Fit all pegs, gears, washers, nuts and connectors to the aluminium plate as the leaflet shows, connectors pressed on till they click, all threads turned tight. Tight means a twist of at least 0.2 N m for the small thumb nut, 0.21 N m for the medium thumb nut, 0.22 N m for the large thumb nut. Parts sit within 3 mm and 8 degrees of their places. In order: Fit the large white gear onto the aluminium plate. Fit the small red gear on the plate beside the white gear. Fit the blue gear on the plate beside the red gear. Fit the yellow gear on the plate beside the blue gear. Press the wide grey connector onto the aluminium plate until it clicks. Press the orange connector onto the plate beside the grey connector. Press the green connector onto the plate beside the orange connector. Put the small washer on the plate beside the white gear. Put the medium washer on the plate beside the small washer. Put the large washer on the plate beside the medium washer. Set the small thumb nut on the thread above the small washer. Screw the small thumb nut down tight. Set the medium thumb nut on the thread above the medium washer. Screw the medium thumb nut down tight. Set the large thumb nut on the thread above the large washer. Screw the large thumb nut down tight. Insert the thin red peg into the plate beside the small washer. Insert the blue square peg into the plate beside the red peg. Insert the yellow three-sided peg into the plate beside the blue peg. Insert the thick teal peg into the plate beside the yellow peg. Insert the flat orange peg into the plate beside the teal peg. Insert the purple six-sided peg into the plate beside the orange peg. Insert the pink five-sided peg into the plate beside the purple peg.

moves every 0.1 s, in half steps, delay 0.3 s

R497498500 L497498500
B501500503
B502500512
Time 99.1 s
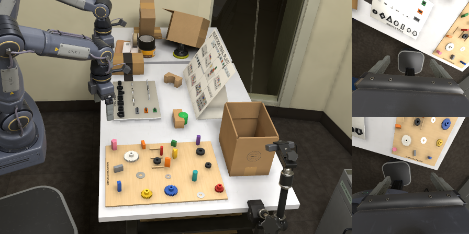C538 R451722539500600500548500412110e395630495 L442721623500600500548500412110e367636624

B503501525
B505502538
B507502549
B509502558
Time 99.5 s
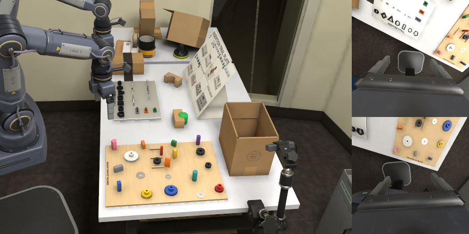C538 R453722543500600500551500414110e398630497 L440721626500600500551500414110e366636626

B510502565
B511503573
B511503577
B511503578
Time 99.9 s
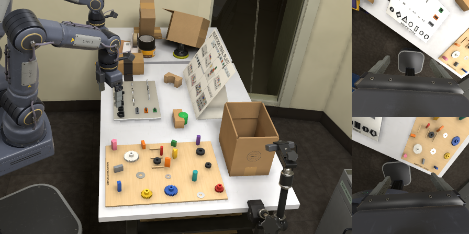C538 R456722564500600500564500424110e409630510 L429721644500600500565500424110e356636631

B512503579
B511504575
B510503570
B509502563
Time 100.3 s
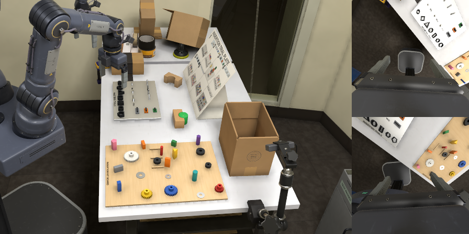C538 R454722594500600500580500440110e421630530 L409721666500600500580500441110e341636636

B509502557
B507502547
B505501534
B503501523
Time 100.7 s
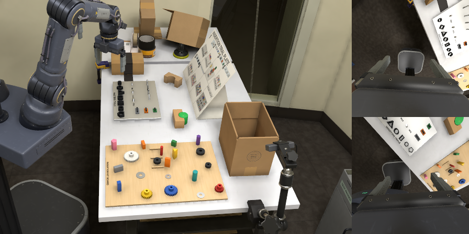C538 R447722618500600500590500457110e427630549 L390721680500600500590500457110e329636638

hold
hold
hold
hold
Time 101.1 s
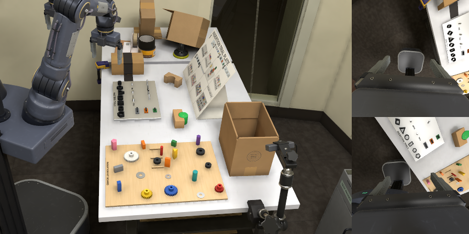C538 R443722626500600500593500464110e429630556 L381721684500600500593500464110e323636638

hold
hold
R503490490
R508482476500502500460
R517482453500514500460
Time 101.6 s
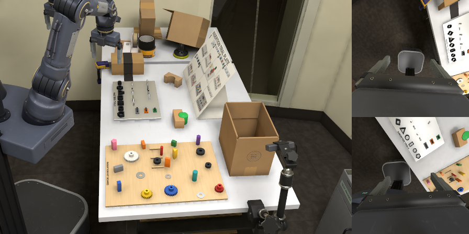C538 R443722626500600500593500463110e429630556 L382721684500600500593500464110e324636638

R525488434500528500460
R530494428500536500460
R530496428500538500460
R530498431500540500460
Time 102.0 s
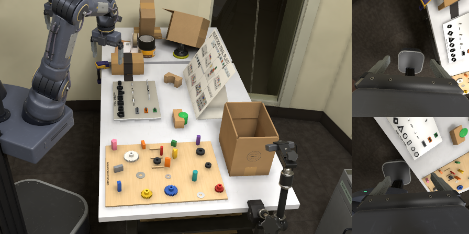C538 R446719619500600500590500457100e426631547 L382721684500600500593500464110e324636638

R527498436498538499500
R526498437498538499500
R526498437500538500500
R525500439500538500500
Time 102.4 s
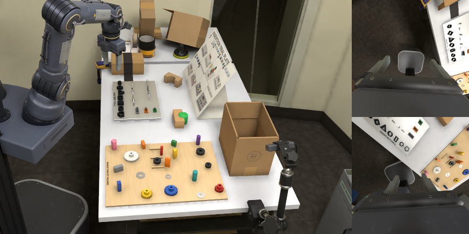C538 R453719605499600500575501434046e422633537 L382721684500600500593500464110e324636638

R525498439498538499500
R523498440498538499500
R523498440500538500500
R525498439500538500500
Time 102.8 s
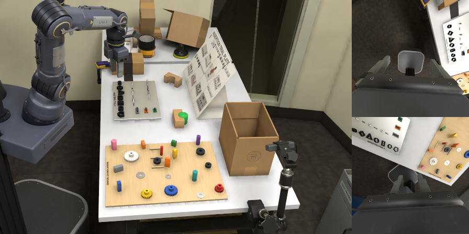C538 R459719592499600500553500415039e416634530 L382721684500600500593500464110e324636638

R526500437498538499500
R526506437498538499500
R526516437500538500500
R523532440501538498500
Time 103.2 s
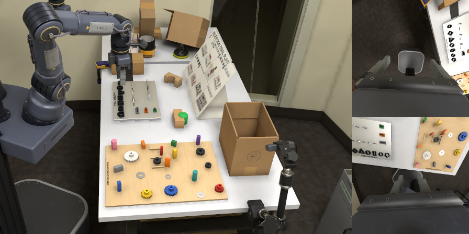C538 R464718579499600500527500404039e411634527 L382721684500600500593500464110e324637638

R520550448500536497500
R517568456498532499500
R515584462500524500500
R512598467500514500500
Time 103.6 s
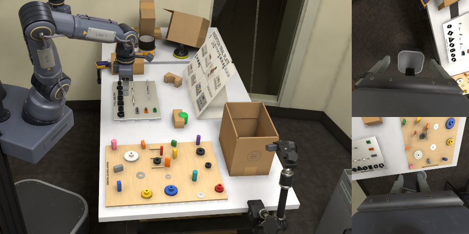C538 R470724566500600501499501400039e409633529 L382721684500600500593500464110e324637638

R509604474
R506606485
R507606487
R504610488
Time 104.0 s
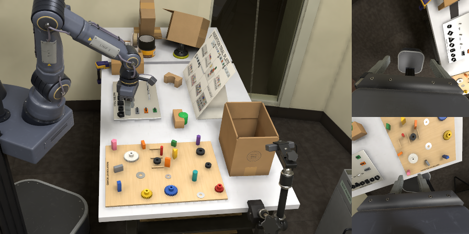C538 R473743559499600500484500401039e422630544 L382721684500600500593500464110e324636638

R504610488
R499600492
R498584496
R497546500
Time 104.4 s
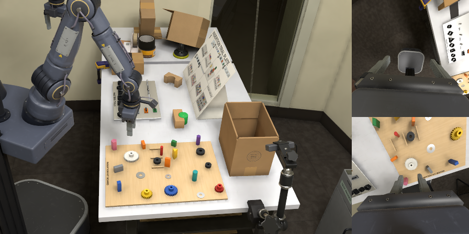C538 R475766556499600500484500401039e446639568 L382721684500600500593500464110e324636638

hold
R498498503
hold
hold
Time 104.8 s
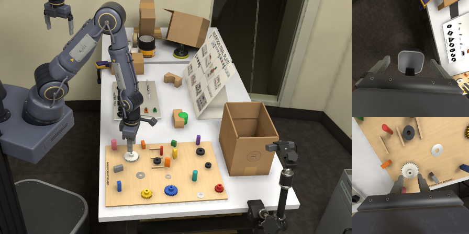C538 R475781555500600500484500401039e457647567 L382721684500600500593500464110e324636638

hold
hold
hold
hold
R497496498
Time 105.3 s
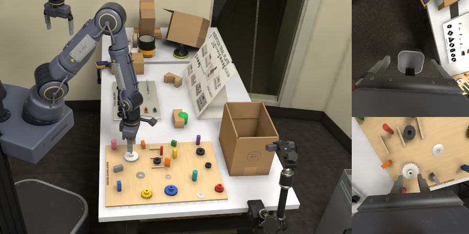C538 R475781556500600500484500401039e457647567 L382721684500600500593500464110e324636638

hold
R496498499
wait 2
R497520498
R496542499
R498544499
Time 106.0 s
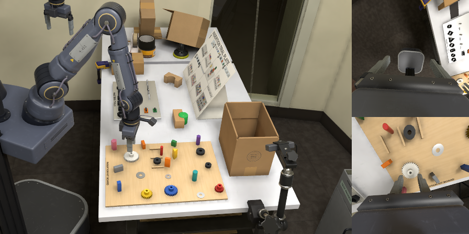C538 R474780556500600500484500401039e456646567 L382721684500600500593500464110e324636638

R498536499
R498526499
R497518500
hold
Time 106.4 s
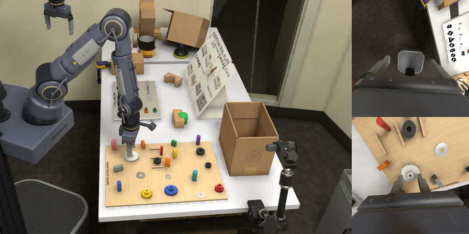C538 R474788555500600500484500401039e463653564 L382721684500600500593500464110e324636638

hold
R498498499
hold
R498498499500500500461
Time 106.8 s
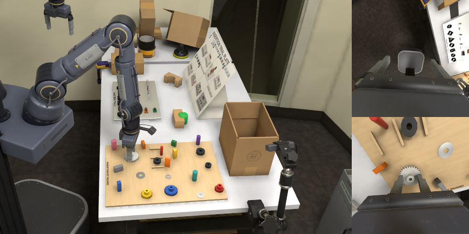C538 R474792556500600500484500401039e465655563 L382721684500600500593500464110e324636638

hold
hold
hold
hold
hold
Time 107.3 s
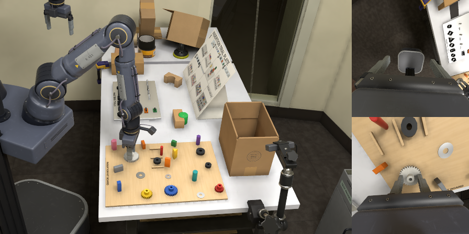C538 R474792556500600500484500401038e465655563 L382721684500600500593500464110e324636638

hold
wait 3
R498482499
R497464500
R498440506
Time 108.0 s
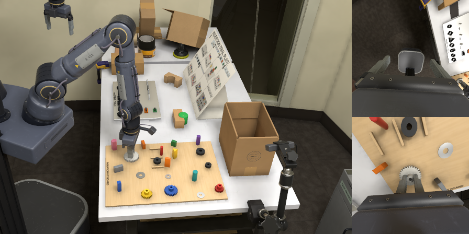C538 R474792556500600500484500401018e465655563 L382721684500600500593500464110e324636638

R498424516
R500428547
R502448578500502500500
R505468602500504500500
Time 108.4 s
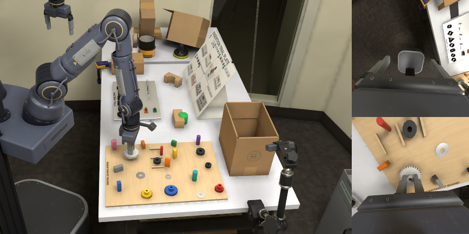C538 R474782556500600500484500401018e456646568 L382721684500600500593500464110e324636638

R506484608500504500500
R506494608500504500500
R506498608500504500500
R504498607501504498500
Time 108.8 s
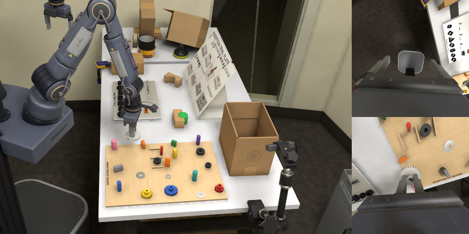C538 R475773574500600500482500402018e446641582 L382721684500600500593500464110e324636638

R505498610501504498500
R506498608503504500500
R506498608502504501500e471524570
R506498608500506500500
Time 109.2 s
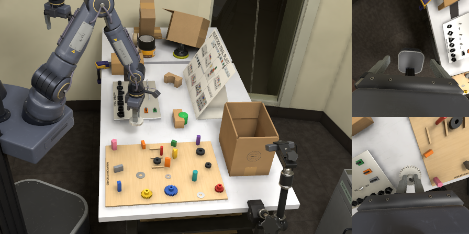C538 R477773597500600499479500402018e441644597 L382721684500600500593500464110e324636638

R505498610
R504498607501504498500
R506498608503504500500
R506498608502506501500
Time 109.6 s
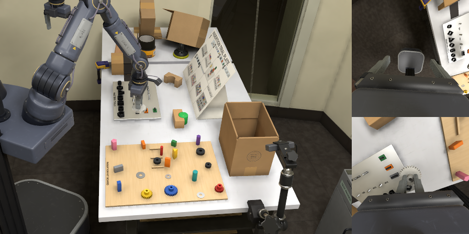C538 R479773620500600499476499403018e435650612 L382721684500600500593500464110e324636638

R506498608
R506498608501504498500
R506498608501504498500
R506498608501504498500
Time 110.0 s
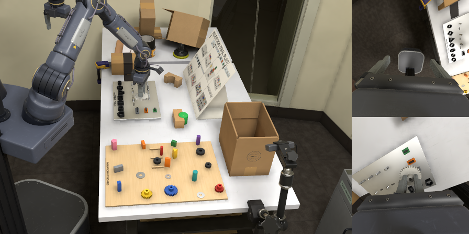C538 R480773644499600499472499404018e430658623 L382721684500600500593500464110e324636638

R507498604503504500500
R505500605503504500500
R507506604500504500500
R507516589
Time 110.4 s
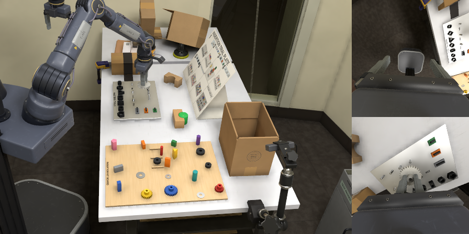C538 R482773667500600499470499405018e429669632 L382721684500600500593500464110e324636638

R504522572
R501524540
R499520514
R500512500
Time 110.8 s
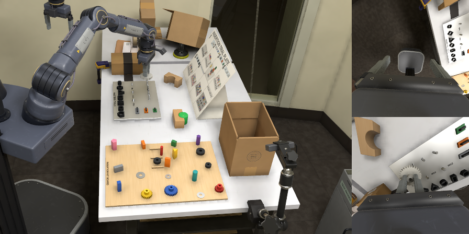C538 R483775688500600499467499405018e433686638 L382721684500600500593500464110e324636638

hold
hold
hold
hold
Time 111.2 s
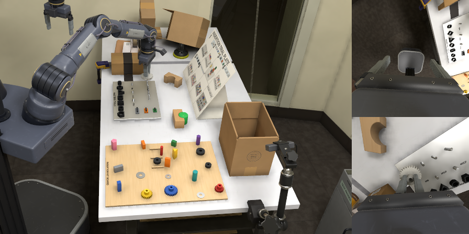C538 R483779691500600500468500405018e434690638 L382721684500600500593500464110e324636638

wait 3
R500506497
R501514498
R501518498
R501514498
R498512499
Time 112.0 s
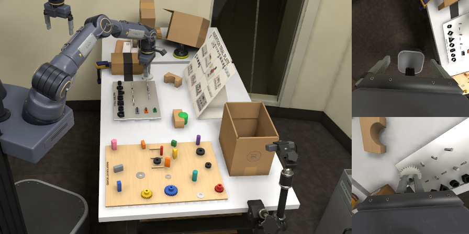C538 R484780691500600500468500405018e434691638 L382721684500600500593500464110e324636638

R497510498
hold
hold
hold
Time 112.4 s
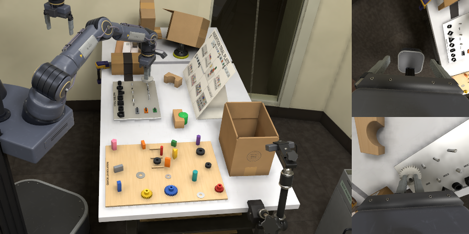C538 R484783691500600500468500405018e435693639 L382721684500600500593500464110e324636638

hold
R498498499
R498506499
R498520499
R498530499e498528503
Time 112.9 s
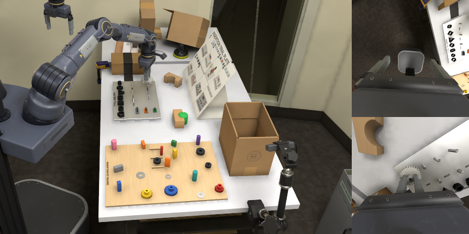C538 R484784691500600500468500405018e435693639 L382721684500600500593500464110e324636638

R498526499
R498518499
hold
hold
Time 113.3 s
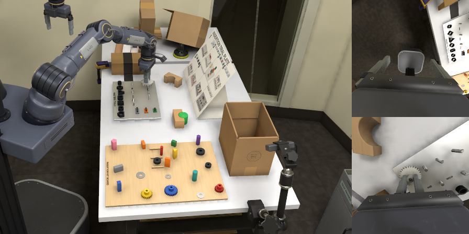C538 R484790691500600499468499405018e435698640 L382721684500600500593500464110e324636638

hold
R498498499500500500512
hold
hold
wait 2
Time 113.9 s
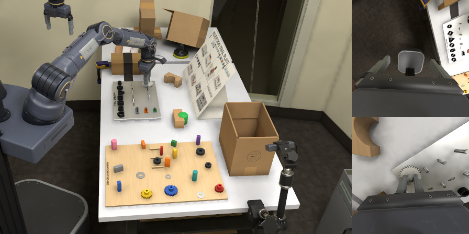C538 R484791691500600499468499405018e435698639 L382721684500600500593500464110e324636638

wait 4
R500480497
R499462494
R505442484
R512432467
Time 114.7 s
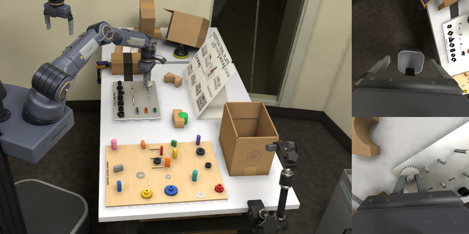C538 R484790691500600499468499405030e435697639 L382721684500600500593500464110e324636638

R523444440501498498500
R537464415500496497508
R540482403500494497500
R545490397498492496500
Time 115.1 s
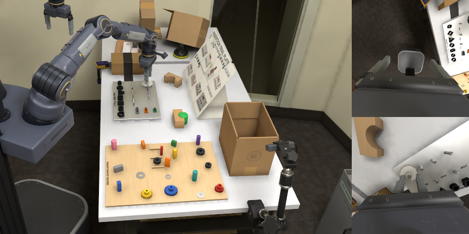C538 R486779686500600500468500405030e434684636 L382721684500600500593500464110e324636638

R544496398498492496500e522468474
R543498400497494498500
R543498400498494496500
R545498397498492496500
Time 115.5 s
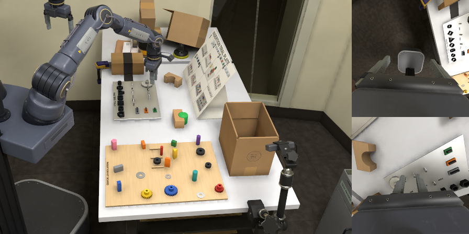C538 R495775666503600500473500404037e438674630 L382721684500600500593500464110e324636638

R542498397500492497500
R543498400500492497500
R543498400499492494500
R544498398499492494500
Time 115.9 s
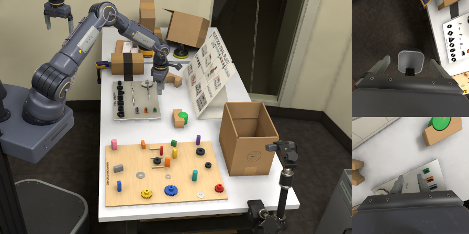C538 R505775644505600499478500403038e445668622 L382721684500600500593500464110e324636638

R542498402498492496500
R542498397498492496500
R542498402501492496500
R542496397501492496500
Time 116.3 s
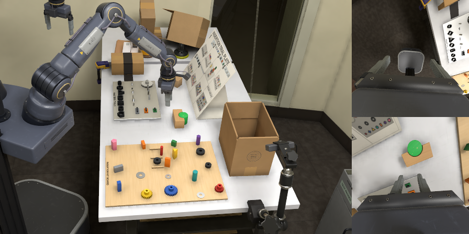C538 R514775623508600499484500401038e453664612 L382721684500600500593500464110e324636638

R543496400499492494500e536504454
R544498398498492496500
R543498403499492494500
R543498400499492494500
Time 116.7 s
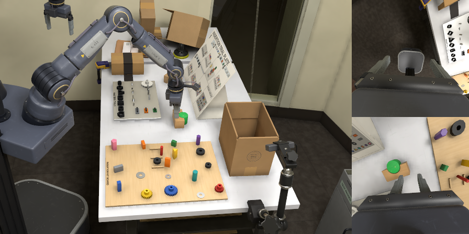C538 R524775602511599499490501401038e461663600 L382721684500600500593500464110e324636638

R543496400501492496500
R542496402501492496500
R542498402501492496500
R543498400500492497500
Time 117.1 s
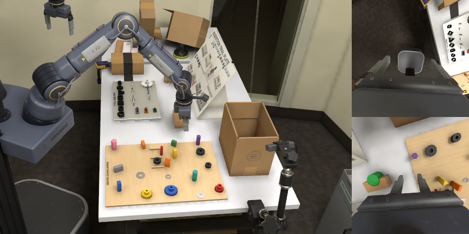C538 R533776581514599499496500400038e468665588 L382721684500600500593500464110e324636638

R543498400498492496500
R541496399499492494500
R542498402501492496500
R542498397501494496500
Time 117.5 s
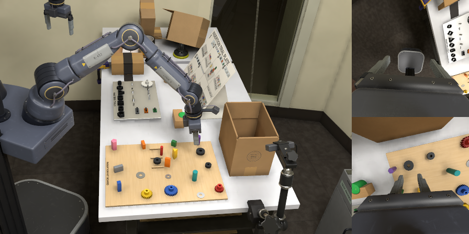C538 R543775560516599500502500400038e474670575 L382721684500600500593500464110e324636638

R544498398501494496500
R543500400501494496500
R540504403
R534510416500498497500
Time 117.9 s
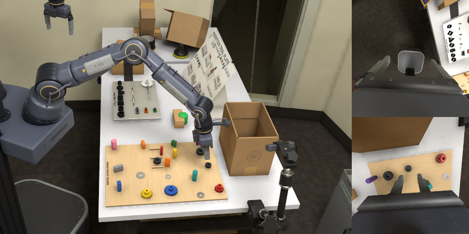C538 R552775538519598501507500400038e479679561 L382721684500600500593500464110e324636638

R525516434
R515520462
R506514482
hold
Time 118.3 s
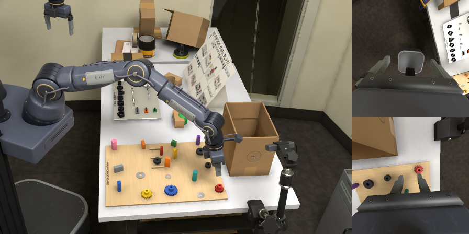C538 R561777519520598502510500401038e482694548 L382721684500600500593500464110e324636638

hold
hold
hold
hold
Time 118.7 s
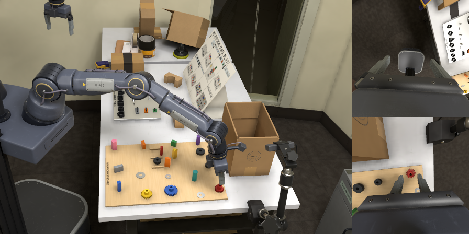C538 R562780516520598502510500401038e483697546 L382721684500600500593500464110e324636638

hold
R500520497
R500542497
R500548497
R498534499
R497526498
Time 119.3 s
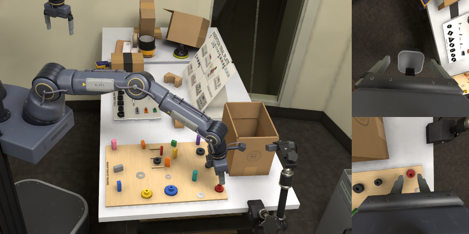C538 R562783516521598502510500401038e483701545 L382721684500600500593500464110e324636638

R496518499
R498508499
hold
hold
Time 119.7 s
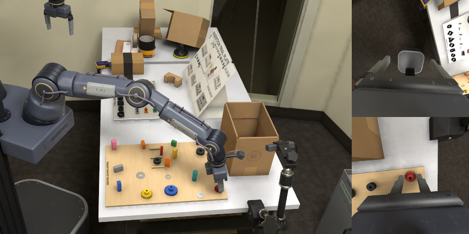C538 R563791515521598502510500401038e483706544 L382721684500600500593500464110e324636638

R497496500
R497496500
hold
R498498499500500500462
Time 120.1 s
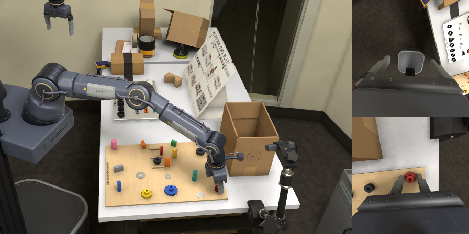C538 R563792515521598502510500401038e483707544 L382721684500600500593500464110e324636638

hold
hold
R496496499
hold
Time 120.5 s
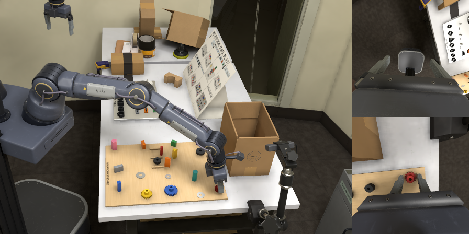C538 R563791516521598502510500401038e483707544 L382721684500600500593500464110e324636638

hold
hold
hold
hold
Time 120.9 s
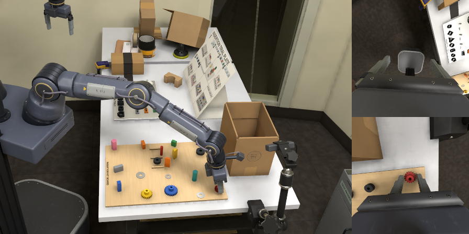C538 R563791515521598502510500401031e483706544 L382721684500600500593500464110e324636638

hold
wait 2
R497482500
R498462499
R498434499
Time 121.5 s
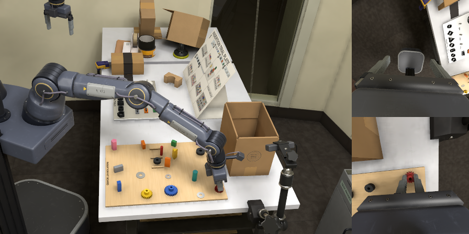C538 R563791516521598502510500401019e483706544 L382721684500600500593500464110e324636638

R495420504500498500500
R481426533500494500500e495422541
R466448567500488500500
R456466592500482500500
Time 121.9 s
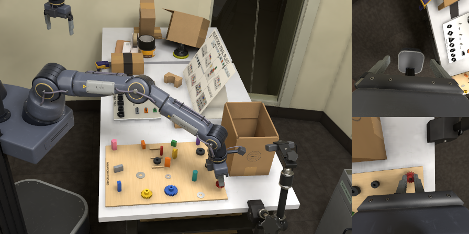C538 R563780516521598502511500401019e482697546 L382721684500600500593500464110e324636638

R451484595502478501500
R451494598502476501500
R452498601500474500500
R451498598499472502500
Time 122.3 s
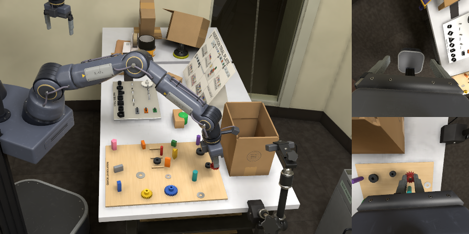C538 R555772533521598505523500403019e479678558 L382721684500600500593500464110e324636638

R450496600502470501500
R450496600502470501500
R452498596500472500500
R452498601500470500500
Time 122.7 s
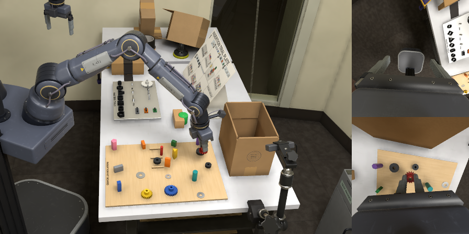C538 R545772555519598509542500409019e473667567 L382721684500600500593500464110e324636638

R452498601500468500500
R451498598500470500500
R451498598500470500500
R451498598500468500500
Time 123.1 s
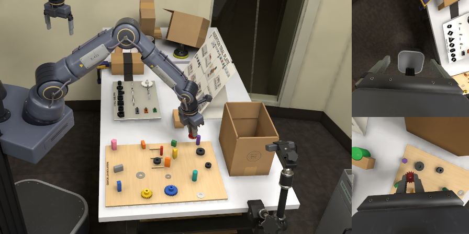C538 R535772576517598513561500421019e468660574 L382721684500600500593500464110e324636638

R449498601502466501500
R451496598502468501500
R450496600500468500500
R450498600500470500500
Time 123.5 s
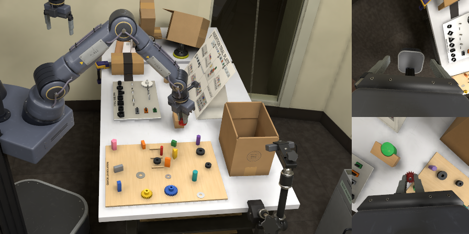C538 R525772597513598516578500437019e464657580 L382721684500600500593500464110e324636638

R451498598500470500500e483500547
R448498598500470500500e482504549
R450498600500470500500e482506546
R450498600500470500500e484510545
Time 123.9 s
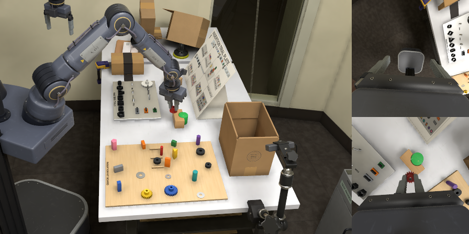C538 R515772618509598519590500457019e461656588 L382721684500600500593500464110e324636638

R451496598500470500500e484510545
R450498597501472498500e483514547
R451498598503472500500
R451498598502474501500
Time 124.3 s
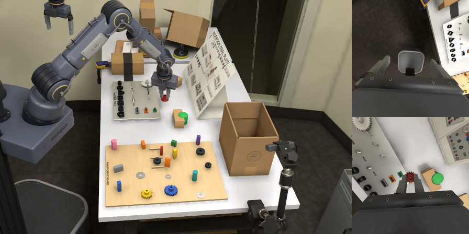C538 R505772640504598520598500478019e457657598 L382721684500600500593500464110e324636638

R451498598500476500500
R450502597500478500500
R453508592501480498500
R460518579501488498500
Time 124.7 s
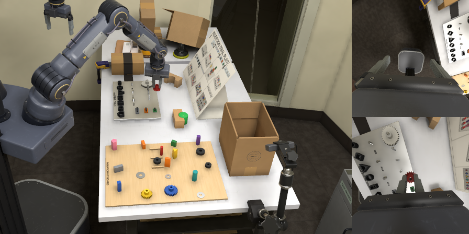C538 R494772661500598521600500497019e453661608 L382721684500600500593500464110e324636638

R468528561
R483528534
R495522511
R498512499
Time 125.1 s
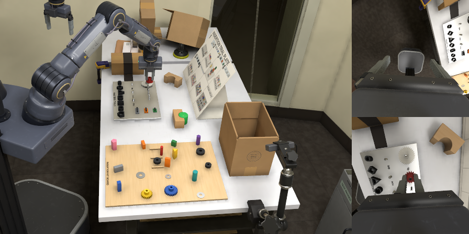C538 R486776678499598520600500507019e449669618 L382721684500600500593500464110e324636638

hold
hold
hold
hold
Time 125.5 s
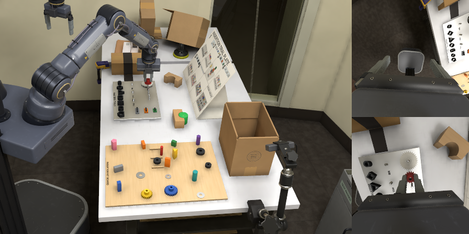C538 R485780680499598521600500507019e450671620 L382721684500600500593500464110e324636638

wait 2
R498506499
R498514499
R498520499
R498522499
R498528499
R498530499
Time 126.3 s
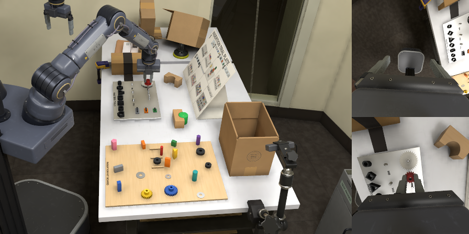C538 R485782680499598521600500506019e450673621 L382721684500600500593500464110e324636638

R498526499
R498518499
R498510499
hold
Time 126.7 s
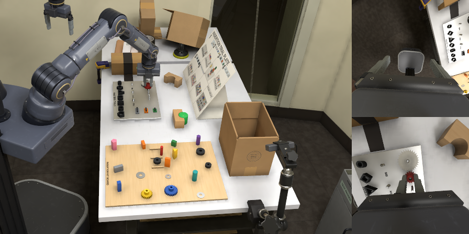C538 R485788680499598521600500507019e452677622 L382721684500600500593500464110e324636638

hold
R498498499500500500512
hold
hold
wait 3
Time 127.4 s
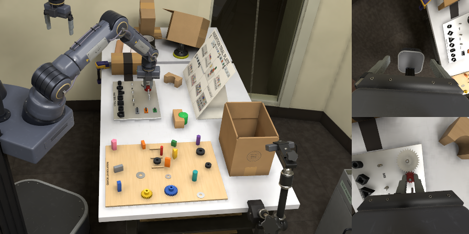C538 R485790680499598521600500507019e452678622 L382721684500600500593500464110e324636638

hold
hold
R498480499
R498462496
R500442483
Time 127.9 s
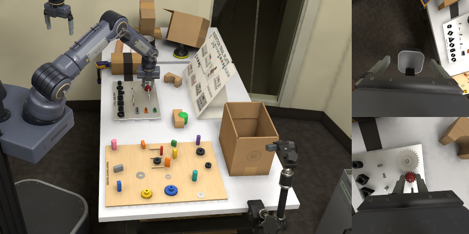C538 R485790680499598521600500507031e452678622 L382721684500600500593500464110e324636638

R504434464500502500507
R511444434497510500500
R516466406497518500500e496446458
R519484392497522500500e502456457
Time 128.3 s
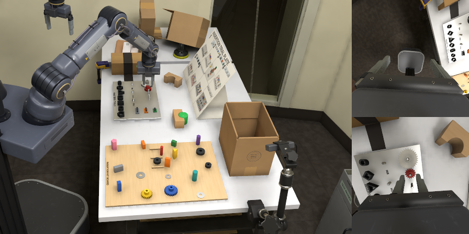C538 R486780676499598521600500506031e451669618 L382721684500600500593500464110e324636638

R518494390496524499500e507464456
R519498388494528501500e510470455
R520498391494528501500e509474457
R518498390494528501500e509478457
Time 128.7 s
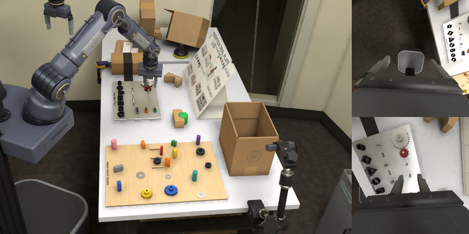C538 R490775655502598519600500491038e451659608 L382721684500600500593500464110e324636638

R518498390496528502500e508480459
R518498390496530502500e509484460
R519498388496530502500
R518498390494530501500
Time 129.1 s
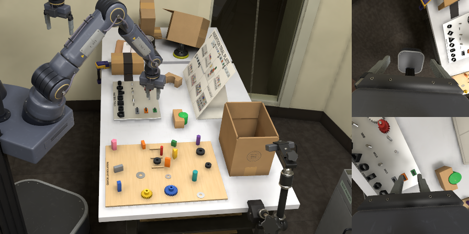C538 R494775632504599515595500470038e453654598 L382721684500600500593500464110e324636638

R518498387494532501500
R517498391496532502500
R517498389496532502500
R515500390495530504500
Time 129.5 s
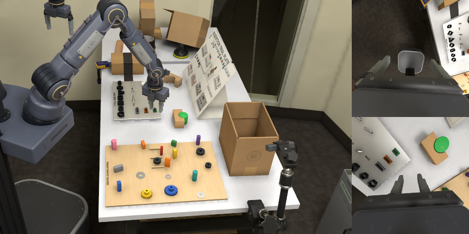C538 R499775609506599510586500449038e455651589 L382721684500600500593500464110e324636638

R518498390495530504500
R518498390498530503500
R517498389498530503500
R517498391498530503500
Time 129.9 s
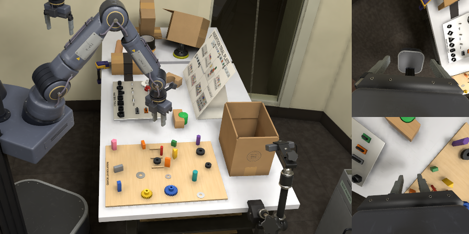C538 R503775585506600506572500431038e458650580 L382721684500600500593500464110e324636638

R517498389495530504500
R517498391498528503500
R517498391498528503500e522522474
R517498389498528503500
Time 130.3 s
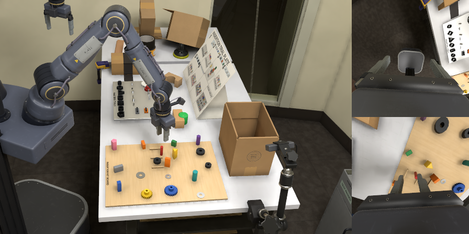C538 R507775562504600503555500417038e461652571 L382721684500600500593500464110e324636638

R516500393498526503500
R517500391498526503500
R517500391498524503500
R515504397499516502500
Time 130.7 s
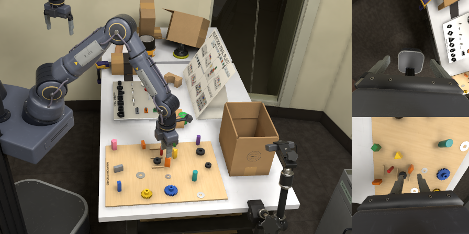C538 R511775538502600501537500407038e466657564 L382721684500600500593500464110e324637638

R514512406500510500500
R509520433500506500500
R504522456
R501514481
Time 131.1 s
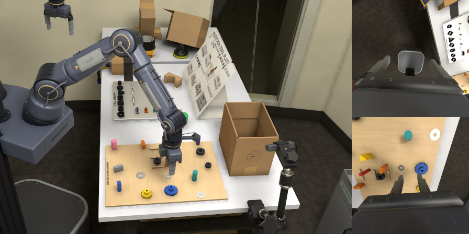C538 R514777517500600500525500403038e472665555 L382721684500600500593500464110e324637638

hold
hold
hold
hold
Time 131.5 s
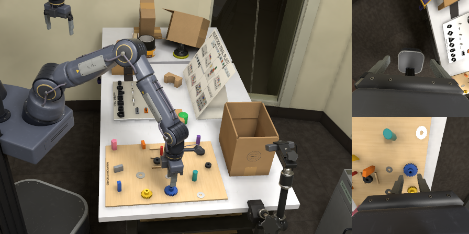C538 R515780511500600500523500403038e474669552 L382721684500600500593500464110e324637638

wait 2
R500520500
R500542500
R498548499
R498538499
R498526499
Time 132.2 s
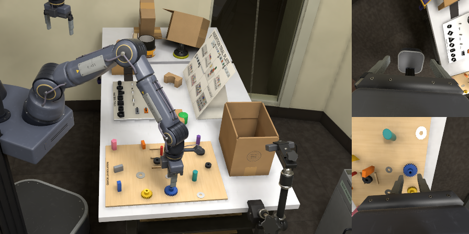C538 R516783511500600500524500403038e475672551 L382721684500600500593500464110e324637638

R498516499
R498508499
hold
hold
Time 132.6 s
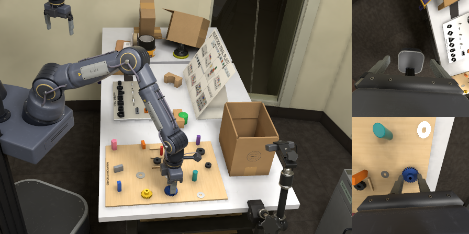C538 R516791511500600500523500403038e477676550 L382721684500600500593500464110e324637638

hold
R497498500500500500462
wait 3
R498498499
hold
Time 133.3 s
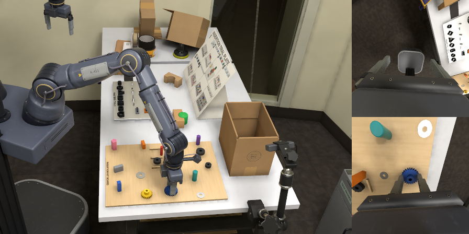C538 R516792511500600500523500403038e477677550 L382721684500600500593500464110e324637638

hold
hold
hold
hold
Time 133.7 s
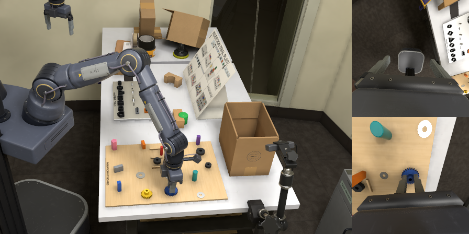C538 R516792511500600500523500403018e477677550 L382721684500600500593500464110e324637638

R498480499
R498460499
R498434499
R495418506
R489428542500494500500
R484448577500490500500e471444550
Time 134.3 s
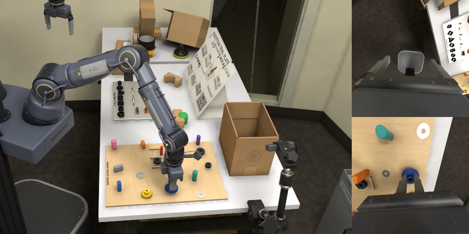C538 R516784511500600500524500403018e475672551 L382721684500600500593500464110e324637638

R480474599500486500500
R479488608500482500500
R477496610500480500500
R477496610502480501500
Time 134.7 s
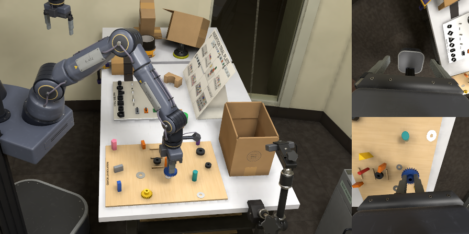C538 R513773525500600500530500405018e469660560 L382721684500600500593500464110e324637638

R476498611502478501500
R477498610500478500500
R479498608500478500500
R479498608500476500500
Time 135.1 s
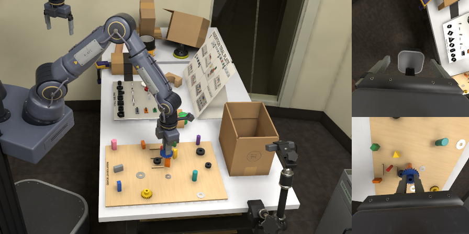C538 R509773549500600500544500410018e463653569 L382721684500600500593500464110e324636638

R477498610502476501500
R477498610502476501500
R477498607501476498500
R477498607501476498500e480500555
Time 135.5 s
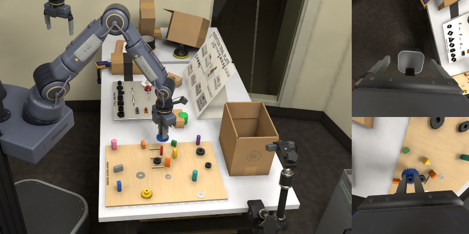C538 R505773572500600500559500419018e459651578 L382721684500600500593500464110e324636638

R477498610500476500500e481504558
R478498612500476500500e482508556
R477498610500476500500
R477498607500476500500
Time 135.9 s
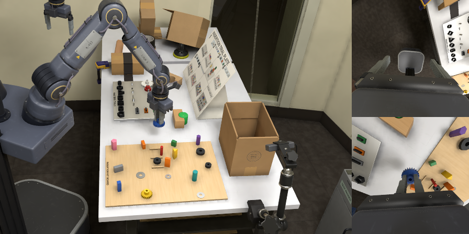C538 R500773595500600500572500431018e455650589 L382721684500600500593500464110e324636638

R477498610503476500500
R479498608503476500500
R479496608500478500500
R477498607500480500500
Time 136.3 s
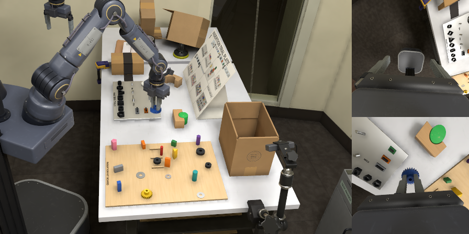C538 R496773619500600500583500445018e451653600 L382721684500600500593500464110e324636638

R476498611500480500500
R476498611501480498500
R479502608501480498500
R479508604502484501500
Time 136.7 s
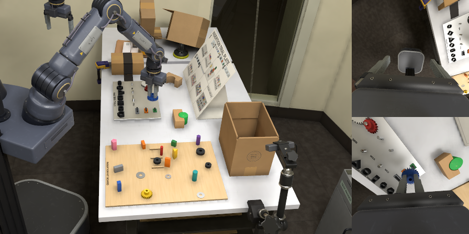C538 R492773642500600500591500458018e447658610 L382721684500600500593500464110e324636638

R480520592502490501500
R486528571
R491530540
R496524512
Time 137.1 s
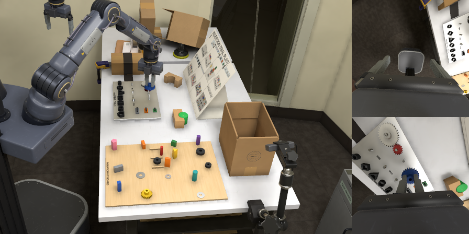C538 R488775664499600500595501469018e445667621 L382721684500600500593500464110e324636638

hold
R500502497
hold
hold
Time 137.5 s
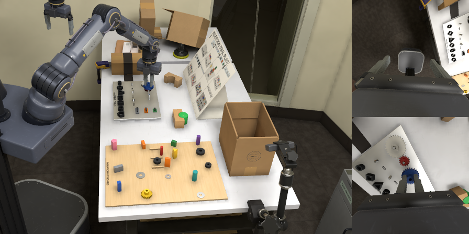C538 R487780670499600500595501469018e445672624 L382721684500600500593500464110e324636638

hold
R498498499498500499500
hold
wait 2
R498506499
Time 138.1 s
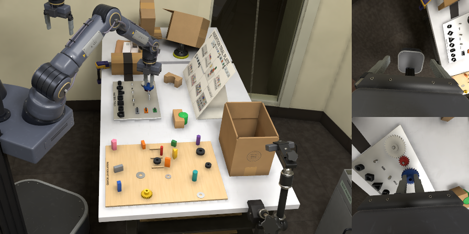C538 R487781670500600500595500469018e445672625 L382721684500600500593500464110e324636638

R497514498
R497520498
R498520499e500518510
R498526499e499522512
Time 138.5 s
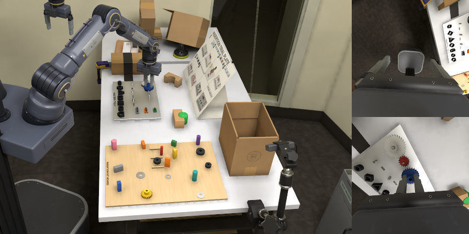C538 R487782669500600500595500469018e445673625 L382721684500600500593500464110e324636638

R498530499
R498526499
R498518499
R498508499
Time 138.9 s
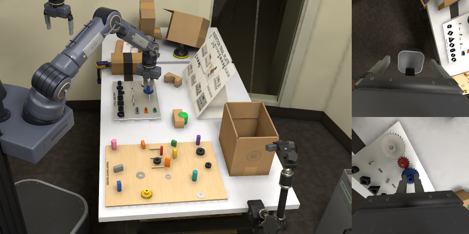C538 R487788669500600500595500469018e445677627 L382721684500600500593500464110e324636638

R498502499
hold
hold
R500498497500500500512
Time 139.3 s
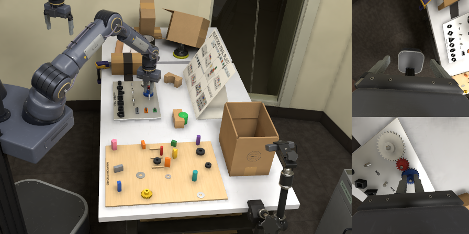C538 R487791669500600500595500469018e446679628 L382721684500600500593500464110e324636638

hold
hold
hold
hold
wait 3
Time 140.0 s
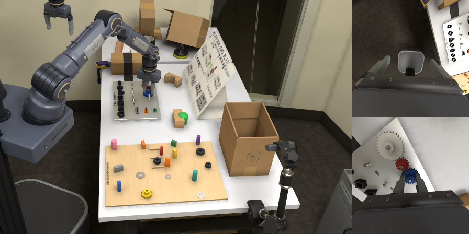C538 R487791669500600500595500469030e446679628 L382721684500600500593500464110e324636638

R498480499
R498460496
R498440482
R499432460500502500508
R500444428500510500500
R501466400500516500500
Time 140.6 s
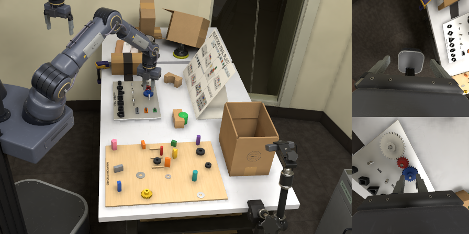C538 R487784668500600500595500469030e445674625 L382721684500600500593500464110e324636638

R502486388500520500500
R503494386500522500500
R503498386500524500500
R503498386500524500500
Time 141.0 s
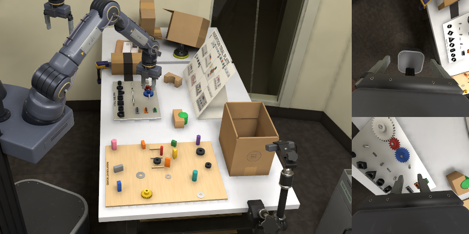C538 R487776649500600500591500460038e445660615 L382721684500600500593500464110e324636638

R503498384499526502500e510474455
R502498388499526502500
R502498388498526499500
R503498386498526499500
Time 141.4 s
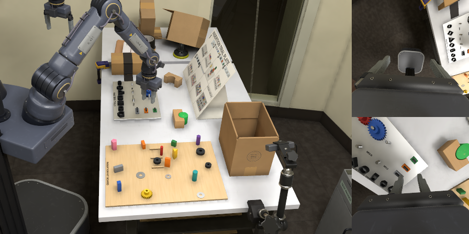C538 R488776625500600500583500444038e448653604 L382721684500600500593500464110e324636638

R503498384500526500500
R503498384500528500500
R501498387500528500500
R502498388500528500500
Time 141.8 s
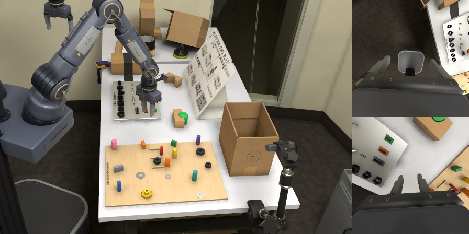C538 R489776601500600500570500429038e451649592 L382721684500600500593500464110e324636638

R503498386500528500500
R502498385499528502500
R502498385500526500500
R502498385498526499500
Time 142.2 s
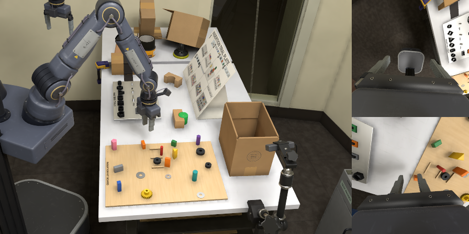C538 R490776577500600501554500416038e455647579 L382721684500600500593500464110e324636638

R503498386498526499500
R503498386500526500500
R503498386500524500500
R502498385500524500500
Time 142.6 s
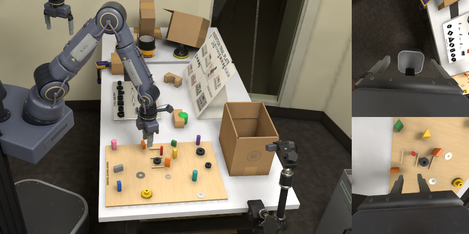C538 R491776552500600500536500407038e457648568 L382721684500600500593500464110e324637638

R502500385500522500500e523524462
R502502385498520499500
R501506392498516499500
R501510400500512500500
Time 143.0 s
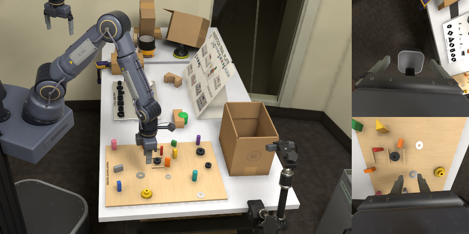C538 R492776528500600501519501402038e461651558 L382721684500600500593500464110e324637638

R501516424500506500500
R500520453
R500514480
R497504493
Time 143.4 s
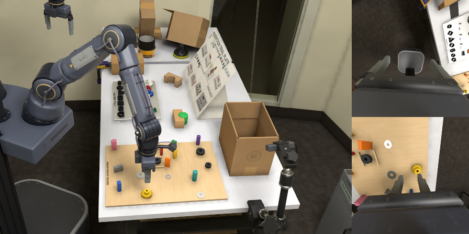C538 R493778508500600500511501401038e466658549 L382721684500600500593500464110e324636638

hold
hold
hold
hold
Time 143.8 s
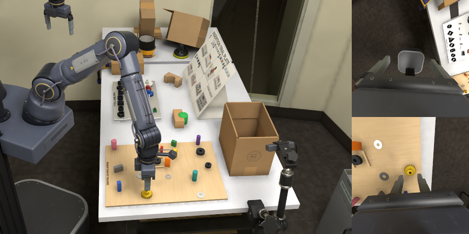C538 R493780506500600500511500401038e467660547 L382721684500600500593500464110e324637638

hold
R498522499
R498542499
R500546500
R500536500
R497528500
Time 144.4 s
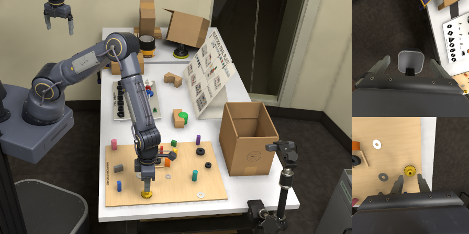C538 R493785505500600500511500401038e469663546 L382721684500600500593500464110e324637638

R497518500
R498508499
hold
hold
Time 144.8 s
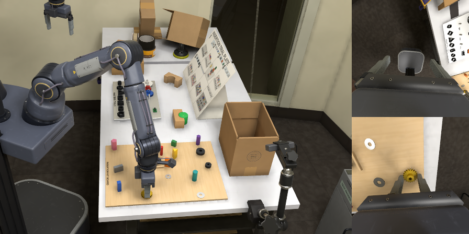C538 R493791506500600500511500401038e471668544 L382721684500600500593500464110e324636638

hold
R497498500500500500462
hold
hold
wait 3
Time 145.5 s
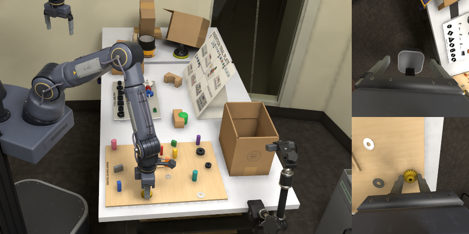C538 R493792506500600500511500401036e472668544 L382721684500600500593500464110e324636638

hold
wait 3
R498482499
R497462500
R498436513
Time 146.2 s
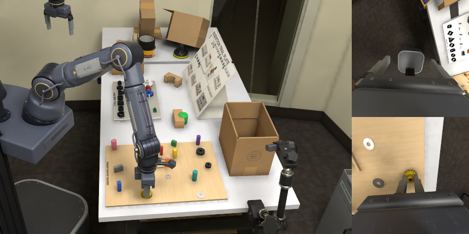C538 R493792506500600500511500401018e472668544 L382721684500600500593500464110e324636638

R497424532
R495430561500492500500
R494448587500484500500
R495470602500478500500
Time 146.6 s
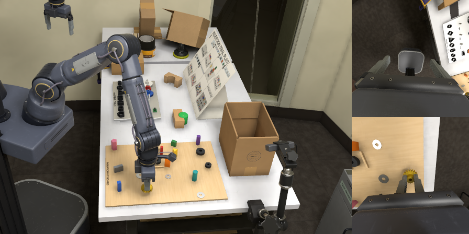C538 R493780509500600500511500401018e466659549 L382721684500600500593500464110e324636638

R496486608502476501500
R495496612502476501500
R495498612500476500500
R493498611500474500500
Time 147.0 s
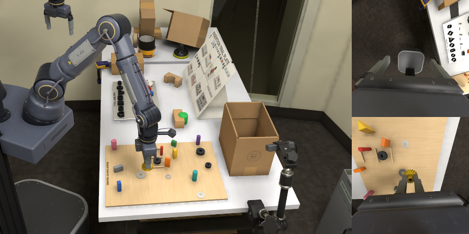C538 R492773529500600500525500403018e459649558 L382721684500600500593500464110e324637638

R493498609500474500500
R495498612502472501500
R495498612502472501500
R493498611501472498500e487498555
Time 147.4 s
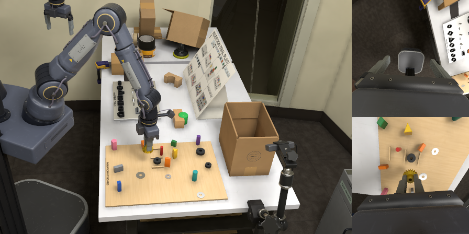C538 R491773553500600500543500410018e455646567 L382721684500600500593500464110e324636638

R495498610501472498500
R495498610500472500500
R495498610500472500500
R495498610501472498500
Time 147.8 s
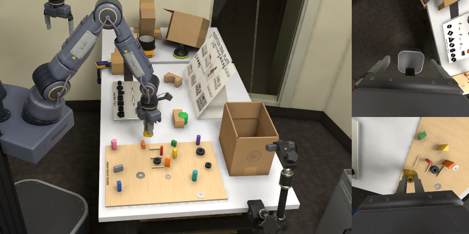C538 R491773577500600500561500420018e453645578 L382721684500600500593500464110e324636638

R495496610503472500500
R493498609502472501500
R495498610500474500500
R495498612500474500500
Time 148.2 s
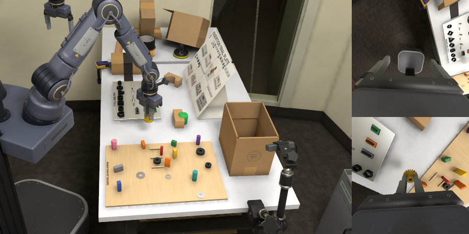C538 R490773601500600500576500435018e450647590 L382721684500600500593500464110e324636638

R495498612501474498500
R493498611501474498500
R493498611501476498500
R495502610500478500500
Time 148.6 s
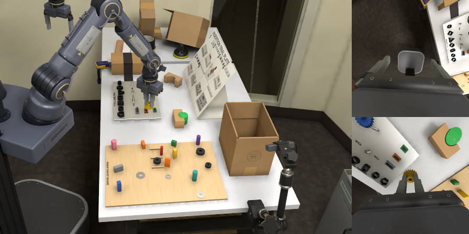C538 R489773625500600500587500450018e448651601 L382721684500600500593500464110e324636638

R494508607500482500500
R496518591503490500500e495550555
R496528571503496500500
R497530538
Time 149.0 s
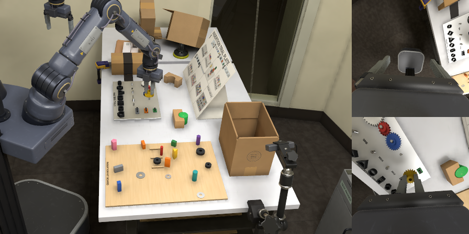C538 R488774648500600499594500465018e447659612 L382721684500600500593500464110e324636638

R498524513
R500512500
hold
R498498499
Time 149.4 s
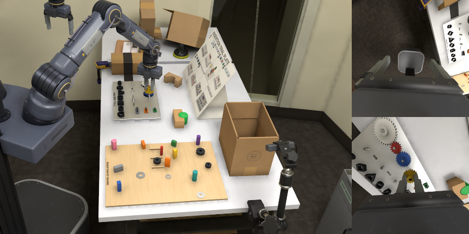C538 R488780659500600500594500467018e446667619 L382721684500600500593500464110e324636638

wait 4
R498506499
R498514499500498500500
R498520499
R498520499
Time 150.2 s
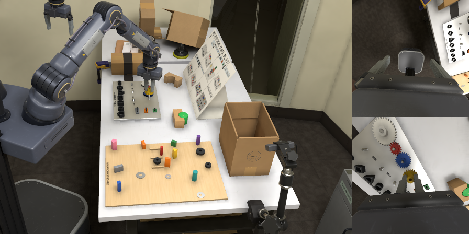C538 R488781659500600501594500467018e447667620 L382721684500600500593500464110e324636638

R498526499
R498530499
R498528499
R498520499
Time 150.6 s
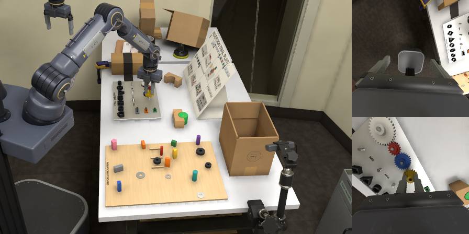C538 R488785659500600500595500468018e448671621 L382721684500600500593500464110e324636638

hold
R498500499
hold
hold
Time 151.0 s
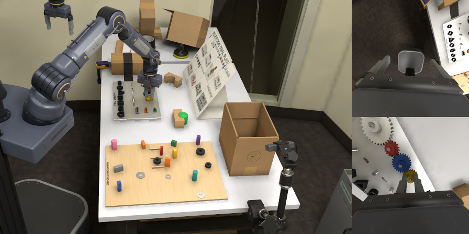C538 R488791659500600500595500468018e449674622 L382721684500600500593500464110e324636638

R498498499498500499512
hold
R498498499500500500500
hold
hold
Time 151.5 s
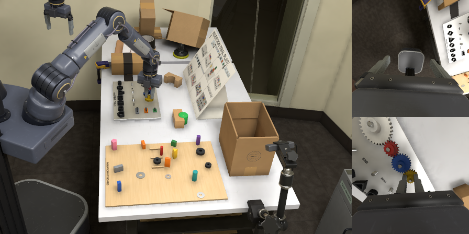C538 R488791659500600500595500468018e449674623 L382721684500600500593500464110e324636638

hold
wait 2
R498480499
R498460496
R493440483
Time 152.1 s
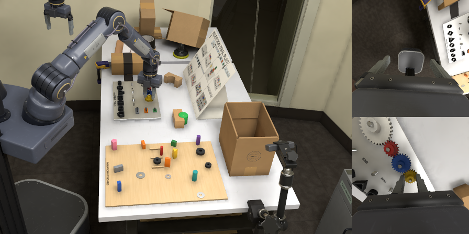C538 R488791659500600500595500468030e449674622 L382721684500600500593500464110e324636638

R491432461500502500500
R485446432500508500500
R480466404500516500500
R475484391500518500500
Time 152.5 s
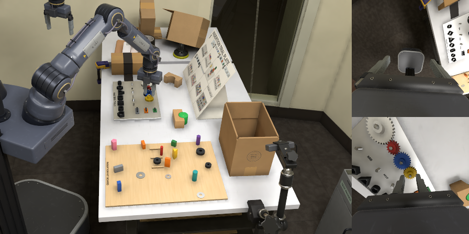C538 R488782656500600500595500468030e447665618 L382721684500600500593500464110e324636638

R475494388500520500500
R477498389499520502500
R477498389499522502500
R477498392500522500500
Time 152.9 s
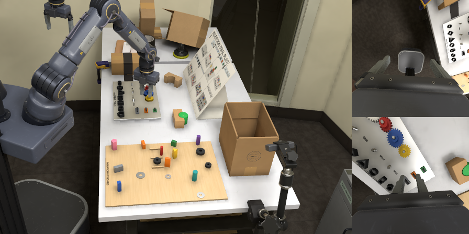C538 R483776636500600501591500458030e446653606 L382721684500600500593500464110e324636638

R477498389498522499500
R475498391498522499500
R475498388500524500500
R475500391500524500500
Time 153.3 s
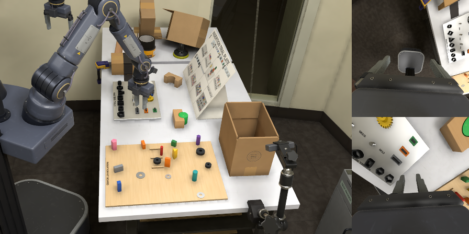C538 R479776613500600501582500443030e447647594 L382721684500600500593500464110e324637638

R477500389499522502500
R477498389499522502500
R477498389500522500500
R475498391500522500500
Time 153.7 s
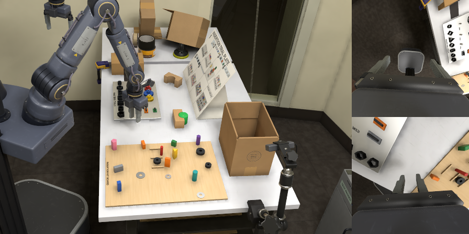C538 R474776590500600500572500430030e449643581 L382721684500600500593500464110e324637638

R475498388498522499500
R476500386498520499500
R475502391499518502500
R477506395499514502500
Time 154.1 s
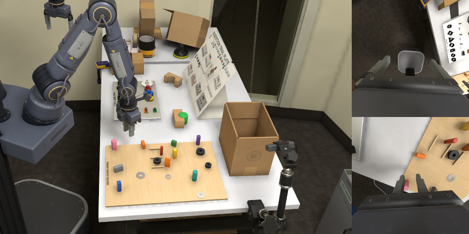C538 R469776566500600501559500419030e449641566 L382721684500600500593500464110e324637638

R479510403500510500500
R483518428
R488522455
R495514476
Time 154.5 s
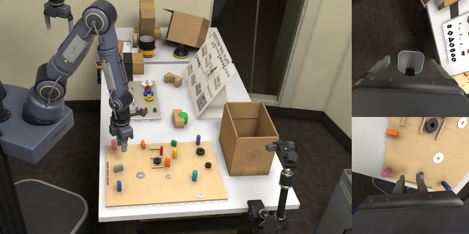C538 R465777544500600500549500413030e450642552 L382721684500600500593500464110e324637638

R497504490
hold
R496498499
hold
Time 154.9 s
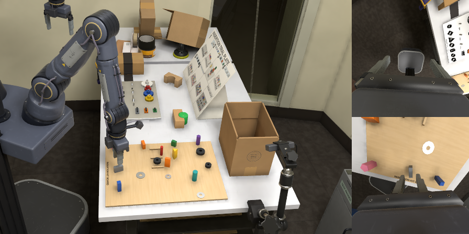C538 R463780535500600500548500413030e452645546 L382721684500600500593500464110e324637638

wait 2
R497522500500506500500
R497544500500510500500
R498550499
R498540499
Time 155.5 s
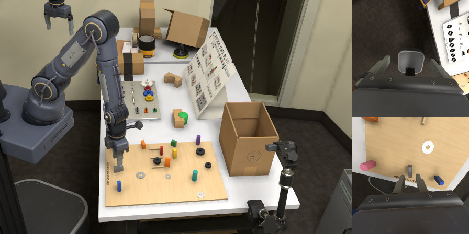C538 R463781535500600500548500412030e453646545 L382721684500600500593500464110e324637638

R498528499
R497516500
R498508499
hold
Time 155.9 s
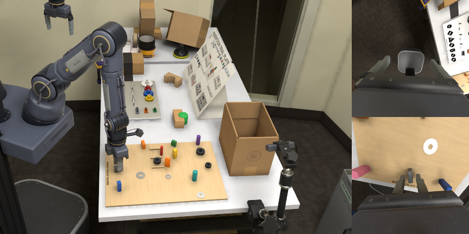C538 R463791536500600500544500410030e460654539 L382721684500600500593500464110e324637638

hold
hold
R497498500500500500470
hold
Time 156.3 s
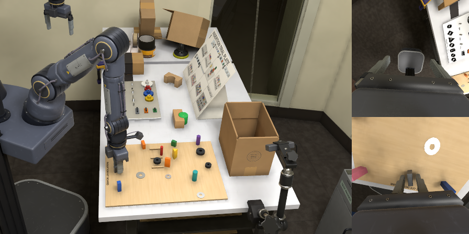C538 R463792535500600500544500410030e460655538 L382721684500600500593500464110e324637638

hold
hold
hold
hold
hold
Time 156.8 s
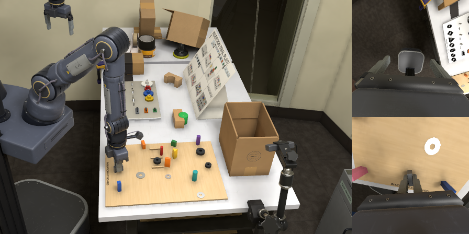C538 R463792536500600500544500410012e460655539 L382721684500600500593500464110e324637638

hold
R498482499
R498460499
R497434500
R499418509500498500500e445432566
R502428541500488500500e450442572
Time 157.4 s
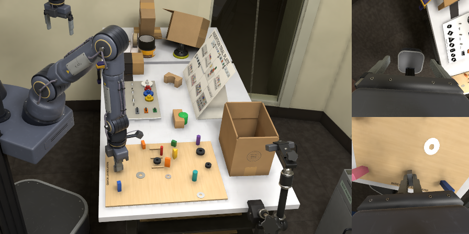C538 R463789536500600500545500410012e458652541 L382721684500600500593500464110e324637638

R506454576500478500500e463462562
R511476594500468500500e476480550
R512488600500464500500
R511494597500462500500
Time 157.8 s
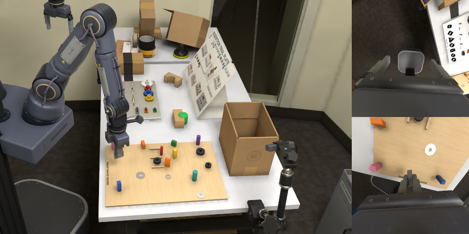C538 R464775544500600500552500414012e448640555 L382721684500600500593500464110e324636638

R510498596501460498500
R509498590501460498500
R508498587500462500500
R508498587502462501500
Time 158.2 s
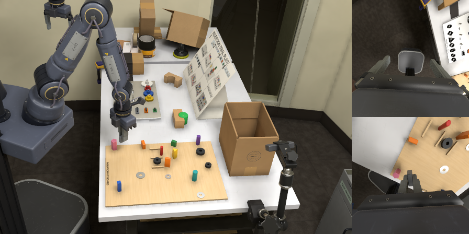C538 R467773565500600499573500432012e446639565 L382721684500600500593500464110e324637638

R509498586503462500500
R509498586501462498500
R508498587500462500500
R508498587500460500500
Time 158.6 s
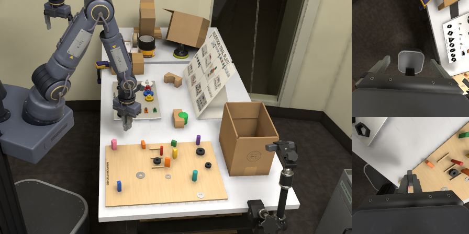C538 R469773583500600500590500455012e447640574 L382721684500600500593500464110e324637638

R509498590500460500500
R509498593503462500500
R511500597503462500500
R512508600500464500500
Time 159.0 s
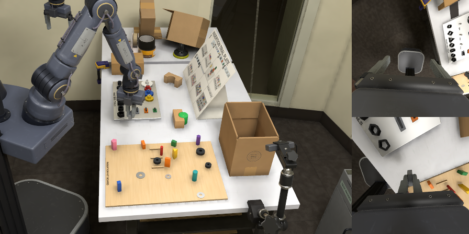C538 R471773602500600499599500483012e447642584 L382721684500600500593500464110e324636638

R511516604500466500500
R508534587501478498500
R507548565
R504544532
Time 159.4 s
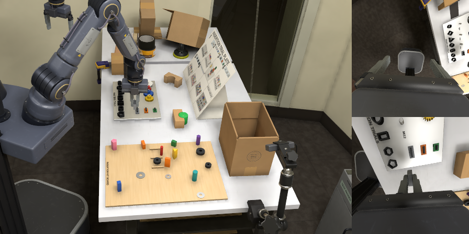C538 R474775624500600499600501510012e449648595 L382721684500600500593500464110e324636638

R500530510
R497516500
hold
hold
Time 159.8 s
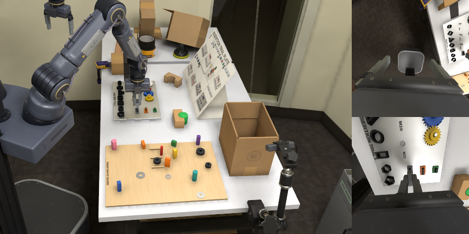C538 R475784633500600500599500513012e452656603 L382721684500600500593500464110e324636638

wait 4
R500506500
R500512500
R498514499
R498514499
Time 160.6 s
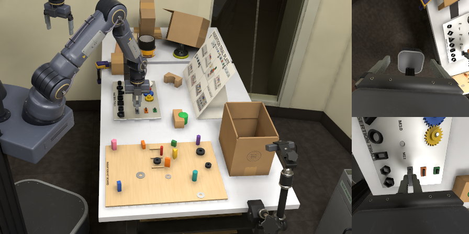C538 R475785633500600500599500513012e452657604 L382721684500600500593500464110e324636638

R498512499
R500514500
R500516500
R500518500
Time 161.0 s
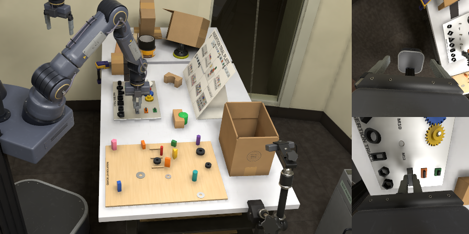C538 R475788633500600500599500513012e453659605 L382721684500600500593500464110e324636638

hold
hold
R500502500
R500496500
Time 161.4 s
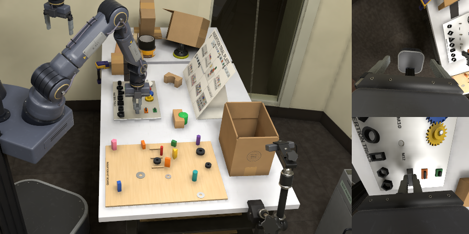C538 R475790633500600500599500513012e454661606 L381721684500600500593500464110e324637638

R500494500
hold
hold
hold
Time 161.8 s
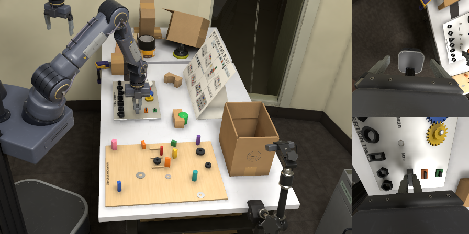C538 R475790633500600500599500513012e454660606 L382721684500600500593500464110e324637638

R500496500500500500510
R500498500
hold
hold
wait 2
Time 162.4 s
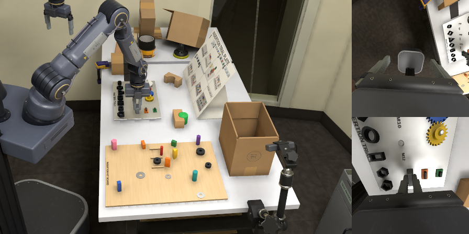C538 R475790633500600500599500513013e454660606 L382721684500600500593500464110e324636638

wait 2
R497482498
R498466496
R500446483
R503438465500498500508
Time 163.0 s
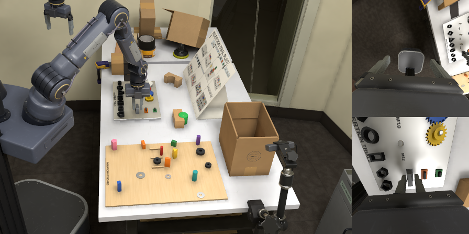C538 R475790633500600500599500513022e454660605 L382721684500600500593500464110e324636638

R509448437500494500500
R513468411500492500500
R516484396500490500500
R516494396500488500500
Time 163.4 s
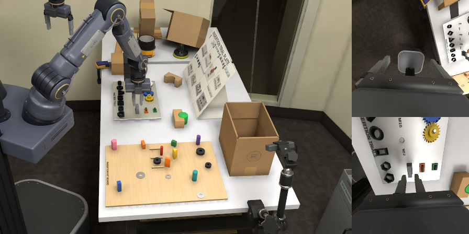C538 R476779628500600500599500514022e451651596 L382721684500600500593500464110e324636638

R516498396500488500500
R516498393500488500500
R515498397500488500500
R516500396500490500500
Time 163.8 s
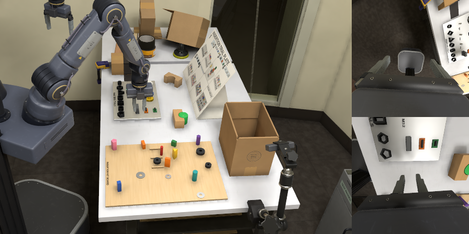C538 R480776607500600500598500522030e454647581 L382721684500600500593500464110e324636638

R514506399500492500500
R512512412498494499500
R508518434
R505520459
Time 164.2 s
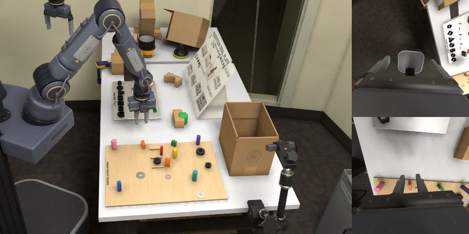C538 R483776585500600501596500530030e456646568 L382721684500600500593500464110e324637638

R501512481
hold
hold
hold
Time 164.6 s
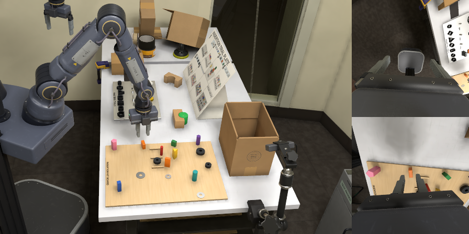C538 R485780572500600500595500531030e458648563 L382721684500600500593500464110e324637638

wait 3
R501522498
R501544498
R501550498
R498538499
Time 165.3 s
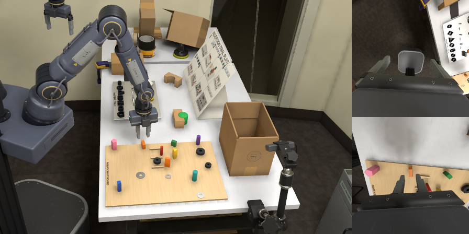C538 R485780572500600500595500531030e460649564 L382721684500600500593500464110e324637638

R497528498
R498518499
R500508500
hold
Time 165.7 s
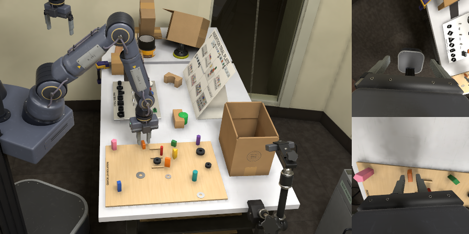C538 R486790572500600500595500531030e466657566 L382721684500600500593500464110e324637638

hold
hold
R497498498500500500470
hold
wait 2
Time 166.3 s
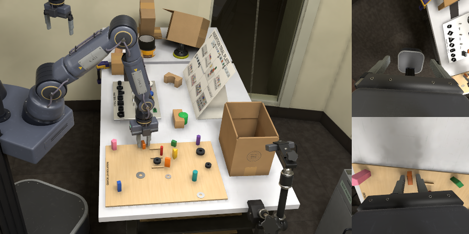C538 R486792572500600500595500531030e467658566 L382721684500600500593500464110e324637638

hold
hold
hold
hold
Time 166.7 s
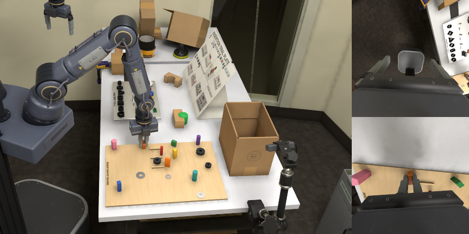C538 R486792572500600500595500531012e467658566 L382721684500600500593500464110e324637638

R497482500
R499464502
R499440512
R497428528500502500500
R497432555500504500500e454456523
R497446579500508500500e465470539
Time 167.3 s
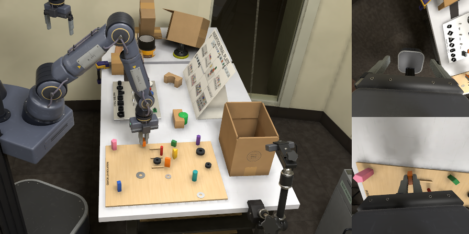C538 R486785573500600500595500531012e462652565 L382721684500600500593500464110e324637638

R498466598500510500500e480486548
R497482604502510501500e491502553
R498494605502510501500e498510558
R499496608500510500500
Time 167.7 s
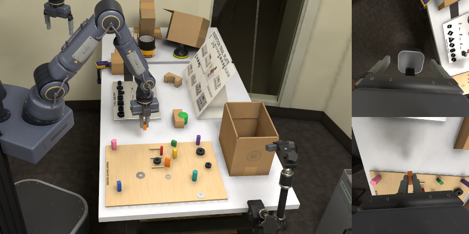C538 R486774589500600500596500526012e454645572 L382721684500600500593500464110e324636638

R497498606500510500500
R496502608501510498500
R497510606501510498500
R498520598501508498500
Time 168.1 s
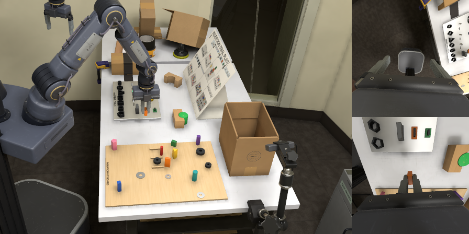C538 R486773611500600499598501519012e454648585 L382721684500600500593500464110e324636638

R497536572
R497548545502502501500
R499542519
R499528504
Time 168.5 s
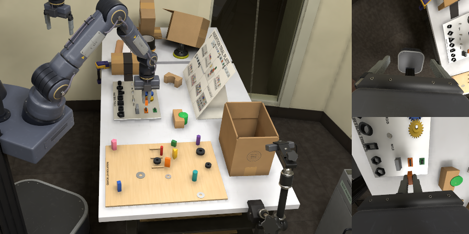C538 R486778632500600499599500514012e454655599 L382721684500600500593500464110e324636638

R498512499
hold
hold
hold
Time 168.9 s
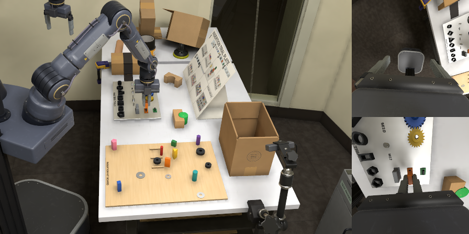C538 R486785634499600500599501513012e457661602 L382721684500600500593500464110e324636638

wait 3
R497506498
R497512498
R498514499
R498512499
R498512499
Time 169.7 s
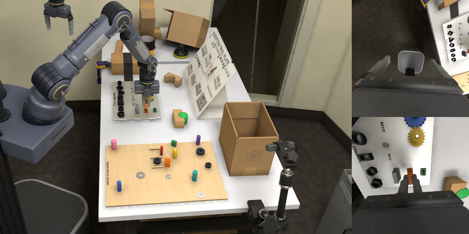C538 R486787634500600500599500513012e457661603 L382721684500600500593500464110e324636638

R498514499
R498516499
R498518499
hold
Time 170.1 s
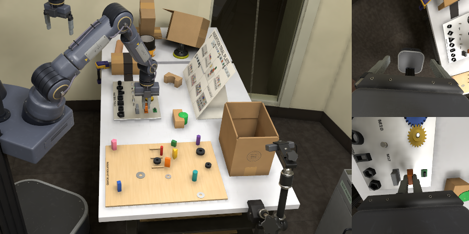C538 R486789634500600500599500513012e458663604 L382721684500600500593500464110e324636638

hold
hold
R498502499
R498496499
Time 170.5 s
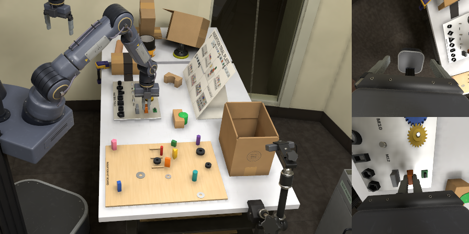C538 R486790634500600500599500513012e459664604 L382721684500600500593500464110e324636638

R498494499
R498494499501500498500
hold
hold
R498496499500500500510
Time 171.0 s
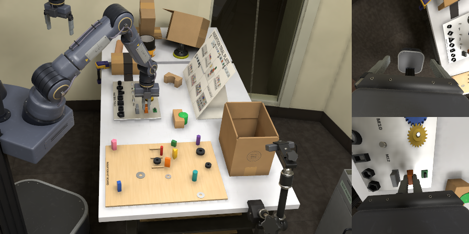C538 R486790634500600500599500513012e458664604 L382721684500600500593500464110e324636638

R498498499
hold
hold
hold
hold
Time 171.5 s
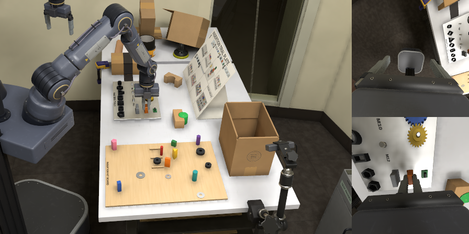C538 R486790634500600500599500513019e458664604 L382721684500600500593500464110e324636638

hold
R498482499
R498464499
R503448490500502500500
R507444480500506500500
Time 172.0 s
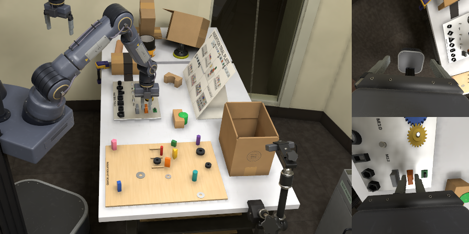C538 R486789634500600500599500513022e458663604 L382721684500600500593500464110e324636638

R513458472500518500500
R515474469500530500508
R516484467500536500500
R517488466500538500500
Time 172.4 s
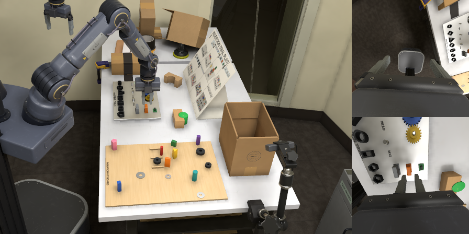C538 R487779631500600500600500507022e455656598 L382721684500600500593500464110e324636638

R517492466500538500500
R516494467500538500500
R515496469500538500500
R514496471500538500500
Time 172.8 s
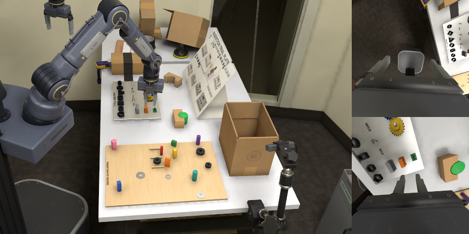C538 R492776624500600500598500480030e455654595 L382721684500600500593500464110e324636638

R515496469500538500500
R514496471500536500500
R514498471500538500500
R514498471500538500500
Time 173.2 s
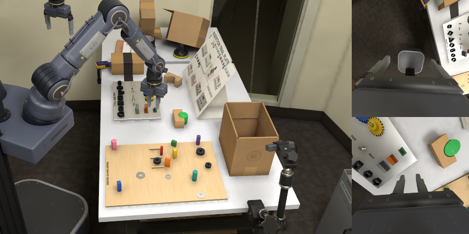C538 R495776617500600500588500453030e456653593 L382721684500600500593500464110e324636638

R513498472500536500500
R513498475500536500500
R516498472500538500500
R513498472500538500500
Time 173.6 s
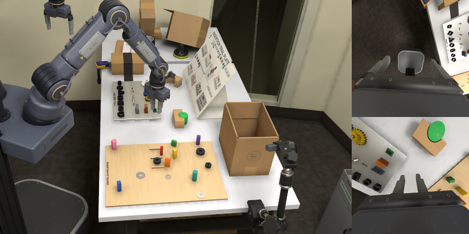C538 R498776611500600500572500431030e456653592 L382721684500600500593500464110e324636638

R513498472500538500500
R514498471498538499500
R514498471498538499500
R513498472500538500500
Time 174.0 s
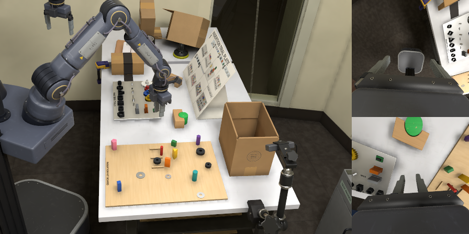C538 R502776606500600500550501413030e457654592 L382721684500600500593500464110e324636638

R513498472501538498500
R513498472501536498500
R514498471500536500500
R515498469500538500500
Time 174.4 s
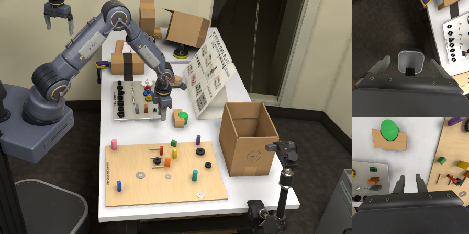C538 R505776600500600500524500403030e458655591 L382721684500600500593500464110e324636638

R514498471500538500500
R515498469500536500500e505510506
R516498467500538500500
R515500469500538500500
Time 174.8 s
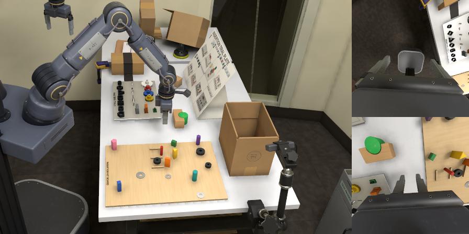C538 R508776594500600500496500400030e459656590 L382721684500600500593500464110e324636638

R516500465500538500500
R519502464500536500500
R521504461500530500500
R522508456500524500500
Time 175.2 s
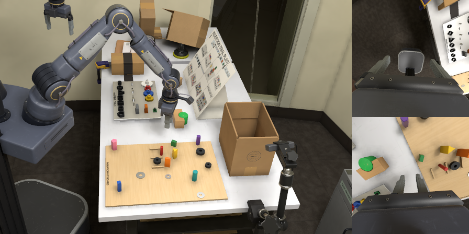C538 R512776587500600500468500405030e461658591 L382721684500600500593500464110e324637638

R519514460501514498500
R515518469
R508514481
hold
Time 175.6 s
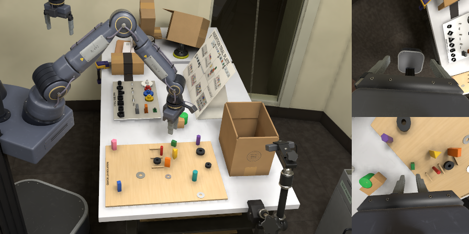C538 R517778579500600500452500412030e465662588 L382721684500600500593500464110e324637638

hold
hold
hold
hold
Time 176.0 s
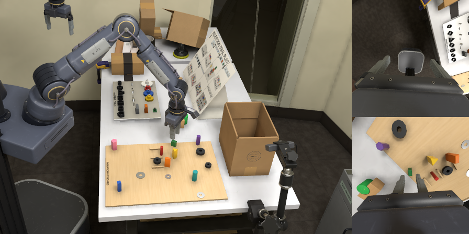C538 R518780576500600501452500412030e467663587 L382721684500600500593500464110e324637638

hold
R497520500
R497542500
R497548500
R498538499498498499500
R497528500
R498518499500500500500
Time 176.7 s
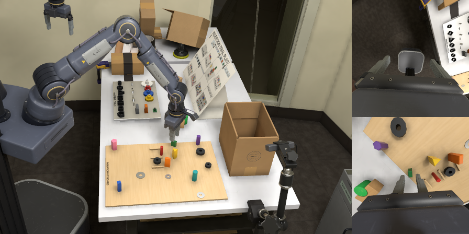C538 R518786577500600500452500412030e470668588 L382721684500600500593500464110e324637638

hold
hold
R497498500
hold
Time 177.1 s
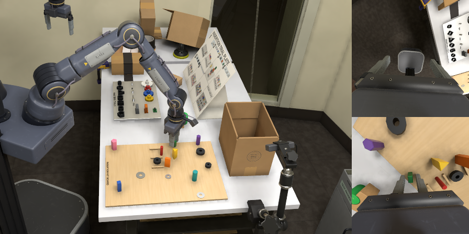C538 R518792576500600500453500412030e472671588 L382721684500600500593500464110e324637638

R497498500500500500470
hold
hold
hold
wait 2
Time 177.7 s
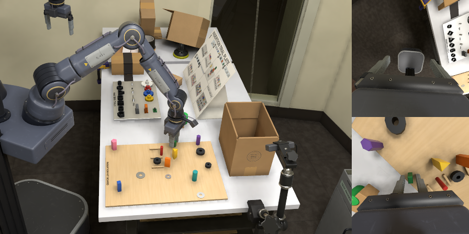C538 R518792577500600500453500412030e472671588 L382721684500600500593500464110e324637638

hold
hold
hold
hold
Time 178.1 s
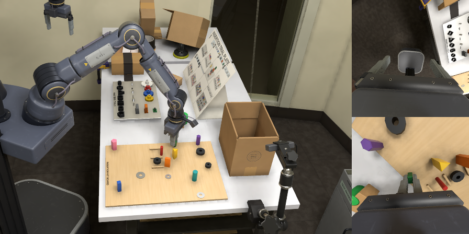C538 R518792577500600500453500412012e472671588 L382721684500600500593500464110e324637638

R498482499
R497462500
R493438510
R487426525500504500500
R480434545500518500500
R474450563500530500500
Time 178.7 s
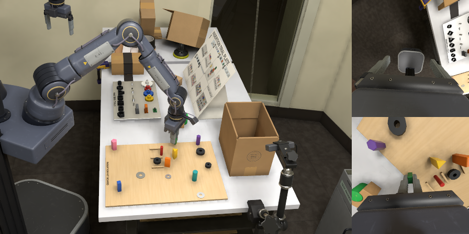C538 R518785578500600500453500412012e468666588 L382721684500600500593500464110e324637638

R472468569500534500500
R472480569500536500500
R472492566500536500500
R472496566500538500500
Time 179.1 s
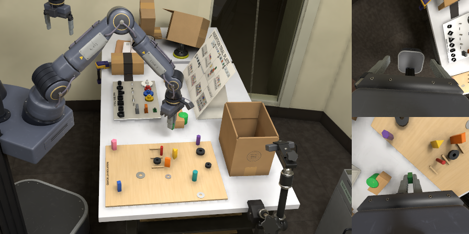C538 R513774590500600500437500422012e459658595 L382721684500600500593500464110e324637638

R473498564500536500500
R473498564502536501500
R474498563500536500500
R472498566500536500500
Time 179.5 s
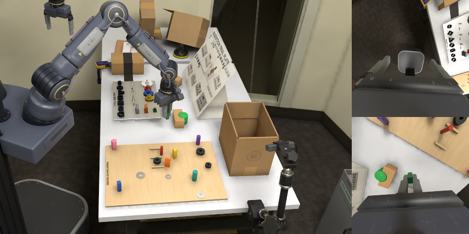C538 R508773604500600500419500442012e453658605 L382721684500600500593500464110e324637638

R470500569500536500500
R470502572501536498500
R470510575501534498500
R469518577500532500500
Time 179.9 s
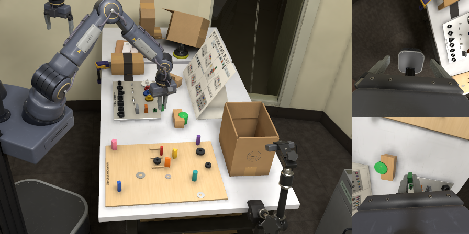C538 R502773618500600500406499466012e446660614 L382721684500600500593500464110e324637638

R474536560500520500500
R482548541e494542535
R492542519e504534522
R496528505e507522510
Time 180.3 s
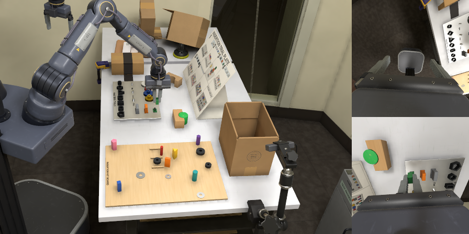C538 R497778633500600499401500486012e440666623 L382721684500600500593500464110e324636638

Re508512503
R500502497
R498498499
hold
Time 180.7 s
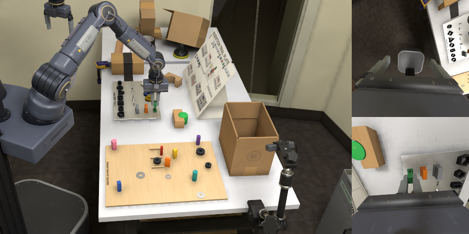C538 R496785636500600500401500487012e441671626 L382721684500600500593500464110e324636638

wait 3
R498506499
R498514499
R498516499
R498512499
R498512499
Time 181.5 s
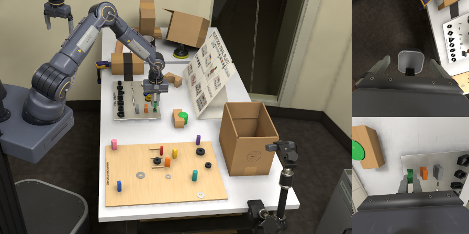C538 R496786636500600500401500486012e441672627 L382721684500600500593500464110e324636638

R497514498
R497516498
R497518498
hold
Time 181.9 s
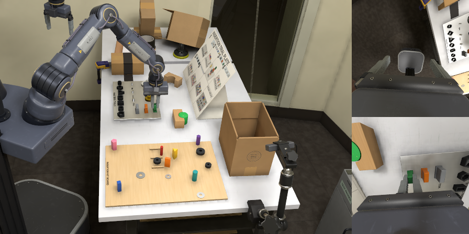C538 R496788636500600500401500486012e442673627 L382721684500600500593500464110e324636638

R497512498
hold
hold
R497502498
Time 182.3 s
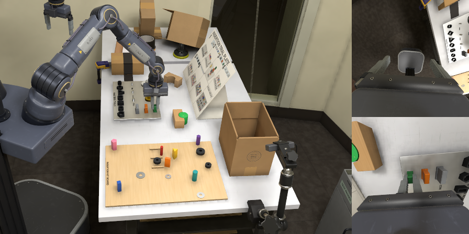C538 R496790636500600500401500486012e442674627 L381721684500600500593500464110e324636638

R497496498
R497494498
hold
hold
hold
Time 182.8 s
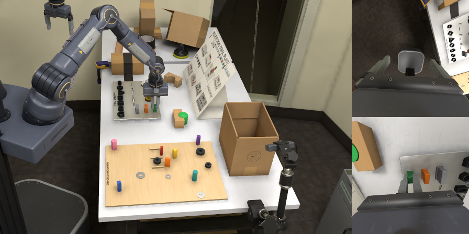C538 R496790636500600500401500486012e442674627 L382721684500600500593500464110e324636638

R497496498500502500510
R497498498500502500509
hold
hold
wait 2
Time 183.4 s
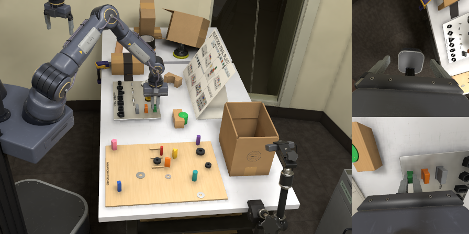C538 R496790636500600500401500487012e442674627 L382721684500600500593500464110e324636638

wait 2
R498482499
R501464496
R501446481500498500500
R504436461500494500519
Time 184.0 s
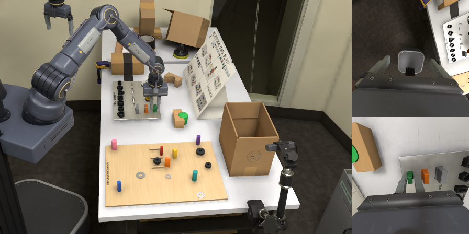C538 R496790636500600500401500487021e442673627 L382721684500600500593500464110e324636638

R509448430500484500500
R515470405500472500500
R517486391500466500500
R516494393500464500500
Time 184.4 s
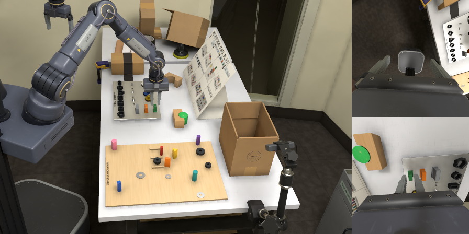C538 R497778630500600500401500484021e441663621 L382721684500600500593500464110e324636638

R515498397500464500500
R515498397500462500500
R514498402500462500500
R512498402497464500500
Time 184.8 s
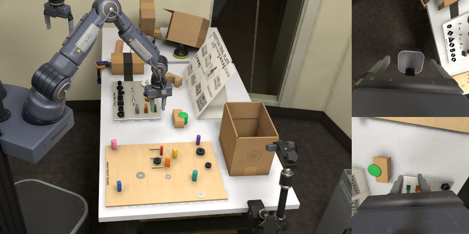C538 R500776608500600500408500460040e450657607 L382721684500600500593500464110e324636638

R513498403498464499500
R514498402500462500500
R513496403500462500500
R514496399500462500500
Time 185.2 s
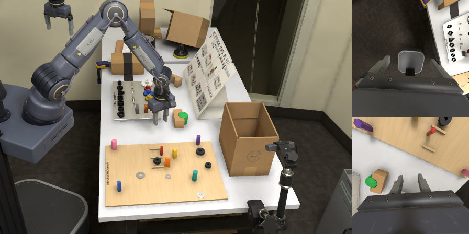C538 R504776587500600500423500436040e457655593 L382721684500600500593500464110e324636638

R514498399500462500500e523506445
R515500395500464500500
R515498395500464500500
R514500392498466499500
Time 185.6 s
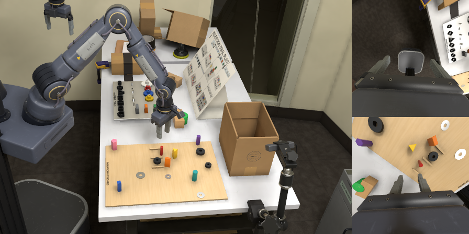C538 R507776566500600500443500418040e463655579 L382721684500600500593500464110e324636638

R516504396498472499500
R515510405500482500500
R510516428500490500500
R503520458
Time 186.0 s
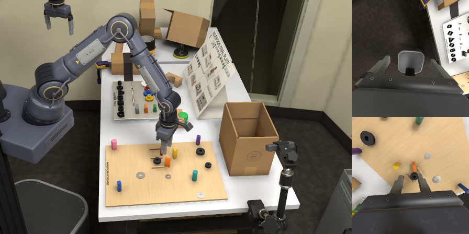C538 R511776544500600500466500406040e467658567 L382721684500600500593500464110e324636638

R501514481
hold
hold
hold
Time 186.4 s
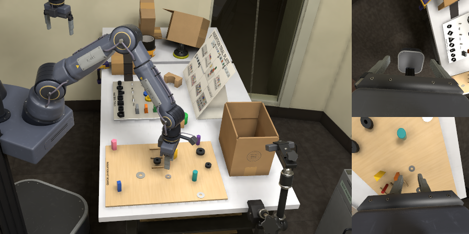C538 R513780531499600500472500404040e471663561 L382721684500600500593500464110e324637638

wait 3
R497516498501500498491
R498536496
R498550496
R498552499
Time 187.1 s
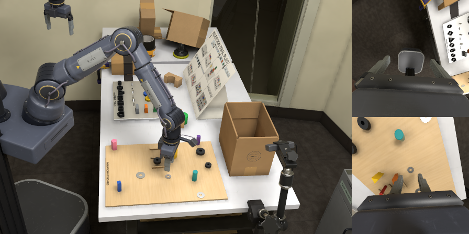C538 R513780531500600500472500404040e471663561 L382721684500600500593500464110e324636638

R497540500
R497528500
R498518499
R498512499
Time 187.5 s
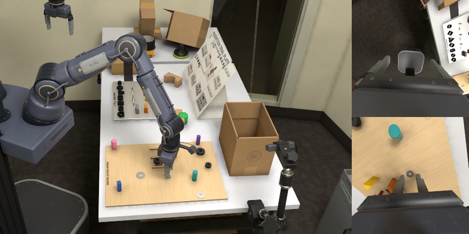C538 R513791530500600500472500404031e475670559 L382721684500600500593500464110e324636638

hold
R498502499500500500500
hold
hold
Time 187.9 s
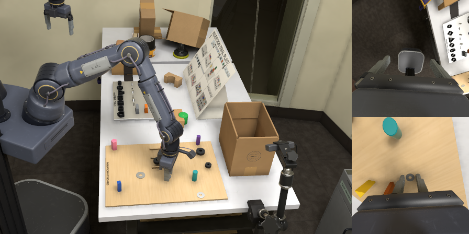C538 R513795530500600500472500404031e476672559 L382721684500600500593500464110e324636638

R498500499
R498500499500500500497
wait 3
R497500500500500500497
hold
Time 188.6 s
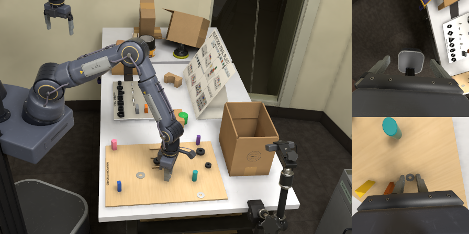C538 R513795530500600500472500404028e476673559 L382721684500600500593500464110e324637638

R497498500500500500497
hold
hold
hold
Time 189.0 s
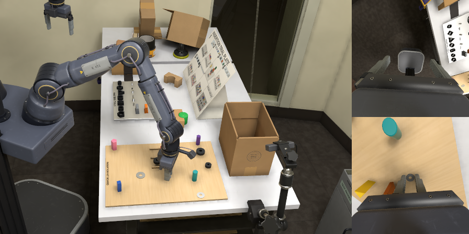C538 R513795530500600500472500404023e476673559 L382721684500600500593500464110e324637638

R498498499500500500505
R498496499
hold
hold
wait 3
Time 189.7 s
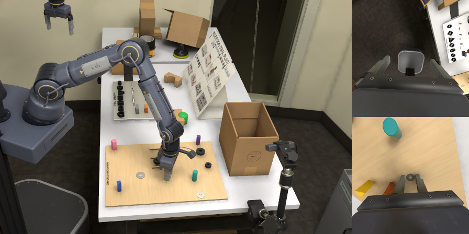C538 R513794530500600500472500404028e476672559 L382721684500600500593500464110e324636638

R498498499500490500500
R498498499500480500500
R498498499501474498500
R497498500501474498500
R496500499500474500500
R497502500500476500500
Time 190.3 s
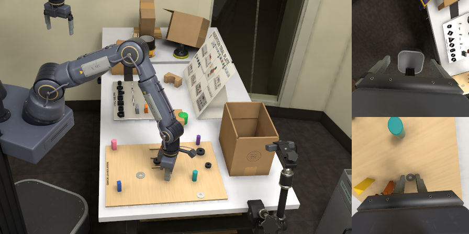C538 R513794530500600500483500401028e476672558 L382721684500600500593500464110e324636638

R498502499500486500500
hold
hold
R500500500500500500497
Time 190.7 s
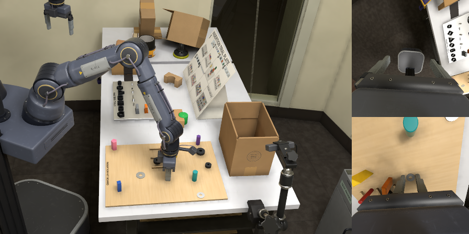C538 R513795530500600500499500400028e476672556 L382721684500600500593500464110e324636638

hold
hold
hold
hold
R498500499500500500497
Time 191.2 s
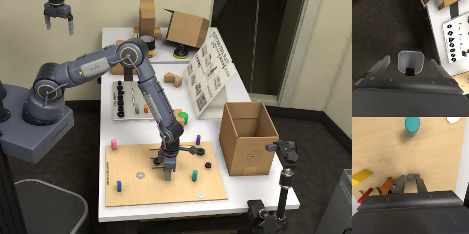C538 R513795530500600500500500400028e476672556 L382721684500600500593500464110e324637638

hold
R498500499500500500497
hold
hold
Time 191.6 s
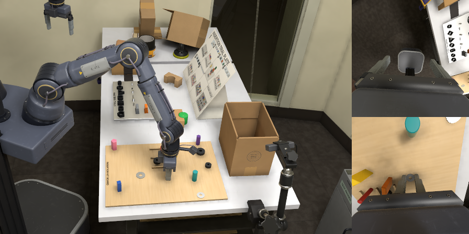C538 R513795530500600500500500400022e476672556 L382721684500600500593500464110e324637638

R497500500500502500496
R497500500500502500508
hold
hold
hold
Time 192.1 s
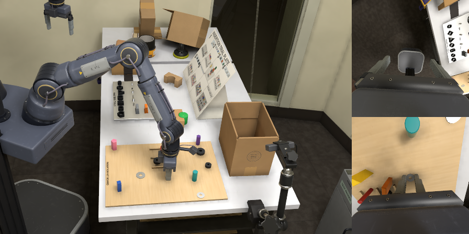C538 R513795530500600500499500400022e476672556 L382721684500600500593500464110e324636638

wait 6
R497482500500500500490
R497464500
R497438498
R495420504500498500500
R487428535500496500500
R478448568500492500500
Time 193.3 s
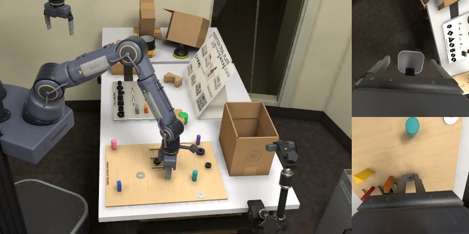C538 R513790531500600500499500400022e473667557 L382721684500600500593500464110e324637638

R470470592500488500500
R466484601500484500500
R466494601500482500500
R466498601502482501500
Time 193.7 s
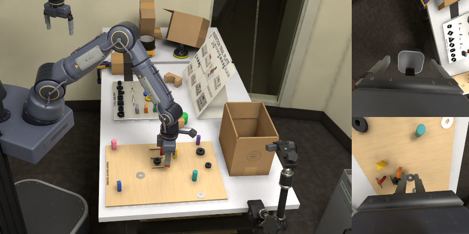C538 R510777540500600500504500400021e465655564 L382721684500600500593500464110e324637638

R466498601502482501500
R466498601500480500500
R468498603500480500500
R467500604502480501500
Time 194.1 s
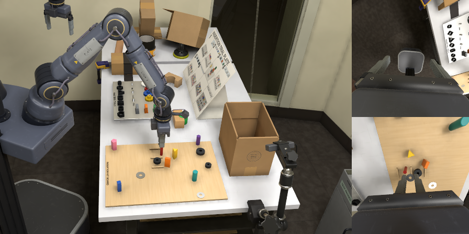C538 R503776562500600500516500401021e460651573 L382721684500600500593500464110e324636638

R467500604503480500500e479496556
R466498601501480498500e476498557
R465498603500478500500
R466498601500478500500
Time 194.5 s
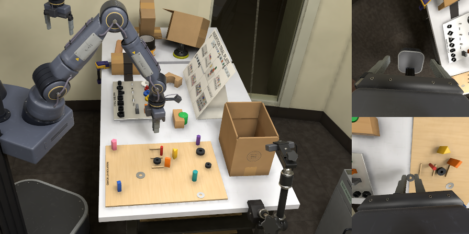C538 R496776584499600500531500405021e456649583 L382721684500600500593500464110e324636638

R465498606500478500500
R467496604500478500500
R467498604500478500500
R466498601503478500500
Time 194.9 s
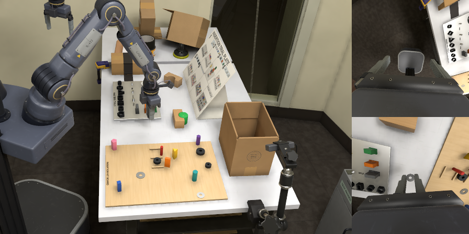C538 R490776607500600500545500411021e451650595 L382721684500600500593500464110e324636638

R466498601503480500500
R465498603500480500500
R466498601500480500500
R466498601500480500500
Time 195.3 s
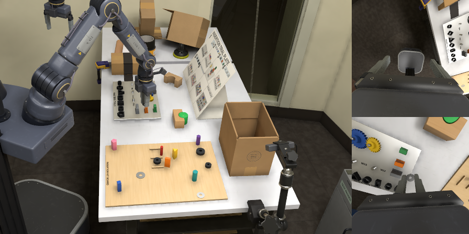C538 R483776629500600500559500420021e446652605 L382721684500600500593500464110e324636638

R467498600501480498500
R468498603503482500500
R467498604502482501500
R467502604500482500500
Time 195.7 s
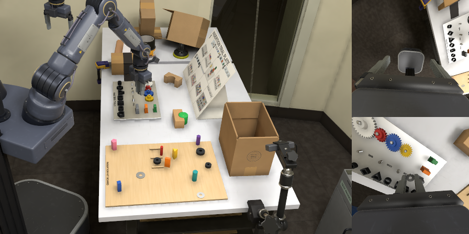C538 R476776651500600499571500429021e440657616 L382721684500600500593500464110e324636638

R466508601501486498500
R467518597501490498500
R474534577502494501500
R483546554
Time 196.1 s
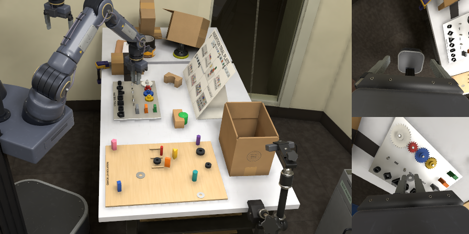C538 R469776673500600500579500439021e436666626 L382721684500600500593500464110e324636638

R493542527
R497528508501500498500
R500512497
hold
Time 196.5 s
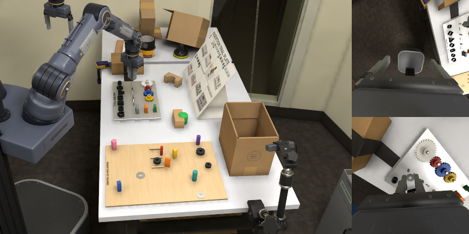C538 R464784688499600500581500442021e434678634 L382721684500600500593500464110e324636638

R500498497
hold
hold
hold
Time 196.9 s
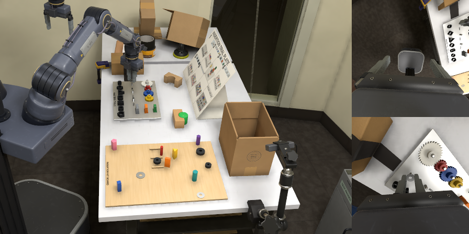C538 R464787689500600500581500442021e434679634 L382721684500600500593500464110e324636638

hold
R500508497
R500516497
R498518499
R500514500
R500512500
R498512499
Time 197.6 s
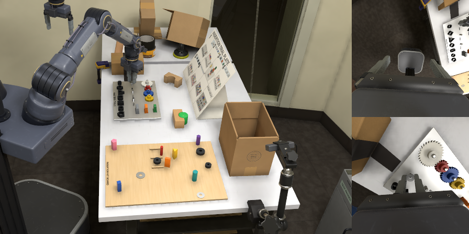C538 R465790688500600500581500442021e434681635 L382721684500600500593500464110e324636638

R497514498
R498512499
R498506499
hold
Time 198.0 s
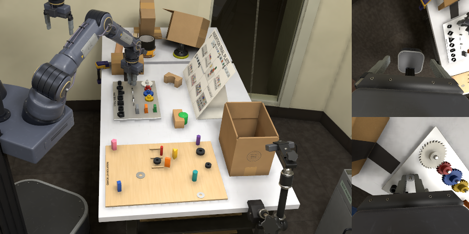C538 R465793688500600500581500442021e435684636 L382721684500600500593500464110e324636638

hold
R500498497500500500511
hold
R498496499
R498496499
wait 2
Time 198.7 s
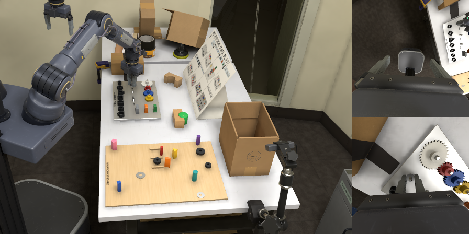C538 R465794689500600500581500442021e435684636 L382721684500600500593500464110e324636638

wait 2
R498482499
R500460497
R503434490
R508424476
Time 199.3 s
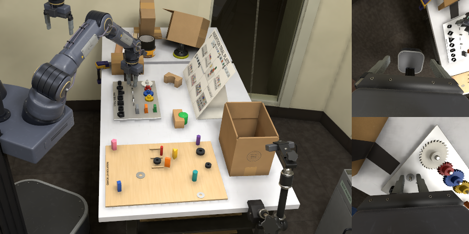C538 R465793689500600500581500442032e435683636 L382721684500600500593500464110e324636638

R522434446500502500500
R535458417500506500514
R543478400500510500500e520450455
R543490396499512502500
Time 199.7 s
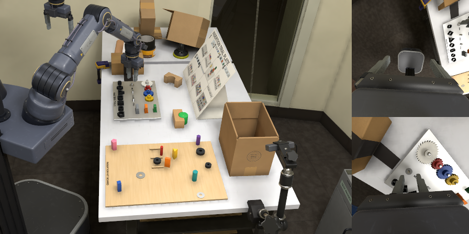C538 R466780685500600501581500442032e435671630 L382721684500600500593500464110e324636638

R545496394497512500500
R545498394498512499500
R545498394500512500500
R545498394500512500500
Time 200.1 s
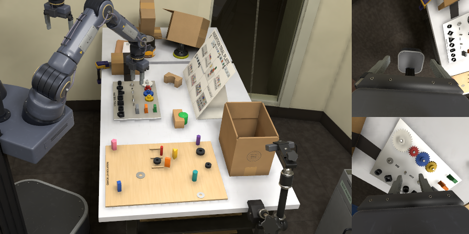C538 R475776665500600500577500436046e440661619 L382721684500600500593500464110e324637638

R543498396500512500500
R545498394500514500500
R543498396500514500500
R543498396498514499500
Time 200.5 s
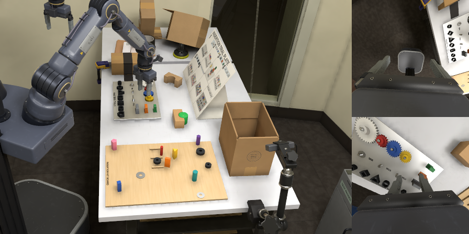C538 R485776642500600500571500429046e447656608 L382721684500600500593500464110e324637638

R543498393498514499500
R543498396500514500500
R543498396500514500500
R543498396500514500500
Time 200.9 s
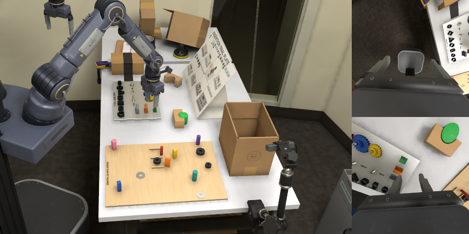C538 R495776620500600500563500423046e454654597 L382721684500600500593500464110e324637638

R543498396500514500500
R545498394500514500500
R542498397498514499500
R543498396498514499500
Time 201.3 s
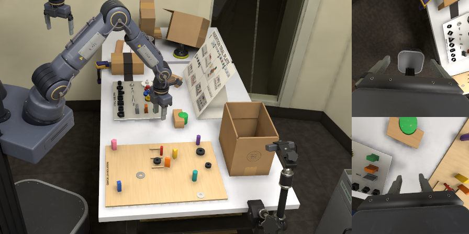C538 R504776598500600500555500417046e460654585 L382721684500600500593500464110e324637638

R542498394500514500500
R543498396500514500500
R543498396500514500500
R543498396498512499500
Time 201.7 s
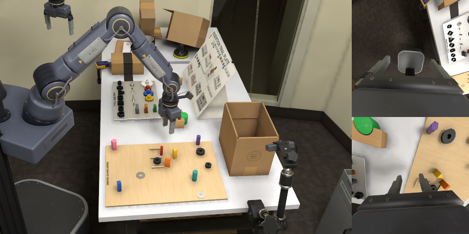C538 R514776576500600500546500411046e465657575 L382721684500600500593500464110e324637638

R542496394498512499500
R542498397500512500500
R545498394500514500500
R543498396501512498500
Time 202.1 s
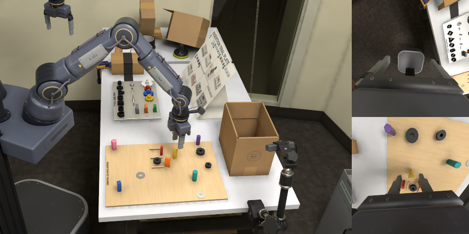C538 R524776554500600500537500407046e470662566 L382721684500600500593500464110e324637638

R543498393500510497500
R543500396498510499500
R543504400500508500500
R537510411500506500500
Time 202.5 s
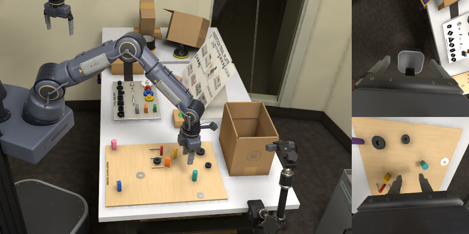C538 R533776532500600500529500404046e476672555 L382721684500600500593500464110e324637638

R526518430
R517522456
R507514480500500497500
hold
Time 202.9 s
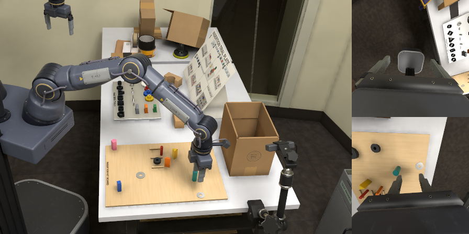C538 R542778512499600500524500403046e480687544 L382721684500600500593500464110e324637638

hold
R498498499
hold
hold
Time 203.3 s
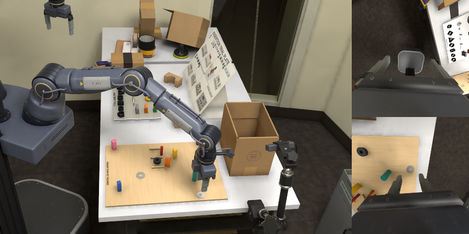C538 R544780508500600500524500403046e480690542 L382721684500600500593500464110e324637638

hold
R498516499500500500491
R500534497
R500550497
R498550499
R497540500
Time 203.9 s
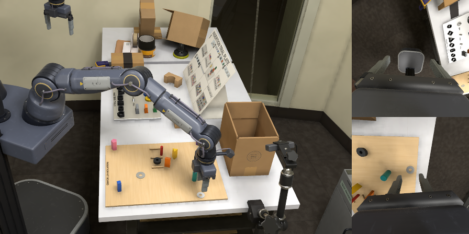C538 R544783508500600500524500403046e481693542 L382721684500600500593500464110e324637638

R498526499
R498518499
R498512499
R498506499
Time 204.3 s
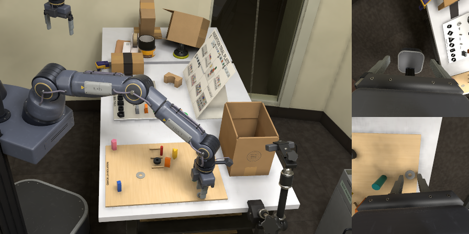C538 R544792507500600500524500403037e482700541 L382721684500600500593500464110e324637638

hold
hold
hold
R498498499500500500497
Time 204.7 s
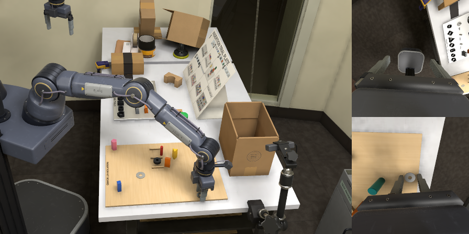C538 R544795507500600500524500403037e482701540 L382721684500600500593500464110e324637638

R498498499500500500496
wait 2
R496498499500500500497
hold
R497498500500500500497
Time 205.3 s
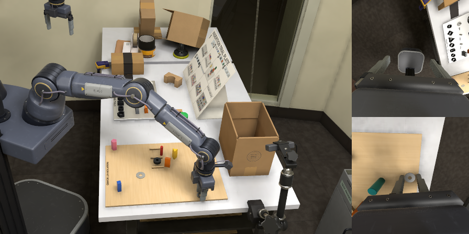C538 R544795507500600500524500403033e482702540 L382721684500600500593500464110e324637638

hold
R498498499500500500497
hold
hold
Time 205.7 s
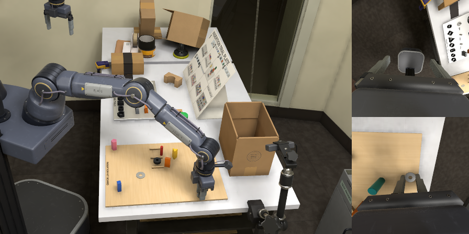C538 R544795507500600500524500403028e482701540 L382721684500600500593500464110e324637638

R497498500501500498496
R497498500501500498508
hold
hold
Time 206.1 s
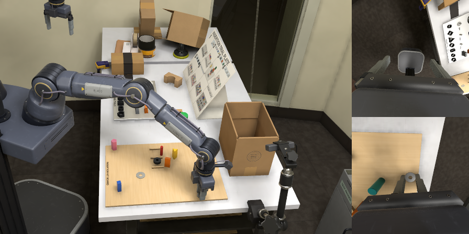C538 R544795507500600500524500403027e482701540 L382721684500600500593500464110e324637638

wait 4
R497482498500500500490
R497462498
R498434499
R495418506
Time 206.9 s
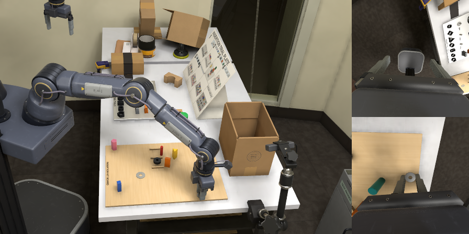C538 R544794507500600500524500403027e482700540 L382721684500600500593500464110e324637638

R480424538500498500500e491420540
R464448570500496500500
R456470592500494500500
R451486595499494502500
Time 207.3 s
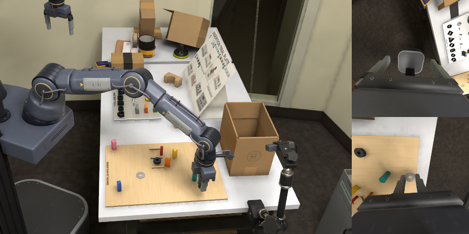C538 R542779510500600500524500403027e480687544 L382721684500600500593500464110e324637638

R450496597499494502500
R451498598502492501500
R450498602502492501500
R450498600500492500500
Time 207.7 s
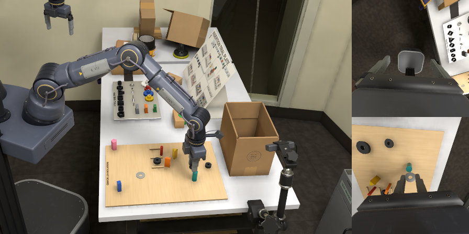C538 R533776531500600499528499404027e475670557 L382721684500600500593500464110e324637638

R451498598500492500500
R450498597502492501500
R450498600502490501500
R451498598500490500500
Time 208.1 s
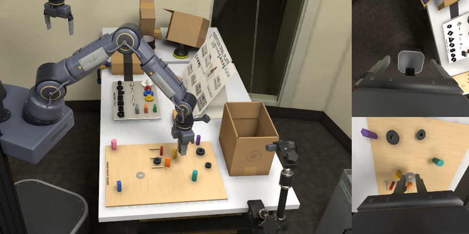C538 R523776552500600500534499406027e469661567 L382721684500600500593500464110e324637638

R450498600500492500500
R450498600500492500500
R451498598500490500500
R451498598502490501500
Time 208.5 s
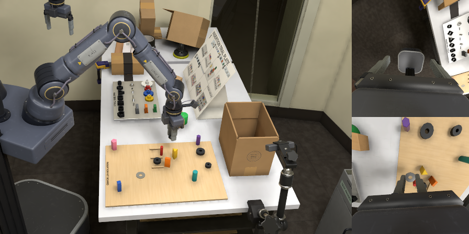C538 R513776574500600500540500408027e464655577 L382721684500600500593500464110e324636638

R450498600502492501500
R450498600500492500500
R451498598500490500500
R450498600502490501500
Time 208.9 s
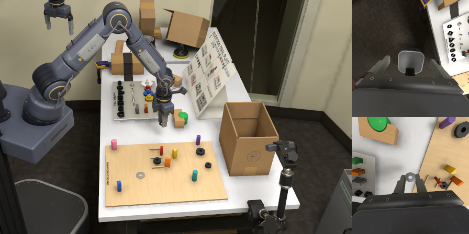C538 R502776595500600500546500411027e458653586 L382721684500600500593500464110e324636638

R450498600502492501500
R451498598500492500500
R451498598500490500500e463508562
R450498600501490498500e461510561
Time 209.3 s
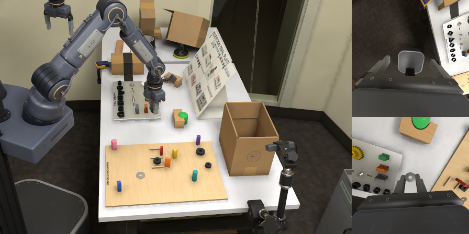C538 R492776617500600500552500415027e452652597 L382721684500600500593500464110e324636638

R451498598501492498500
R449498601500492500500
R450498600500494500500
R451500598502494501500
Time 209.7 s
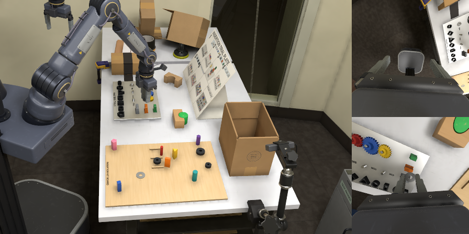C538 R482776638500600500558500418027e444654610 L382721684500600500593500464110e324636638

R451508598502494501500
R455518593500494500500
R463534575
R475546548
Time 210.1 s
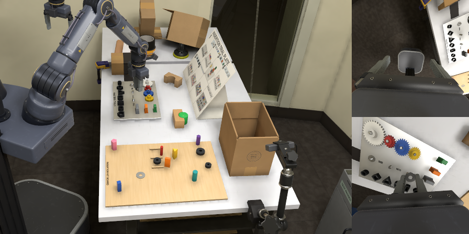C538 R472777659500600500561500421027e437659620 L382721684500600500593500464110e324636638

R488542523503500500500
R495530506
R500514497
R500502497
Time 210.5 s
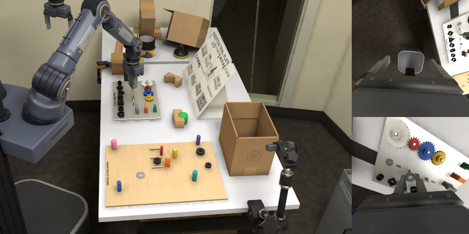C538 R467785671500600500563500422027e434668629 L382721684500600500593500464110e324636638

hold
hold
R498498499
hold
hold
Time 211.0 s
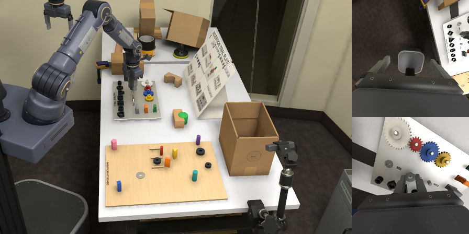C538 R467787671500600500562500422027e435670629 L382721684500600500593500464110e324636638

R498506499
R498514499
R498518499
R498516499
R498514499
R501514498
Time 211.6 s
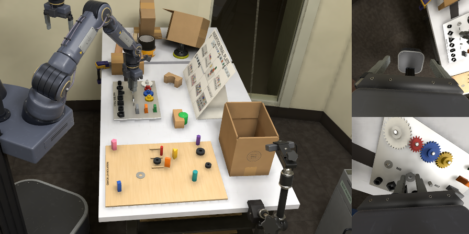C538 R467790671500600500563500422027e435671630 L382721684500600500593500464110e324636638

R500512497
R498512499
hold
hold
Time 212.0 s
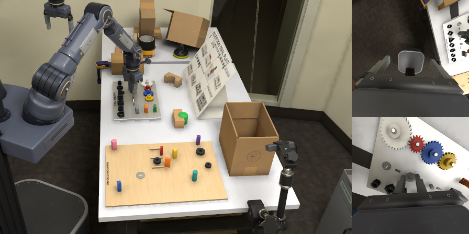C538 R467793671500600500562500422027e436674631 L382721684500600500593500464110e324636638

hold
R500498497500500500511
R500496497
hold
R498496499
hold
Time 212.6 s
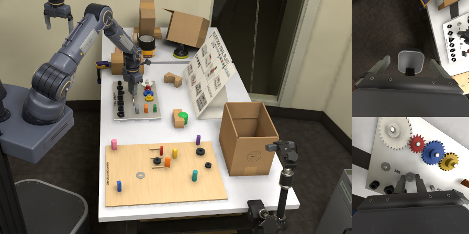C538 R467794671500600500563500422027e436674631 L382721684500600500593500464110e324636638

hold
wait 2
R498482499
R498464499
R500440493
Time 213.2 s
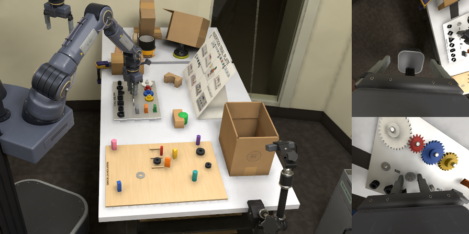C538 R467793671500600500562500422038e436674631 L382721684500600500593500464110e324636638

R501426481500500500514
R505432449500504500500
R509452415500506500500
R513476396500508500500
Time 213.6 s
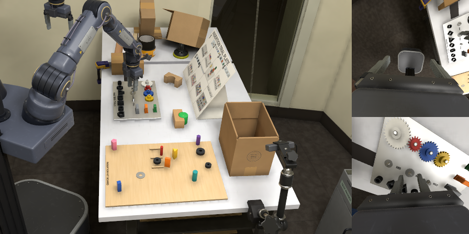C538 R467782669500600500563500422038e434666627 L382721684500600500593500464110e324636638

R514488392498508499500
R513496393498510499500
R511498392500510500500
R511498392499510502500
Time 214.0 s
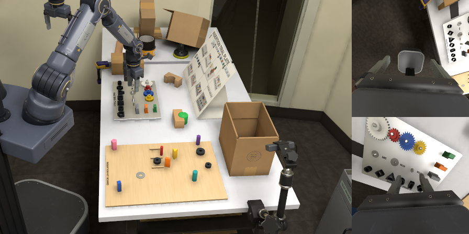C538 R470776650500600500558500419052e437654615 L382721684500600500593500464110e324636638

R513498391499512502500
R513498391500512500500
R514498389500512500500
R514498392498510499500
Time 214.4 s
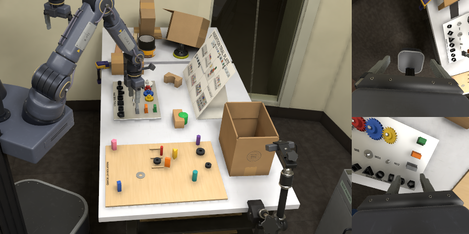C538 R472776627500600500552500414052e442648604 L382721684500600500593500464110e324636638

R514498392498512499500
R513498391500512500500
R513500391500512500500
R513500391500512500500
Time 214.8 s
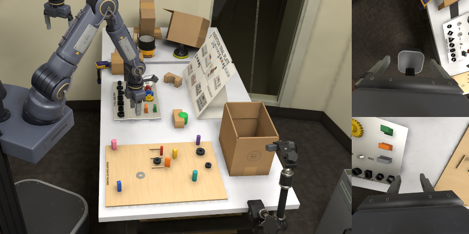C538 R476776604500600500544500410052e447645591 L382721684500600500593500464110e324636638

R513498391498512499500
R513498391498510499500
R513498391500510500500
R513498391500512500500
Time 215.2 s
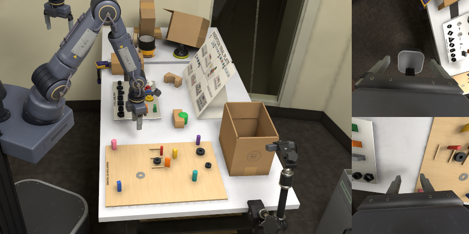C538 R479776581500600500536500407052e451644577 L382721684500600500593500464110e324636638

R513498393500510500500
R513500393500510500500
R513500391498510499500
R511504399498506499500
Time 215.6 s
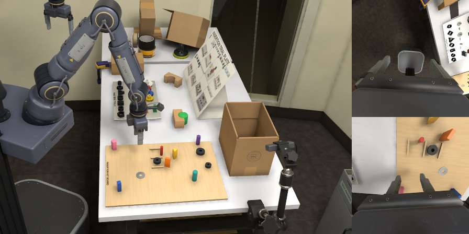C538 R482776558500600501529500404052e454644564 L382721684500600500593500464110e324636638

R509510405500504500500e520522465
R506518430e523526475
R504522456e521524481
R500514480e513514489
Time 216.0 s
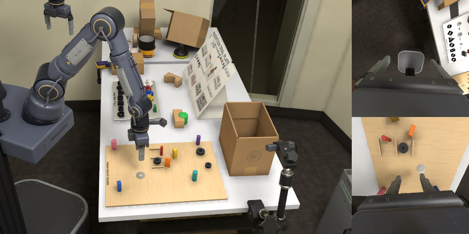C538 R485777536500600500524500403052e457647554 L382721684500600500593500464110e324636638

Re505504496
hold
R498498499
hold
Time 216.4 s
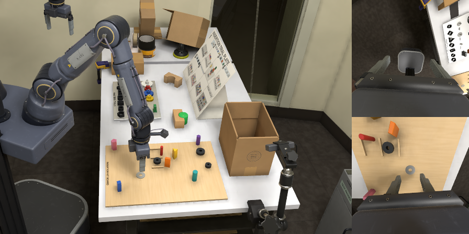C538 R485780530500600500524500403052e460650551 L382721684500600500593500464110e324636638

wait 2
R497516500500500500491
R500536500
R500550500
R500552500
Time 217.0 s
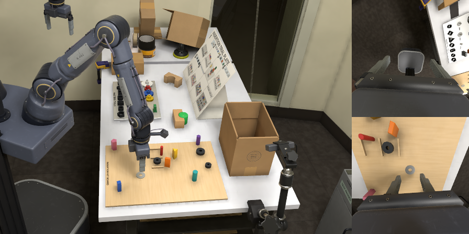C538 R485780530500600500524500403052e461651551 L382721684500600500593500464110e324636638

R498540499
R497526498
R497516500
R498512499
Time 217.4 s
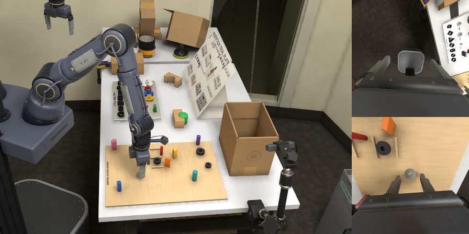C538 R486791531500600500524500403052e467659548 L382721684500600500593500464110e324636638

R498506499
hold
hold
R498500499500500500500
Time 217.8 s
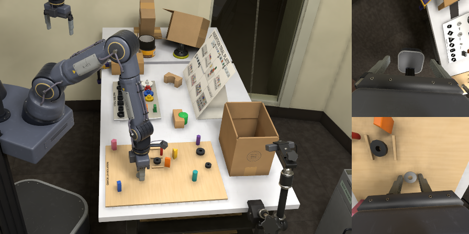C538 R486795531500600500524500403043e468661547 L382721684500600500593500464110e324636638

R498500499500500500497
hold
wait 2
R498498499500500500497
hold
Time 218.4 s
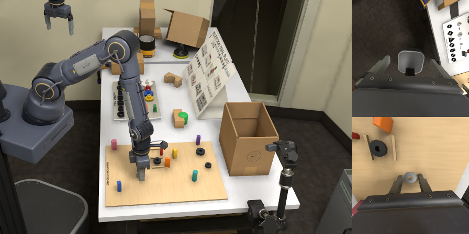C538 R486795530500600500524500403040e468661547 L382721684500600500593500464110e324636638

R497500500500500500497
hold
R496500499500500500497
hold
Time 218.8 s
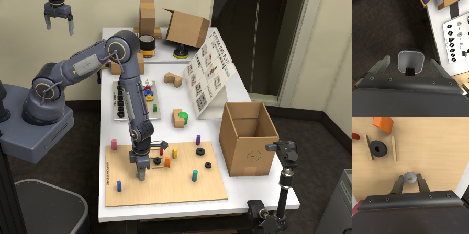C538 R486795531500600500524500403034e468661547 L382721684500600500593500464110e324636638

hold
R497500498500500500496
R498500499500500500508
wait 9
R497498500500500500510
R497496500500500500506
hold
hold
hold
hold
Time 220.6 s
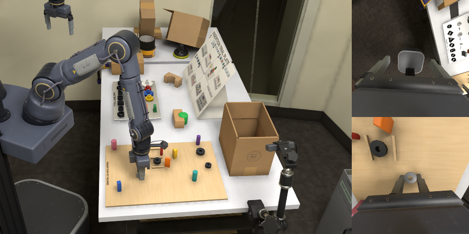C538 R486794531500600500523500403034e468661547 L382721684500600500593500464110e324636638

hold
R498498499500504500500
R497498498500508500500
R498498499500512500500
R498500499500512500500
R498502499501510498500
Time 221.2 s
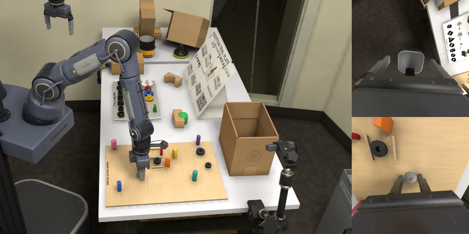C538 R486794531500600500522500402040e468661548 L382721684500600500593500464110e324636638

R498502499501510498500
hold
hold
hold
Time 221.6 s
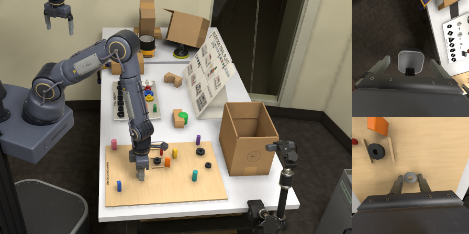C538 R486795530500600500514500401040e468661548 L382721684500600500593500464110e324636638

R497500500500500500497
R497500500500500500496
hold
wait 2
R498500499500500500497
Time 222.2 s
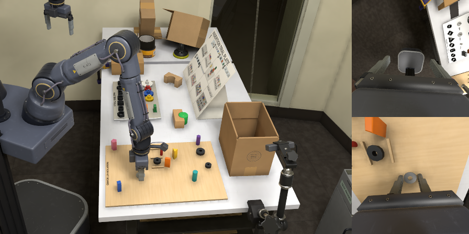C538 R486795530500600500512500401040e468661548 L382721684500600500593500464110e324636638

hold
R498498499500500500497
hold
R498500499
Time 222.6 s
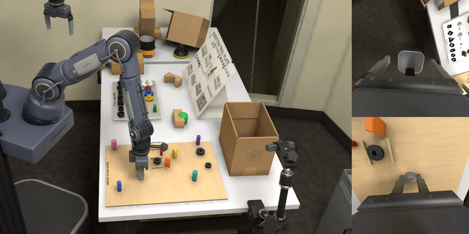C538 R486795531500600500512500401033e468662548 L382721684500600500593500464110e324636638

R498500499500500500496
R498500499500500500508
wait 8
R498482499500500500490
R497462500
R496438512
R493426530
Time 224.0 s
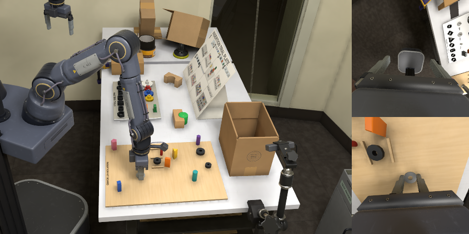C538 R486794531500600500512500401033e468661549 L382721684500600500593500464110e324636638

R489428559500496500500
R486448584500492500500
R483468601500490500500
R484486604500490500500
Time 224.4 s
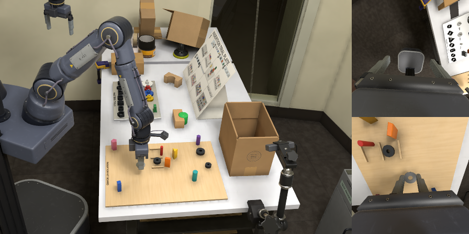C538 R485780537500600500513500401032e459649556 L382721684500600500593500464110e324636638

R483494609500488500500
R484498607500488500500
R483498611502488501500
R483500609502488501500
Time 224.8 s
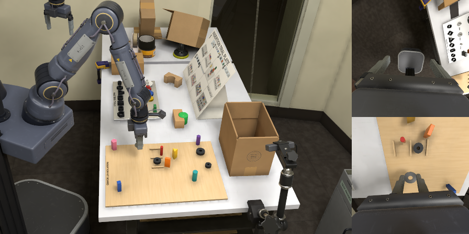C538 R482776559500600499521499402032e454644567 L382721684500600500593500464110e324636638

R483498609501486498500
R483498609501486498500
R483498609500486500500
R484498607502486501500
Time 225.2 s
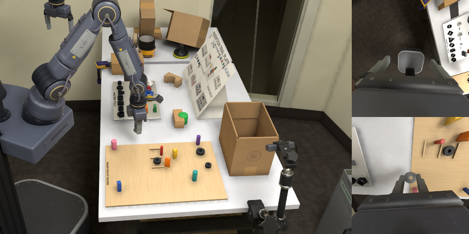C538 R479776583500600500530500405032e450644581 L382721684500600500593500464110e324636638

R484498607503486500500
R483498609503488500500
R482498610500488500500
R483498609500488500500
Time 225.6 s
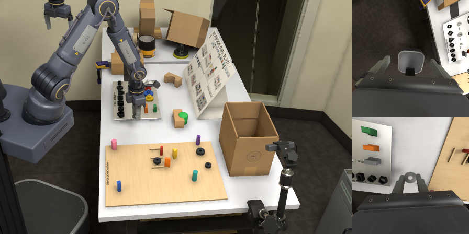C538 R476776606500600500539500408032e446645594 L382721684500600500593500464110e324636638

R484500607500488500500
R484502607500488500500
R483508609501490498500
R484516600503492500500
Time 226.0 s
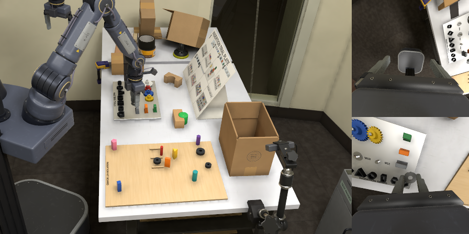C538 R473776630500600499547500412032e440649607 L382721684500600500593500464110e324636638

R487534579
R491546553
R495544524
R499528504
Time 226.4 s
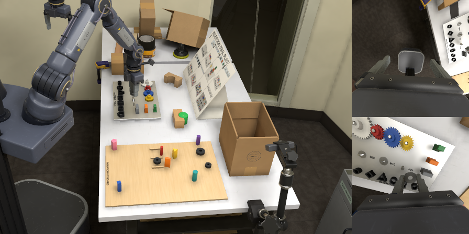C538 R470780651500600500553500415032e437657619 L382721684500600500593500464110e324636638

hold
R498502499
hold
hold
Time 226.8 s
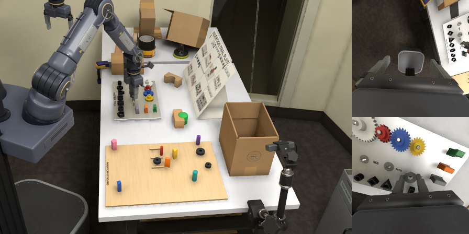C538 R469787654500600500552500415032e438663623 L382721684500600500593500464110e324636638

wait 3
R500506497
R498514496
R498516499
R498514499
R498514499
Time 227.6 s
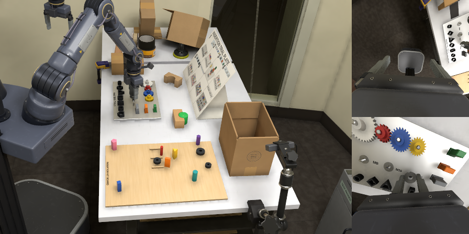C538 R469788654500600500553500415032e439664623 L382721684500600500593500464110e324636638

R498514499
R498512499
R500510500
R500506500
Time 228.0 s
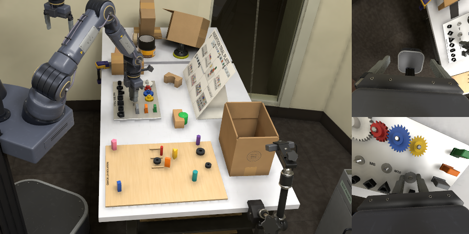C538 R469792654500600500553500415032e439667624 L382721684500600500593500464110e324636638

hold
hold
R498498499500500500512
R498496499
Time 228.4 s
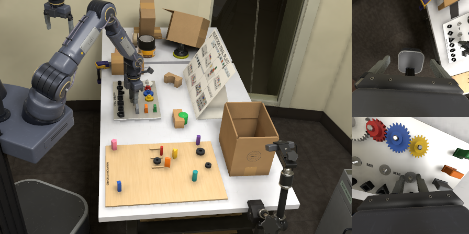C538 R469794654500600500553500415032e440668625 L382721684500600500593500464110e324636638

hold
hold
hold
hold
hold
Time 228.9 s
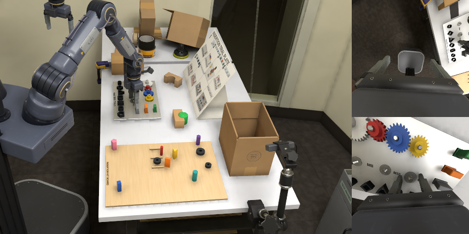C538 R469793654500600500553500415044e440668625 L382721684500600500593500464110e324636638

R498480499
R500460497
R503434492
R512422479500500500497
R534434453500502500500
R553460427498504499500
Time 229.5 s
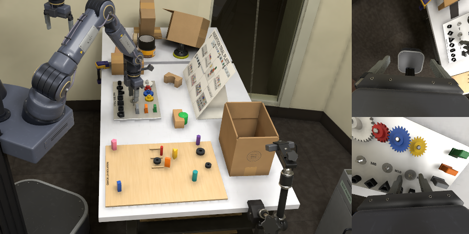C538 R470786653500600500553500415044e438662622 L382721684500600500593500464110e324636638

R565480414500508500500e533484457
R569490409500508500500e539492457
R567496410500508500500
R570498407498508499500
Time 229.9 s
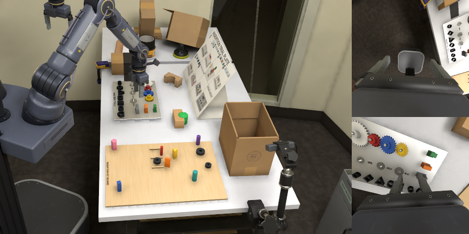C538 R480776640500600500550500413041e442654611 L382721684500600500593500464110e324636638

R570498407500508500500
R567498410500508500500
R569498412500510500500
R569498409498510499500
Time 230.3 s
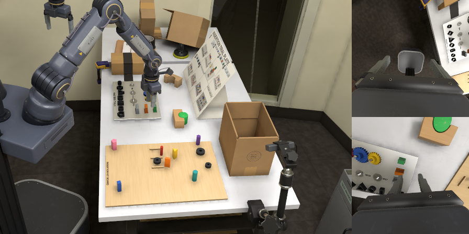C538 R495776621500600500545500411041e452654601 L382721684500600500593500464110e324636638

R567498410498508499500
R567496410500508500500
R569498409500510500500
R567498410500510500500
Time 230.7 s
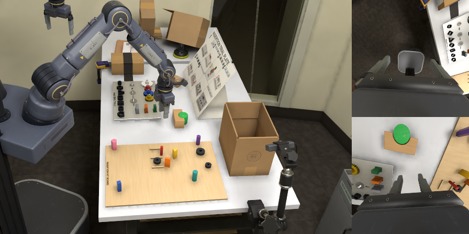C538 R510776602500600500539500408041e460657592 L382721684500600500593500464110e324636638

R567498410501510498500
R566498412500508497500
R567498410498508499500
R566498412500508500500
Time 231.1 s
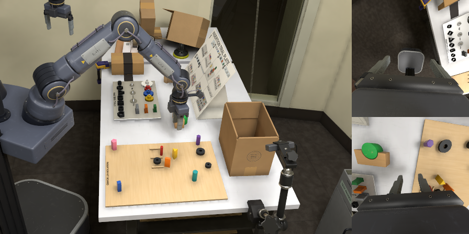C538 R525776583499600500532500405041e468663583 L382721684500600500593500464110e324636638

R566498409500508500500
R566500409501508498500
R564504415
R559510422498504499500
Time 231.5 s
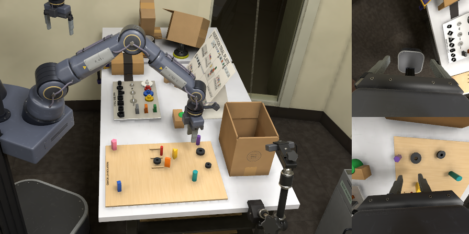C538 R539776564499600500527500404041e476672574 L382721684500600500593500464110e324636638

R541516443498502499500
R525520462
R512512484
hold
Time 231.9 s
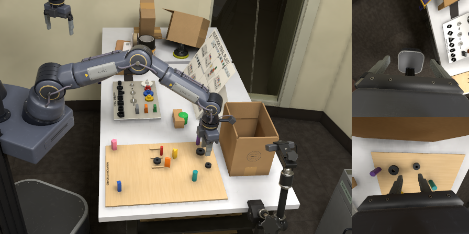C538 R552778548499600500524500403041e482687564 L382721684500600500593500464110e324636638

hold
hold
hold
hold
hold
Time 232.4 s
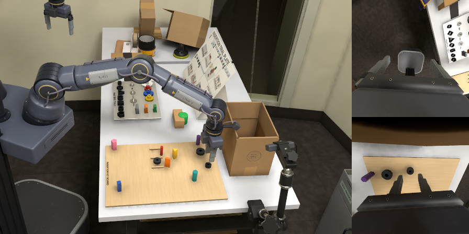C538 R553780546500600500524500403041e483690562 L382721684500600500593500464110e324636638

R498516499
R498534499
R497548498
R498546499
R497538500
R497524500
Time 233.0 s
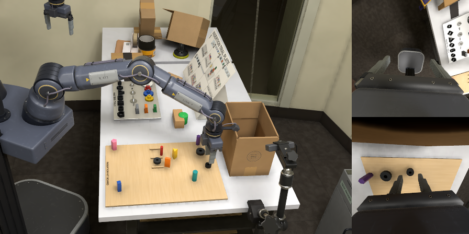C538 R554785546500600500524500403041e484695562 L382721684500600500593500464110e324636638

R498514499
R498510499
R497506498
hold
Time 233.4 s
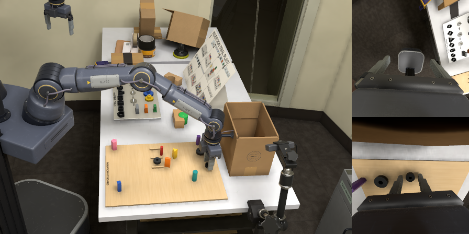C538 R554793546500600500524500403041e485700561 L382721684500600500593500464110e324636638

hold
hold
R497498500500500500460
hold
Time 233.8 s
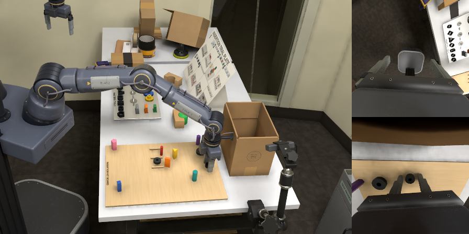C538 R553794546500600500524500403041e485700561 L382721684500600500593500464110e324636638

hold
R498496499
hold
hold
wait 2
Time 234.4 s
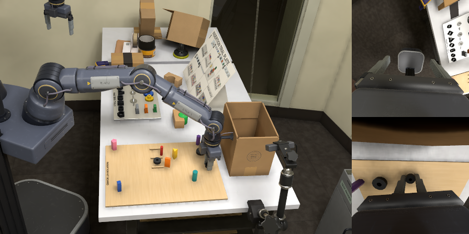C538 R554794546500600500524500403025e485700561 L382721684500600500593500464110e324636638

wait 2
R498482499
R498460499
R497434500
R493418507
R475428534500492500500e482428531
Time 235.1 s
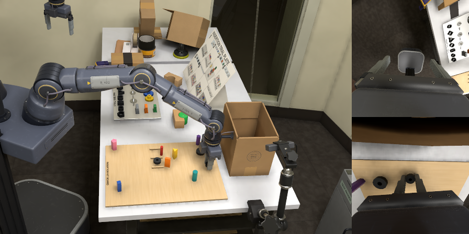C538 R554791546500600500524500403025e484698561 L382721684500600500593500464110e324636638

R456450564500484500500e475420551
R442472587500478500500
R440486590502474501500
R439494591502470501500
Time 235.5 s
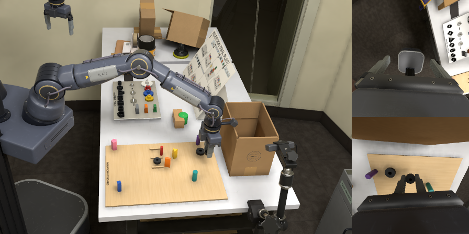C538 R549777553500600500529500404025e480682568 L382721684500600500593500464110e324636638

R440496593500468500500
R439498594499468502500
R439498594499466502500
R438498593500464500500
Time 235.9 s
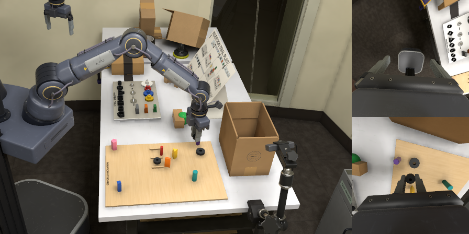C538 R537775572501600500548500413025e474669577 L382721684500600500593500464110e324636638

R439496591500464500500
R440496590502466501500
R439498594502464501500
R439498594500464500500
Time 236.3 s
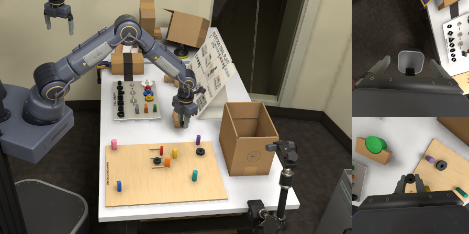C538 R524775592500600500569500428025e467662585 L382721684500600500593500464110e324636638

R440498593500462500500
R440498593500462500500
R439498591500462500500
R438498593500464500500
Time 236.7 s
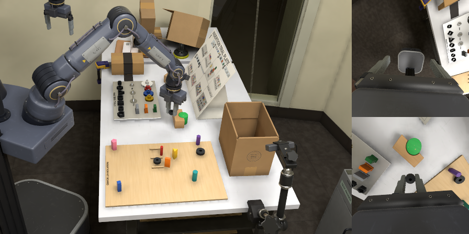C538 R512775613500600500586500449025e462659592 L382721684500600500593500464110e324636638

R438498593500464500500
R439498591500464500500
R439496594502464501500
R441498591502466501500e470512548
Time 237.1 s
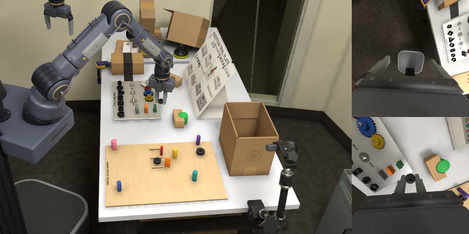C538 R499775632500600500597500474025e456659601 L382721684500600500593500464110e324636638

R439498594501466498500e468514551
R439498591501468498500
R439498591500468500500
R441498591500468500500
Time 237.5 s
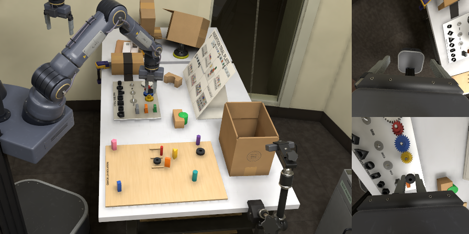C538 R487775653500600500600500500025e450661611 L382721684500600500593500464110e324636638

R439500594500470500500
R443508589501476498500
R442518587503480500500
R456534567
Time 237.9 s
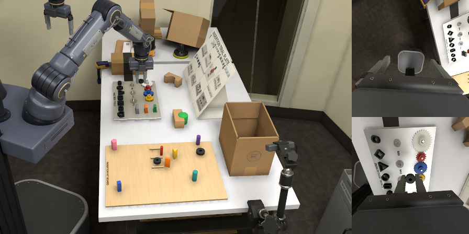C538 R474775672500600499597500523025e445666620 L382721684500600500593500464110e324636638

R470546545
R485540521500500500500
R493528507
R498512499
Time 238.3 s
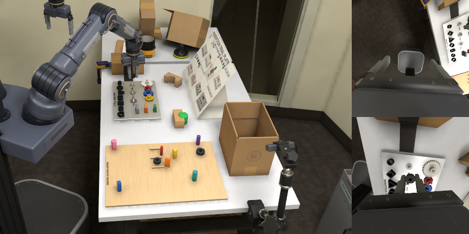C538 R465782687500600500595500532025e440676629 L382721684500600500593500464110e324636638

R500504497
hold
hold
hold
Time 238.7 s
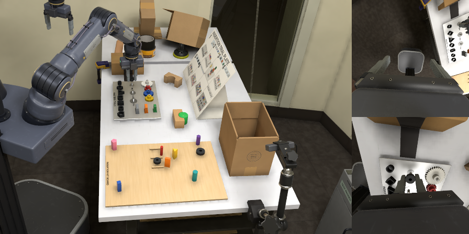C538 R464786688500600500595500532025e440679631 L382721684500600500593500464110e324636638

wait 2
R500506497
R500512497
R498516499
R500516500
R500514500
R498512499
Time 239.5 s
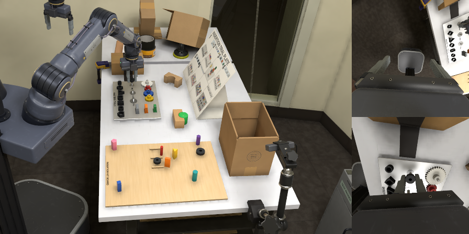C538 R464788688500600500595500532025e440681632 L382721684500600500593500464110e324636638

R498506499
hold
hold
R498500499500546500500
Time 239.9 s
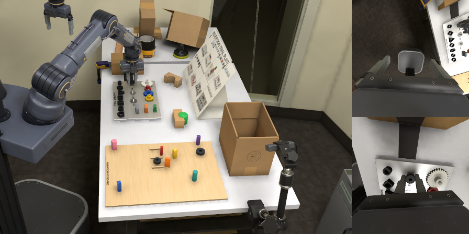C538 R465791688500600500595500532025e441683632 L382721684500600500593500464110e324636638

R498500499500592500500
R498500499500612500500
R498500499500614500500
R498500499500616500500
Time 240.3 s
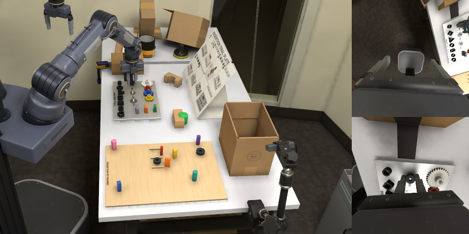C538 R465791688500600500599500510025e439683633 L382721684500600500593500464110e324636638

R498500499500614500500
R498500499500614500500e467510518
R498500499500612500500
R498500499500614500500
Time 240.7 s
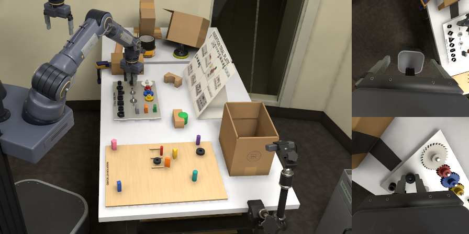C538 R464791688500600500574500433025e433683636 L382721684500600500593500464110e324636638

R498500499500614500500
R498500499500614500500
R498498499500616500500
R498498499500612500500
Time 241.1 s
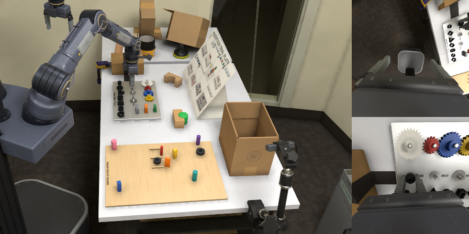C538 R464792688500600500501500400025e427684639 L382721684500600500593500464110e324636638

R500498497500612500500
R500498497500614500500
R500498497500614500500
R500498497500614500500
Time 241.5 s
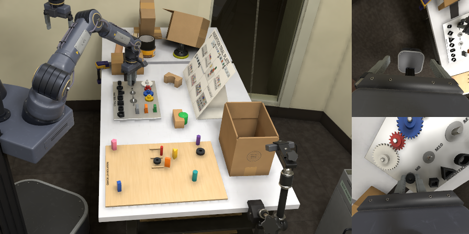C538 R464792689500600500427500432025e422686641 L382721684500600500593500464110e324636638

R500498497500606500510
R498498499500572500500e481518509
R498498499500532500500
hold
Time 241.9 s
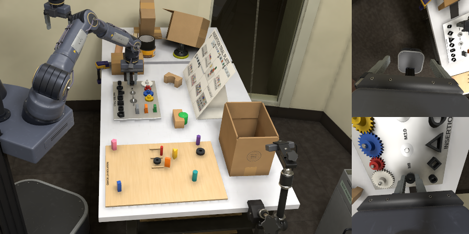C538 R465792689500600500400500509025e417689643 L382721684500600500593500464110e324636638

R500498497500502500500
hold
hold
hold
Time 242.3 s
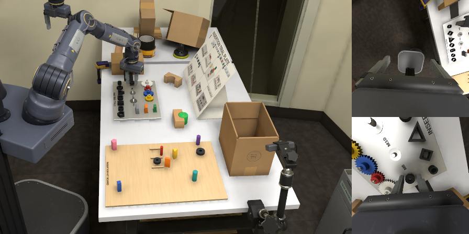C538 R464792688500600500405500533035e416690644 L382721684500600500593500464110e324636638

hold
R500498500500456500500
R500498500500412500500
R500498497500394500500
R500498497500394500500
R500498497500392500500
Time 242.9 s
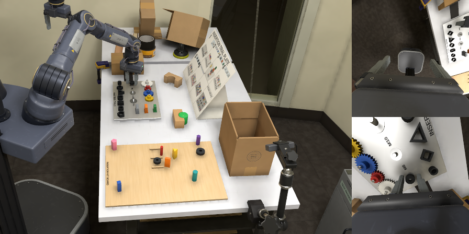C538 R465792689500600500401500511035e418689643 L381721684500600500593500464110e324636638

R498500499500390500500
R498498499500392500500
R500498497500394500500
R498498499500394500500
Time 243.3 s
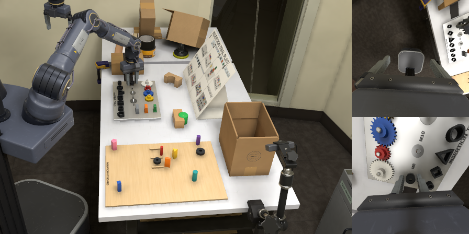C538 R465792688500600500422500437035e423686641 L382721684500600500593500464110e324636638

R498498499500394500500
R498498499500392500500
R500498497500392500500e519498491
R498498499500392500500
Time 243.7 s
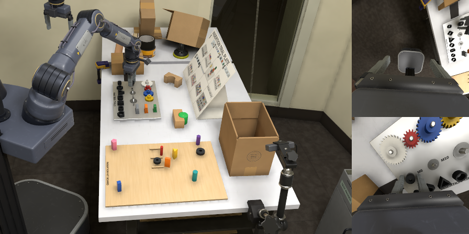C538 R465792688500600500490500401035e428684639 L382721684500600500593500464110e324636638

R498498499500394500500
R501498498500392500500
R500498497500394500500
R498498499500392500500
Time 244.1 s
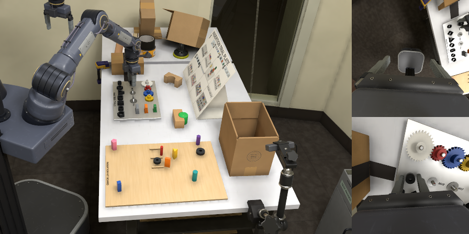C538 R464792688500600500564500424035e433683636 L382721684500600500593500464110e324636638

R498498499500392500500
R498498499500394500500
R498498499500390500500
R498498499500394500500
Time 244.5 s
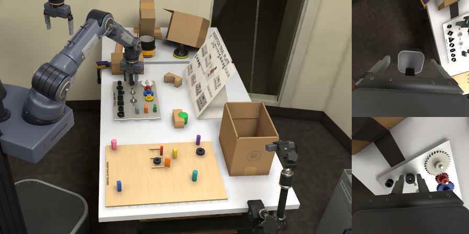C538 R465792688500600500600500491035e438683634 L382721684500600500593500464110e324636638

R500498497500392500500
R498498499500394500500
R498498499500392500500
R498498499500392500500
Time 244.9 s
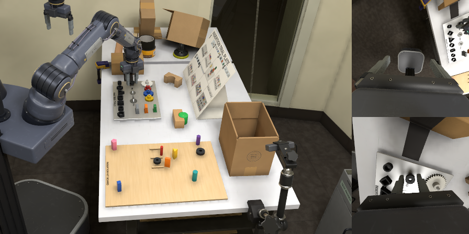C538 R465792689500600500576500565035e444684631 L382721684500600500593500464110e324636638

R498498499500392500500
R500498497500392500500
R498500499502394501500
R498500499502392501500
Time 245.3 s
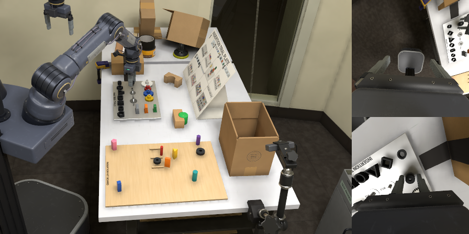C538 R465792689500600499505501600035e449685628 L382721684500600500593500464110e324636638

R498498499500400500466
R498498499500432500500
R498498499500470500500
R497498498501490498500
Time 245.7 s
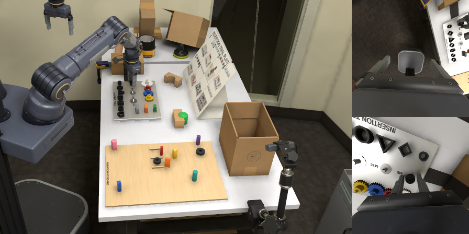C538 R465792689500600500433500575035e453687625 L382721684500600500593500464110e324636638

R497498498
R498498496500500500500
hold
hold
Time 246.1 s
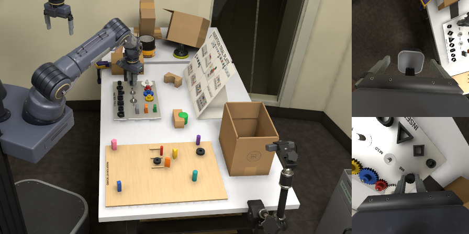C538 R465792689500600500418500557024e454687625 L382721684500600500593500464110e324636638

hold
R498498499500546500500
R498498499500590500500e478494516
R498498499500608500500
R498498499500606500500
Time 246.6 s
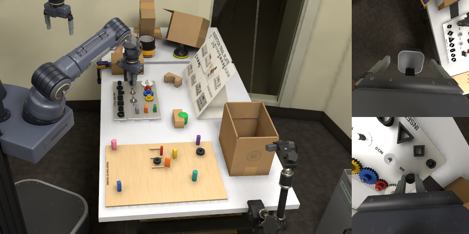C538 R465792689500600500425500566023e453687625 L382721684500600500593500464110e324636638

R498498499500608500500
R498498499500608500500
R498498499500610500500
R498498499500606500500
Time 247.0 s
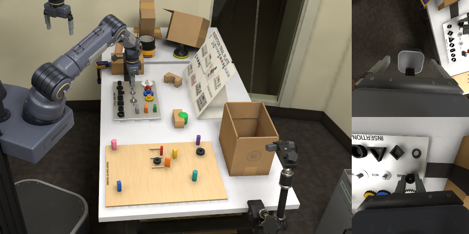C538 R465792688500600500494500600023e449685628 L382721684500600500593500464110e324636638

R498498499500610500500
R498498499500608500500
R498498499500606500500
R498498499500610500500
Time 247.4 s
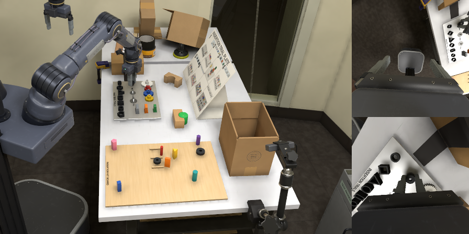C538 R465792688500600500568500573023e444683631 L382721684500600500593500464110e324636638

R498498499500608500500
R500498500500606500500
R500498500500608500500e471504516
R500498500500610500500
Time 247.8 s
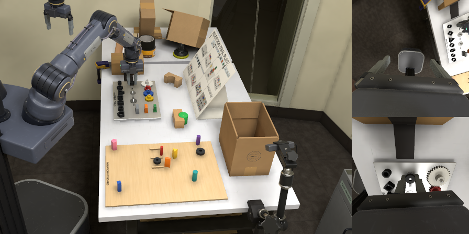C538 R465792688500600500600500503023e439683633 L382721684500600500593500464110e324636638

R500498500500608500500
R500498500501608498500
R500498500501610498500
R500498500500610500500
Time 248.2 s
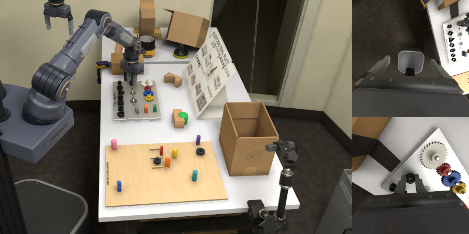C538 R464792688500600499573500432023e433683636 L382721684500600500593500464110e324636638

R500498500500608500500
R500498500501608498500
R500498500501610498500
R501498498500608500500
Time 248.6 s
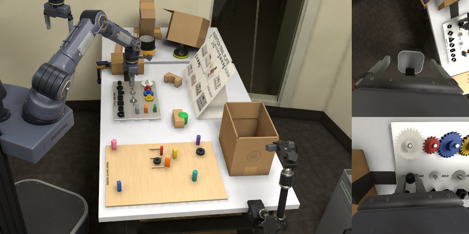C538 R464792688500600500502500400023e428684639 L382721684500600500593500464110e324636638

R501498498500606500500
R501498498500606500500e471518513
R500498497498608499500
R500498497498610499500
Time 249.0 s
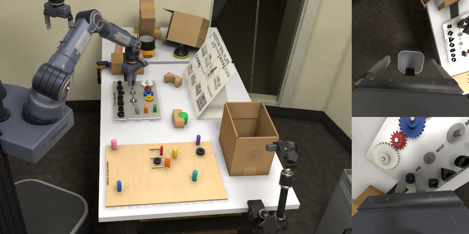C538 R464792689499600500429500429023e423686641 L382721684500600500593500464110e324636638

R500498497500608500500
R500498497500602500511
R500498497498568499500
R498498499500530500500
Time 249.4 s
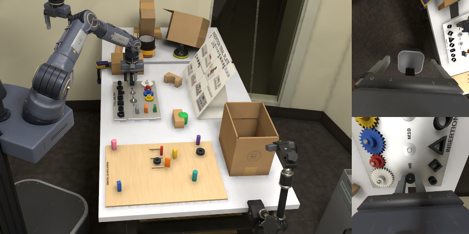C538 R465792689500600500400500501023e418689643 L382721684500600500593500464110e324636638

R498498499500510500500
hold
hold
hold
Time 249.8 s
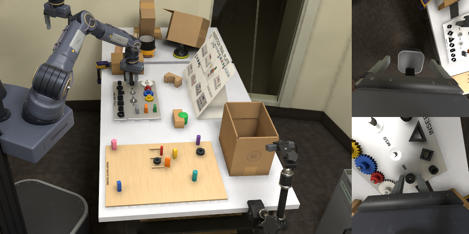C538 R465792689500600500406500533034e416690644 L382721684500600500593500464110e324636638

hold
R500498497500454500500
R500498497500410500500
R500498497500392500500
R498498499500392500500
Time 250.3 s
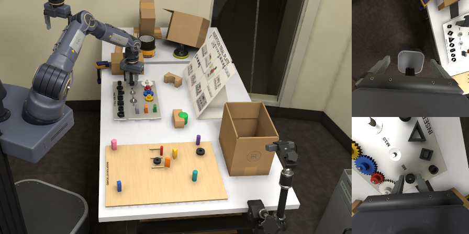C538 R465792689500600500402500522034e417690644 L381721684500600500593500464110e324636638

R498498499500392500500
R498498499500392500500
R500498497500392500500
R500498497500392500500
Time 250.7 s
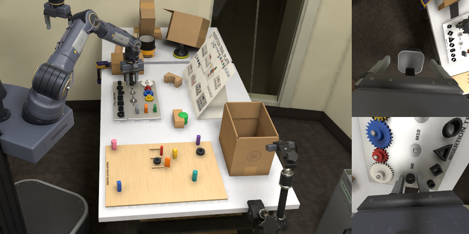C538 R465792689500600500416500446034e422687642 L382721684500600500593500464110e324636638

R498498499500390500500e519496491
R498498499500392500500
R498498499500394500500
R500498497500392500500
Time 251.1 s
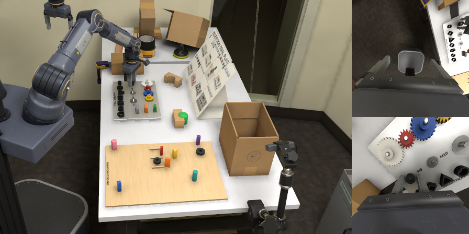C538 R465792689500600500481500402034e426685640 L382721684500600500593500464110e324636638

R500498497500392500500
R498498499500390500500
R498498499500392500500
R498498499500394500500
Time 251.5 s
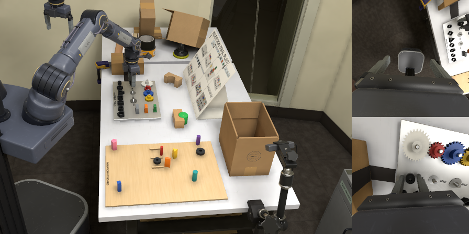C538 R464792688500600500556500417034e432683637 L382721684500600500593500464110e324636638

R500498497500392500500
R500498497500392500500
R498498499500392500500
R498498499500392500500
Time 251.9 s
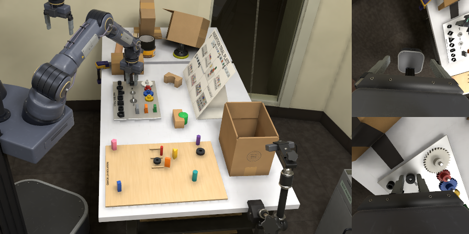C538 R465792688500600500598500482034e437683634 L382721684500600500593500464110e324636638

R498498499500392500500e519506491
R498498499500390500500
R498498499500392500500
R501498498500392500500
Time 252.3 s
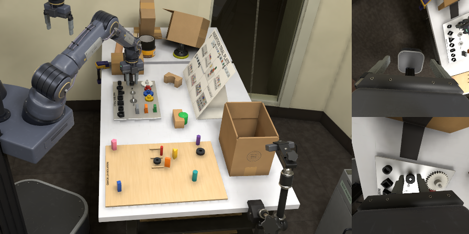C538 R465792688500600500582500557034e442683631 L382721684500600500593500464110e324636638

R498498499500394500500
R498498499500394500500
R498500499500394500500
R498500499501392498500
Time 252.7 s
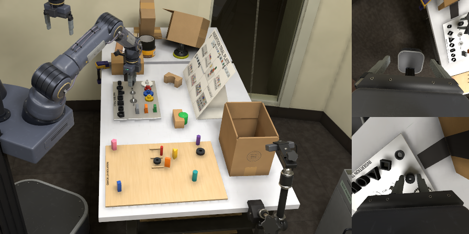C538 R465792689500600500516500599034e447685629 L382721684500600500593500464110e324636638

R500498497500392500500
R498496499500398500466
R498498499500432500500
R497500498502466501500
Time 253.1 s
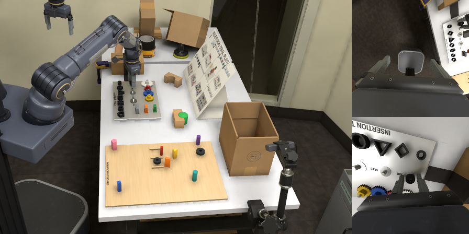C538 R465792688500600500441500580034e452687626 L382721684500600500593500464110e324636638

hold
hold
hold
hold
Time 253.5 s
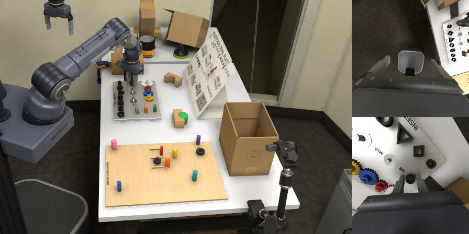C538 R465792688500600500418500557025e454688625 L382721684500600500593500464110e324636638

hold
R498498499500544500500
R498498499500588500500
R498498499500608500500
R498498499500606500500
R498498499500608500500
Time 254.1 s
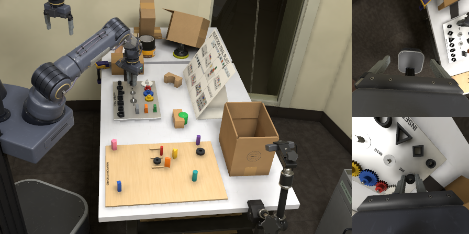C538 R465792688500600500432500574025e452687626 L382721684500600500593500464110e324636638

R498498499500608500500
R498498499500608500500
R498498499500606500500
R498498499500608500500
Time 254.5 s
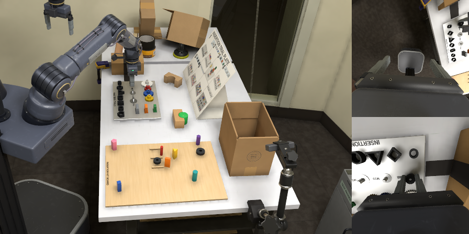C538 R465792688500600500505500600025e448685629 L382721684500600500593500464110e324636638

R498498499500608500500e470498518
R498498499500610500500
R498498499500608500500
R498498499500608500500
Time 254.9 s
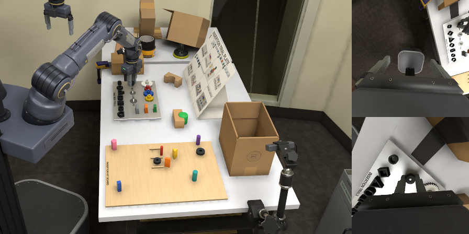C538 R465792688500600500575500566025e442683632 L382721684500600500593500464110e324636638

R498498499500608500500
R498498499500608500500
R498498499500608500500
R498498499500606500500
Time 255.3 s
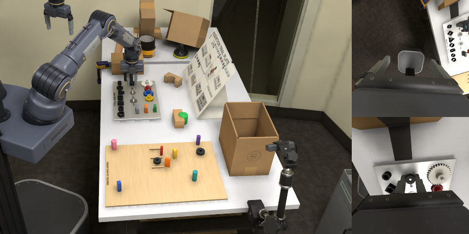C538 R465792688500600500600500493025e437683634 L382721684500600500593500464110e324636638

R498498499500608500500
R498498499500608500500
R498498499500608500500
R498498499502608501500
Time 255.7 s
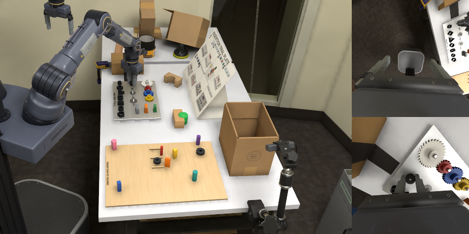C538 R465792688500600500565500424025e432684637 L382721684500600500593500464110e324636638

R498498499500608500500
R498498499500608500500
R498498499500608500500e471514513
R498498499500608500500
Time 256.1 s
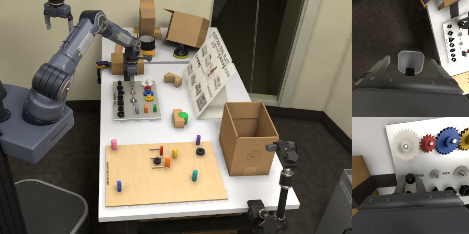C538 R465792688500600500491500400025e427685639 L382721684500600500593500464110e324636638

R498498499500608500500
R498498499500608500500
R498498499500606500500
R498498499500608500500
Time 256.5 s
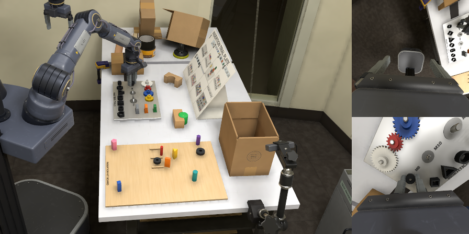C538 R465792688500600500423500437025e421687642 L382721684500600500593500464110e324636638

R498498499500600500510
R498498499500568500509
R498498499500530500500
hold
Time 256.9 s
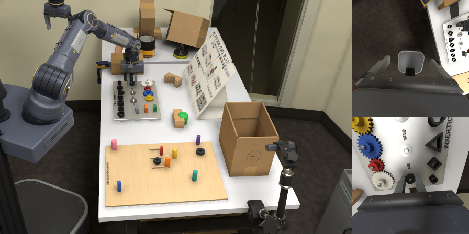C538 R465792688500600500401500511025e417689643 L382721684500600500593500464110e324636638

hold
hold
R500498497500500500500
hold
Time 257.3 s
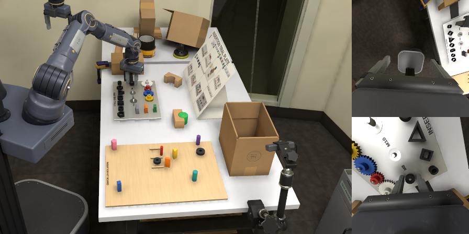C538 R464792688500600500405500532034e417690644 L382721684500600500593500464110e324636638

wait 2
R500498500500456500500
R500498500500412500500
R500498500501392498500e518494496
R500498497500394500500
R500498497500394500500
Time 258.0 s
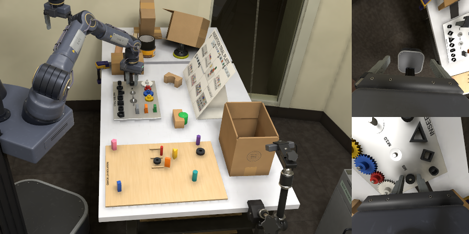C538 R465792689500600500401500511034e419689643 L381721684500600500593500464110e324636638

R500498497500394500500
R498498499500392500500
R498498499500392500500
R498498499500392500500
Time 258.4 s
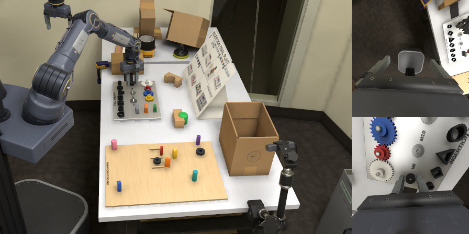C538 R465792689500600500422500438034e423687641 L382721684500600500593500464110e324636638

R500498497500392500500
R498498499500392500500
R500498497500394500500
R498498499500394500500e520498490
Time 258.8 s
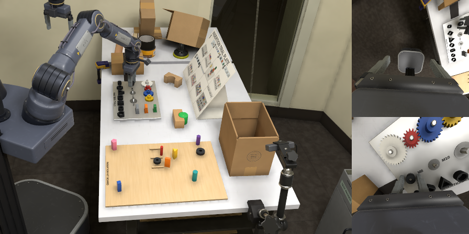C538 R465792689500600500490500400034e428684639 L382721684500600500593500464110e324636638

R500498497500392500500
R498498499500392500500
R498498499500392500500
R498498499500392500500
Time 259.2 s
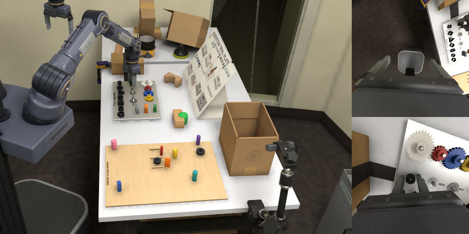C538 R465792688500600500564500423034e433683637 L382721684500600500593500464110e324636638

R498498499500394500500
R498498499500392500500
R500498497500392500500
R500498497500394500500
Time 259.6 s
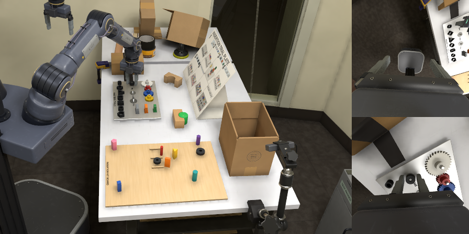C538 R465792689500600500600500492034e439683634 L382721684500600500593500464110e324636638

R498498499500394500500
R498498499500394500500e517508493
R498498499500394500500
R498498499500392500500
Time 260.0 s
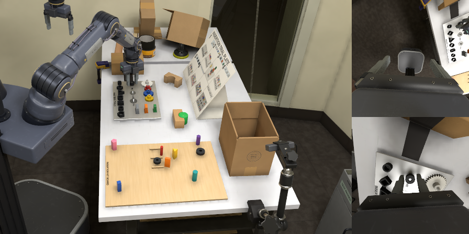C538 R465792688500600500575500566034e444684631 L382721684500600500593500464110e324636638

R498498499500390500500
R500498497500394500500
R498498499502392501500
R498500499502390501500
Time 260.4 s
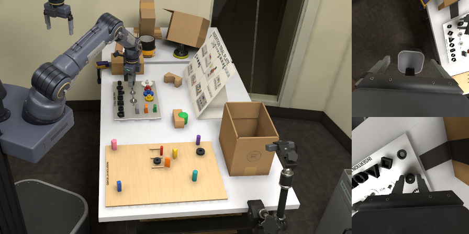C538 R465792689500600500506500600034e448685629 L382721684500600500593500464110e324636638

R498498499500398500466
R497498498501430498500
R498498499501470498500
R498498499500492500500
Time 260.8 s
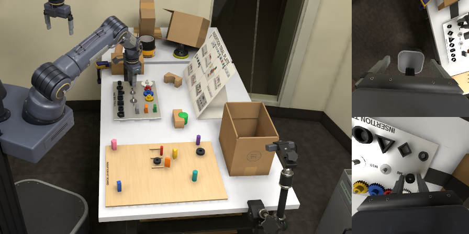C538 R465792689500600500433500574034e453688626 L382721684500600500593500464110e324636638

hold
hold
hold
hold
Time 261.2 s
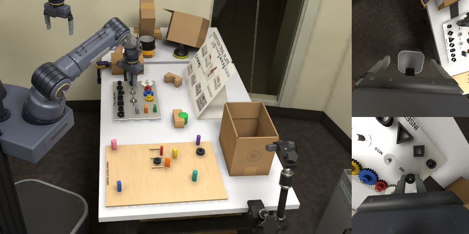C538 R465792689500600500418500558024e453688625 L382721684500600500593500464110e324636638

hold
R498498499500544500500
R498498499500588500500
R498500499500606500500
R498500499500606500500
R498498499500610500500
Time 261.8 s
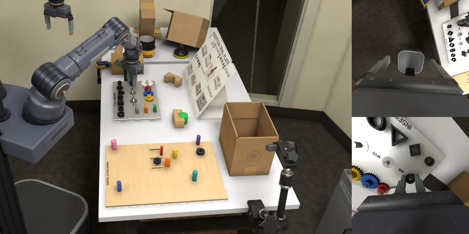C538 R465792688500600500440500580023e452687626 L382721684500600500593500464110e324636638

R498498499500608500500
R498498499500608500500
R498498499500608500500
R498498499500610500500
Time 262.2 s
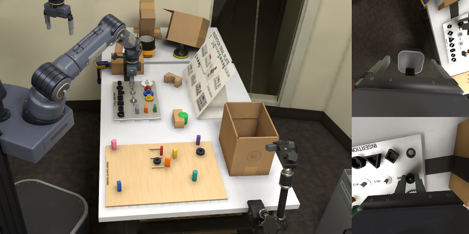C538 R465792688500600500515500599023e448685629 L382721684500600500593500464110e324636638

R498498499500610500500e469498519
R498498499500610500500
R498498499498608499500
R498500499498608499500
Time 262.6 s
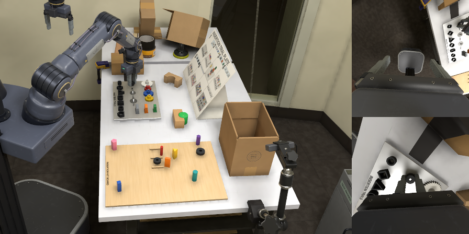C538 R465792688500600500581500559023e443683632 L382721684500600500593500464110e324636638

R498500499500608500500
R500498500500610500500
R500498500500606500500
R500498500500608500500
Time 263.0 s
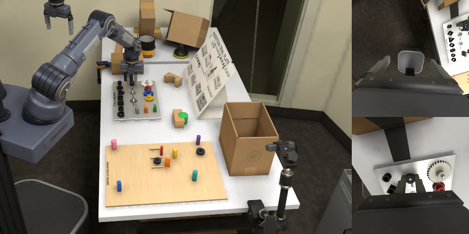C538 R465792688500600500599500483023e437683635 L382721684500600500593500464110e324636638

R500498500500608500500
R500498500500608500500
R500500500501608498500
R500500500501608498500
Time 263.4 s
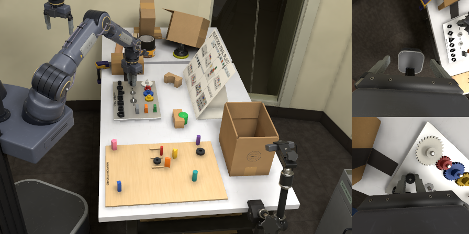C538 R464792688500600500557500418023e432684637 L382721684500600500593500464110e324636638

R500500500500606500500
R500498500500608500500
R500498500500608500500
R498498499500608500500
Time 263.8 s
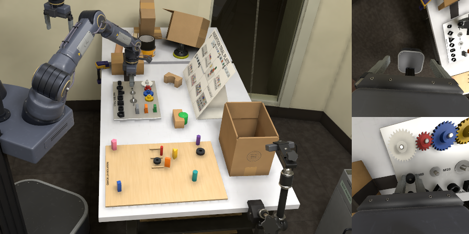C538 R464792688500600500482500402023e427685639 L382721684500600500593500464110e324636638

R498498499500608500500e472518514
R498498499498608499500
R498500499498606499500
R498500499500608500500
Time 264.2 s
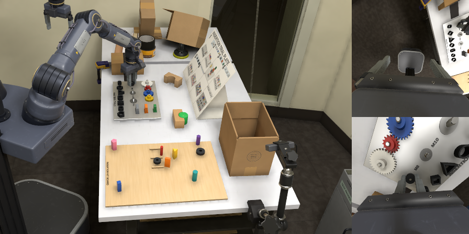C538 R465792688499600500417500445023e422687642 L382721684500600500593500464110e324636638

R498500499500602500511
R498498499500568500500
R498498499500532500500
R500500497500510500500
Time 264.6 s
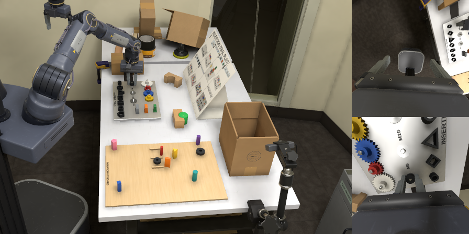C538 R465792689500600500402500518023e417690643 L382721684500600500593500464110e324636638

hold
hold
hold
hold
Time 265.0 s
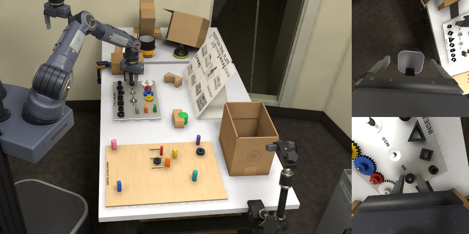C538 R465793689500600500406500533034e416690644 L382721684500600500593500464110e324636638

hold
R498498499500454500500
R498498499500410500500
R501496498501392498500
R500498497500392500500
R500498497500394500500
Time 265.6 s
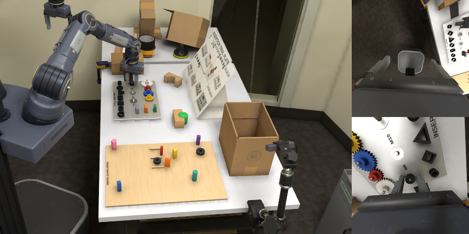C538 R464793689500600500400500502034e418689643 L382721684500600500593500464110e324636638

R498498499500392500500e516496495
R498498499500394500500
R498498499500392500500
R500498497500394500500
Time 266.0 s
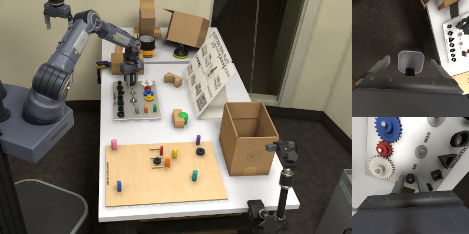C538 R465793688500600500429500430034e423687641 L382721684500600500593500464110e324636638

R500498497500392500500
R498498499500392500500
R498498499500392500500
R500498500500392500500
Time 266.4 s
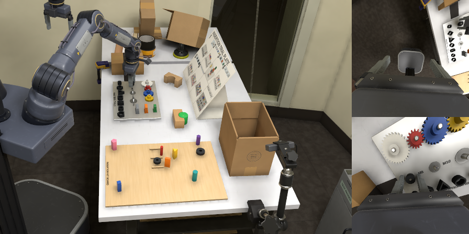C538 R465793688500600500500500400034e427685639 L382721684500600500593500464110e324636638

R500498500500394500500
R500498497500392500500
R500498497500394500500
R498498499500394500500
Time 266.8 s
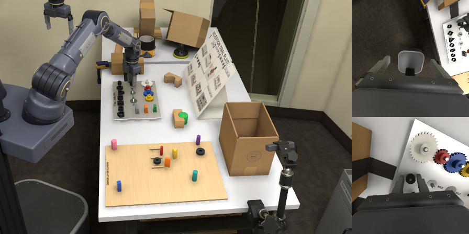C538 R465793689500600500572500430034e433684637 L382721684500600500593500464110e324636638

R498498499500394500500
R498498499500394500500
R500498497500394500500
R498498499500392500500
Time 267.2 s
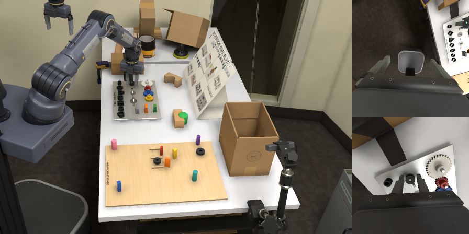C538 R465792689500600500600500502034e439683634 L382721684500600500593500464110e324636638

R498498499500392500500
R498498499500390500500
R498498499500390500500e516508492
R500498497500394500500
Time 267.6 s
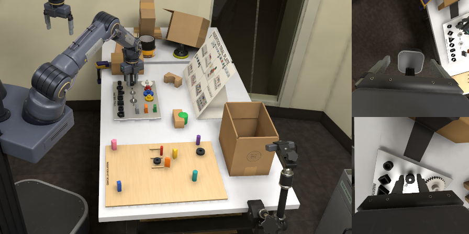C538 R465793689500600500569500572034e444684631 L382721684500600500593500464110e324636638

R498498499500394500500
R500498497500394500500
R498500499502392501500
R498500499502392501500
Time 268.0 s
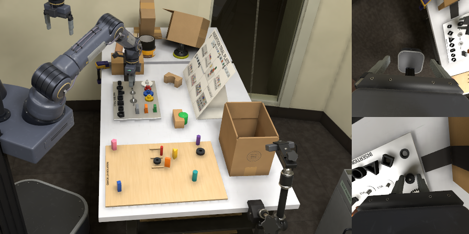C538 R465792689500600499496501600034e448686629 L382721684500600500593500464110e324636638

R497498498500400500466
R497498498500432500500
R498498499500468500500
hold
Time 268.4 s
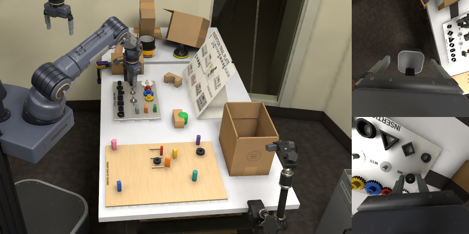C538 R465793689500600500427500569034e453688626 L382721684500600500593500464110e324636638

hold
hold
hold
hold
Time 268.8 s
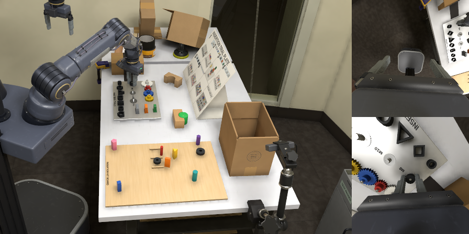C538 R465793689500600500418500558025e453688626 L382721684500600500593500464110e324636638

hold
R498498499501544498500
R498498499501590498500
R498498499500608500500
R498498499500610500500
R498498499500610500500
R498498499500610500500
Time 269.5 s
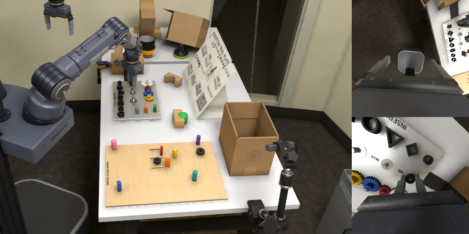C538 R465793689500600500448500586025e451687627 L382721684500600500593500464110e324636638

R498498499500608500500
R498498499500610500500
R498498499500608500500
R498498499500608500500
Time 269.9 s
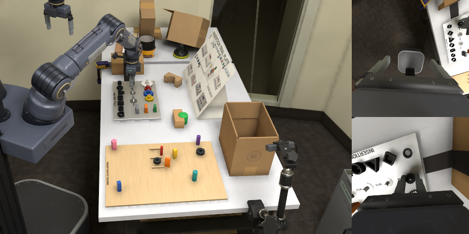C538 R465793688500600500526500596025e446685630 L382721684500600500593500464110e324636638

R498498499500608500500
R498498499500610500500e466500520
R498498499500608500500
R500498500500610500500
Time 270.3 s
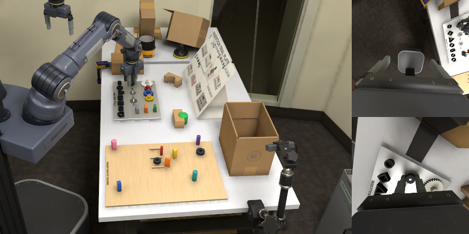C538 R465793688500600500588500547025e442683632 L382721684500600500593500464110e324636638

R500498500500608500500
R500498500500610500500
R500498500500608500500
R500498500500610500500
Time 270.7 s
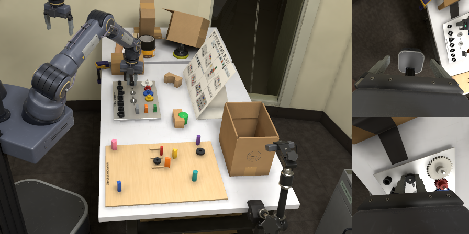C538 R465793688500600500595500469025e435683636 L382721684500600500593500464110e324636638

R500498500500608500500
R500498500500610500500
R500498500500612500500
R498498499500612500500
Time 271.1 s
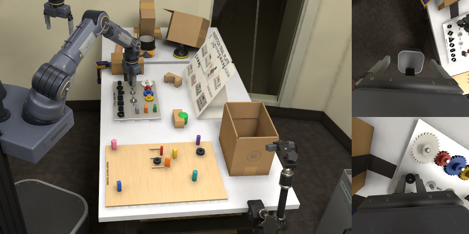C538 R464793688500600500545500411025e430684638 L382721684500600500593500464110e324636638

R497498498500610500500
R497498500500602500500
R497498500500568500500
R498498499501526498500
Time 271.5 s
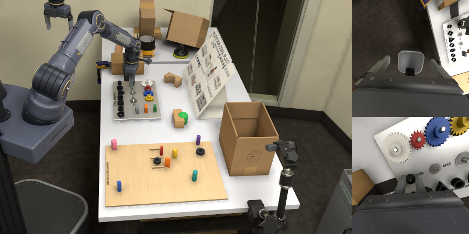C538 R465793688500600500467500406024e425686640 L382721684500600500593500464110e324636638

hold
hold
hold
hold
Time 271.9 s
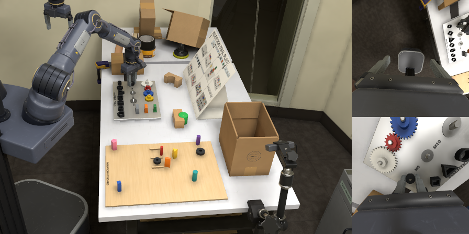C538 R465793688500600500434500425025e423686641 L382721684500600500593500464110e324636638

hold
R500498497500502500500
hold
hold
R500498497500532500500
R500498497500556500500
R500498497500546500500
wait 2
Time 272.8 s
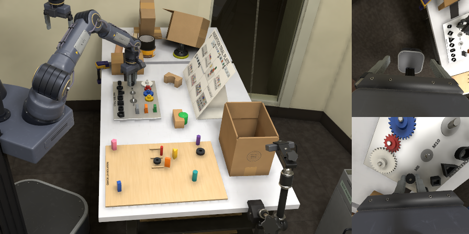C538 R465793688500600500424500435025e422687642 L382721684500600500593500464110e324636638

hold
R498498499500530500500
R498498499500556500500
R498498499500544500500
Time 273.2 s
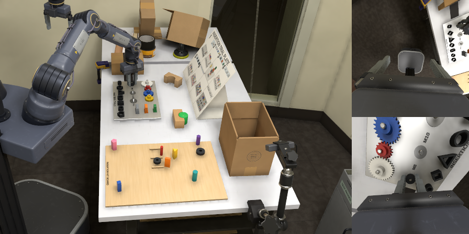C538 R465793688500600500416500446025e422687642 L382721684500600500593500464110e324636638

hold
hold
hold
R498498499500532500500
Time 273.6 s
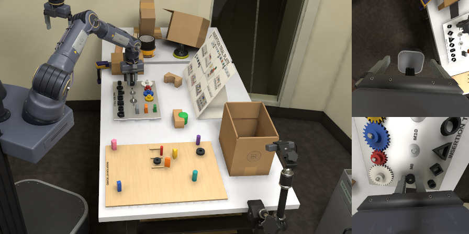C538 R465793688500600500405500470023e420688642 L382721684500600500593500464110e324636638

R498498499500558500500
R498498499500548500500
R500498497
hold
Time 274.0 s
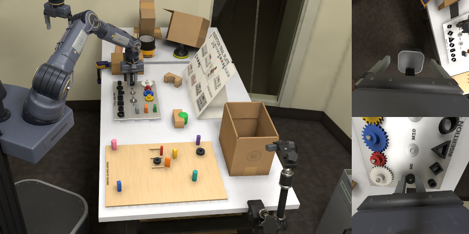C538 R465793688500600499401500483024e419689643 L382721684500600500593500464110e324636638

hold
R500498497501504498510
R500498497501502498508
R500498497500502500500
hold
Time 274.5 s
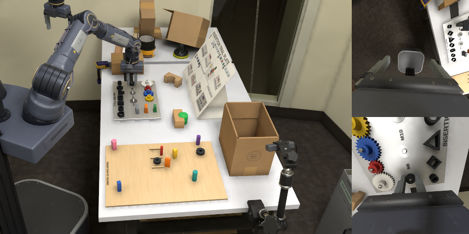C538 R465793688500600500400500496025e419689643 L382721684500600500593500464110e324636638

hold
hold
hold
hold
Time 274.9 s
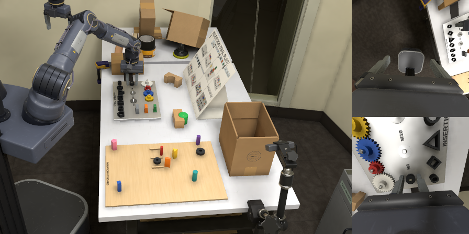C538 R465793688500600500400500498033e419689643 L382721684500600500593500464110e324636638

R498482499e490496500
R500462497
R503440485
R506430467
R516438437500498500500
R522456412500496500514
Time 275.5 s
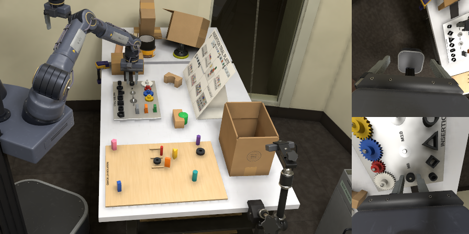C538 R465788688500600500400500498033e417684642 L382721684500600500593500464110e324636638

R527476398500496500500
R526488396500496500500
R527496394500496500500
R527498394500494500500
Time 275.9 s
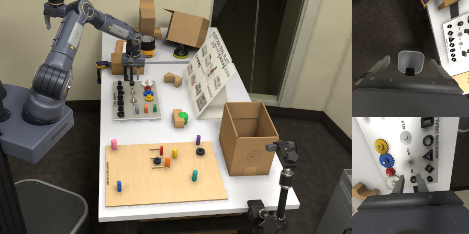C538 R469776674500600500400500496033e418669635 L382721684500600500593500464110e324636638

R526498393498494499500
R526498393498494499500
R526498396
R526500396499496502500
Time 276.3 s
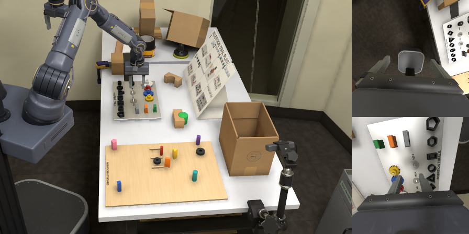C538 R475776651500600501400500492047e425660627 L382721684500600500593500464110e324636638

R527500391499494502500
R527498394500494500500
R526498396498494499500
R525498394498494499500
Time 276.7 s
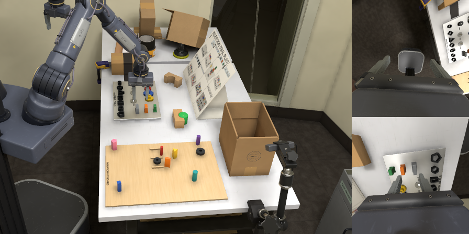C538 R480776629500600500401500489047e435654617 L382721684500600500593500464110e324636638

R526498393500494500500
R526498393500494500500
R526498396
R526498396500496500500
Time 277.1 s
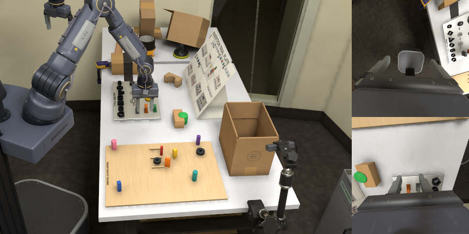C538 R486776606500600500401500484047e445651604 L382721684500600500593500464110e324636638

R526498396500494500500
R526498393
R525500397498496499500
R526500396498496499500
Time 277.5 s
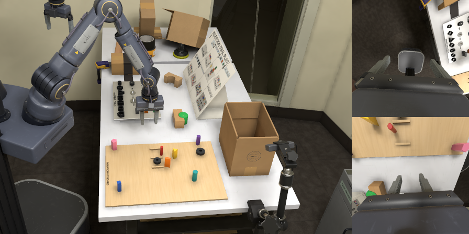C538 R492776584500600500402500480047e453650591 L382721684500600500593500464110e324636638

R524504399500496500500
R522510408
R515518435
R507520460
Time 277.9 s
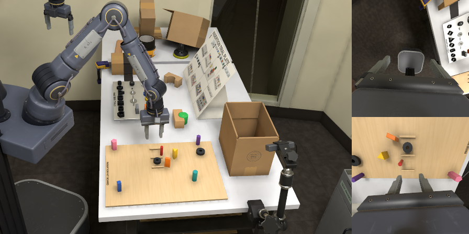C538 R498776562500600500403500477047e460652580 L382721684500600500593500464110e324636638

R501512481
hold
R498498499
hold
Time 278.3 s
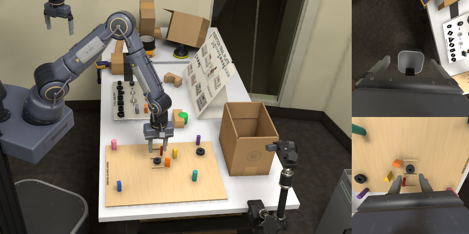C538 R501780550499600500403500477047e465657574 L382721684500600500593500464110e324636638

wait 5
R499498502
hold
R497498500
hold
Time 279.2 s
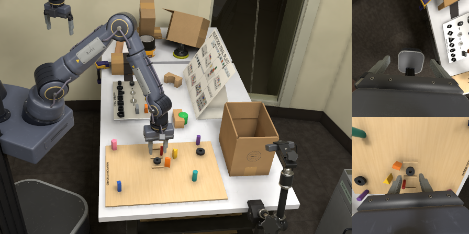C538 R501780549500600500403500477047e465657574 L382721684500600500593500464110e324636638

hold
R497516498
R497534498
R497546498
R498548499
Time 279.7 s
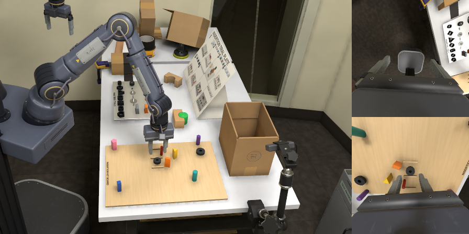C538 R501780550500600500403500477047e466657574 L382721684500600500593500464110e324636638

R498536499
R497524500
R497516500
R498512499
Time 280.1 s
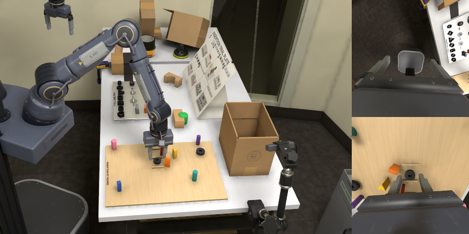C538 R501790549500600500403500477047e471664573 L382721684500600500593500464110e324636638

hold
R498500499
hold
hold
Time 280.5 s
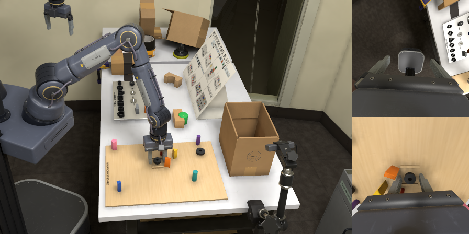C538 R501794549500600500403500477047e472666573 L382721684500600500593500464110e324636638

R497498500500500500460
R497498500500500500460
R498498499500500500460
hold
R498498499500500500460
R498498499500500500469
hold
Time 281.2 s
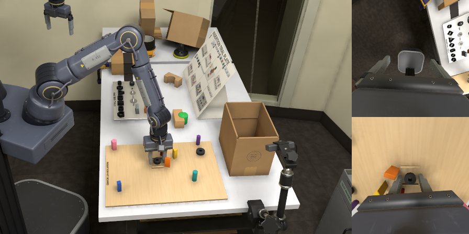C538 R501794549500600500403500477031e472666573 L382721684500600500593500464110e324636638

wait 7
R497480500
R497460500
R497434500
R496422502500498500500
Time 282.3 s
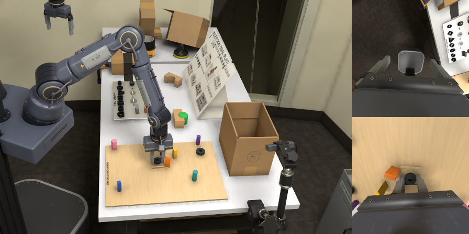C538 R501794549499600500403499477030e472666573 L382721684500600500593500464110e324636638

R491432523500488500500
R484454545500478500500
R482476556500470500500
R481486558500464500500
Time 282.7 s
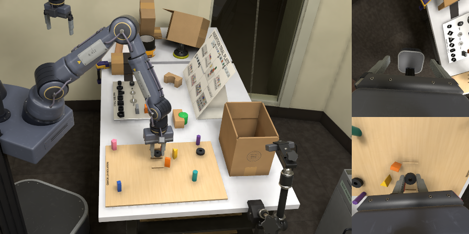C538 R501780550500600500403500475030e464655575 L382721684500600500593500464110e324636638

R482492556500462500500
R483496554500462500500
R484496553500462500500
R482498551500462500500
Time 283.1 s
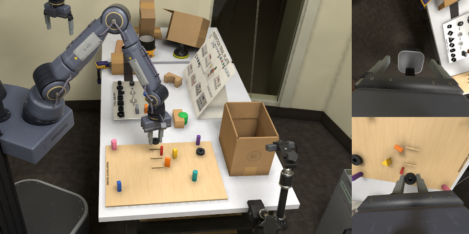C538 R497775562500600500412500453030e458650579 L382721684500600500593500464110e324636638

R482498551500462500500
R485498548500462500500
R485498548500460500500
R483498547503462500500
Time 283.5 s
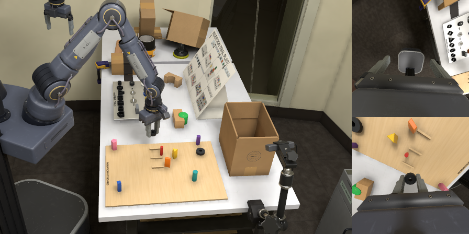C538 R494775573500600500428500431030e455648582 L382721684500600500593500464110e324636638

R484498545503464500500
R484498545500462500500
R484498545500462500500
R486498544500462500500
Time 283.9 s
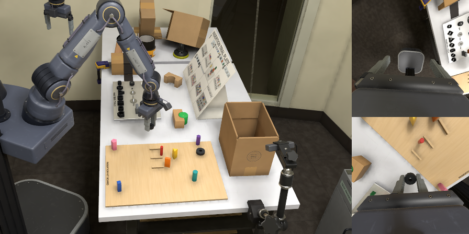C538 R491775584500600500450500413030e453647584 L382721684500600500593500464110e324636638

R486498544500462500500
R486498544500462500500
R486498544500462500500
R486498544500462500500
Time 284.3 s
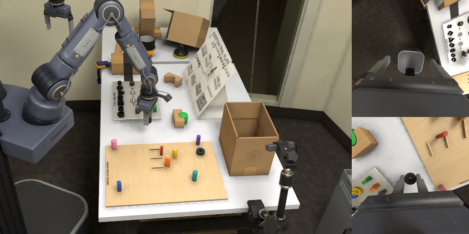C538 R489775594500600500477500403030e452647587 L382721684500600500593500464110e324636638

R486498544501462498500
R485498541501462498500
R484498543500462500500
R486498544500462500500
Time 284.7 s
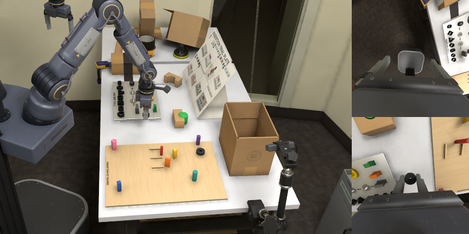C538 R486775603500600500505500400030e451648590 L382721684500600500593500464110e324636638

R486498544500462500500
R486498544500460500500
R487496542500462500500e492506521
R486498544500462500500
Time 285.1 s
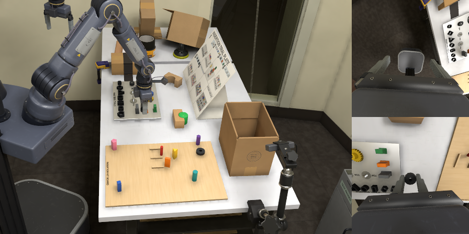C538 R483775613500600500533500406030e450648594 L382721684500600500593500464110e324636638

R484498545501462498500
R486498544501462498500
R486498544500462500500
R484498545500462500500
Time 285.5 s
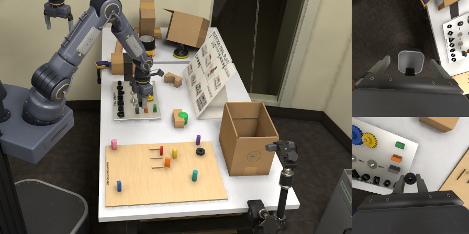C538 R481775622500600500558500419030e448649598 L382721684500600500593500464110e324637638

R484498545500462500500
R484498545500462500500
R486498547500462500500
R485496548503462500500
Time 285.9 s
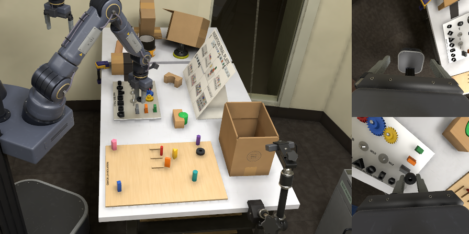C538 R478775632500600500579500438030e448651601 L382721684500600500593500464110e324637638

R485498548502462501500
R484498550500462500500
R484498553500462500500
R481498553501462498500
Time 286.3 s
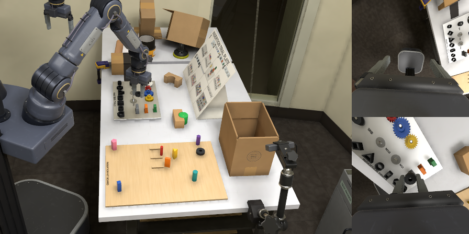C538 R475775642500600500593500463030e448654604 L382721684500600500593500464110e324637638

R482500556501460498500
R482502556500462500500
R482508559500468500500
R481512560501472498500
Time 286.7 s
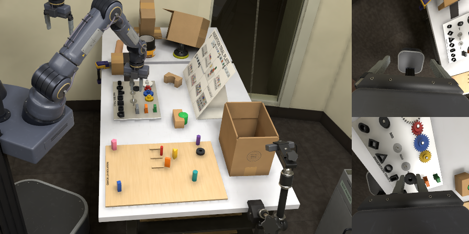C538 R472775654500600500600500491030e448657609 L382721684500600500593500464110e324636638

R486508537501482498500
R495500511
hold
hold
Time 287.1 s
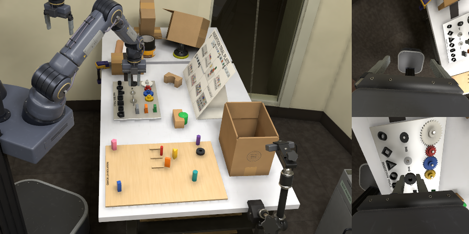C538 R468777666500600500599500514030e447662615 L382721684500600500593500464110e324636638

hold
hold
R493522517
R489544532
R491544526
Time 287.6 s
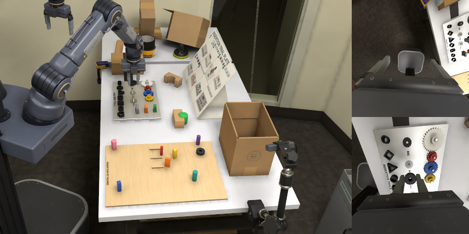C538 R468777667500600500599500515030e447662615 L382721684500600500593500464110e324636638

R496528509500500500500
R498514499
hold
hold
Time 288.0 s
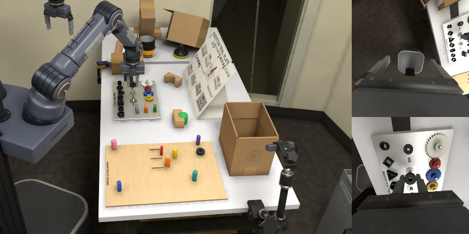C538 R467785671500600500599500515030e447670621 L382721684500600500593500464110e324636638

hold
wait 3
R498504499
R497512498
R498516496
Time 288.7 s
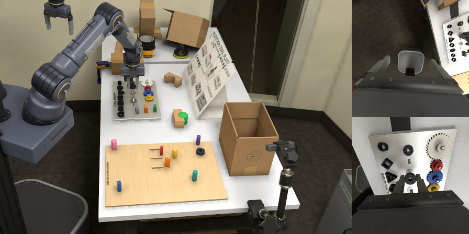C538 R467786671500600500599500515030e447670621 L382721684500600500593500464110e324636638

R500514497
R498512499
R498512499
hold
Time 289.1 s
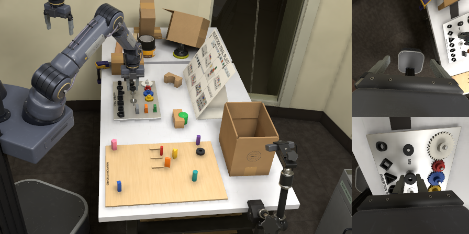C538 R467789671500600500599500515030e448672622 L382721684500600500593500464110e324636638

hold
hold
R498500499500544500500
R498500499500590500500
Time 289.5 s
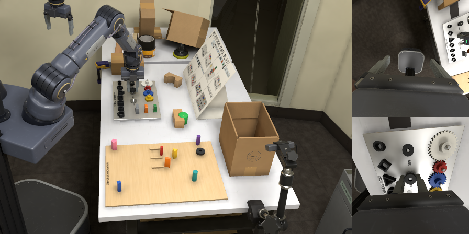C538 R467791671500600500599500515030e448673623 L382721684500600500593500464110e324636638

R498500499500608500500
R498500499500608500500
R498500499500610500500
R498500499500610500500
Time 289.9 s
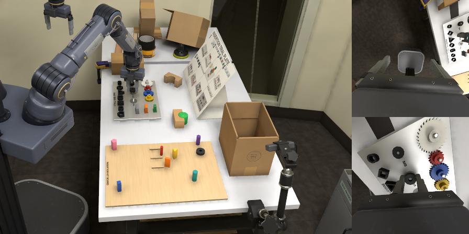C538 R467791671500600500593500464030e444673625 L382721684500600500593500464110e324636638

R498498499500612500500
R498498499500610500500
R498498499500610500500
R498498499500612500500
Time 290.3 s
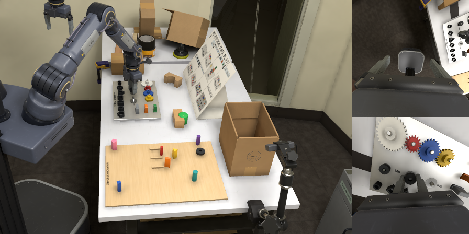C538 R467791671500600500538500407030e437673630 L382721684500600500593500464110e324637638

R498498499500610500500
R498498499500612500500
R498498499500608500500
R498498499500610500500
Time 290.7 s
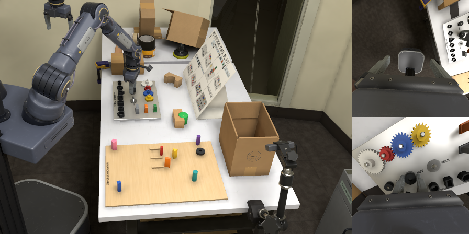C538 R467791671500600500458500409030e430674634 L382721684500600500593500464110e324636638

R498498499500612500500
R498498499500610500500
R498498499500610500500
R498498499500606500510
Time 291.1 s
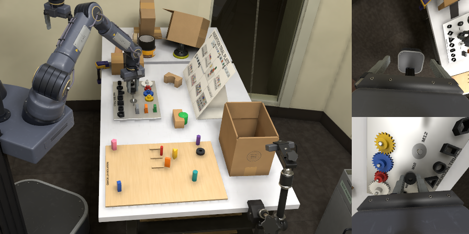C538 R467791671500600500405500468030e423676637 L382721684500600500593500464110e324636638

R498498499500572500500
R498498499500530500500
R498498499500508500500
R498498499500502500500
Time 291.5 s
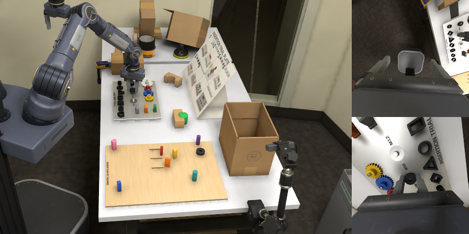C538 R467791671500600500407500536030e418679640 L382721684500600500593500464110e324636638

hold
hold
hold
hold
hold
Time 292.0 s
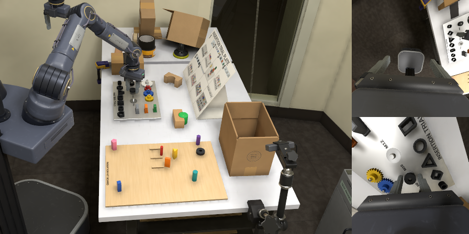C538 R467791671500600500408500540040e418680640 L382721684500600500593500464110e324636638

hold
R500498497
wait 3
R498498499500456500500
R498498499500412500500e517492493
R501498498501392498500
R500498497500392500500
R498498499500390500500
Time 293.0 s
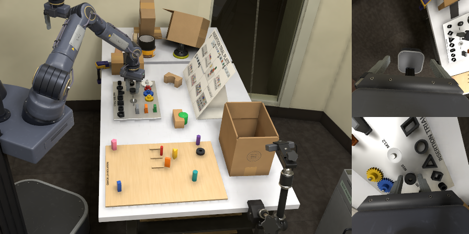C538 R467791671500600500402500519040e420678639 L382721684500600500593500464110e324636638

R498498499500392500500
R498498499500394500500
R500498497500394500500
R498498499500392500500
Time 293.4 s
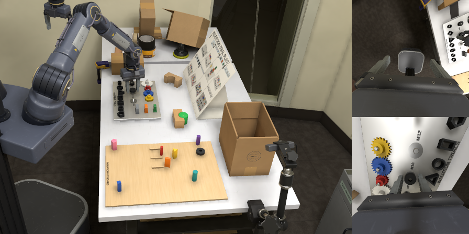C538 R467791671500600500418500443040e426675636 L382721684500600500593500464110e324636638

R500498500500392500500
R498498499500392500500
R498498499500392500500
R498498499500394500500
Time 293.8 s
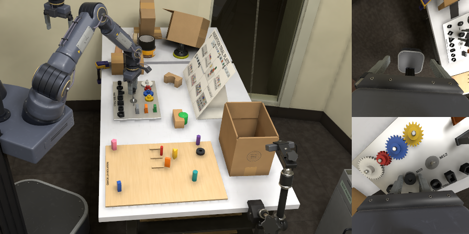C538 R467791671500600500482500402040e433673632 L382721684500600500593500464110e324636638

R501498498500394500500
R500498497500394500500
R498498499500394500500
R498498499500392500500
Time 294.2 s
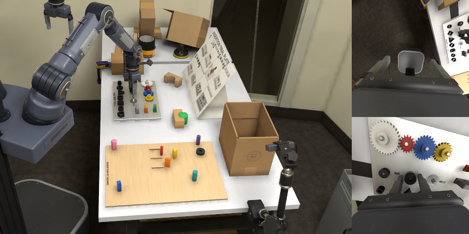C538 R467791671500600500559500419040e440672628 L382721684500600500593500464110e324636638

R498498499500392500500
R498500499500394500500
R498500499500394500500
R498498499500394500500
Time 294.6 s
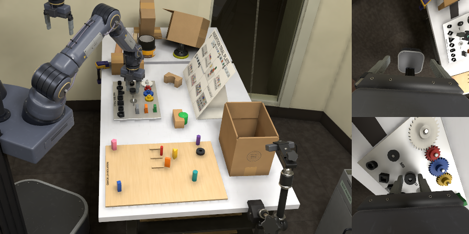C538 R467791671500600500599500485040e447673624 L382721684500600500593500464110e324636638

R497498498500390500500
R498498499500392500500
R498498499500394500500
R498498499500394500500
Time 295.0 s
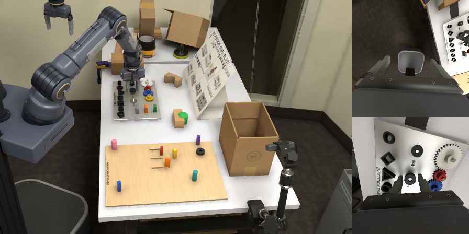C538 R467791671500600500580500560040e453675620 L382721684500600500593500464110e324636638

R500498497500394500500
R498498499500392500500
R498498499500394500500
R498498499500392500500
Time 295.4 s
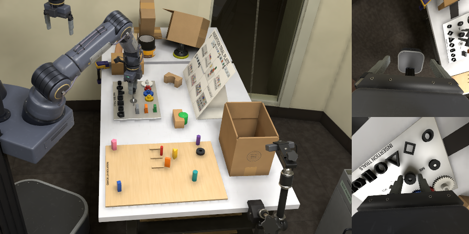C538 R467791671500600500514500599040e458678616 L382721684500600500593500464110e324636638

R498500499502400501460
R498500499502432501500
R498498499501468498500
R498496499501490498500
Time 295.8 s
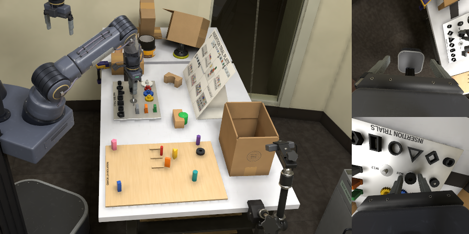C538 R467791671500600500439500580040e463681612 L382721684500600500593500464110e324636638

R498496499500498500500
hold
hold
hold
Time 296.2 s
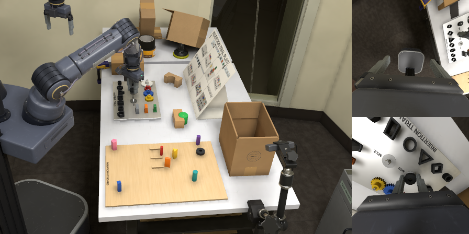C538 R467791671500600500423500563031e464681611 L382721684500600500593500464110e324636638

hold
R498498499500544500500
R498498499500588500500
R498498499500608500500
R498498499500610500500
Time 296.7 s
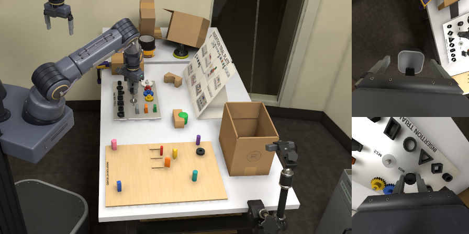C538 R467791671500600500431500572031e463681612 L382721684500600500593500464110e324636638

R498498499500608500500
R498498499500608500500
R498498499500610500500
R498498499500608500500
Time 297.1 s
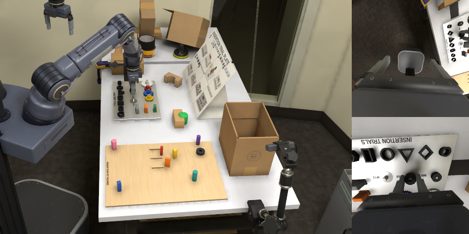C538 R467792671500600500502500600031e459678616 L382721684500600500593500464110e324636638

R498498499500608500500
R498498499500608500500
R498498499500608500500
R498498499500608500500
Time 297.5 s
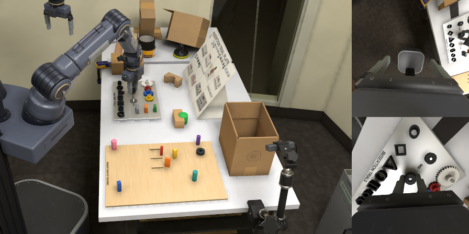C538 R467792671500600500573500568031e453675619 L382721684500600500593500464110e324636638

R498498499500606500500
R498498499500606500500
R498498499500608500500
R498498499500610500500
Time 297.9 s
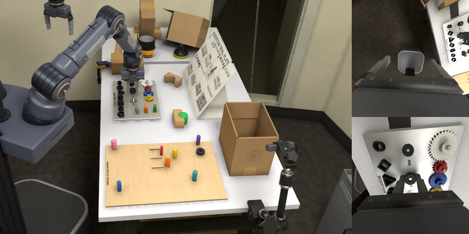C538 R467792671500600500600500496031e447673623 L382721684500600500593500464110e324636638

R498498499500606500500
R498498499500606500500
R498498499500608500500
R498498499500608500500
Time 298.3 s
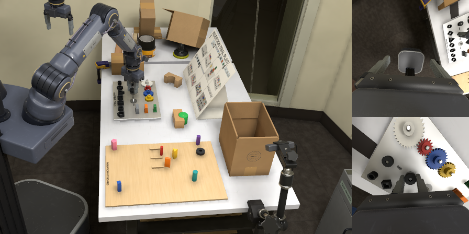C538 R467792671500600500566500425031e440673628 L382721684500600500593500464110e324636638

R498498499500608500500
R498498499500606500500
R498498499500608500500
R498498499500608500500
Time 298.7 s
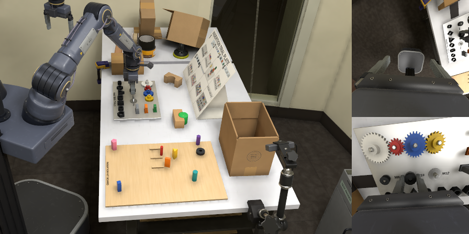C538 R467792671500600500494500400031e434673632 L382721684500600500593500464110e324636638

R498498499500608500500e462514522
R498498499500606500500
R498498499500608500500
R500498497500606500500
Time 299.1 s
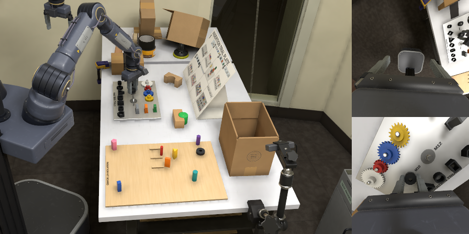C538 R467792671500600500424500435031e426675636 L382721684500600500593500464110e324636638

R500498497500610500500
R498498499500600500510
R498498499500566500500
R498498499500530500500
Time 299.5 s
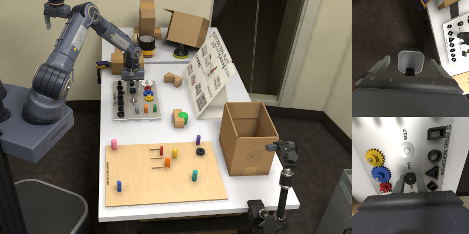C538 R467792671500600500400500509031e420678639 L382721684500600500593500464110e324636638

R498498499500510500500
hold
hold
R500498497
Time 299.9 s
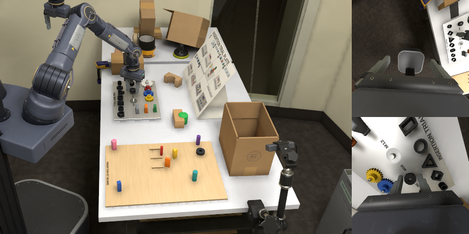C538 R467792671500600500408500540041e417680640 L382721684500600500593500464110e324636638

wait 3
R498498499500456500500
R498498499500412500500
R500498500500392500500
R500498497500392500500
R498498499500394500500
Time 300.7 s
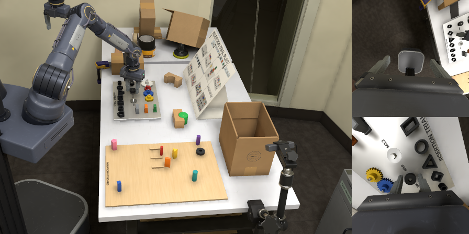C538 R467792671500600500402500520041e420678639 L382721684500600500593500464110e324636638

R500498497500392500500
R500498500500390500500
R498498499500390500500
R498498499500394500500
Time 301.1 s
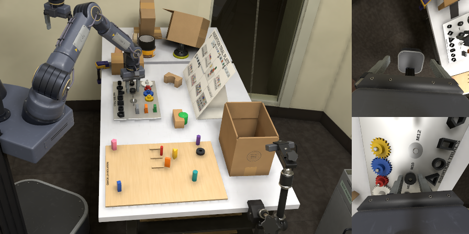C538 R467792671500600500417500444041e426675636 L382721684500600500593500464110e324636638

R498498499500392500500
R500498497500394500500
R500498497500392500500
R498498499500394500500
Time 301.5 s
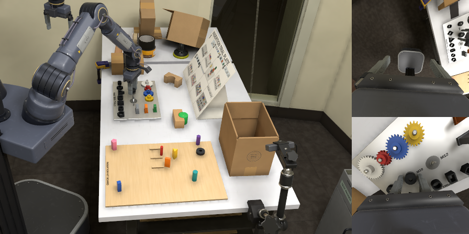C538 R467792671500600500482500402041e433673632 L382721684500600500593500464110e324636638

R498498499500394500500
R498498499500394500500
R498498499500392500500
R498498499500390500500
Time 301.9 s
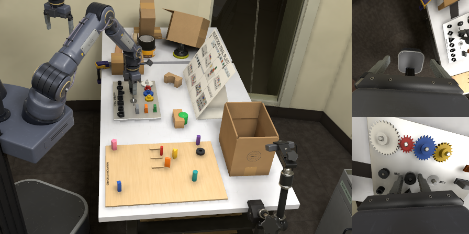C538 R467792671500600500558500419041e440673628 L382721684500600500593500464110e324636638

R498498499500394500500e525508486
R498498499500394500500
R498498499500394500500
R498498499500392500500
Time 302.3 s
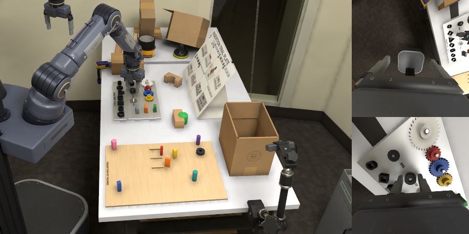C538 R467792671500600500599500485041e447673624 L382721684500600500593500464110e324636638

R498500499500394500500
R498498499500394500500
R500498497500394500500
R500498497500392500500
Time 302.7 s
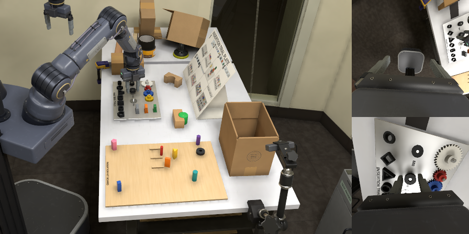C538 R467792671500600500580500560041e453675620 L382721684500600500593500464110e324636638

R498498499500394500500
R497498500501392498500
R498500499501392498500
R497500498500392500500
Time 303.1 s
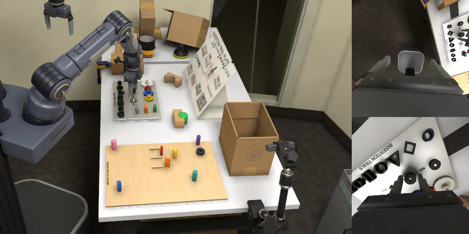C538 R467792671500600500514500599041e458678616 L382721684500600500593500464110e324636638

R497498498500400500460
R498498499500432500500
R498498499500468500500
R500498500500490500500
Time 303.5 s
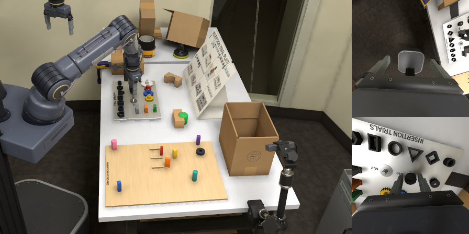C538 R467792671500600500440500580041e463681612 L382721684500600500593500464110e324636638

hold
hold
hold
hold
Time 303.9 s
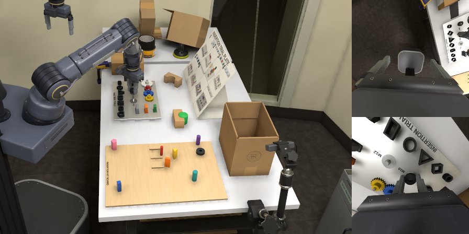C538 R467792671500600500423500563029e464682612 L382721684500600500593500464110e324636638

R498498499500544500500
R498498499500590500500
R498498499500608500500
R498498499500608500500
R498498499500608500500
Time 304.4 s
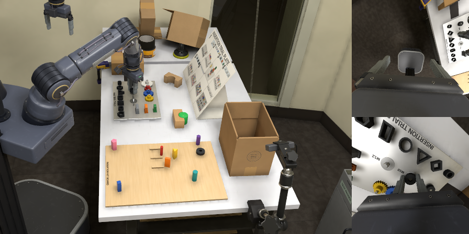C538 R467792671500600500446500584029e462680613 L382721684500600500593500464110e324636638

R498498499500606500500
R498498499500608500500
R498498499500608500500
R498498499500610500500
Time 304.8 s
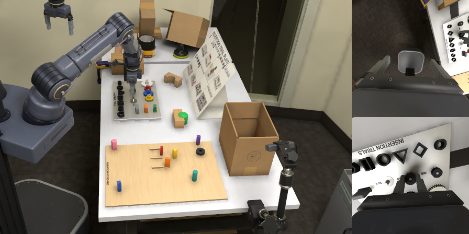C538 R467792671500600500522500598029e457677617 L382721684500600500593500464110e324636638

R498498499500606500500
R498498499500608500500
R498498499500610500500
R498498499500608500500
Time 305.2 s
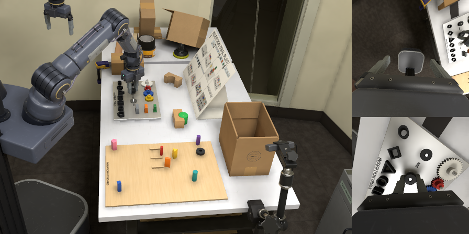C538 R467792671500600500585500553029e452675621 L382721684500600500593500464110e324636638

R498498499500608500500
R498498499500608500500
R498498499500606500500
R498498499500606500500
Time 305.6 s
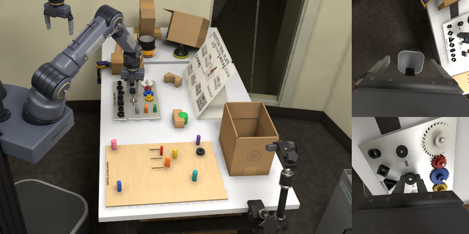C538 R467792671500600500597500475029e445673625 L382721684500600500593500464110e324636638

R498498499500608500500
R498498499500606500500
R498498499500608500500
R498498499500606500500
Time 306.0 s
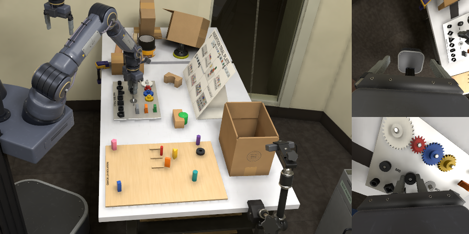C538 R467792671500600500551500414029e439673629 L382721684500600500593500464110e324636638

R498498499500608500500
R498498499500610500500
R498498499500608500500
R498498499500608500500
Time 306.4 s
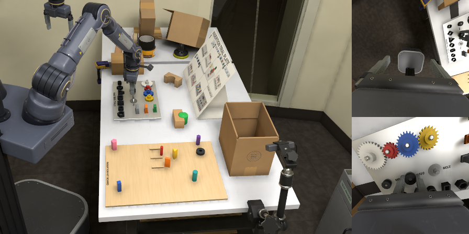C538 R467792671500600500474500404029e432674633 L382721684500600500593500464110e324636638

R498498499500606500500
R498498499500606500500
R498498499500608500500
R498498499500608500500
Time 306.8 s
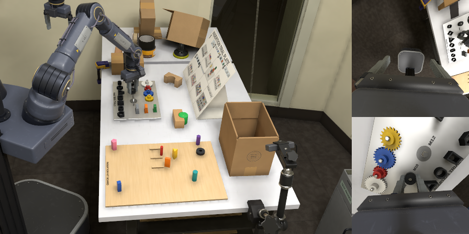C538 R467792671500600500413500451029e425676637 L382721684500600500593500464110e324636638

R498498499500600500511
R498498499500570500500e476518512
R498498499500530500500
R498498499500510500500
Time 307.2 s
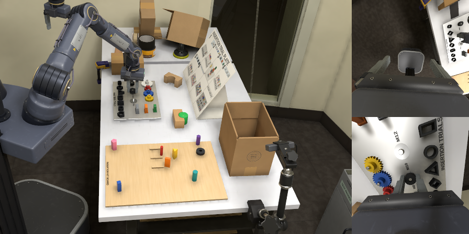C538 R467792671500600500404500527029e419679640 L382721684500600500593500464110e324636638

hold
hold
hold
hold
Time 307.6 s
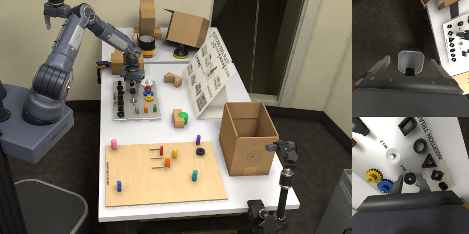C538 R467792671500600500408500540040e417681641 L382721684500600500593500464110e324636638

R498498499500456500500
R498498499500412500500
R501498498501392498500
R500498497500390500500
R498498499500392500500
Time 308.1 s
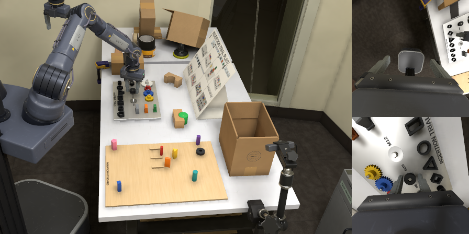C538 R467792671500600500401500510040e419679639 L382721684500600500593500464110e324636638

R500498500500392500500
R498498499500394500500
R500498497500392500500
R500498497500392500500
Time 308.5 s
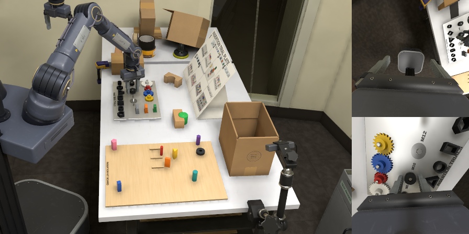C538 R467792671500600500423500436040e426676636 L382721684500600500593500464110e324636638

R498498499500394500500
R498498499500394500500
R498498499500392500500
R498498499500392500500
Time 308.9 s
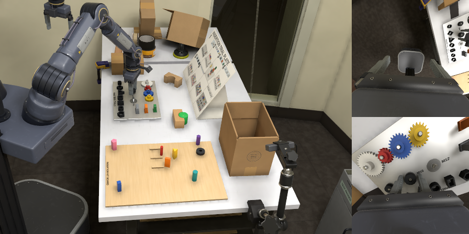C538 R467792671500600500492500400040e433674632 L382721684500600500593500464110e324636638

R498498499500392500500
R501498498500394500500
R498498499500392500500
R498498499500392500500
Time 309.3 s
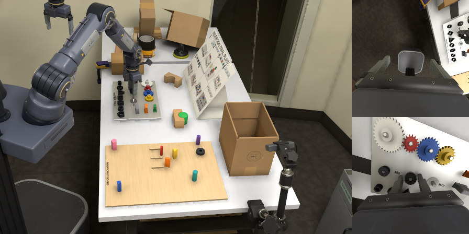C538 R467792671500600500565500424040e440673628 L382721684500600500593500464110e324636638

R498498499500392500500
R498498499500394500500
R498498499500394500500
R498498499500394500500
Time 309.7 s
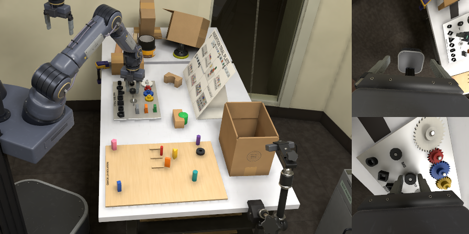C538 R467792671500600500600500494040e447674624 L382721684500600500593500464110e324636638

R498498499501392498500
R498498499501392498500
R498498499500392500500
R500500497500394500500
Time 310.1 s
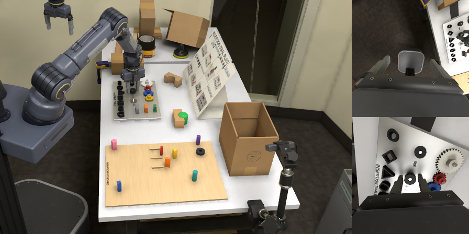C538 R467792671500600500574500567040e453675619 L382721684500600500593500464110e324636638

R500500497500394500500
R497498498500392500500
R497498500500394500500
R498498499500394500500
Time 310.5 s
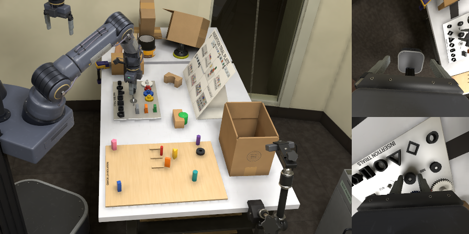C538 R467792671500600500503500600040e459678615 L382721684500600500593500464110e324636638

R498498499501398498460
R498498499501432498500
R498498499500468500500
R498498499500490500500
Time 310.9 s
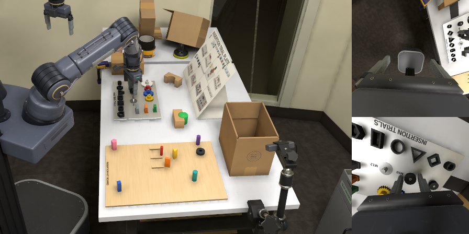C538 R467792671500600500433500574040e463681612 L382721684500600500593500464110e324636638

hold
hold
hold
hold
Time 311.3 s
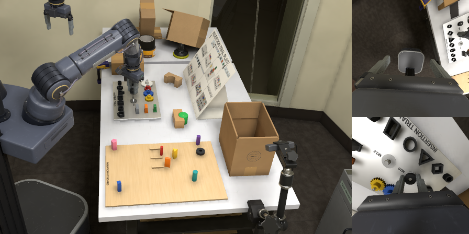C538 R467792671500600500423500563031e464682612 L382721684500600500593500464110e324636638

R498498499500546500500
R498498499500590500500
R498498499500606500500
R498498499500606500500
R498498499500608500500
R498498499500608500500
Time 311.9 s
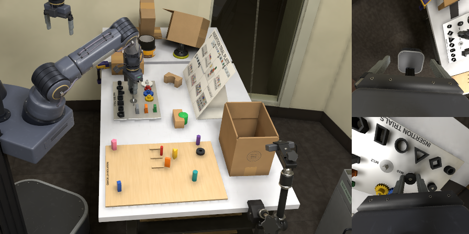C538 R467792671500600500455500589031e461680614 L382721684500600500593500464110e324636638

R498498499500608500500
R498498499501608498500
R498498499501608498500
R498498499500608500500
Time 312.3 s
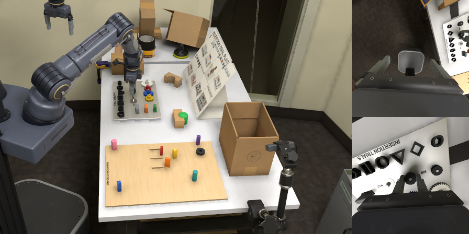C538 R467792671500600500532500595031e456677617 L382721684500600500593500464110e324636638

R498498499500606500500
R498498499500608500500
R498498499500608500500
R498498499500606500500e464496526
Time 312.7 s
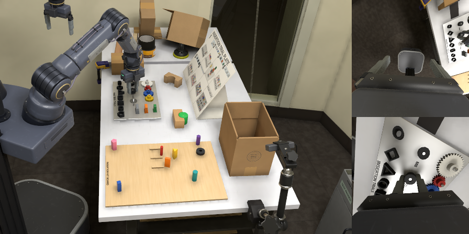C538 R467792671500600500590500544031e451675621 L382721684500600500593500464110e324636638

R498498499500608500500
R498498499500608500500
R498498499500608500500
R498498499500608500500
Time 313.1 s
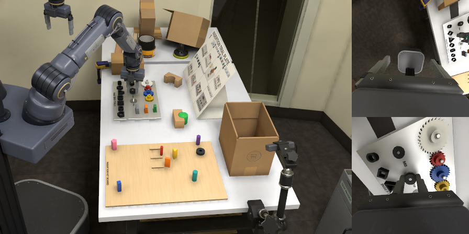C538 R467792671500600500594500466031e443673626 L382721684500600500593500464110e324636638

R498498499500608500500
R498498499500606500500
R498498499500608500500
R498498499500610500500
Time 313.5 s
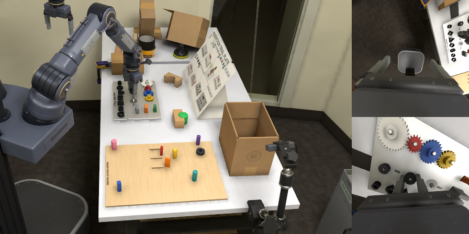C538 R467792671500600500542500409031e437673630 L382721684500600500593500464110e324636638

R498498499500608500500
R498498499500606500500
R498498499500604500500
R498498499500608500500
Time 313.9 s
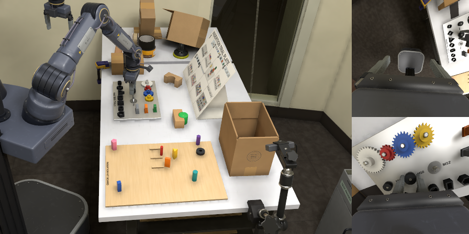C538 R467792671500600500463500407031e430675634 L382721684500600500593500464110e324636638

R498498499500608500500
R498498499500610500500
R498498499500606500500
R498498499500600500510
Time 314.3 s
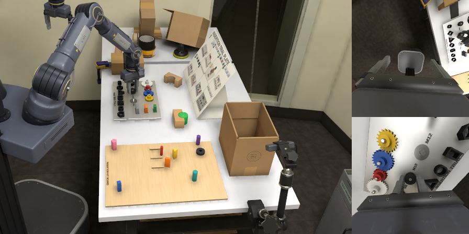C538 R467792671500600500408500460031e423677638 L382721684500600500593500464110e324636638

R498498499500570500500
R498498499500532500500
hold
hold
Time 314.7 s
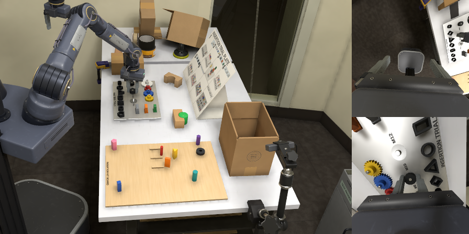C538 R467792671500600500405500532031e418680640 L382721684500600500593500464110e324636638

hold
hold
hold
R500498497500456500500
R500498497500412500500
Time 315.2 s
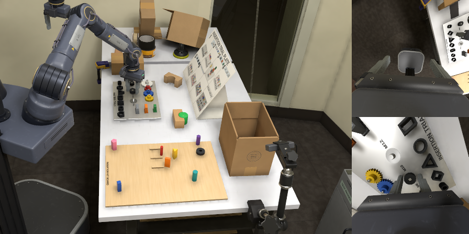C538 R467792671500600500408500540041e417680640 L382721684500600500593500464110e324636638

R498498499500396500500
R498500499500392500500
R498498499500392500500
R501498498500394500500
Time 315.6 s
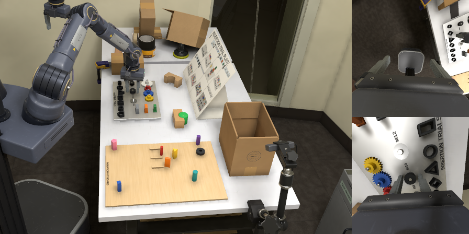C538 R467792671500600500400500490041e421678638 L382721684500600500593500464110e324636638

R500498497500394500500
R498498499500392500500
R498498499500390500500
R498498499500392500500
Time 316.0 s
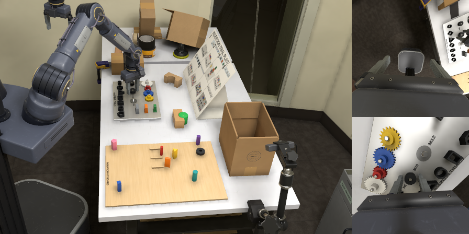C538 R467792671500600500437500422041e428675635 L382721684500600500593500464110e324636638

R500498497500394500500
R500498497500392500500
R500498500500392500500
R498498499500394500500
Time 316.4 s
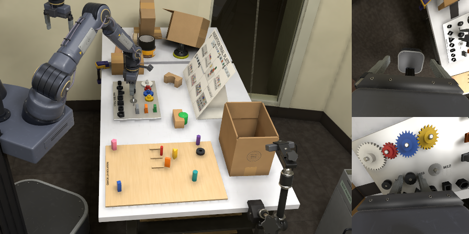C538 R467792671500600500512500401041e435673631 L382721684500600500593500464110e324636638

R498498499500394500500
R498498499500392500500
R498498499500394500500e524506488
R498498499500394500500
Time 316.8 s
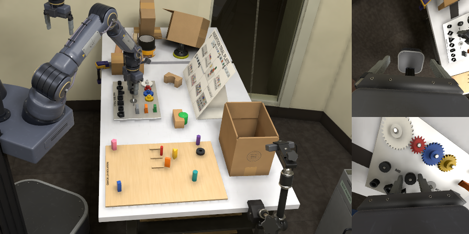C538 R467792671500600500580500440041e443673627 L382721684500600500593500464110e324636638

R498498499500394500500
R498498499500392500500
R498498499500392500500
R498498499501392498500
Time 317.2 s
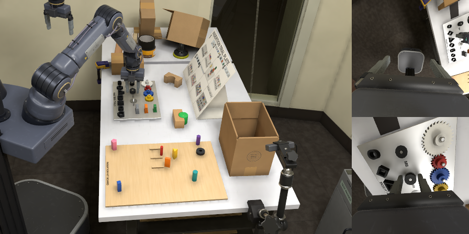C538 R467792671500600500599500514041e448674623 L382721684500600500593500464110e324636638

R498498499501394498500
R498500499500392500500
R498500499500392500500
R498498499500394500500
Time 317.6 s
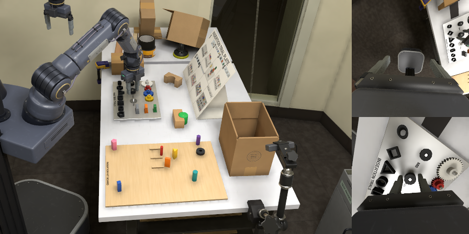C538 R467792671500600500560500580041e454676619 L382721684500600500593500464110e324636638

R498498499500392500500
R498498499500392500500
R498498499500394500500
R500498497500398500460
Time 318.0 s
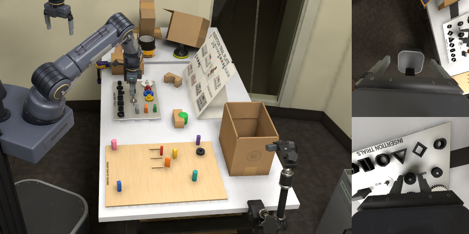C538 R467792671500600500484500599041e460679615 L382721684500600500593500464110e324636638

R498498499501432498500
R498498499501470498500
R498498499500490500500
hold
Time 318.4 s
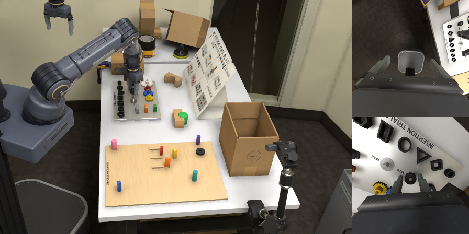C538 R467792671500600500426500567041e463682612 L382721684500600500593500464110e324636638

hold
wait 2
R498498499500546500500
R498498499500592500500
R498498499500610500500
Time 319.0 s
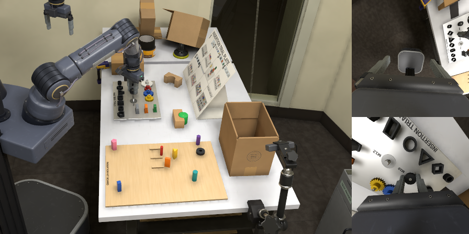C538 R467792671500600500423500564030e464682612 L382721684500600500593500464110e324636638

R498498499500612500500
R498498499500612500500
R498498499500612500500
R498498499501610498500
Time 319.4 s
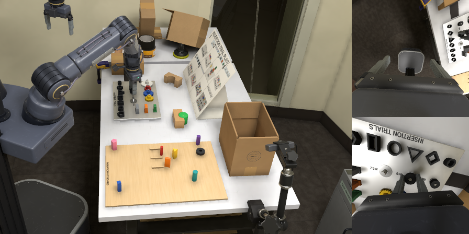C538 R467792671500600500475500597030e460679615 L382721684500600500593500464110e324636638

R498498499501614498500
R498498499500612500500
R498498499500610500500
R498498499500612500500
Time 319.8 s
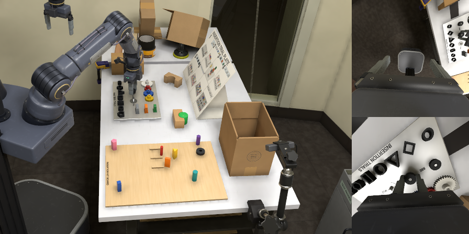C538 R467792671500600500555500584030e454676619 L382721684500600500593500464110e324636638

R498498499500610500500
R500498500500614500500
R500498500500610500500
R500498500500610500500
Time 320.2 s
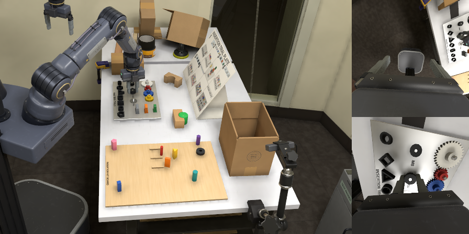C538 R467793671500600500599500517030e448674623 L382721684500600500593500464110e324636638

R500498500500610500500
R500498500500610500500
R498498499500610500500
R498498499500612500500
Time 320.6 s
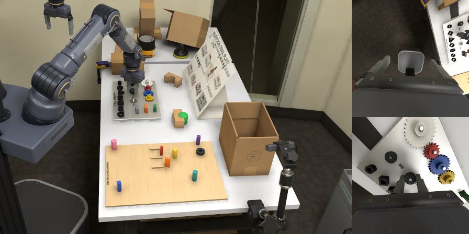C538 R467793671500600500580500439030e441673628 L382721684500600500593500464110e324636638

R498498499500612500500
R498498499500614500500
R498498499500614500500
R498498499500616500500
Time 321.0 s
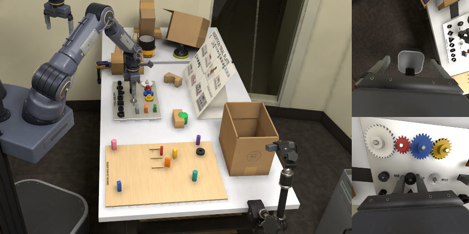C538 R467793671500600500511500401029e435674632 L382721684500600500593500464110e324636638

R497498500500608500500
R498498499500572500500
hold
hold
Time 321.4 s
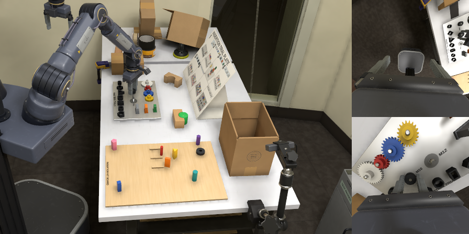C538 R467793671500600500436500423032e428676635 L382721684500600500593500464110e324636638

hold
R500498497500530500500
R500498497500556500500
R498498499500544500500
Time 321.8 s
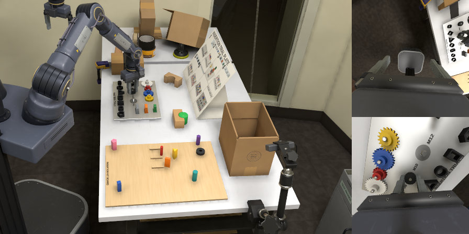C538 R467793671500600500421500439029e427676636 L382721684500600500593500464110e324636638

hold
hold
R498498499501504498510
R498498499501504498509
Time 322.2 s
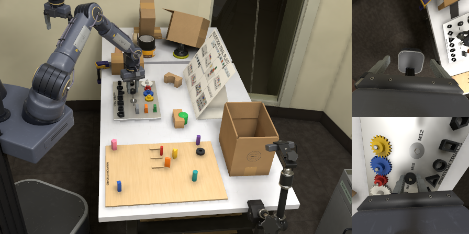C538 R467793671500600500408500460030e425677637 L382721684500600500593500464110e324636638

R498498499500504500500
hold
hold
hold
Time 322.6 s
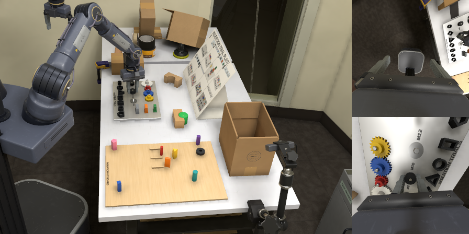C538 R467792671500600500408500461040e425677637 L382721684500600500593500464110e324636638

hold
hold
R498482499
R500462497
R506440492
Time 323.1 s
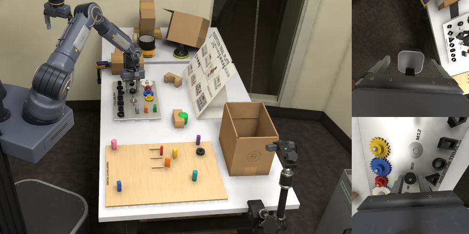C538 R467792671500600500408500462039e424677637 L382721684500600500593500464110e324636638

R514428481500498500514
R533438455500486500500
R550456430500474500500
R560478417498468499500
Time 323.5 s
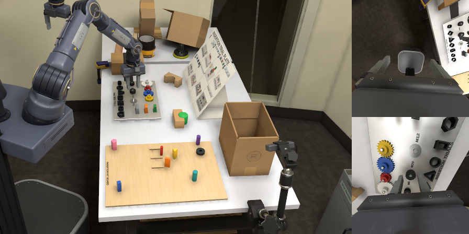C538 R468782669500600500408500462039e423669633 L382721684500600500593500464110e324636638

R559490419498464499500
R556496422500464500500
R555498424500464500500e550492462
R554498426500464500500e546496464
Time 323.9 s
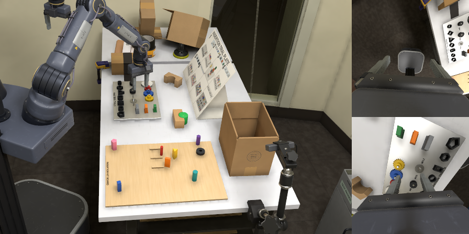C538 R480776654500600500418500442053e433661624 L382721684500600500593500464110e324636638

R552498429500462500500e547496462
R552498429500462500500e549496459
R549498432500464500500e545500458
R548498434498464499500e542502459
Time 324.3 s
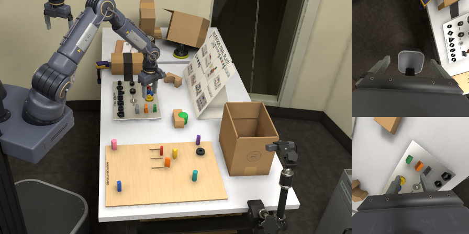C538 R492776638500600500437500422053e443659616 L382721684500600500593500464110e324636638

R549498432498462499500e542502456
R548498434500464500500e539504457
R548498434500464500500
R547496435501464498500
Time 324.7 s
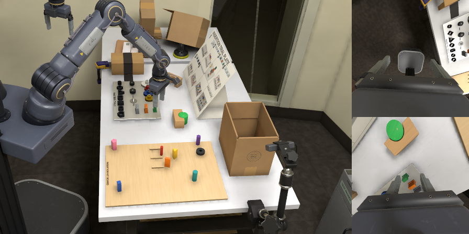C538 R503776624500600500461500408053e453659606 L382721684500600500593500464110e324636638

R549496432501462498500
R549498432500462500500
R549498432500464500500
R552498429500464500500
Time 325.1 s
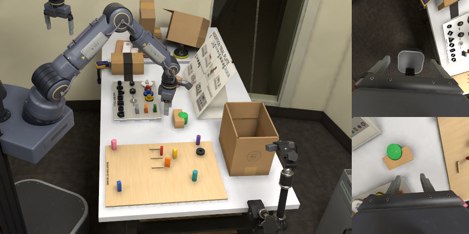C538 R513776610500600500487500401053e460660596 L382721684500600500593500464110e324636638

R552498429500464500500
R553498427500462500500
R555498424500462497500
R558498421500464497500
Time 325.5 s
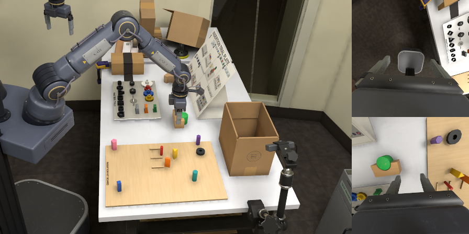C538 R525776595499600500514500401053e468664587 L382721684500600500593500464110e324636638

R558500416500466500500
R559506419500472500500
R554510426500480500500
R539516447
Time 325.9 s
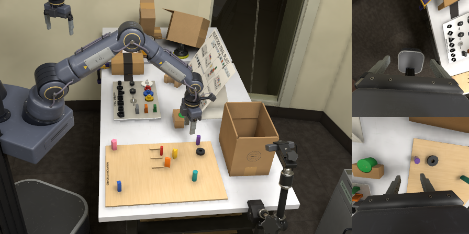C538 R537776579500600500540500408053e474670576 L382721684500600500593500464110e324636638

R523520465
R508514486
hold
hold
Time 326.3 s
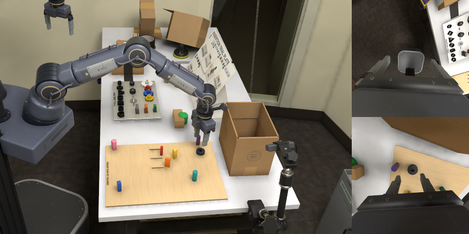C538 R546780566499600500548500412053e479680570 L382721684500600500593500464110e324637638

R498496499
hold
hold
hold
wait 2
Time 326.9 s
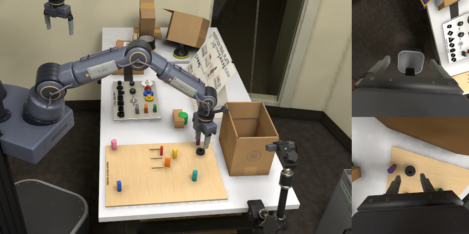C538 R547780566500600500548500412053e480681569 L382721684500600500593500464110e324637638

R497496500
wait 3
R497516500
R497534500
R497546500
R498548499
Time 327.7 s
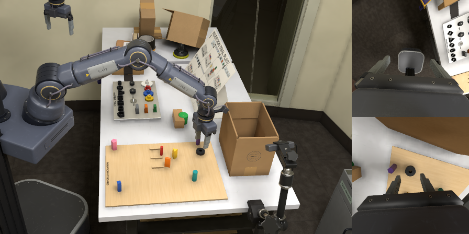C538 R547781566500600500548500412053e480681570 L382721684500600500593500464110e324637638

R498538499
R498524499
R497514500
R498510499
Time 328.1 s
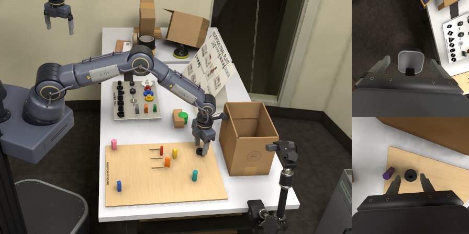C538 R547791566499600500548500412053e482688570 L382721684500600500593500464110e324637638

R498504499
hold
R496498499
hold
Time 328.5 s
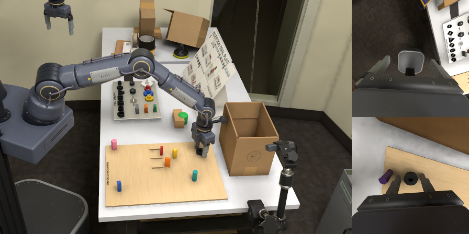C538 R547794566500600500548500412053e483690570 L382721684500600500593500464110e324637638

R498498499501500498460
R498498499501500498460
R498498499500500500460
hold
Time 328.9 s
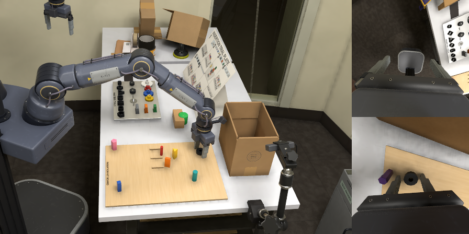C538 R547794566500600500548500412053e483690569 L382721684500600500593500464110e324637638

hold
R497498498500500500460
hold
hold
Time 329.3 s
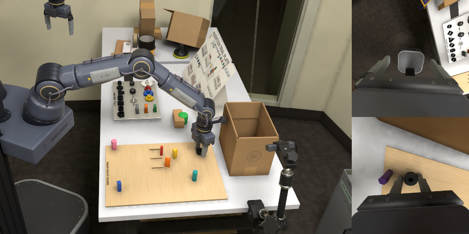C538 R547794566500600500548500412037e483690569 L382721684500600500593500464110e324637638

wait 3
R498480499
R498460499
R497432500
R492420504500498500500
R474428528500488500500
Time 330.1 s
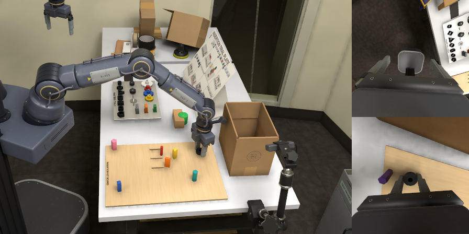C538 R547792566500600500548500412037e482687569 L382721684500600500593500464110e324637638

R450450552500476500500
R439472567500468500500
R438486569500464500500
R440494563500464500500
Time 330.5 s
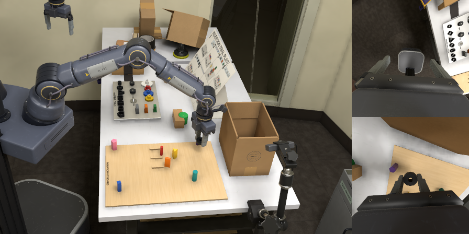C538 R543778570500600500553500415037e476674572 L382721684500600500593500464110e324637638

R441496561500462500500
R445496559500462500500
R445498559500462500500
R446498557500464500500
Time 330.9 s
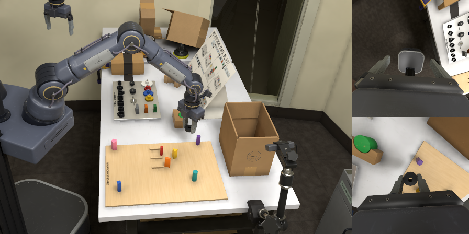C538 R531775584500600500573500431037e471664576 L382721684500600500593500464110e324637638

R450498552500464500500
R450498552500464503500
R450498555502462501500
R451496554500462500500
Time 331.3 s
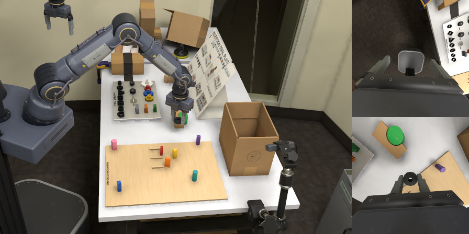C538 R520775597501600500589500454037e466660580 L382721684500600500593500464110e324637638

R448496554500462500500
R447498556500462500500
R450498552500464500500
R448498554500464500500
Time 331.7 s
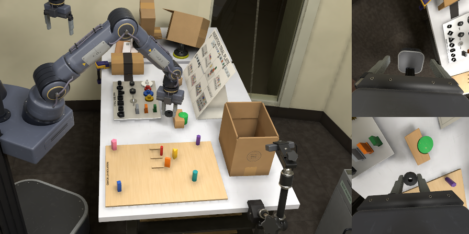C538 R509775608500600500598500481037e463657583 L382721684500600500593500464110e324637638

R448498554500464500500
R447498556500462500500
R447498556500462500500
R445498559501462498500
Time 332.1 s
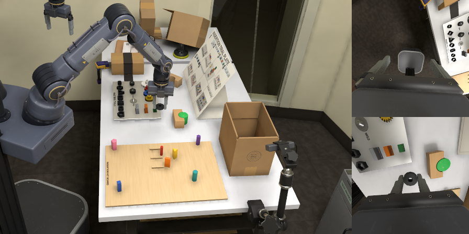C538 R499775620500600500600500508037e460656588 L382721684500600500593500464110e324637638

R444498561501462498500e481500536
R441498561500462500500
R440500565500464500500
R437506570500466500500
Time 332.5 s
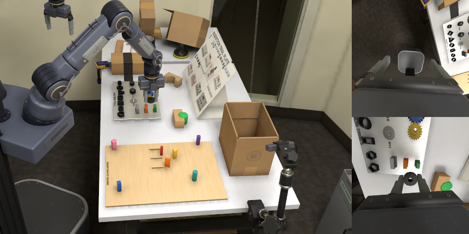C538 R488775633500600500594500535037e457655594 L382721684500600500593500464110e324636638

R435516569500472500500
R447534556500482500500
R465546539
R483542517
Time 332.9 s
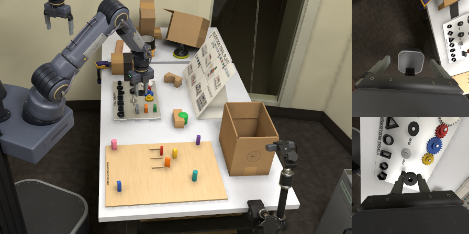C538 R475776647500600500581500558037e453658603 L382721684500600500593500464110e324636638

R492528504
R498512499
hold
hold
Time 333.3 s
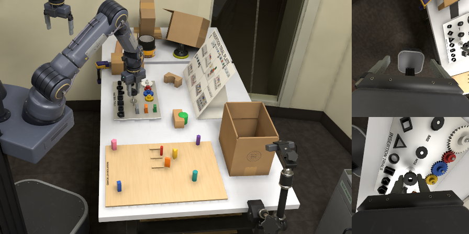C538 R469785654500600500578500563037e453663610 L382721684500600500593500464110e324636638

hold
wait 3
R498506499
R498514496
R498516496
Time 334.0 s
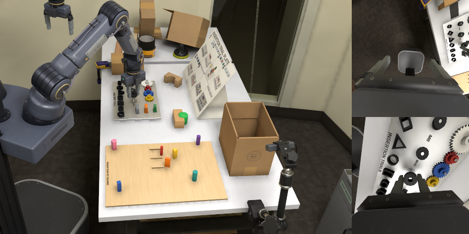C538 R469786654500600500578500562037e453664611 L382721684500600500593500464110e324636638

R498512499
R498512499
R498510499
hold
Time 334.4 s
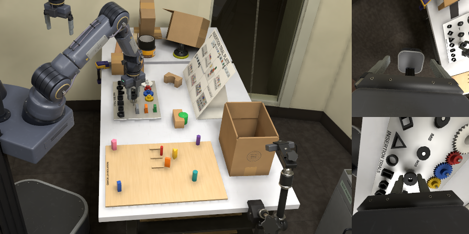C538 R469789654500600500578500562037e454666612 L382721684500600500593500464110e324636638

R498500499
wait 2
R498500499500542500500
R498500499500586500500
R498500499500604500500
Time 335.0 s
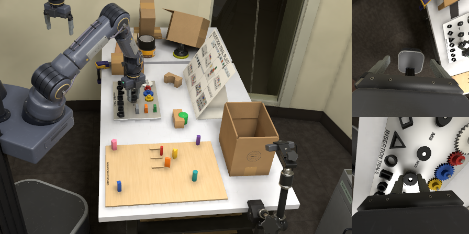C538 R469791654500600500578500562037e454667612 L382721684500600500593500464110e324636638

R498500499500606500500
R498500499500604500500
R498500499500604500500
R498500499500606500500
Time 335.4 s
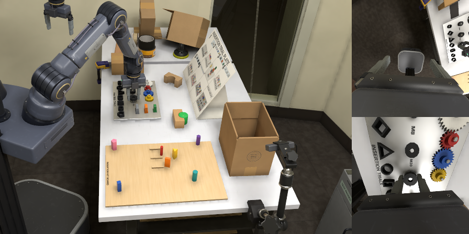C538 R469791654500600500600500507037e449666617 L382721684500600500593500464110e324636638

R498500499500604500500
R498500499500606500500
R498500499500604500500
R498500499500606500500
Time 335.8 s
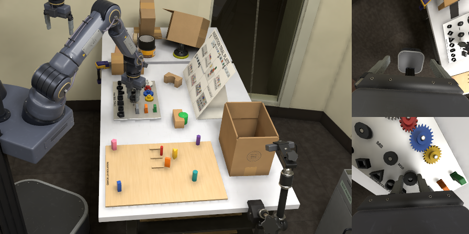C538 R469791654500600500576500436037e443666621 L382721684500600500593500464110e324636638

R498500499500604500500
R498500499500604500500
R498500499500606500500
R498500499500606500500e460514528
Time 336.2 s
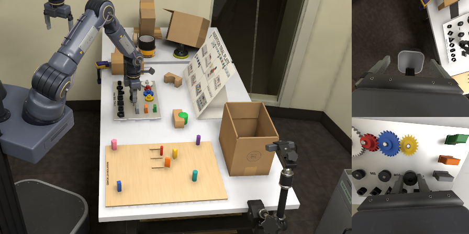C538 R469791654500600500510500400037e436666626 L382721684500600500593500464110e324636638

R498500499500604500500
R498498499500606500500
R498498499500604500500
R498498499500606500500
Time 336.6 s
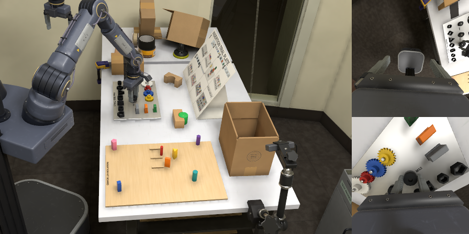C538 R469791654500600500437500423037e428669632 L382721684500600500593500464110e324636638

R498498499500604500500
R498498499500604500500
R498498499500600500510
R498498499500566500500
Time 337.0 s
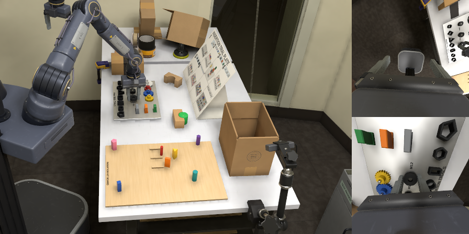C538 R469791654500600500401500488037e421672636 L382721684500600500593500464110e324636638

R498498499500530500500
R498498499500508500500
hold
hold
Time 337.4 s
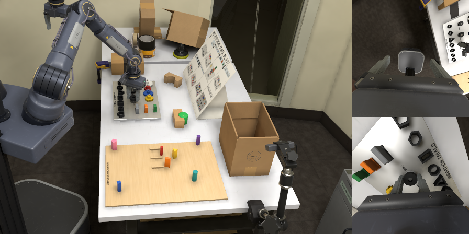C538 R469791654500600500411500546037e417675638 L382721684500600500593500464110e324636638

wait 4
R500500497
hold
hold
hold
R500498497500456500500
R500498497500412500500
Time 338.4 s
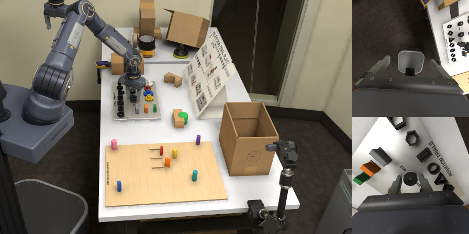C538 R469791653500600500412500547047e417675638 L382721684500600500593500464110e324636638

R501498498500394500500e529484484
R498498499500394500500
R498498499500392500500
R500498500500394500500
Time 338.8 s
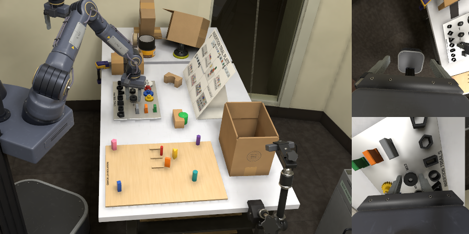C538 R469791653500600500400500499047e421673636 L382721684500600500593500464110e324636638

R500498500500394500500
R498498499500392500500
R498498499500392500500
R498498499500394500500
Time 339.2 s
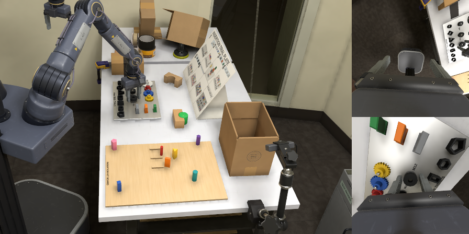C538 R469791653500600500431500428047e428669632 L382721684500600500593500464110e324637638

R500498500500394500500
R498498499500394500500
R498498499500392500500
R498498499500392500500
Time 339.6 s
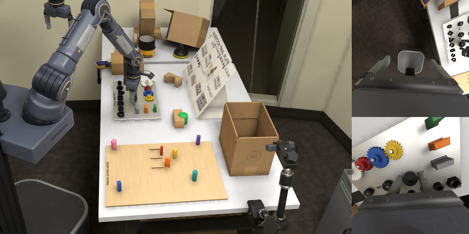C538 R469791654500600500503500400047e436667626 L382721684500600500593500464110e324637638

R498498499500394500500
R498498499500394500500
R498498499500394500500
R498498499500394500500e527504483
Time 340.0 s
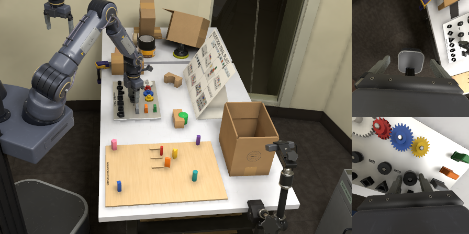C538 R469791654500600500574500432047e443666621 L382721684500600500593500464110e324637638

R498498499500392500500
R498498499500394500500
R498498499500392500500
R498498499500394500500
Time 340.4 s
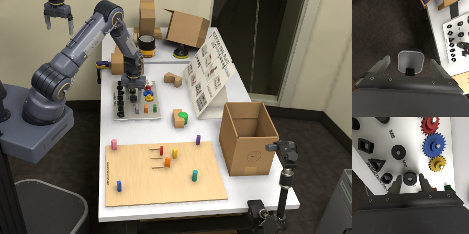C538 R469791654500600500600500504047e449666617 L382721684500600500593500464110e324636638

R498498499501392498500
R500498497501394498500
R497498498500394500500
R498500499500392500500
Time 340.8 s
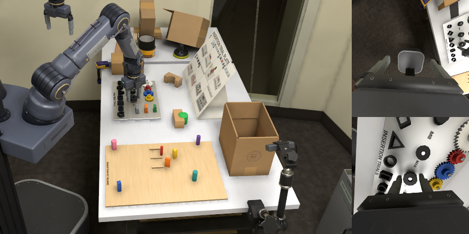C538 R469791654500600500567500574047e456668611 L382721684500600500593500464110e324636638

R498500499500394500500
R498498499500394500500
R498498499500394500500
R498498499501400498460
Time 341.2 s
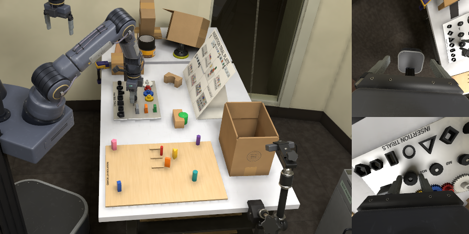C538 R469791654500600500494500600047e462670606 L382721684500600500593500464110e324636638

R498498499501432498460
R498498499500470500460
R498498499500490500500
R498498499500498500461
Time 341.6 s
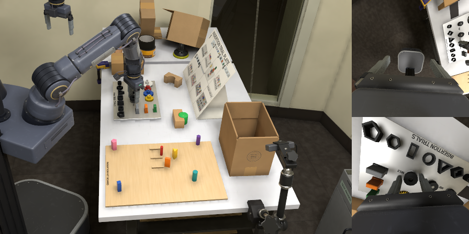C538 R469791654500600500433500574047e466673602 L382721684500600500593500464110e324636638

hold
hold
hold
hold
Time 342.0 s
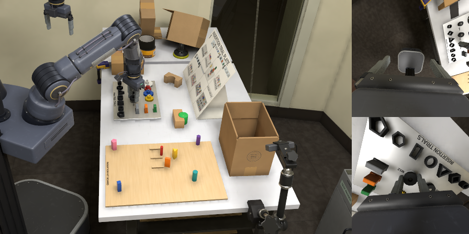C538 R469791654500600500430500571036e466673602 L382721684500600500593500464110e324636638

R500498497500544500500
R500498497500588500500
R500498497500608500500
R500498497500612500500
R500498497500608500500
R500498497500608500500
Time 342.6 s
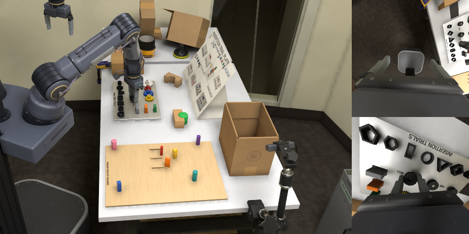C538 R469791654500600500464500593036e463671605 L382721684500600500593500464110e324636638

R500498497500610500500
R500498497500608500500
R498498499500606500500
R498500499500608500500e465492531
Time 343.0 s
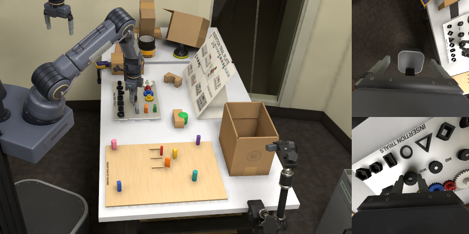C538 R469791654500600500542500591036e458668609 L382721684500600500593500464110e324636638

R498500499500608500500
R498498499500608500500
R500498500500608500500
R500498500500608500500
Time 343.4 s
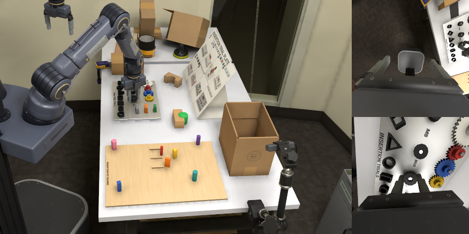C538 R469791653499600500594501535034e451666615 L382721684500600500593500464110e324636638

R500498500498606499500
R500498500498608499500
R500498500500608500500
R501498498500608500500
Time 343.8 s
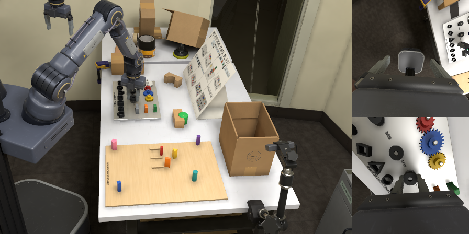C538 R469791653500600500591501458034e445666620 L382721684500600500593500464110e324636638

R501498498500608500500
R501498498500606500500
R501498498500608500500
R501498498500610500500
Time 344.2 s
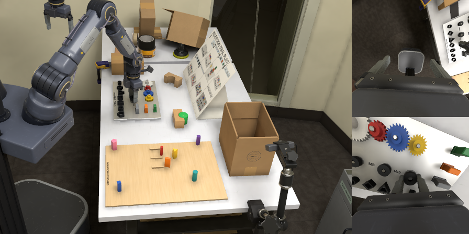C538 R469791654500600500533500406034e438666625 L382721684500600500593500464110e324636638

R502498497500608500500
R502498497500608500500
R502498497500608500500
R501498496500608500500
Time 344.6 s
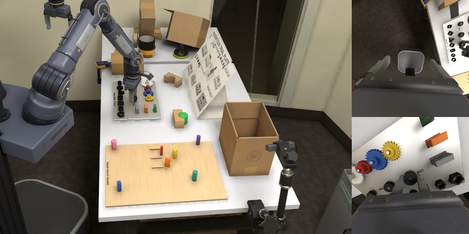C538 R469792654500600500456500410034e430668630 L382721684500600500593500464110e324636638

R501498496500608500500
R501498496500606500500
R499498494500606500500
R499498494500602500512e468526521
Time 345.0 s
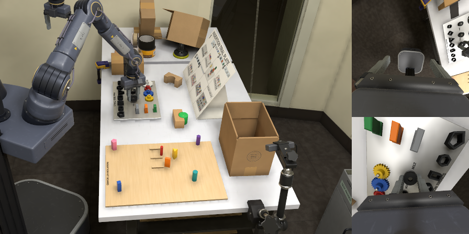C538 R469792654500600500405500468034e423672635 L382721684500600500593500464110e324636638

R499498494502570501500
R498498496500530500500
R498498496500510500500
hold
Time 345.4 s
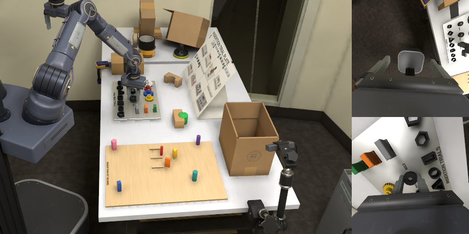C538 R469792654500600500409500541034e417676639 L382721684500600500593500464110e324636638

hold
hold
hold
hold
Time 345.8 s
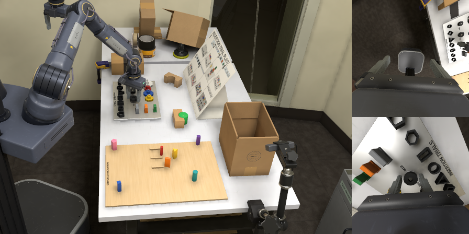C538 R469791654500600500412500548046e417676639 L382721684500600500593500464110e324636638

R500500497500456500500
R500500497500412500500
R501498498500392500500
R498498499500392500500
R498498499500394500500
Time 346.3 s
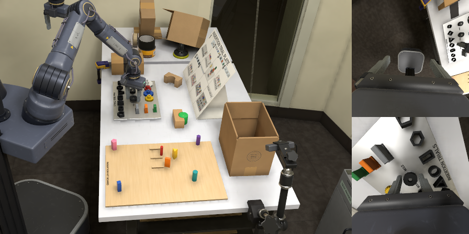C538 R469792653500600500402500519046e420674637 L382721684500600500593500464110e324636638

R498496499500394500500
R498498499500392500500
R498498499500392500500
R498498499500392500500
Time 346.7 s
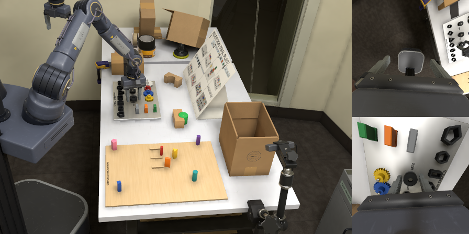C538 R469792654500600500418500443046e427670633 L382721684500600500593500464110e324636638

R500498500500392500500
R498498499500392500500e528496481
R498498499500394500500
R498498499500396500500
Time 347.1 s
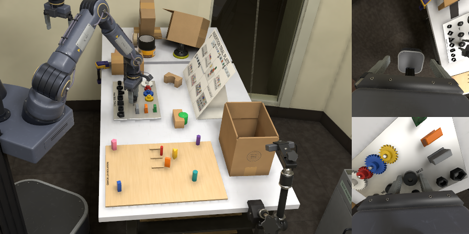C538 R469792654500600500484500401046e434667628 L382721684500600500593500464110e324636638

R500498497500394500500
R498498499500392500500
R498498499500390500500
R498498499500392500500
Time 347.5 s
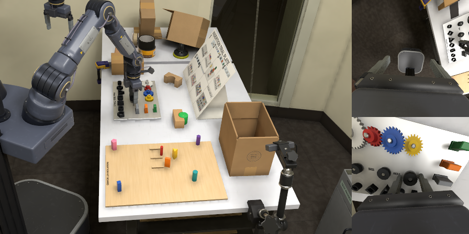C538 R469792654500600500558500418046e441666623 L382721684500600500593500464110e324636638

R498498499500392500500
R498498499500396500500
R498498499500394500500
R498498499500394500500
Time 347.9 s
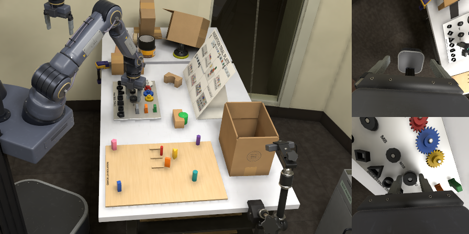C538 R469792654500600500599500485046e448666618 L382721684500600500593500464110e324636638

R498498499500394500500
R498498499500392500500
R498498499500392500500
R498498499500392500500
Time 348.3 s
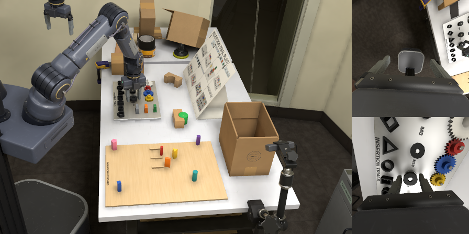C538 R469792654500600500581500559046e454667613 L382721684500600500593500464110e324636638

R498498499500396500500
R498500499500396500500
R498500499502394501500
R498498499502394501500
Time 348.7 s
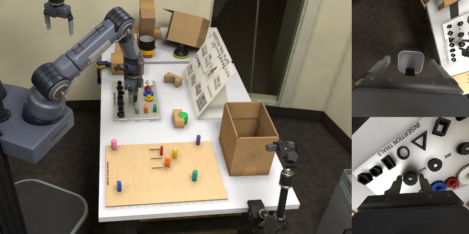C538 R469792654500600499514501599046e460670608 L382721684500600500593500464110e324636638

R500498497501400498460
R498498499501432498460
R498498499500466500460
R497498500500490500460
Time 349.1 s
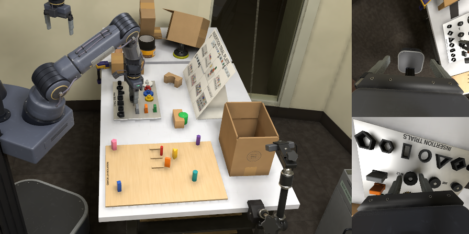C538 R469792654500600500442500581046e466673603 L382721684500600500593500464110e324636638

R500498497500498500490
R500498497500502500490
R500498497500502500490
hold
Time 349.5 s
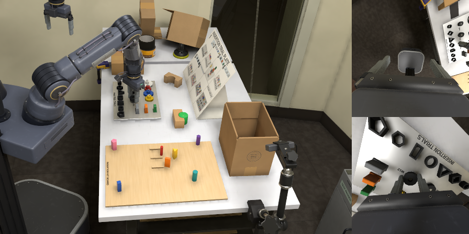C538 R469792654500600500430500571037e466674602 L382721684500600500593500464110e324636638

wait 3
R500498497500544500500
R498498496500588500500
R498498496500608500500
R498498496500608500500
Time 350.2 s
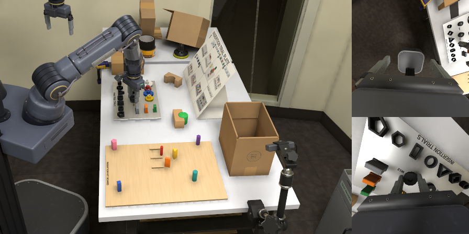C538 R469792654500600500432500573037e466673602 L382721684500600500593500464110e324636638

R497498498500610500500e470486530
R498498499500612500500
R498498499500610500500
R498498499500610500500
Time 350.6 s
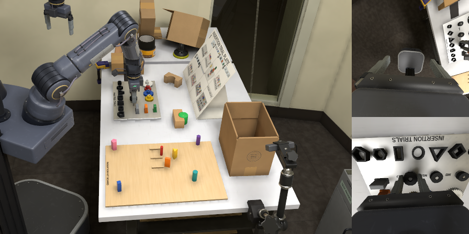C538 R469792654500600500502500600037e460670607 L382721684500600500593500464110e324636638

R498498499500606500500
R498500499500608500500
R498500499500608500500
R498500499500608500500
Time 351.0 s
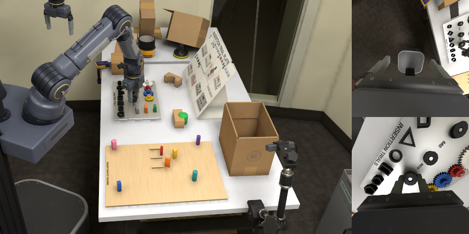C538 R469792654500600500573500568037e454667613 L382721684500600500593500464110e324636638

R498500499500608500500
R500500500500608500500
R500500500500606500500
R500500500500606500500
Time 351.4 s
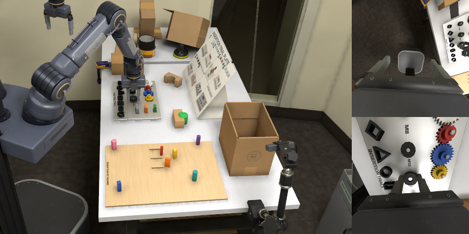C538 R469792653500600500600500495037e448666618 L382721684500600500593500464110e324636638

R500500500500606500500
R500500500500606500500
R500500500501608498500e463508527
R501500498501608498500
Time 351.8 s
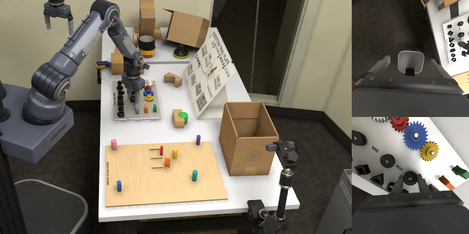C538 R469792654500600500567500426037e442666623 L382721684500600500593500464110e324636638

R501500498500608500500
R501500498500606500500
R501500498501610498500
R501500498501608498500
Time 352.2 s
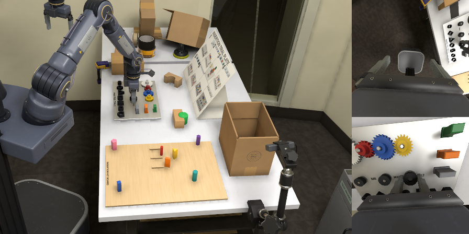C538 R469792654500600500495500400037e434668628 L382721684500600500593500464110e324636638

R500500497500606500500
R500500497500606500500
R500500497500606500500
R500500497500608500500
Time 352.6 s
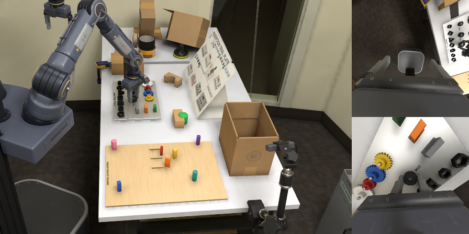C538 R469792654500600500424500435037e427670633 L382721684500600500593500464110e324636638

R500500497500606500500e462526525
R500500497500602500510
R500500497500568500509
R500498497500530500500
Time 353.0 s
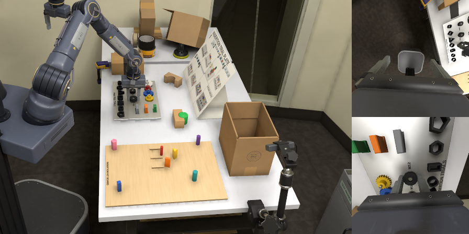C538 R469792654500600500400500507037e420674637 L382721684500600500593500464110e324636638

hold
R500498497500502500500
R497500498
hold
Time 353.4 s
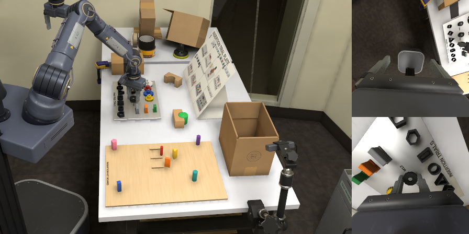C538 R469792654500600500412500547042e417676639 L382721684500600500593500464110e324636638

hold
hold
R498498499500456500500
R498498499500412500500
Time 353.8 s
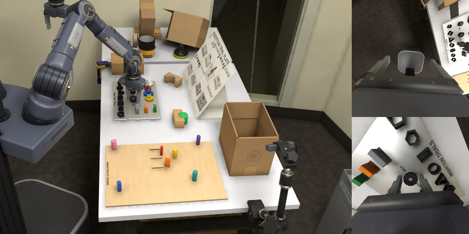C538 R469792654500600500412500547046e417676639 L382721684500600500593500464110e324636638

R501498498500394500500
R500498500500392500500
R500498500501392498500
R498498499501392498500
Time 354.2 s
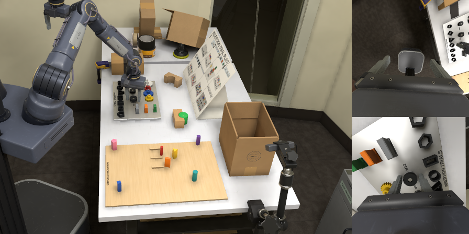C538 R469792653500600500400500499046e422673636 L382721684500600500593500464110e324636638

R498498499500390500500
R498498499500394500500
R500498500500392500500
R498498499500392500500
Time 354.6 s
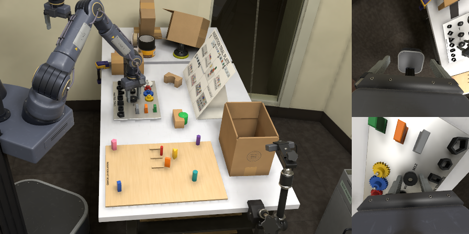C538 R469792654500600500431500428046e429669632 L382721684500600500593500464110e324636638

R498496499500394500500
R500498497500392500500
R498498499500392500500
R498498499500392500500
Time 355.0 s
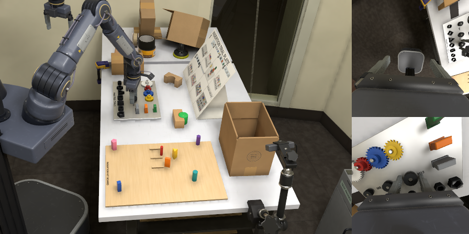C538 R469792654500600500502500400046e436667627 L382721684500600500593500464110e324636638

R498498499500394500500
R498498499500394500500
R498498499500392500500
R498498499501394498500e526504482
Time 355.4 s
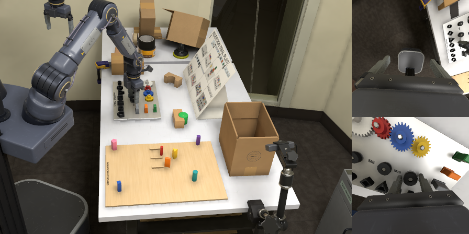C538 R469792654500600500573500432046e443666622 L382721684500600500593500464110e324636638

R498498499500394500500
R498498499500392500500
R501498498500392500500
R500498497500392500500
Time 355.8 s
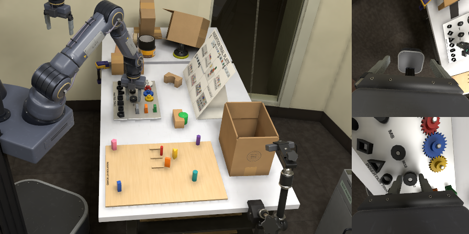C538 R469792654500600500600500504046e449667617 L382721684500600500593500464110e324636638

R498498499500394500500
R497498498500394500500
R498498499501394498500
R498498499501392498500
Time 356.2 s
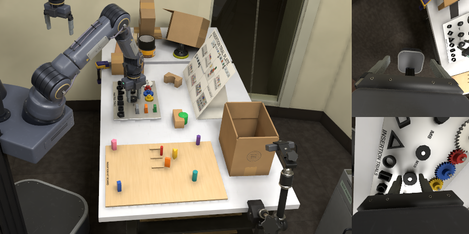C538 R469792654500600500567500574046e456668612 L382721684500600500593500464110e324636638

R498500499500392500500
R498500499500392500500
R498498499500394500500
R498498499500400500460
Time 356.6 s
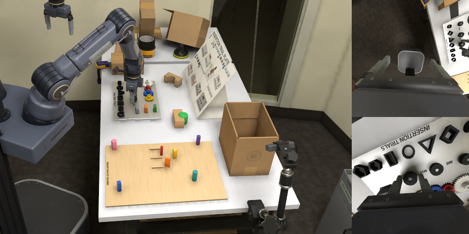C538 R469792654500600500494500600046e462671607 L382721684500600500593500464110e324636638

R498498499500434500460
R498498499500470500460
hold
R498498499500498500460
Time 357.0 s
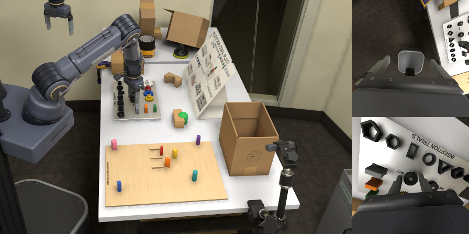C538 R469792654500600500433500574046e466674602 L382721684500600500593500464110e324636638

R500498497500500500490
R500498497500500500490
R500498497500500500490
hold
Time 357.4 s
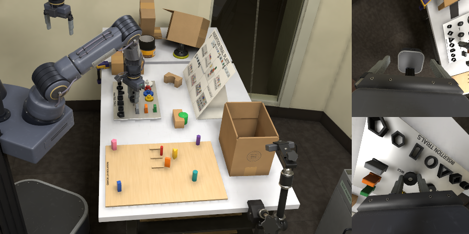C538 R469792654500600500430500571036e467674602 L382721684500600500593500464110e324636638

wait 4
R500498497500544500500
R500498497500588500500
R498498499500608500500
R498498499500610500500
R498498499500610500500
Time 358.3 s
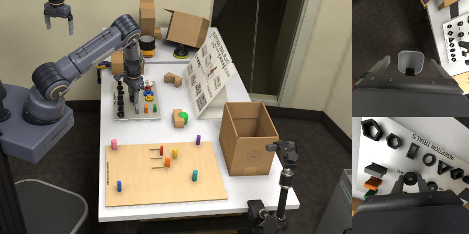C538 R469792654500600500454500589036e465673604 L382721684500600500593500464110e324636638

R498498499500608500500
R498498499500606500500e468488531
R498498499500608500500
R498498499498608499500
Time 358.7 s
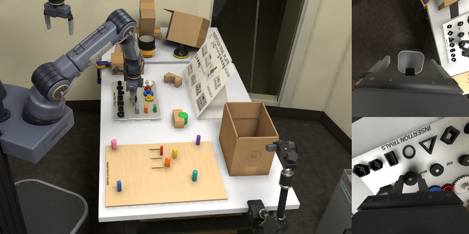C538 R469792654500600500532500595036e460670608 L382721684500600500593500464110e324636638

R498498499498606499500
R498498499500606500500
R500498500500608500500
R500498500500608500500
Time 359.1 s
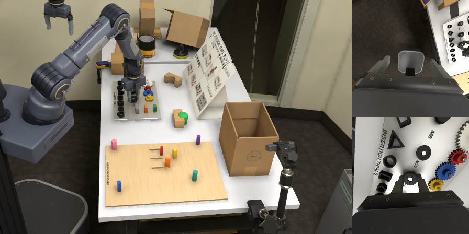C538 R469792653500600500590500544034e453667614 L382721684500600500593500464110e324636638

R500498500500608500500
R500498500500608500500
R500498500500606500500
R500498500500608500500
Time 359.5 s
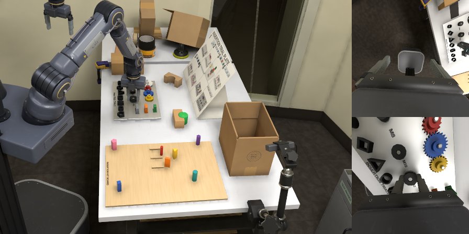C538 R469792653500600500594500466034e446666619 L382721684500600500593500464110e324636638

R500498500500606500500
R500498500500608500500
R500498500500606500500
R501498498500608500500
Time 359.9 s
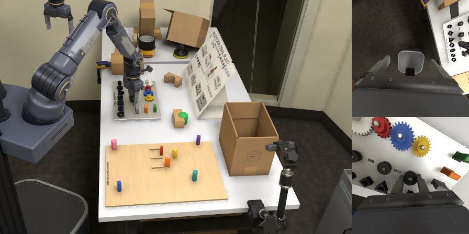C538 R469792654500600500542500409034e440667624 L382721684500600500593500464110e324636638

R501498498500608500500
R501498498500608500500
R501498498500606500500
R501498498500608500500
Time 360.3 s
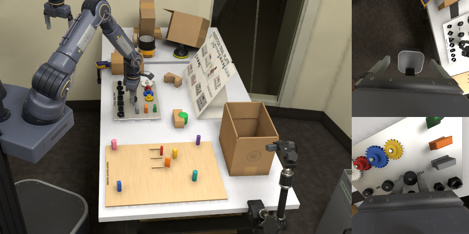C538 R469792654500600500465500406034e433668629 L382721684500600500593500464110e324636638

R501498498500608500500
R500498497500606500500
R500498497500608500500e464524523
R500498497500606500500
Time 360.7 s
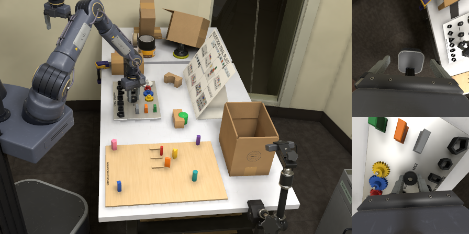C538 R469792654500600500409500459034e425671634 L382721684500600500593500464110e324636638

R500498497500602500512
R500498497500568500500
R500498497500530500500
R498500499500510500500
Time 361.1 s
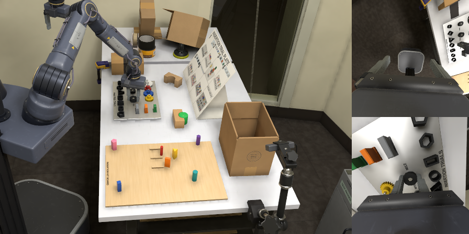C538 R469792654500600500406500535034e418676638 L382721684500600500593500464110e324636638

R497500498
hold
hold
hold
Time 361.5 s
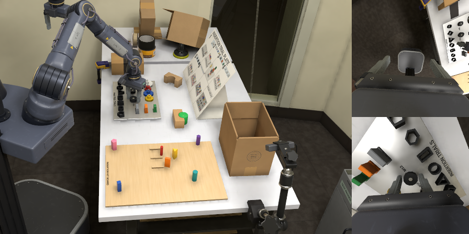C538 R469792654500600500412500548046e417677639 L382721684500600500593500464110e324636638

hold
R498498499500456500500
R498498499500412500500
R501498498500394500500
R501498498500392500500
R500498500500392500500e530486482
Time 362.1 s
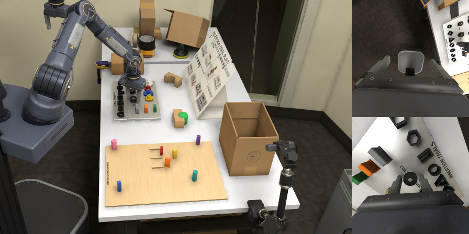C538 R469792654500600500404500528046e420674637 L382721684500600500593500464110e324636638

R498498499500392500500
R498498499500392500500
R498498499502392501500
R498498499502394501500
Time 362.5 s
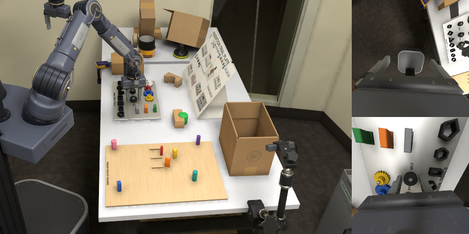C538 R469793654500600500413500451046e427671633 L382721684500600500593500464110e324637638

R498498499500396500500
R498498499500392500500
R498498499500392500500
R498498499501394498500
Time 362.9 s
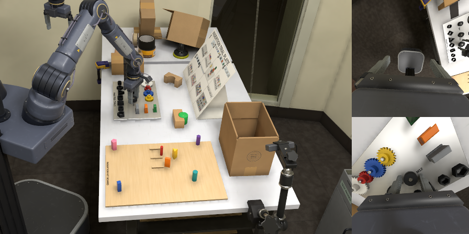C538 R469792654500600500474500404046e434668628 L382721684500600500593500464110e324636638

R498498499500394500500
R500498497500394500500
R500498497500394500500
R498498499500392500500
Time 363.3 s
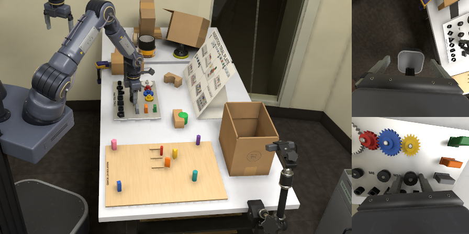C538 R469793654500600500551500414046e442667623 L382721684500600500593500464110e324636638

R500498500500392500500
R498500499500396500500e525504483
R498498499500396500500
R498498499500394500500
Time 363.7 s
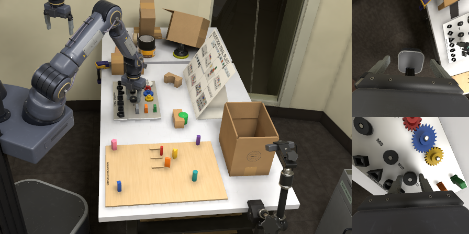C538 R469792654500600500597500476046e449667618 L382721684500600500593500464110e324636638

R498498499501394498500
R498498499501394498500
R498498499500394500500
R498498499500392500500
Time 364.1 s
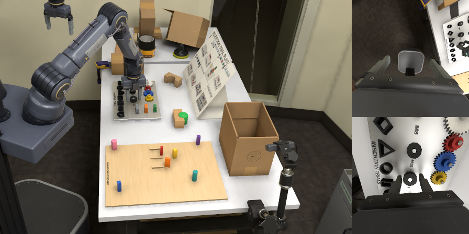C538 R469793654500600500586500551046e454668613 L382721684500600500593500464110e324636638

R498498499500392500500
R498498499500392500500
R498500499500392500500
R498500499500392500500
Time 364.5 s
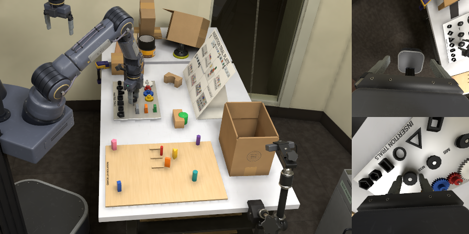C538 R469792654500600500524500597046e460670608 L382721684500600500593500464110e324636638

R498498499500400500460
R498498499500432500460
R498498499500470500460
hold
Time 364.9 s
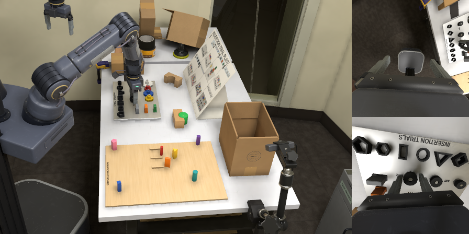C538 R469793654500600500448500585046e466674603 L382721684500600500593500464110e324636638

R498498499500498500460
R500498497501500498490
R498498499501500498490
R498498499500500500490
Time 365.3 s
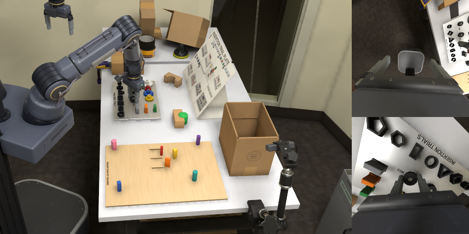C538 R469793654500600500430500572037e466674603 L382721684500600500593500464110e324636638

hold
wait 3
R500498497500544500500
R500498497500590500500
R498498499500608500500
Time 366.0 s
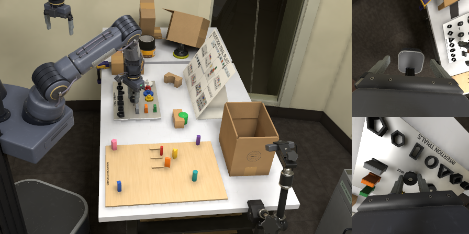C538 R469793654500600500430500571037e466674603 L382721684500600500593500464110e324636638

R498498499500610500500
R498498499500610500500
R498498499500610500500
R498498499500606500500
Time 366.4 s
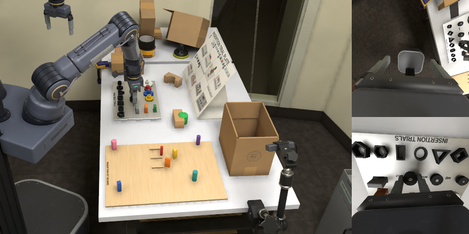C538 R469793654500600500493500600037e462671607 L382721684500600500593500464110e324636638

R498498499500608500500
R497498500500610500500
R497498500500608500500
R499498502500608500500e466494530
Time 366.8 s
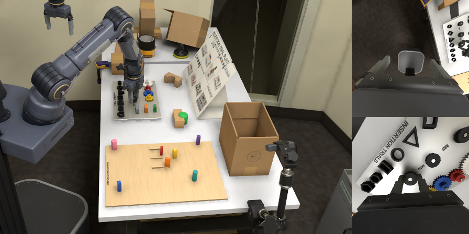C538 R469793653500600500567500574037e456669611 L382721684500600500593500464110e324636638

R499498502500608500500
R499498502500610500500
R499498502500608500500
R500498500500606500500
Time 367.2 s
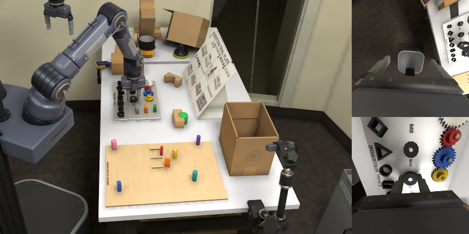C538 R469793653500600500600500504037e450667617 L382721684500600500593500464110e324636638

R500498500500606500500
R502498501500608500500
R502498501500608500500
R502498501501606498500
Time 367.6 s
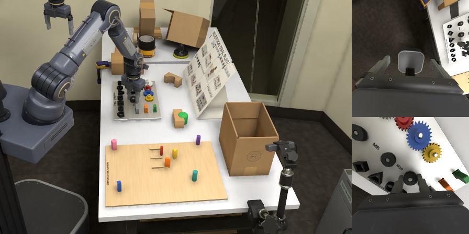C538 R469793653500600500572500431037e443667622 L382721684500600500593500464110e324636638

R502498501501612498500
R497498498500612500500
R496498499500602500490
R497498500500564500490
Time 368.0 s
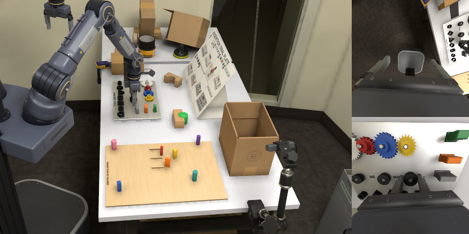C538 R470793654500600500502500400036e436668627 L382721684500600500593500464110e324636638

R498498499502526501490
R500498500502508501490
R498498499500504500490
hold
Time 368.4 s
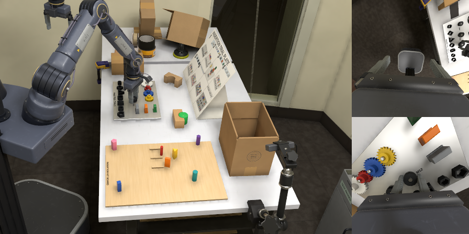C538 R469793654500600500456500410036e432669630 L382721684500600500593500464110e324636638

hold
hold
hold
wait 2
R497498500500532500500
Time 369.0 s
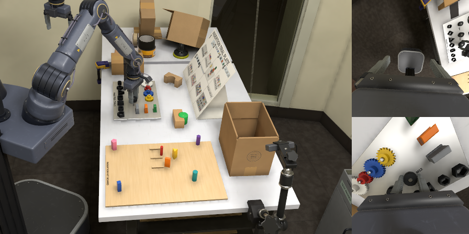C538 R469793654500600500455500411036e432669630 L382721684500600500593500464110e324636638

R497498500500556500500
R500498500500546500500
hold
hold
R500498500501502498510
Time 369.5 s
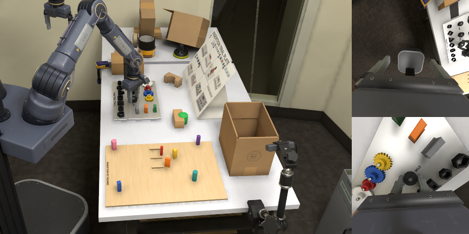C538 R469793654500600500434499425037e429670632 L382721684500600500593500464110e324636638

R500498500501502498508
hold
hold
R500496497
hold
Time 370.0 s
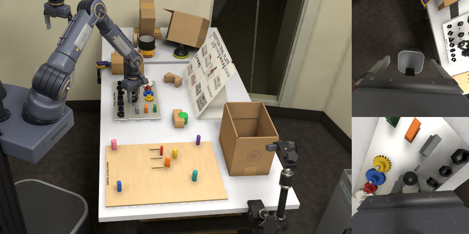C538 R469793654500600500432500426045e429670632 L382721684500600500593500464110e324636638

hold
hold
hold
hold
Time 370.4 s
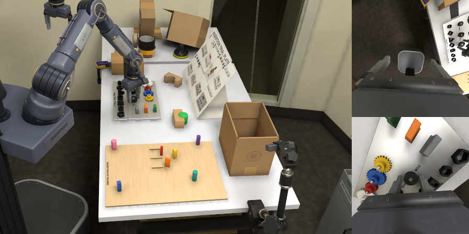C538 R469792654500600500432500427045e429670632 L382721684500600500593500464110e324636638

R498482499
R498462496
R501440488
R506428475500498500485
R520440445500490500500e504452461
R531460416500482500500
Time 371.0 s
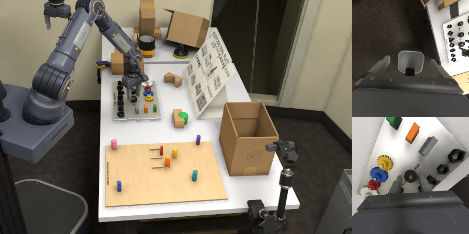C538 R469785653500600500432500427045e427664629 L382721684500600500593500464110e324636638

R538480399499478502500
R540490393499476502500
R540498393498474499500
R539498395498472499500
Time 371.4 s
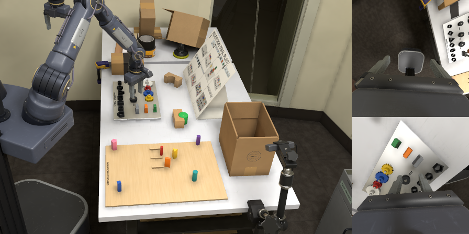C538 R475776638500600501441500420033e432654618 L382721684500600500593500464110e324636638

R537498398500472500500
R539498395500472500500
R539498395500472500500
R538498397500472500500
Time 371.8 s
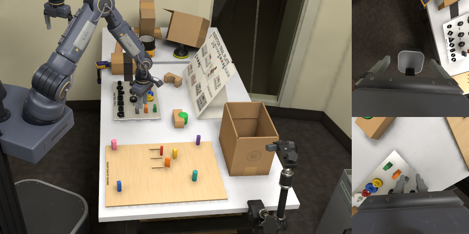C538 R484776615500600500458500409030e444651605 L382721684500600500593500464110e324636638

R538498397498474499500
R539498395498474499500
R538500397500474500500
R538500397500476500500
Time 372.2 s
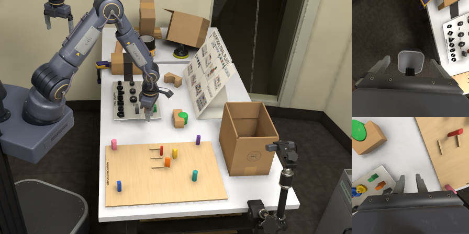C538 R493776593500600500477500403030e453649591 L382721684500600500593500464110e324636638

R537502401500480500500
R533504410500486500500
R524510433
R514514456
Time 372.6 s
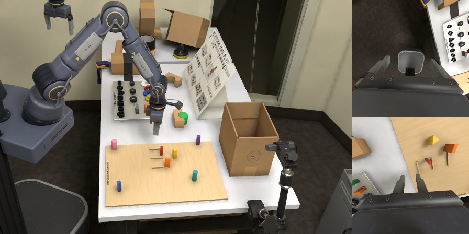C538 R501776572499600500495500400030e460651577 L382721684500600500593500464110e324636638

R505510476
R500502493500500497500
R498498499
hold
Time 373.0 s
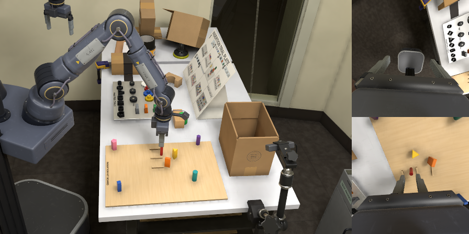C538 R505779561499600500497500400030e464655572 L382721684500600500593500464110e324636638

R498496499500500500500
hold
R498498499
hold
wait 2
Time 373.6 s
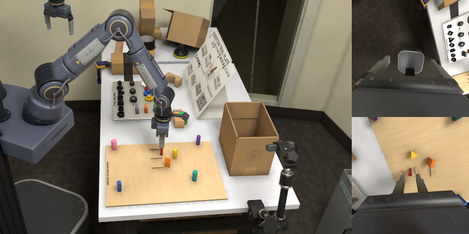C538 R505779561500600500498500400030e464654572 L382721684500600500593500464110e324636638

R498516499
R498534499
R498538499
R497528500
R497518500
R497512500
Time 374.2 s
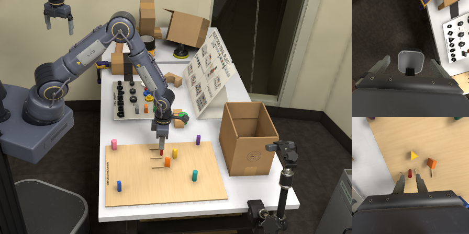C538 R505784561500600500498500400030e467658572 L382721684500600500593500464110e324636638

R498506499
R498502499
hold
hold
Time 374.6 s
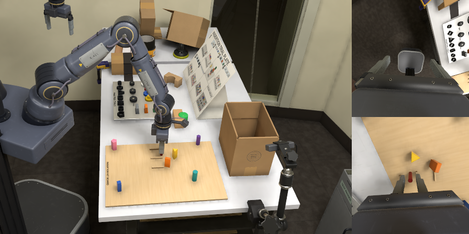C538 R505788561500600500497500400030e469661572 L382721684500600500593500464110e324636638

R498498499500500500470
hold
hold
hold
hold
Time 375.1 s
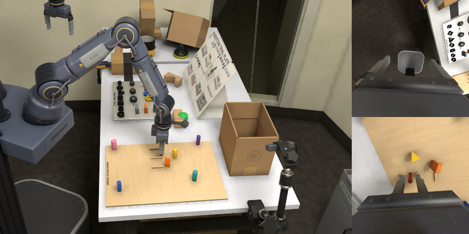C538 R505788561500600500498500400027e469661572 L382721684500600500593500464110e324636638

hold
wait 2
R498480499
R498462499
R497438500
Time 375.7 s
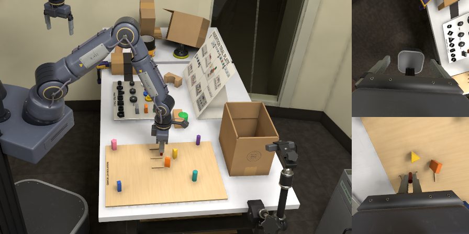C538 R505788561500600500498500400010e469661572 L382721684500600500593500464110e324636638

R494424505
R481430533500496500500
R467448565500490500500
R458470588500486500500
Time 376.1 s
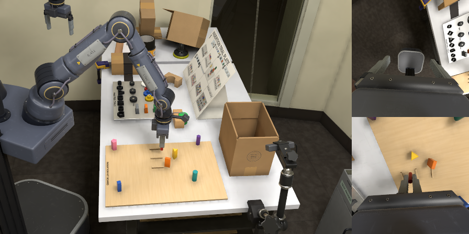C538 R505777562500600500498500400010e462653572 L382721684500600500593500464110e324636638

R456486594500484500500
R454496598500480500500
R453498599500480500500
R454498598500480500500
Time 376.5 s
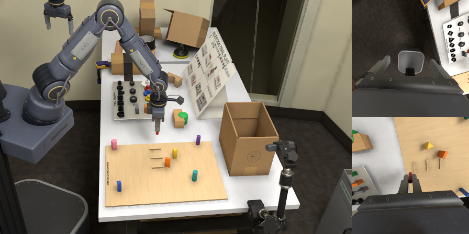C538 R498769578500600500507500400010e453646578 L382721684500600500593500464110e324636638

R454498598502478501500
R455498596502478501500
R455498596500478500500
R454498598500476500500
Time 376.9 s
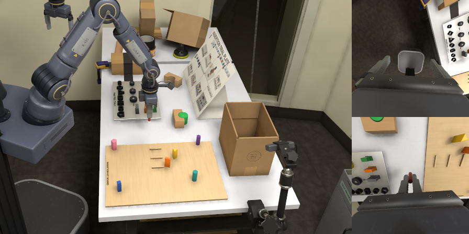C538 R488769599500600500522500403010e448644586 L382721684500600500593500464110e324636638

R453498599500476500500e472508556
R454498598500478500500
R456498599502478501500
R454498598502476501500
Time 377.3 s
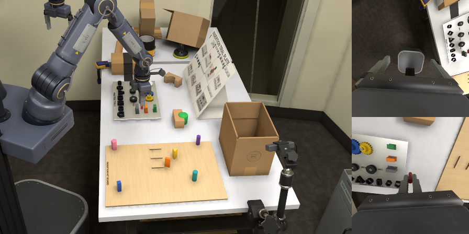C538 R479769620500600499538499408010e443645597 L382721684500600500593500464110e324636638

R454498598503476500500
R455498596501478498500
R455498596500480500500
R455498596500480500500
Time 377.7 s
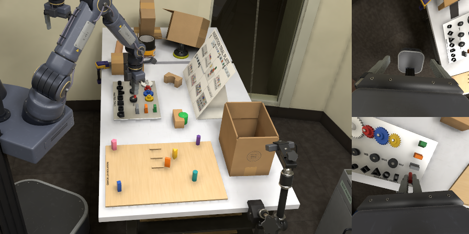C538 R470769642500600500554500416010e437648607 L382721684500600500593500464110e324636638

R454498598500480500500
R455500596502480501500
R455502596503480500500
R455510596501484498500
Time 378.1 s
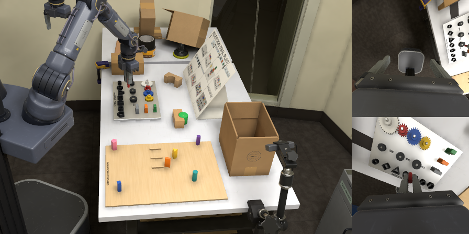C538 R461769663500600499566500425010e431653617 L382721684500600500593500464110e324636638

R457520590500488500500
R467536570
R478548548
R491542523
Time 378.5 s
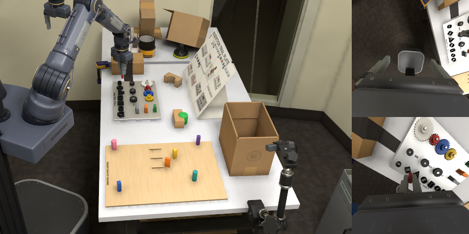C538 R452772683500600499574500433010e427662628 L381721684500600500593500464110e324636638

R495528506
R498512499
hold
hold
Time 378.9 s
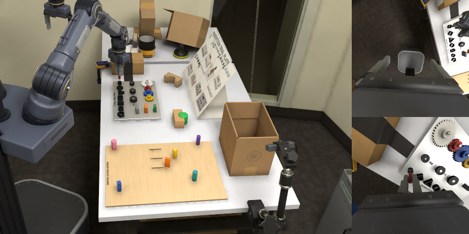C538 R449780690500600500575500434010e426671634 L382721684500600500593500464110e324636638

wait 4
R500508497
R500516497
R501520498
R500520500
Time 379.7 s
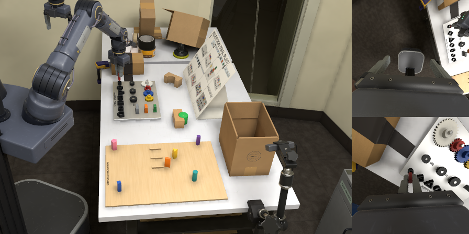C538 R449781690500600500575500434010e426672634 L382721684500600500593500464110e324636638

R498520499
R498518499
R498510499
hold
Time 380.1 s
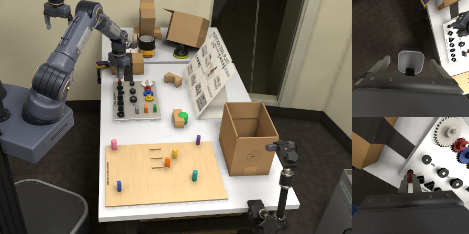C538 R449786689500600500575500434010e426675635 L381721684500600500593500464110e324636638

hold
hold
R500500497500498500510
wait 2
R500498500
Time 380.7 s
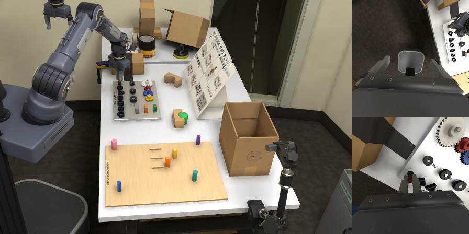C538 R449787689500600500575500434010e427675636 L382721684500600500593500464110e324636638

hold
R498496499
hold
hold
hold
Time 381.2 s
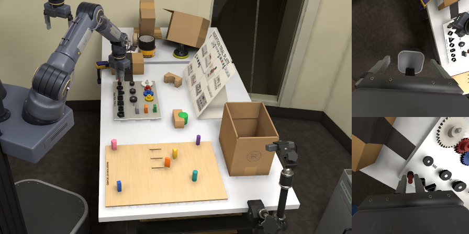C538 R449787689500600500575500434020e427676636 L382721684500600500593500464110e324636638

R500482497
R499466494
R501452478
R503446458500502500510
R506460427500504500500
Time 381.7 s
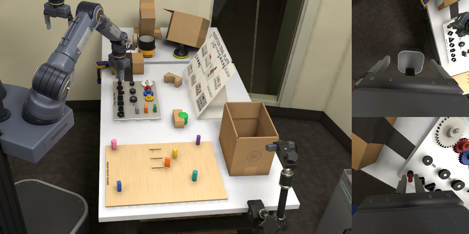C538 R449784689500600500575500434020e426673635 L382721684500600500593500464110e324636638

R509478403500506500500
R510492391500508500500
R511496389500508500500
R510498391498508499500
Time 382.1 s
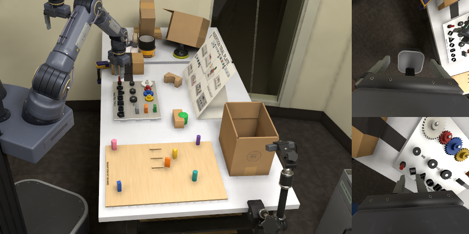C538 R450776675500600500574500432030e427660626 L381721684500600500593500464110e324636638

R509498388498508499500
R510498391500508500500
R509500393500510500500
R511500389499510502500
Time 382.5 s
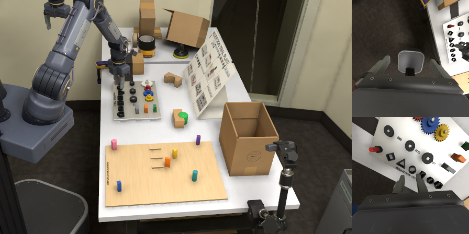C538 R452776652500600500569500428030e431651615 L382721684500600500593500464110e324636638

R511498389499510502500
R509498393498510499500
R508498390498510499500
R508498390500510500500
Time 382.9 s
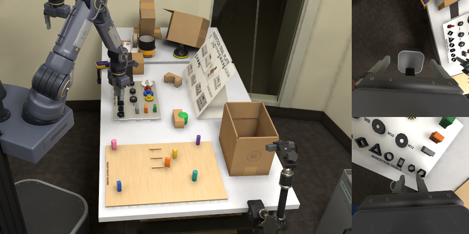C538 R455776629500600501564501423030e436645604 L382721684500600500593500464110e324636638

R510500391500510500500
R511500389498508499500
R510498394498508499500
R509498393500510500500
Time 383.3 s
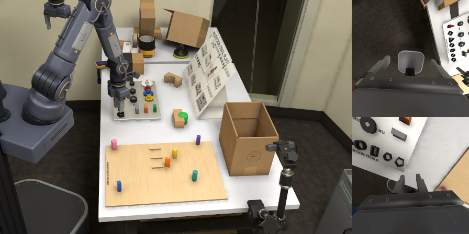C538 R457776606500600501558500419030e441641592 L382721684500600500593500464110e324636638

R508500390500510500500
R510500391500510500500
R508498390497510500500
R509498388497510500500
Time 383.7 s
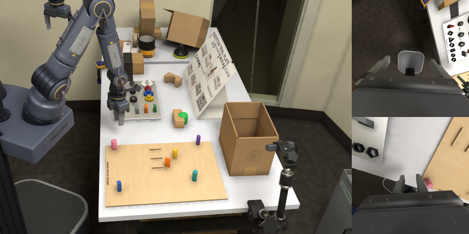C538 R459776583500600501553500415030e446640576 L382721684500600500593500464110e324636638

R509500393500510500500e504502434
R510500391500510500500e501504441
R509498388498508499500
R508498387498508499500
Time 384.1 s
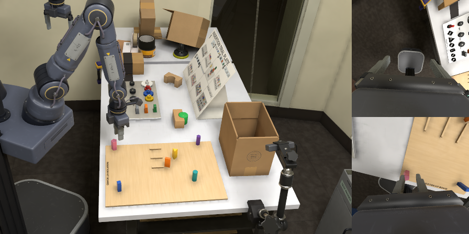C538 R461776561500600500546501411030e448640560 L382721684500600500593500464110e324636638

R508500387500508500500
R507500391500508500500
R508500390500506500500
R508502397498506499500
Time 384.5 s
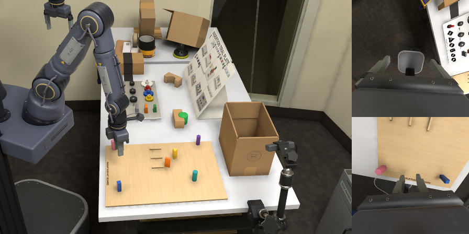C538 R464776538500600501541500409030e447641547 L382721684500600500593500464110e324637638

R506506406
R504512429
R501514454
R499510477
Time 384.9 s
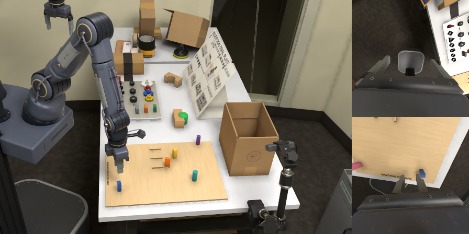C538 R466777516500600500537500407030e448645538 L382721684500600500593500464110e324637638

hold
hold
hold
hold
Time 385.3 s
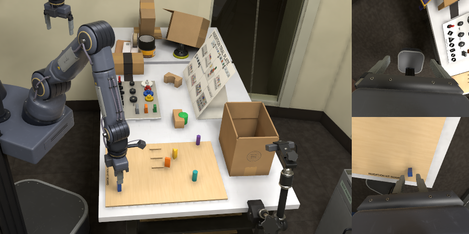C538 R467779510500600500537500407030e449648534 L382721684500600500593500464110e324637638

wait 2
R497516500500502500500
R497534500
R498536499500502500500
R498528499
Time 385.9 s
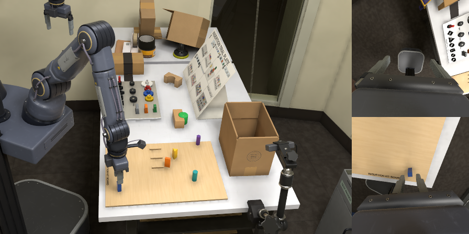C538 R466780510500600500537500407030e450648533 L382721684500600500593500464110e324637638

R498520499
R498514499500500500500
R498506499
hold
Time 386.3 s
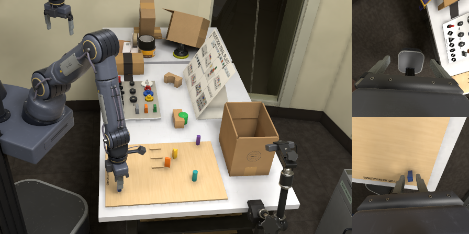C538 R466787510500600500536500407030e454653529 L382721684500600500593500464110e324637638

hold
R497500500500500500470
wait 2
R498498499
hold
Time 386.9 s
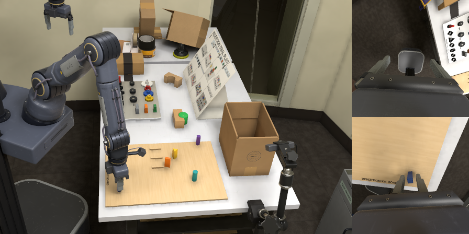C538 R466788510500600500536500407030e454654529 L382721684500600500593500464110e324637638

hold
hold
hold
R498482499
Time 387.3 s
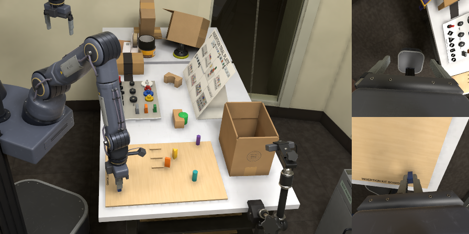C538 R466788510500600500536500407013e454654529 L382721684500600500593500464110e324637638

R497462500
R497438515
R495426534
R491432560500496500500
R488448585502492501500
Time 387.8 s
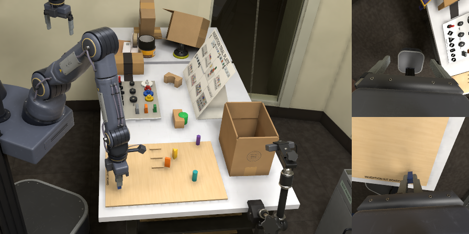C538 R466781511500600500536500407013e451649534 L382721684500600500593500464110e324637638

R487470599502492501500
R489484608500492500500
R489494608500490500500
R487498609501488498500
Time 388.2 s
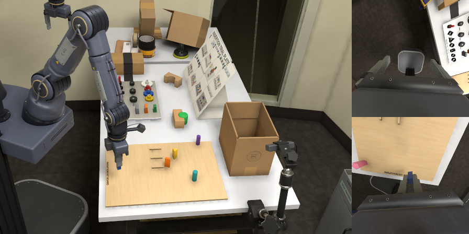C538 R465770528500600500540500408013e442638546 L382721684500600500593500464110e324637638

R486500608503490500500
R487498609502490501500
R487498609500490500500
R487498609500490500500
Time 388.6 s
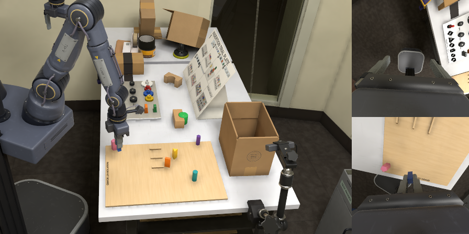C538 R462769551500600500547500412013e439636553 L382721684500600500593500464110e324637638

R486498611503488500500
R487498609503488500500
R487498609502488501500
R487498609500488500500
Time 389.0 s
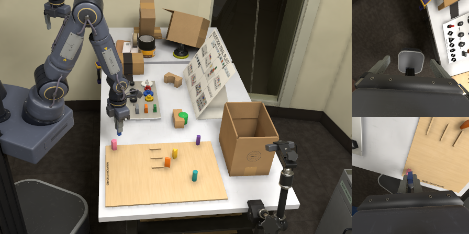C538 R460769574500600499554499416013e441636560 L382721684500600500593500464110e324637638

R486500608500488500500
R487500607503488500500
R486498608503490500500
R485498610502488501500
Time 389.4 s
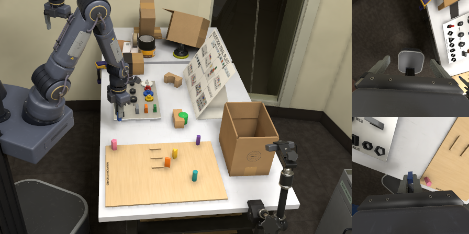C538 R458769598500600499562499421013e443638572 L382721684500600500593500464110e324636638

R486498608500488500500
R489498608500488500500
R487498609501488498500
R487498607503490500500
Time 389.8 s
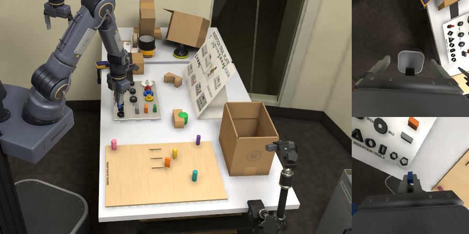C538 R456769621500600499568500427013e445641585 L382721684500600500593500464110e324636638

R487498607502490501500
R489498608500490500500
R489500608501490498500e501540560
R487500609501490498500
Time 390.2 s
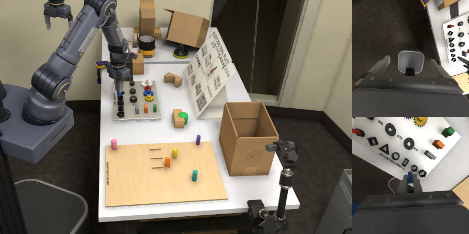C538 R453769645500600500574500433013e444647599 L382721684500600500593500464110e324636638

R489506608500492500500
R489516601502494501500
R492536569503496500500
R494550535
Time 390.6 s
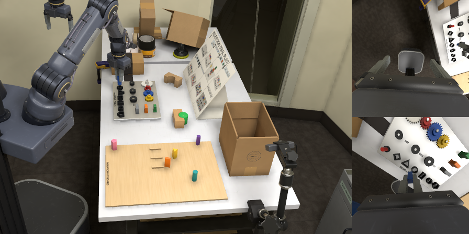C538 R451770668500600499578499438013e444657612 L382721684500600500593500464110e324636638

R497546510
R499532502
R500514497
hold
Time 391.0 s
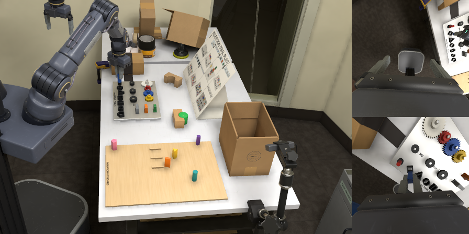C538 R450779678500600500579500439013e443666621 L382721684500600500593500464110e324636638

hold
R498498499
hold
hold
hold
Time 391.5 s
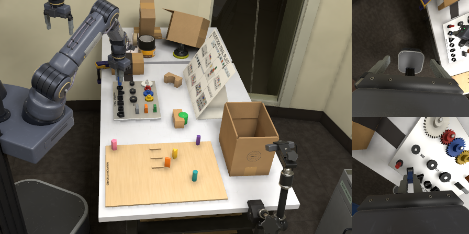C538 R450781678500600500579500439013e443667622 L382721684500600500593500464110e324636638

R498506499
R500516500
R500520500
R498520499
R498518499
R498516499
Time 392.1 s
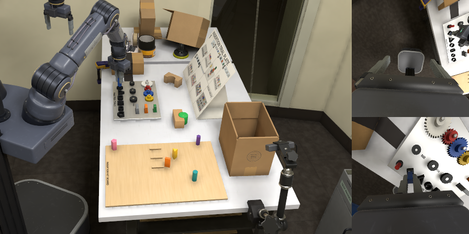C538 R450784678500600500579500439013e444669623 L382721684500600500593500464110e324636638

R500508500
R500502497
hold
hold
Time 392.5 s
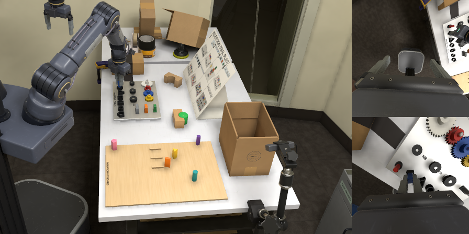C538 R450787678500600500579500439013e444671625 L382721684500600500593500464110e324636638

R498500499500500500510
R498498499500500500509
hold
hold
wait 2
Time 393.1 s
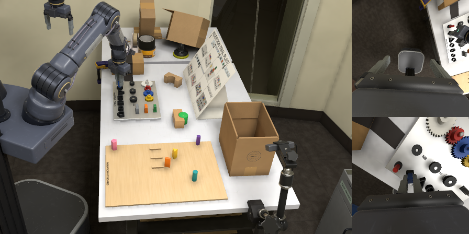C538 R450787678500600500579500439018e444671624 L382721684500600500593500464110e324636638

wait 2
R498480499
R501464496
R510450480
R522448456500500500513
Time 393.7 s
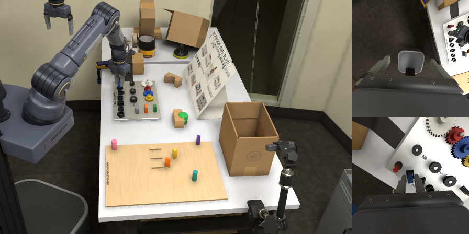C538 R450786678500600500579500439022e444670624 L382721684500600500593500464110e324636638

R538460431
R549480412
R553494403
R554498401
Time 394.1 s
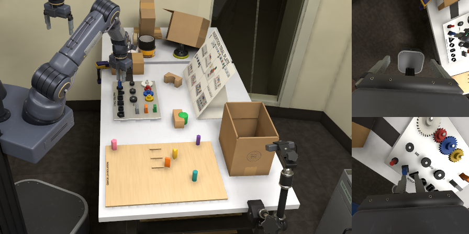C538 R455776670500600501579500439022e446661615 L382721684500600500593500464110e324636638

R554498401
R553498403498502499500
R553498403
R553498403
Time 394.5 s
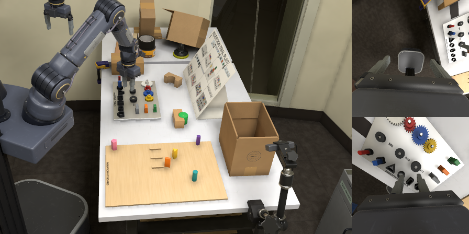C538 R466776650500600501579500439035e452656602 L382721684500600500593500464110e324636638

R552498404
R552498404
R552498404
R553498403500502500500
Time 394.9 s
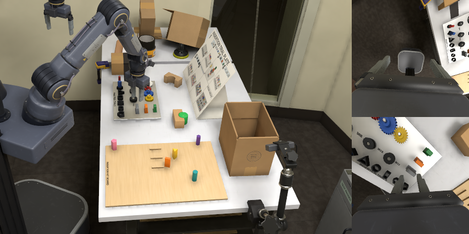C538 R478776629500600500579500438035e457652589 L382721684500600500593500464110e324636638

R552498402
R553498403
R553498403
R554498401e515508442
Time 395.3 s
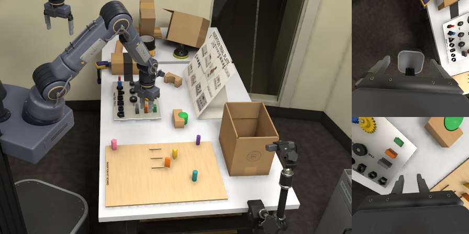C538 R489776608500600500578500438035e460651577 L382721684500600500593500464110e324636638

R552498404
R550498403
R553498403
R551500406
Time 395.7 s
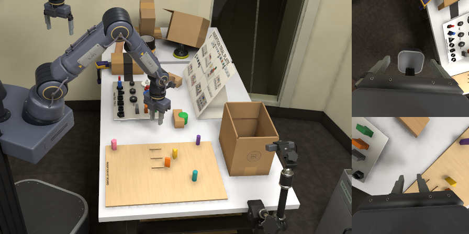C538 R501776588500600500578500438035e463653564 L382721684500600500593500464110e324636638

R550502408500502500500
R545506414
R533510437
R522514456498500499500
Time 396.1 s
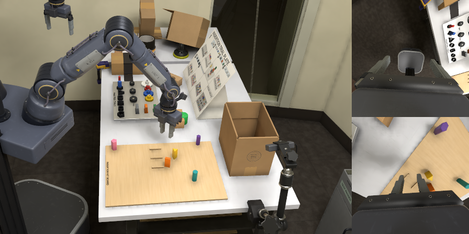C538 R513776567500600500578500437035e465656555 L382721684500600500593500464110e324636638

R510508480
R502502494
hold
hold
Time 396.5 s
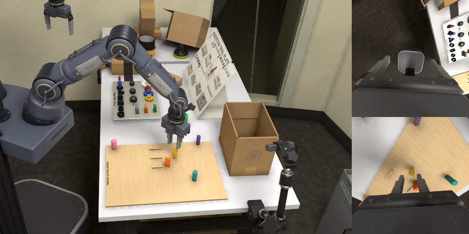C538 R518779558500600500578500437035e468660551 L382721684500600500593500464110e324636638

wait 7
R497516500
R500534500
R498538499
R498528499
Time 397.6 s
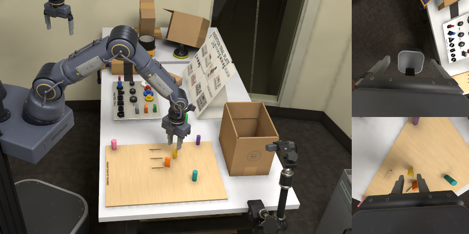C538 R518779558500600500578500437035e468661551 L382721684500600500593500464110e324636638

R497518500
R497514500
hold
hold
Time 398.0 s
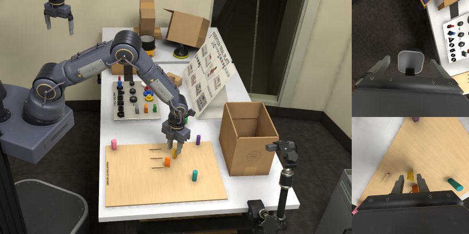C538 R518786558500600500578500437035e471665551 L382721684500600500593500464110e324636638

hold
R498498499500500500465
hold
hold
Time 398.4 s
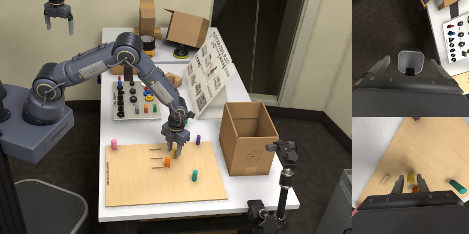C538 R518788558500600500578500437035e472666551 L382721684500600500593500464110e324636638

hold
hold
hold
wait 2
R498482499
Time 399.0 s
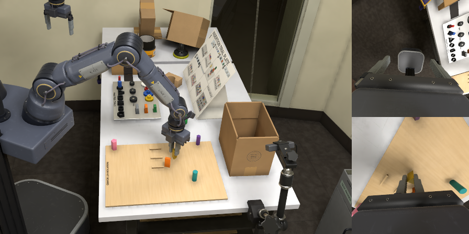C538 R518788558500600500578500437017e472666551 L382721684500600500593500464110e324636638

R497462500
R490440510
R481426523
R469430547500502500500
R456446567500504500500
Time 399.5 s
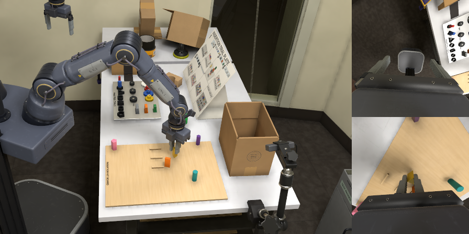C538 R518783558500600500578500437017e469661552 L382721684500600500593500464110e324636638

R449466581500504500500
R444482588502506501500
R441492591502506501500
R441498591500506500500
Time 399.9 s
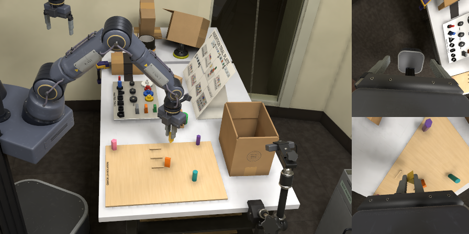C538 R511770570501600500577499436017e461651557 L382721684500600500593500464110e324636638

R440498593500506500500e491492536
R440498593502506501500
R441498591502506501500
R440498593500506500500
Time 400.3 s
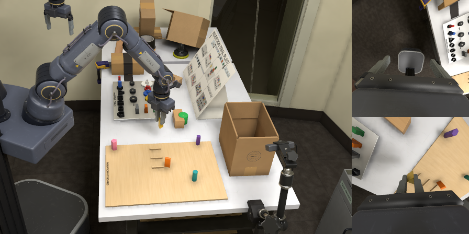C538 R499769589500600500574500432017e458648565 L382721684500600500593500464110e324636638

R440498593500506500500
R443498589500508500500
R443498589502508501500
R443498589502506501500
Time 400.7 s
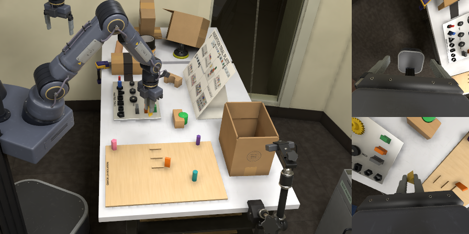C538 R487769609500600500571500429017e456647575 L382721684500600500593500464110e324636638

R443498589500506500500
R443498589500506500500
R441498591500506500500
R441498591501506498500
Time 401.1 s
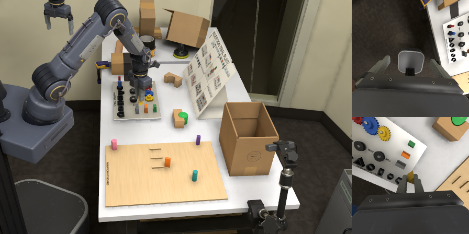C538 R475769628500600500567500426017e454648587 L382721684500600500593500464110e324636638

R440498593503506500500
R441500591502506501500
R443508589e481530563
R447518583500502500500e481536563
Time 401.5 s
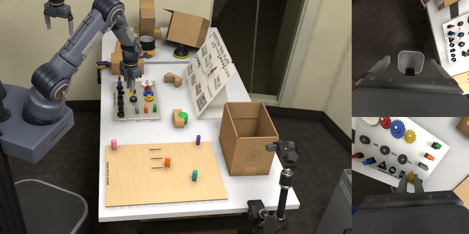C538 R464769648500600500563500423017e449651600 L382721684500600500593500464110e324636638

R463536555501502498500e488538553
R480550528
R494544508
R499530502
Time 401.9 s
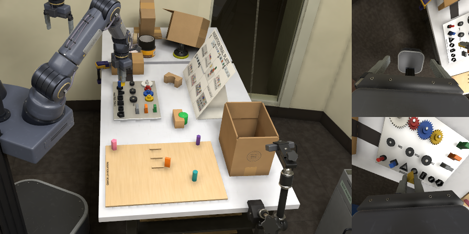C538 R452772666500600500561500421017e445658613 L382721684500600500593500464110e324636638

R500514497
hold
hold
hold
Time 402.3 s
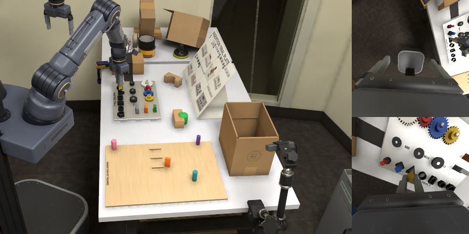C538 R451780669500600500561500421017e446663617 L382721684500600500593500464110e324636638

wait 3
R498506499
R498514499
R498520499
R498520499
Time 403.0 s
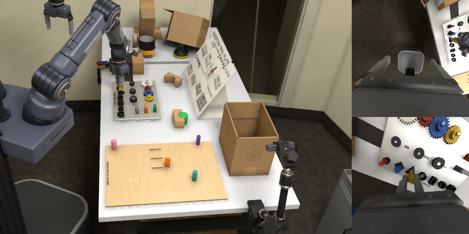C538 R451781668500600500561500421017e446663617 L382721684500600500593500464110e324636638

R498520499
R500520500
hold
R498502499
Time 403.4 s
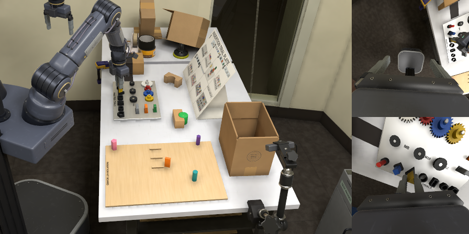C538 R451785668500600500561500421017e446666619 L382721684500600500593500464110e324636638

hold
hold
R498500499500500500510
R498498499
hold
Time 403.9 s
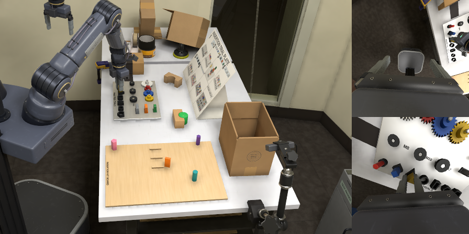C538 R451787668500600500561500421017e446667620 L382721684500600500593500464110e324636638

hold
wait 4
R498480499
R501462496
R511450478
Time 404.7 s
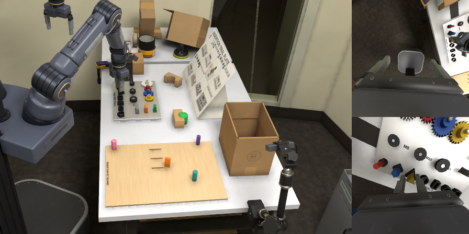C538 R451787668500600500561500421027e446667620 L382721684500600500593500464110e324636638

R526450454500500500509
R543464430500504500500
R553480413
R559492402500506500500
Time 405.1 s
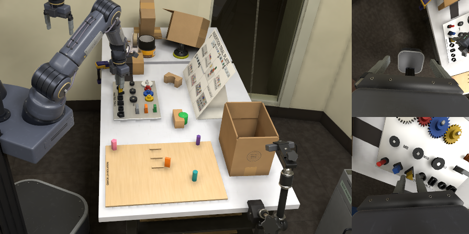C538 R453779665500600500561500421027e447660613 L382721684500600500593500464110e324636638

R559498402500506500500
R560498400498506499500
R559498402498506499500
R558498403500506500500
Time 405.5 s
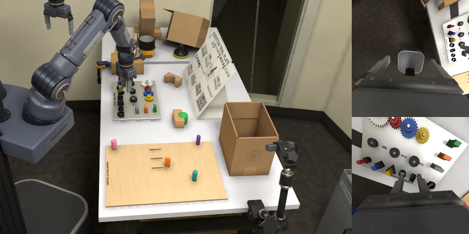C538 R464776647500600500558500419036e452654599 L382721684500600500593500464110e324636638

R558500403499506502500
R559498402500506500500
R556498405500508500500
R558498403500508500500
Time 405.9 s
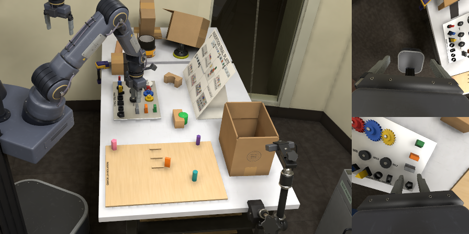C538 R477776626500600500555500416036e457651586 L382721684500600500593500464110e324636638

R558498403498506499500e518504441
R558498403498506499500
R559498402500508500500
R558498403500508500500
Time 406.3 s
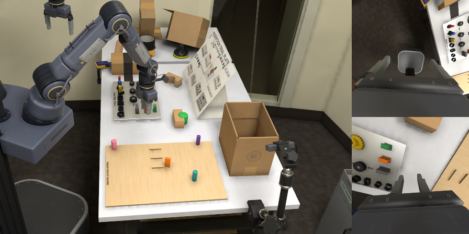C538 R490776606500600500550501414036e460651574 L382721684500600500593500464110e324636638

R558498403498506499500
R556498405498506499500
R556498405500506500500
R559498402501506498500
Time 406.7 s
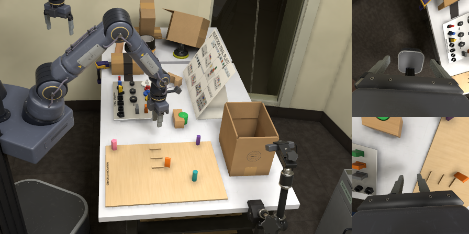C538 R503776585500600500546500411036e463653563 L382721684500600500593500464110e324636638

R559498402501506498500
R559498402500506500500
R558498403498506499500
R558498403498506499500
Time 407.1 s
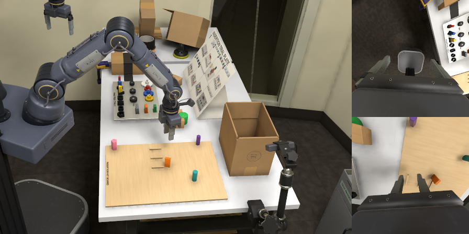C538 R515776565500600500542500409036e466657554 L382721684500600500593500464110e324636638

R556498402500506500500
R554502408500504500500
R551506413
R539510437500502497500
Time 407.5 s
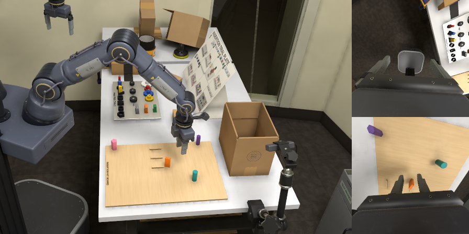C538 R528776544499600500538500407036e470665546 L382721684500600500593500464110e324636638

R522514459
R511510478
hold
hold
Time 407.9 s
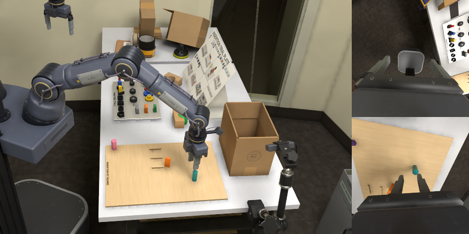C538 R538778529500600500536500407036e474675540 L382721684500600500593500464110e324636638

hold
hold
hold
hold
R497516500
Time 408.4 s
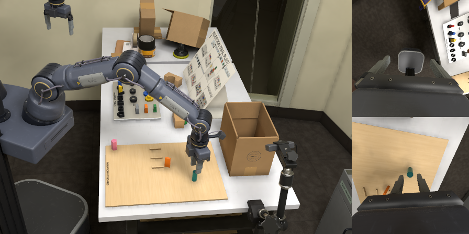C538 R539779527500600500536500407036e474676539 L382721684500600500593500464110e324636638

R497532500
R497536500
R498528499500500500500
R498520499
R498514499
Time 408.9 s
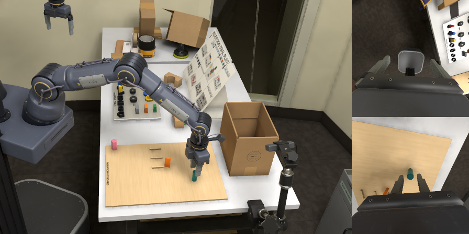C538 R539784527500600500536500407036e476679539 L382721684500600500593500464110e324636638

R497506500
hold
hold
hold
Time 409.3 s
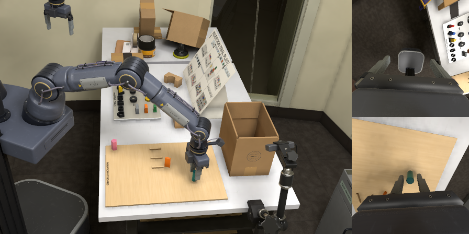C538 R539788527500600500536500407036e477682539 L382721684500600500593500464110e324636638

R498498499500500500464
hold
hold
hold
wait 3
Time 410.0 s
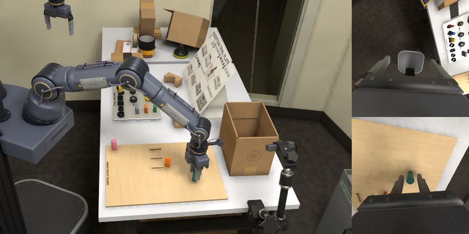C538 R539788527500600500536500407025e477682539 L382721684500600500593500464110e324636638

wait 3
R498480499
R498460499
R498434499
R494420505
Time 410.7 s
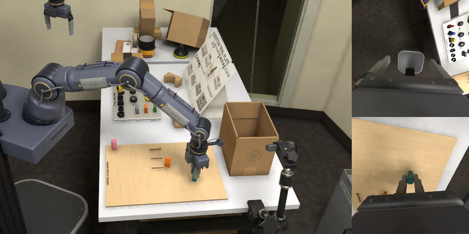C538 R538788527500600500536500407018e477681539 L382721684500600500593500464110e324636638

R475428534500496500500e470438510
R453448565500492500500
R442472584500488500500
R438486589502484501500
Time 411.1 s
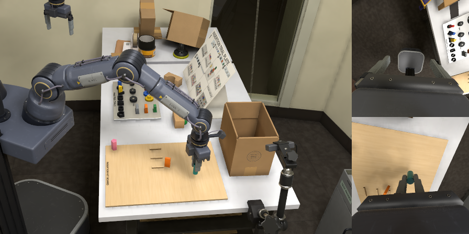C538 R538774528500600500536500407018e472670541 L382721684500600500593500464110e324637638

R437496590502484501500
R435498593500484500500
R436498592500482500500
R436498592502480501500
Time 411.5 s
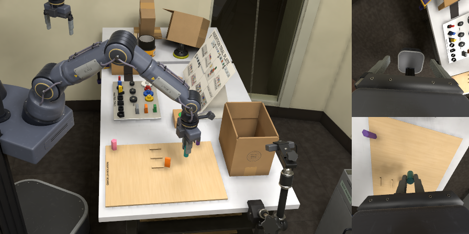C538 R526769546500600500545500411018e465658547 L382721684500600500593500464110e324637638

R436498592502480501500
R436498592500480500500
R436498592500482500500
R437498590500482500500
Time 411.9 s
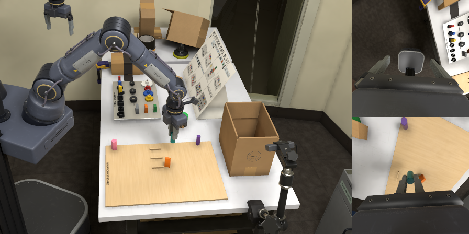C538 R513769566500600500557500418018e461651554 L382721684500600500593500464110e324637638

R436498592500480500500
R436498592502480501500
R436498592502480501500
R437498590500480500500
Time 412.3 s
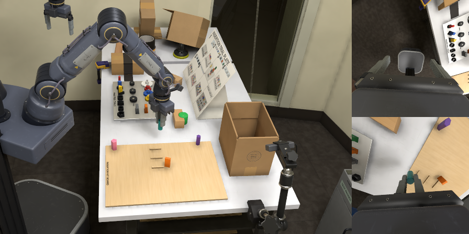C538 R500769586500600500568499426018e458648562 L382721684500600500593500464110e324637638

R437498590500480500500e502502538
R436498595500480500500
R436498592502480501500
R435498593502480501500
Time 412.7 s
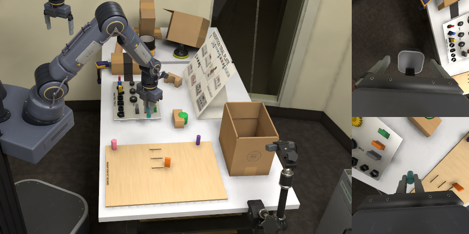C538 R487769606500600500578500437018e457647570 L382721684500600500593500464110e324636638

R436498592500482500500
R436498592500484500500
R436498592502484501500
R436500592502484501500
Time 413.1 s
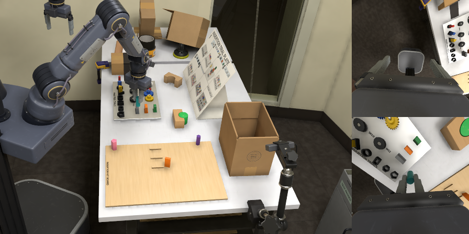C538 R473769626500600500586500449018e456649582 L382721684500600500593500464110e324636638

R438506593501486498500
R441514585501488498500
R455534562
R476550530e506542546
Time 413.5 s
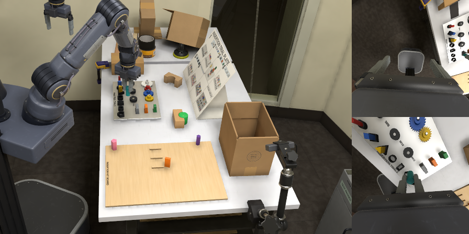C538 R460769645499600500592500460018e454653595 L382721684500600500593500464110e324636638

R490548510
R499532502
R498514499
hold
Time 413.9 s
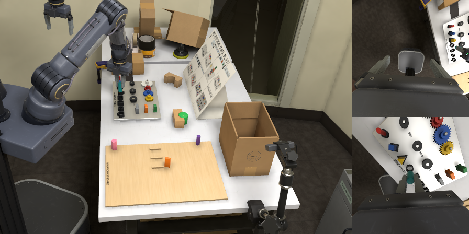C538 R453778657500600500593500464018e454660606 L382721684500600500593500464110e324636638

hold
hold
hold
hold
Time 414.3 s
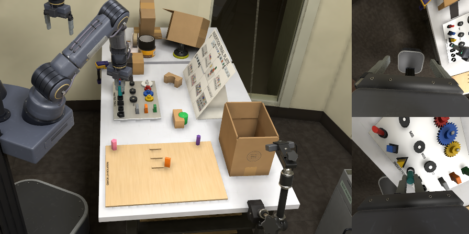C538 R453781657500600500593500463018e454661607 L382721684500600500593500464110e324636638

hold
R500506500
R501516498
R500520497
R498520499
R498518499
R498518499
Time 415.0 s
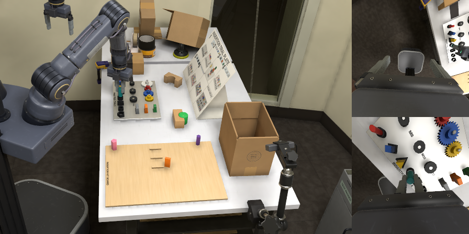C538 R453784657500600500593500463018e455663608 L382721684500600500593500464110e324636638

R498510499
hold
hold
R500500500500500500510
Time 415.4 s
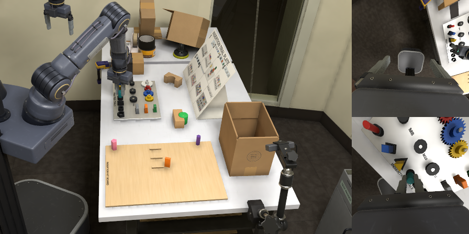C538 R453787657500600500593500463018e455665610 L382721684500600500593500464110e324636638

hold
hold
hold
hold
hold
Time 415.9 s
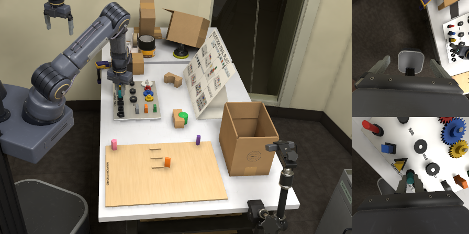C538 R453787657500600500593500463022e455665610 L382721684500600500593500464110e324636638

hold
R498496499
hold
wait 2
R498482499
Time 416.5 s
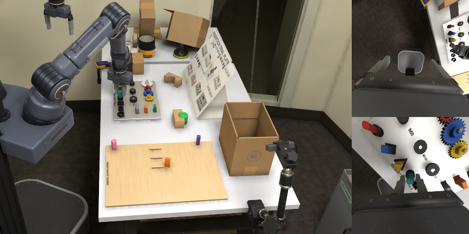C538 R453787657500600500593500463028e455665610 L382721684500600500593500464110e324636638

R499466494
R507452480500502500500
R518450459500508500500
R533462435500518500500
R545480414498528499500
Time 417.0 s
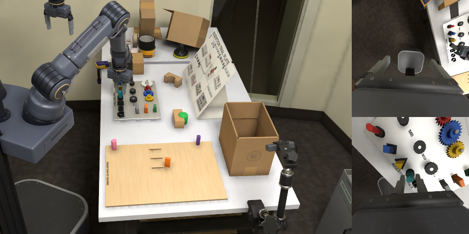C538 R453782656500600500593500463028e455661606 L382721684500600500593500464110e324636638

R548492406499534502500
R549496402500536500500
R548498404500536500500
R546498410500536500500
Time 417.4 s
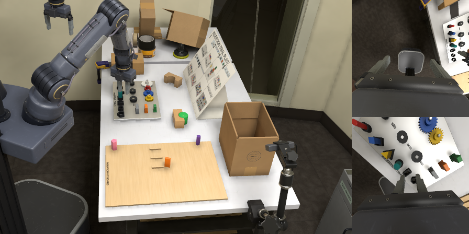C538 R461776641500600500586500450028e456653593 L382721684500600500593500464110e324636638

R543498413500536500500
R543498413498538499500
R543498413498538499500
R541498419500536500500
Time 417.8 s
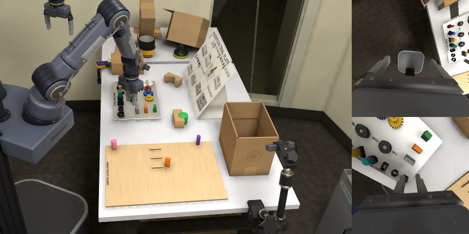C538 R471776622500600500570500428028e457650582 L382721684500600500593500464110e324636638

R541498416500536500500
R540498418500536500500e507500456
R542498414500538500500e507502456
R544498416500536500500e507502460
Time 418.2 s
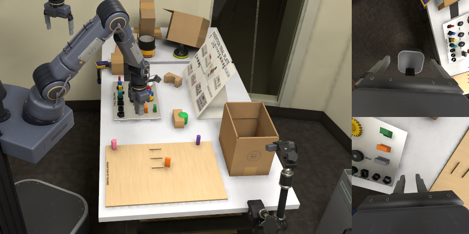C538 R481776604500600500548500412028e457648573 L382721684500600500593500464110e324636638

R542498414498536499500e506504465
R545498411498538499500
R546498410500536500500
R548498406500536500500
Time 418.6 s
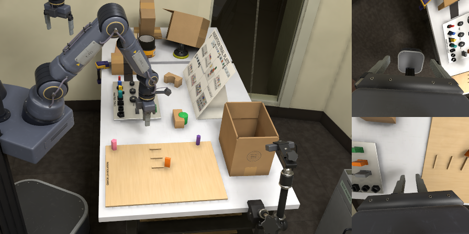C538 R490776586500600500522500402028e459648563 L382721684500600500593500464110e324636638

R548500404500536500500
R545500407498532499500
R544502408498526499500
R543504417500518500500
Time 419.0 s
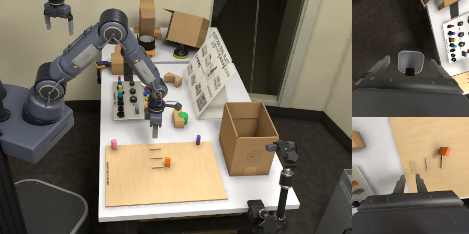C538 R500776566500600500495500400028e461651556 L382721684500600500593500464110e324636638

R533510435500510500500
R519514460
R507510480
hold
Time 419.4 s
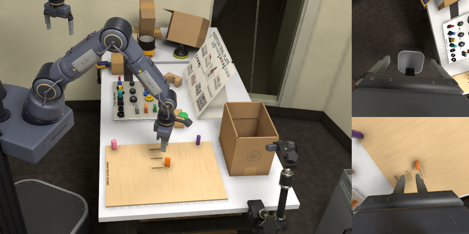C538 R510777548499600500478500403028e464655549 L382721684500600500593500464110e324636638

hold
hold
hold
R498498499
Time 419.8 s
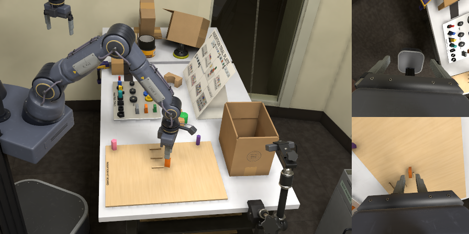C538 R512779544500600500477499403028e465657548 L382721684500600500593500464110e324636638

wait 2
R497516498501504498497
R496534499501508498500
R496538499
R500528500
R498518499
R498514499
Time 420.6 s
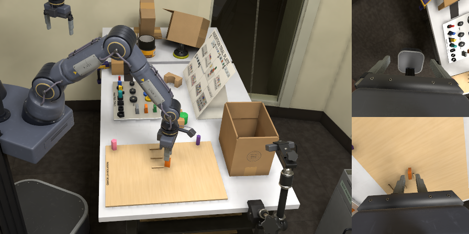C538 R512784544500600500474500403026e468661548 L382721684500600500593500464110e324636638

hold
hold
hold
R497498500500500500475
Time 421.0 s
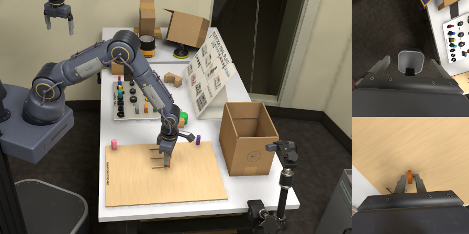C538 R512788544500600500474500403025e470663548 L382721684500600500593500464110e324636638

hold
hold
hold
hold
hold
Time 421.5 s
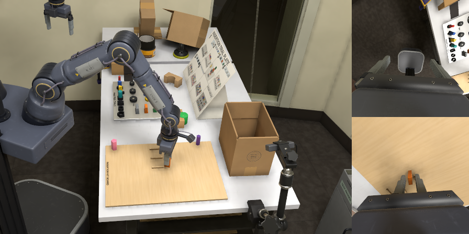C538 R512788545500600500474500403019e470663548 L382721684500600500593500464110e324636638

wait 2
R498484499
R497464500
R491440509
R485428521
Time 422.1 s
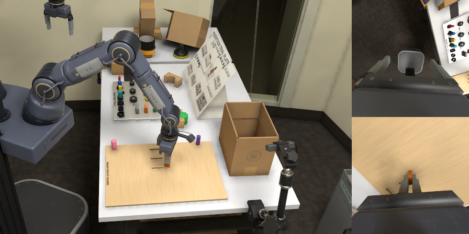C538 R512788545500600500474500403009e469662548 L382721684500600500593500464110e324636638

R472430546500496500500
R458444568500492500500
R449464584500492500500
R448482588499490502500
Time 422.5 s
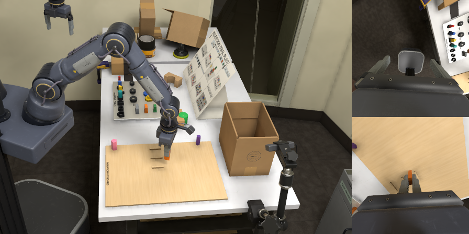C538 R510775548500600500474500403009e461652551 L382721684500600500593500464110e324636638

R446492592500488503500e482482524
R446498592502490501500
R446498592501490498500
R444498591500488500500
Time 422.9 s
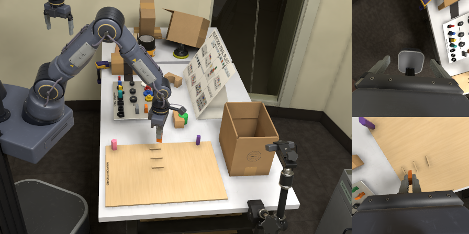C538 R500769566500600499481499402009e455645558 L382721684500600500593500464110e324636638

R444498591500488500500
R445500593502488501500
R446498592502486501500
R445498593500486500500
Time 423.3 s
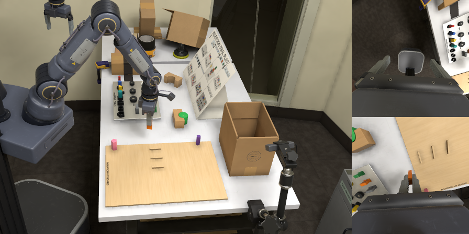C538 R488769586500600499489499401009e453643565 L382721684500600500593500464110e324636638

R446498592500488500500
R443498592502488501500
R444498591502488501500
R446498592501490498500e495512551
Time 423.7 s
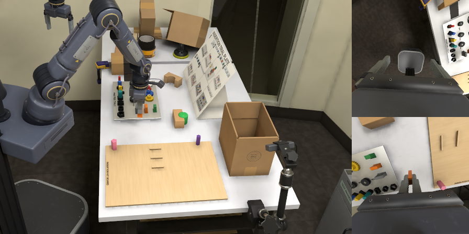C538 R477769605500600499499499400009e452643575 L382721684500600500593500464110e324636638

R446500592501490498500
R447502590500490500500
R447506590500490500500
R448516586502492501500
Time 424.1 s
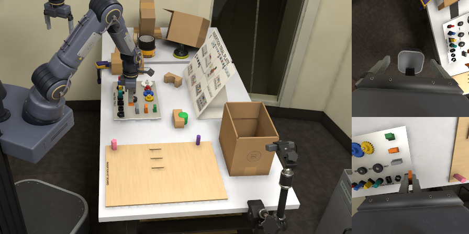C538 R466769625500600500507500400009e450646586 L382721684500600500593500464110e324636638

R465536556
R483550527
R495546506
R500530500
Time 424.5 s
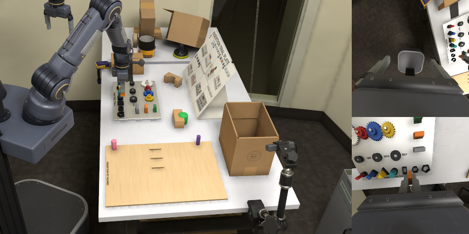C538 R455772644500600500513500401009e449651599 L382721684500600500593500464110e324636638

R500514497
hold
hold
hold
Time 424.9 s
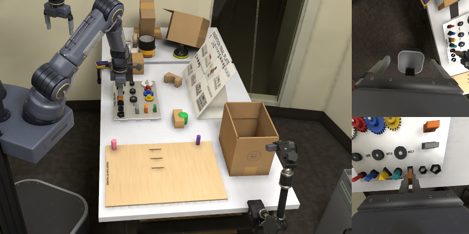C538 R454781646499600500513500401009e450655605 L382721684500600500593500464110e324636638

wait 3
R498506499
R497514500
R497520500
R498520499
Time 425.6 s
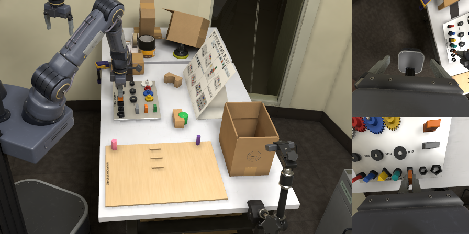C538 R454781646499600500513500401009e450655605 L382721684500600500593500464110e324636638

R498520499
R498526499
hold
R498500499501500498500
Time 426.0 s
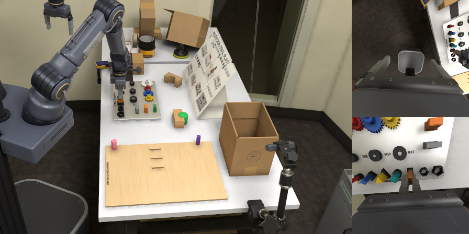C538 R454785646500600500513500401009e450658607 L381721684500600500593500464110e324636638

hold
hold
R498500499500500500510
R498500499500500500509
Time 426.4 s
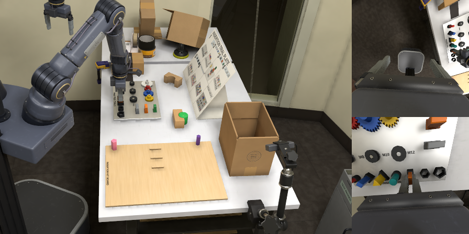C538 R454787646500600500513500401009e450659609 L382721684500600500593500464110e324636638

R498498499
hold
hold
hold
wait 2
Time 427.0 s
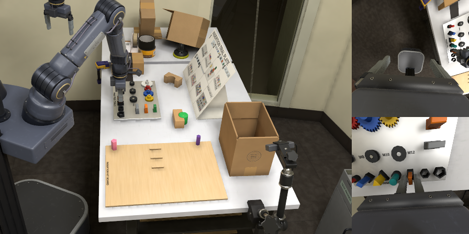C538 R454787646500600500513500401018e450659609 L382721684500600500593500464110e324636638

R498482499
R502466497
R515452486
R534448473500498500515
R557462455500494500500e527482438
R575480444500490500500
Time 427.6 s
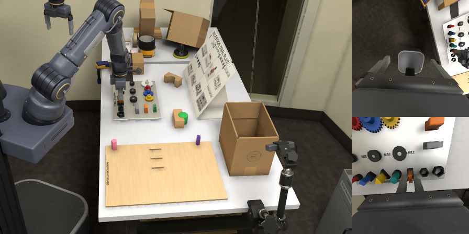C538 R455782645500600500513500401018e450655604 L382721684500600500593500464110e324636638

R586492436500490500500
R586496436500490500500
R584498435500488500500
R586498436500486500500
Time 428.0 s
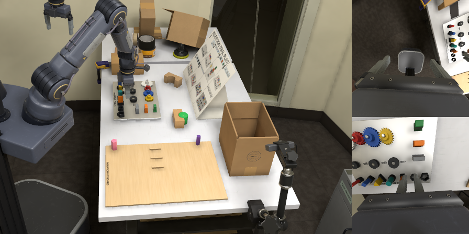C538 R468776635500600500518500402023e456652591 L382721684500600500593500464110e324636638

R586500436500486500500
R586500436498486499500
R584498435498486499500
R583498437501488498500e527524456
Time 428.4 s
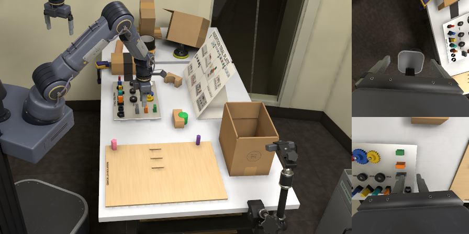C538 R487776622499600500527500404033e463655580 L382721684500600500593500464110e324636638

R586498436501488498500e527528456
R587498435500486500500e527530460
R585498438500486500500e526532467
R586498436498488499500e525536469
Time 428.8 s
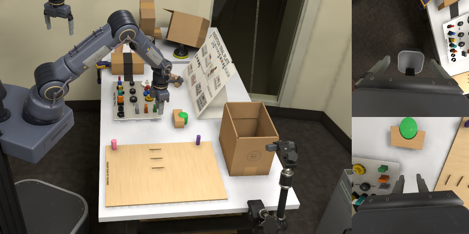C538 R506776608500600500536500407033e468660571 L382721684500600500593500464110e324636638

R583498437500490497500
R584498435501490498500
R582502438500490500500
R575506444
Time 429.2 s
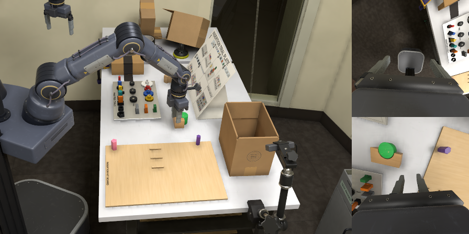C538 R524776595500600500545500411033e474667564 L382721684500600500593500464110e324636638

R554512460
R534512473
R515508486
hold
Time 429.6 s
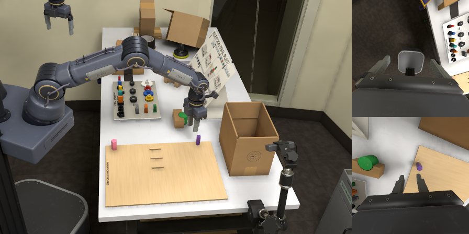C538 R541777583499600500550500413033e479678560 L382721684500600500593500464110e324636638

R498498499501498498500
hold
hold
hold
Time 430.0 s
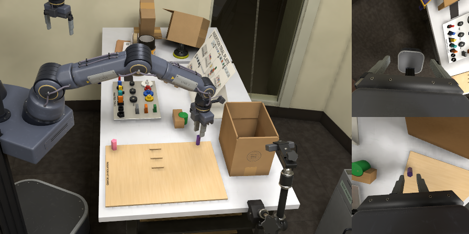C538 R545779580499600500550500413033e480680560 L382721684500600500593500464110e324636638

hold
R497516500
R497532500
R497536500
R497528500
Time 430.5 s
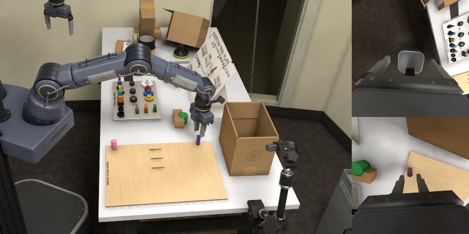C538 R545779580500600500551500414033e480681560 L382721684500600500593500464110e324636638

R497520500
R498514499
hold
R497500498
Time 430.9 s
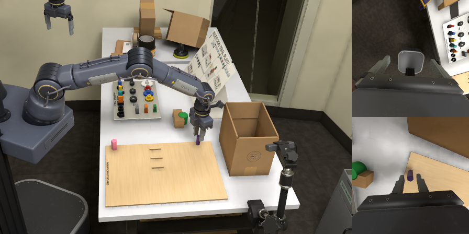C538 R544786581500600500551500414033e482685561 L382721684500600500593500464110e324636638

hold
hold
R498498499500500500467
hold
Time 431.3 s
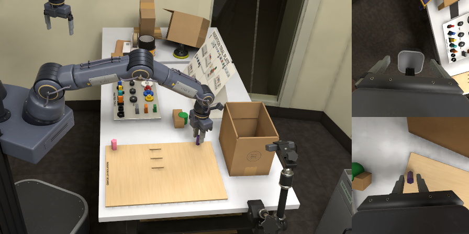C538 R544788580500600500551500414033e482686561 L382721684500600500593500464110e324636638

hold
hold
hold
hold
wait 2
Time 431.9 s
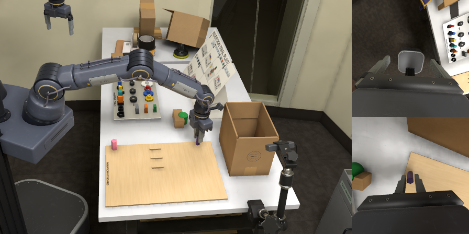C538 R545788580500600500551500414016e482686561 L382721684500600500593500464110e324636638

R497482500
R494462501
R488438506
R475426514
R451430526500498500500
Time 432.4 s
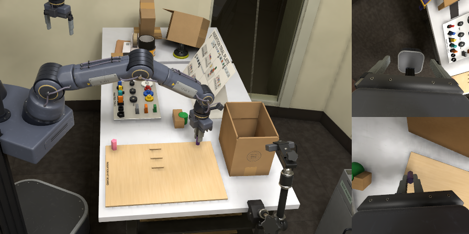C538 R544786581500600500551500414015e481683560 L382721684500600500593500464110e324636638

R430446538
R418466549500496500500e465438507
R411482551e469448509
R406492555500496500500e469456515
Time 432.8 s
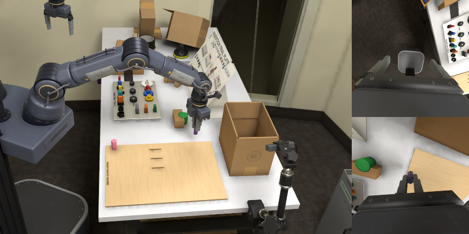C538 R537772585500600500551500414015e474669561 L382721684500600500593500464110e324636638

R407494554500496500500
R407498554499496502500
R408498555500496503500
R408498555502496501500
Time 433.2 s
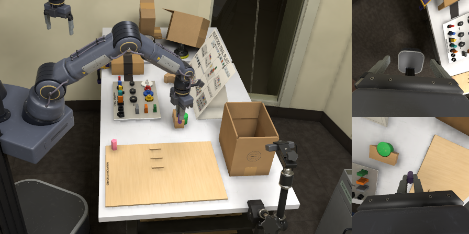C538 R519769596501600500553500415015e467658564 L382721684500600500593500464110e324637638

R407496554500496500500
R408498552500496500500
R408498555500494500500
R408498555
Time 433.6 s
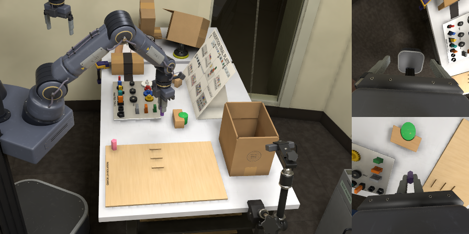C538 R499769608500600500556500417015e462652570 L382721684500600500593500464110e324637638

R406498555500496500500e487490532
R408500552502496501500
R407502554502496501500
R408508555
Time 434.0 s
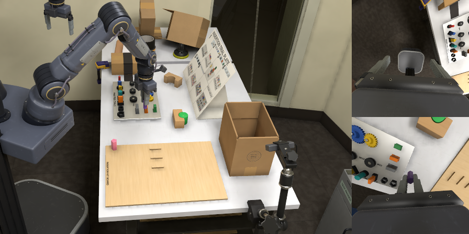C538 R480769620500600499558499419015e458649576 L382721684500600500593500464110e324636638

R415516549500498500500
R444536533500498500500
R472550514
R492544504
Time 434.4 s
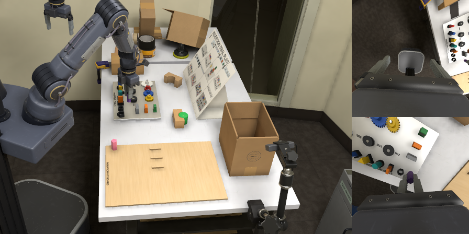C538 R461770632500600500560500420015e454649587 L382721684500600500593500464110e324636638

R497528500
R498512499
hold
hold
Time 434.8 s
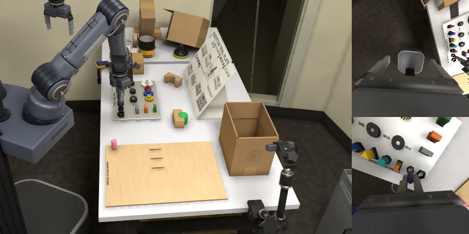C538 R456780635500600500561500421015e456654595 L382721684500600500593500464110e324636638

hold
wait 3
R498506499
R498516499
R498520499
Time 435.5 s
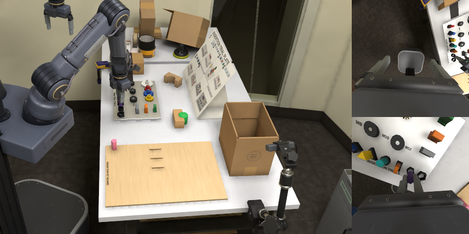C538 R455781635500600500561500421015e456654595 L382721684500600500593500464110e324636638

R498520499
R498520499
R498518499
R498510499
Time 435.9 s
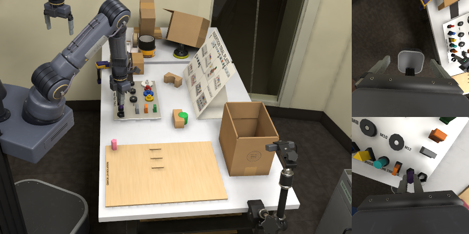C538 R455784635500600500561500421015e456657598 L382721684500600500593500464110e324636638

hold
hold
R498500499500500500510
R498500499500500500509
hold
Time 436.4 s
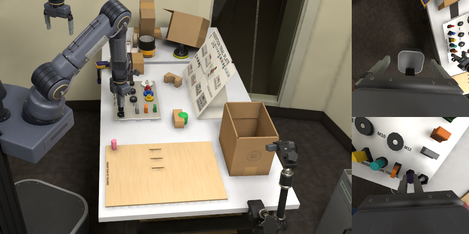C538 R455787635500600500561500421015e457658600 L382721684500600500593500464110e324636638

hold
hold
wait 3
R498480499
R498464496
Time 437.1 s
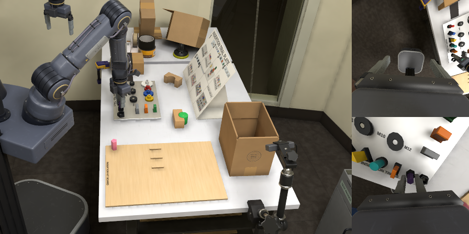C538 R455787635500600500561500421024e457658600 L382721684500600500593500464110e324636638

R498452476500502500500
R498448452500504500514e490460439
R499460423500508500500e490460431
R497480402500510500500
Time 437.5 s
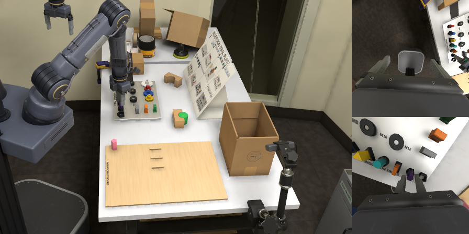C538 R455781633500600500561500420024e455654595 L382721684500600500593500464110e324636638

R498492390500514500500
R498498390500514500500
R498500387500516500500
R497498389500516500500
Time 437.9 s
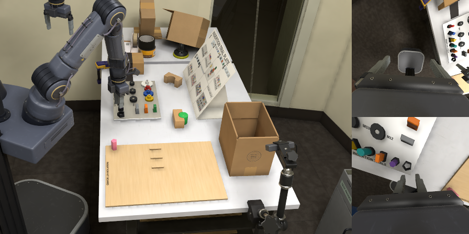C538 R455776614500600500554500416038e453646581 L382721684500600500593500464110e324636638

R498498387498514499500
R497500389498514499500
R497504394500512500500
R498506404500508500500
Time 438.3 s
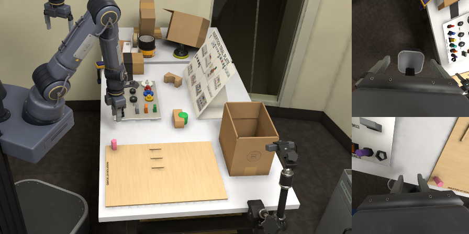C538 R455776590500600500545500411038e450641570 L382721684500600500593500464110e324636638

R500510426
R498512452497502500500
R498508476
hold
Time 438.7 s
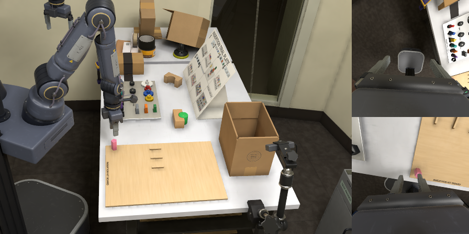C538 R455777571500600501539501408038e449641562 L382721684500600500593500464110e324636638

hold
hold
hold
hold
hold
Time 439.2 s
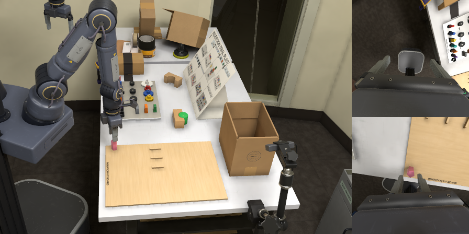C538 R455778568500600499539500408038e451642562 L382721684500600500593500464110e324636638

R500518500503502500500
R501536498503504500500
R500540500
R500530500
R500520497498500499500e518528553
R498512496
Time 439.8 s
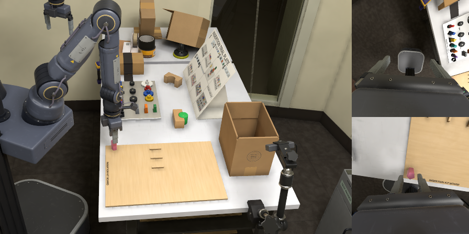C538 R455783568500600501537501407038e457647571 L382721684500600500593500464110e324636638

R498506499
R498502499
hold
hold
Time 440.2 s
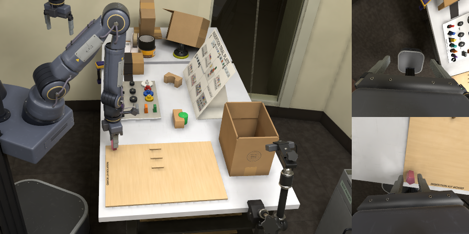C538 R455788568500600500537500407038e460652578 L382721684500600500593500464110e324636638

R498498499500500500462
hold
hold
hold
hold
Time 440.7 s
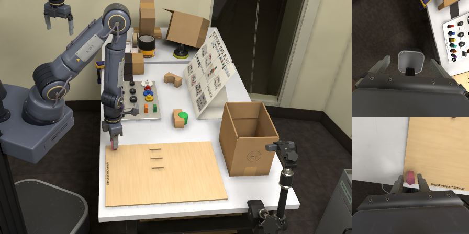C538 R456788568500600500537500407037e460652578 L382721684500600500593500464110e324636638

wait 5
R496500499
hold
hold
hold
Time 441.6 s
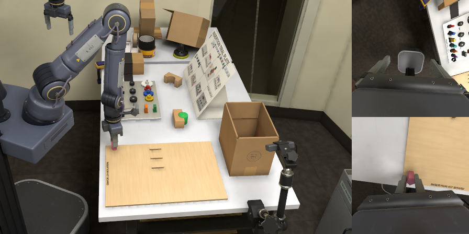C538 R456788568500600500537500407021e460652578 L382721684500600500593500464110e324636638

R498486499
R496468502
R496448509
R499436519
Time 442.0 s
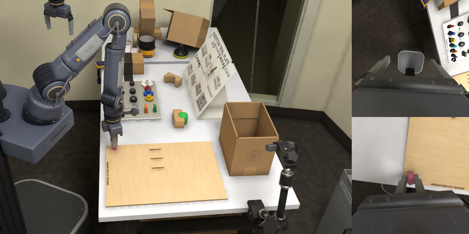C538 R455788568500600500537500407021e459651577 L382721684500600500593500464110e324636638

R502434541
R500442569500498500500
R500460592502496501500
R502478600502496501500
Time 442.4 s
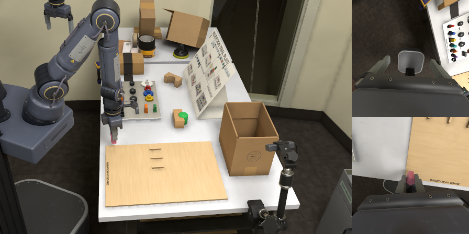C538 R456776571500600500537499407021e447639559 L382721684500600500593500464110e324636638

R499490603502496501500
R499496603500494500500
R500500602
R500502602503496500500
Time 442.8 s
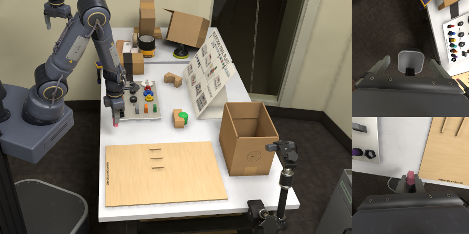C538 R456769590500600500539500408021e446639563 L382721684500600500593500464110e324636638

R502508600503496500500
R501516594
R501532567
R500550534
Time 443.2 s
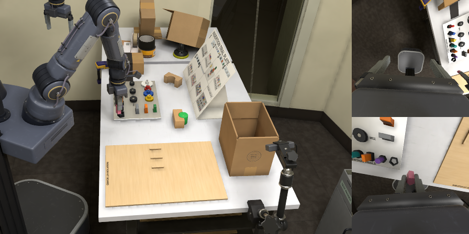C538 R457770612500600500542500409021e452644575 L382721684500600500593500464110e324636638

R499546509
R498530499
R498514499
hold
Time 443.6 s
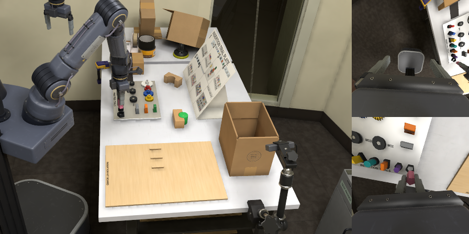C538 R457778624500600500542500409021e456651587 L382721684500600500593500464110e324636638

hold
hold
R498498499500498500500
hold
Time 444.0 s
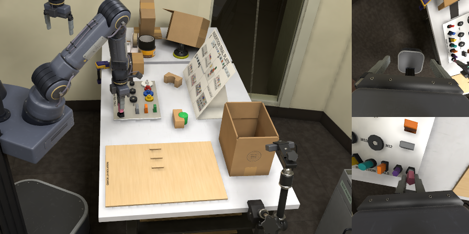C538 R457781624500600500543500409021e457652589 L382721684500600500593500464110e324636638

hold
R497506498
R498514496
R498518499e509516511
R500520500e511516513
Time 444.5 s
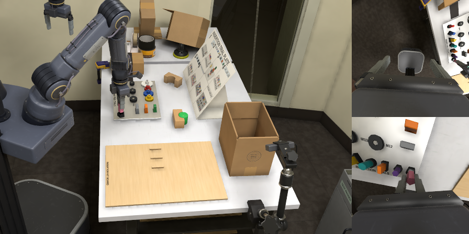C538 R457781624500600500543500410021e457653589 L382721684500600500593500464110e324636638

R498520499e508516516
R498514499e504512515
R498508499e501508508
Re500504503
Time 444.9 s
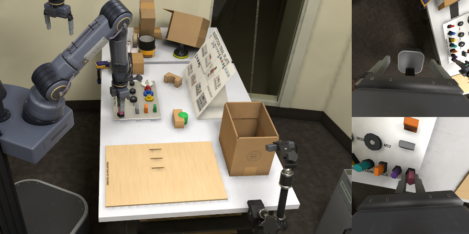C538 R457786624500600500543500410021e459656592 L382721684500600500593500464110e324636638

hold
hold
R498500499500500500510
hold
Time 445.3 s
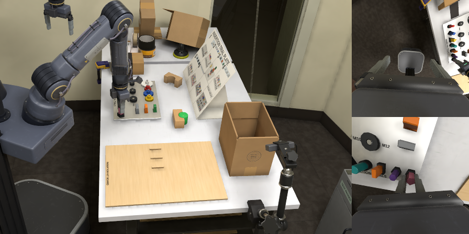C538 R457787624500600500543500410021e459656593 L382721684500600500593500464110e324636638

hold
hold
hold
hold
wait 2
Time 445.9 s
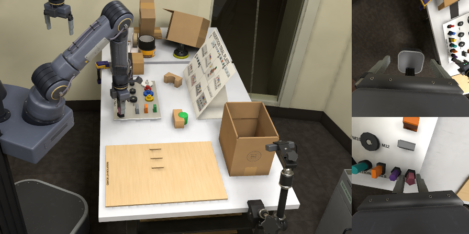C538 R457787624500600500543500410031e459657593 L382721684500600500593500464110e324637638

R498478499
R498454499500500500539
R497432498
R498418499
R497408500
R497412498
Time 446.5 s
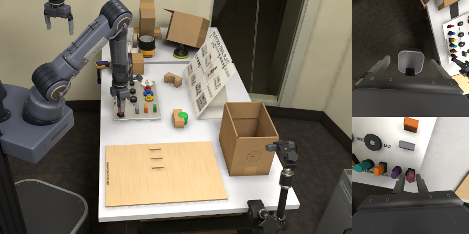C538 R457781624500600500543500410031e457651587 L382721684500600500593500464110e324636638

R497434498500500500500
R498458499
R499482502
hold
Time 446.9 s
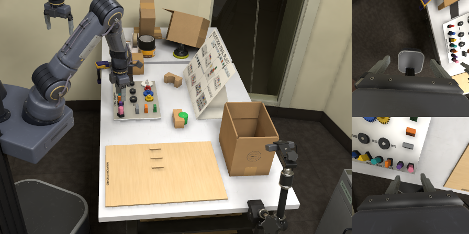C538 R457763624500600500543500410069e449642575 L382721684500600500593500464110e324637638

R498498499
hold
hold
hold
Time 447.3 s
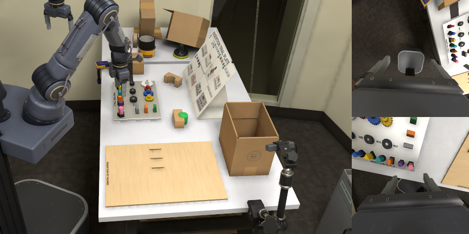C538 R457760624500600500543500410070e448641574 L382721684500600500593500464110e324637638

hold
hold
hold
hold
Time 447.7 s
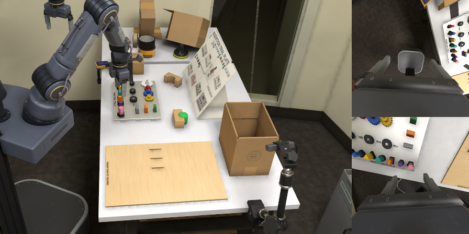C538 R457760624500600500543500410070e448641574 L382721684500600500593500464110e324637638

hold
hold
hold
hold
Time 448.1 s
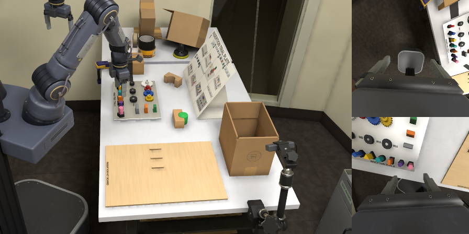C538 R457760624500600500543500410070e448641574 L382721684500600500593500464110e324637638

done
